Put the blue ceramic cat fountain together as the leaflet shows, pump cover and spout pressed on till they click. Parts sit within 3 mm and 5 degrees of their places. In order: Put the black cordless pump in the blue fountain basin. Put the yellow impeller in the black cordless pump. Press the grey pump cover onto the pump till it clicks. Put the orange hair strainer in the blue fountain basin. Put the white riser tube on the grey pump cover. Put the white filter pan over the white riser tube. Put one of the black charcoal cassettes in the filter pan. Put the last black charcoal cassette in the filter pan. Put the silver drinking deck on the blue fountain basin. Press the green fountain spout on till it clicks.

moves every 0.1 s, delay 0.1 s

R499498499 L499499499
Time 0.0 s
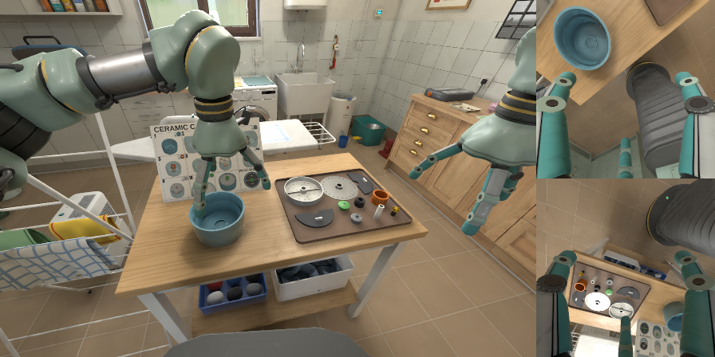C538 R587563322500600500400500495142t500418647i571541647m429541647e612488257 L477567335500600500600500505142t500582647i571459647m429459647e412522311 E497538

B500499503
B501495512
B502491524
L500499499 B502486537
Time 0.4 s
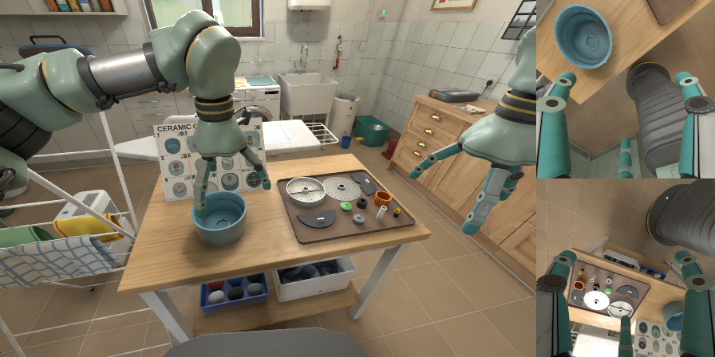C538 R588562322500600500400500495142t500418647i571541647m429541647e612488256 L477567335500600500600500505142t500582647i571459647m429459647e413522312 E497538

B503482548
B504478557
B505476565
B506473572
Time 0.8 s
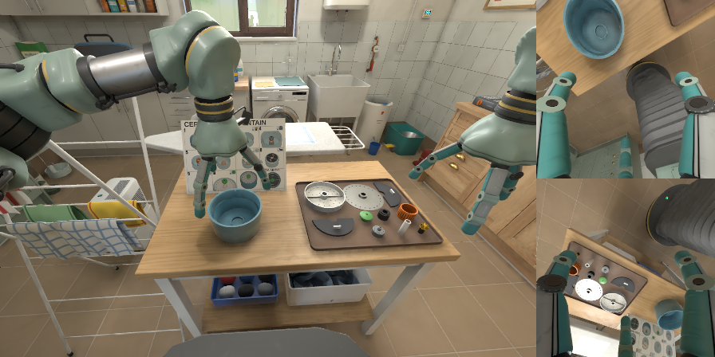C538 R587563322500600500400500495142t500418647i571541647m429541647e611488254 L477567335500600500600500505142t500582647i571459647m429459647e413522313 E497538

R499499499 B506472576
B506471579
B506471579
B507471578
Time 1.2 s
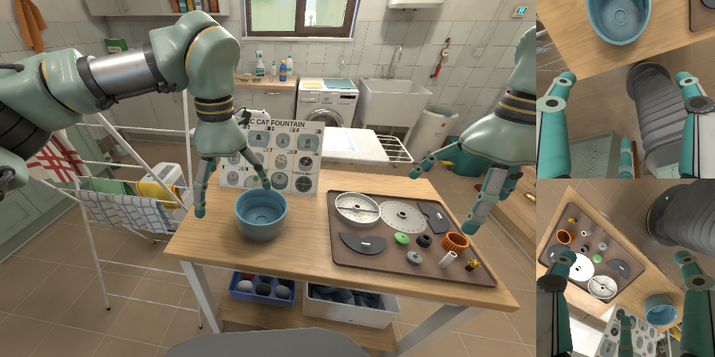C538 R587563322500600500400500495142t500418647i571541647m429541647e611488254 L477567335500600500600500505142t500582647i571459647m429459647e413522313 E497538

B506472574
B505474568
B504478560
B504481551
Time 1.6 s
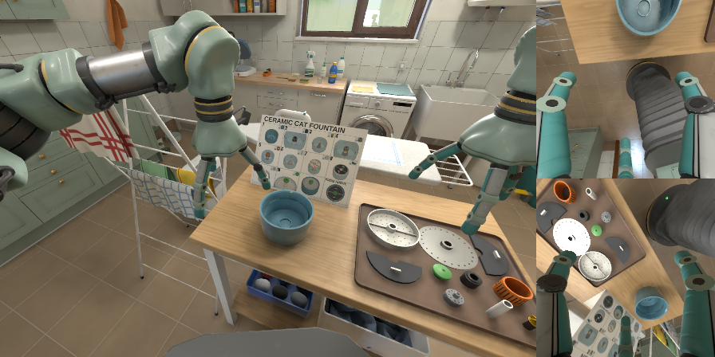C538 R587563322500600500400500495142t500418647i571541647m429541647e611488257 L477567335500600500600500505142t500582647i571459647m429459647e412522311 E497538

B503485541
B502489530
B501494517
hold
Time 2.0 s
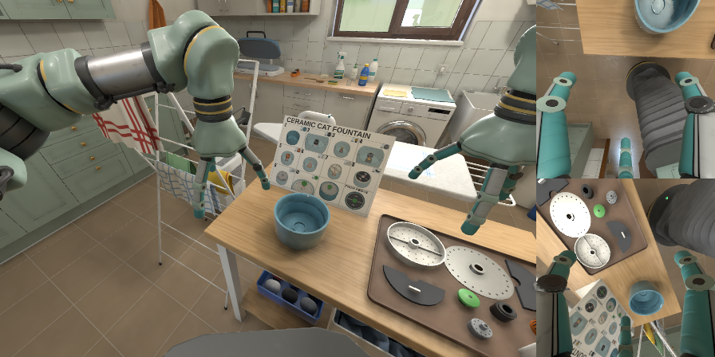C538 R587563322500600500400500495142t500418647i571541647m429541647e611487256 L477567334500600500600500505142t500582647i571459647m429459647e412522311 E497538

hold
hold
hold
hold
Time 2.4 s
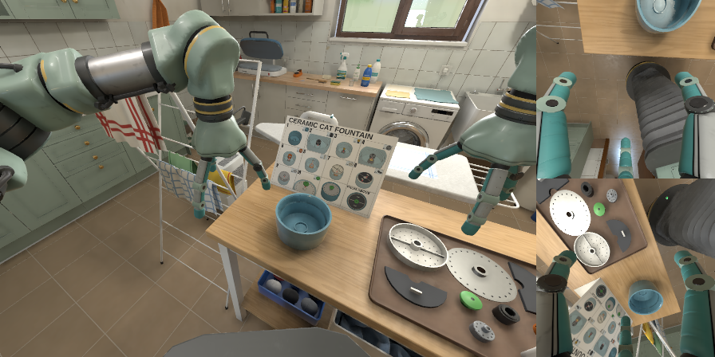C538 R587563322500600500400500495142t500418647i571541647m429541647e612488257 L477567335500600500600500505142t500582647i571459647m429459647e412522311 E497538

E499500
E486505
E458515
E424527
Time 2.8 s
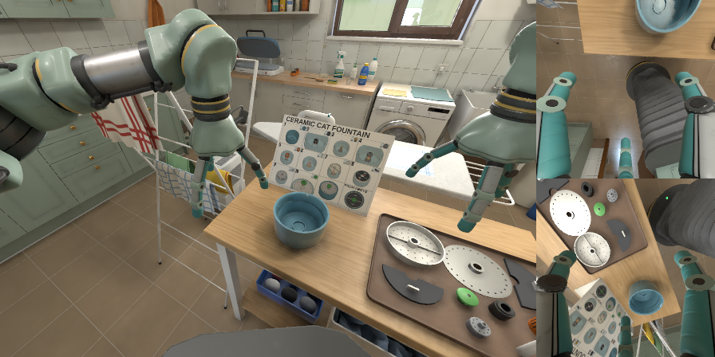C539 R582562327500600500401500490142t500418647i571541647m429541647e610487263 L471566333500600500599500510142t500582647i571459647m429459647e408521306 E494539

E398536
E389539
E400535
E430524
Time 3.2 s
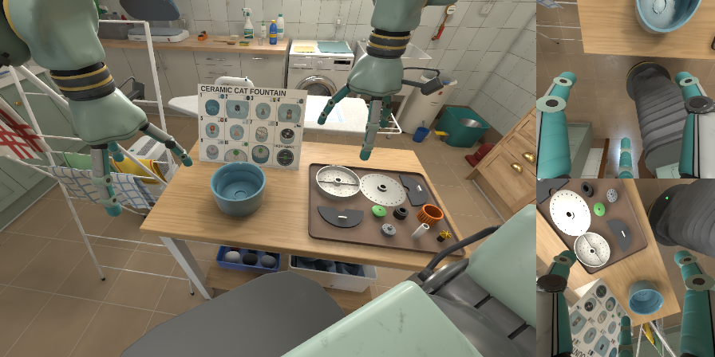C548 R534559355500600500414500449142t500418647i571541647m429541647e585484309 L430563315500600500586500551142t500582647i571459647m429459647e384518263 E469547

hold
hold
hold
hold
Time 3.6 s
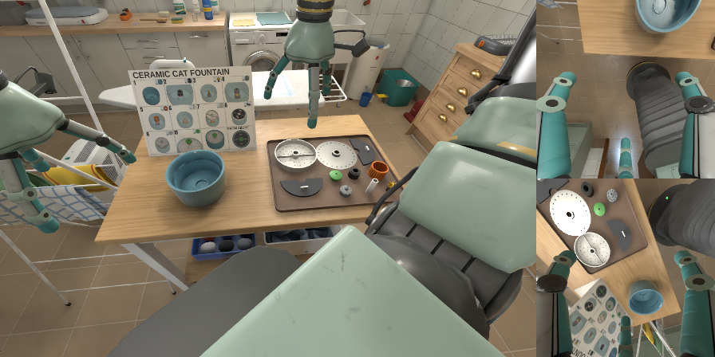C550 R517559360500600500421500438142t500418647i571541647m429541647e575484321 L420563306500600500579500562142t500582647i571459647m429459647e381518249 E462550

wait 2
R505503499t500502500i499499500m501499500e505508506
R510509501t500510500i492495500m508495500e512516510
R519518503t500512500i490494500m510494500e519521511
R527525505t500511500i491495500m509495500e523523509
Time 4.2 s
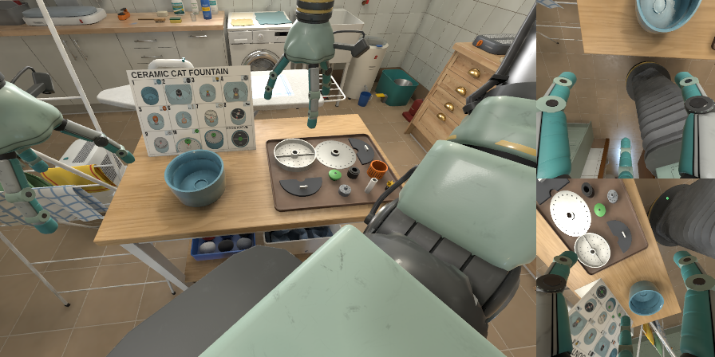C550 R518560360500600500422500438142t500421647i568539647m432539647e576485322 L420563306500600500578500562142t500582647i571459647m429459647e381518249 E461550

R536534507t500507499i491495499m509495499e528526507
R542541508t500506500i491495500m509495500
R546546509t500505500i491495500m509495500
R549548510t500506500i490494500m510494500
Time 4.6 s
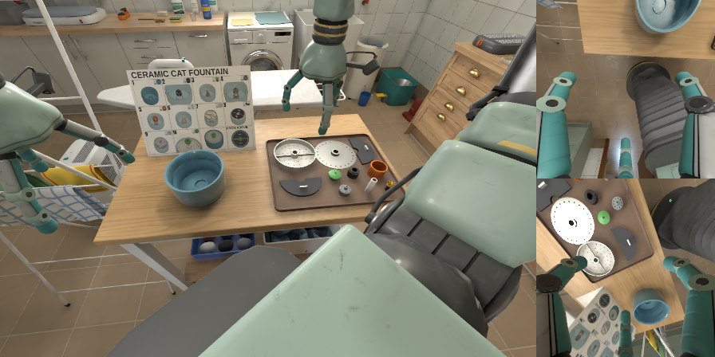C550 R528570362500600500422499438114t500434647i556532647m444532647e585493324 L420563306500600500578500562142t500582647i571459647m429459647e381518249 E461550

R550549510t500507500i490494500m510494500
R551550510t500508500i490494500m510494500
R551550510t500508500i490494500m510494500
R551550510t500508500i490494500m510494500
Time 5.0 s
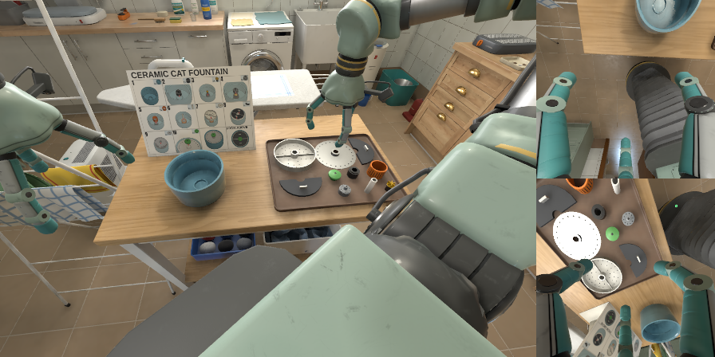C550 R545587366499600499422499438089t500443647i543525647m457525647e598507323 L420563305500600500578500562142t500582647i571459647m429459647e381518248 E461550

R550550510t500508500i490494500m510494500
R549551510t500508500i490495500m510495500
R547552510t500511500i495498500m505498500
R544551509t500512500i496498500m504498500
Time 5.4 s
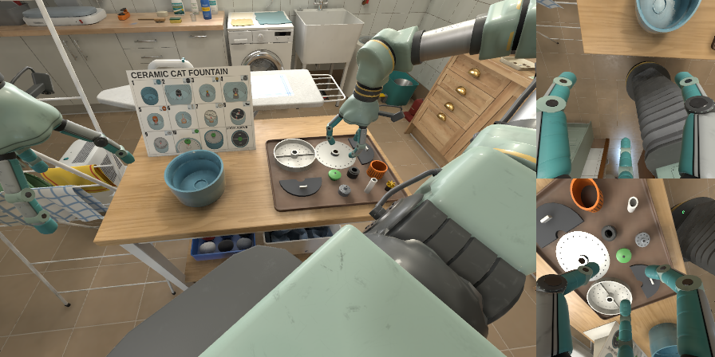C550 R559601370499600499422499438068t500451647i534519647m466519647e603513322 L420563305500600500578500562142t500582647i571459647m429459647e381518248 E461550

R537547506t500511500
R529542505t500506499i490494497m510494497
R520534502t500503500i499499500m501499500
R512525501t500502500
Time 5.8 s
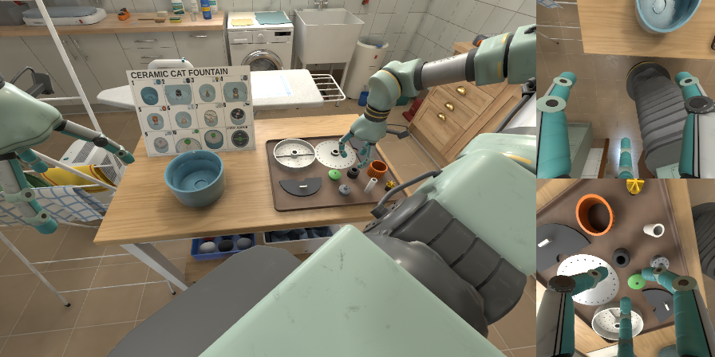C550 R571617373499600499422499438052t500464647i529517647m471517647e606521323 L420563305500600500578500562142t500582647i571459647m429459647e381518248 E461550

R506515499
hold
Ri501501500m499501500
hold
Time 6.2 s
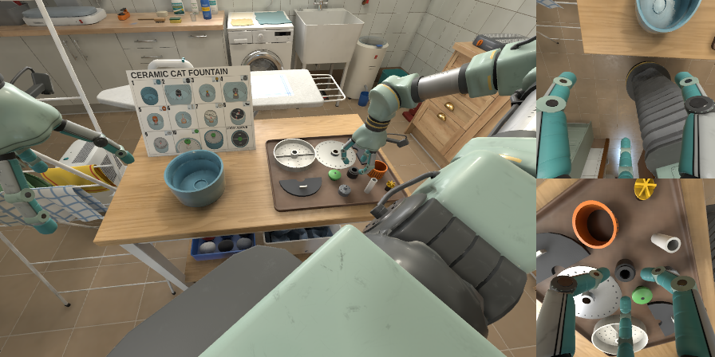C550 R574624373500600500422500438051t500466647i529517647m471517647e606525324 L420563305500600500578500562142t500582647i571459647m429459647e381518248 E461550

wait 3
R500497498
hold
R500496498
R500497498
hold
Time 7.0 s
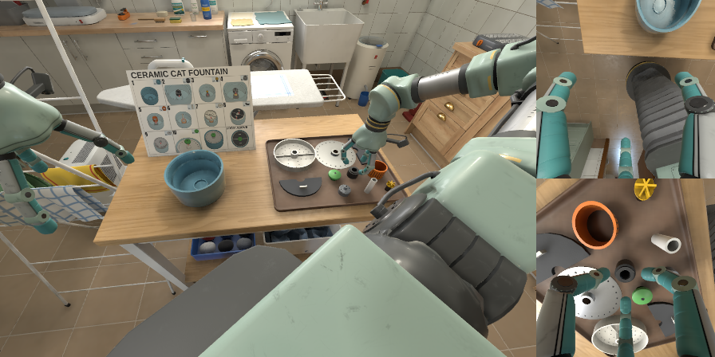C550 R574624373500600500422500438052t500466647i529517647m471517647e606524324 L420563305500600500578500562142t500582647i571459647m429459647e381518248 E461550

hold
R500504499
R500511499
R500520499
R500524499
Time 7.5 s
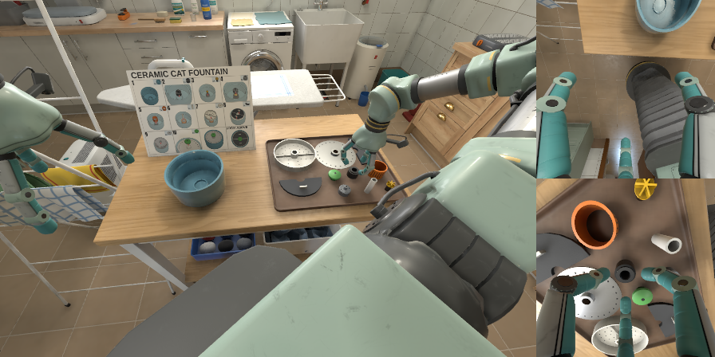C550 R574625373500600500422500438052t500466647i529517647m471517647e606525324 L420563305500600500578500562142t500582647i571459647m429459647e381518249 E461550

R500523499
R500519498
hold
R500505498
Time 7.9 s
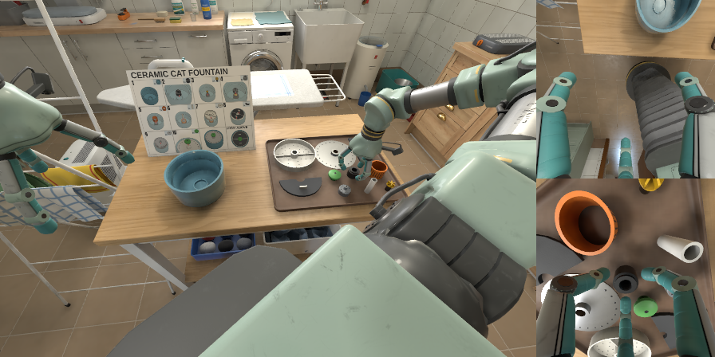C550 R574632373500600499422499438052t500466647i529517647m471517647e606531326 L420563305500600500578500562142t500582647i571459647m429459647e381518248 E461550

hold
hold
hold
Rt500504500i496498500m504498500
Rt500512500i489494500m511494500
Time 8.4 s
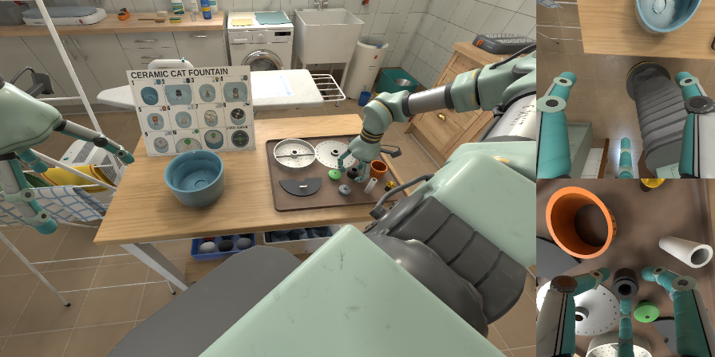C550 R574634373500600500422500438052t500466647i529517647m471517647e606532327 L420563305500600500578500562142t500582647i571459647m429459647e381518248 E461550

Rt500507500i495497500m505497500
Rt500504499i494496498m506496498
Rt500507497i490494496m510494496
Rt500511496i486491494m514492494
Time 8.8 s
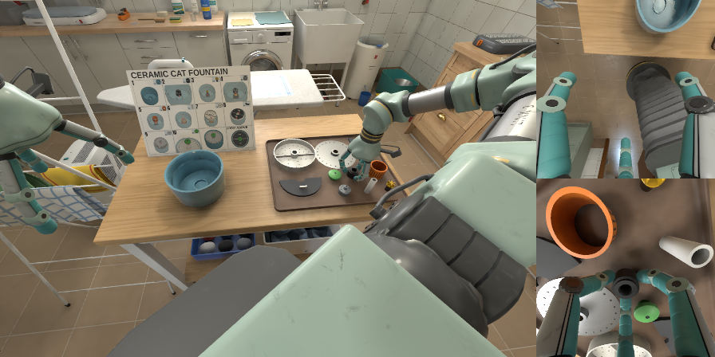C550 R574634373500600500422500438036t500474646i522513646m478513646e606532327 L420563305500600500578500562142t500582647i571459647m429459647e381518248 E461550

Ri487493494
hold
hold
R500491498i488493495
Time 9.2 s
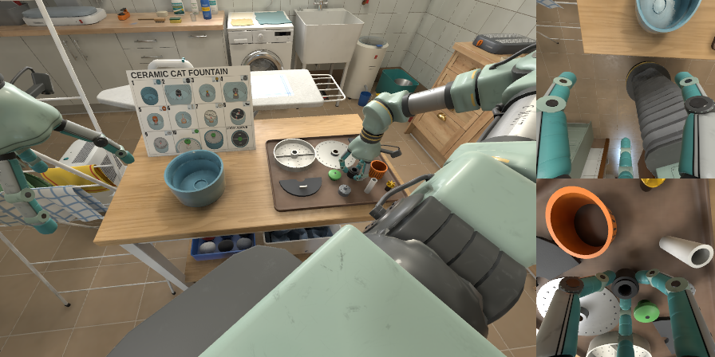C550 R574634373500600500422500438032t500475646i521512646m479512646e606532327 L420563305500600500578500562142t500582647i571459647m429459647e381518248 E461550

R498484498
R491475498
R481469497
R465467495
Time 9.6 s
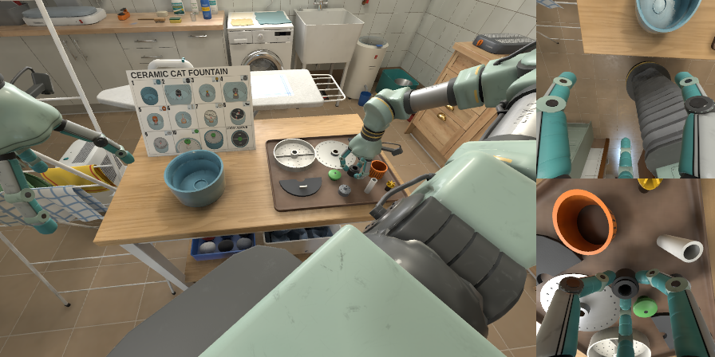C550 R573631373500600500422500438032t500475646i521512646m479512646e606530326 L420563305500600500578500562142t500582647i571459647m429459647e381518248 E461550

R452470494
R446476493
R447482493e496537515
R453486494e498557514
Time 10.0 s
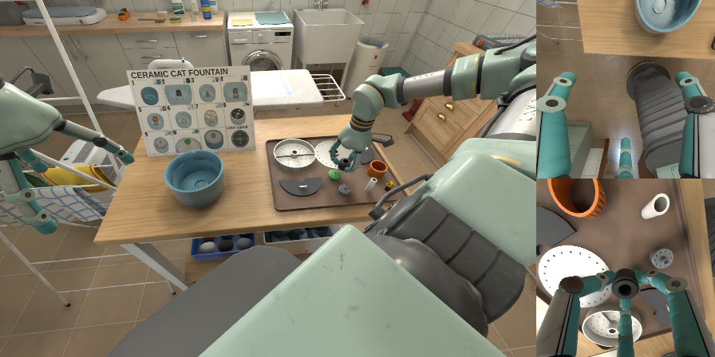C550 R559621372500600500422500438032t500475646i521512646m479512646e605532329 L420563305500600500578500562142t500582647i571459647m429459647e381518249 E461550

R462490494e500578510 Le501501502
R469492495e495584509
R473493495e490573509
R474494495
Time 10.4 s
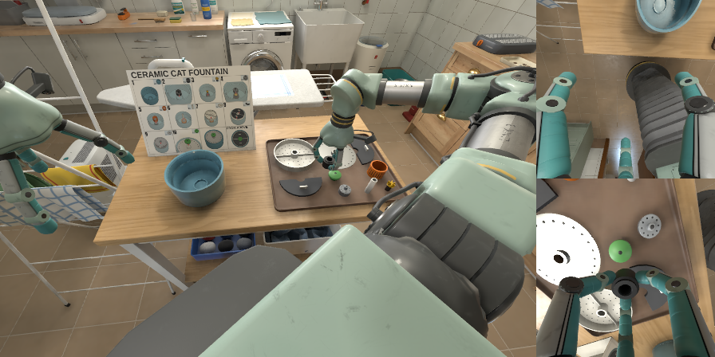C550 R547618371500600500422500438032t500475646i521512646m479512646e604554332 L420563305500600500578500562142t500582647i571459647m429459647e381518248 E461550

R474495495
R471495495
R459493494
R445491493
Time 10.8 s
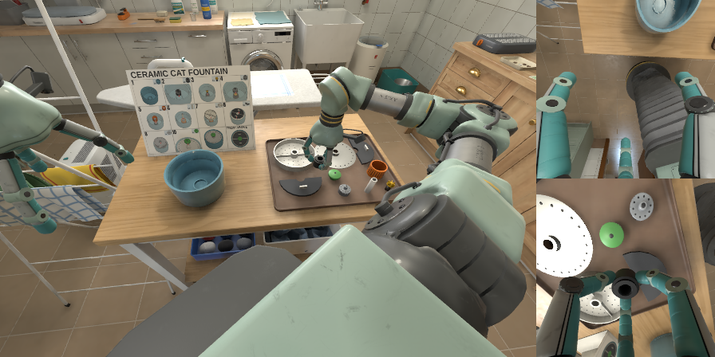C550 R539617370500600500422500438032t500475646i521512646m479512646e600563334 L420562305500600500578500562142t500582647i571459647m429459647e381518248 E461550

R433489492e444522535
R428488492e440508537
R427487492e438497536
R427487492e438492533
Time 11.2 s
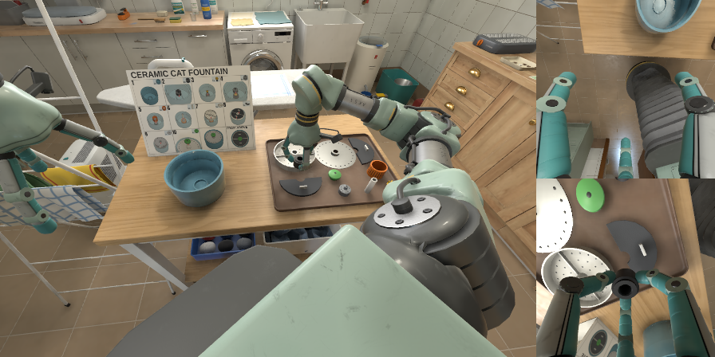C550 R518615368500600499422500438032t500475646i521512646m479512646e581571347 L420563305500600500578500562142t500582647i571459647m429459647e381518248 E461550

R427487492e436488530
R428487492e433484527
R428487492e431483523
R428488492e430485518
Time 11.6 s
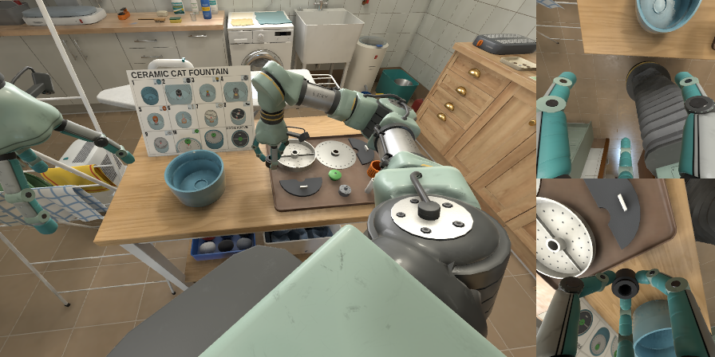C550 R499612366500600499422500438032t500476646i521512646m479512646e566569354 L420563305500600500578500562142t500582647i571459647m429459647e381518248 E461550

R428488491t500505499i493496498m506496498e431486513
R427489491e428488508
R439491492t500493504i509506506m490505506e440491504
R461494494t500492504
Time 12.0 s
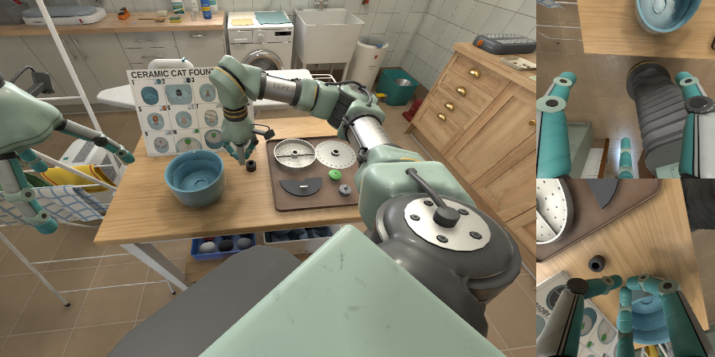C550 R476609364500600499422500438005t500486643i508504641m492504641e545564359 L420563305500600500578500562142t500582647i571459647m429459647e381518248 E461550

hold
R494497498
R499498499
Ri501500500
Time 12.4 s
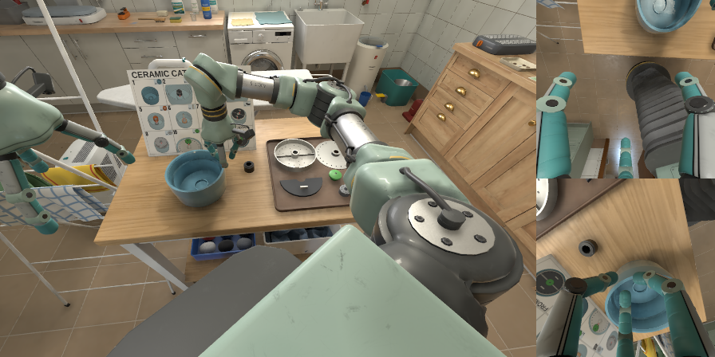C550 R467608363500600500422500438026t500479647i518511647m482510647e536562359 L420563305500600500578500562142t500582647i571459647m429459647e382518248 E461550

hold
Rt500498500i502501500m498501500
R503501502t500490500i509505500m491506500
R508504508t500488500i511506500m489507500
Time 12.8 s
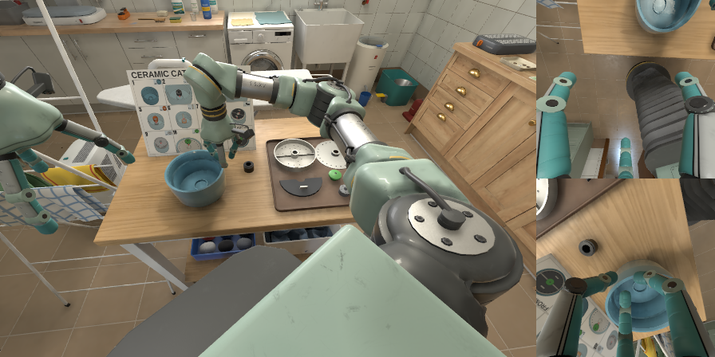C550 R466608363500600500422500438027t500478647i519511647m481510647e535563359 L420563305500600500578500562142t500582647i571459647m429459647e381518248 E461550

R515509516t500490500
R521513524
R527519531
R531524536
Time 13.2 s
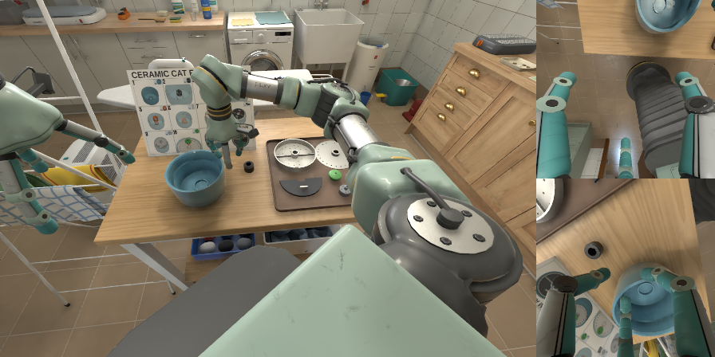C550 R471611369500600500422500438051t500466647i529517647m471517647e541564359 L420563305500600500578500562142t500582647i571459647m429459647e381518249 E461550

R530528534
R526531529
R518529519
R510524511
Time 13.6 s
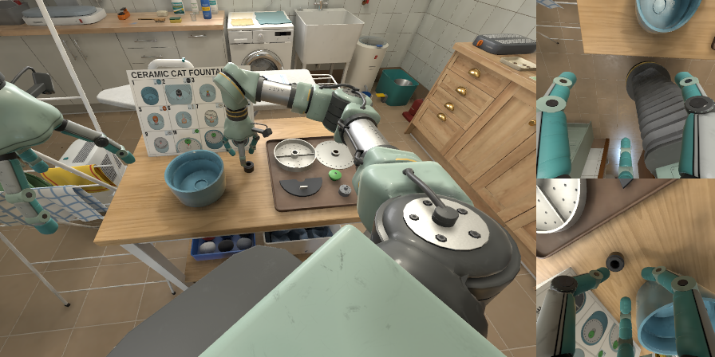C550 R479619378500600499422500438052t500466647i529517647m470517647e546567358 L420563305500600500578500562142t500582647i571459647m429459647e381518248 E461550

R505516504
hold
hold
hold
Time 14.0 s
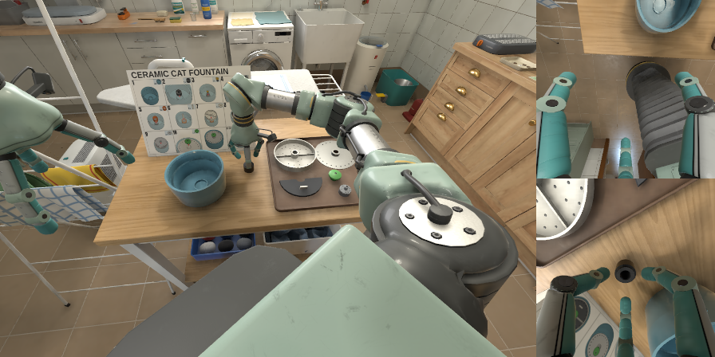C550 R481626381500600499422500438052t500466647i529517647m470517647e548570357 L420563305500600500578500562142t500582647i571459647m429459647e381518248 E461550

R500499499
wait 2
R499503498
R500508498
R500515498
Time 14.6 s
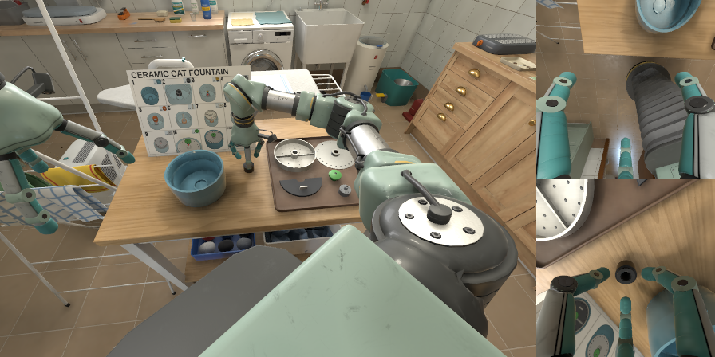C550 R481626382500600500422500438052t500466647i529517647m470517647e548570357 L420563305500600500578500562142t500582647i571459647m429459647e381518248 E461550

R500519498
R500520498
R500516498
R500510499
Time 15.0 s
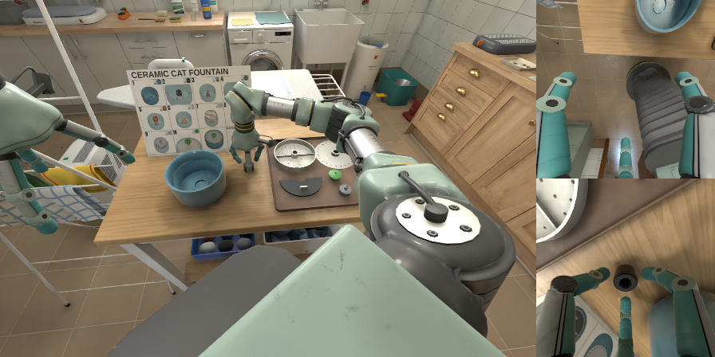C550 R481633381500600500422500438052t500466647i529517647m470517647e548574356 L420563305500600500578500562142t500582647i571459647m429459647e381518248 E461550

R500505499
hold
hold
hold
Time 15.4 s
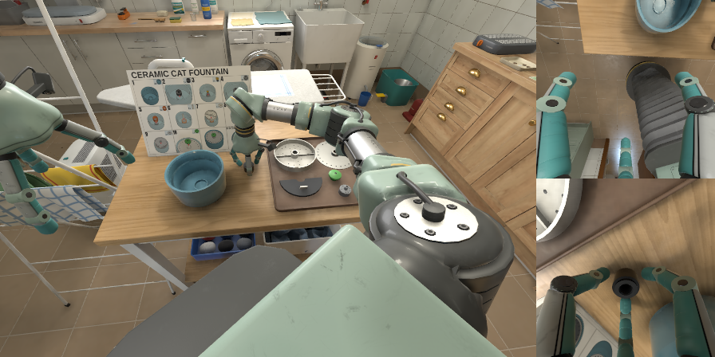C550 R481635382500600500422500438052t500466647i529517647m470517647e547575356 L420563305500600500578500562142t500582647i571459647m429459647e381518248 E461550

Rt500503500i497498500m503498500
Rt500511500i490494500m510494500
Rt500502499i497498499m503498499
Rt500506498i492496497m508496497
Rt500505500i495497500m505497500
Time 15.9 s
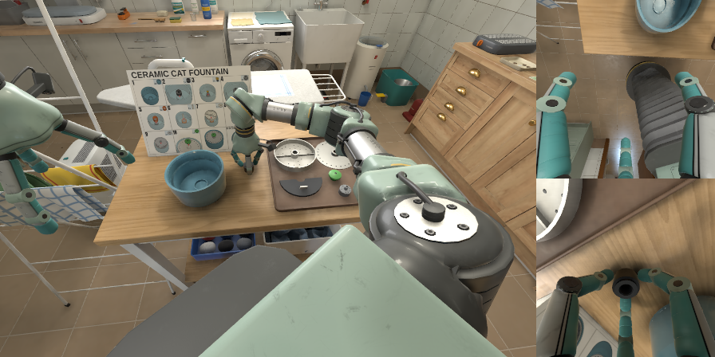C550 R481635382500600500422500438039t500472646i524514647m476514647e547575356 L420563305500600500578500562142t500582647i571459647m429459647e381518248 E461550

Rt500503501i497498501m503498501
Rt500498501i501500501m499500501
R500499498t500502498i495497497m505497497
Rt500507496i490494494m510494494
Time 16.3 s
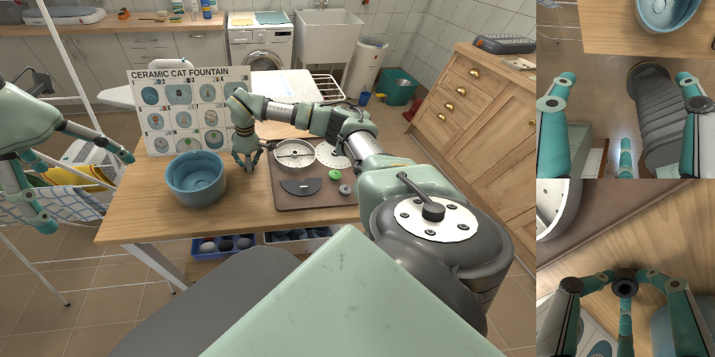C550 R481635382500600500422500438036t500473647i522513647m478513647e547575356 L420563305500600500578500562142t500582647i571459647m429459647e381518249 E461550

Rt500510496i488493494m512493494
Ri489494495m511494495
Rm510495496
hold
hold
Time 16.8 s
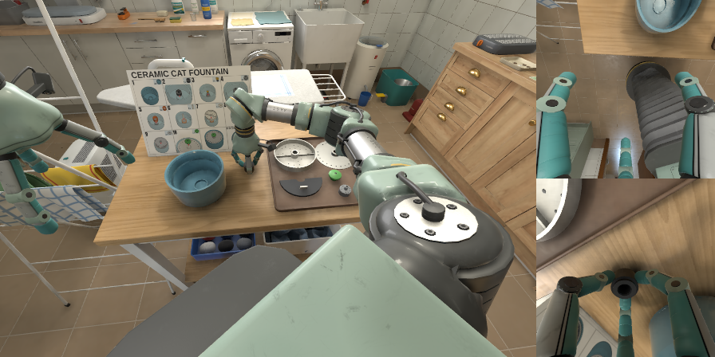C550 R481635381500600500422500438032t500474646i521512645m479512645e547575356 L420563305500600500578500562142t500582647i571459647m429459647e381518248 E461550

R500491499
R500482499
R500469499
R499458498
R493448495
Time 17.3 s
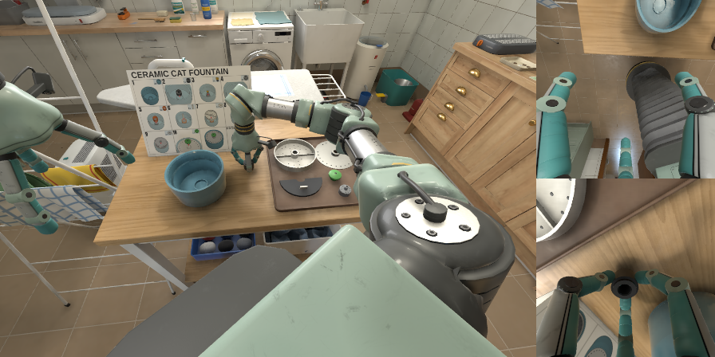C550 R481631381500600500422500438032t500474646i521512645m479512645e548573357 L420563305500600500578500562142t500582647i571459647m429459647e381518248 E461550

R485441490
R470446483
R457455476
R445470470
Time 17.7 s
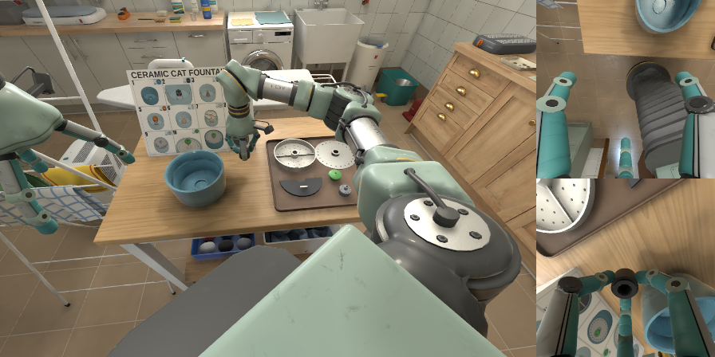C550 R478615380500600500422500438032t500474646i521512645m479512645e545564359 L420563305500600500578500562142t500582647i571459647m429459647e381518248 E461550

R439481467
R437490466
R439495466
R446499470e446498490
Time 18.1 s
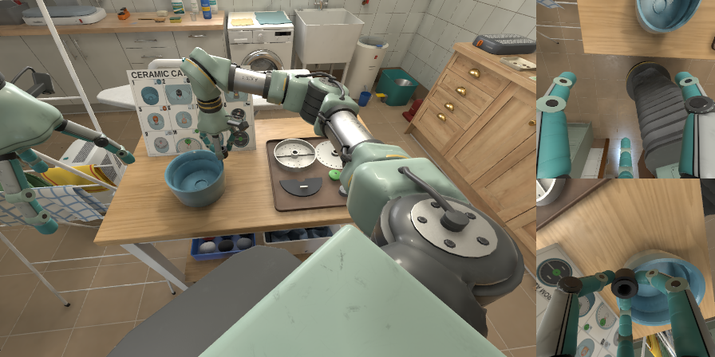C550 R460608371500600500422500438032t500474646i520512645m479512645e529560359 L420563305500600500578500562142t500582647i571459647m429459647e381518248 E461550

R455502474e455498490
R468504481e466502491
R479506487e477504493
R488504492
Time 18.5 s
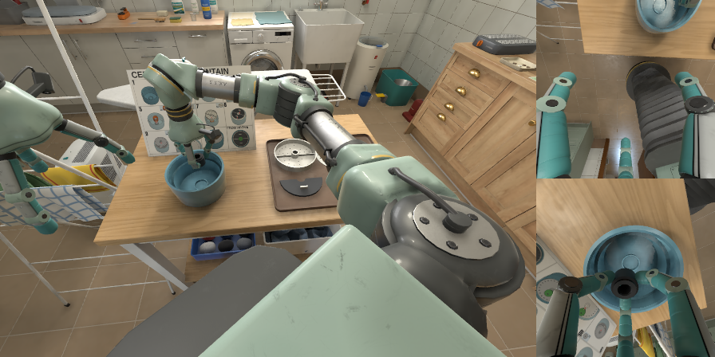C550 R445608363500600500422500438032t500474646i520512645m479512645e514559356 L420563305500600500578500562142t500582647i571459647m429459647e382518248 E461550

hold
hold
hold
hold
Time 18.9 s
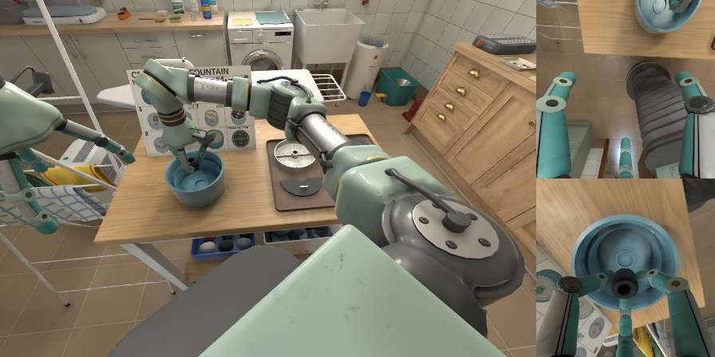C550 R442610361500600500422500438032t500474646i520512645m479512645e511560355 L420563305500600500578500562142t500582647i571459647m429459647e382518248 E461550

hold
hold
hold
R502499499
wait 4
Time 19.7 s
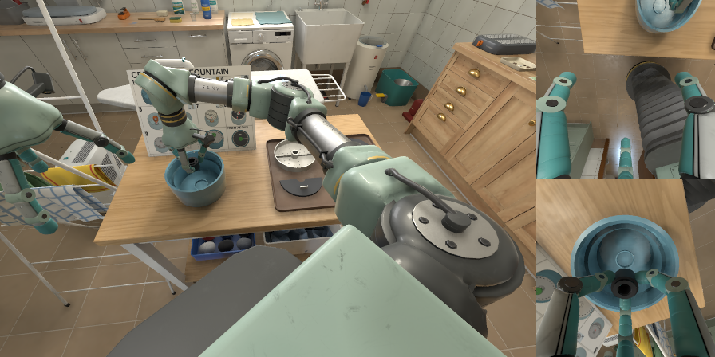C550 R442610361500600500422500438032t500474646i520512645m479512645e512561356 L420563305500600500578500562142t500582647i571459647m429459647e382518248 E461550

R501503499
R501510499
R501518499
R500525499
R500530499
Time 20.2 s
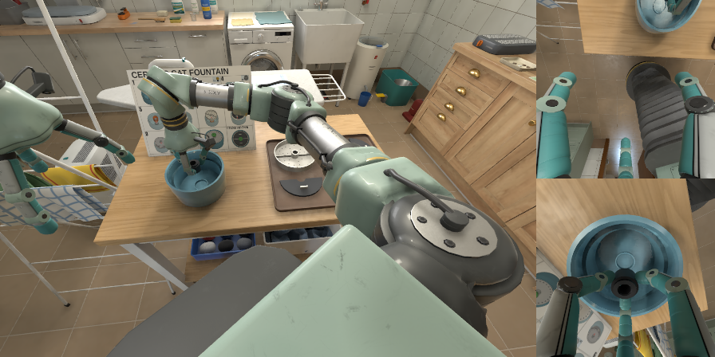C550 R442615361500600500422500438032t500474646i520512645m479512645e512564355 L420563305500600500578500562142t500582647i571459647m429459647e382518248 E461550

R501534498
R501532498e498517496
R501529498e498514496
R500522499e498509497
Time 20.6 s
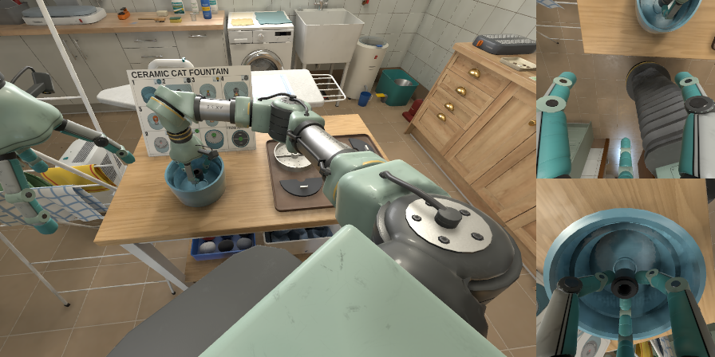C550 R442625361500600500422500438032t500474646i520512645m479512645e512570354 L420563305500600500578500562142t500582647i571459647m429459647e382518248 E461550

R501517499
R500512499
R501509499
R501507498
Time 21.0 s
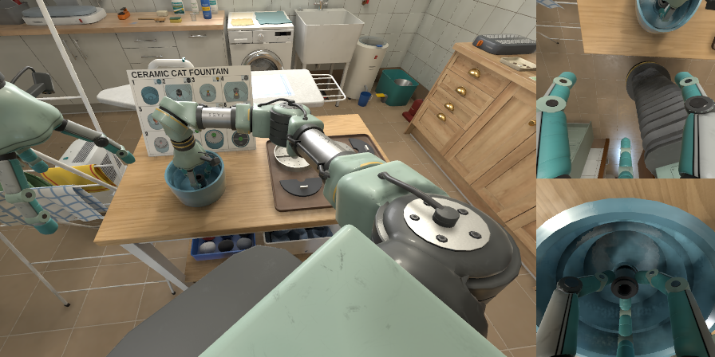C550 R442630361500600500422500438032t500474646i520512645m479512645e512572354 L420563305500600500578500562142t500582647i571459647m429459647e382518248 E461550

R501506499
R500506499
R500505499
hold
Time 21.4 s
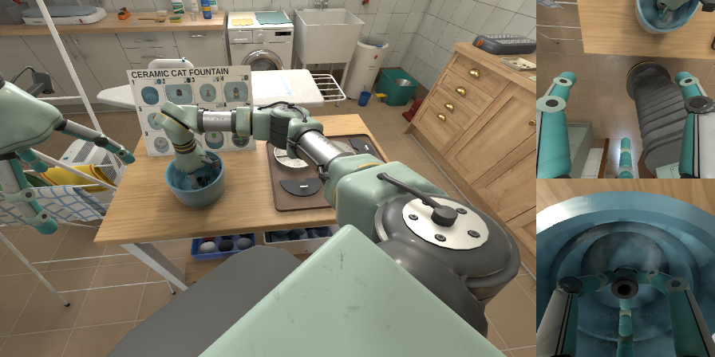C550 R442633361500600500422500438032t500474646i520512645m479512645e512573353 L420563305500600500578500562142t500582647i571459647m429459647e382518248 E461550

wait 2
Rt500504498i495496498m505497498
Rt500499500i499500500m501500500
Rt500498500i501501500m499501500
Rt500497500i502502500m498501500
Rt500497500i503502500m497502500
hold
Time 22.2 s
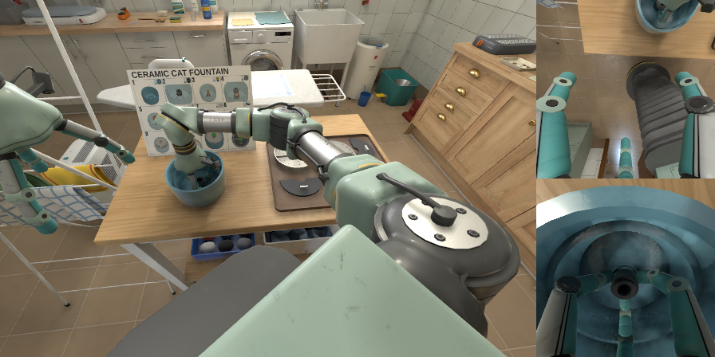C550 R442633361500600500422500438037t500472646i522513646m478513645e512574353 L420563305500600500578500562142t500582647i571459647m429459647e382518249 E461550

Rt500499500i503501500m498501500
Ri503501501m498501501
Rt500499501i503501501m498501501
Ri502501501m498502501
Ri501501500m498501500
Rt500499500
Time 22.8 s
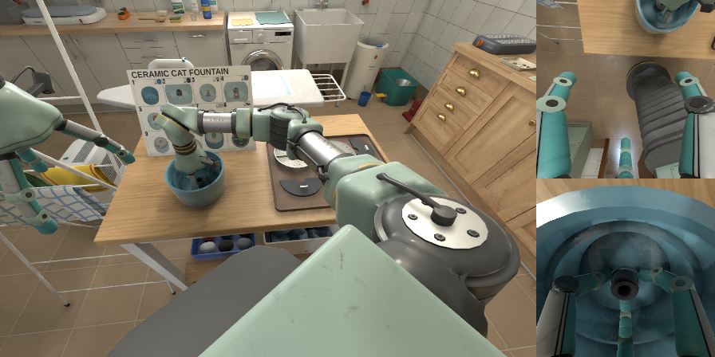C550 R442633361500600500422500438045t500469647i527515647m474515646e512574353 L420563305500600500578500562142t500582647i571459647m429459647e382518248 E461550

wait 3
R501491499
R501483499
R501469499
R502458499
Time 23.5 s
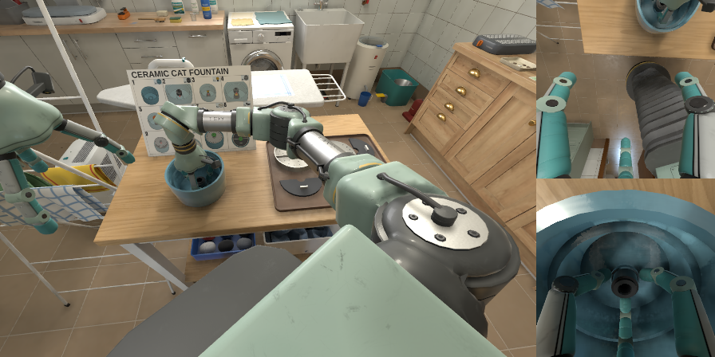C550 R442632361500600500422500438046t500468646i527515646m473515646e512573353 L420563305500600500578500562142t500582647i571459647m429459647e382518248 E461550

R509447498
R520442498
R539448498
R556460498500501500500
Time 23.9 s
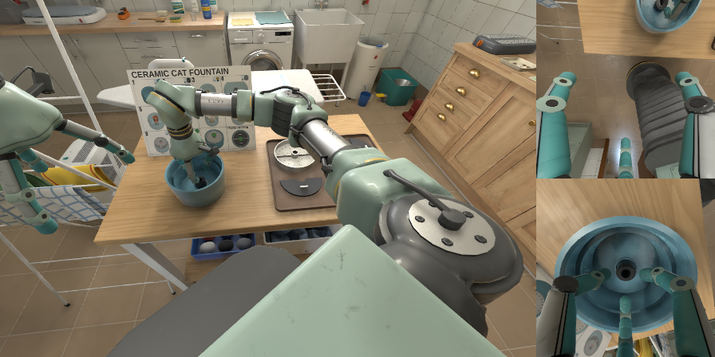C550 R444618361500600500422500438046t500468646i527515646m473515646e515564356 L420563305500600500578500562142t500582647i571459647m429459647e382518248 E461550

R569476498
R576487497
R578495497
R578500497
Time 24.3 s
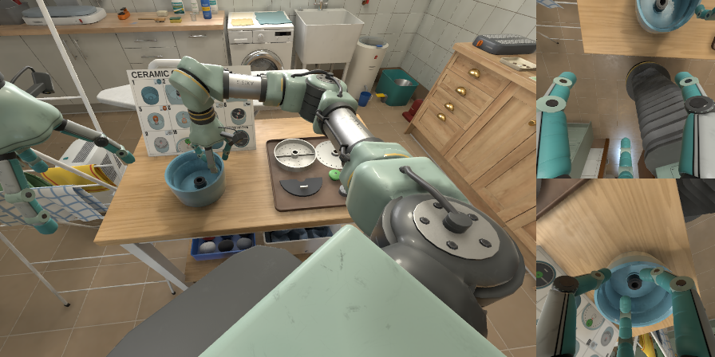C550 R462608361499600500421500439046t500468646i527515646m473515646e533559360 L420562305500600500578500562142t500582647i571459647m429459647e382518248 E461550

R578503497500501499500
R578504496
R578504496
R578505496
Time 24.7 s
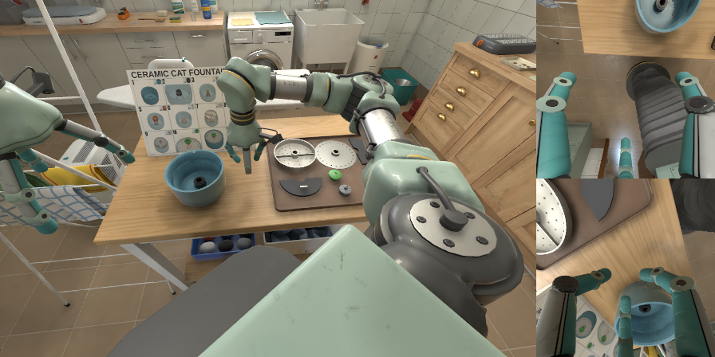C550 R490609360499600501421500439046t500468646i527515646m473515646e563559356 L420563305500600500578500562142t500582647i571459647m429459647e381518248 E461550

R578505496499501499500
R578504497
R578504497
R578504497500501500500
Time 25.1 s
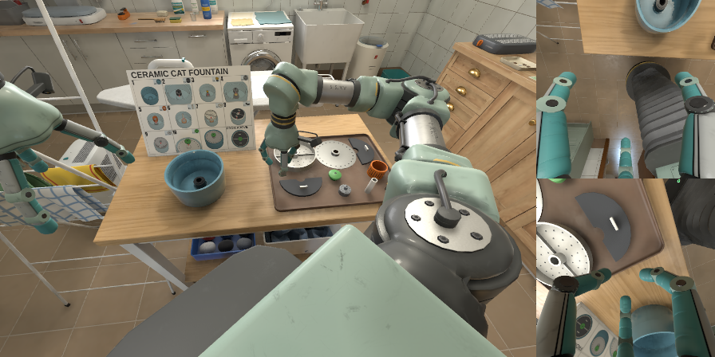C550 R511611359500600500420500440046t500468646i527515646m473515646e580557350 L420562305500600500578500562142t500582647i571459647m429459647e381518248 E461550

R578504496
R578504496
R578503496
R578504497
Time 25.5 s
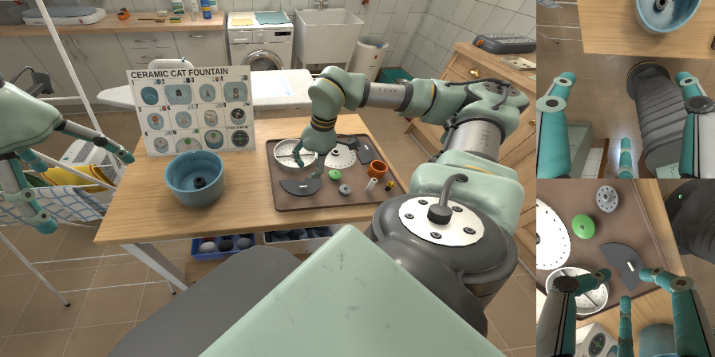C550 R535613359500600500420499440046t500468646i527515646m473515646e601552335 L420562305500600500578500562142t500582647i571459647m429459647e381518248 E461550

R578504497500501499500
R578504497
R578504497
R578504497501501500500
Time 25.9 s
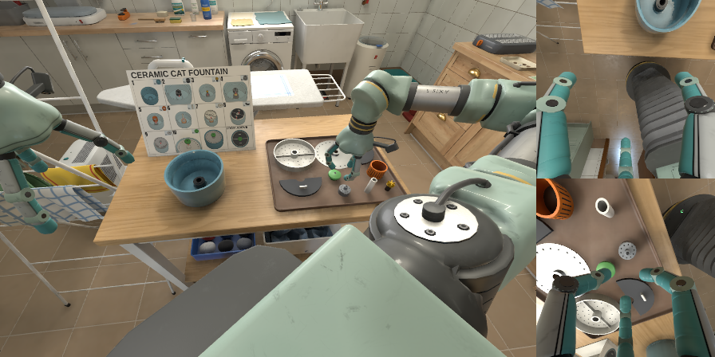C550 R562615358500600499419500441046t500468646i527515646m473515646e617541313 L420563306500600500578500562142t500582647i571459647m429459647e381518249 E461550

R577505497e519485456
R574506497501501500500
R566507497
R556509497
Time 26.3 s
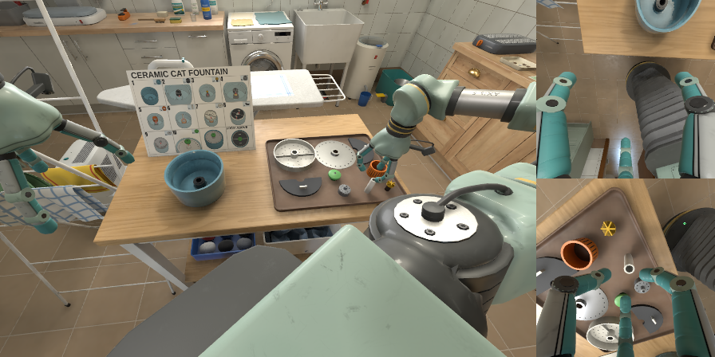C550 R586617358499600500419500442046t500468646i527515646m473515646e623536300 L419563306500600500578500562142t500582647i571459647m429459647e380518249 E461550

R541510497
R528510498
R515507498
hold
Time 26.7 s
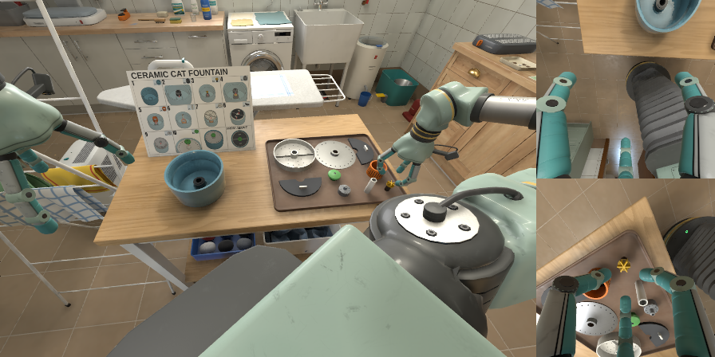C550 R598620357499600500419500442046t500468646i527515646m473515646e624535296 L419563306500600500578500562142t500582647i571459647m429459647e380518249 E461550

hold
hold
hold
R500503498t500505500i496498500m504498500
R500509498
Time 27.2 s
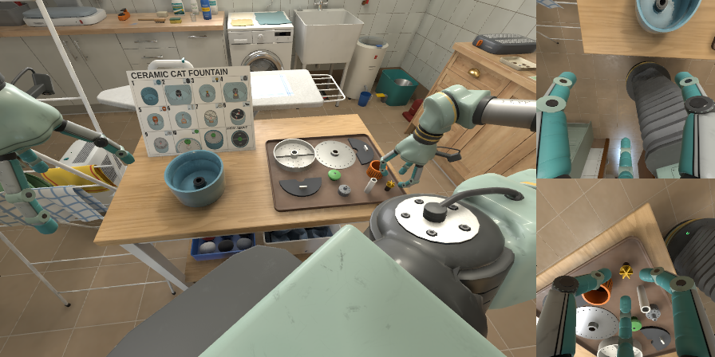C550 R600621357500600500419500442046t500468646i527515646m473515646e624535296 L419563306500600500578500562142t500582647i571459647m429459647e380518249 E461550

R500516498i496498500
R500520498t500501500i499500500m500500501
R500518498t500504499i495497499m504497499
R500515498t500502500i499499500m502499500
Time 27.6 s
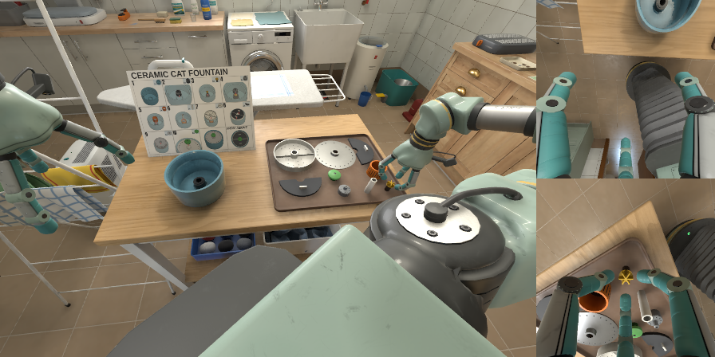C550 R600626357500600500419500442038t500473646i523514646m476514647e624537297 L419563306500600500578500562142t500582647i571459647m429459647e380518249 E461550

Rt500503499i496497498m505497498
R500504499t500499500i501500500m500501500
Rt500499501m500500501
Rt500499501i501501501m499501501
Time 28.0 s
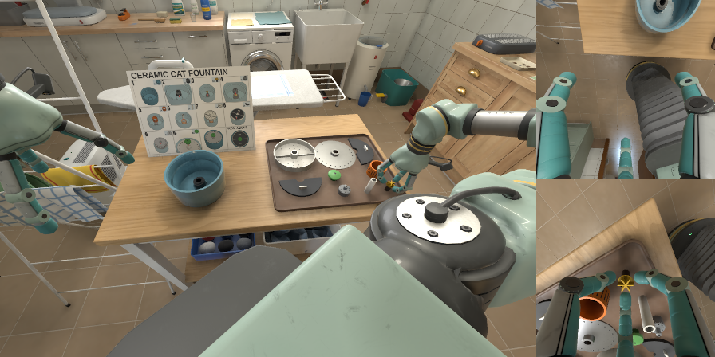C550 R600630357500600500419500442032t500475646i521512645m479512646e623538298 L419563306500600500578500562142t500582647i571459647m429459647e380518249 E461550

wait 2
Rt500504500i497499500m503498500
Rt500512500i490494500m510494500
Rt500512500m510494500
Rt500503500i495497500m505497500
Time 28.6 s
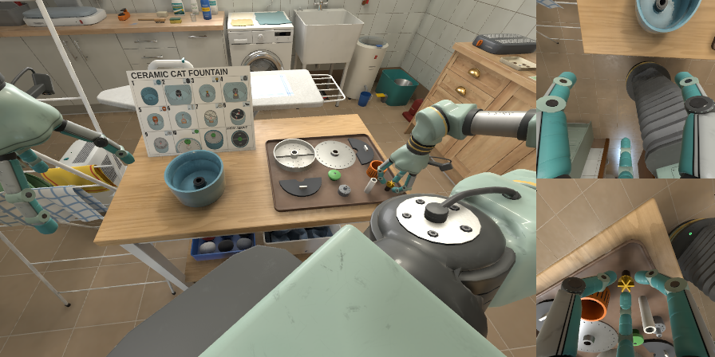C550 R600630357500600500419500442022t500481647i517510647m483510647e623538299 L419563306500600500578500562142t500582647i571459647m429459647e380518249 E461550

Rt500504498i495497498m506497497
Rt500508496i491495495m510494494
Rt500512494i487493492m514492492
hold
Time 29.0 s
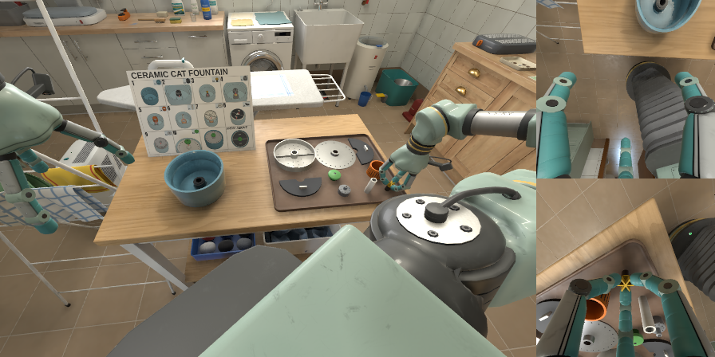C550 R600630357500600500419500442015t500485646i514508646m487508646e623538299 L419563306500600500578500562142t500582647i571459647m429459647e380518249 E461550

Rt500509495i488493493m512493493
Rt500509496
Rm510494494
hold
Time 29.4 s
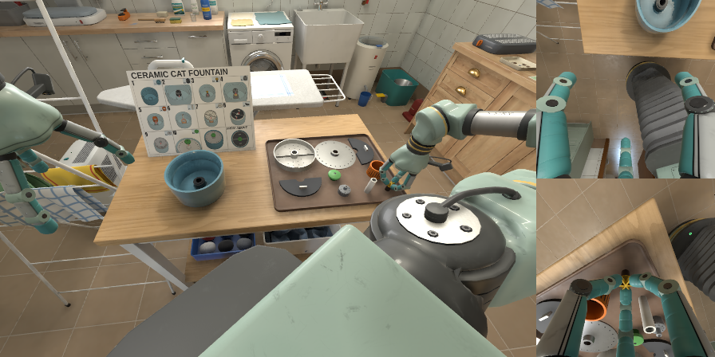C550 R600630357500600500419500442011t500486646i512507645m489507645e623538299 L419563306500600500578500562142t500582647i571459647m429459647e380518249 E461550

hold
R500491499
R499483499e501498496
R498470498e501494494
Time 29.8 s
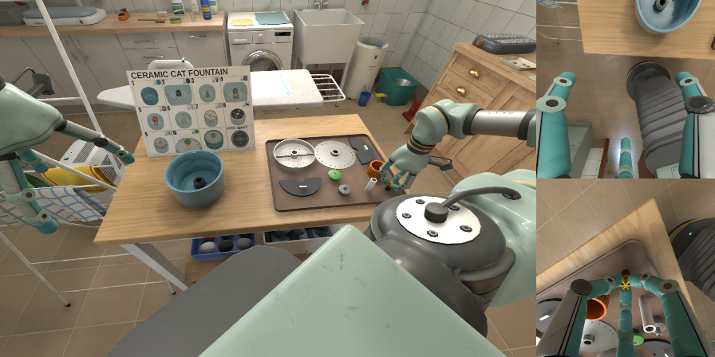C550 R600629357500600500419500442011t500486646i512507645m489507645e623538299 L419563306500600500578500562142t500582647i571459647m429459647e380518249 E461550

R494460498e501491492
R482453499e499489497
R466452499
R449458500
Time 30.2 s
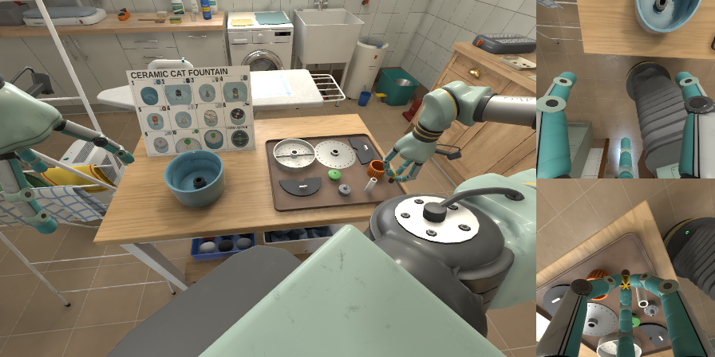C550 R595615357500600500419500442011t500486646i512507645m489507645e623534296 L419562306500600500578500562142t500582647i571459647m429459647e380518249 E461550

R436468500
R429479500
R426487500
R424492500i490493495m509493495
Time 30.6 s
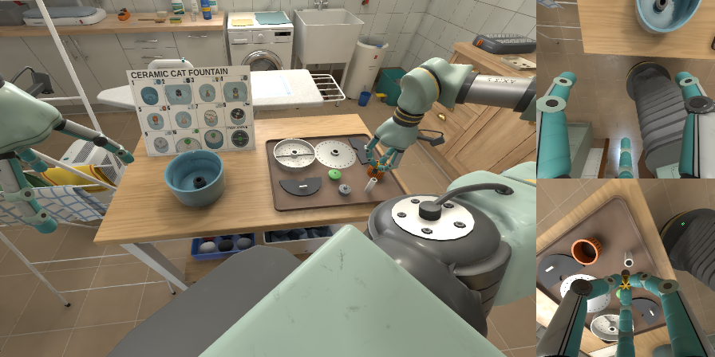C550 R575607358500600500419500442011t500486646i512507645m489507645e620535305 L419562306500600500578500562142t500582647i571459647m429459647e381518249 E461550

R423494500
R423495500
R423496499
R423496499
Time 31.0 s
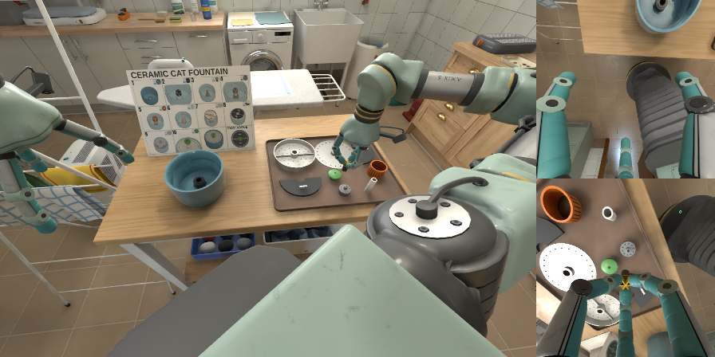C550 R554606359500600500419500442011t500486646i512507645m488507645e614541318 L420562306500600500578500562142t500582647i571459647m429459647e381518249 E461550

R423496499
R423496500e440536557
R422496500e432531554
R422496500e429524549
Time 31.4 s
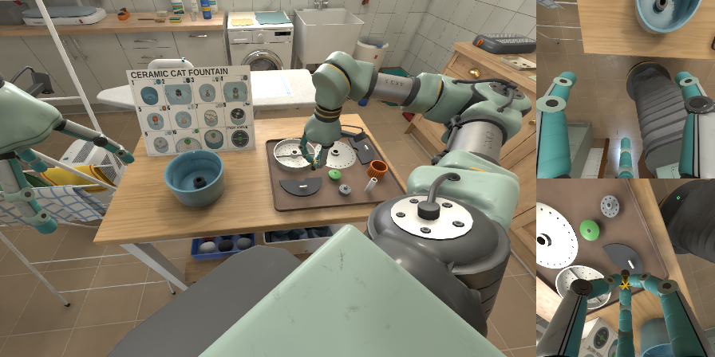C550 R530606359500600500419500442011t500486646i512507645m488507645e600553336 L420563305500600500578500562142t500582647i571459647m429459647e381518248 E461550

R422496500
R423496500
R423496500
R423496500
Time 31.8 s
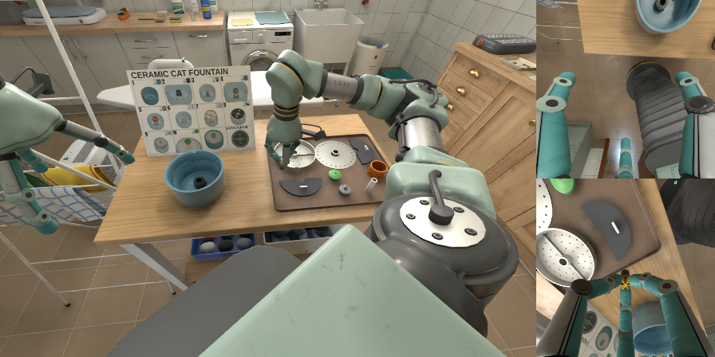C550 R503605360500600500419500442011t500486646i512507645m488507645e572560353 L420563305500600500578500562142t500582647i571459647m429459647e381518248 E461550

R423496499
R423495499t500510495i491493494m509494495
R423496499
R423496500e424491506
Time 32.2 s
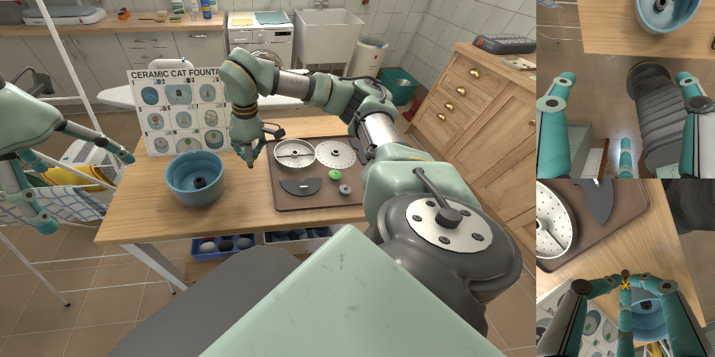C550 R483604360500600500419500442011t500486646i512507645m488507645e554561358 L420563305500600500578500562142t500582647i571459647m429459647e381518248 E461550

R424497500
R426497500
R430499499
R440501499
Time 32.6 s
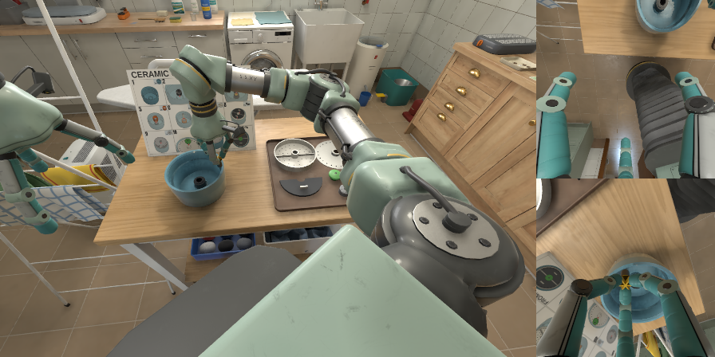C550 R456604361501600500419500442011t500486646i512507645m488507645e525558359 L420562305500600500578500562142t500582647i571459647m429459647e382518248 E461550

R451502499
R466504499
R478504499
R489503499
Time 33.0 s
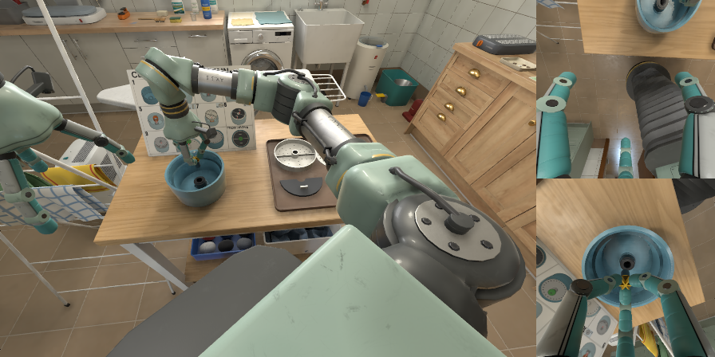C550 R443605361500600500419500442011t500486646i512507645m488507645e513558356 L420562305500600500578500562142t500582647i571459647m429459647e382517248 E461550

R495502499
hold
R500499499
hold
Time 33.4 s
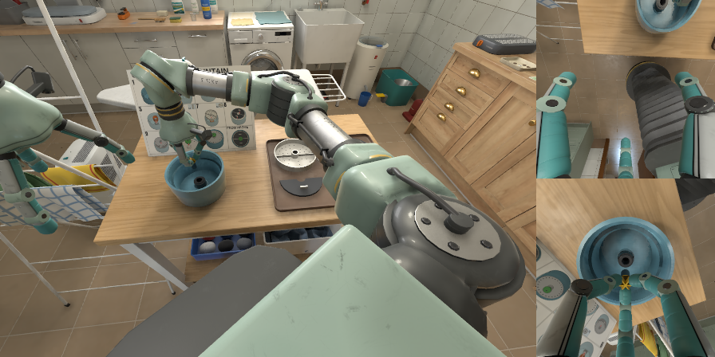C550 R442606361500600500419500442011t500486646i512507645m488507645e511558356 L420562305500600500578500562142t500582647i571459647m429459647e382518248 E461550

hold
R500504499
R500510499
R500519498
R501524498
R501526499
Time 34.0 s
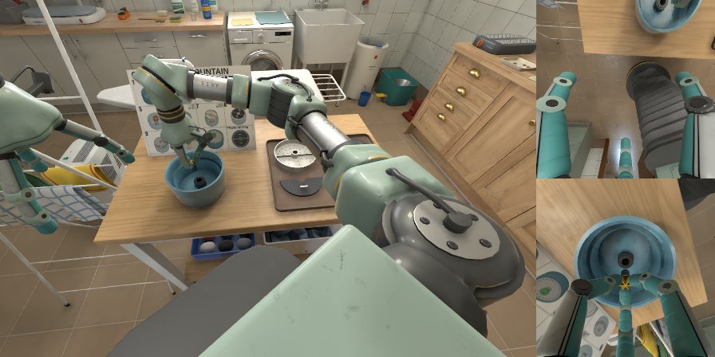C550 R442609361500600500419500442011t500486646i512507645m488507645e511560356 L420562305500600500578500562142t500582647i571459647m429459647e382518248 E461550

R501526499
R501521499e498510498
R501517498e498507498
R500512499t500511494i492492494e498505498
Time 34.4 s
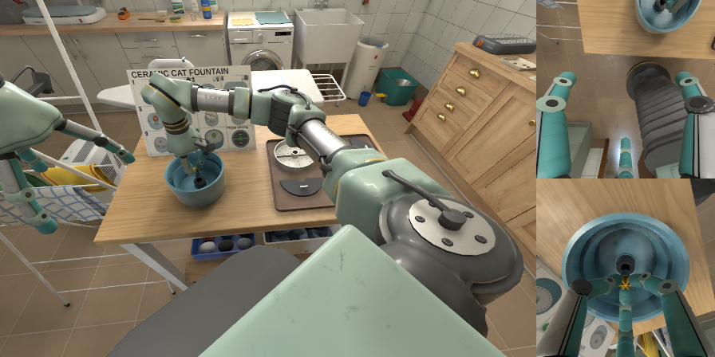C550 R442618361500600500419500442011t500486646i512507645m488507645e512565355 L420562305500600500578500562142t500582647i571459647m429459647e382518248 E461550

R501509499e498506498
R501508499e497506498
R501507499e497506498
R500507499e497505498
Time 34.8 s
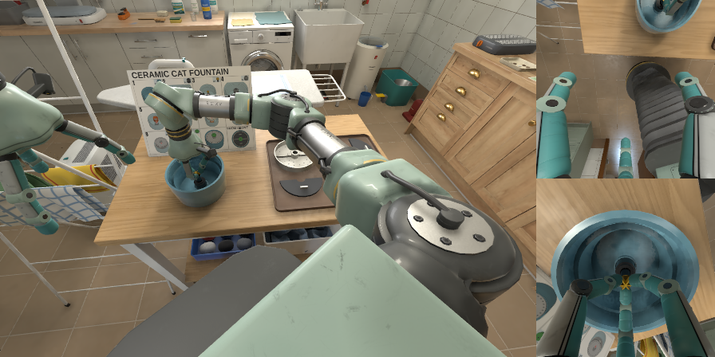C550 R442621361500600500419500442011t500486646i512507645m489507645e512567355 L420563305500600500578500562142t500582647i571459647m429459647e382518249 E461550

R500508499
R500509498
R501510498
R501510499
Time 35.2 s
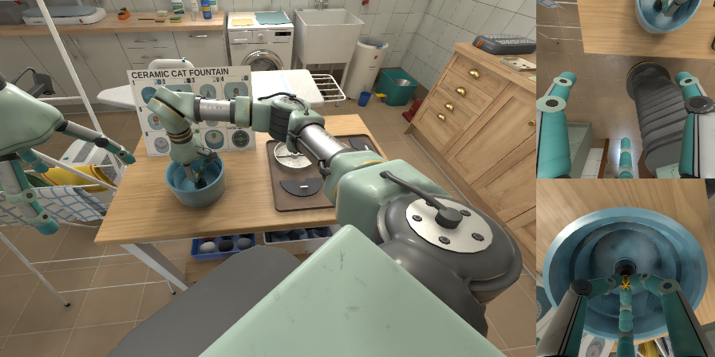C550 R442624361500600500419500442011t500486646i512507645m489507645e512569354 L420563305500600500578500562142t500582647i571459647m429459647e382518248 E461550

R501510499
hold
R500503499
hold
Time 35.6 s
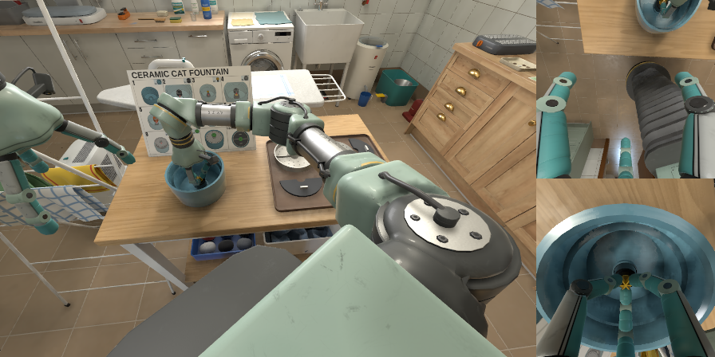C550 R442627361500600500419500442011t500486646i512507645m489507645e512571354 L420563305500600500578500562142t500582647i571459647m429459647e382518248 E461550

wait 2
Rt500505498i496496498m504497498
Rt500500501i499500500m501500500
Rt500498500i501501500m499501500
Rt500497500i502501500m498501500
Rt500496499i503502499m496502499
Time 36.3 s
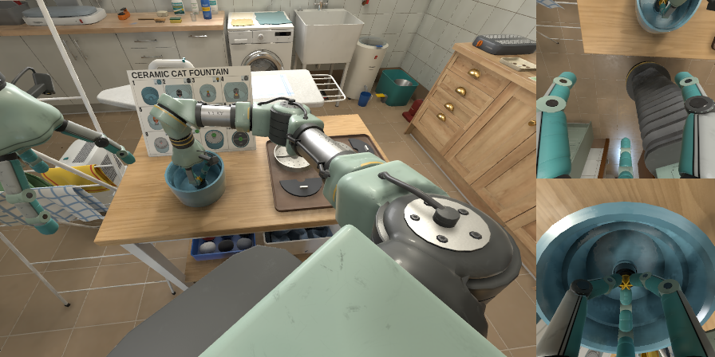C550 R442628361500600500419500442013t500486646i513508646m488508646e512571354 L420563305500600500578500562142t500582647i571459647m429459647e381518249 E461550

Rt500496500i503502500m496502500
Ri503502500
Rm497502501
Rt500498501i502501501
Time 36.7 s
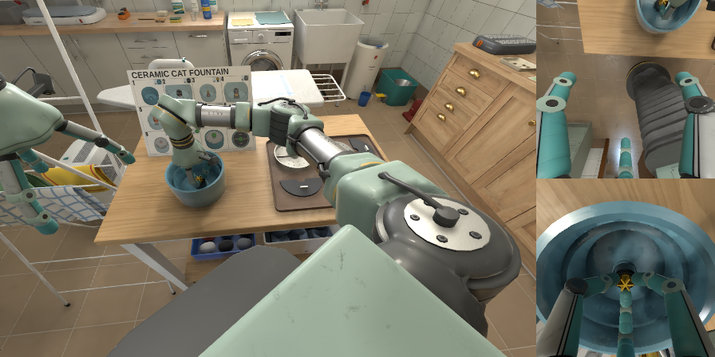C550 R442628361500600500419500442023t500481646i517510645m483510646e512571354 L420563305500600500578500562142t500582647i571459647m429459647e382518248 E461550

Rm498501501
Rt500498501
Rm499500500
Rt500499500m499500500
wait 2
R501492499t500492500i508504500m492504500
R501483499t500488500i511507500m489506500
R503471499t500489500
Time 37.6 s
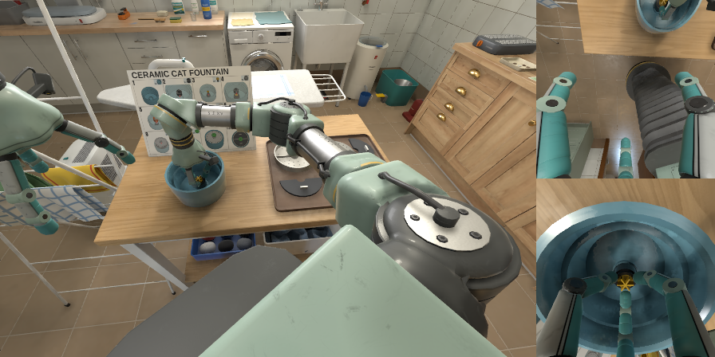C550 R442627361500600500419500442033t500475647i521512646m479512646e512570354 L420563305500600500578500562142t500582647i571459647m429459647e382518248 E461550

R508462498
R523458498500498500500
R539459497500495500500
R556468496500493500500
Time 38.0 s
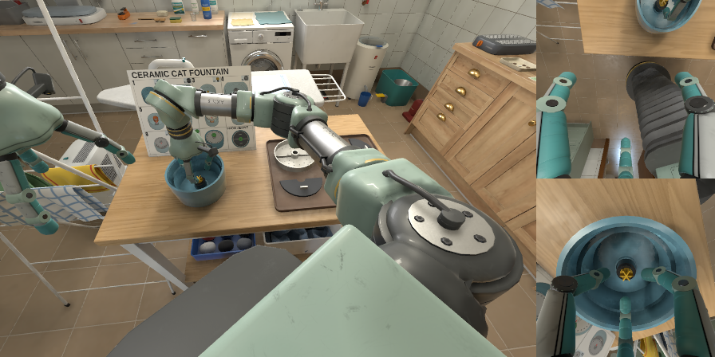C550 R444618361500600500419500442051t500466647i529517646m471516646e514565356 L420563305500600500578500562142t500582647i571459647m429459647e382518248 E461550

R566479496499492500500
R572490495499491500500
R574497495499491499500
R575502494500491499500
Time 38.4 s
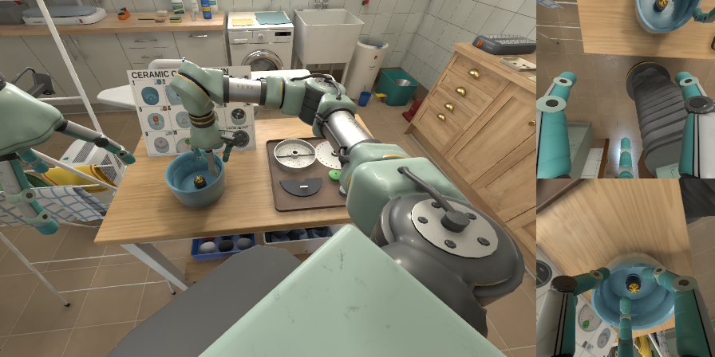C550 R462610360499600500424500435051t500466647i529517646m471517646e532560359 L420563305500600500578500562142t500582647i571459647m429459647e381518248 E461550

R575504495500491499500
R575505494500491499500
R575505494500491499500
R575505494500491500500
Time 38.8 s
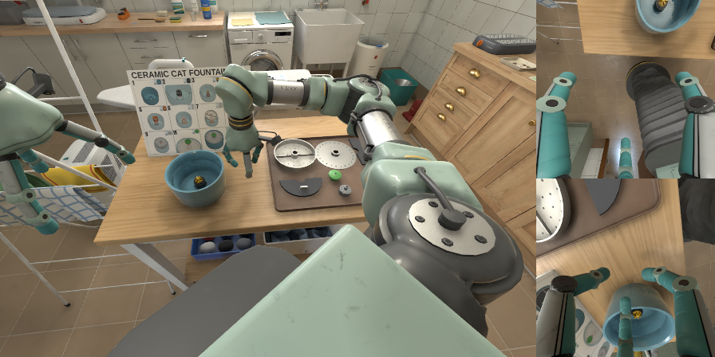C550 R485611359500600500430500428051t500466647i529517646m471517646e555560358 L420563305500600500578500562142t500582647i571459647m429459647e381518248 E461550

R574505495500491500500
R574505495499491500500
R574505494499491499500
R574505494500491499500
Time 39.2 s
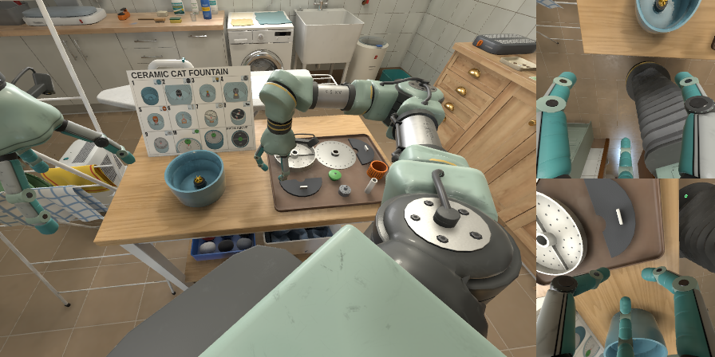C550 R508614358499600500438500422051t500466647i529517646m471517646e579558350 L420563305500600500578500562142t500582647i571459647m429459647e381518248 E461550

R574504494500491499500
R574505495500491500500
R574506495500491500500
R573508495500491500500
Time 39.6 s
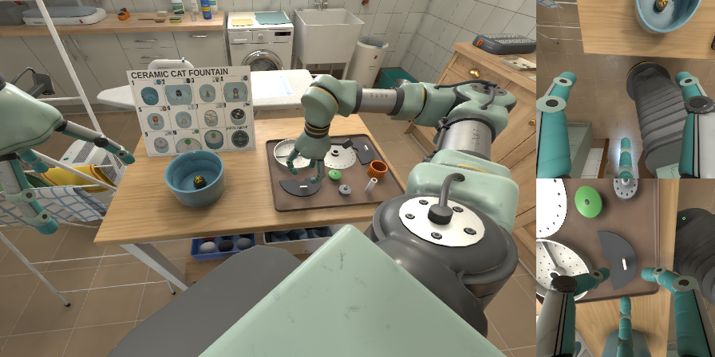C550 R534616356500600500447500415051t500466647i529517646m471517646e603551333 L420563305500600500578500562142t500582647i571459647m429459647e381518248 E461550

R569510495500491499500
R561512495500492499500
R550514496500494500500
R536515497500496500500e514492478
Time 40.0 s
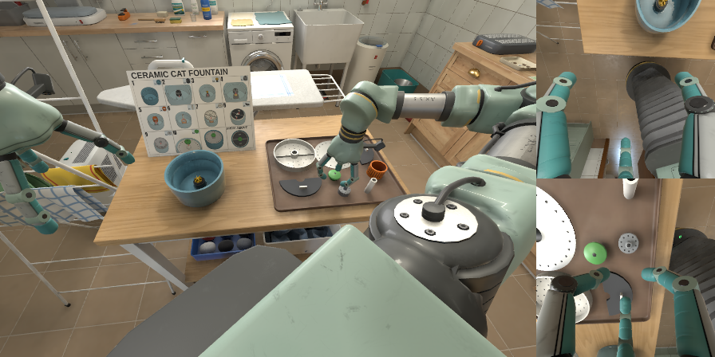C550 R555620355500600500455500411051t500466647i529517646m471517646e614544319 L420563306500600500578500562142t500582647i571459647m429459647e381518249 E461550

R523514497501497500500
R512510498
hold
hold
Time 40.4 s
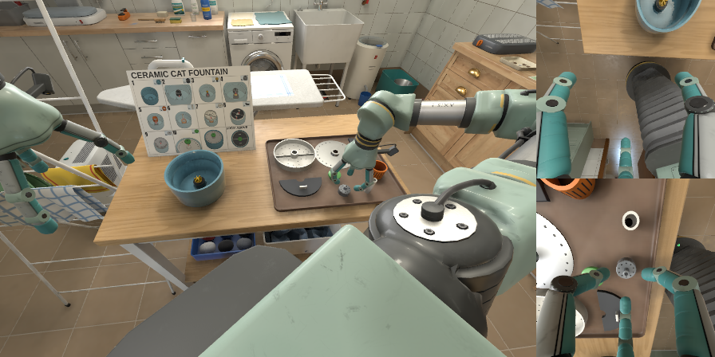C550 R562624355500600500458500409051t500466647i529517646m471517646e616543315 L419563306500600500578500562142t500582647i571459647m429459647e381518249 E461550

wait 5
R499498499
hold
hold
R499499499
hold
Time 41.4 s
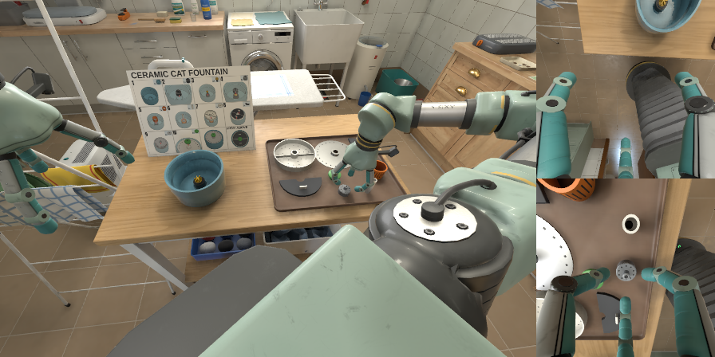C550 R562624355500600500458500409051t500466647i529517646m471517646e617542315 L420563306500600500578500562142t500582647i571459647m429459647e381518249 E461550

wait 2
R500505498
R500511498
R500520498
R500524498
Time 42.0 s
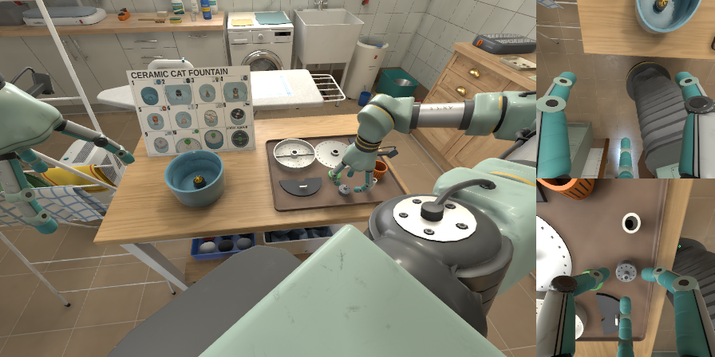C550 R562626355500600500458500409051t500466647i529517646m471517646e616543315 L420563306500600500578500562142t500582647i571459647m429459647e381518249 E461550

R499524498
R499519498500500500500
R500512498
hold
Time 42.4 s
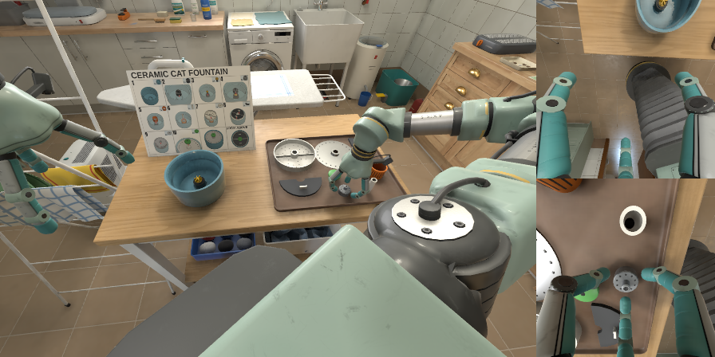C550 R562633355500600500458500409051t500466647i529517646m471517646e615544318 L420563306500600500578500562142t500582647i571459647m429459647e381518249 E461550

hold
hold
hold
Rt500509500i494496500m507496500
Rt500512500i491494500m510494500
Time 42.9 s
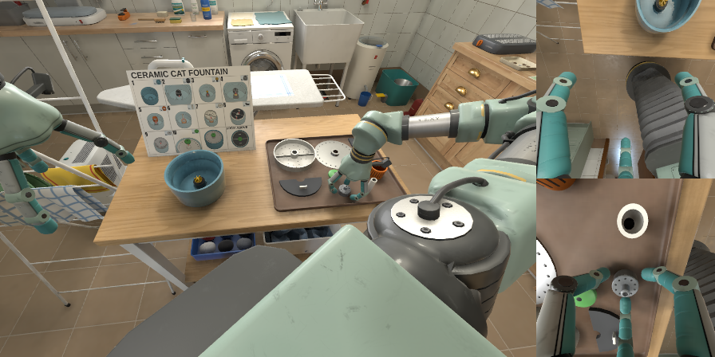C550 R562635354500600500458500409051t500466647i529517646m471517646e615545318 L420563306500600500578500562142t500582647i571459647m429459647e381518249 E461550

Ri491494500m510495500
Rt500504499i496497499m505498499
Rt500510495i487492494m513493494
Rt500518491i477487487m523487487
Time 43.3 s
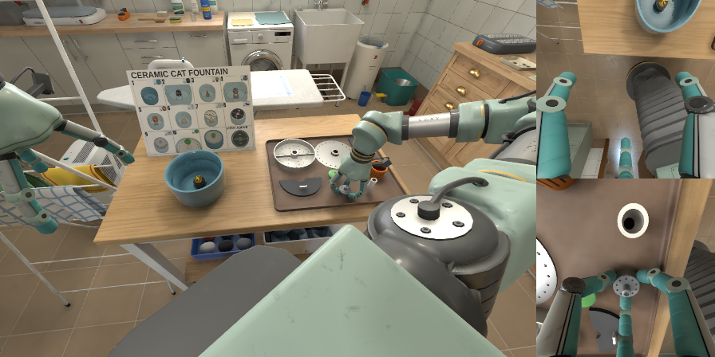C550 R562635354500600500458500409034t500476647i523513647m478513647e615545318 L420563306500600500578500562142t500582647i571459647m429459647e381518249 E461550

Rt500520490i474486485m525485485
Rt500521490i473485484m526485484
Ri473485484
Rt500521490m527485484
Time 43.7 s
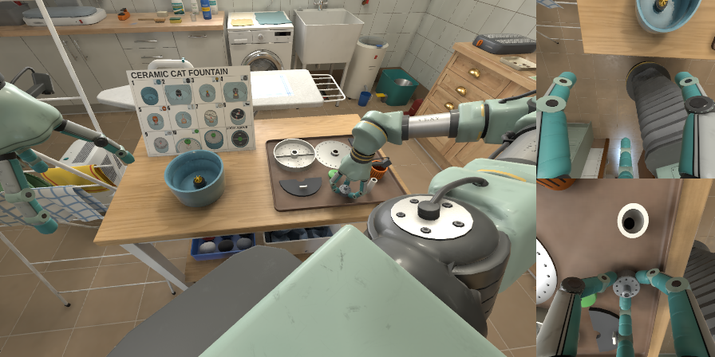C550 R562635354500600500458500409031t500478645i521512645m479512646e615545318 L420563306500600500578500562142t500582647i571459647m429459647e381518249 E461550

Ri473485484
Rm527485483
hold
R499495499
R499488499
R494480499
R487472499
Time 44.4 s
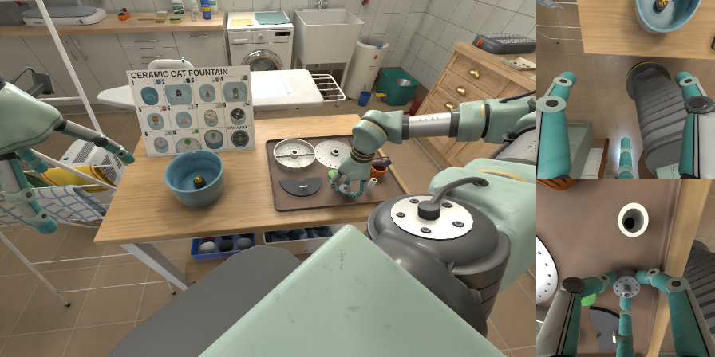C550 R562634354500600500458500409031t500478645i522512645m479512646e615545318 L420563306500600500578500562142t500582647i571459647m429459647e381518249 E461550

R473469500
R458469501
R445472502
R436476502
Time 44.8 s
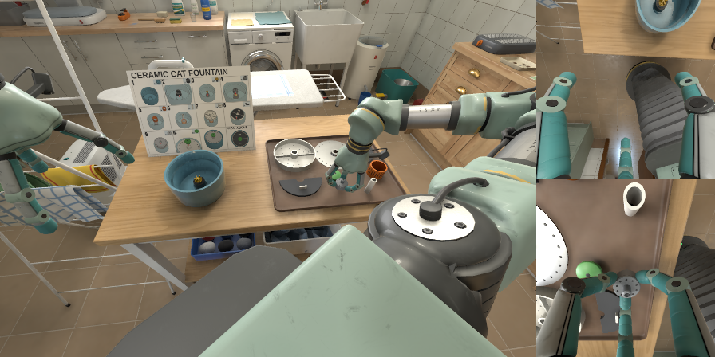C550 R553625355500600500458500409031t500478645i522512645m479512646e611546323 L419563306500600500578500562142t500582647i571459647m429459647e381518249 E461550

R431480503
R429484502
R428486502e443521550
R428487502t500520490i472486484e438519547
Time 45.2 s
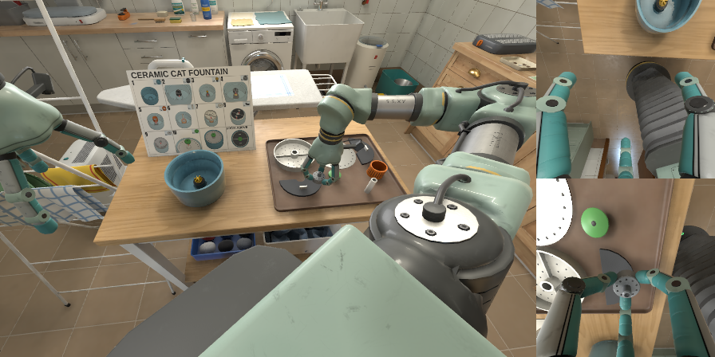C550 R533619356500600500458500409031t500478645i522512645m479512646e598554338 L420563306500600500578500562142t500582647i571459647m429459647e381518249 E461550

R428487502e433514544
R428488502
R427488502
R427488501
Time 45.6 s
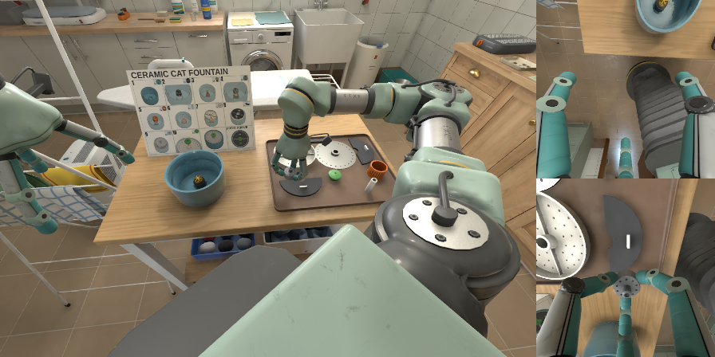C550 R510616358500600500458500409031t500478645i521512645m479512646e577558351 L420563305500600500578500562142t500582647i571459647m429459647e381518248 E461550

R427488501
R428488501
R428488502
R428488502
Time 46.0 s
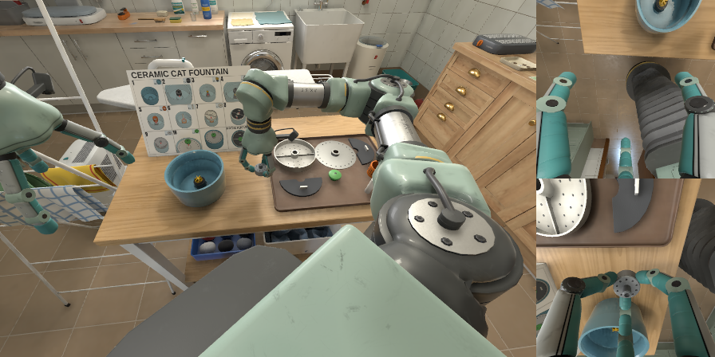C550 R488613359500600500458500409031t500478645i521512645m479512646e555559358 L420563305500600500578500562142t500582647i571459647m429459647e381518248 E461550

R428488502
R428489502
R429491502
R432493501
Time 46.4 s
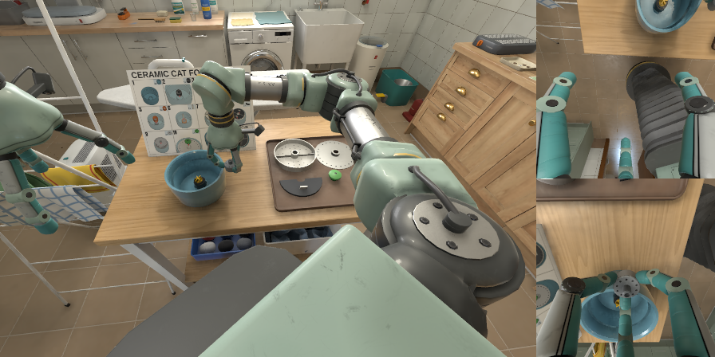C550 R468610360500600500458500409031t500478645i521512645m479512646e538558360 L420563305500600500578500562142t500582647i571459647m429459647e381518248 E461550

R439497501
R448501500
R461504500
R475507500
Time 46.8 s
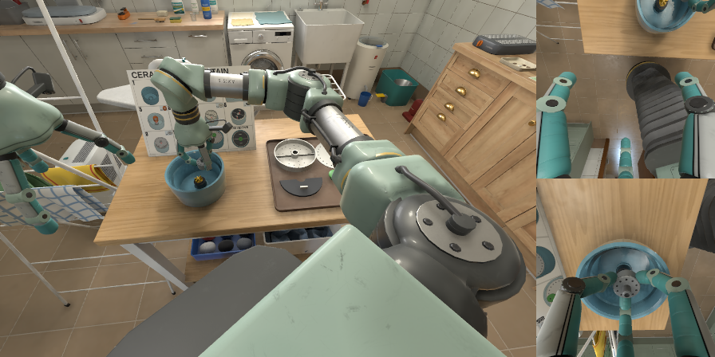C550 R447609361501600500458500409031t500478645i521512645m479512646e516556357 L420563305500600500578500562142t500582647i571459647m429459647e382518248 E461550

R487506500
hold
R498501499
hold
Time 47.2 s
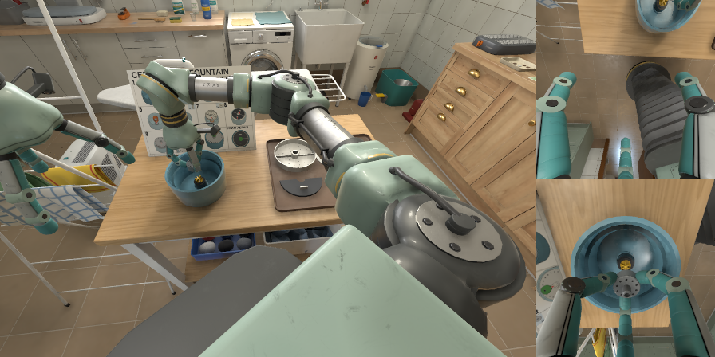C550 R442611361500600500458500409031t500478645i521512645m479512646e512557356 L420563305500600500578500562142t500582647i571459647m429459647e382518248 E461550

hold
hold
R501504499
R501510499
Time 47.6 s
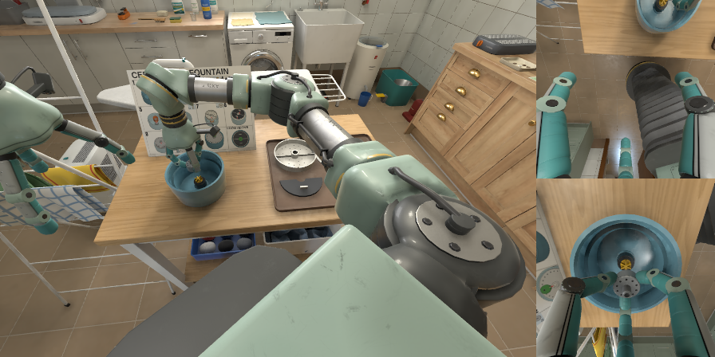C550 R442611361500600500458500409031t500478645i521512645m479512646e512557356 L420563305500600500578500562142t500582647i571459647m429459647e382518248 E461550

R501518500
R501524499
R501526499
R500526499
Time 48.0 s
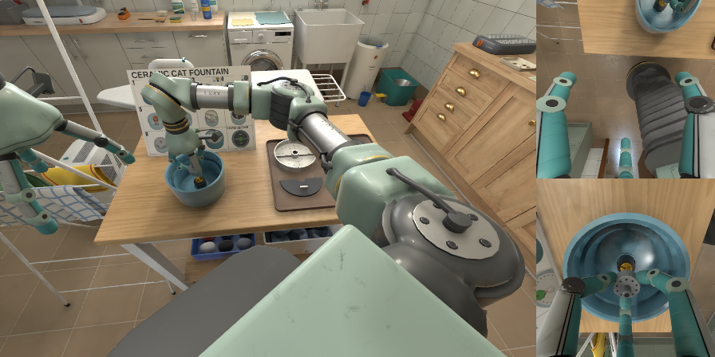C550 R442617361500600500458500409031t500478645i521512645m479512646e512560356 L420563305500600500578500562142t500582647i571459647m429459647e382518248 E461550

R501521499
R501516499
R501512499
R501509499
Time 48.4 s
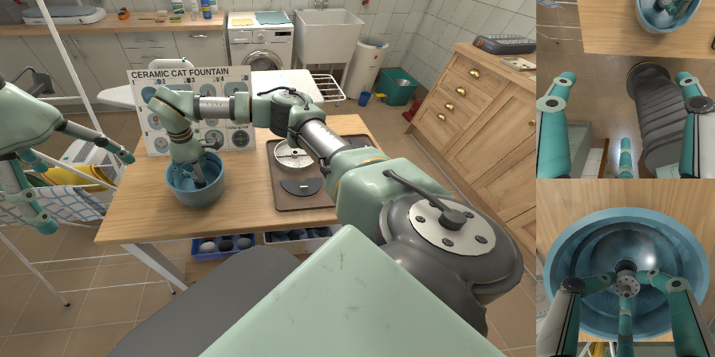C550 R442624361500600500458500409031t500478645i521512645m479512646e512565355 L420563305500600500578500562142t500582647i571459647m429459647e382518248 E461550

R500508499
R500507499
R500507498
R501506498
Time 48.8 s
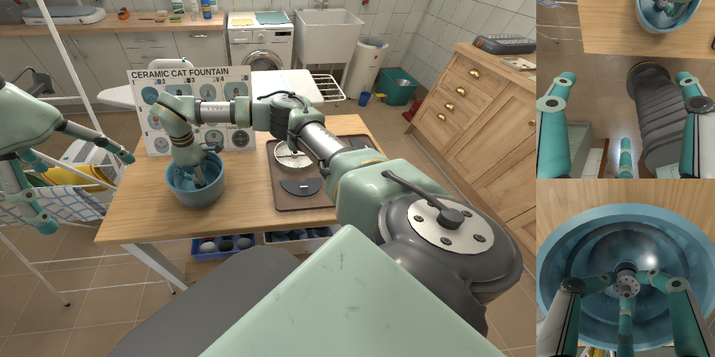C550 R442627362500600500458500409031t500478645i521512645m479512646e512567355 L420563305500600500578500562142t500582647i571459647m429459647e382518248 E461550

R501506498
R501507499
R501509499
R501511499
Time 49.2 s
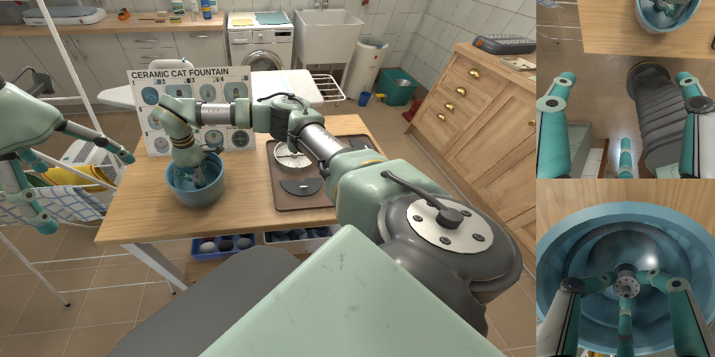C550 R441628362500600500458500409030t500478645i521512645m479511645e512568355 L420563305500600500578500562142t500582647i571459647m429459647e381518249 E461550

R501511499
R501510499i473485484
R500505499
R500500498
hold
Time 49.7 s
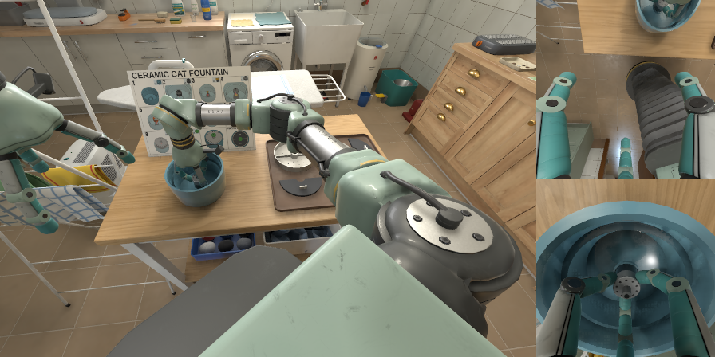C550 R441629362499600500458500409030t500478645i521512645m480511645e511568355 L420563306500600500578500562142t500582647i571459647m429459647e381518249 E461550

R501500498
hold
hold
hold
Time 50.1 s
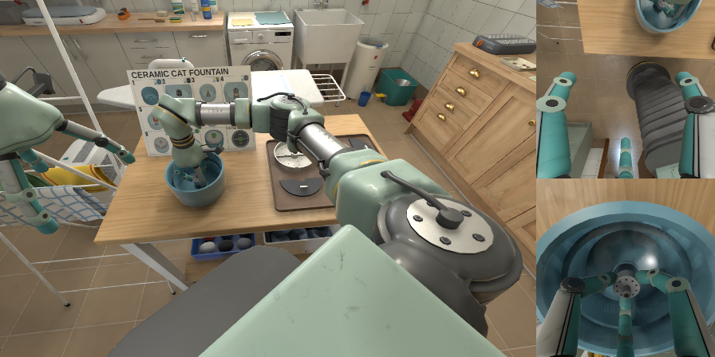C550 R442628362500600500458500409030t500478645i521512645m480511645e512568355 L420563305500600500578500562142t500582647i571459647m429459647e381518249 E461550

R501498499
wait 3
Rt500513494i483490492m517491492
Rt500502499i497498499m503498499
Rt500499500i501500500m499500500
R500499499t500498500i502501500m498501500
Rt500497500i503502500m498501500
Rt500495500i504502500m497502500
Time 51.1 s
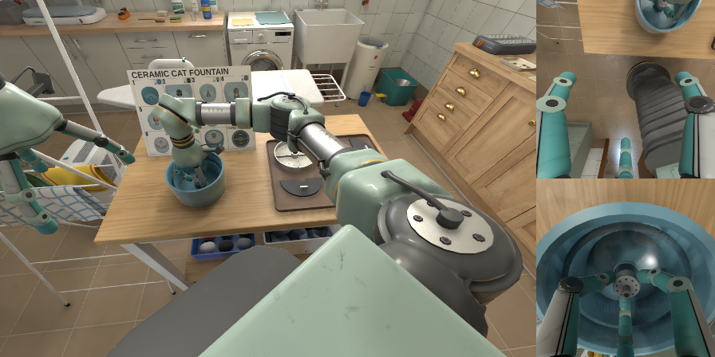C550 R442628362500600500458500409036t500475646i524513646m477513646e512568355 L420563305500600500578500562142t500582647i571459647m429459647e382518249 E461550

Rt500494500i504503500m496503500
Rt500495501i502502501
Ri501501501m498502501
Rm499501501
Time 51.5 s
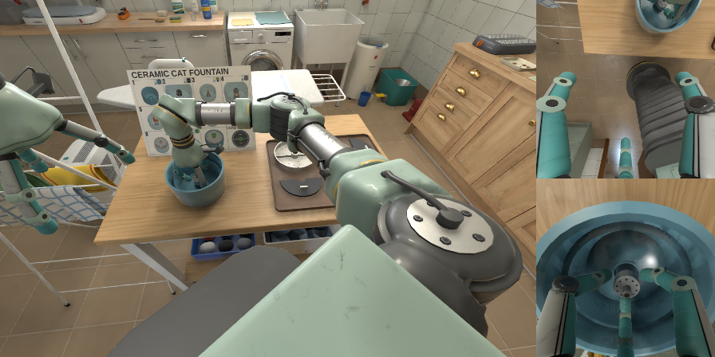C550 R442628362500600500458500409046t500469646i527516646m473515646e512568355 L420563305500600500578500562142t500582647i571459647m429459647e382518248 E461550

Rt500499500
hold
hold
hold
hold
R502499499
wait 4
R500492499t500493500i506503500m494504500
R500485499t500489500i510506500m490506500
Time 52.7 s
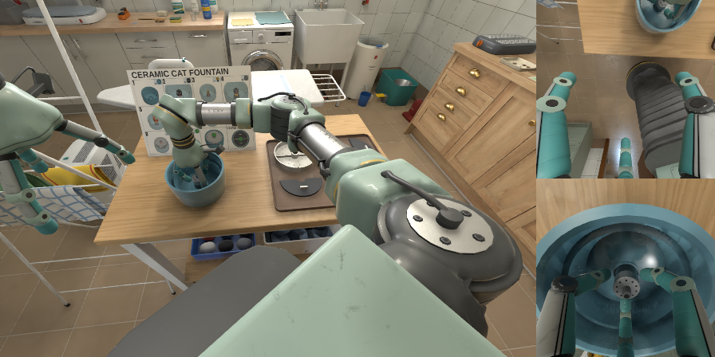C550 R442628362500600500458500409048t500468646i527516647m473516647e513568355 L420563305500600500578500562142t500582647i571459647m429459647e382518248 E461550

R501473499
R505463499
R517455500
R531453501
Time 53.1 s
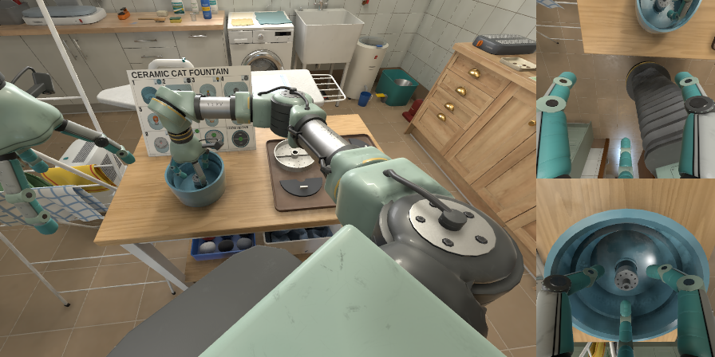C550 R442622362500600500458500409068t500457646i536521647m464521647e513564355 L420563305500600500578500562142t500582647i571459647m429459647e382518248 E461550

R548460503
R561472505
R570484505
R573493506
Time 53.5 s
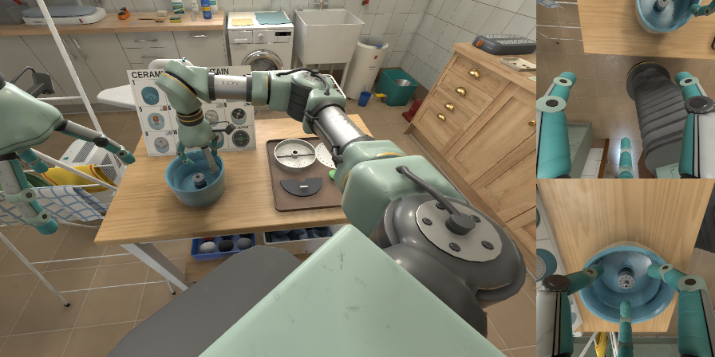C550 R457609363500600500458500409070t500457646i537522647m463522647e530556360 L420563305500600500578500562142t500582647i571459647m429459647e382518248 E461550

R575499505
R575503505
R574504505
R574505505
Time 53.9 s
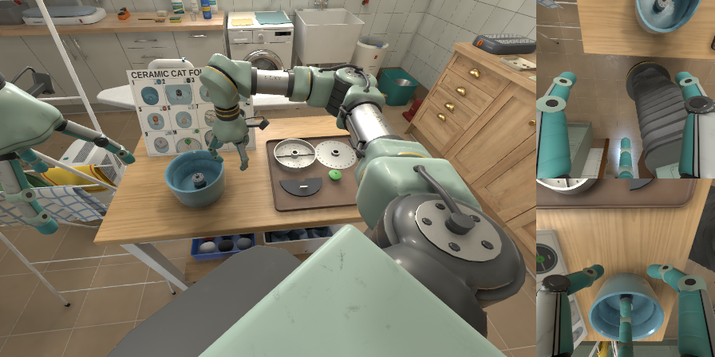C550 R480609365499600500458500409070t500457646i537522647m463522647e553556359 L420563305500600500578500562142t500582647i571459647m429459647e381518248 E461550

R574505505
R575505505
R574504505
R575504505
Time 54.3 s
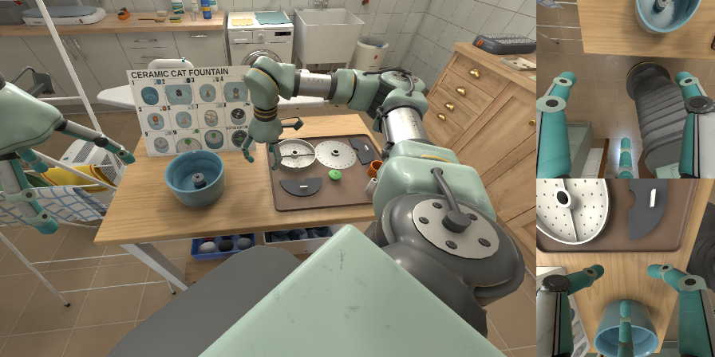C550 R503611367499600500458500409070t500457646i537522647m463522647e575555352 L420563305500600500578500562142t500582647i571459647m429459647e381518248 E461550

R574504506
R574505505
R574505505
R574504505
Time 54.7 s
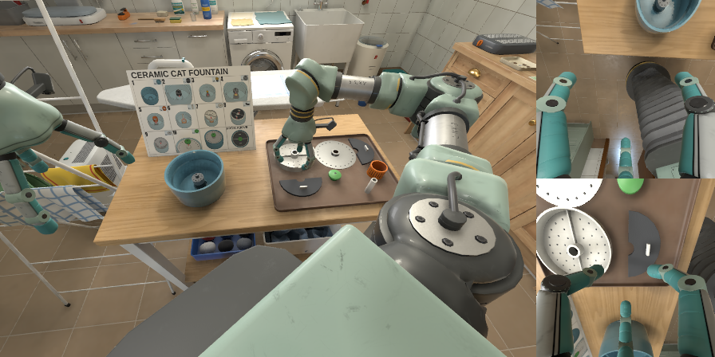C550 R523613369500600500458500409070t500457646i537522647m463522647e589554344 L420563305500600500578500562142t500582647i571459647m429459647e381518248 E461550

R575504505
R574504505
R575505505
R574505506
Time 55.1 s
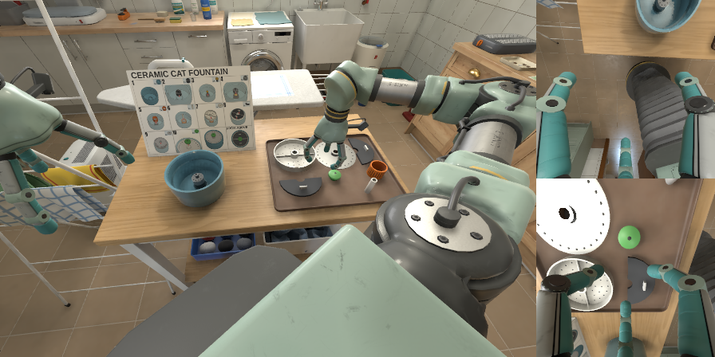C550 R549615371500600500458500409070t500457646i537522647m463522647e607549328 L420563305500600500578500562142t500582647i571459647m429459647e381518248 E461550

R575505506
R574505505
R573506505e519493471
R569506505
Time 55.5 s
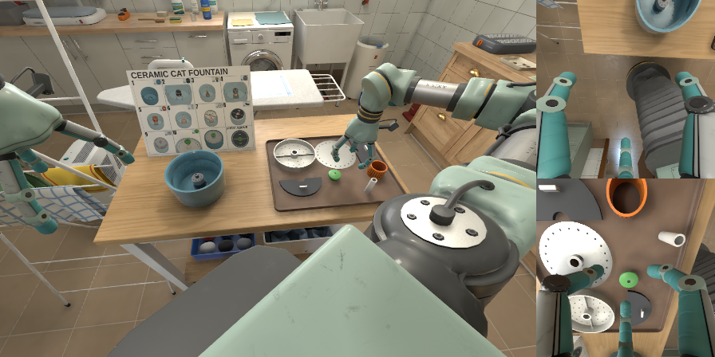C550 R572617373500600500458499409070t500457646i537522647m463522647e615545317 L420563305500600500578500562142t500582647i571459647m429459647e381518248 E461550

R561508504
R552509503
R538510501
R526509501
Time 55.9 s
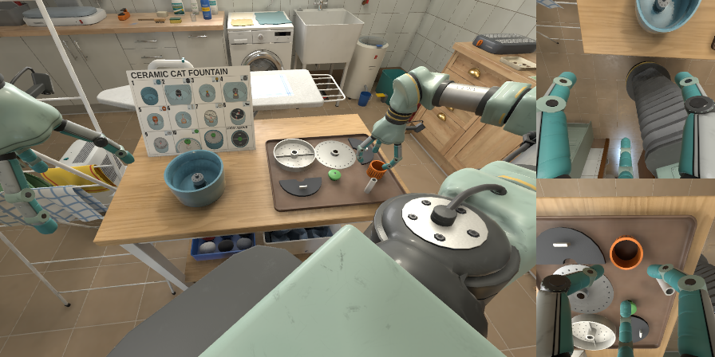C550 R591620375499600500458499409070t500457646i537522647m463522647e618544312 L419563306500600500578500562142t500582647i571459647m429459647e380518249 E461550

R514506499
R506503499
hold
hold
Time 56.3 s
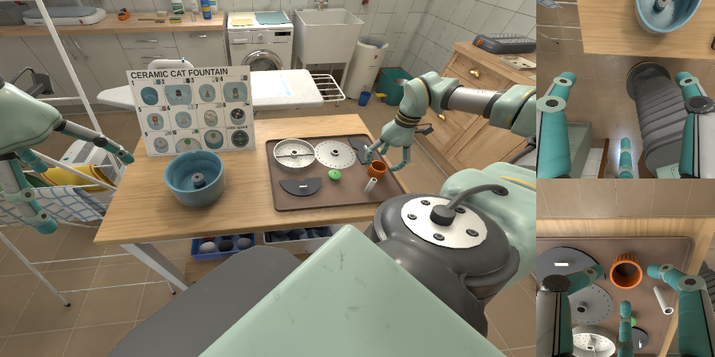C550 R595622375500600500458500409070t500457646i537522647m463522647e619544311 L419563306500600500578500562142t500582647i571459647m429459647e380518248 E461550

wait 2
R500498499
R500501499
R500506499
R499512498
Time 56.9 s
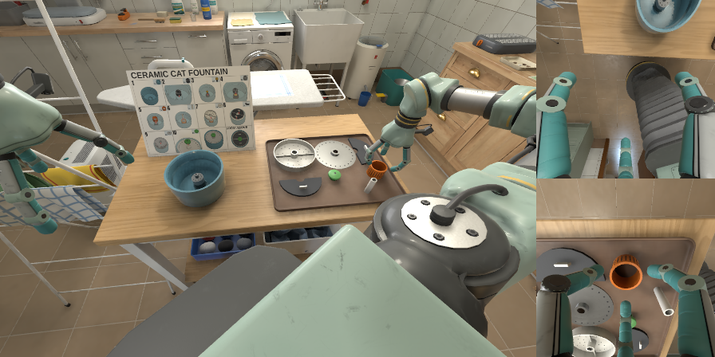C550 R596623375500600500458500409070t500457646i537522647m463522647e619544311 L419563305500600500578500562142t500582647i571459647m429459647e380518248 E461550

R499518498
R500519498
R500517498
R500512499
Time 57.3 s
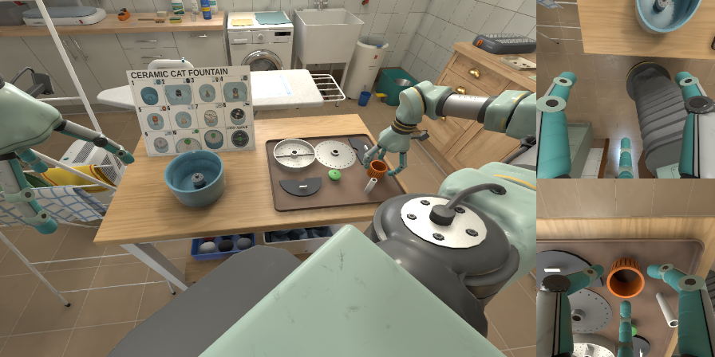C550 R596628375500600500458500409070t500457646i537522647m463522647e618545312 L419563306500600500578500562142t500582647i571459647m429459647e381518249 E461550

hold
hold
hold
hold
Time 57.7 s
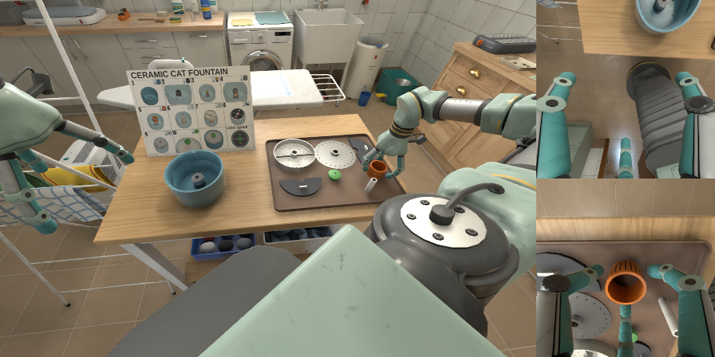C550 R596631375500600500458500409070t500457646i537522647m463522647e617545313 L419563305500600500578500562142t500582647i571459647m429459647e381518249 E461550

Rt500504500i496498500m504498500
Rt500512500i490494500m510494500
Ri490494500m510494500
Rt500503500i496497499m505497499
Rt500501500i499499500m501499500
Rt500505499i494497498m506496498
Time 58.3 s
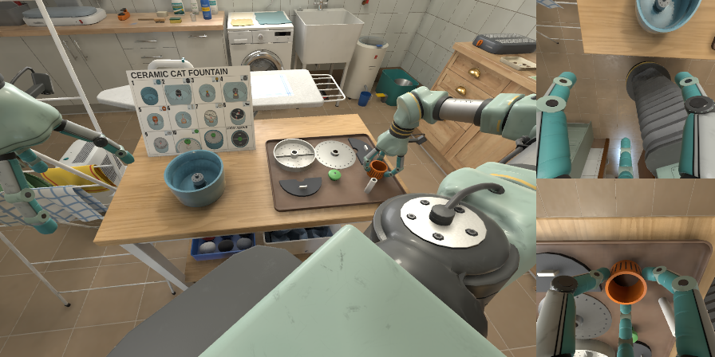C550 R596631375500600500458500409053t500466647i530517647m470518647e617545313 L419563305500600500578500562142t500582647i571459647m429459647e380518248 E461550

Rt500510497i488494496m512493496
Rt500512497i485491495m515491495
hold
hold
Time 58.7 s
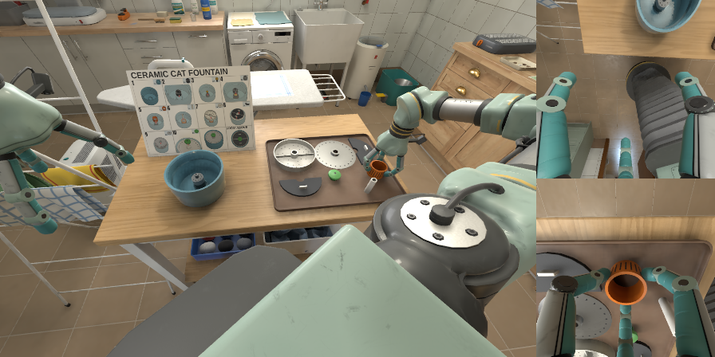C550 R596631375500600500458500409050t500467646i529516646m471517646e617545313 L419563305500600500578500562142t500582647i571459647m429459647e380518248 E461550

hold
Ri486493495
R499498498
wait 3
R499491498
R497484498
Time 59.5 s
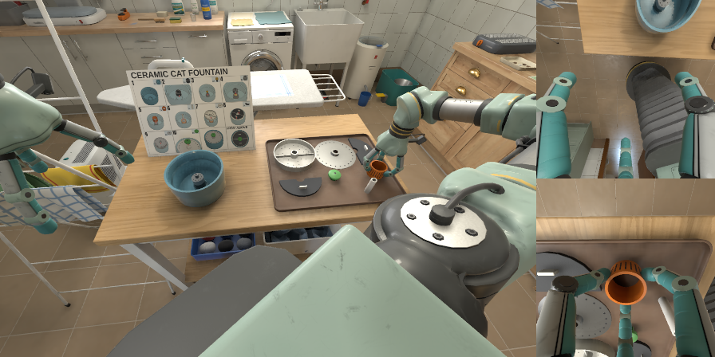C550 R595631375500600500458500409050t500467647i529516646m471516646e618545313 L419563305500600500578500562142t500582647i571459647m429459647e380518248 E461550

R487476497
R473473496
R456473495m515493495e495502509
R443475493e491506516
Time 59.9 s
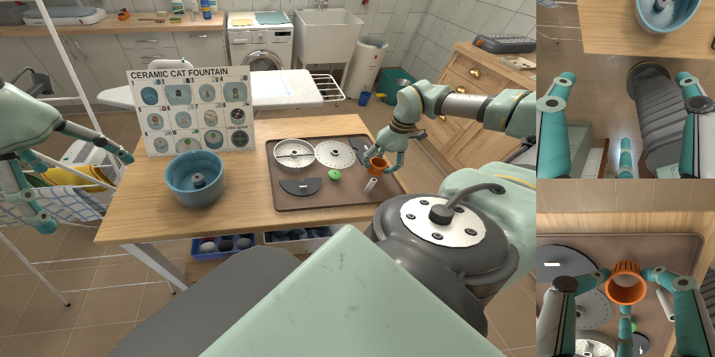C550 R591625375500600500458500409050t500467647i529516646m471516646e617544313 L419563305500600500578500562142t500582647i571459647m429459647e380518249 E461550

R433479493
R428483492
R425486491
R424487491
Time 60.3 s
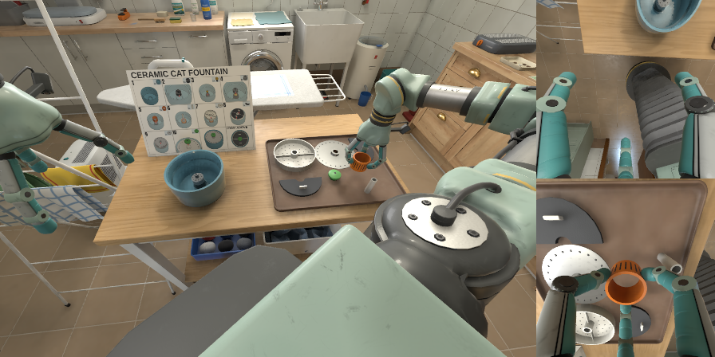C550 R570618373500600500458500409050t500468647i529516646m471517646e613546320 L419563306500600500578500562142t500582647i571459647m429459647e381518249 E461550

R424488491
R424488491
R424488491
R424488491
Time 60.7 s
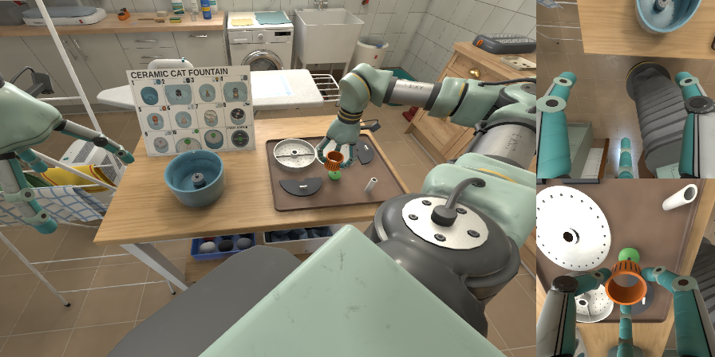C550 R550616371500600500458500409050t500468647i529516646m471517646e606549330 L420563305500600500578500562142t500582647i571459647m429459647e381518248 E461550

R424489491e447512544
R423489491e442507543
R423489491e439506540
R424488491
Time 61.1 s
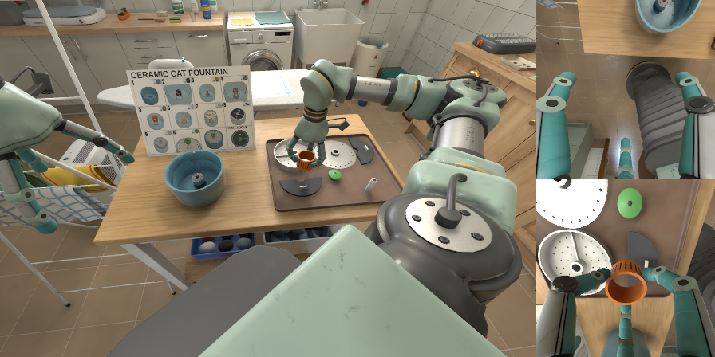C550 R526613369500600500458500409050t500468647i529516646m471517646e591554343 L420563305500600500578500562142t500582647i571459647m429459647e381518248 E461550

R424488491
R424488491
R424488491
R424488491
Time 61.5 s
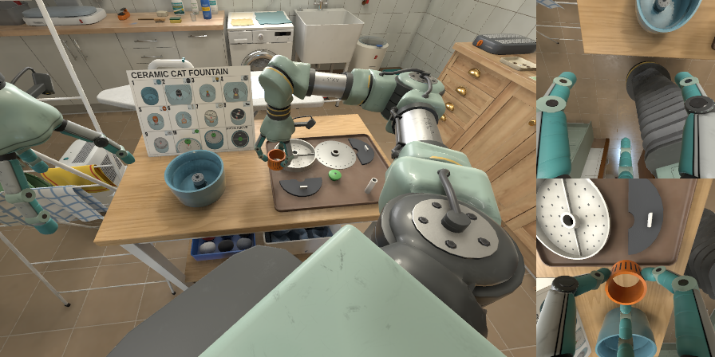C550 R503610367500600500458500409050t500468647i529516646m471517646e571555354 L420563305500600500578500562142t500582647i571459647m429459647e381518248 E461550

R424488490
R424488491
R424489491
R424490491
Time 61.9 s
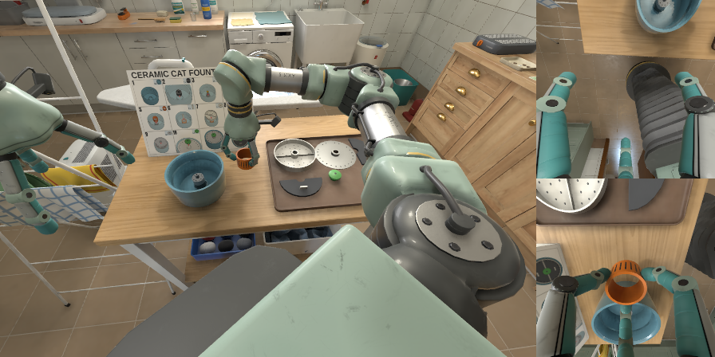C550 R476606365500600500458500409050t500468647i529516646m471517646e543554360 L420563305500600500578500562142t500582647i571459647m429459647e381518248 E461550

R426492490
R430495491
R439499492
R451503493
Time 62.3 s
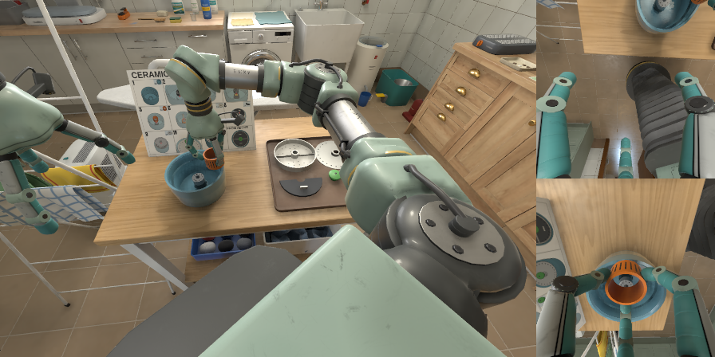C550 R453604363500600500458500409050t500468647i529516646m471517646e521553359 L420563305500600500578500562142t500582647i571459647m429459647e382518248 E461550

R467506495
R480508497
Rt500511496i485494496
hold
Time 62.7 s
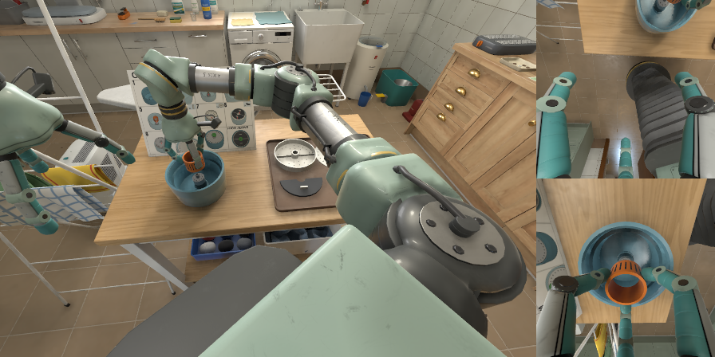C550 R443606362500600500458500409050t500468647i529516646m471517646e513553357 L420563305500600500578500562142t500582647i571459647m429459647e382518249 E461550

hold
R500499498
R500499498
hold
R500500499
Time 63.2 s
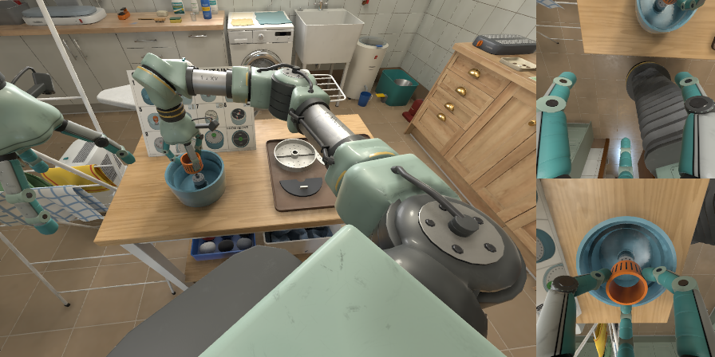C550 R442607361500600500458500409050t500469646i529517647m471517646e512554356 L420563305500600500578500562142t500582647i571459647m429459647e382518248 E461550

R501504499
R501510499
R501518499
R501524499
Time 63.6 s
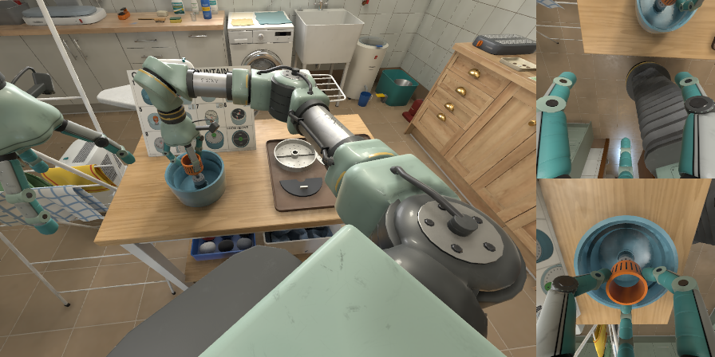C550 R442610361500600500458500409050t500469646i529517647m471517646e512556356 L420563305500600500578500562142t500582647i571459647m429459647e382518248 E461550

R501531499
R501534499
R500533499
R500529499
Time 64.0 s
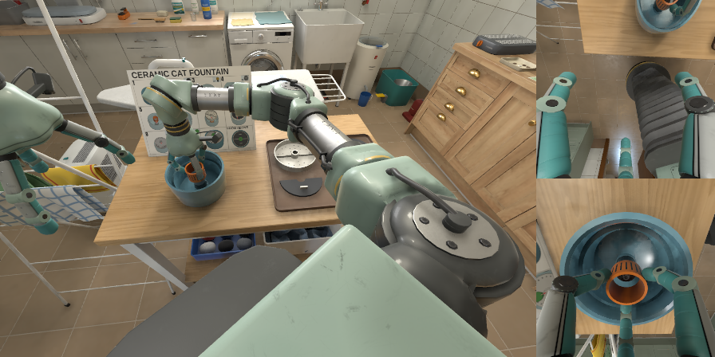C550 R442619361500600500458500409050t500469646i529517647m471517646e512561356 L420563305500600500578500562142t500582647i571459647m429459647e382518248 E461550

R501523499
R501517499
R501512499
R500509499
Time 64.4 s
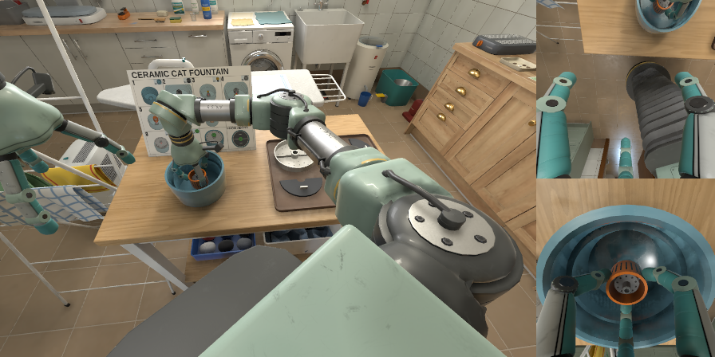C550 R442627362500600500458500409050t500469646i529517647m471517646e512566355 L420563305500600500578500562142t500582647i571459647m429459647e382518248 E461550

R500507498
R500507498
R501505499
R501505499
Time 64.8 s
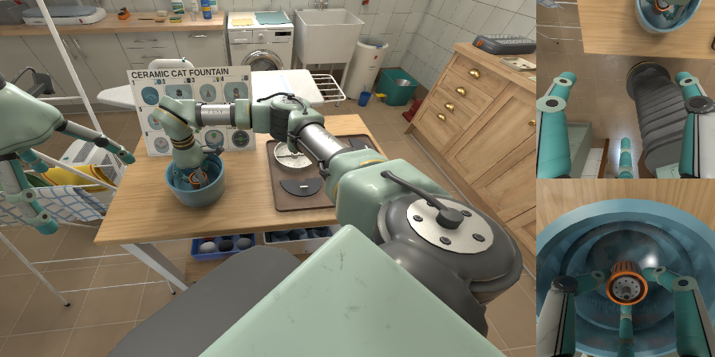C550 R442630361500600500458500409050t500469646i529517647m471517646e512568354 L420563305500600500578500562142t500582647i571459647m429459647e382518248 E461550

hold
Rt500509497i484492494m515493495
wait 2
Rt500505499i492496498m508496498
Rt500501500i500500501m501500500
Rt500499500i501501500m499501500
Rt500497500i502502500m498501500
Rt500496500i503502500m497502500
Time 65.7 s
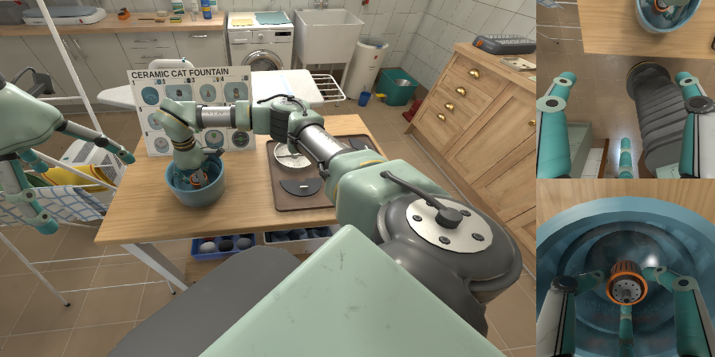C550 R442630362500600500458500409052t500467646i530518647m470518647e512569354 L420563305500600500578500562142t500582647i571459647m429459647e382518249 E461550

Rt500494500i505503500m495502500
Rt500495500i504502500
Ri502501500
Rt500498500i501500500m499500500
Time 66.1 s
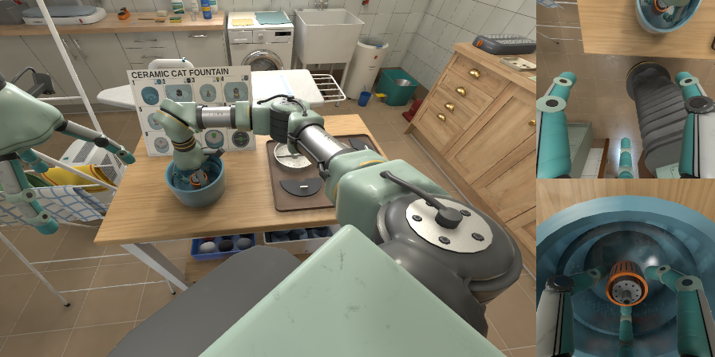C550 R442631361500600500458500409062t500461646i534521647m466520647e512569354 L420563305500600500578500562142t500582647i571459647m429459647e382518248 E461550

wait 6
R501499499
hold
hold
R501492499
R501484499
R501471499
R504461499
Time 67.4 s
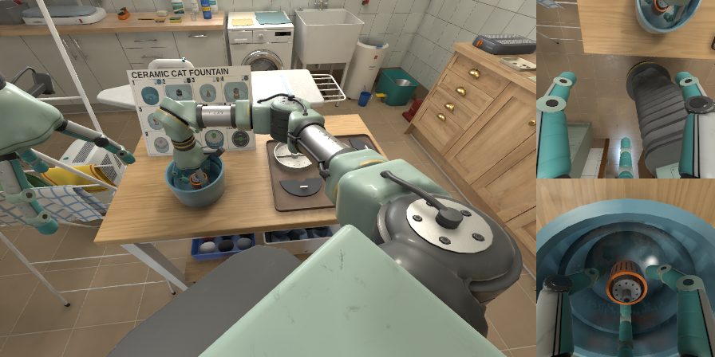C550 R442629362500600500458500409065t500460646i535520647m465520647e512568355 L420563305500600500578500562142t500582647i571459647m429459647e382518248 E461550

R515454498500502500500
R530452498500503500500
R547459497500505500500
R560469497500506500500
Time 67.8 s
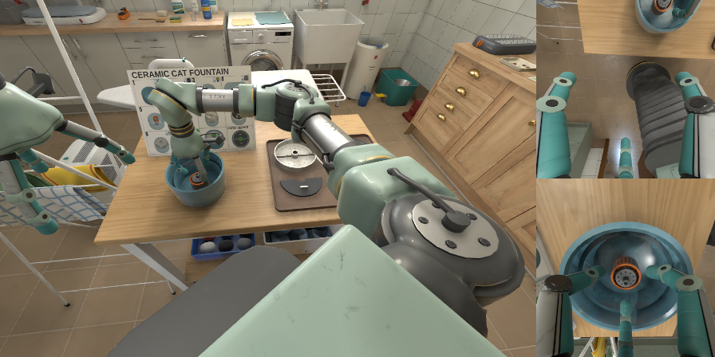C550 R445617361500600500457500410065t500460646i535520647m465520647e516560357 L420563305500600500578500562142t500582647i571459647m429459647e382518248 E461550

R568481496499507500500
R572489495499508499500
R574495495499508499500
R574499495500508499500
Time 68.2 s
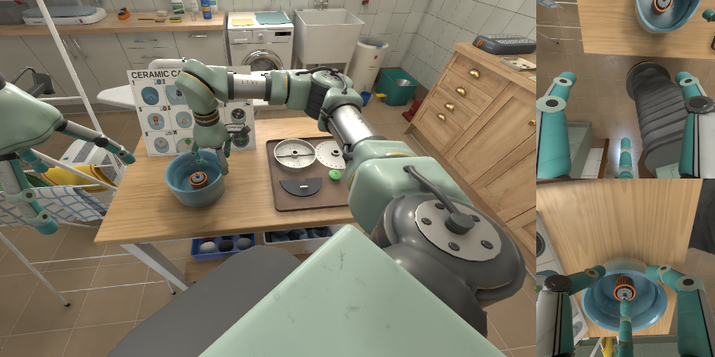C550 R467609360499600500450500414065t500460646i535520647m465520647e541557360 L420563305500600500578500562142t500582647i571459647m429459647e381518248 E461550

R574501495500508499500
R574501495500508500500
R574501495500508500500
R574502495500508499500
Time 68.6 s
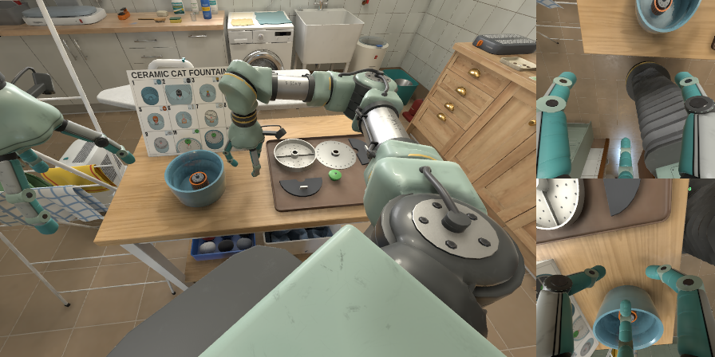C550 R490610359499600500442500418065t500460646i535520647m465520647e564557356 L420563305500600500578500562142t500582647i571459647m429459647e381518248 E461550

R574501495500508499500
R574501495500508499500
R574501495499508500500
R573501495499507500500
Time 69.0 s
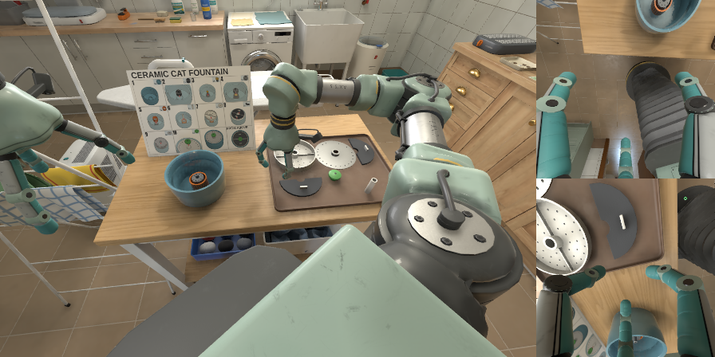C550 R513611358500600500435500424065t500460646i535520647m465520647e586555347 L420563305500600500578500562142t500582647i571459647m429459647e381518248 E461550

R573501496500507500500
R574501495500508499500
R574501495500508499500
R574501495500508499500
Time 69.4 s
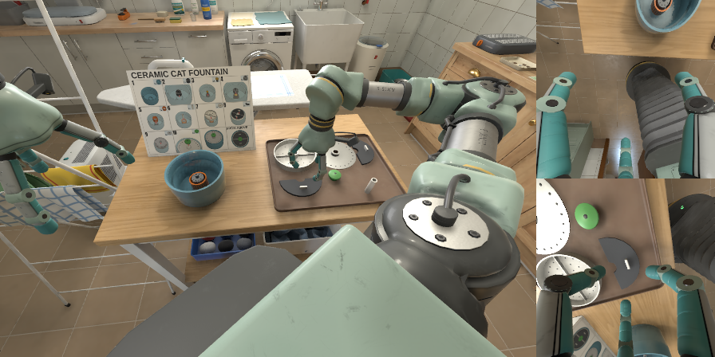C550 R536612357500600500429500429065t500460646i535520647m465520647e605550331 L420563305500600500578500562142t500582647i571459647m429459647e381518248 E461550

R574502495500508500500
R573502496500508500500
R572503496500508500500
R569504496500507500500
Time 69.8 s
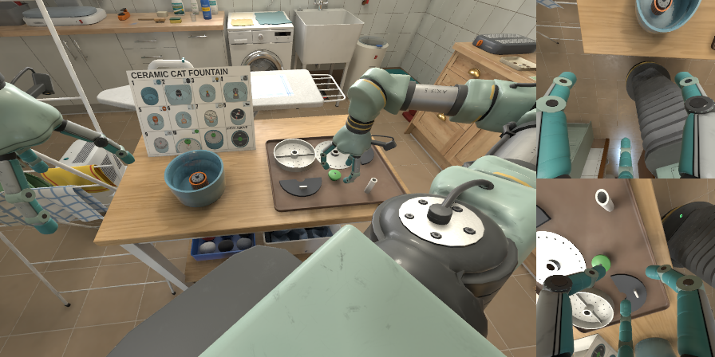C550 R556613357500600500424499435065t500460646i535520647m465520647e615544318 L420563305500600500578500562142t500582647i571459647m429459647e381518249 E461550

R561505496501506499500e518489461
R551507496501505499500
R537508496500504499500
R525508497500503500500
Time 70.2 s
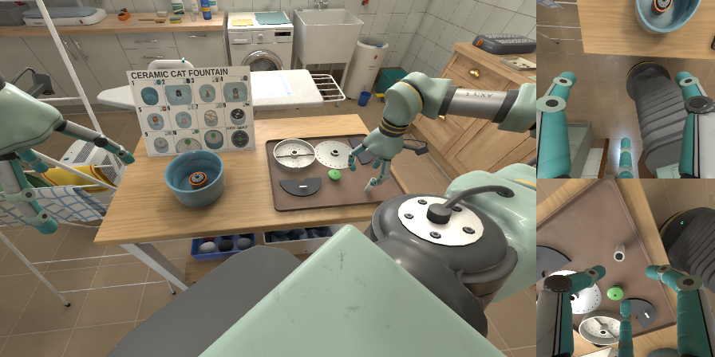C550 R576615356500600500420500440065t500460646i535520647m465520647e621539304 L419563306500600500578500562142t500582647i571459647m429459647e380518249 E461550

R515506498
hold
hold
hold
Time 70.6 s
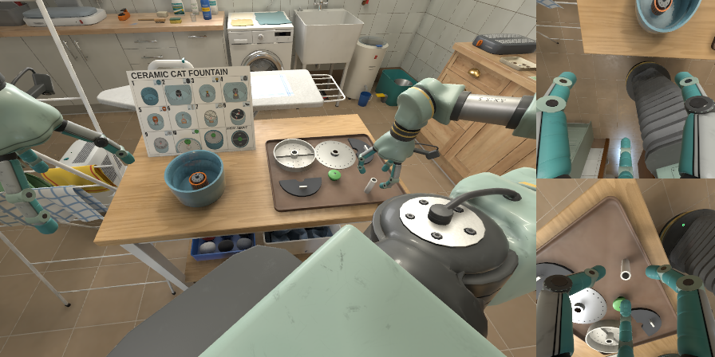C550 R582617355500600500418500442065t500460646i535520647m465520647e623539300 L419563306500600500578500562142t500582647i571459647m429459647e380518249 E461550

hold
R500503498t500504500i496498500m504498500
R499508499t500511500i490494500m510494500
R499515499t500511500i490494500m510494500
R500520499t500511500i489494500m510494500
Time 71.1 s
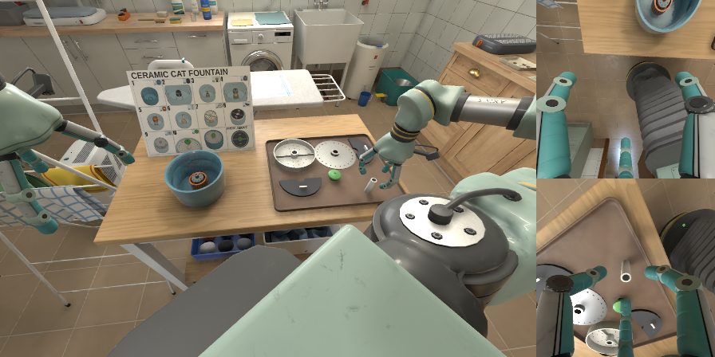C550 R583618355500600500418500442057t500463646i532519647m468519647e623539301 L419563306500600500578500562142t500582647i571459647m429459647e381518249 E461550

R500522499t500502500i497498499m503498499
R500522498t500506498i492495497m508495497
R500518498t500501500i499499500m501499500
R500513498t500505499i494497499m505497499
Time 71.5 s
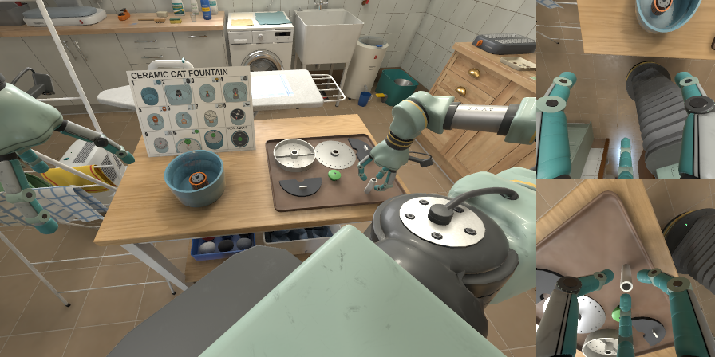C550 R583625355500600500418500442038t500472646i523513646m477513646e622541303 L419563306500600500578500562142t500582647i571459647m429459647e381518249 E461550

R500508498t500500501i500500501m499500501
Rt500501500i498499500m502499500
Rt500505499i494496498m507496498
Rt500501500i499499500m501500500
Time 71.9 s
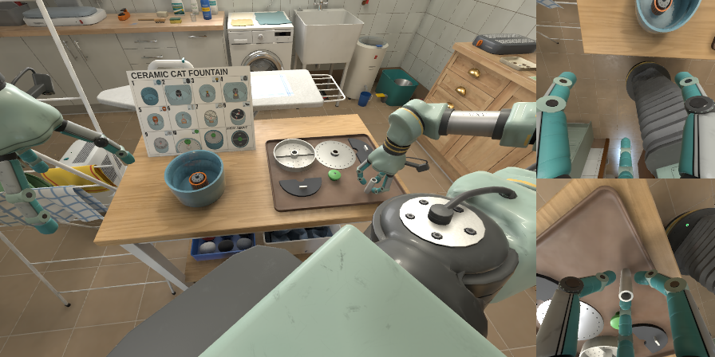C550 R583629355500600500418500442031t500475646i520512646m480512646e622541304 L419563306500600500578500562142t500582647i571459647m429459647e381518249 E461550

Rt500504499i494497498m505497498
Rt500498501i504503502m496502502
Rt500498501
hold
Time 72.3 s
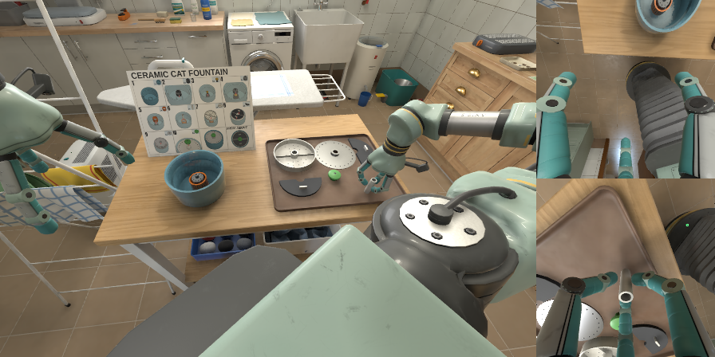C550 R583629355500600500418500442025t500478646i517510645m482510645e622541304 L419563306500600500578500562142t500582647i571459647m429459647e381518249 E461550

R499498499
Ri501500500m499501500
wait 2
Rt500504500i496498500m504498500
Rt500511500i490494500m510494500
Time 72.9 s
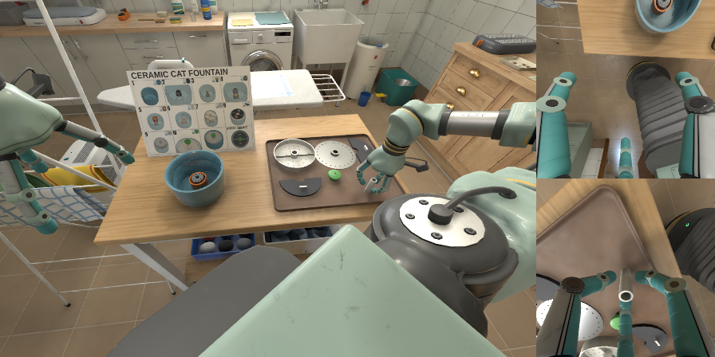C550 R582629355500600500418500442031t500476646i520512647m479512646e622541304 L419563306500600500578500562142t500582647i571459647m429459647e381518249 E461550

Rt500512500i490494500m510494500
Rt500502499i496498498m504498498
Rt500505498i492495496m508496496
Rt500509495i488493492m512493492
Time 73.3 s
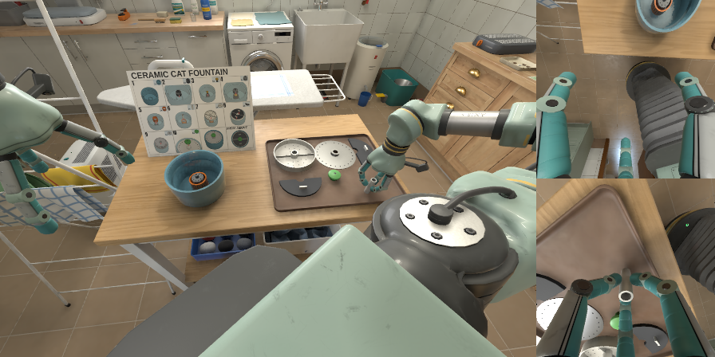C550 R582629355500600500418500442015t500484646i513508646m486508646e622541304 L419563306500600500578500562142t500582647i571459647m429459647e381518249 E461550

Rt500511495i487493493m513493493
hold
Rm512493494
Rt500507496i491495495m509493495
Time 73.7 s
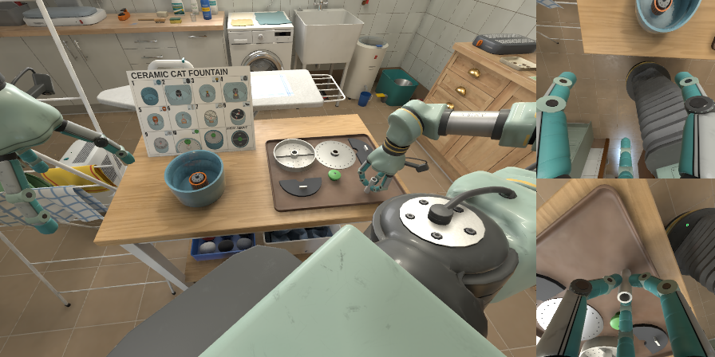C550 R582629355500600500418500442012t500486646i512507645m487508645e622541304 L419563306500600500578500562142t500582647i571459647m429459647e381518249 E461550

Rt500506497i493496496m507494496
hold
Rm508495496
R499497499i493496497
R499491499
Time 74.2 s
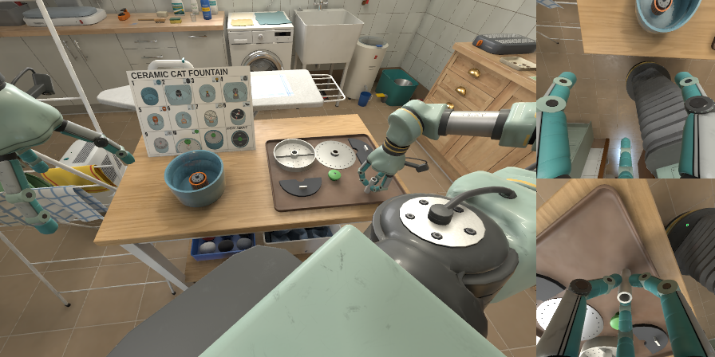C550 R582629355500600500418500442013t500485646i512507645m487507646e622541304 L419563306500600500578500562142t500582647i571459647m429459647e381518249 E461550

R496484499
R487477499
R474473499
R457473500e492507520
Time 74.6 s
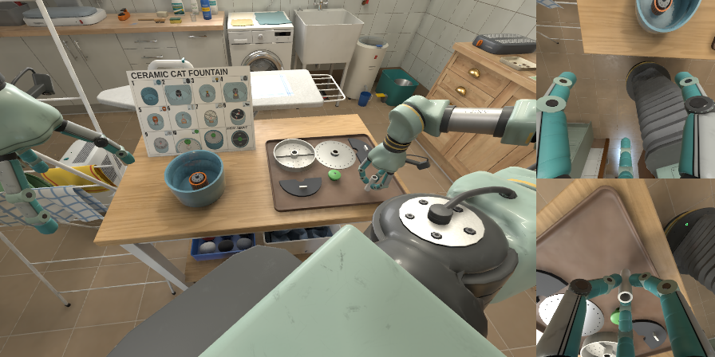C550 R580625355500600500418500442013t500485646i512507646m487507646e622540304 L419563306500600500578500562142t500582647i571459647m429459647e380518249 E461550

R443475501
R433479501
R429482502
R426485501
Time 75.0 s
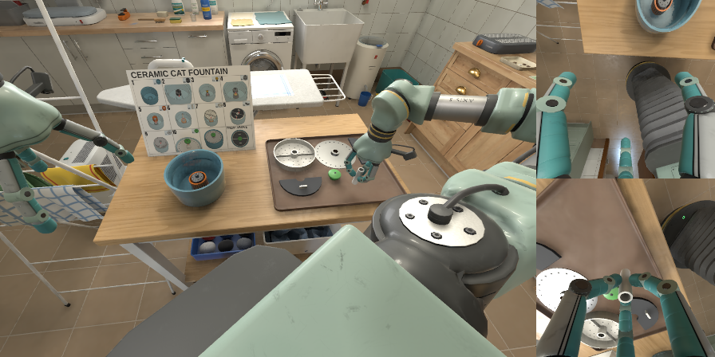C550 R566617356500600500418500442013t500485646i512507646m487507646e618542312 L419562306500600500578500562142t500582647i571459647m429459647e381518249 E461550

R425486501
R424487501
R424488501
R424488501e440518555
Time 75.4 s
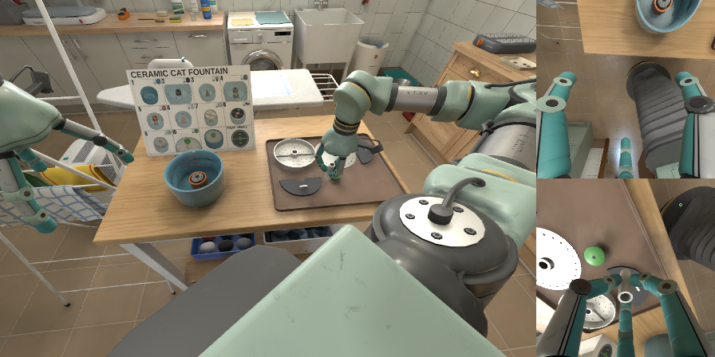C550 R543613357500600500418500442013t500485646i512507646m487507646e607549329 L420562306500600500578500562142t500582647i571459647m429459647e381517249 E461550

R424488501i492495496m508494496e436515551
R424487501e432511547
R424488500e429509542
R424488500e427507537
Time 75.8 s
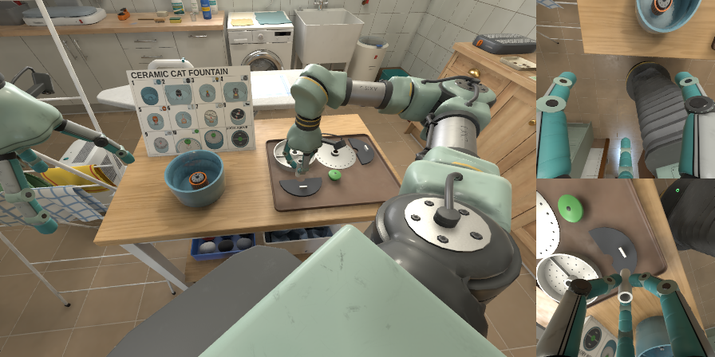C550 R520611358500600500418500442013t500485646i512507646m487507646e589555345 L420563305500600500578500562142t500582647i571459647m429459647e381518248 E461550

R424487501e424503532
R425488501
R425487501
R425487501
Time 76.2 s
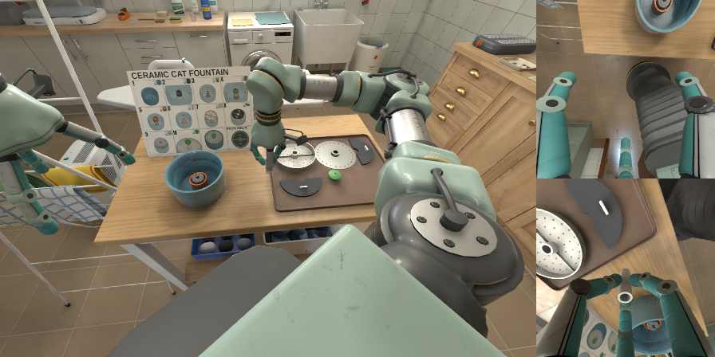C550 R493607359500600499418500442013t500485646i512507646m487507646e560556357 L420563305500600500578500562142t500582647i571459647m429459647e381518248 E461550

R424487500
R424488501
R425489501
R427491501
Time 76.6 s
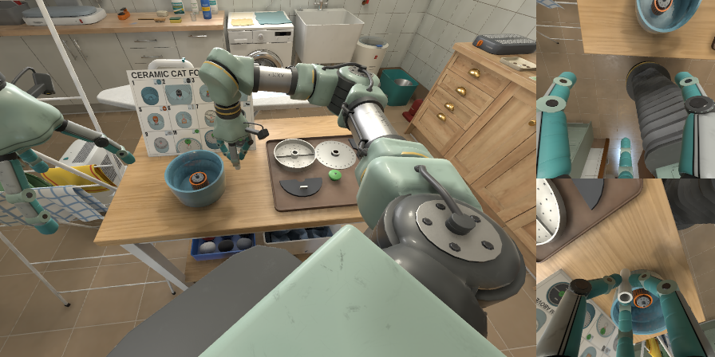C550 R470604360500600499418500442013t500485646i512507646m487507646e536554360 L420563305500600500578500562142t500582647i571459647m429459647e381518248 E461550

R431494500t500508496i492494495m510493494
R440498500t500509496i490493495m511492494
R451503500t500510495i490493494m512491493
R466506500
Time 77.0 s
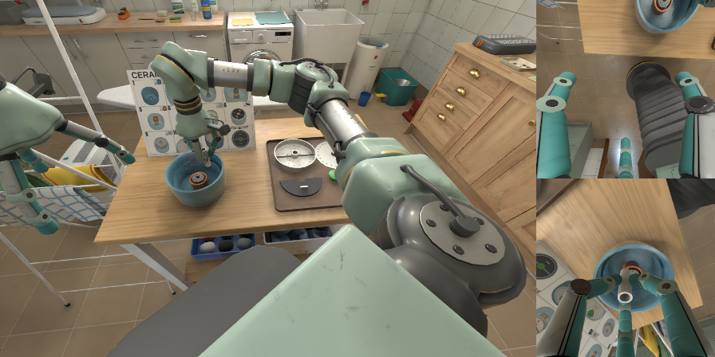C550 R449602361500600499418500442012t500485646i512506646m487507646e517552358 L420563305500600500578500562142t500582647i571459647m429459647e382518248 E461550

R479508499
R490506499
hold
hold
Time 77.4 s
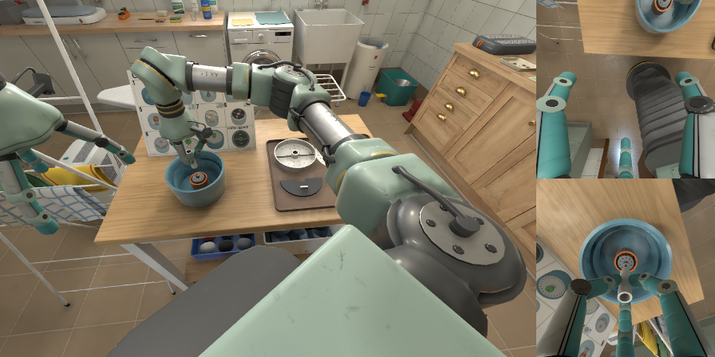C550 R442605361500600500418500442012t500485646i512506646m487507646e512554356 L420563305500600500578500562142t500582647i571459647m429459647e382518248 E461550

hold
hold
R501500499
R501502499
R500504498
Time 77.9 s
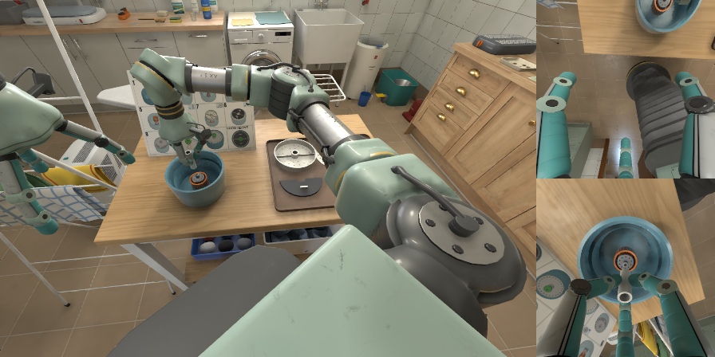C550 R442605361500600500418500442012t500485646i512506646m487507646e512554356 L420563305500600500578500562142t500582647i571459647m429459647e382518248 E461550

R500505498
R500505498
R501505499
R501505499
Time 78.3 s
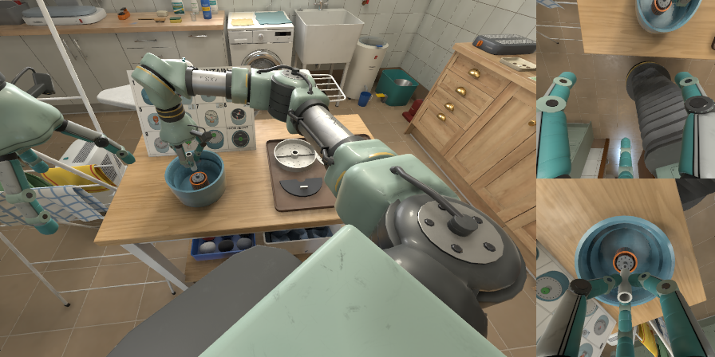C550 R442607361500600500418500442012t500485646i512506646m487507646e512555356 L420563305500600500578500562142t500582647i571459647m429459647e382518248 E461550

R501505499
R501505499
R500505499
R500505499
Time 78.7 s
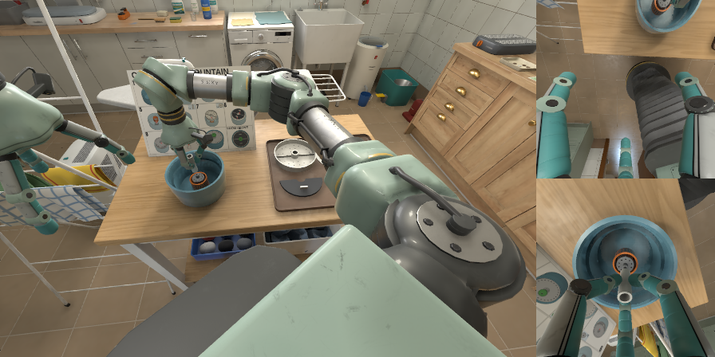C550 R442609361500600500418500442012t500485646i512506646m487507646e512556356 L420563305500600500578500562142t500582647i571459647m429459647e382518248 E461550

R500506499
R501506499
R501506499
R501506499
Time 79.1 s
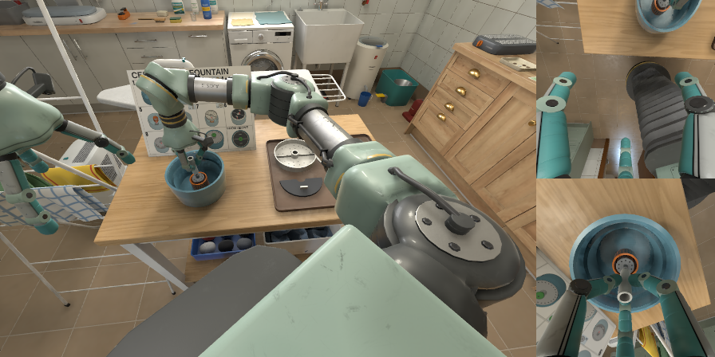C550 R442612361500600500418500442012t500485646i512506646m487507646e512558356 L420563305500600500578500562142t500582647i571459647m429459647e382518248 E461550

R501506498
R501506498
R501506498
R500506499
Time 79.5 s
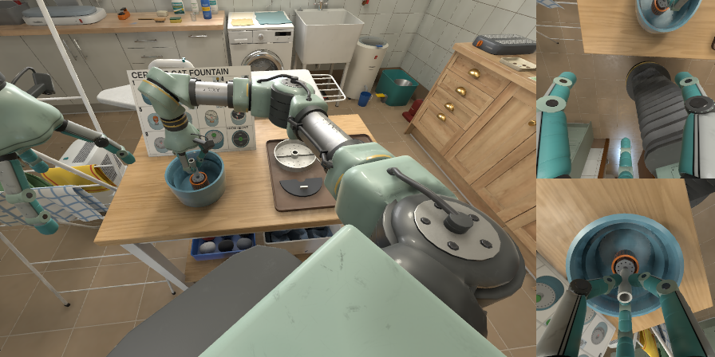C550 R442614361500600500418500442012t500485646i512506646m487507646e512560356 L420563305500600500578500562142t500582647i571459647m429459647e382518248 E461550

R500506499
R500506499
R501506499
R501505499
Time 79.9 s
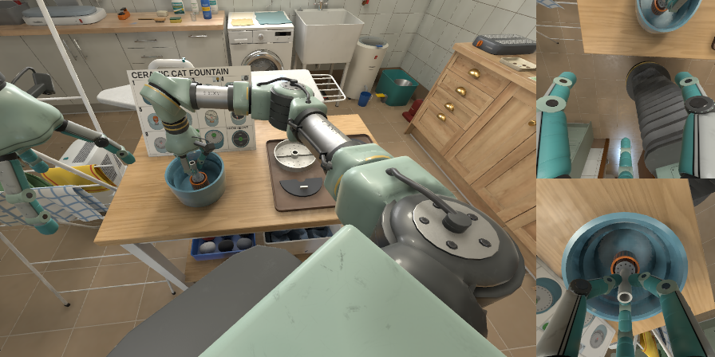C550 R442616361500600500418500442012t500485646i512506646m487507646e512561356 L420563305500600500578500562142t500582647i571459647m429459647e382518248 E461550

hold
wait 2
Rt500505498i495497498m506496497
R500500499t500499500i499500500m501500500
Rt500498500i501501500m499501500
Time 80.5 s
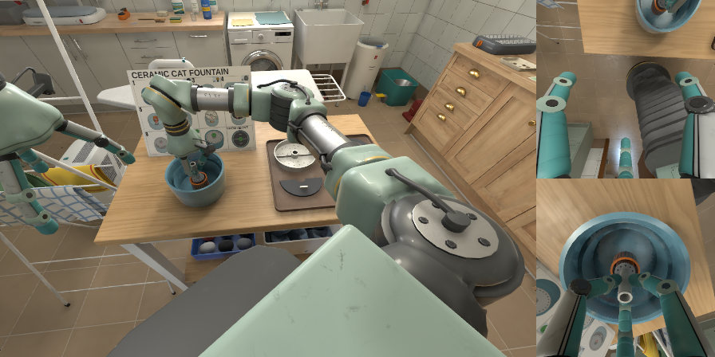C550 R442617361500600500418500442015t500484646i513507646m486507646e512562356 L420563305500600500578500562142t500582647i571459647m429459647e381518249 E461550

Rt500497500i502501500m497501500
Rt500497500i503502500m497502500
Rt500497500i503502500m497502500
Ri504502500m497502500
Rt500498500i503502500
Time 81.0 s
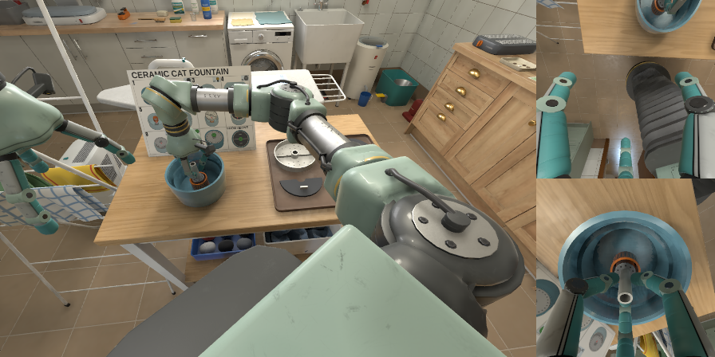C550 R442618361500600500418500442021t500481646i515508646m483509646e512562356 L420563305500600500578500562142t500582647i571459647m429459647e382518248 E461550

Ri503502500m498501500
Rt500498501
Rm499501501
hold
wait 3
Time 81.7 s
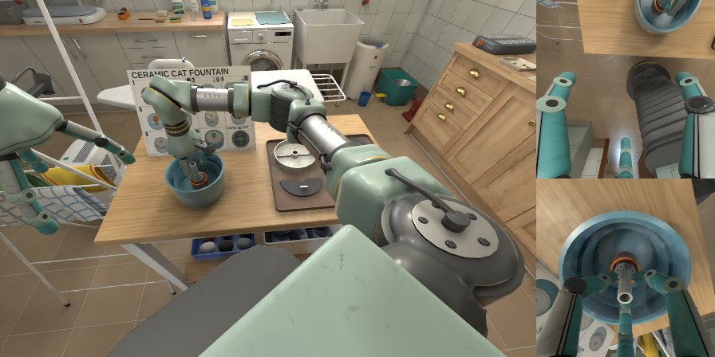C550 R442618361500600500418500442028t500478647i519511646m481511647e512562356 L420563305500600500578500562142t500582647i571459647m429459647e382518248 E461550

R502499499
hold
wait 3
R501491498t500493500i506504501m494504500
R501482499
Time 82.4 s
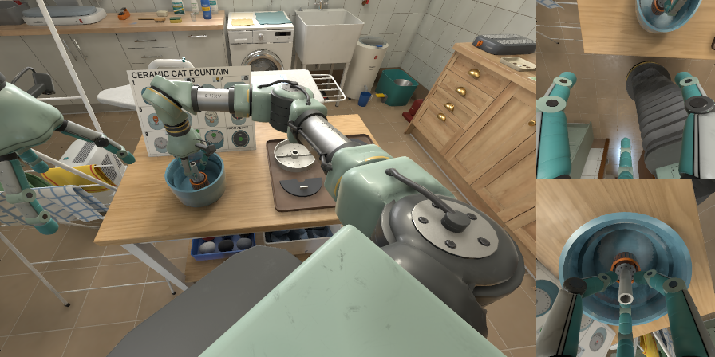C550 R442618361500600500418500442028t500478647i519511646m481511647e512562356 L420563305500600500578500562142t500582647i571459647m429459647e382518248 E461550

R504469500
R509461503
R525461509
R542467517
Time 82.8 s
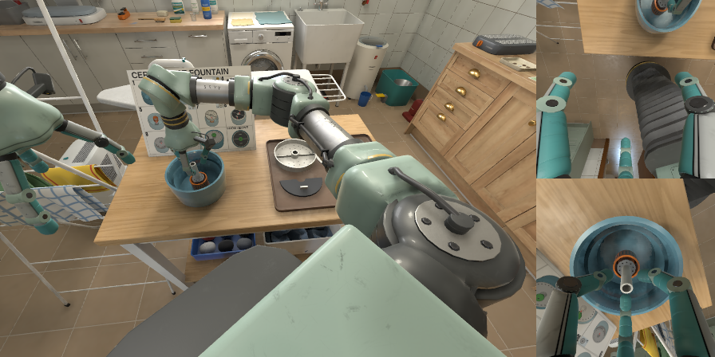C550 R443611361500600500418500442041t500471647i524514647m475514647e513557356 L420563305500600500578500562142t500582647i571459647m429459647e382518248 E461550

R557481523
R565493527
R569505528
R570512529
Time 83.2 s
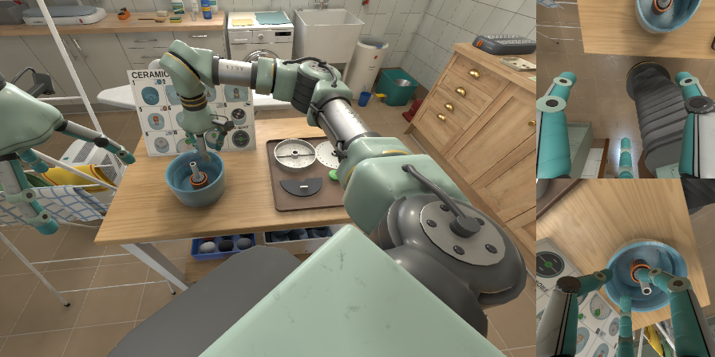C550 R460603369500600500418500442042t500471647i525514647m475515647e532552360 L420563305500600500578500562142t500582647i571459647m429459647e381518248 E461550

R569516528
R568518528
R568518528
R569518528
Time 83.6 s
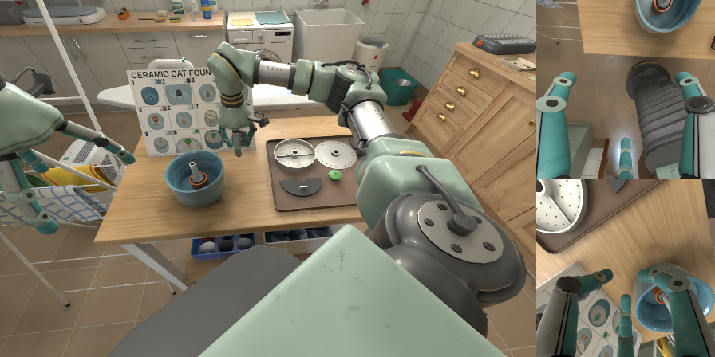C550 R479608377500600500418499442042t500471647i525514647m475515647e547554360 L420563305500600500578500562142t500582647i571459647m429459647e381518248 E461550

R569518528
R568518528
R567519527
R564520527
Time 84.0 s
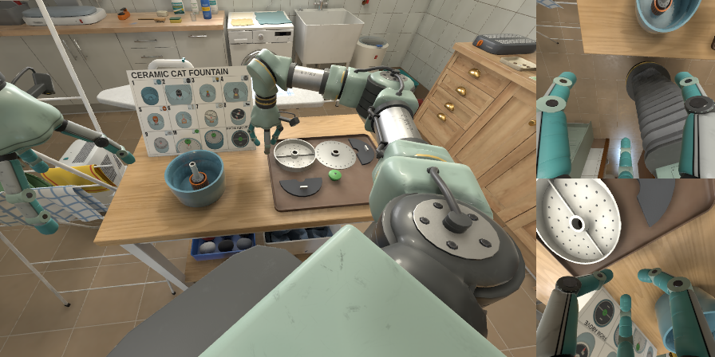C550 R500614386500600500418499442042t500471647i525514647m475515647e564556356 L420563305500600500578500562142t500582647i571459647m429459647e381518248 E461550

R558520523
R549518519
R536516514
R524514509
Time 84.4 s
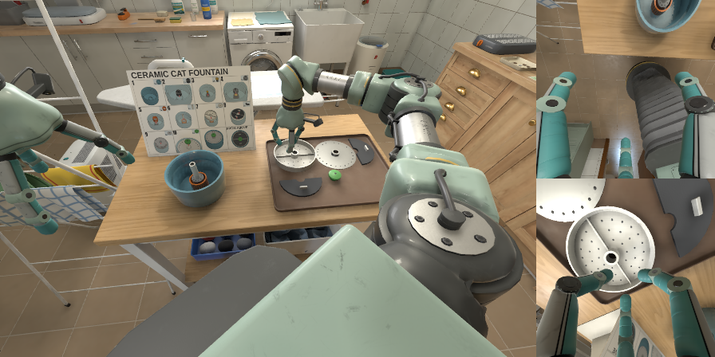C550 R518621394500600499418499442042t500471647i525514647m475515647e575558352 L420563305500600500578500562142t500582647i571459647m429459647e381518248 E461550

R514509505
hold
hold
hold
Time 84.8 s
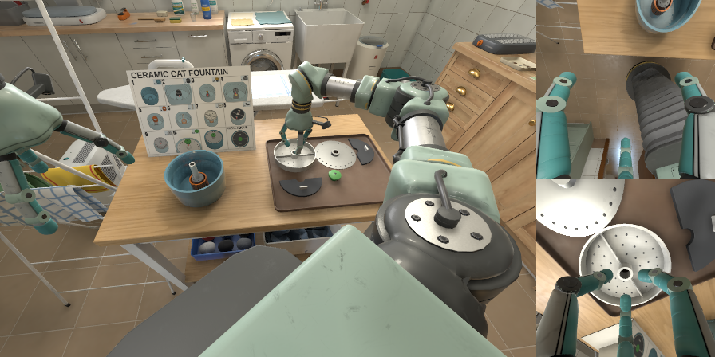C550 R525625397500600500418500442042t500471647i525514647m475515647e578559350 L420563305500600500578500562142t500582647i571459647m429459647e381518248 E461550

hold
R500504498
R499510498
R499516498
R499520499
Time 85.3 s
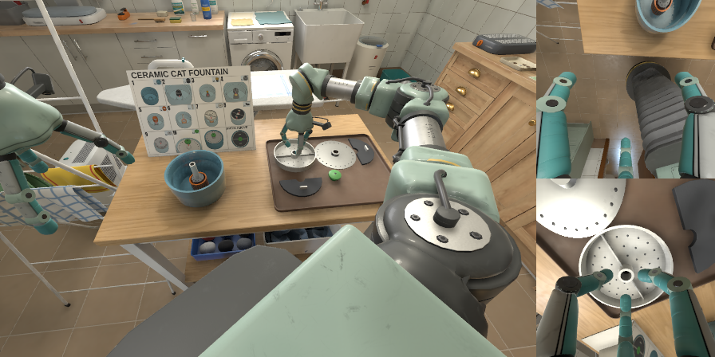C550 R525626397500600500418500442042t500471647i525514647m475515647e578559350 L420563305500600500578500562142t500582647i571459647m429459647e381518248 E461550

R500519499
R500515499
R500509498
hold
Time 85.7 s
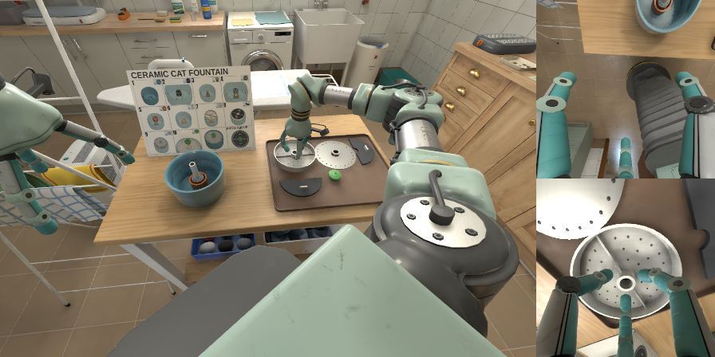C550 R525632397500600500418500442042t500471647i525514647m475515647e577562350 L420563305500600500578500562142t500582647i571459647m429459647e381518248 E461550

hold
hold
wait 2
Rt500505500i495497500m504497500
Rt500513500i490494500m511494500
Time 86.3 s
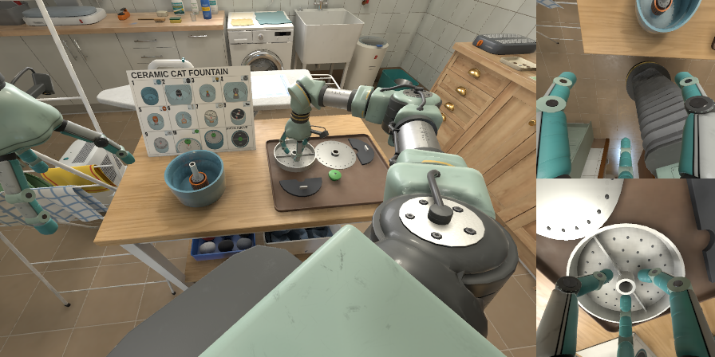C550 R525634397500600500418500442041t500471647i525514647m475515647e577562350 L420563305500600500578500562142t500582647i571459647m429459647e381518248 E461550

Rt500504499i495497498m505497498
Rt500503499i497498499m503498499
Rt500502499i498499499m502499499
Rt500508498i491495497m509495497
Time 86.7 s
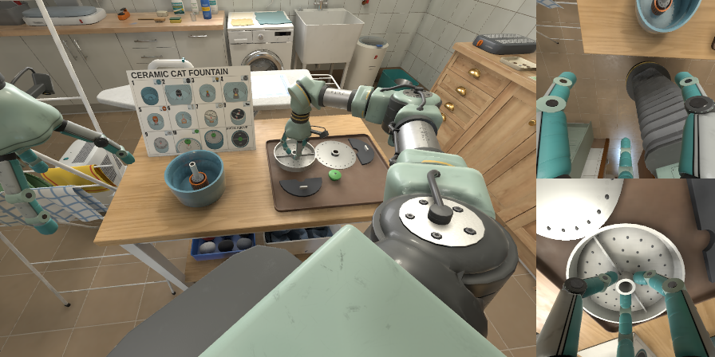C550 R525634397500600500418500442027t500478646i519511646m481511646e577562350 L420563305500600500578500562142t500582647i571459647m429459647e381518248 E461550

Rt500513496i485491494m515492494
Rt500514494i483490491m517490491
hold
hold
hold
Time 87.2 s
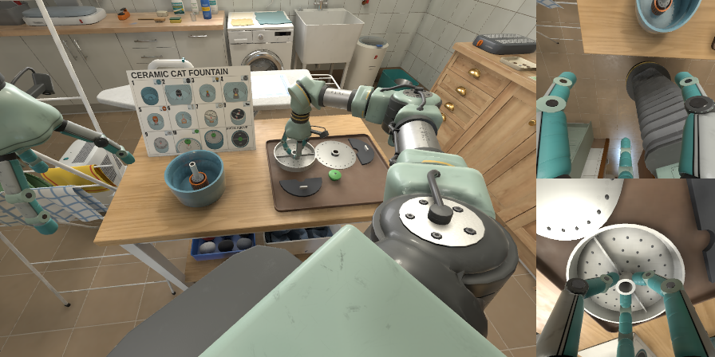C550 R525634397500600500418500442022t500481646i516510646m483510646e577562350 L420563305500600500578500562142t500582647i571459647m429459647e381518248 E461550

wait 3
R499490498
R498481498
R493469496
R486461493
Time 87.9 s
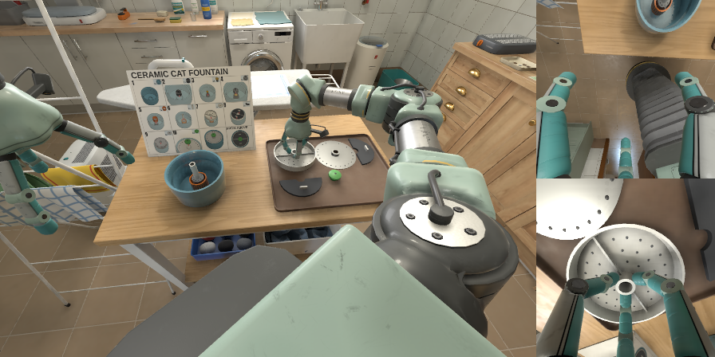C550 R524631397500600500418500442022t500481646i516510646m483510646e577561351 L420563305500600500578500562142t500582647i571459647m429459647e381518248 E461550

R472456486
R459455480
R447459475
R439465472
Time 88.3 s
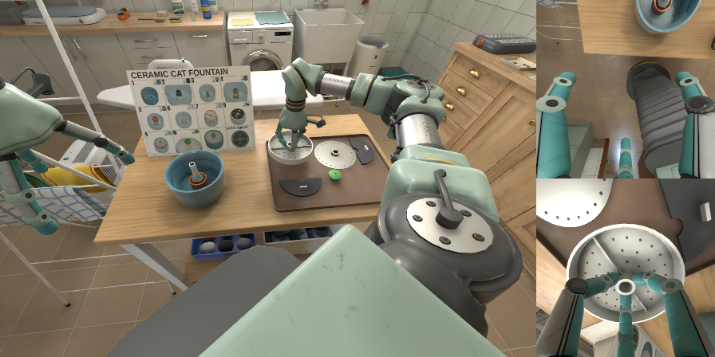C550 R518620394500600500418500442022t500481646i516510646m483510646e575558352 L420563305500600500578500562142t500582647i571459647m429459647e381518248 E461550

R435472470
R432477469
R431480468
R431481468
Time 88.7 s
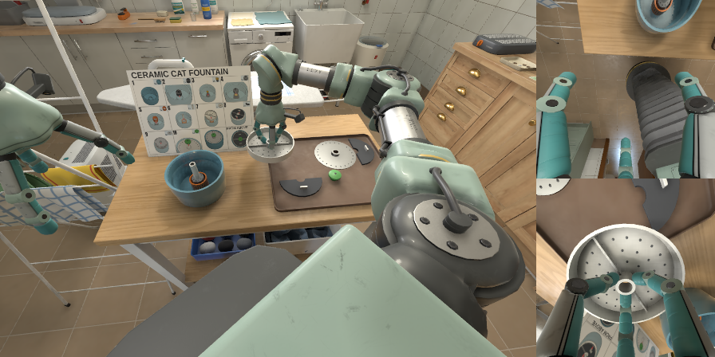C550 R498611386500600500418500442022t500481646i516510646m483510646e563555357 L420563305500600500578500562142t500582647i571459647m429459647e381518248 E461550

R431482467
R431482467
R431482467
R431483468
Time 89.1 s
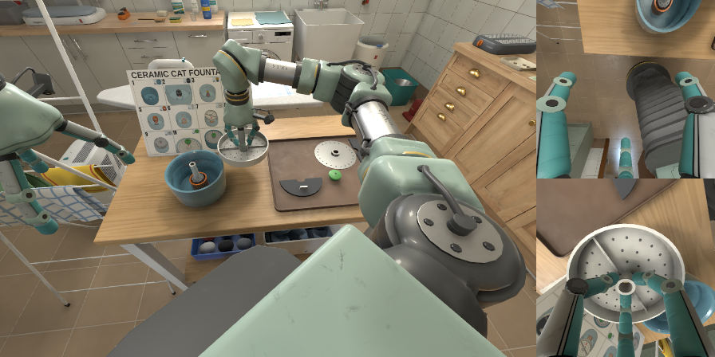C550 R474605375500600500418500442022t500481646i516510646m483510646e540553360 L420563305500600500578500562142t500582647i571459647m429459647e381518248 E461550

R432485468500501500500
R435488470
R443493473
R452497477
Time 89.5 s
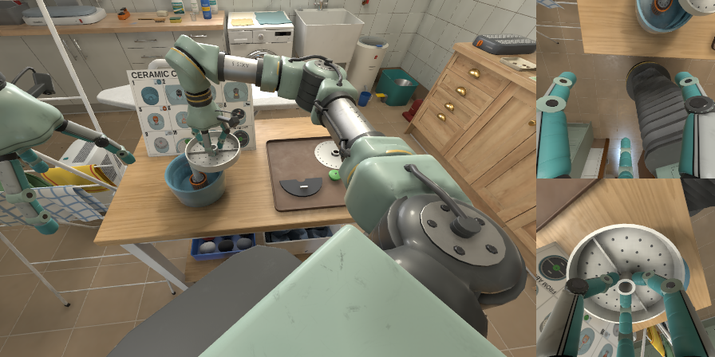C550 R453601366500600500418500443022t500481646i516509646m483510646e520551358 L420563305500600500578500562142t500582647i571459647m429459647e382518248 E461550

R466503483
R479506488
R490505493
hold
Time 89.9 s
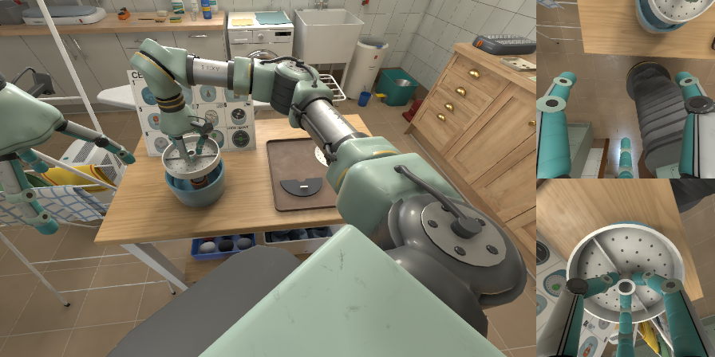C550 R443602361501600500418500443022t500481646i516509646m483510646e512552356 L420563305500600500578500562142t500582647i571459647m429459647e382518249 E461550

hold
R500499499
hold
hold
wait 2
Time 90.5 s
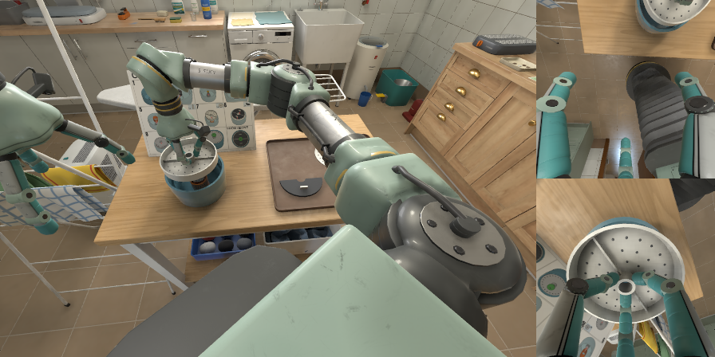C550 R442603361500600500418500443022t500481646i516509646m483510646e512552356 L420563305500600500578500562142t500582647i571459647m429459647e382518248 E461550

R501499499
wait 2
R501499499
R501501499500501500500
R501502499
R501503499
R501503499t500513494i483492491
R501503499
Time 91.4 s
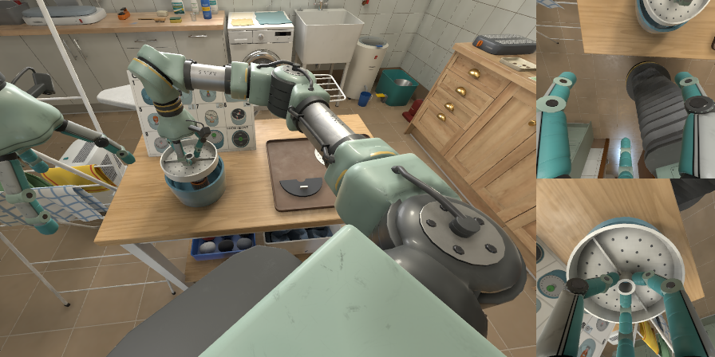C550 R442604361500600500417500444022t500481646i516509646m483510646e512553356 L420563305500600500578500562142t500582647i571459647m429459647e382518248 E461550

R501503499
R501503499
R501503499
R501503499
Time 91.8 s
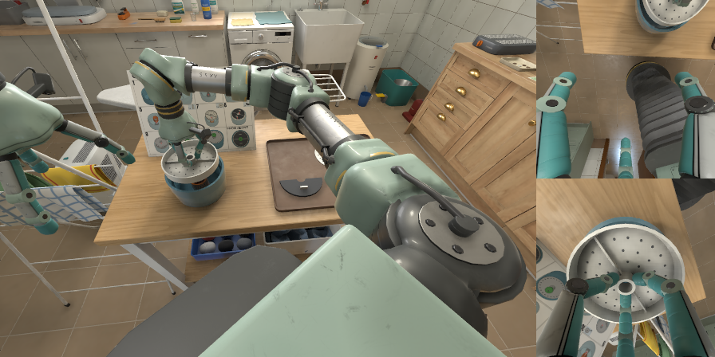C550 R442605361500600500417500444022t500481646i516510646m483510646e512554356 L420563305500600500578500562142t500582647i571459647m429459647e382518248 E461550

R501503499
R500504499
R500505499
R500506498i484490492m516490492
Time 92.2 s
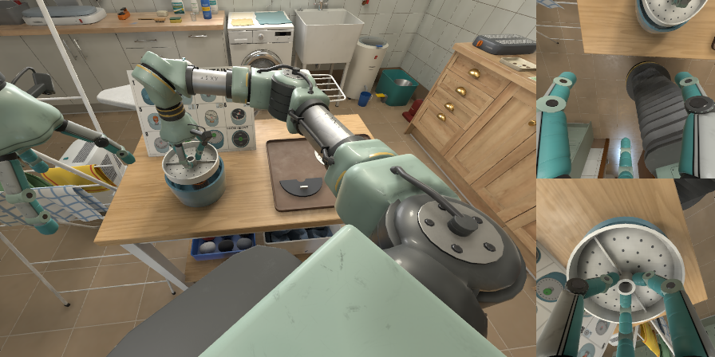C550 R442607361500600500417500444022t500481646i516510646m483510646e512555356 L420563305500600500578500562142t500582647i571459647m429459647e382518248 E461550

R501506498
R501506498
R501505499
R501505499
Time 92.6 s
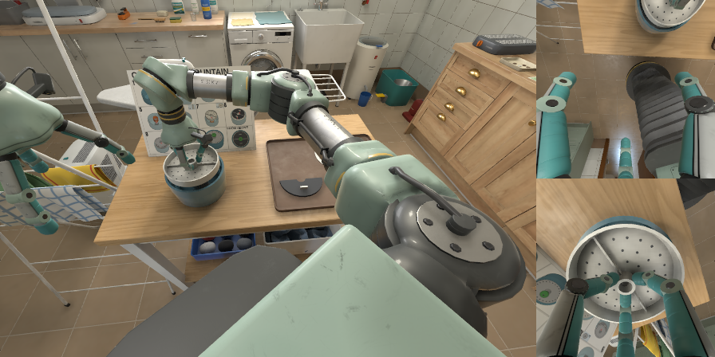C550 R442609361500600500417500444022t500481646i516510646m483510646e512556356 L420563305500600500578500562142t500582647i571459647m429459647e382518248 E461550

R501505499
R501506499
R501506499
R501506499
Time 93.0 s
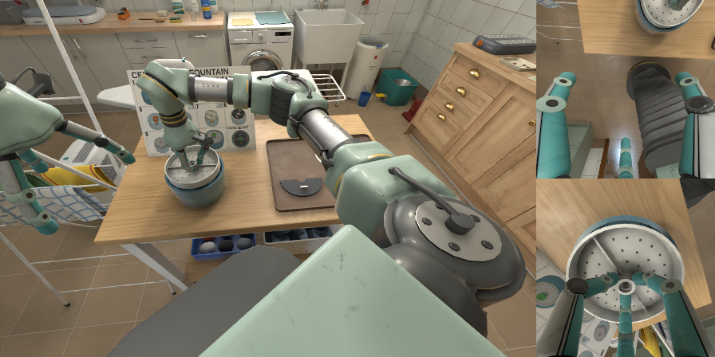C550 R442612361500600500417500444022t500481646i516510646m483510646e512558356 L420563305500600500578500562142t500582647i571459647m429459647e382518248 E461550

R501506499
R501506499
R500506499
R500505499
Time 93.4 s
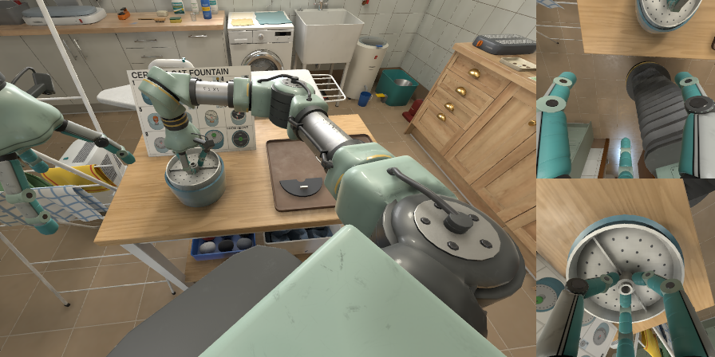C550 R442614361500600499417500444022t500481646i516510646m483510646e512559356 L420563305500600500578500562142t500582647i571459647m429459647e382518248 E461550

R500505498
R501505498
R501506498
R501506499
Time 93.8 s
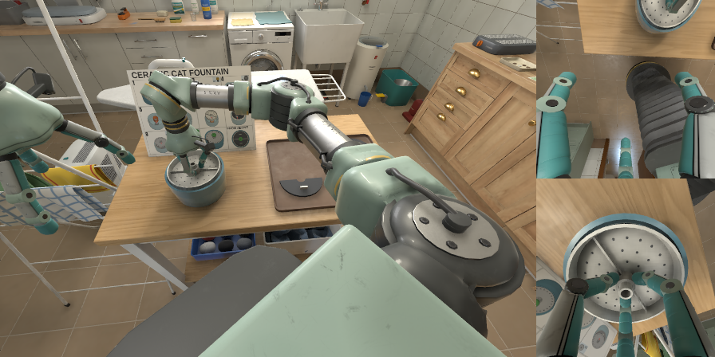C550 R442616361500600500417500444022t500481646i516510646m483510646e512561356 L420563305500600500578500562142t500582647i571459647m429459647e382518248 E461550

R501506499
R500506499
R500506499
R500506499
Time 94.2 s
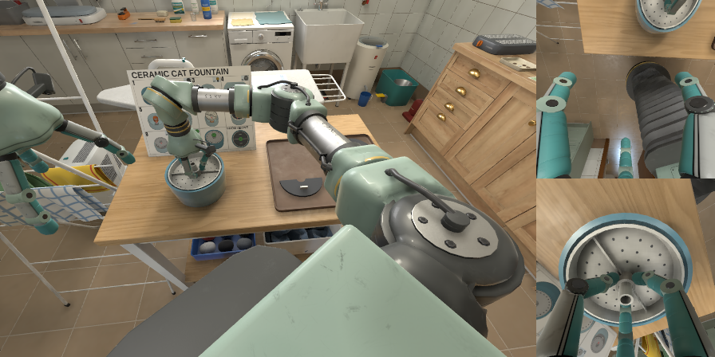C550 R442618361500600499417500444022t500481646i516510646m483510646e512562356 L420563305500600500578500562142t500582647i571459647m429459647e382518248 E461550

R501504499
hold
hold
R501501499t500510496i488493494m512493494
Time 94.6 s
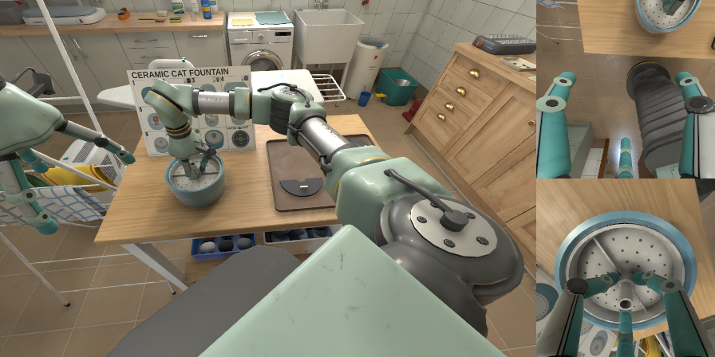C550 R442620361500600500417500444023t500480646i517510647m482510646e512563356 L420563305500600500578500562142t500582647i571459647m429459647e382518249 E461550

Rt500503499i496498498m504497498
Rt500499500i501500500m499500500
Rt500498500i502501500m498501500
Rt500497500i503502500m497502500
Rt500496500i503502500m497502500
Rt500494500i505503500m495503500
hold
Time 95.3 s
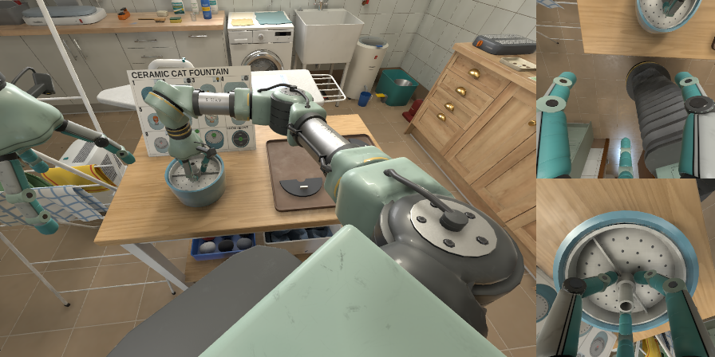C550 R442620361500600500417500444031t500477646i520512647m479512646e512564355 L420563305500600500578500562142t500582647i571459647m429459647e382518248 E461550

Rm498501500
hold
hold
hold
R500491499
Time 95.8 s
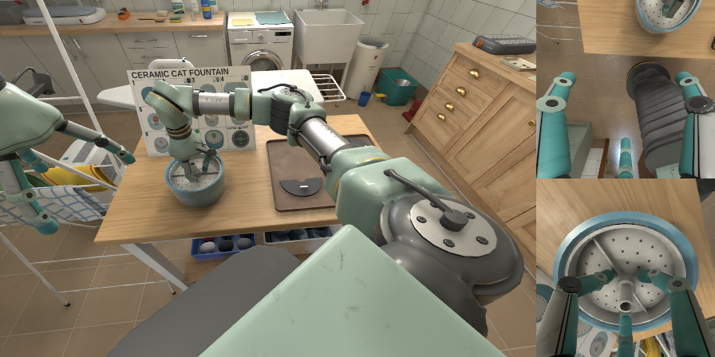C550 R442620361500600500417500444038t500473646i523514647m476514646e512564355 L420563305500600500578500562142t500582647i571459647m429459647e382518248 E461550

R501483498
R502469498
R506460498
R520456498
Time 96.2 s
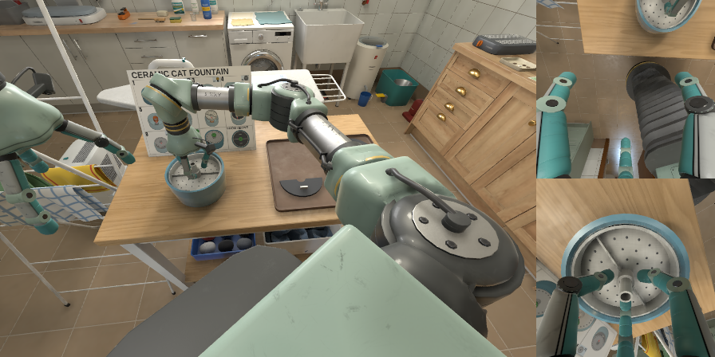C550 R442615361500600500417500444038t500473646i523514647m476513646e512561356 L420563305500600500578500562142t500582647i571459647m429459647e382518248 E461550

R537459498
R555472497
R567486497
R573501497500499500500
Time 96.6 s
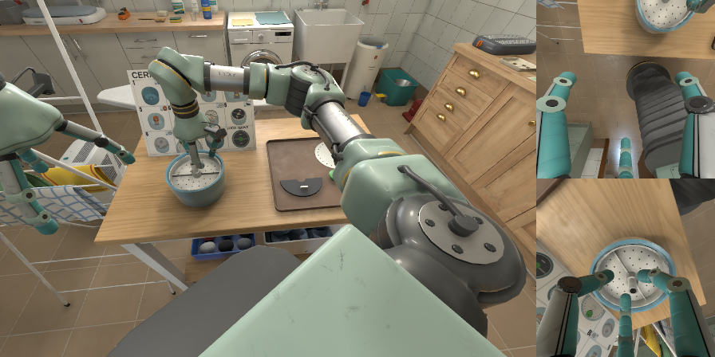C550 R456604361500600500417500444038t500473646i523514647m476513646e526554359 L420563305500600500578500562142t500582647i571459647m429459647e382518249 E461550

R575510497
R575515496
R574517496
R574518496
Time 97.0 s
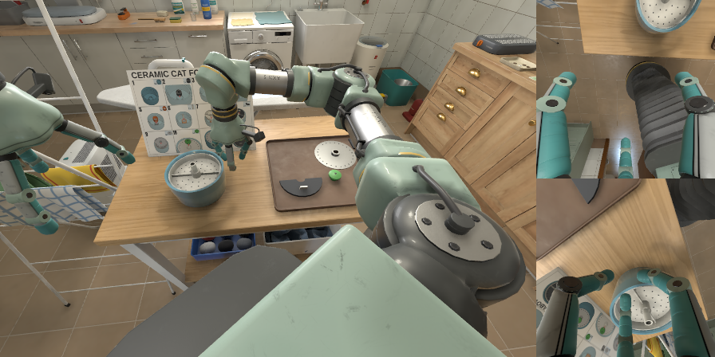C550 R479608360499600500418500443038t500473646i523514647m476513646e549557359 L420563305500600500578500562142t500582647i571459647m429459647e381518248 E461550

R574519496500499499500
R574519496
R573519496
R572519496
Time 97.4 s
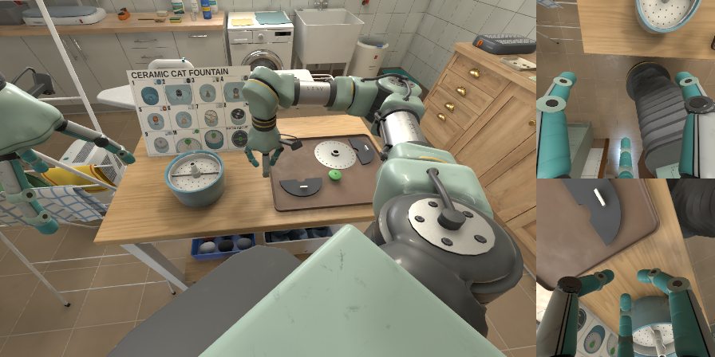C550 R499613359500600500418500442038t500473646i523514647m476513646e567558355 L420563305500600500578500562142t500582647i571459647m429459647e381518248 E461550

R569520496
R561520496500499500500
R552519496
R538517497
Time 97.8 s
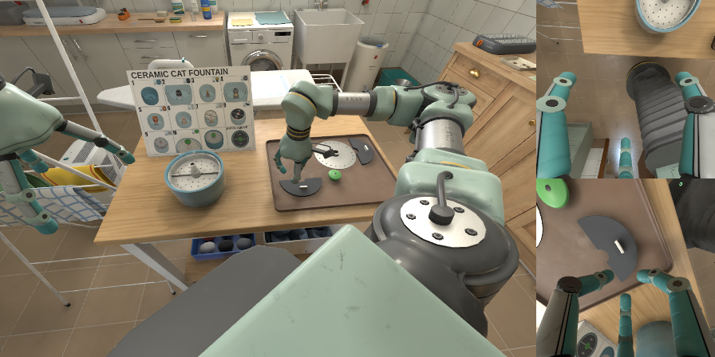C550 R522621359500600500419500442038t500473646i523514647m476513646e590557343 L420563305500600500578500562142t500582647i571459647m429459647e381518249 E461550

R526514498
R514510498
hold
hold
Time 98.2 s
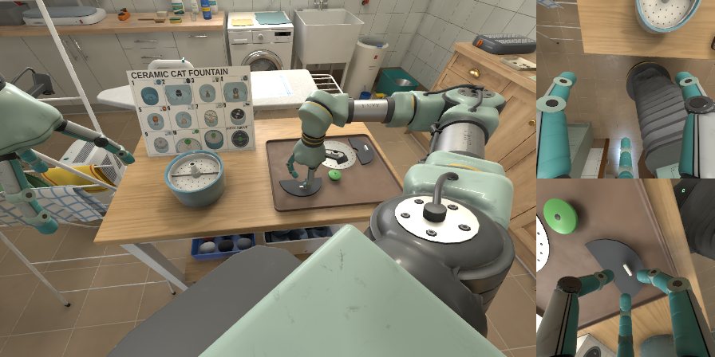C550 R528625358500600500419500441038t500473646i523514647m476513646e595556340 L420563305500600500578500562142t500582647i571459647m429459647e381518249 E461550

hold
hold
R500503498t500504500i496498500m503498500
R500509498t500505500i496497500m504498500
R500516499i496497500m504498500
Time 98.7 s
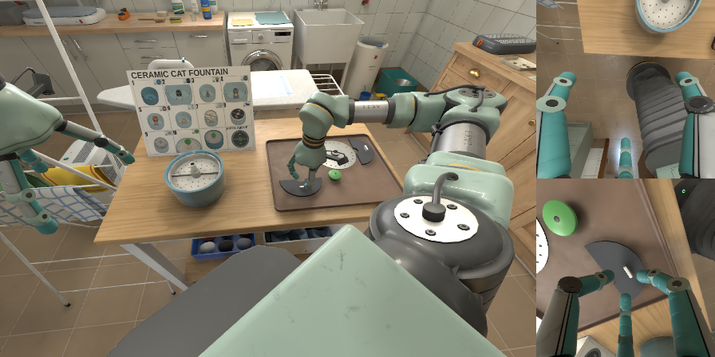C550 R528626358500600500419500442035t500474646i522513647m478513647e596556339 L420563305500600500578500562142t500582647i571459647m429459647e381518249 E461550

R500520499t500505500i496497500m504498500
R500519499t500502500i496498499m503498499
R500516499t500507497i491495496m508495496
Rt500502499i497498499m503498499
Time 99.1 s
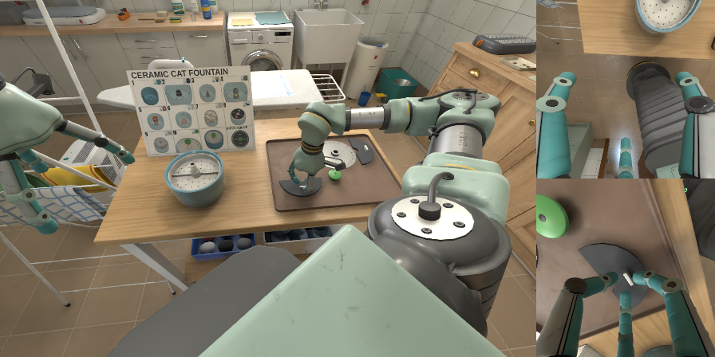C550 R528632358500600500419500442025t500479646i517510646m482510646e595558340 L420563305500600500578500562142t500582647i571459647m429459647e381518248 E461550

Rt500505498i493496497m506496497
Rt500498501i501501501m498501501
Rt500502499i496498498m503499499
Rt500497502i505503503m496503503
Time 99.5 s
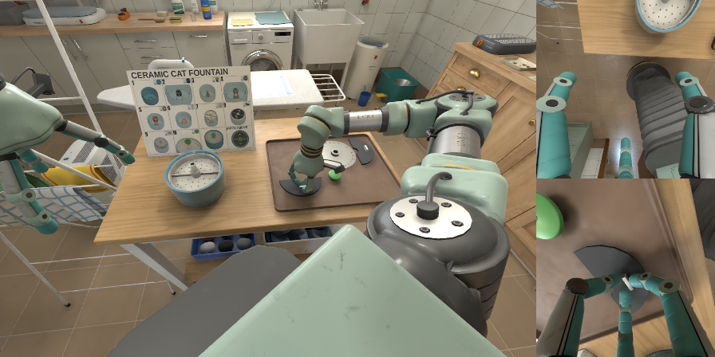C550 R528634358500600500419500442016t500482645i513507645m486508644e595559340 L420563305500600500578500562142t500582647i571459647m429459647e381518249 E461550

Ri505503502
hold
hold
R499499498
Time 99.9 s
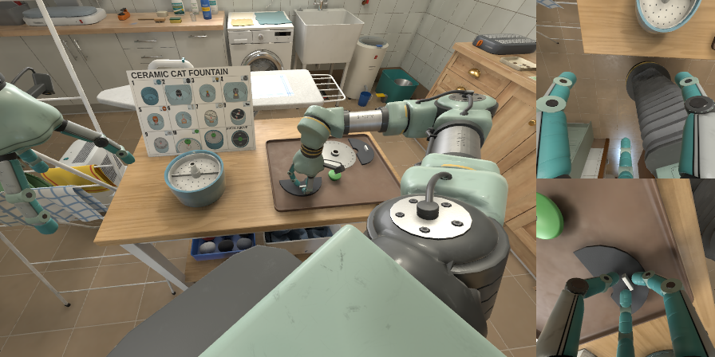C550 R528634358500600500419500442024t500480647i517510647m483510647e595559340 L420563305500600500578500562142t500582647i571459647m429459647e381518249 E461550

hold
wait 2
Rt500504500i496498500m504498500
Rt500505500m504497500
Rt500505500i496498500m505497500
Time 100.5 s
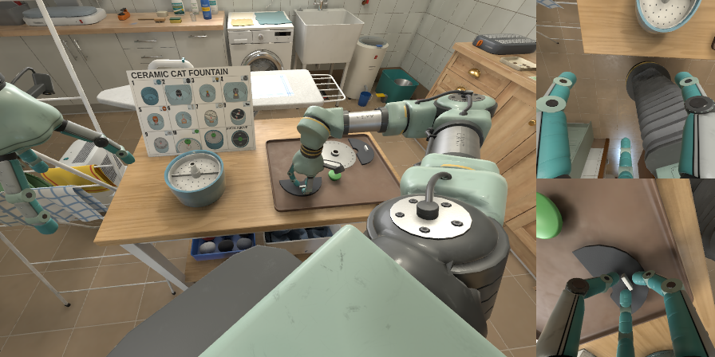C550 R528634358500600500419500442021t500482647i516509647m484509647e595559340 L420563305500600500578500562142t500582647i571459647m429459647e381518249 E461550

Rt500505500i496497500m505497500
Rt500505500i496497500m505497500
Rt500505500i496497500m505497500
Rt500501500i495497500m505497500
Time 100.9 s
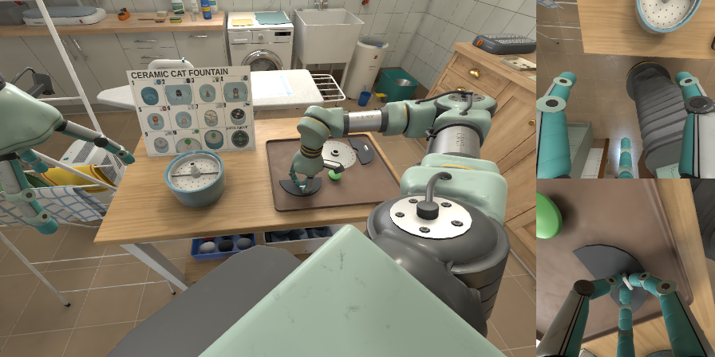C550 R528634358500600500419500442010t500488647i512507647m489506647e595559340 L420563305500600500578500562142t500582647i571459647m429459647e381518249 E461550

R500498498i499500499m506497499
Rm507497499
Rt500508496i491496495m508496495
Rt500513494i484491491m514493490
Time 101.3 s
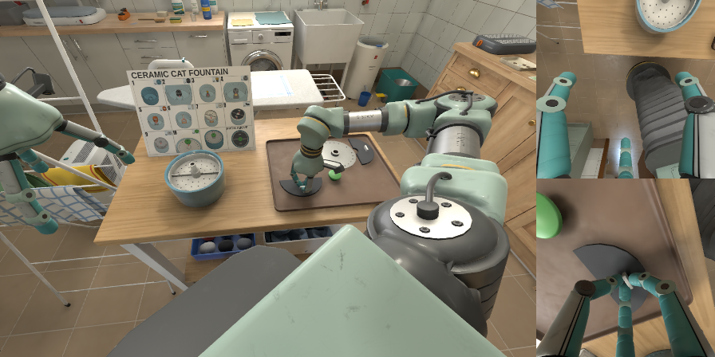C550 R528634358500600500419500442007t500488647i513507647m492503648e595559340 L420563305500600500578500562142t500582647i571459647m429459647e381518249 E461550

Rt500515492i479489487m518491486
Ri480489488m517492488
Rm516492489
hold
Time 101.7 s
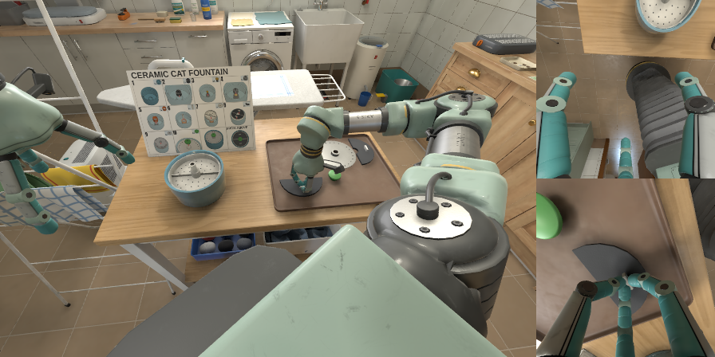C550 R528634358500600500419500442002t500492645i511506647m494502646e595559340 L420563305500600500578500562142t500582647i571459647m429459647e381518249 E461550

hold
R500491499
R499483499
R496470499
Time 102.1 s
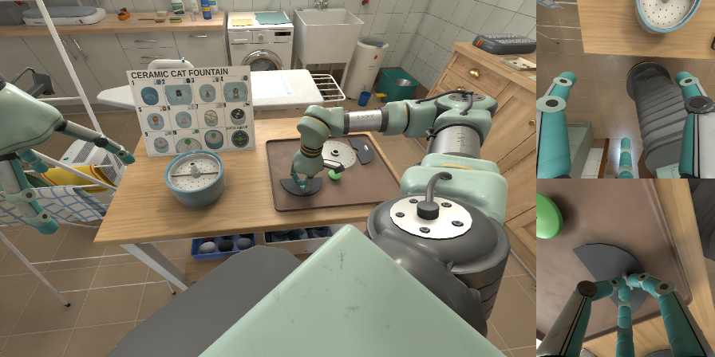C550 R528632358500600500419500442002t500492645i511506647m494502646e595558340 L420563305500600500578500562142t500582647i571459647m429459647e381518248 E461550

R491461498
R477454497
R462452495
R447457494
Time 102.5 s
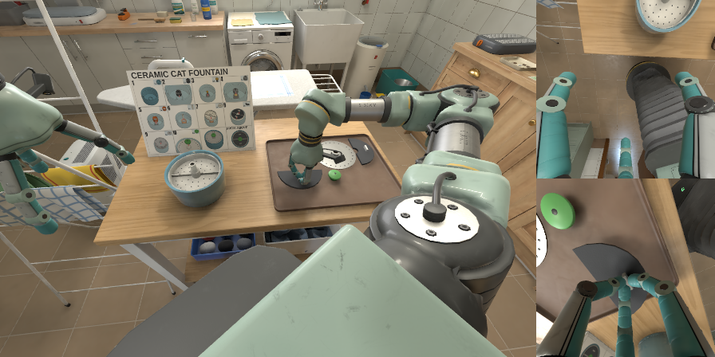C550 R523620358499600500419500442002t500492645i511506647m494502646e591557343 L420563305500600500578500562142t500582647i571459647m429459647e381518249 E461550

R438464493
R431471492i481488488m516494490
R428477492
R427481491
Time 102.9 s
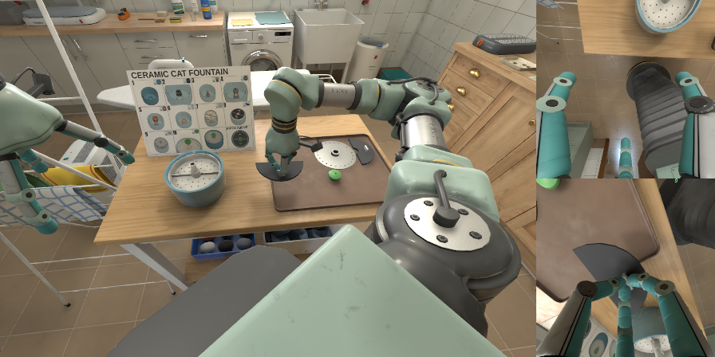C550 R505611356500600500419500442002t500492645i511506647m494502646e578558350 L420563305500600500578500562142t500582647i571459647m429459647e381518248 E461550

R426483491500499500500
R426484491
R426484491
R426485491
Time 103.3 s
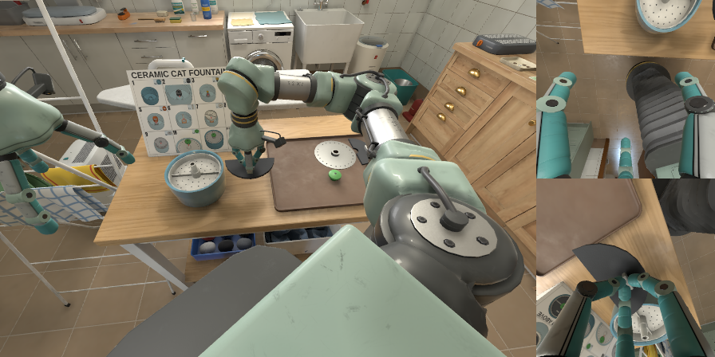C550 R483606354500600500419500441002t500492645i511506647m494502646e555558358 L420563305500600500578500562142t500582647i571459647m429459647e381518248 E461550

R426486491
R427488491
R430491491500499500500
R439495492
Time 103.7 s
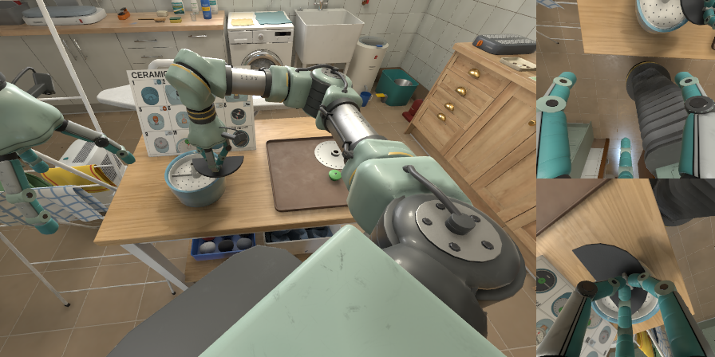C550 R457602352500600499419500441002t500492645i511506647m494502646e526555359 L420563305500600500578500562142t500582647i571459647m429459647e382518248 E461550

R449499494
R465504495
R478507497501500501500
hold
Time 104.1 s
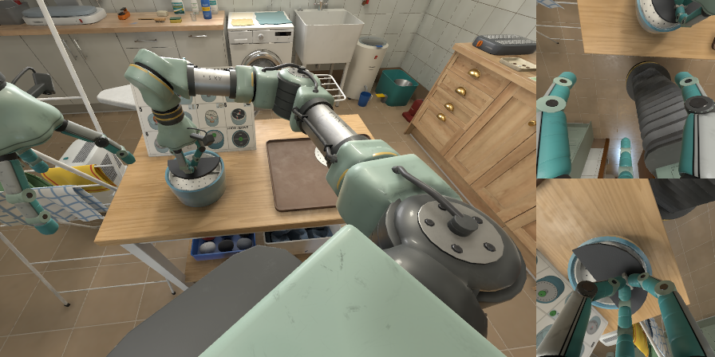C550 R445603351501600499420500440002t500492645i511506647m494502646e515554357 L420563305500600500578500562142t500582647i571459647m429459647e382518249 E461550

R496503499
hold
hold
hold
hold
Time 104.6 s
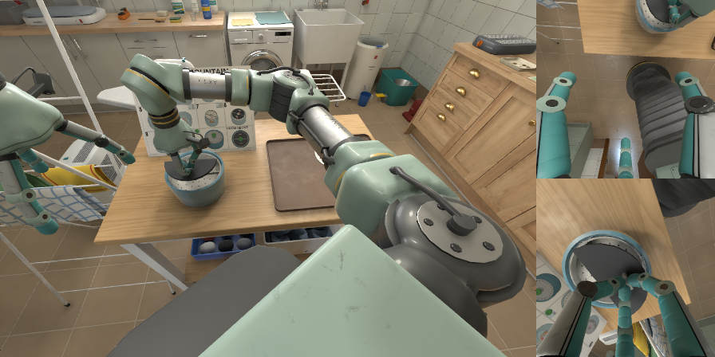C550 R442604351500600500420500440002t500492645i511506647m494502646e512556356 L420563305500600500578500562142t500582647i571459647m429459647e382518248 E461550

Ri480488487
hold
hold
R501499499
hold
Rm516495491
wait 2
R501500499
R501502499
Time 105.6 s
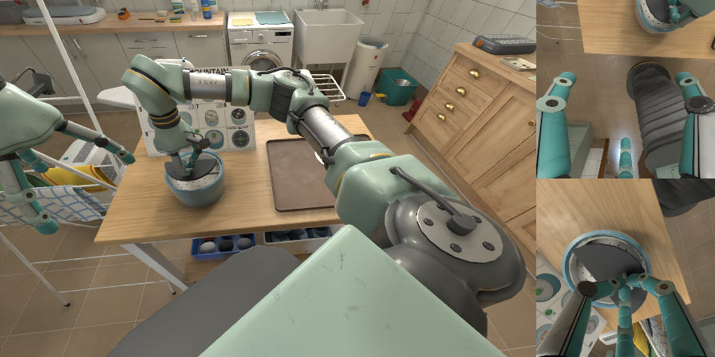C550 R443604351500600500420500440002t500492645i511506647m494502646e512556356 L420563305500600500578500562142t500582647i571459647m429459647e382518248 E461550

R501504498
R501505498
R500505499
R500505499
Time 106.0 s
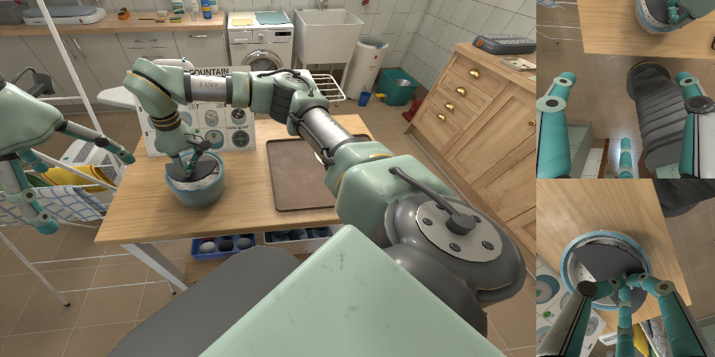C550 R443606351500600500420500440002t500492645i511506647m494502646e512557356 L420563305500600500578500562142t500582647i571459647m429459647e382518248 E461550

R500505499
R501506499
R501506499
R501506499
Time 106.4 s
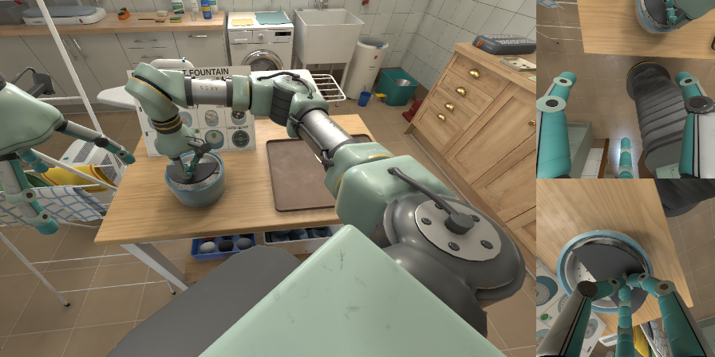C550 R443608351500600500420500440002t500492645i511506647m494502646e512558356 L420563305500600500578500562142t500582647i571459647m429459647e382518248 E461550

R501506499
R501506499
R500506499
R500506499
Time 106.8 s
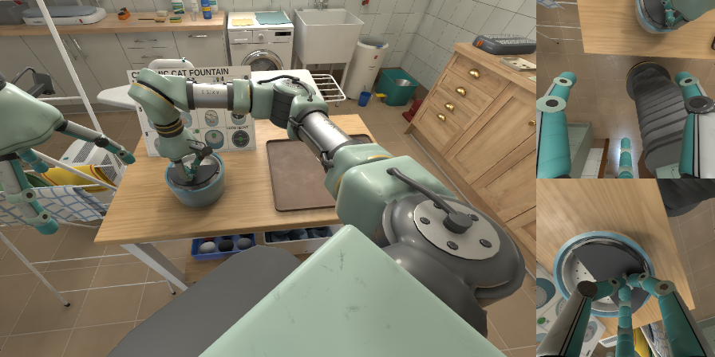C550 R443610351500600500420500440002t500492645i511506647m494502646e512560356 L420563305500600500578500562142t500582647i571459647m429459647e382518248 E461550

R500506499
R501506499
R501506498
R501506498
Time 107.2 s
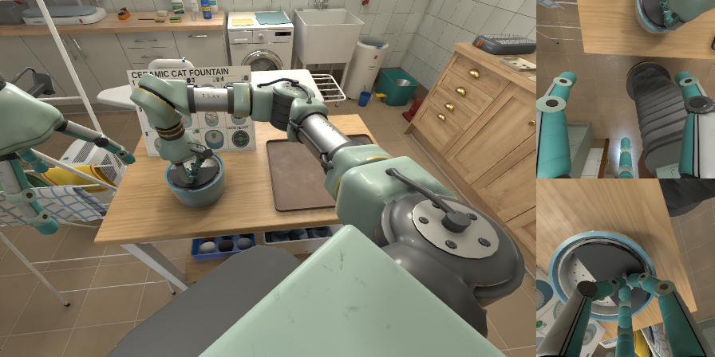C550 R443613351500600500420500440002t500492645i511506647m494502646e513561356 L420563305500600500578500562142t500582647i571459647m429459647e382518248 E461550

R501506498
R500506499
R500506499i479488486m516496491
R501506499
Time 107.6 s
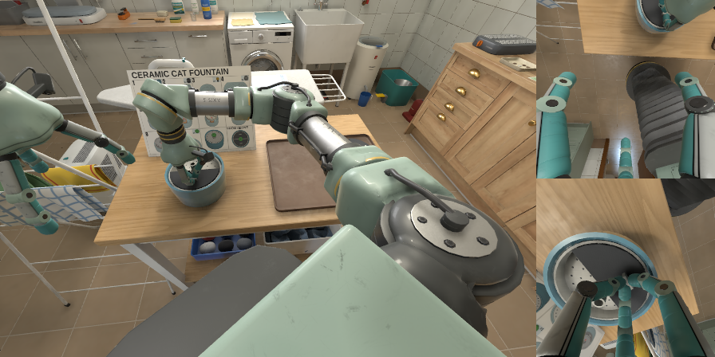C550 R443615351500600500420500440002t500492645i511506647m494502646e513563356 L420563305500600500578500562142t500582647i571459647m429459647e382518248 E461550

R501506498
R501506498
R501506499
R501506499
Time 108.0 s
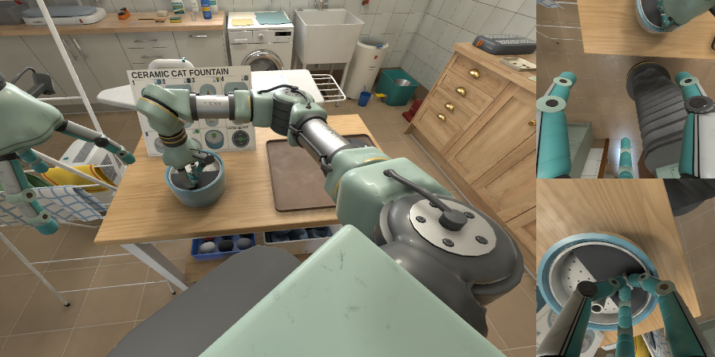C550 R443618351500600500420500440002t500492645i511506647m494502646e513565355 L420563305500600500578500562142t500582647i571459647m429459647e382518248 E461550

R501505499
hold
hold
hold
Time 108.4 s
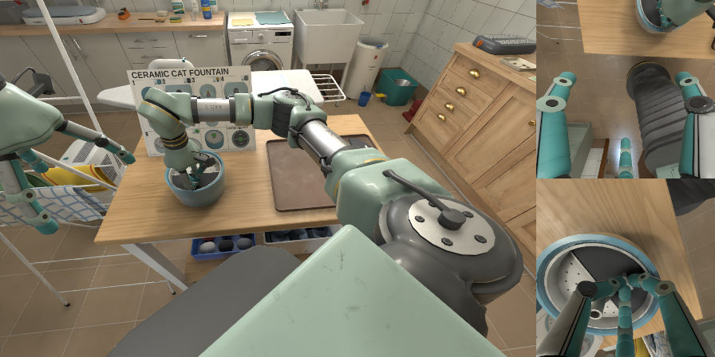C550 R443619351500600500420500440002t500492645i511506647m494502646e513566355 L420563305500600500578500562142t500582647i571459647m429459647e382518248 E461550

Rt500509495i484490490m512497493
Rt500503499i494496497m504499498
Rt500499500i501500500m499500500
Rt500498500i502501500m498501500
R500499499t500497500i503502500m498502500
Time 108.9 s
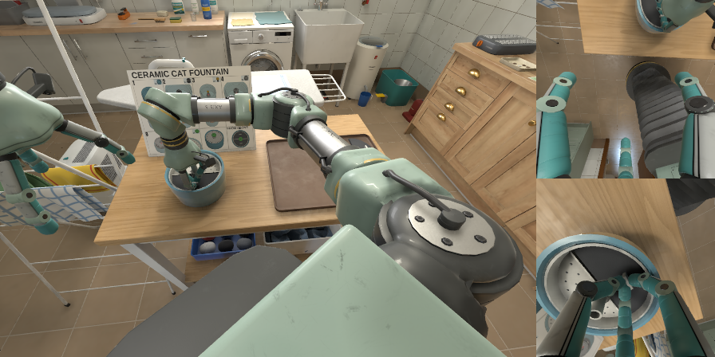C550 R443619351500600500420500440005t500490646i512507647m492503646e513566355 L420563305500600500578500562142t500582647i571459647m429459647e382518249 E461550

Rt500496500i503502500m497503500
Rt500493500i504502500m493506500
Rm494505500
Rt500497501i504502500
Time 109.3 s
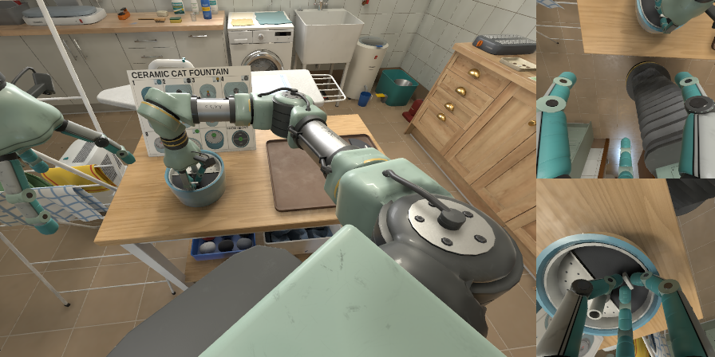C550 R443619351500600500420500440014t500485646i515509647m488506646e513566355 L420563305500600500578500562142t500582647i571459647m429459647e382518249 E461550

Rt500499501
Ri503502500
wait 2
R501492499
R502484499i503502501
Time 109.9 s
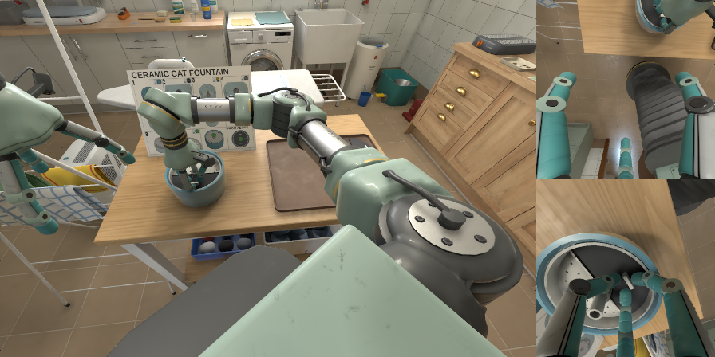C550 R443619351500600500420500440019t500483647i516509646m485509646e513566355 L420563305500600500578500562142t500582647i571459647m429459647e382518248 E461550

R507474501
R516467504500501500500i498499501
R532468510500503500500i497498500
R548473516500505500500
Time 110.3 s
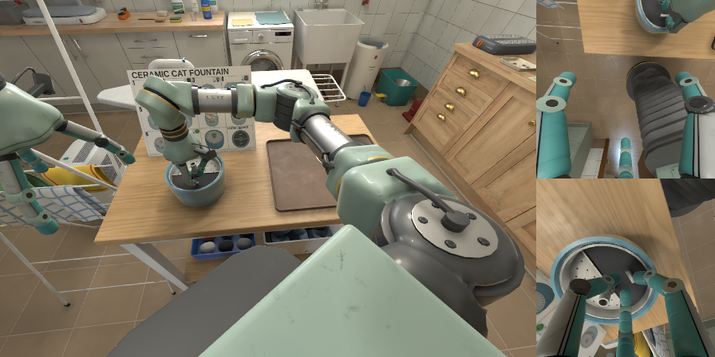C550 R445612352500600500420500441020t500483647i518510647m485509646e514562356 L420563305500600500578500562142t500582647i571459647m429459647e382518249 E461550

R560483521500506500500
R567491523500507500500
R570498524500507500500
R571502524500507500500i499500500
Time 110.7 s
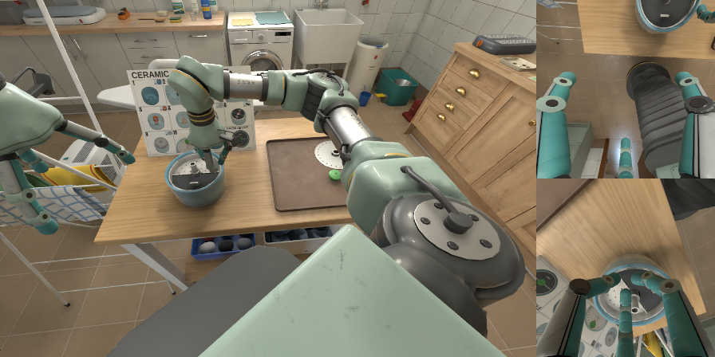C550 R463607358500600500416500446018t500483647i515509647m485509646e530558360 L420563305500600500578500562142t500582647i571459647m429459647e381518248 E461550

R571505524500507499500
R571506524500507499500
R571507524500507499500
R570506524500507500500
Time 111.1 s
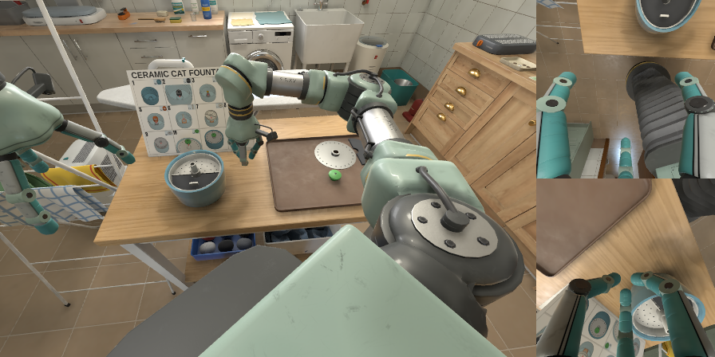C550 R488609367500600500412500453018t500483647i515509647m485509646e557558358 L420563305500600500578500562142t500582647i571459647m429459647e381518248 E461550

R570507524500507500500
R570507523500508500500
R571507524500508499500
R571506524500508499500
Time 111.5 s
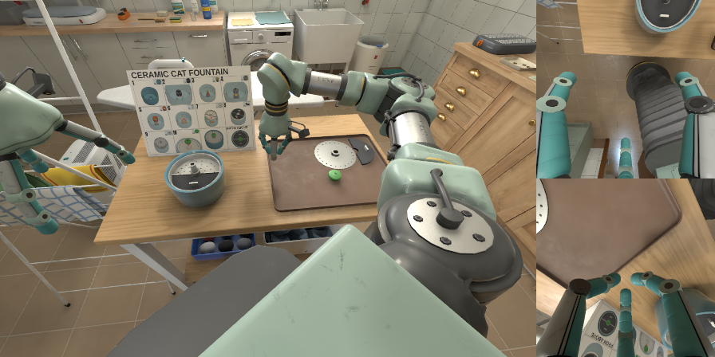C550 R507611374499600500409499460018t500483647i515509647m485509646e572558353 L420563305500600500578500562142t500582647i571459647m429459647e381518248 E461550

R570506524500507499500
R570506524500507500500
R570506524500507500500
R571506523501507500500
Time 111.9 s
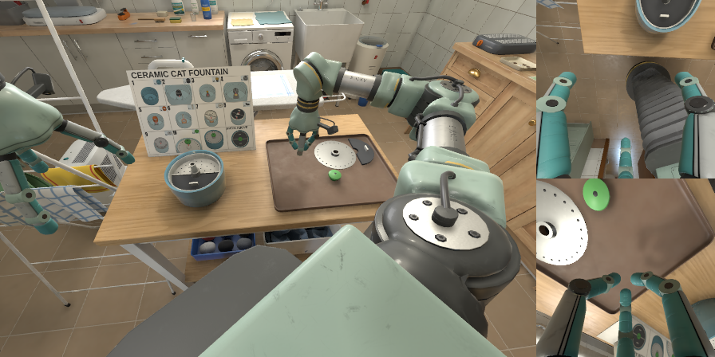C550 R531614383500600499405499468018t500483647i515509647m485509646e590555344 L420563305500600500578500562142t500582647i571459647m429459647e381518248 E461550

R571506523501507500500
R571506524501507499500
R571506524500508499500
R570507524500508500500
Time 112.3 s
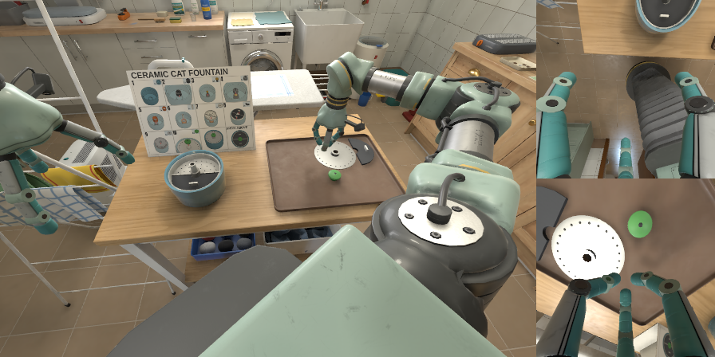C550 R550616390500600500403500474018t500483647i515509647m485509646e597554338 L420563305500600500578500562142t500582647i571459647m429459647e381518248 E461550

R571507524500508500500
R570507523501507500500
R569508523501507499500
R566508522501507499500
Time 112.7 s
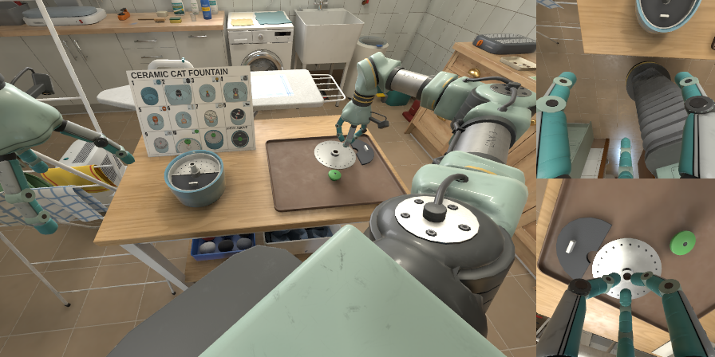C550 R575620398499600499401499483018t500483647i515509647m485509646e602552334 L420563305500600500578500562142t500582647i571459647m429459647e381518248 E461550

R558509519501506499500
R549510516501505499500
R535511511
R524510506
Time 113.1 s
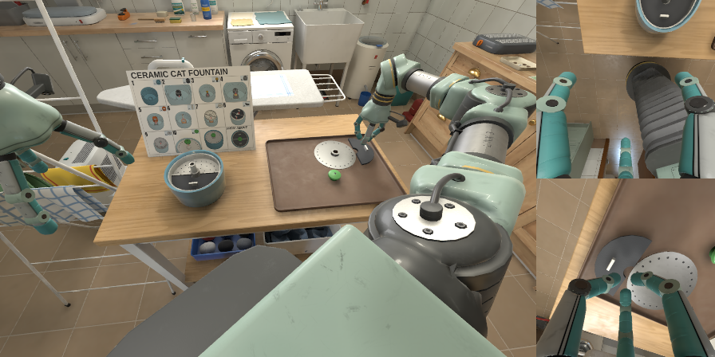C550 R590623404500600500401500489018t500483647i515509647m485509646e601553334 L420563305500600500578500562142t500582647i571459647m429459647e380518248 E461550

R513507503500501500500
hold
hold
hold
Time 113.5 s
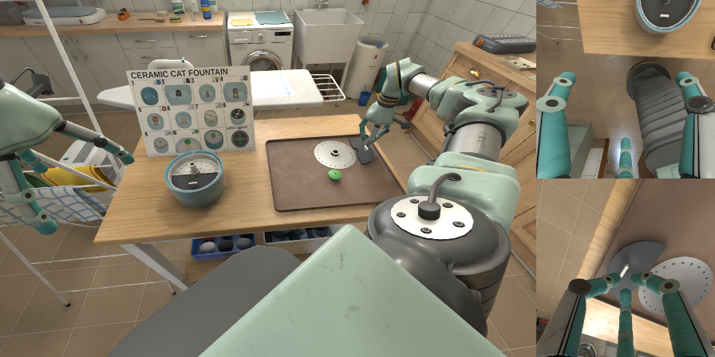C550 R595625405500600499401500490018t500483647i515509647m485509646e600554336 L419563305500600500578500562142t500582647i571459647m429459647e380518248 E461550

hold
hold
hold
R499498498
R498498498
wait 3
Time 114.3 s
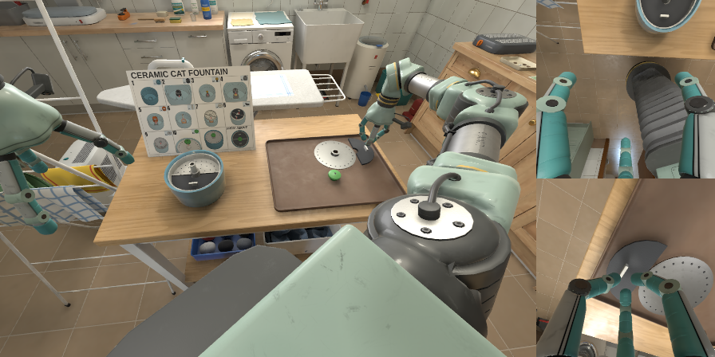C550 R594625405500600500401500490018t500483647i515509647m485509646e600554336 L420563305500600500578500562142t500582647i571459647m429459647e380518248 E461550

R500503498t500497500i503501500m498501500
R500509498
R500516498
R499520498
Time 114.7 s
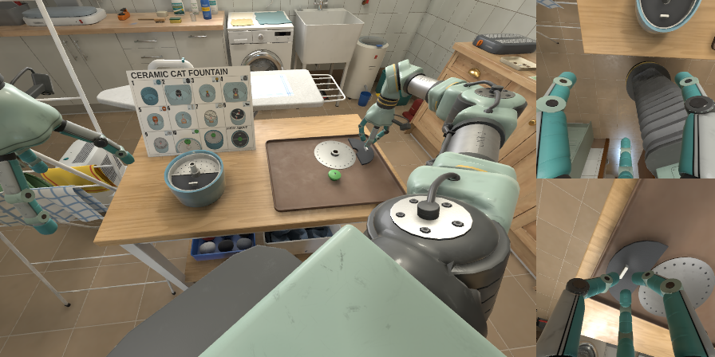C550 R594627405500600500401500490022t500481647i517509647m484509646e600555336 L420563305500600500578500562142t500582647i571459647m429459647e380518248 E461550

R500519498
R499515498
R500509498
hold
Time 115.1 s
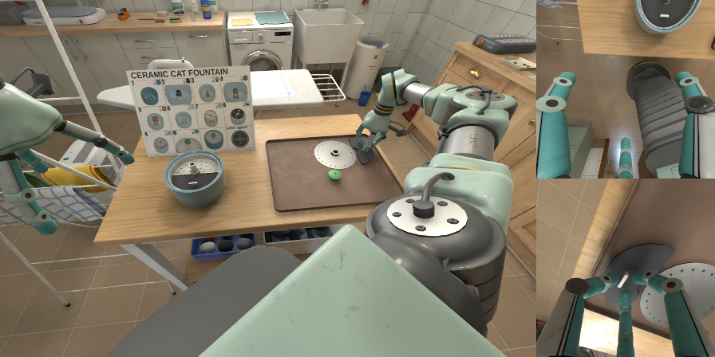C550 R594633405500600499401500490023t500480647i517510647m483510646e598557337 L420563305500600500578500562142t500582647i571459647m429459647e380518248 E461550

R500500498
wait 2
Rt500505500i496498500m504498500
hold
Rt500505500i496498500m504498500
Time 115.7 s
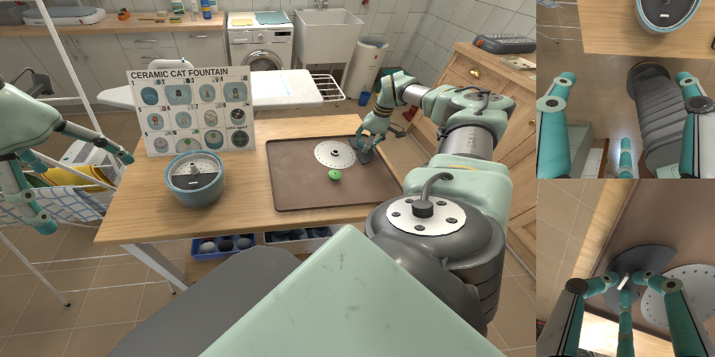C550 R594634405500600500401500490022t500481647i517510647m484509646e598557337 L420563305500600500578500562142t500582647i571459647m429459647e380518248 E461550

Rt500505500i495498500m504498500
Rt500501500i495498500m504498500
Ri495497500m504497500
Ri495497500m504497500
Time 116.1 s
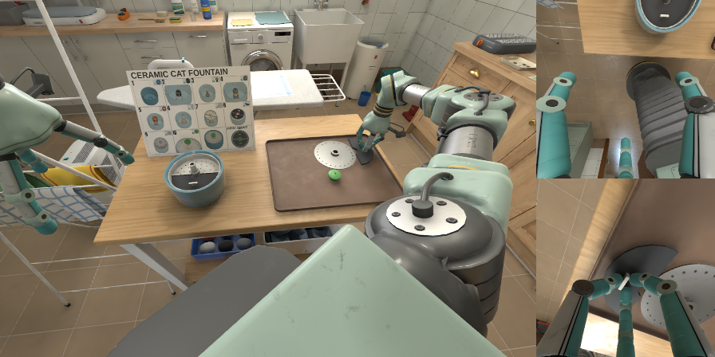C550 R594634405500600500401500490011t500486647i512507647m488507647e598557337 L420563305500600500578500562142t500582647i571459647m429459647e380518248 E461550

Ri495497500m504497500
Ri495497500m500499500
Rt500502499i498498499m502499499
Rt500508497i493495495m508495495
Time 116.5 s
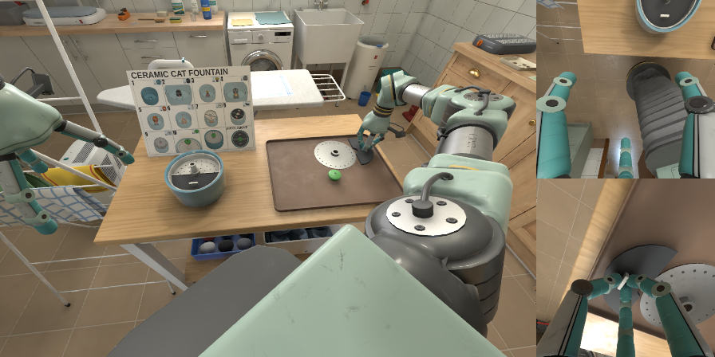C550 R594634405500600499401500490007t500485647i507505648m491505647e599557337 L420563305500600500578500562142t500582647i571459647m429459647e381518248 E461550

Rt500513494i486491490m515491491
Rt500515492i483489487m517490488
hold
Rt500514493
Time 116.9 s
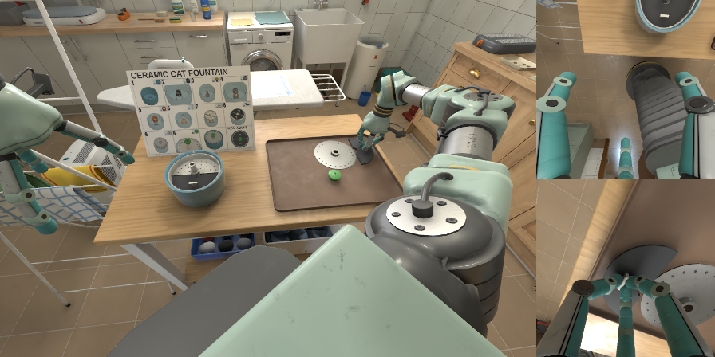C550 R594634405500600499401500490002t500487646i506504646m494504646e598557337 L420563305500600500578500562142t500582647i571459647m429459647e381518248 E461550

Rm516490489
Ri484490489
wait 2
R498491498
R495484497
R483478495501496500500
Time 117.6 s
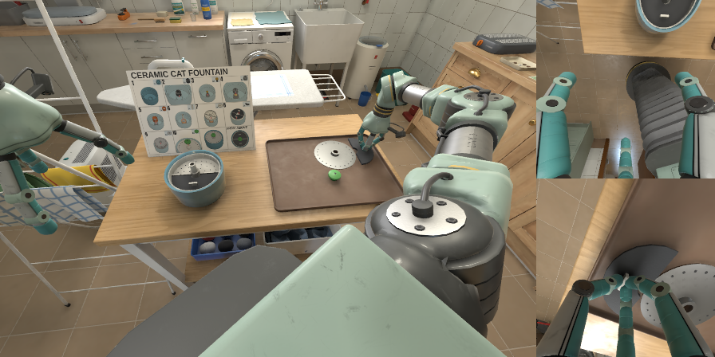C550 R594634405500600499401500490002t500487646i506504646m494504645e598557337 L420563305500600500578500562142t500582647i571459647m429459647e380518248 E461550

R470476492501491500500
R453476488500486500500
R441477485500482500500
R432479483500480500500
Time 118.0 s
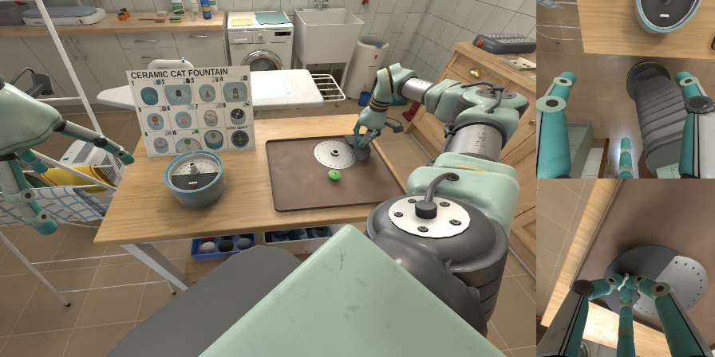C550 R585627403500600500402500480002t500487646i506504646m494504645e600554335 L419563305500600500578500562142t500582647i571459647m429459647e380518248 E461550

R427481482500479500500
R425483482500478500500e484502515
R425484481500478500500
R425484481500478500500
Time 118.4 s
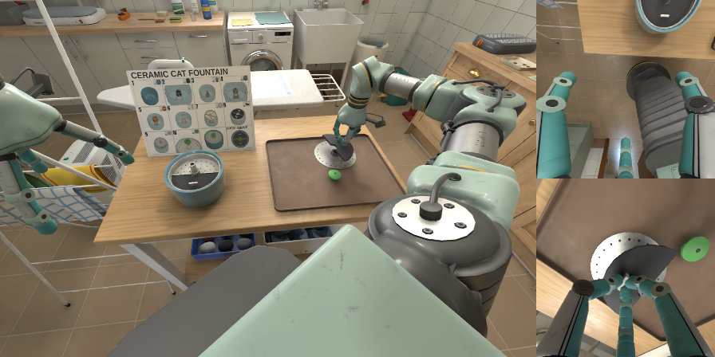C550 R562621398500600500409500459002t500487646i506504646m494504645e597554338 L420563305500600500578500562142t500582647i571459647m429459647e381518248 E461550

R425484481500478500500
R425484481500478500500
R425484482500478500500
R425484482500478501500
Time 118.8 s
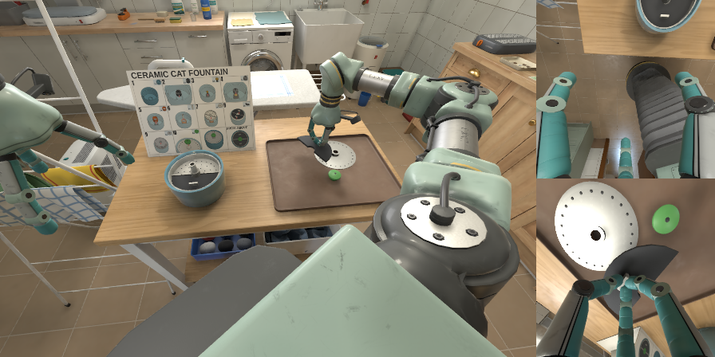C550 R542617394500600500419501441002t500487646i506504646m494504645e591555343 L420563305500600500578500562142t500582647i571459647m429459647e381518248 E461550

R425484482500478501500
R425484481500478500500
R424484481500478500500
R424484481500478500500
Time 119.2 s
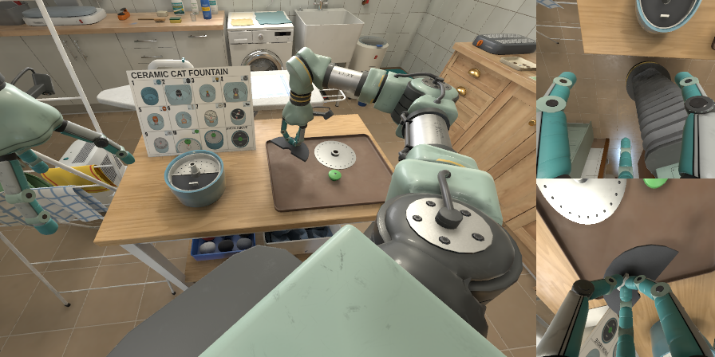C550 R519613389500600500436500424002t500487646i506504646m494504645e578557351 L420563305500600500578500562142t500582647i571459647m429459647e381518248 E461550

R424484481500478500500
R425484481500478500500
R425484481500478501500
R425484481500478501500
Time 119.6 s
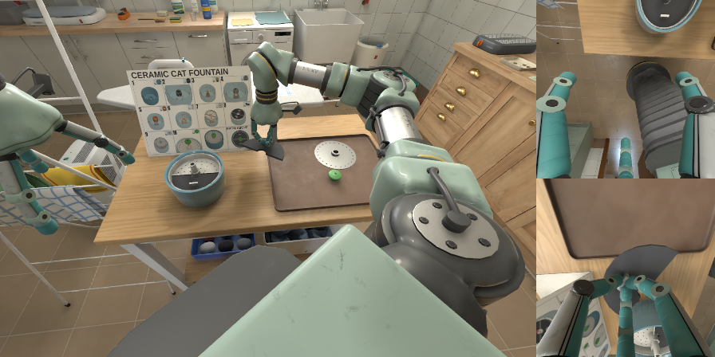C550 R492608383500600500458500409002t500487646i506504646m494504645e555555358 L420563305500600500578500562142t500582647i571459647m429459647e381518248 E461550

R425485481500478500500
R425485481500478500500
R425486481500479500500
R427487482500479501500
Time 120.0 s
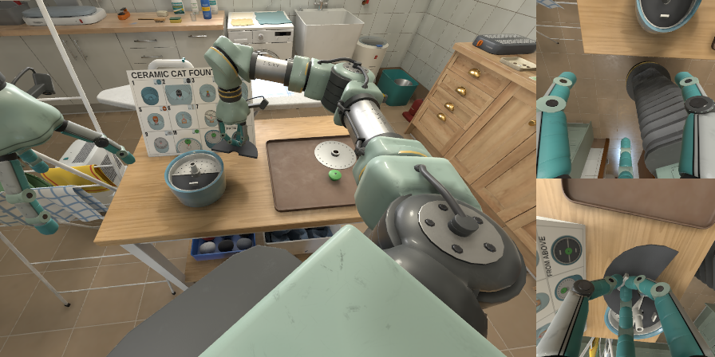C550 R472605379500600500478500402002t500487646i506504646m494504645e539553360 L420563305500600500578500562142t500582647i571459647m429459647e381518248 E461550

R430490482501480501500
R439495484501482501500
R450500487501485500500
R466504491
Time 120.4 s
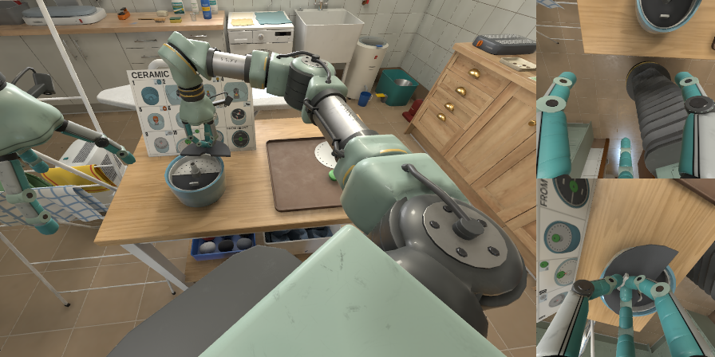C550 R448602373500600500502500400002t500487646i506504646m494504645e515549357 L420563305500600500578500562142t500582647i571459647m429459647e382518248 E461550

R480507494500494500500
R490505496
hold
R499500498
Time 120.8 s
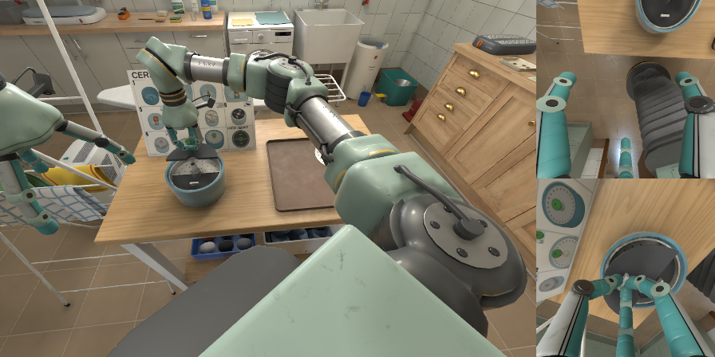C550 R441604372500600500509500400002t500487646i506504646m494504645e510549356 L420563305500600500578500562142t500582647i571459647m429459647e382518248 E461550

hold
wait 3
R502499499
hold
hold
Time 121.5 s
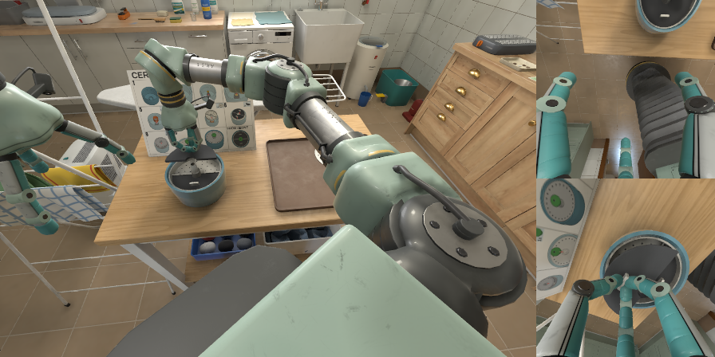C550 R441604372500600500509500400002t500487646i506504646m494504645e509550356 L420563305500600500578500562142t500582647i571459647m429459647e382518248 E461550

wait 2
R501499498
R501501498
R501503498
R501505499
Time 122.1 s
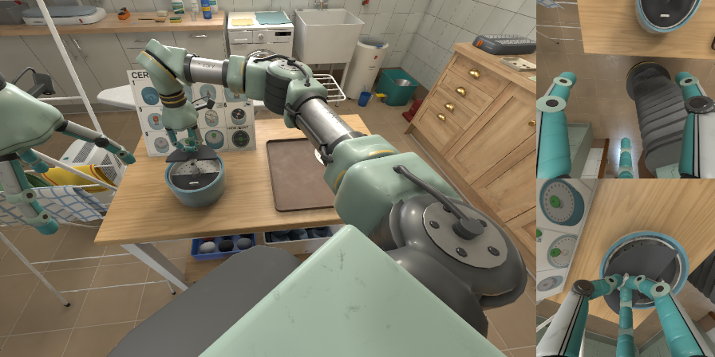C550 R441605372500600500509500400002t500487646i506504646m494504645e510550356 L420563305500600500578500562142t500582647i571459647m429459647e382518248 E461550

R501506499
R501506499
R501506499
R501505498
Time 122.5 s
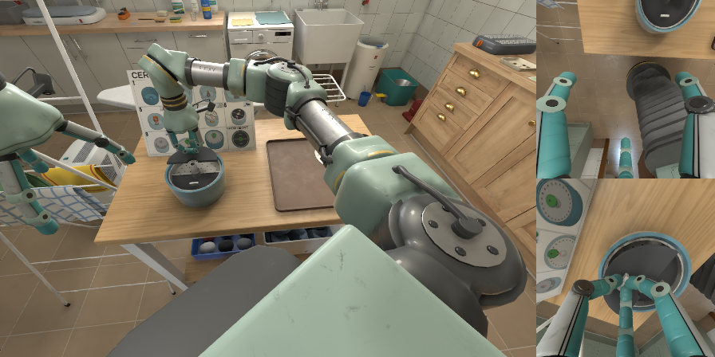C550 R441607372500600500509500400002t500487646i506504646m494504645e510551356 L420563305500600500578500562142t500582647i571459647m429459647e382518248 E461550

R501505498
R500505498
R500505499
R500506499
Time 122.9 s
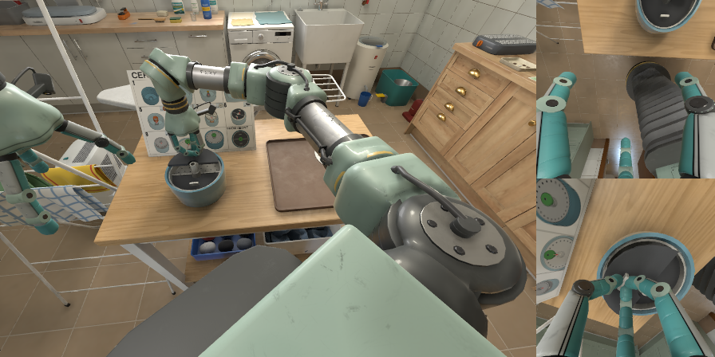C550 R441609372500600500509500400002t500487646i506504646m494504645e510553356 L420563305500600500578500562142t500582647i571459647m429459647e382518248 E461550

R501506499
R501506499
R501506499
R501506498
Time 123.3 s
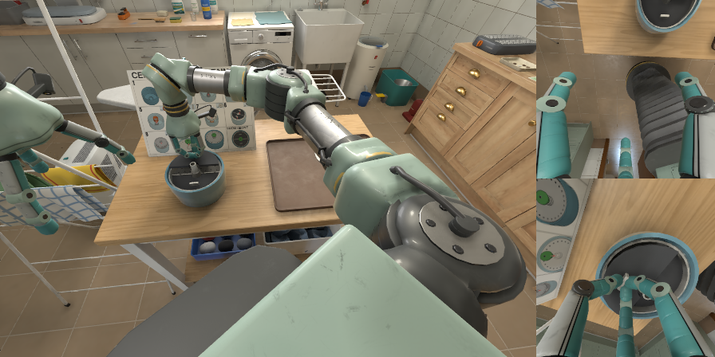C550 R441611372500600500509499400002t500487646i506504646m494504645e510554356 L420563305500600500578500562142t500582647i571459647m429459647e382518248 E461550

R501506498
R500506498
R500506499
R500506499
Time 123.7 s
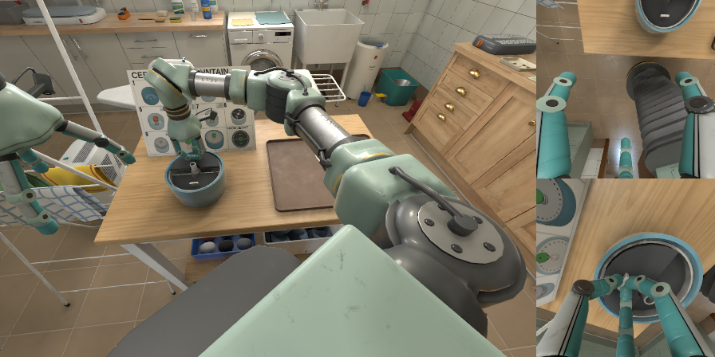C550 R441613372500600500509500400002t500487646i506504646m494504645e510556356 L420563305500600500578500562142t500582647i571459647m429459647e382518248 E461550

R501506499
R501506499
R501506499
R501506499
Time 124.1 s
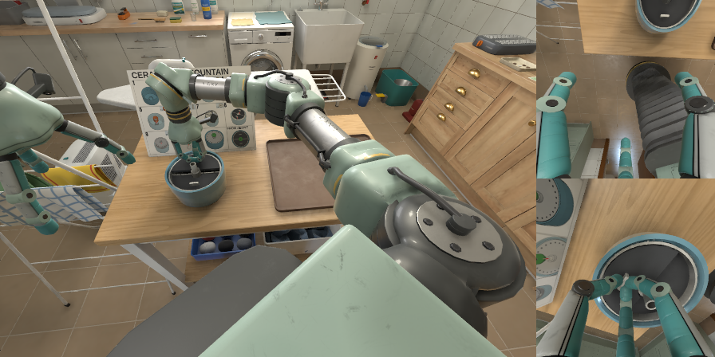C550 R441616372500600500509500400002t500487646i506504646m494504645e510557355 L420563305500600500578500562142t500582647i571459647m429459647e382518248 E461550

R501506499
R501506498
R501505498
hold
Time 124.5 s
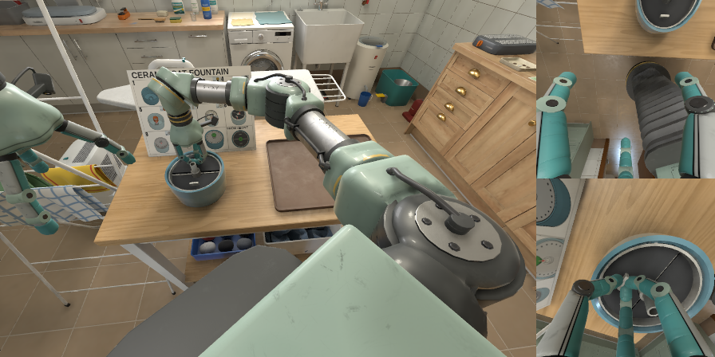C550 R441618372500600500509500400002t500487646i506504646m494504645e510559355 L420563305500600500578500562142t500582647i571459647m429459647e382518248 E461550

hold
hold
hold
Rt500507497i491495495m508495495
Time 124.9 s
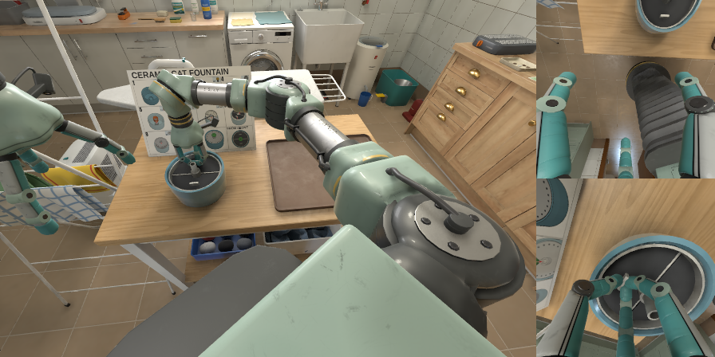C550 R441619372500600500509500400002t500487646i506504646m494504645e510559355 L420563305500600500578500562142t500582647i571459647m429459647e382518248 E461550

Rt500499500i499500500m501500500
Rt500498500i501501500m499501500
Rt500497500i502501500m498501500
Rt500497499i503501499m497501499
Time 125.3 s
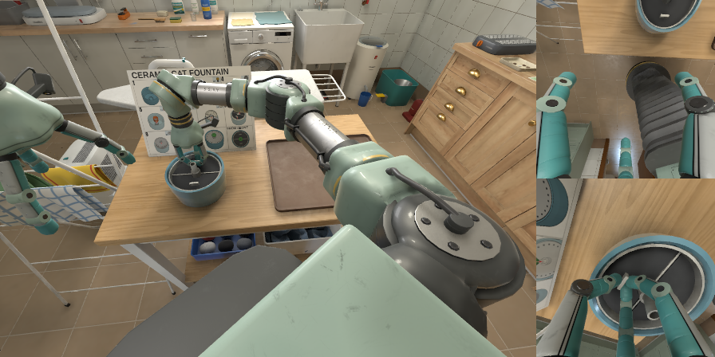C550 R441619372500600500509500400006t500484647i507505647m493505646e510559355 L420563305500600500578500562142t500582647i571459647m429459647e382518248 E461550

Rt500496500i507503500m494503500
Rt500498500
Rt500501500m495502501
Ri503501500
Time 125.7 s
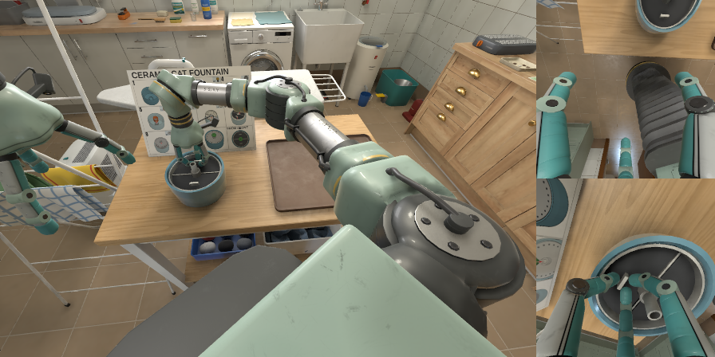C550 R441619372500600500509500400016t500482646i513508647m487508646e510559355 L420563305500600500578500562142t500582647i571459647m429459647e382518248 E461550

Rt500501500
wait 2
R501492499
R502484499
R510475501
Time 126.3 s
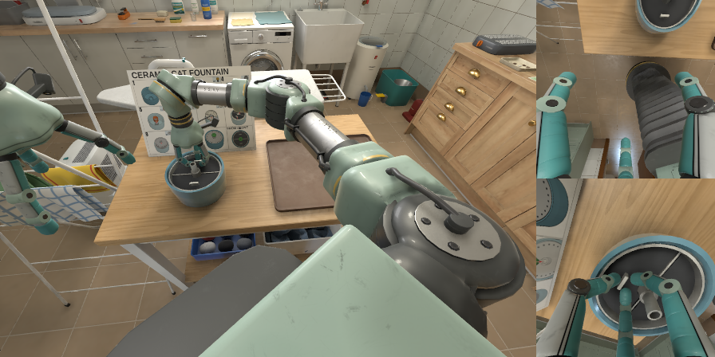C550 R441619372500600500509500400017t500483646i515508646m486508646e510559355 L420563305500600500578500562142t500582647i571459647m429459647e382518248 E461550

R521471503
R538474507
R553481511
R564490514
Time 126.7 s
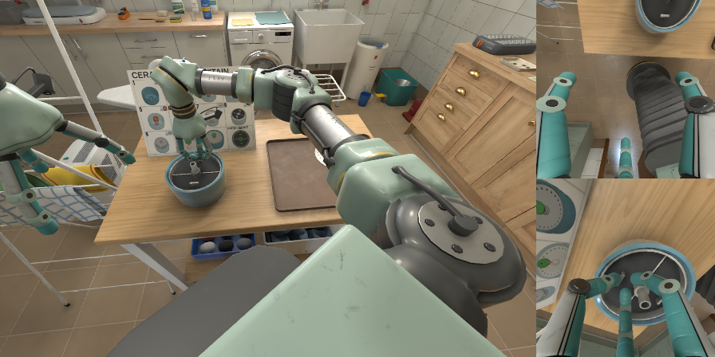C550 R446612373500600500509500400017t500483646i515508646m486508646e515554357 L420563305500600500578500562142t500582647i571459647m429459647e382518248 E461550

R570497515
R572503516
R573506516
R573507515
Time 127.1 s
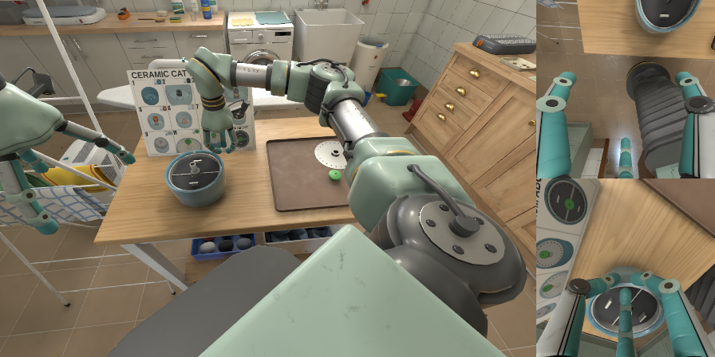C550 R469610378500600500509500400017t500483646i515508646m486508646e540554360 L420563305500600500578500562142t500582647i571459647m429459647e381518248 E461550

R572508515
R572508515
R572508515
R572508515
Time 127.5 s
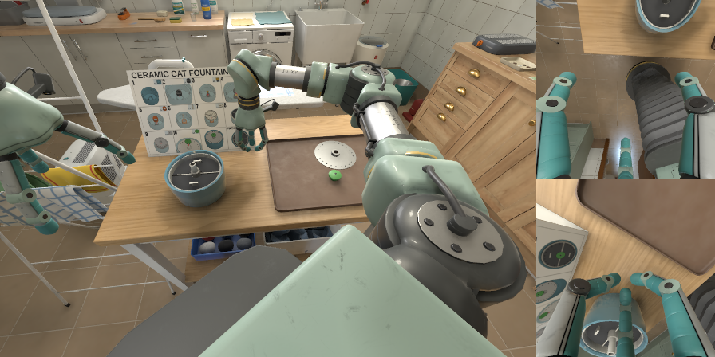C550 R489613383500600500509500400017t500483646i515508646m486508646e555554358 L420563305500600500578500562142t500582647i571459647m429459647e381518248 E461550

R572508515
R572508515
R572508515
R573508515
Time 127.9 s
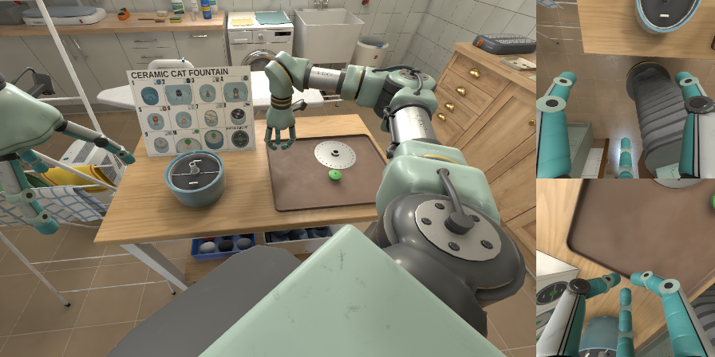C550 R514616389500600500509500400017t500483646i515508646m486508646e576554352 L420563305500600500578500562142t500582647i571459647m429459647e381518248 E461550

R573508516
R573508516
R572508515
R570509515
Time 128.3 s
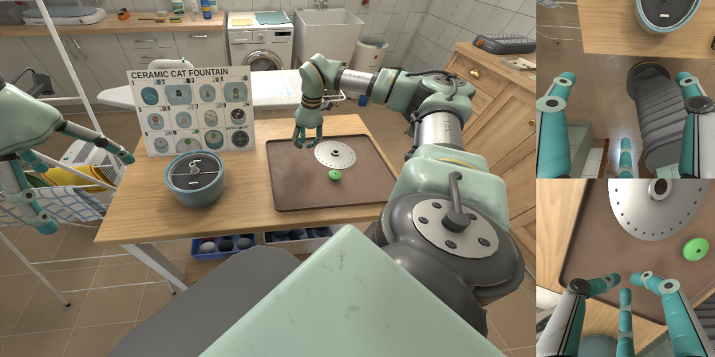C550 R536619394500600499509499400017t500483646i515508646m486508646e589554345 L420563305500600500578500562142t500582647i571459647m429459647e381518248 E461550

R567509514
R560511512
R550511510
R537511507
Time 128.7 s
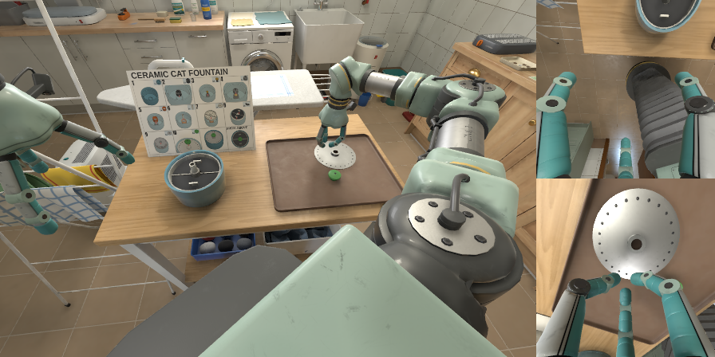C550 R557623399500600499509499400017t500483646i515508646m486508646e595553340 L420563305500600500578500562142t500582647i571459647m429459647e381518248 E461550

R525510504
R514507502
hold
hold
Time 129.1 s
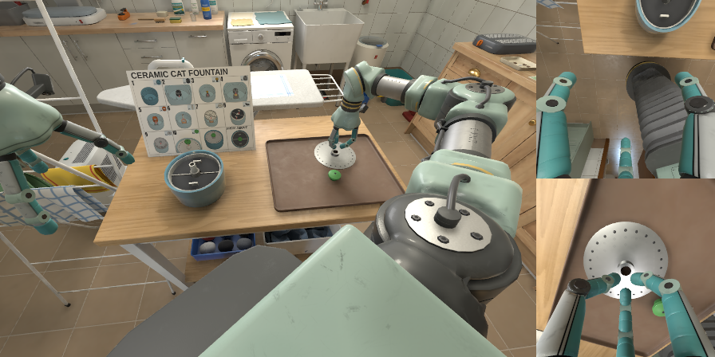C550 R565626400500600499509499400017t500483646i515508646m486508646e597554339 L420563305500600500578500562142t500582647i571459647m429459647e381518248 E461550

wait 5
R499498498
hold
hold
hold
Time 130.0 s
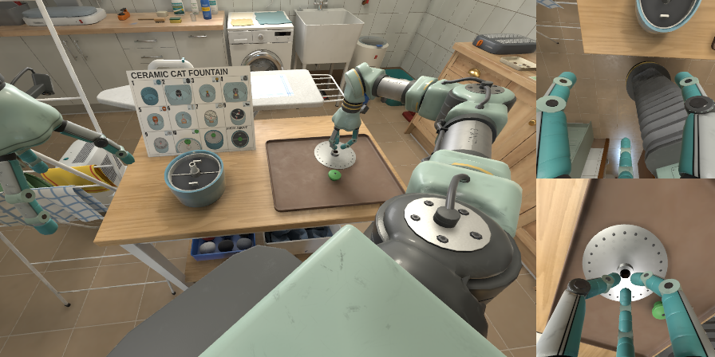C550 R565627400500600500509500400017t500483646i515508646m486508646e597554339 L420563305500600500578500562142t500582647i571459647m429459647e381518248 E461550

R499500499t500496500i504502500m495503500
R499503499t500487500i511507500m488507500
R499507499t500487500i512507500m488507500
R500510499
R500512499t500496500
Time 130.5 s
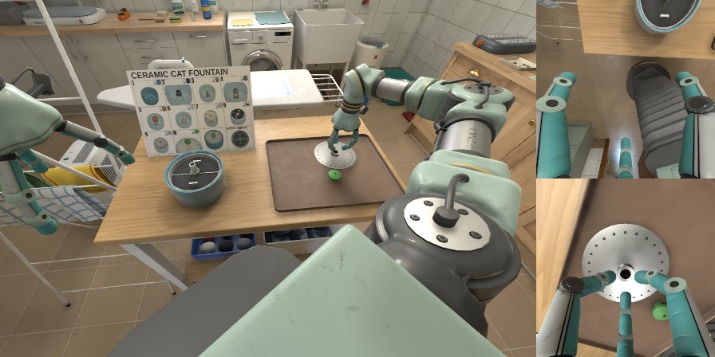C550 R565628400500600499509499400040t500471646i524514646m476514646e596554339 L420563305500600500578500562142t500582647i571459647m429459647e381518248 E461550

R500513498
R499512498
R500511498
R500509499
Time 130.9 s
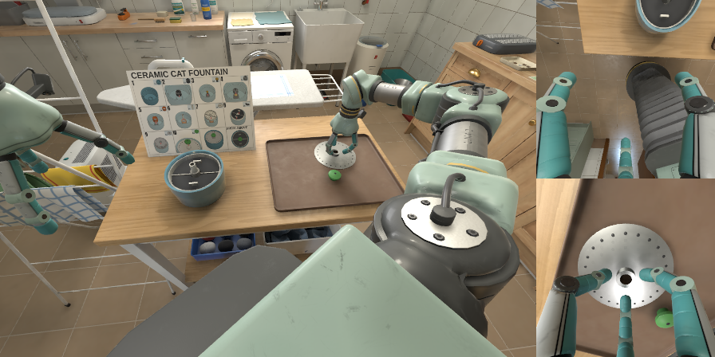C550 R565632400500600499509499400045t500469646i527516646m474515646e596555339 L420563305500600500578500562142t500582647i571459647m429459647e381518248 E461550

R500506499
hold
hold
hold
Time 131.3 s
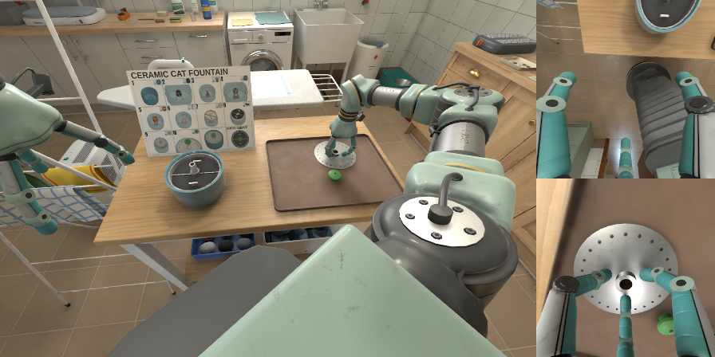C550 R565635401500600499509499400046t500469646i527516646m474515646e595556340 L420563305500600500578500562142t500582647i571459647m429459647e381518248 E461550

hold
Rt500504500i497498500m503498500
Rt500512500i490494500m510494500
hold
Rt500502499i498499499m502499499
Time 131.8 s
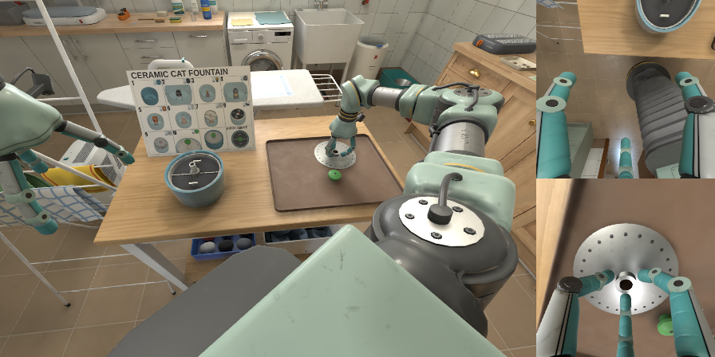C550 R565635401500600500509500400030t500478647i521512647m480511647e595556340 L420563305500600500578500562142t500582647i571459647m429459647e381518248 E461550

Rt500505498i493496497m507496497
Rt500510495i487493493m512493493
Rt500513495i484491492m516491492
hold
hold
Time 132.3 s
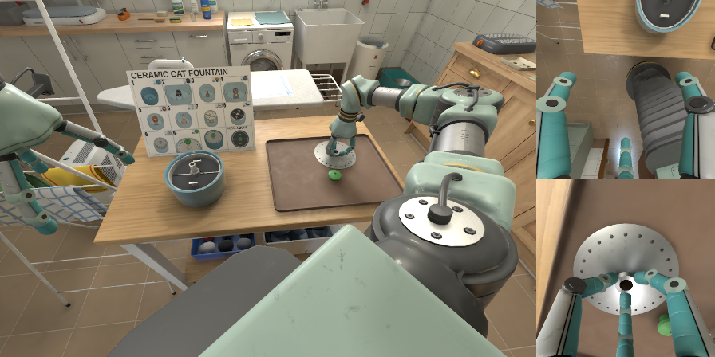C550 R565635400500600499509499400027t500479646i519511645m482510645e595556340 L420563305500600500578500562142t500582647i571459647m429459647e381518248 E461550

R499491498
R497483497
R488475495
R476470491
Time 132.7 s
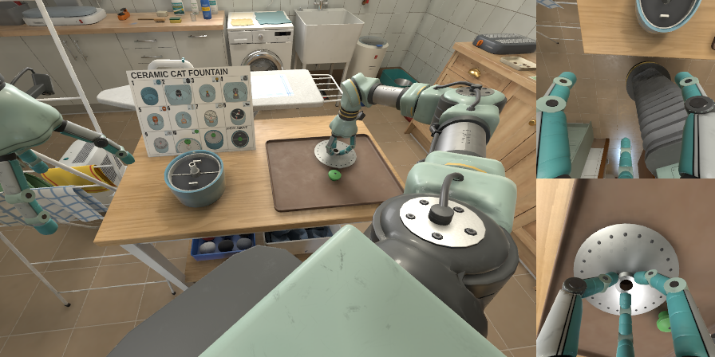C550 R564633400500600499509499400026t500479646i519511645m482510645e595556339 L420563305500600500578500562142t500582647i571459647m429459647e381518248 E461550

R459469486
R446471481
R437474478
R432477477
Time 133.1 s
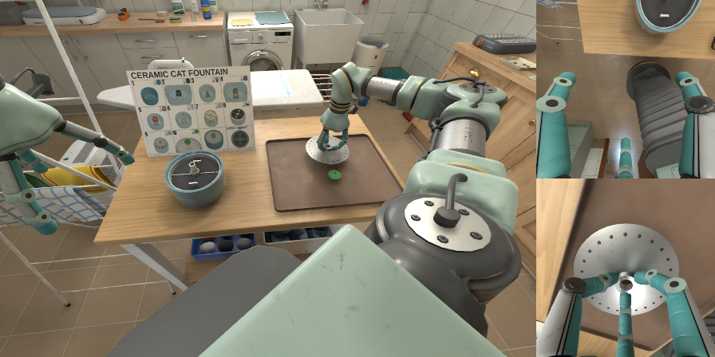C550 R552624396500600500509500400026t500479646i519511645m482510645e595554340 L420563305500600500578500562142t500582647i571459647m429459647e380518248 E461550

R430479476
R429481475e466500522
R428481475e460499524
R428482475e456499524
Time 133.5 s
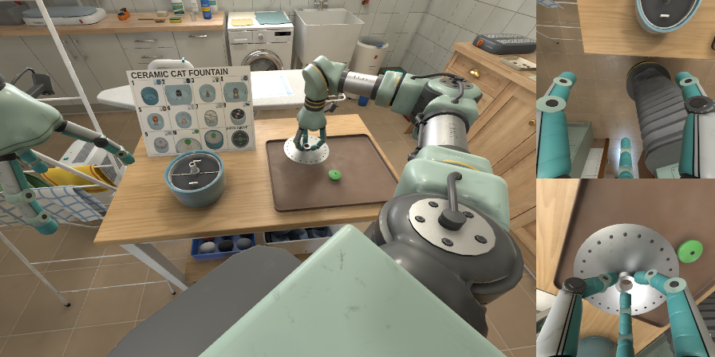C550 R530618390500600500509500400026t500479646i519511645m482510645e587555346 L420563305500600500578500562142t500582647i571459647m429459647e381518248 E461550

R428482475e454498523
R428482475
R428482475
R429483475500501500500
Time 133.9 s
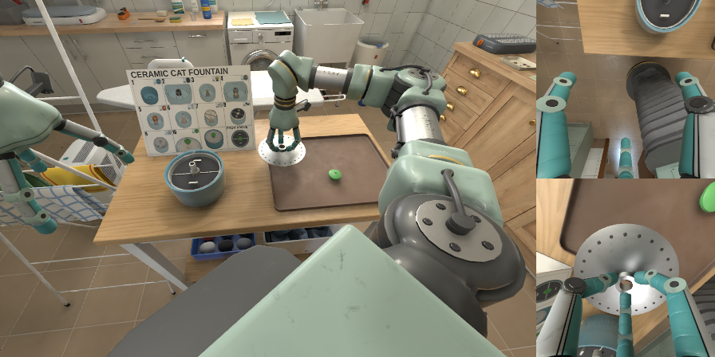C550 R508613383500600500509500400026t500479646i519511645m482510645e574553353 L420562305500600500578500562142t500582647i571459647m429459647e381518248 E461550

R429483475
R428483475
R428482475m515493493
R428482475
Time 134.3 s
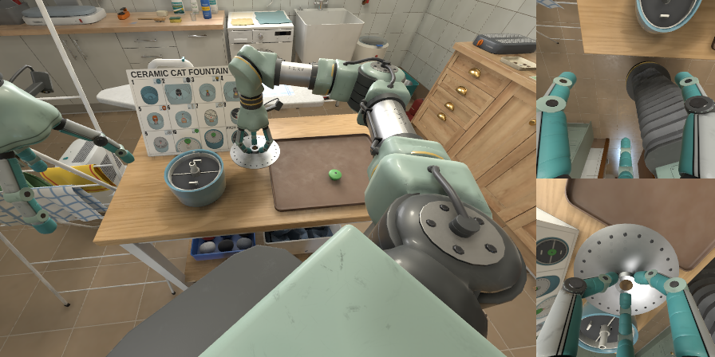C550 R486608376500600500508500400026t500479646i519511645m482510645e556552358 L420562305500600500578500562142t500582647i571459647m429459647e381517248 E461550

R428483474
R428484475
R430486475
R434488477
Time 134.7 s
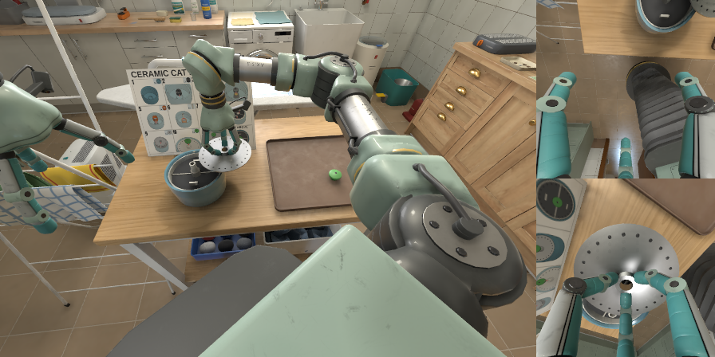C550 R463603368501600500508499400026t500479646i519511646m482511645e535550360 L420562305500600500578500562142t500582647i571459647m429459647e382517248 E461550

R442493479
R452499482
R467504487
R480506492
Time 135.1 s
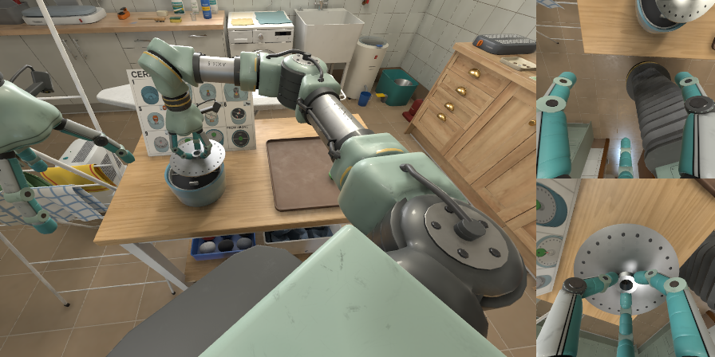C550 R445602363501600500508499400026t500479646i519511646m482511645e517548358 L420562305500600500578500562142t500582647i571459647m429459647e382517248 E461550

R490505495
hold
hold
hold
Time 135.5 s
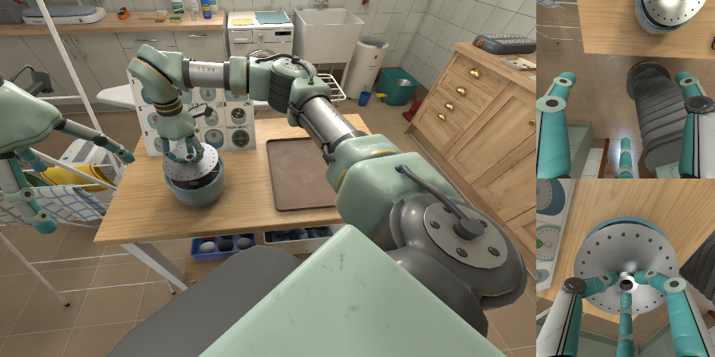C550 R441604361500600500508500400026t500479646i519511646m482511645e512550356 L420562305500600500578500562142t500582647i571459647m429459647e382517248 E461550

hold
Ri484493493m513492494
hold
R502499500
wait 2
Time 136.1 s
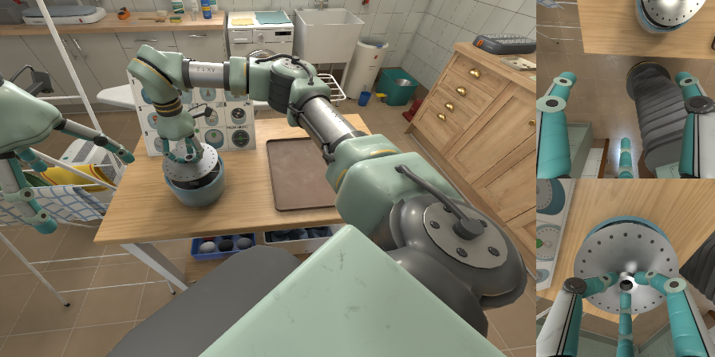C550 R441604361500600500508500400026t500480646i519512646m481511646e512550356 L420562305500600500578500562142t500582647i571459647m429459647e382517248 E461550

hold
Ri485491493m515493493
hold
hold
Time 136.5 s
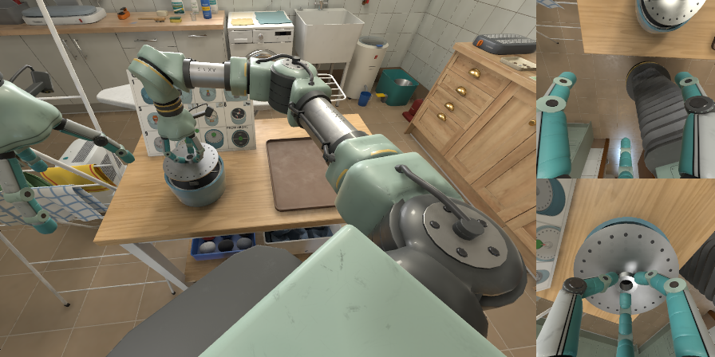C550 R442604362500600500508500400026t500480646i519511646m481511646e512550356 L420562305500600500578500562142t500582647i571459647m429459647e382517248 E461550

R501499498
R501501499
R501502499
R501503499
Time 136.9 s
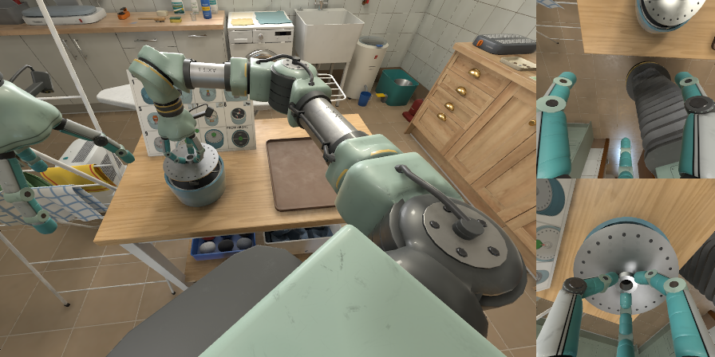C550 R442604362500600500508500400026t500480646i519511646m482511646e512550356 L420562305500600500578500562142t500582647i571459647m429459647e382517248 E461550

R501504499
R501504498
R500504498
R500504498
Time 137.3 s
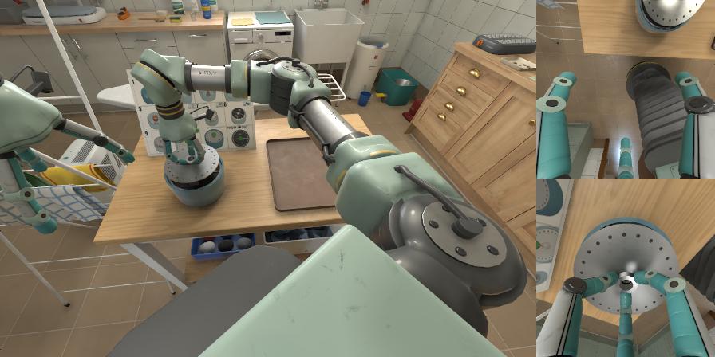C550 R442606362500600500508500400026t500480646i519511646m482511646e512551356 L420562305500600500578500562142t500582647i571459647m429459647e382517248 E461550

R500505499
R501505499
R501506499
R501506499
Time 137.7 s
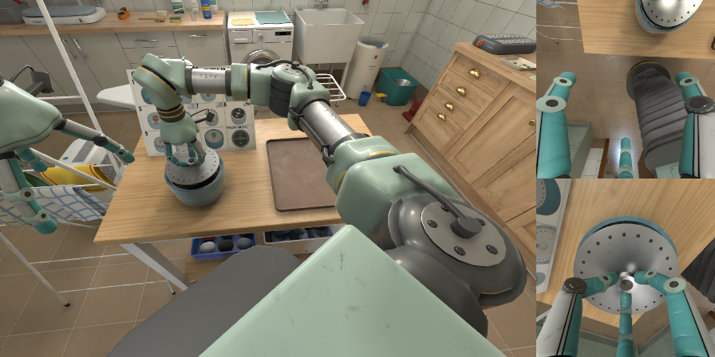C550 R442608362500600500508500400026t500480646i519511646m482511646e512552356 L420562305500600500578500562142t500582647i571459647m429459647e382517248 E461550

R501506499
R501506498
R501506498
R501506498
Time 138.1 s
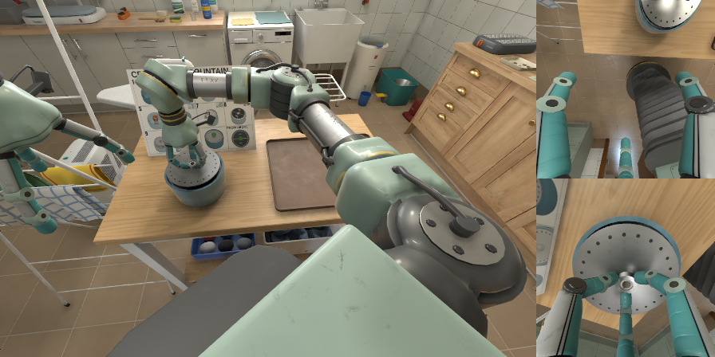C550 R442611361500600500508500400026t500480646i519511646m482511646e512554356 L420562305500600500578500562142t500582647i571459647m429459647e382517248 E461550

R501506499
R500506499
R500506499
R500506499
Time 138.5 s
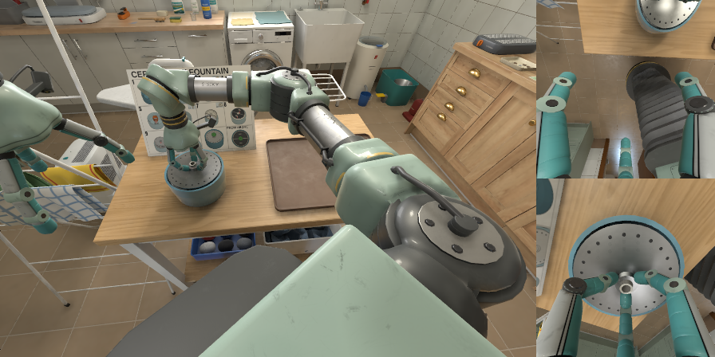C550 R442613362500600500508500400026t500480646i519511646m482511646e512555356 L420562305500600500578500562142t500582647i571459647m429459647e382517248 E461550

R501505498
hold
hold
R501499499i484493492m514492493
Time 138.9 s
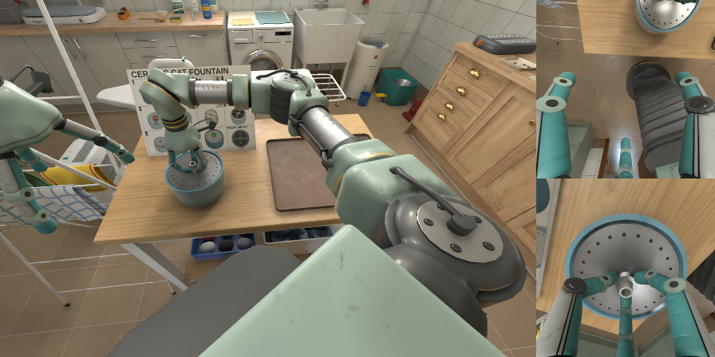C550 R442614361500600500508500400026t500480646i519511646m482511646e512556356 L420562305500600500578500562142t500582647i571459647m429459647e382517248 E461550

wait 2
Rt500505498i492496497m507496497
Rt500499500i500499500m501500500
Rt500498500i502500500m499501500
Rt500497500i502501500m498501500
Rt500497500i503502500m497502500
Rt500495500i504503500m496502500
Rt500495500m496502500
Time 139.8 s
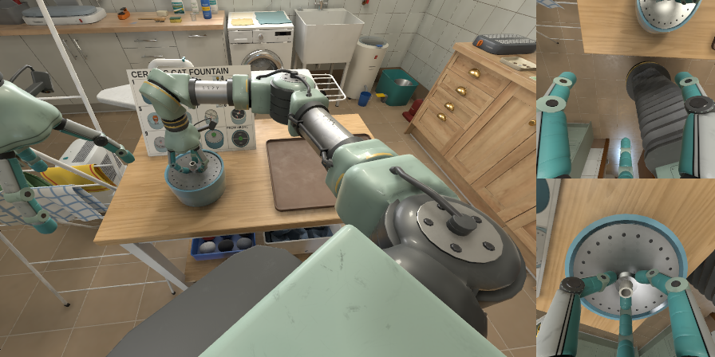C550 R442614362500600500508500400033t500476646i522513646m479513646e512557356 L420562305500600500578500562142t500582647i571459647m429459647e382517248 E461550

hold
Rt500498501m498501501
Ri501500501
hold
Rm499501500
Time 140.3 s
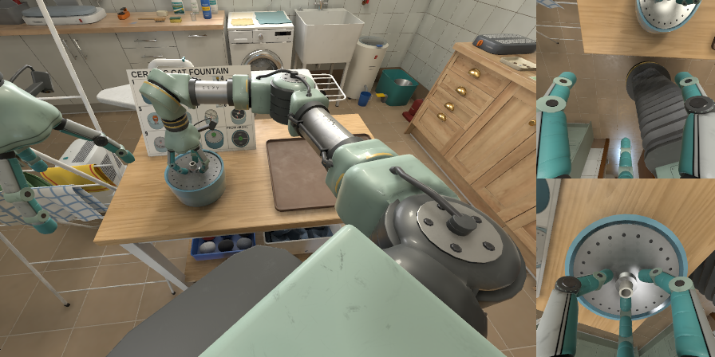C550 R442614362500600500508500400042t500471647i525515647m476514647e512557356 L420562305500600500578500562142t500582647i571459647m429459647e382517248 E461550

Rm498501500
hold
Rm499500500
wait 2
R500492499t500493500i507504500m494503500
R502484499i508505500
R508474499i507504500m495503500
R519468500i502501500
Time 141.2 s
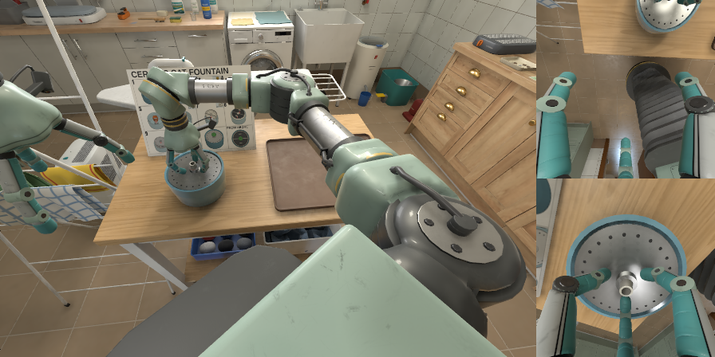C550 R442612362500600500508500400054t500465647i531518647m470517647e513554356 L420562305500600500578500562142t500582647i571459647m429459647e382517248 E461550

R536470501t500499500
R553477503
R566488504e562500509
R572497505
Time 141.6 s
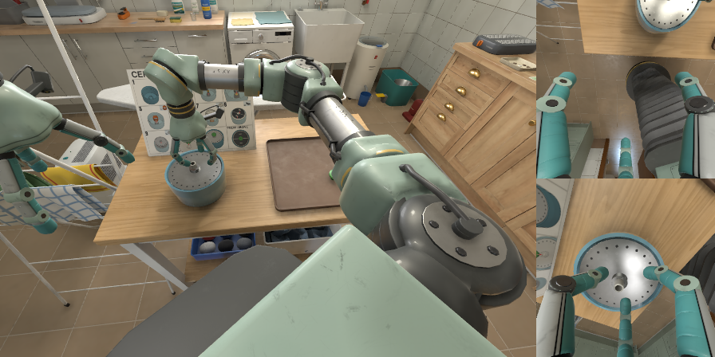C550 R453604362500600500508500400057t500464647i532518647m468518647e526550360 L420562305500600500578500562142t500582647i571459647m429459647e382517248 E461550

R575505505
R575509505
R575511504
R574511504
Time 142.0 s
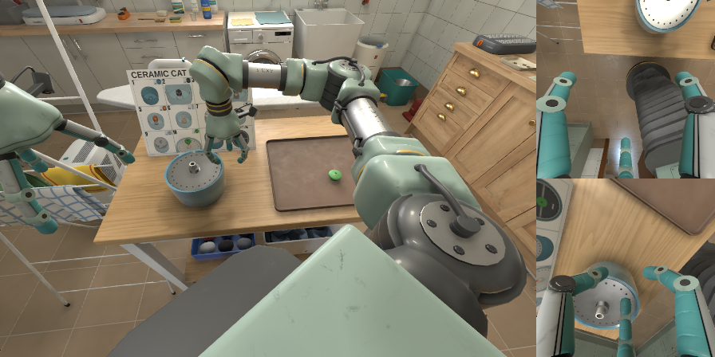C550 R473605364500600500508500400057t500464647i532518647m468518647e543552360 L420563305500600500578500562142t500582647i571459647m429459647e381518248 E461550

R574512503
R574512504
R574512504
R574512504
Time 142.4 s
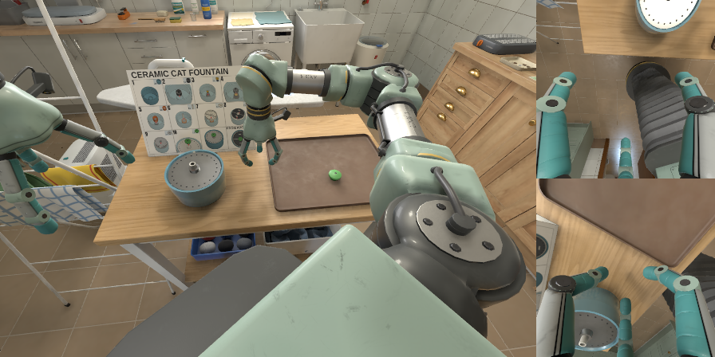C550 R496609366500600500508500400057t500464647i532518647m468518647e566554356 L420563305500600500578500562142t500582647i571459647m429459647e381518248 E461550

R574512504
R574512504
R575512504
R574512504
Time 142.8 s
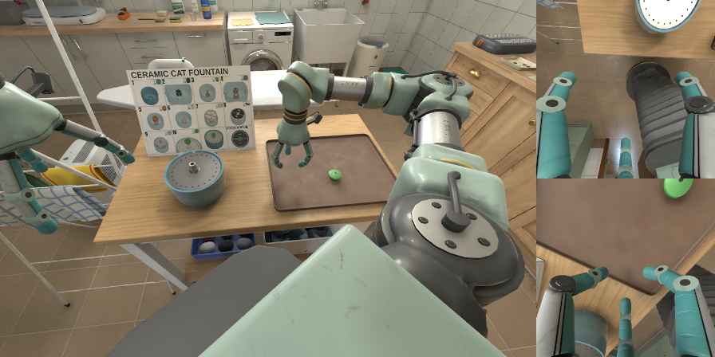C550 R519614367500600500508500400057t500464647i532518647m468518647e586554346 L420563305500600500578500562142t500582647i571459647m429459647e381518248 E461550

R573513504
R570514504
R562514503
R552514502
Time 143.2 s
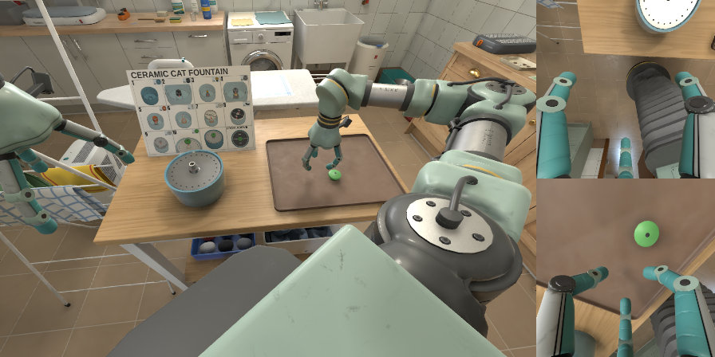C550 R541618369500600499508499400057t500464647i532518647m468518647e602551334 L420563305500600500578500562142t500582647i571459647m429459647e381518248 E461550

R538513501
R526512500
R515508500
hold
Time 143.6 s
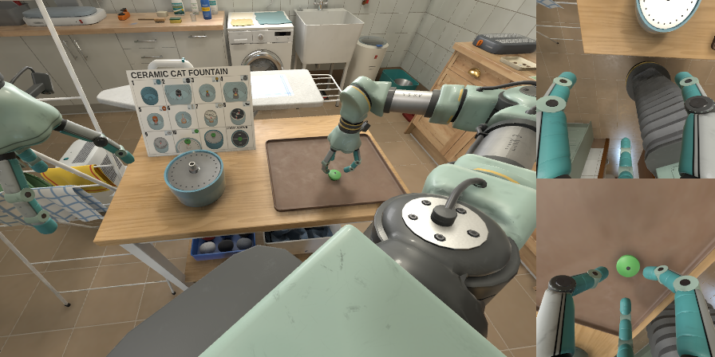C550 R555623370500600499508499400057t500464647i532518647m468518647e609549326 L420563305500600500578500562142t500582647i571459647m429459647e381518249 E461550

hold
hold
hold
hold
hold
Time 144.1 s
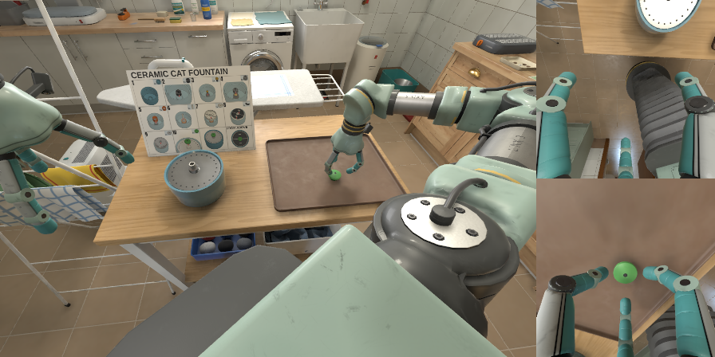C550 R557624370500600500508500400057t500464647i532518647m468518647e610549326 L420563305500600500578500562142t500582647i571459647m429459647e381518248 E461550

R499498498
R498498498
hold
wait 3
R500504499
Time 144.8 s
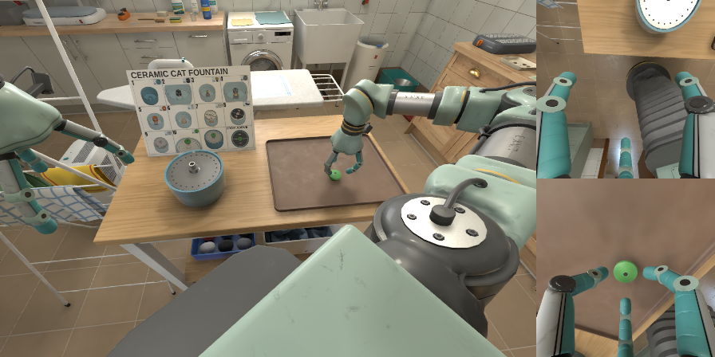C550 R557624370500600500508500400057t500464647i532518647m468518647e609549326 L420563305500600500578500562142t500582647i571459647m429459647e381518248 E461550

R500509499
R500516499
R500519499
R500519499
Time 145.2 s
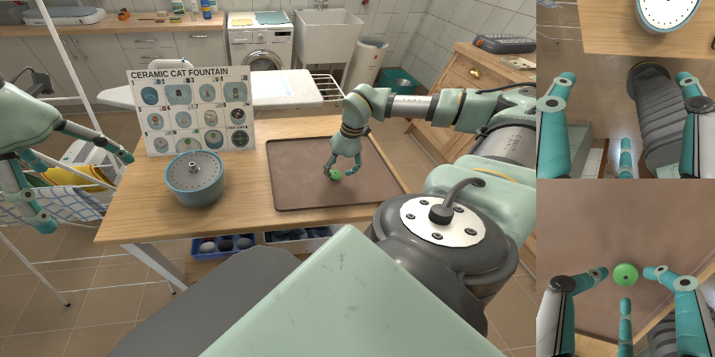C550 R557628370500600500508500400057t500464647i532518647m468518647e609549326 L420563305500600500578500562142t500582647i571459647m429459647e381518248 E461550

R500516498
hold
hold
hold
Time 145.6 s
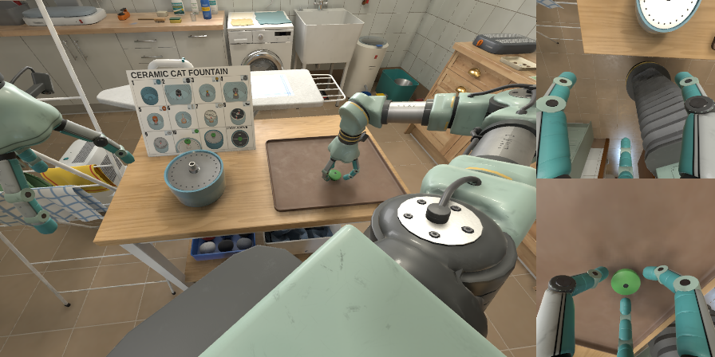C550 R557633370500600500508500400057t500464647i532518647m468518647e608550327 L420563305500600500578500562142t500582647i571459647m429459647e381518248 E461550

hold
R500499499
hold
Rt500505500i496498500m504498500
Rt500513500i489494500m511494500
Ri489494500
Rt500504499i495497499m504497499
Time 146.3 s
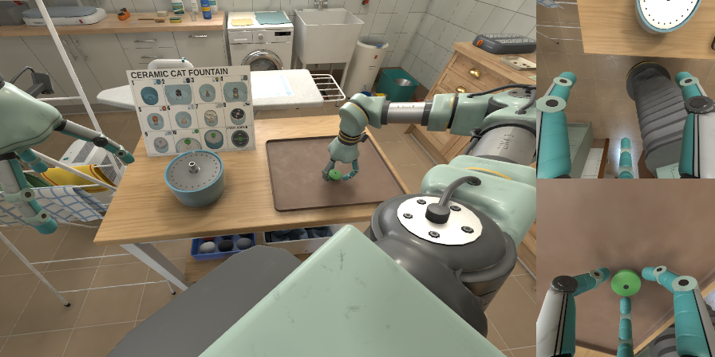C550 R557633370500600500508500400049t500469647i529517647m471516647e608550328 L420563305500600500578500562142t500582647i571459647m429459647e381518248 E461550

Rt500511495i485491493m514492493
Rt500520490i475485485m525486486
Rt500525488i470483482m530484482
Ri470483482m530483482
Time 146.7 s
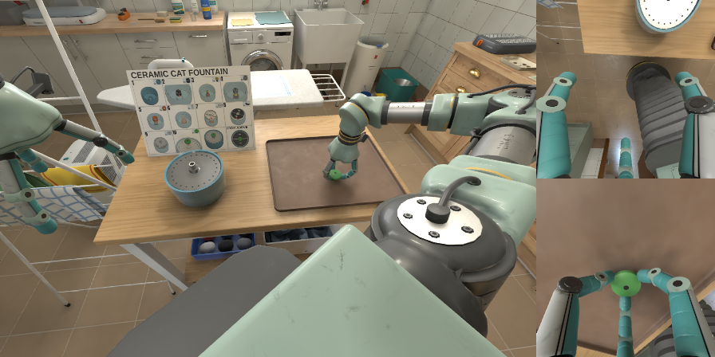C550 R557633370500600500508500400036t500475646i523513646m477513646e608550328 L420563305500600500578500562142t500582647i571459647m429459647e381518248 E461550

Rt500524488i470483482
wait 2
R498492498
R495485498
R485478498
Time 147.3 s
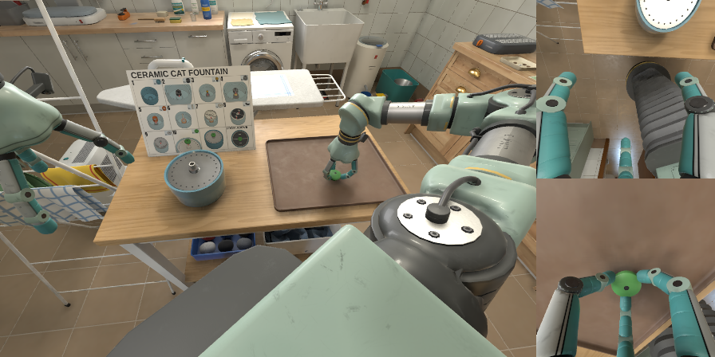C550 R557633370500600500508500400036t500475646i523513646m477514646e608550328 L420563305500600500578500562142t500582647i571459647m429459647e381518248 E461550

R472475497
R456475495
R443475494
R434477493
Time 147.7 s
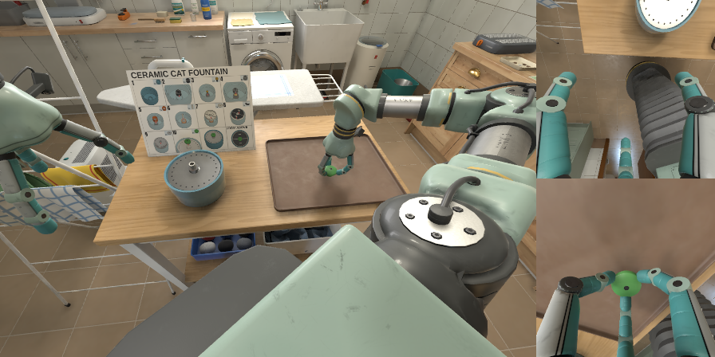C550 R550626370500600500508500400036t500475646i523513646m477514646e606551330 L420563305500600500578500562142t500582647i571459647m429459647e381518249 E461550

R430478493e455507540
R428480493e449506540
R428481493
R428481493
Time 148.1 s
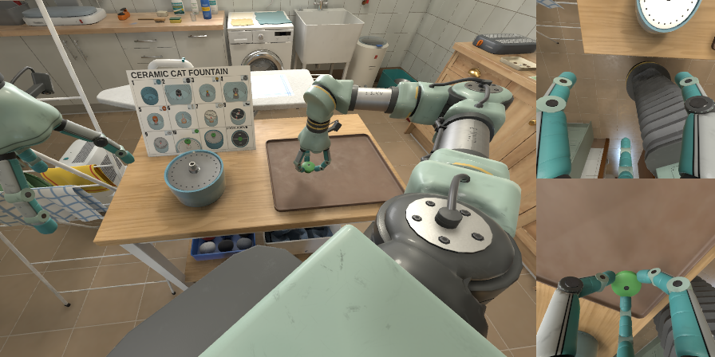C550 R529620368500600500508500400036t500475646i523513646m477514646e594554341 L420563305500600500578500562142t500582647i571459647m429459647e381518248 E461550

R427481493
R427481492
R426482492
R427482492
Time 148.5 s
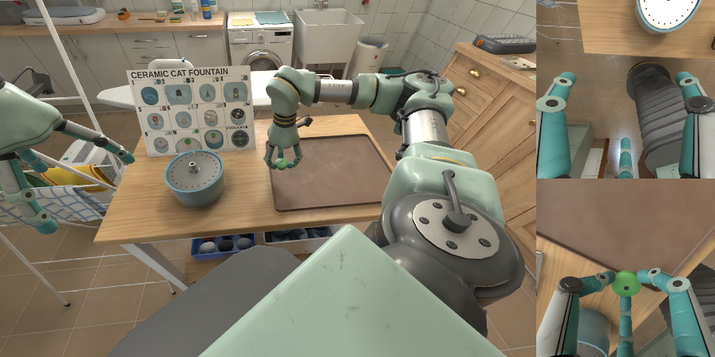C550 R504614366500600500508499400036t500475645i523513646m477514646e570555354 L420563305500600500578500562142t500582647i571459647m429459647e381518248 E461550

R427482492
R427482492
R427481492
R427482492
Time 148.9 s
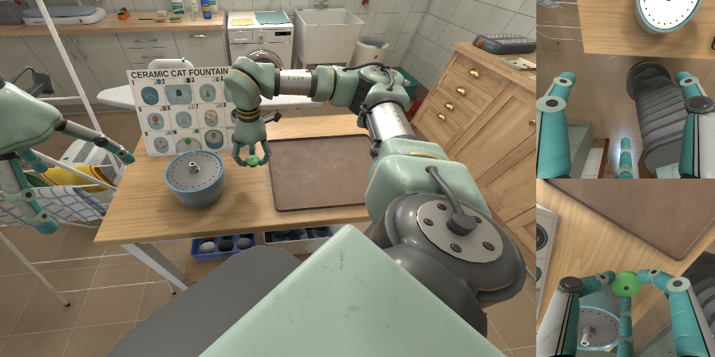C550 R484610365500600500508499400036t500475645i523513646m477514646e554554359 L420563305500600500578500562142t500582647i571459647m429459647e381518248 E461550

R427482492
R429484492
R433485492t500523489i469484482m530482482
R441489493
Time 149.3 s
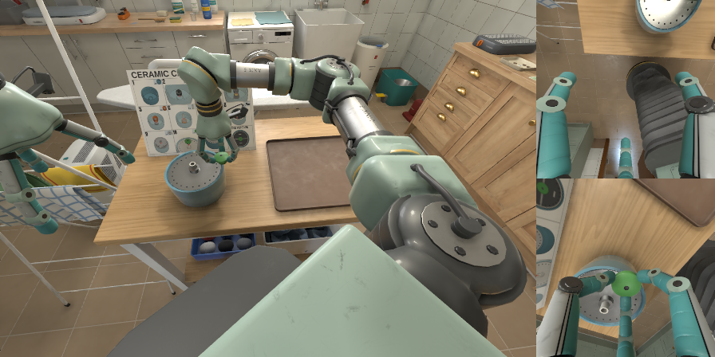C550 R462605363501600499508499400036t500475645i523513646m477514646e532551360 L420563305500600500578500562142t500582647i571459647m429459647e381518248 E461550

R451492494
R464497496501500501500
R477500497
R488501498
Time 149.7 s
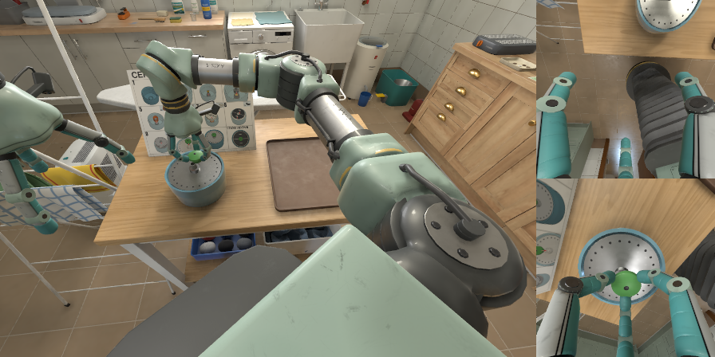C550 R444602362500600500508500400036t500475646i522514646m477513646e513548357 L420563305500600500578500562142t500582647i571459647m429459647e382518249 E461550

R495501498
hold
hold
hold
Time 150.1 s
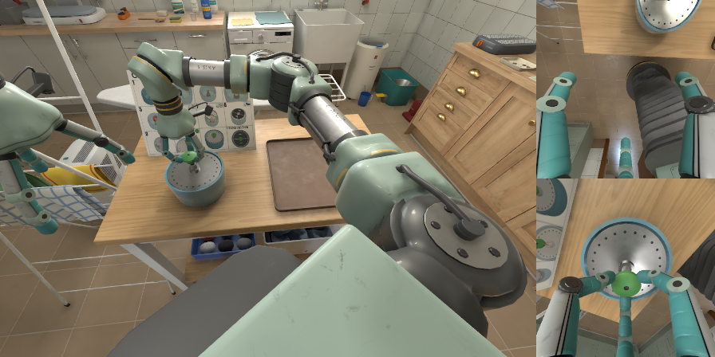C550 R442603362500600500508500400036t500475646i522514646m477513646e512549356 L420563305500600500578500562142t500582647i571459647m429459647e382518248 E461550

hold
hold
hold
R502499499
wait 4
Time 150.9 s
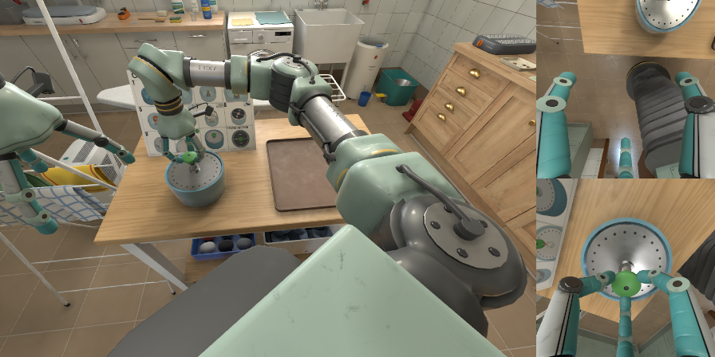C550 R442603362500600500508500400036t500475646i522514646m477513646e512549356 L420563305500600500578500562142t500582647i571459647m429459647e382518248 E461550

R501499499
R501502499
R501504499
R500506498
R500506498
R500506498
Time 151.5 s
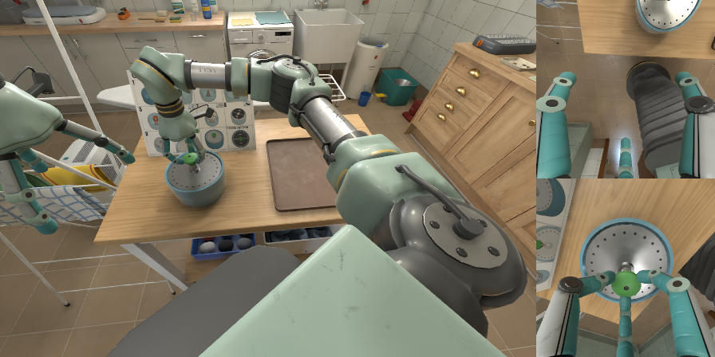C550 R442605362500600500508500400036t500475646i522514646m477513646e512550356 L420563305500600500578500562142t500582647i571459647m429459647e382518248 E461550

R501506499
R501506499i470483482
R501506499
R501506499
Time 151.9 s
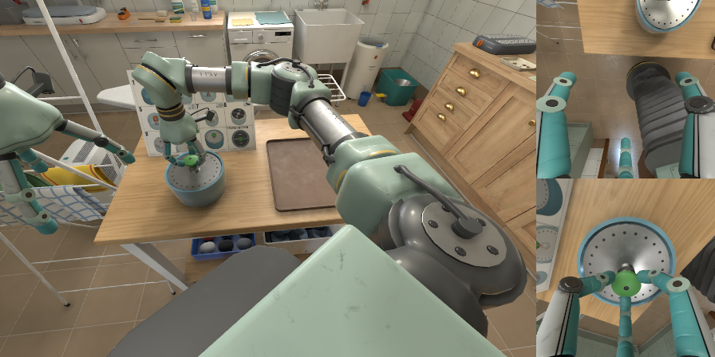C550 R442607362500600500508500400036t500475646i523513646m477513646e512552357 L420563305500600500578500562142t500582647i571459647m429459647e382518248 E461550

R501506499
R500506499
R500506499m531483481
R500507499
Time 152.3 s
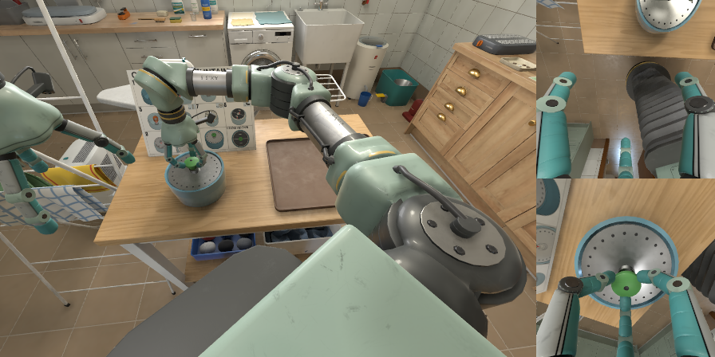C550 R442609362500600500508500400036t500475646i523513646m477513646e512553357 L420563305500600500578500562142t500582647i571459647m429459647e381518249 E461550

R501509499
R501511499
R501512499
R501512499
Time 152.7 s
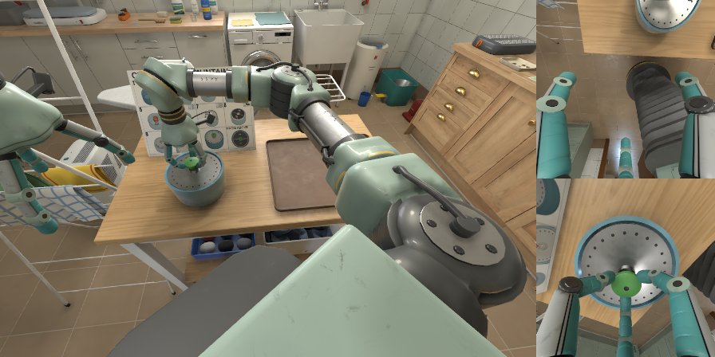C550 R441609362499600500508501400036t500475645i523513645m477513645e512553357 L420563306500600500578500562142t500582647i571459647m429459647e381518249 E461550

R501510499
R501507499
R501505499
R501502499
R501501499
hold
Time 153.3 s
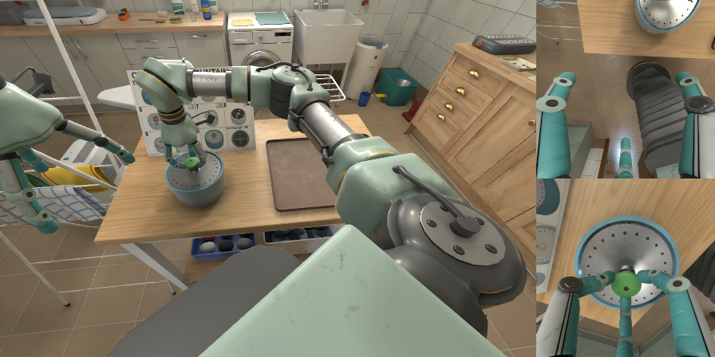C550 R441609362500600500508500400036t500475646i523513645m477513645e512553357 L420563306500600500578500562142t500582647i571459647m429459647e381518249 E461550

hold
hold
R501499499
hold
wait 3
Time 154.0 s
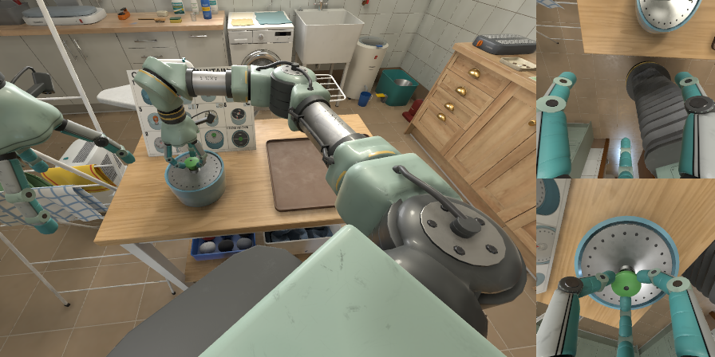C550 R442609362500600500508500400036t500475646i523513646m477513645e512553356 L420563305500600500578500562142t500582647i571459647m429459647e382518249 E461550

hold
hold
hold
R501499499
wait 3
Rt500522490i472484484m528484484
Rt500510496i487492494m513492494
Rt500499500i500500501m500500501
Rt500498500i501501500m499501500
R500499499t500497500i502501500m498501500
Rt500497500i503502500m497502500
Rt500495500i504503500m496503500
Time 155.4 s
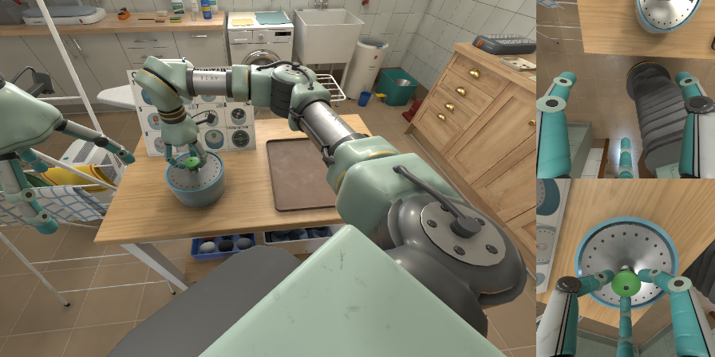C550 R442609362500600500508500400041t500472646i525514646m475514646e512553357 L420563305500600500578500562142t500582647i571459647m429459647e382518249 E461550

Rt500495500i504502500m496503500
Rm498501500
hold
hold
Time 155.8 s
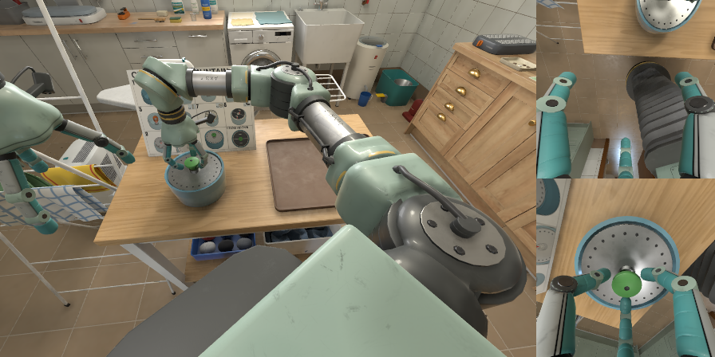C550 R442609362500600500508500400051t500467646i529517646m471517646e512553356 L420563305500600500578500562142t500582647i571459647m429459647e382518248 E461550

hold
R501493499t500499501
R501487498
R502475498
R504465496
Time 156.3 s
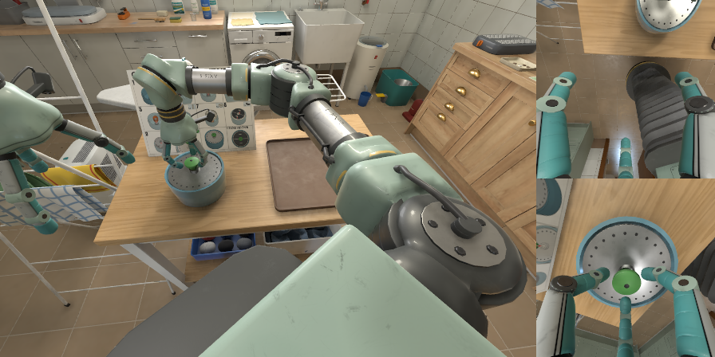C550 R442606362500600500508500400052t500466647i529517646m471517646e512551356 L420563305500600500578500562142t500582647i571459647m429459647e382518248 E461550

R511456489
R519452481
R529457471
R536465466
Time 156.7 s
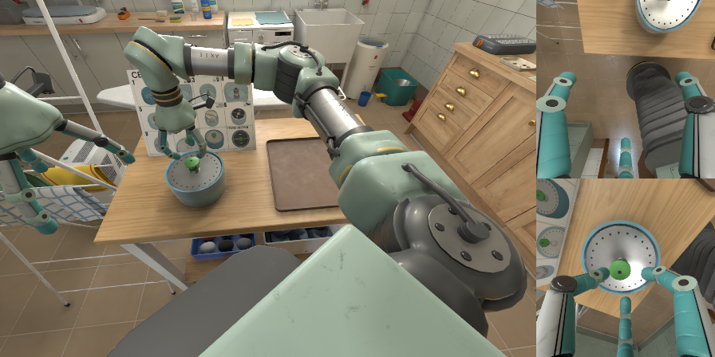C550 R445594358500600500508500400052t500466647i529517646m471517646e515544357 L420563305500600500578500562142t500582647i571459647m429459647e382518248 E461550

R537474464
R534481468
R527487474
R521491480
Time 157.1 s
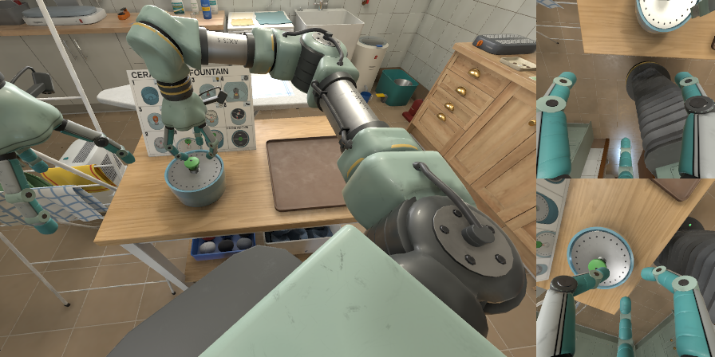C550 R456586348499600501508501400052t500466647i529517646m471517646e523540359 L420563305500600500578500562142t500582647i571459647m429459647e381518249 E461550

R513494487
hold
hold
R501498498
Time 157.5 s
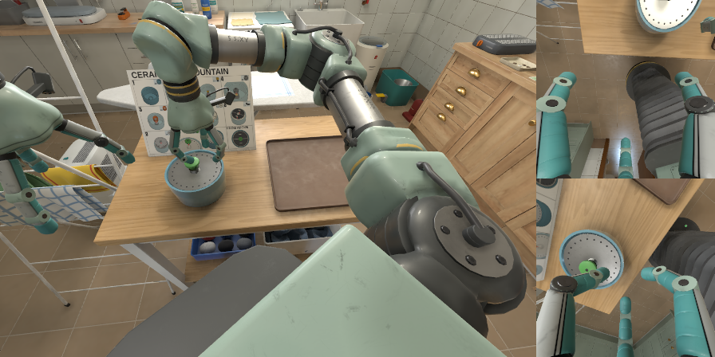C550 R460585344500600500508500400052t500466647i529517646m471517646e527539359 L420563305500600500578500562142t500582647i571459647m429459647e381518249 E461550

hold
hold
hold
hold
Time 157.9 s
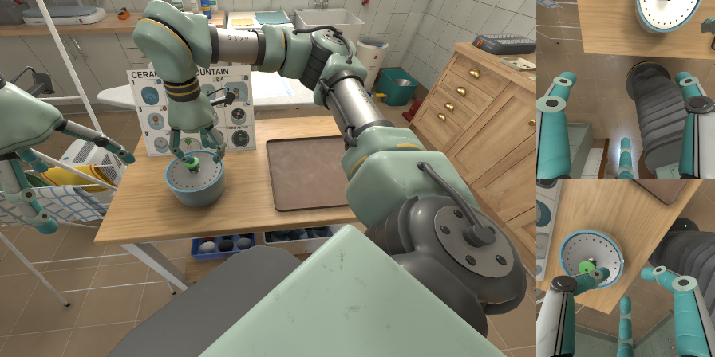C550 R460585344500600500508500400052t500466647i529517646m471517646e527539359 L420563305500600500578500562142t500582647i571459647m429459647e381518249 E461550

hold
hold
hold
hold
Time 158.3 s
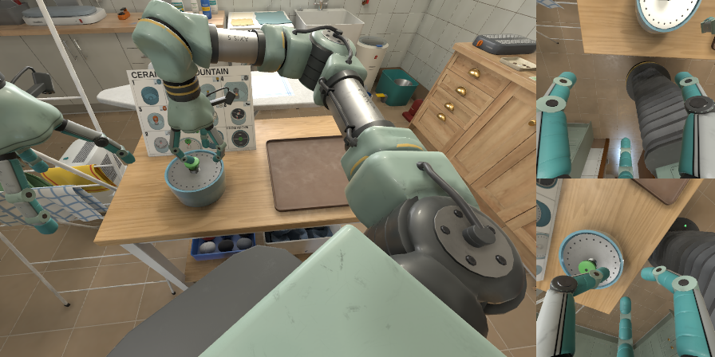C550 R460585344500600500508500400052t500466647i529517646m471517646e527539359 L420563305500600500578500562142t500582647i571459647m429459647e381518249 E461550

done
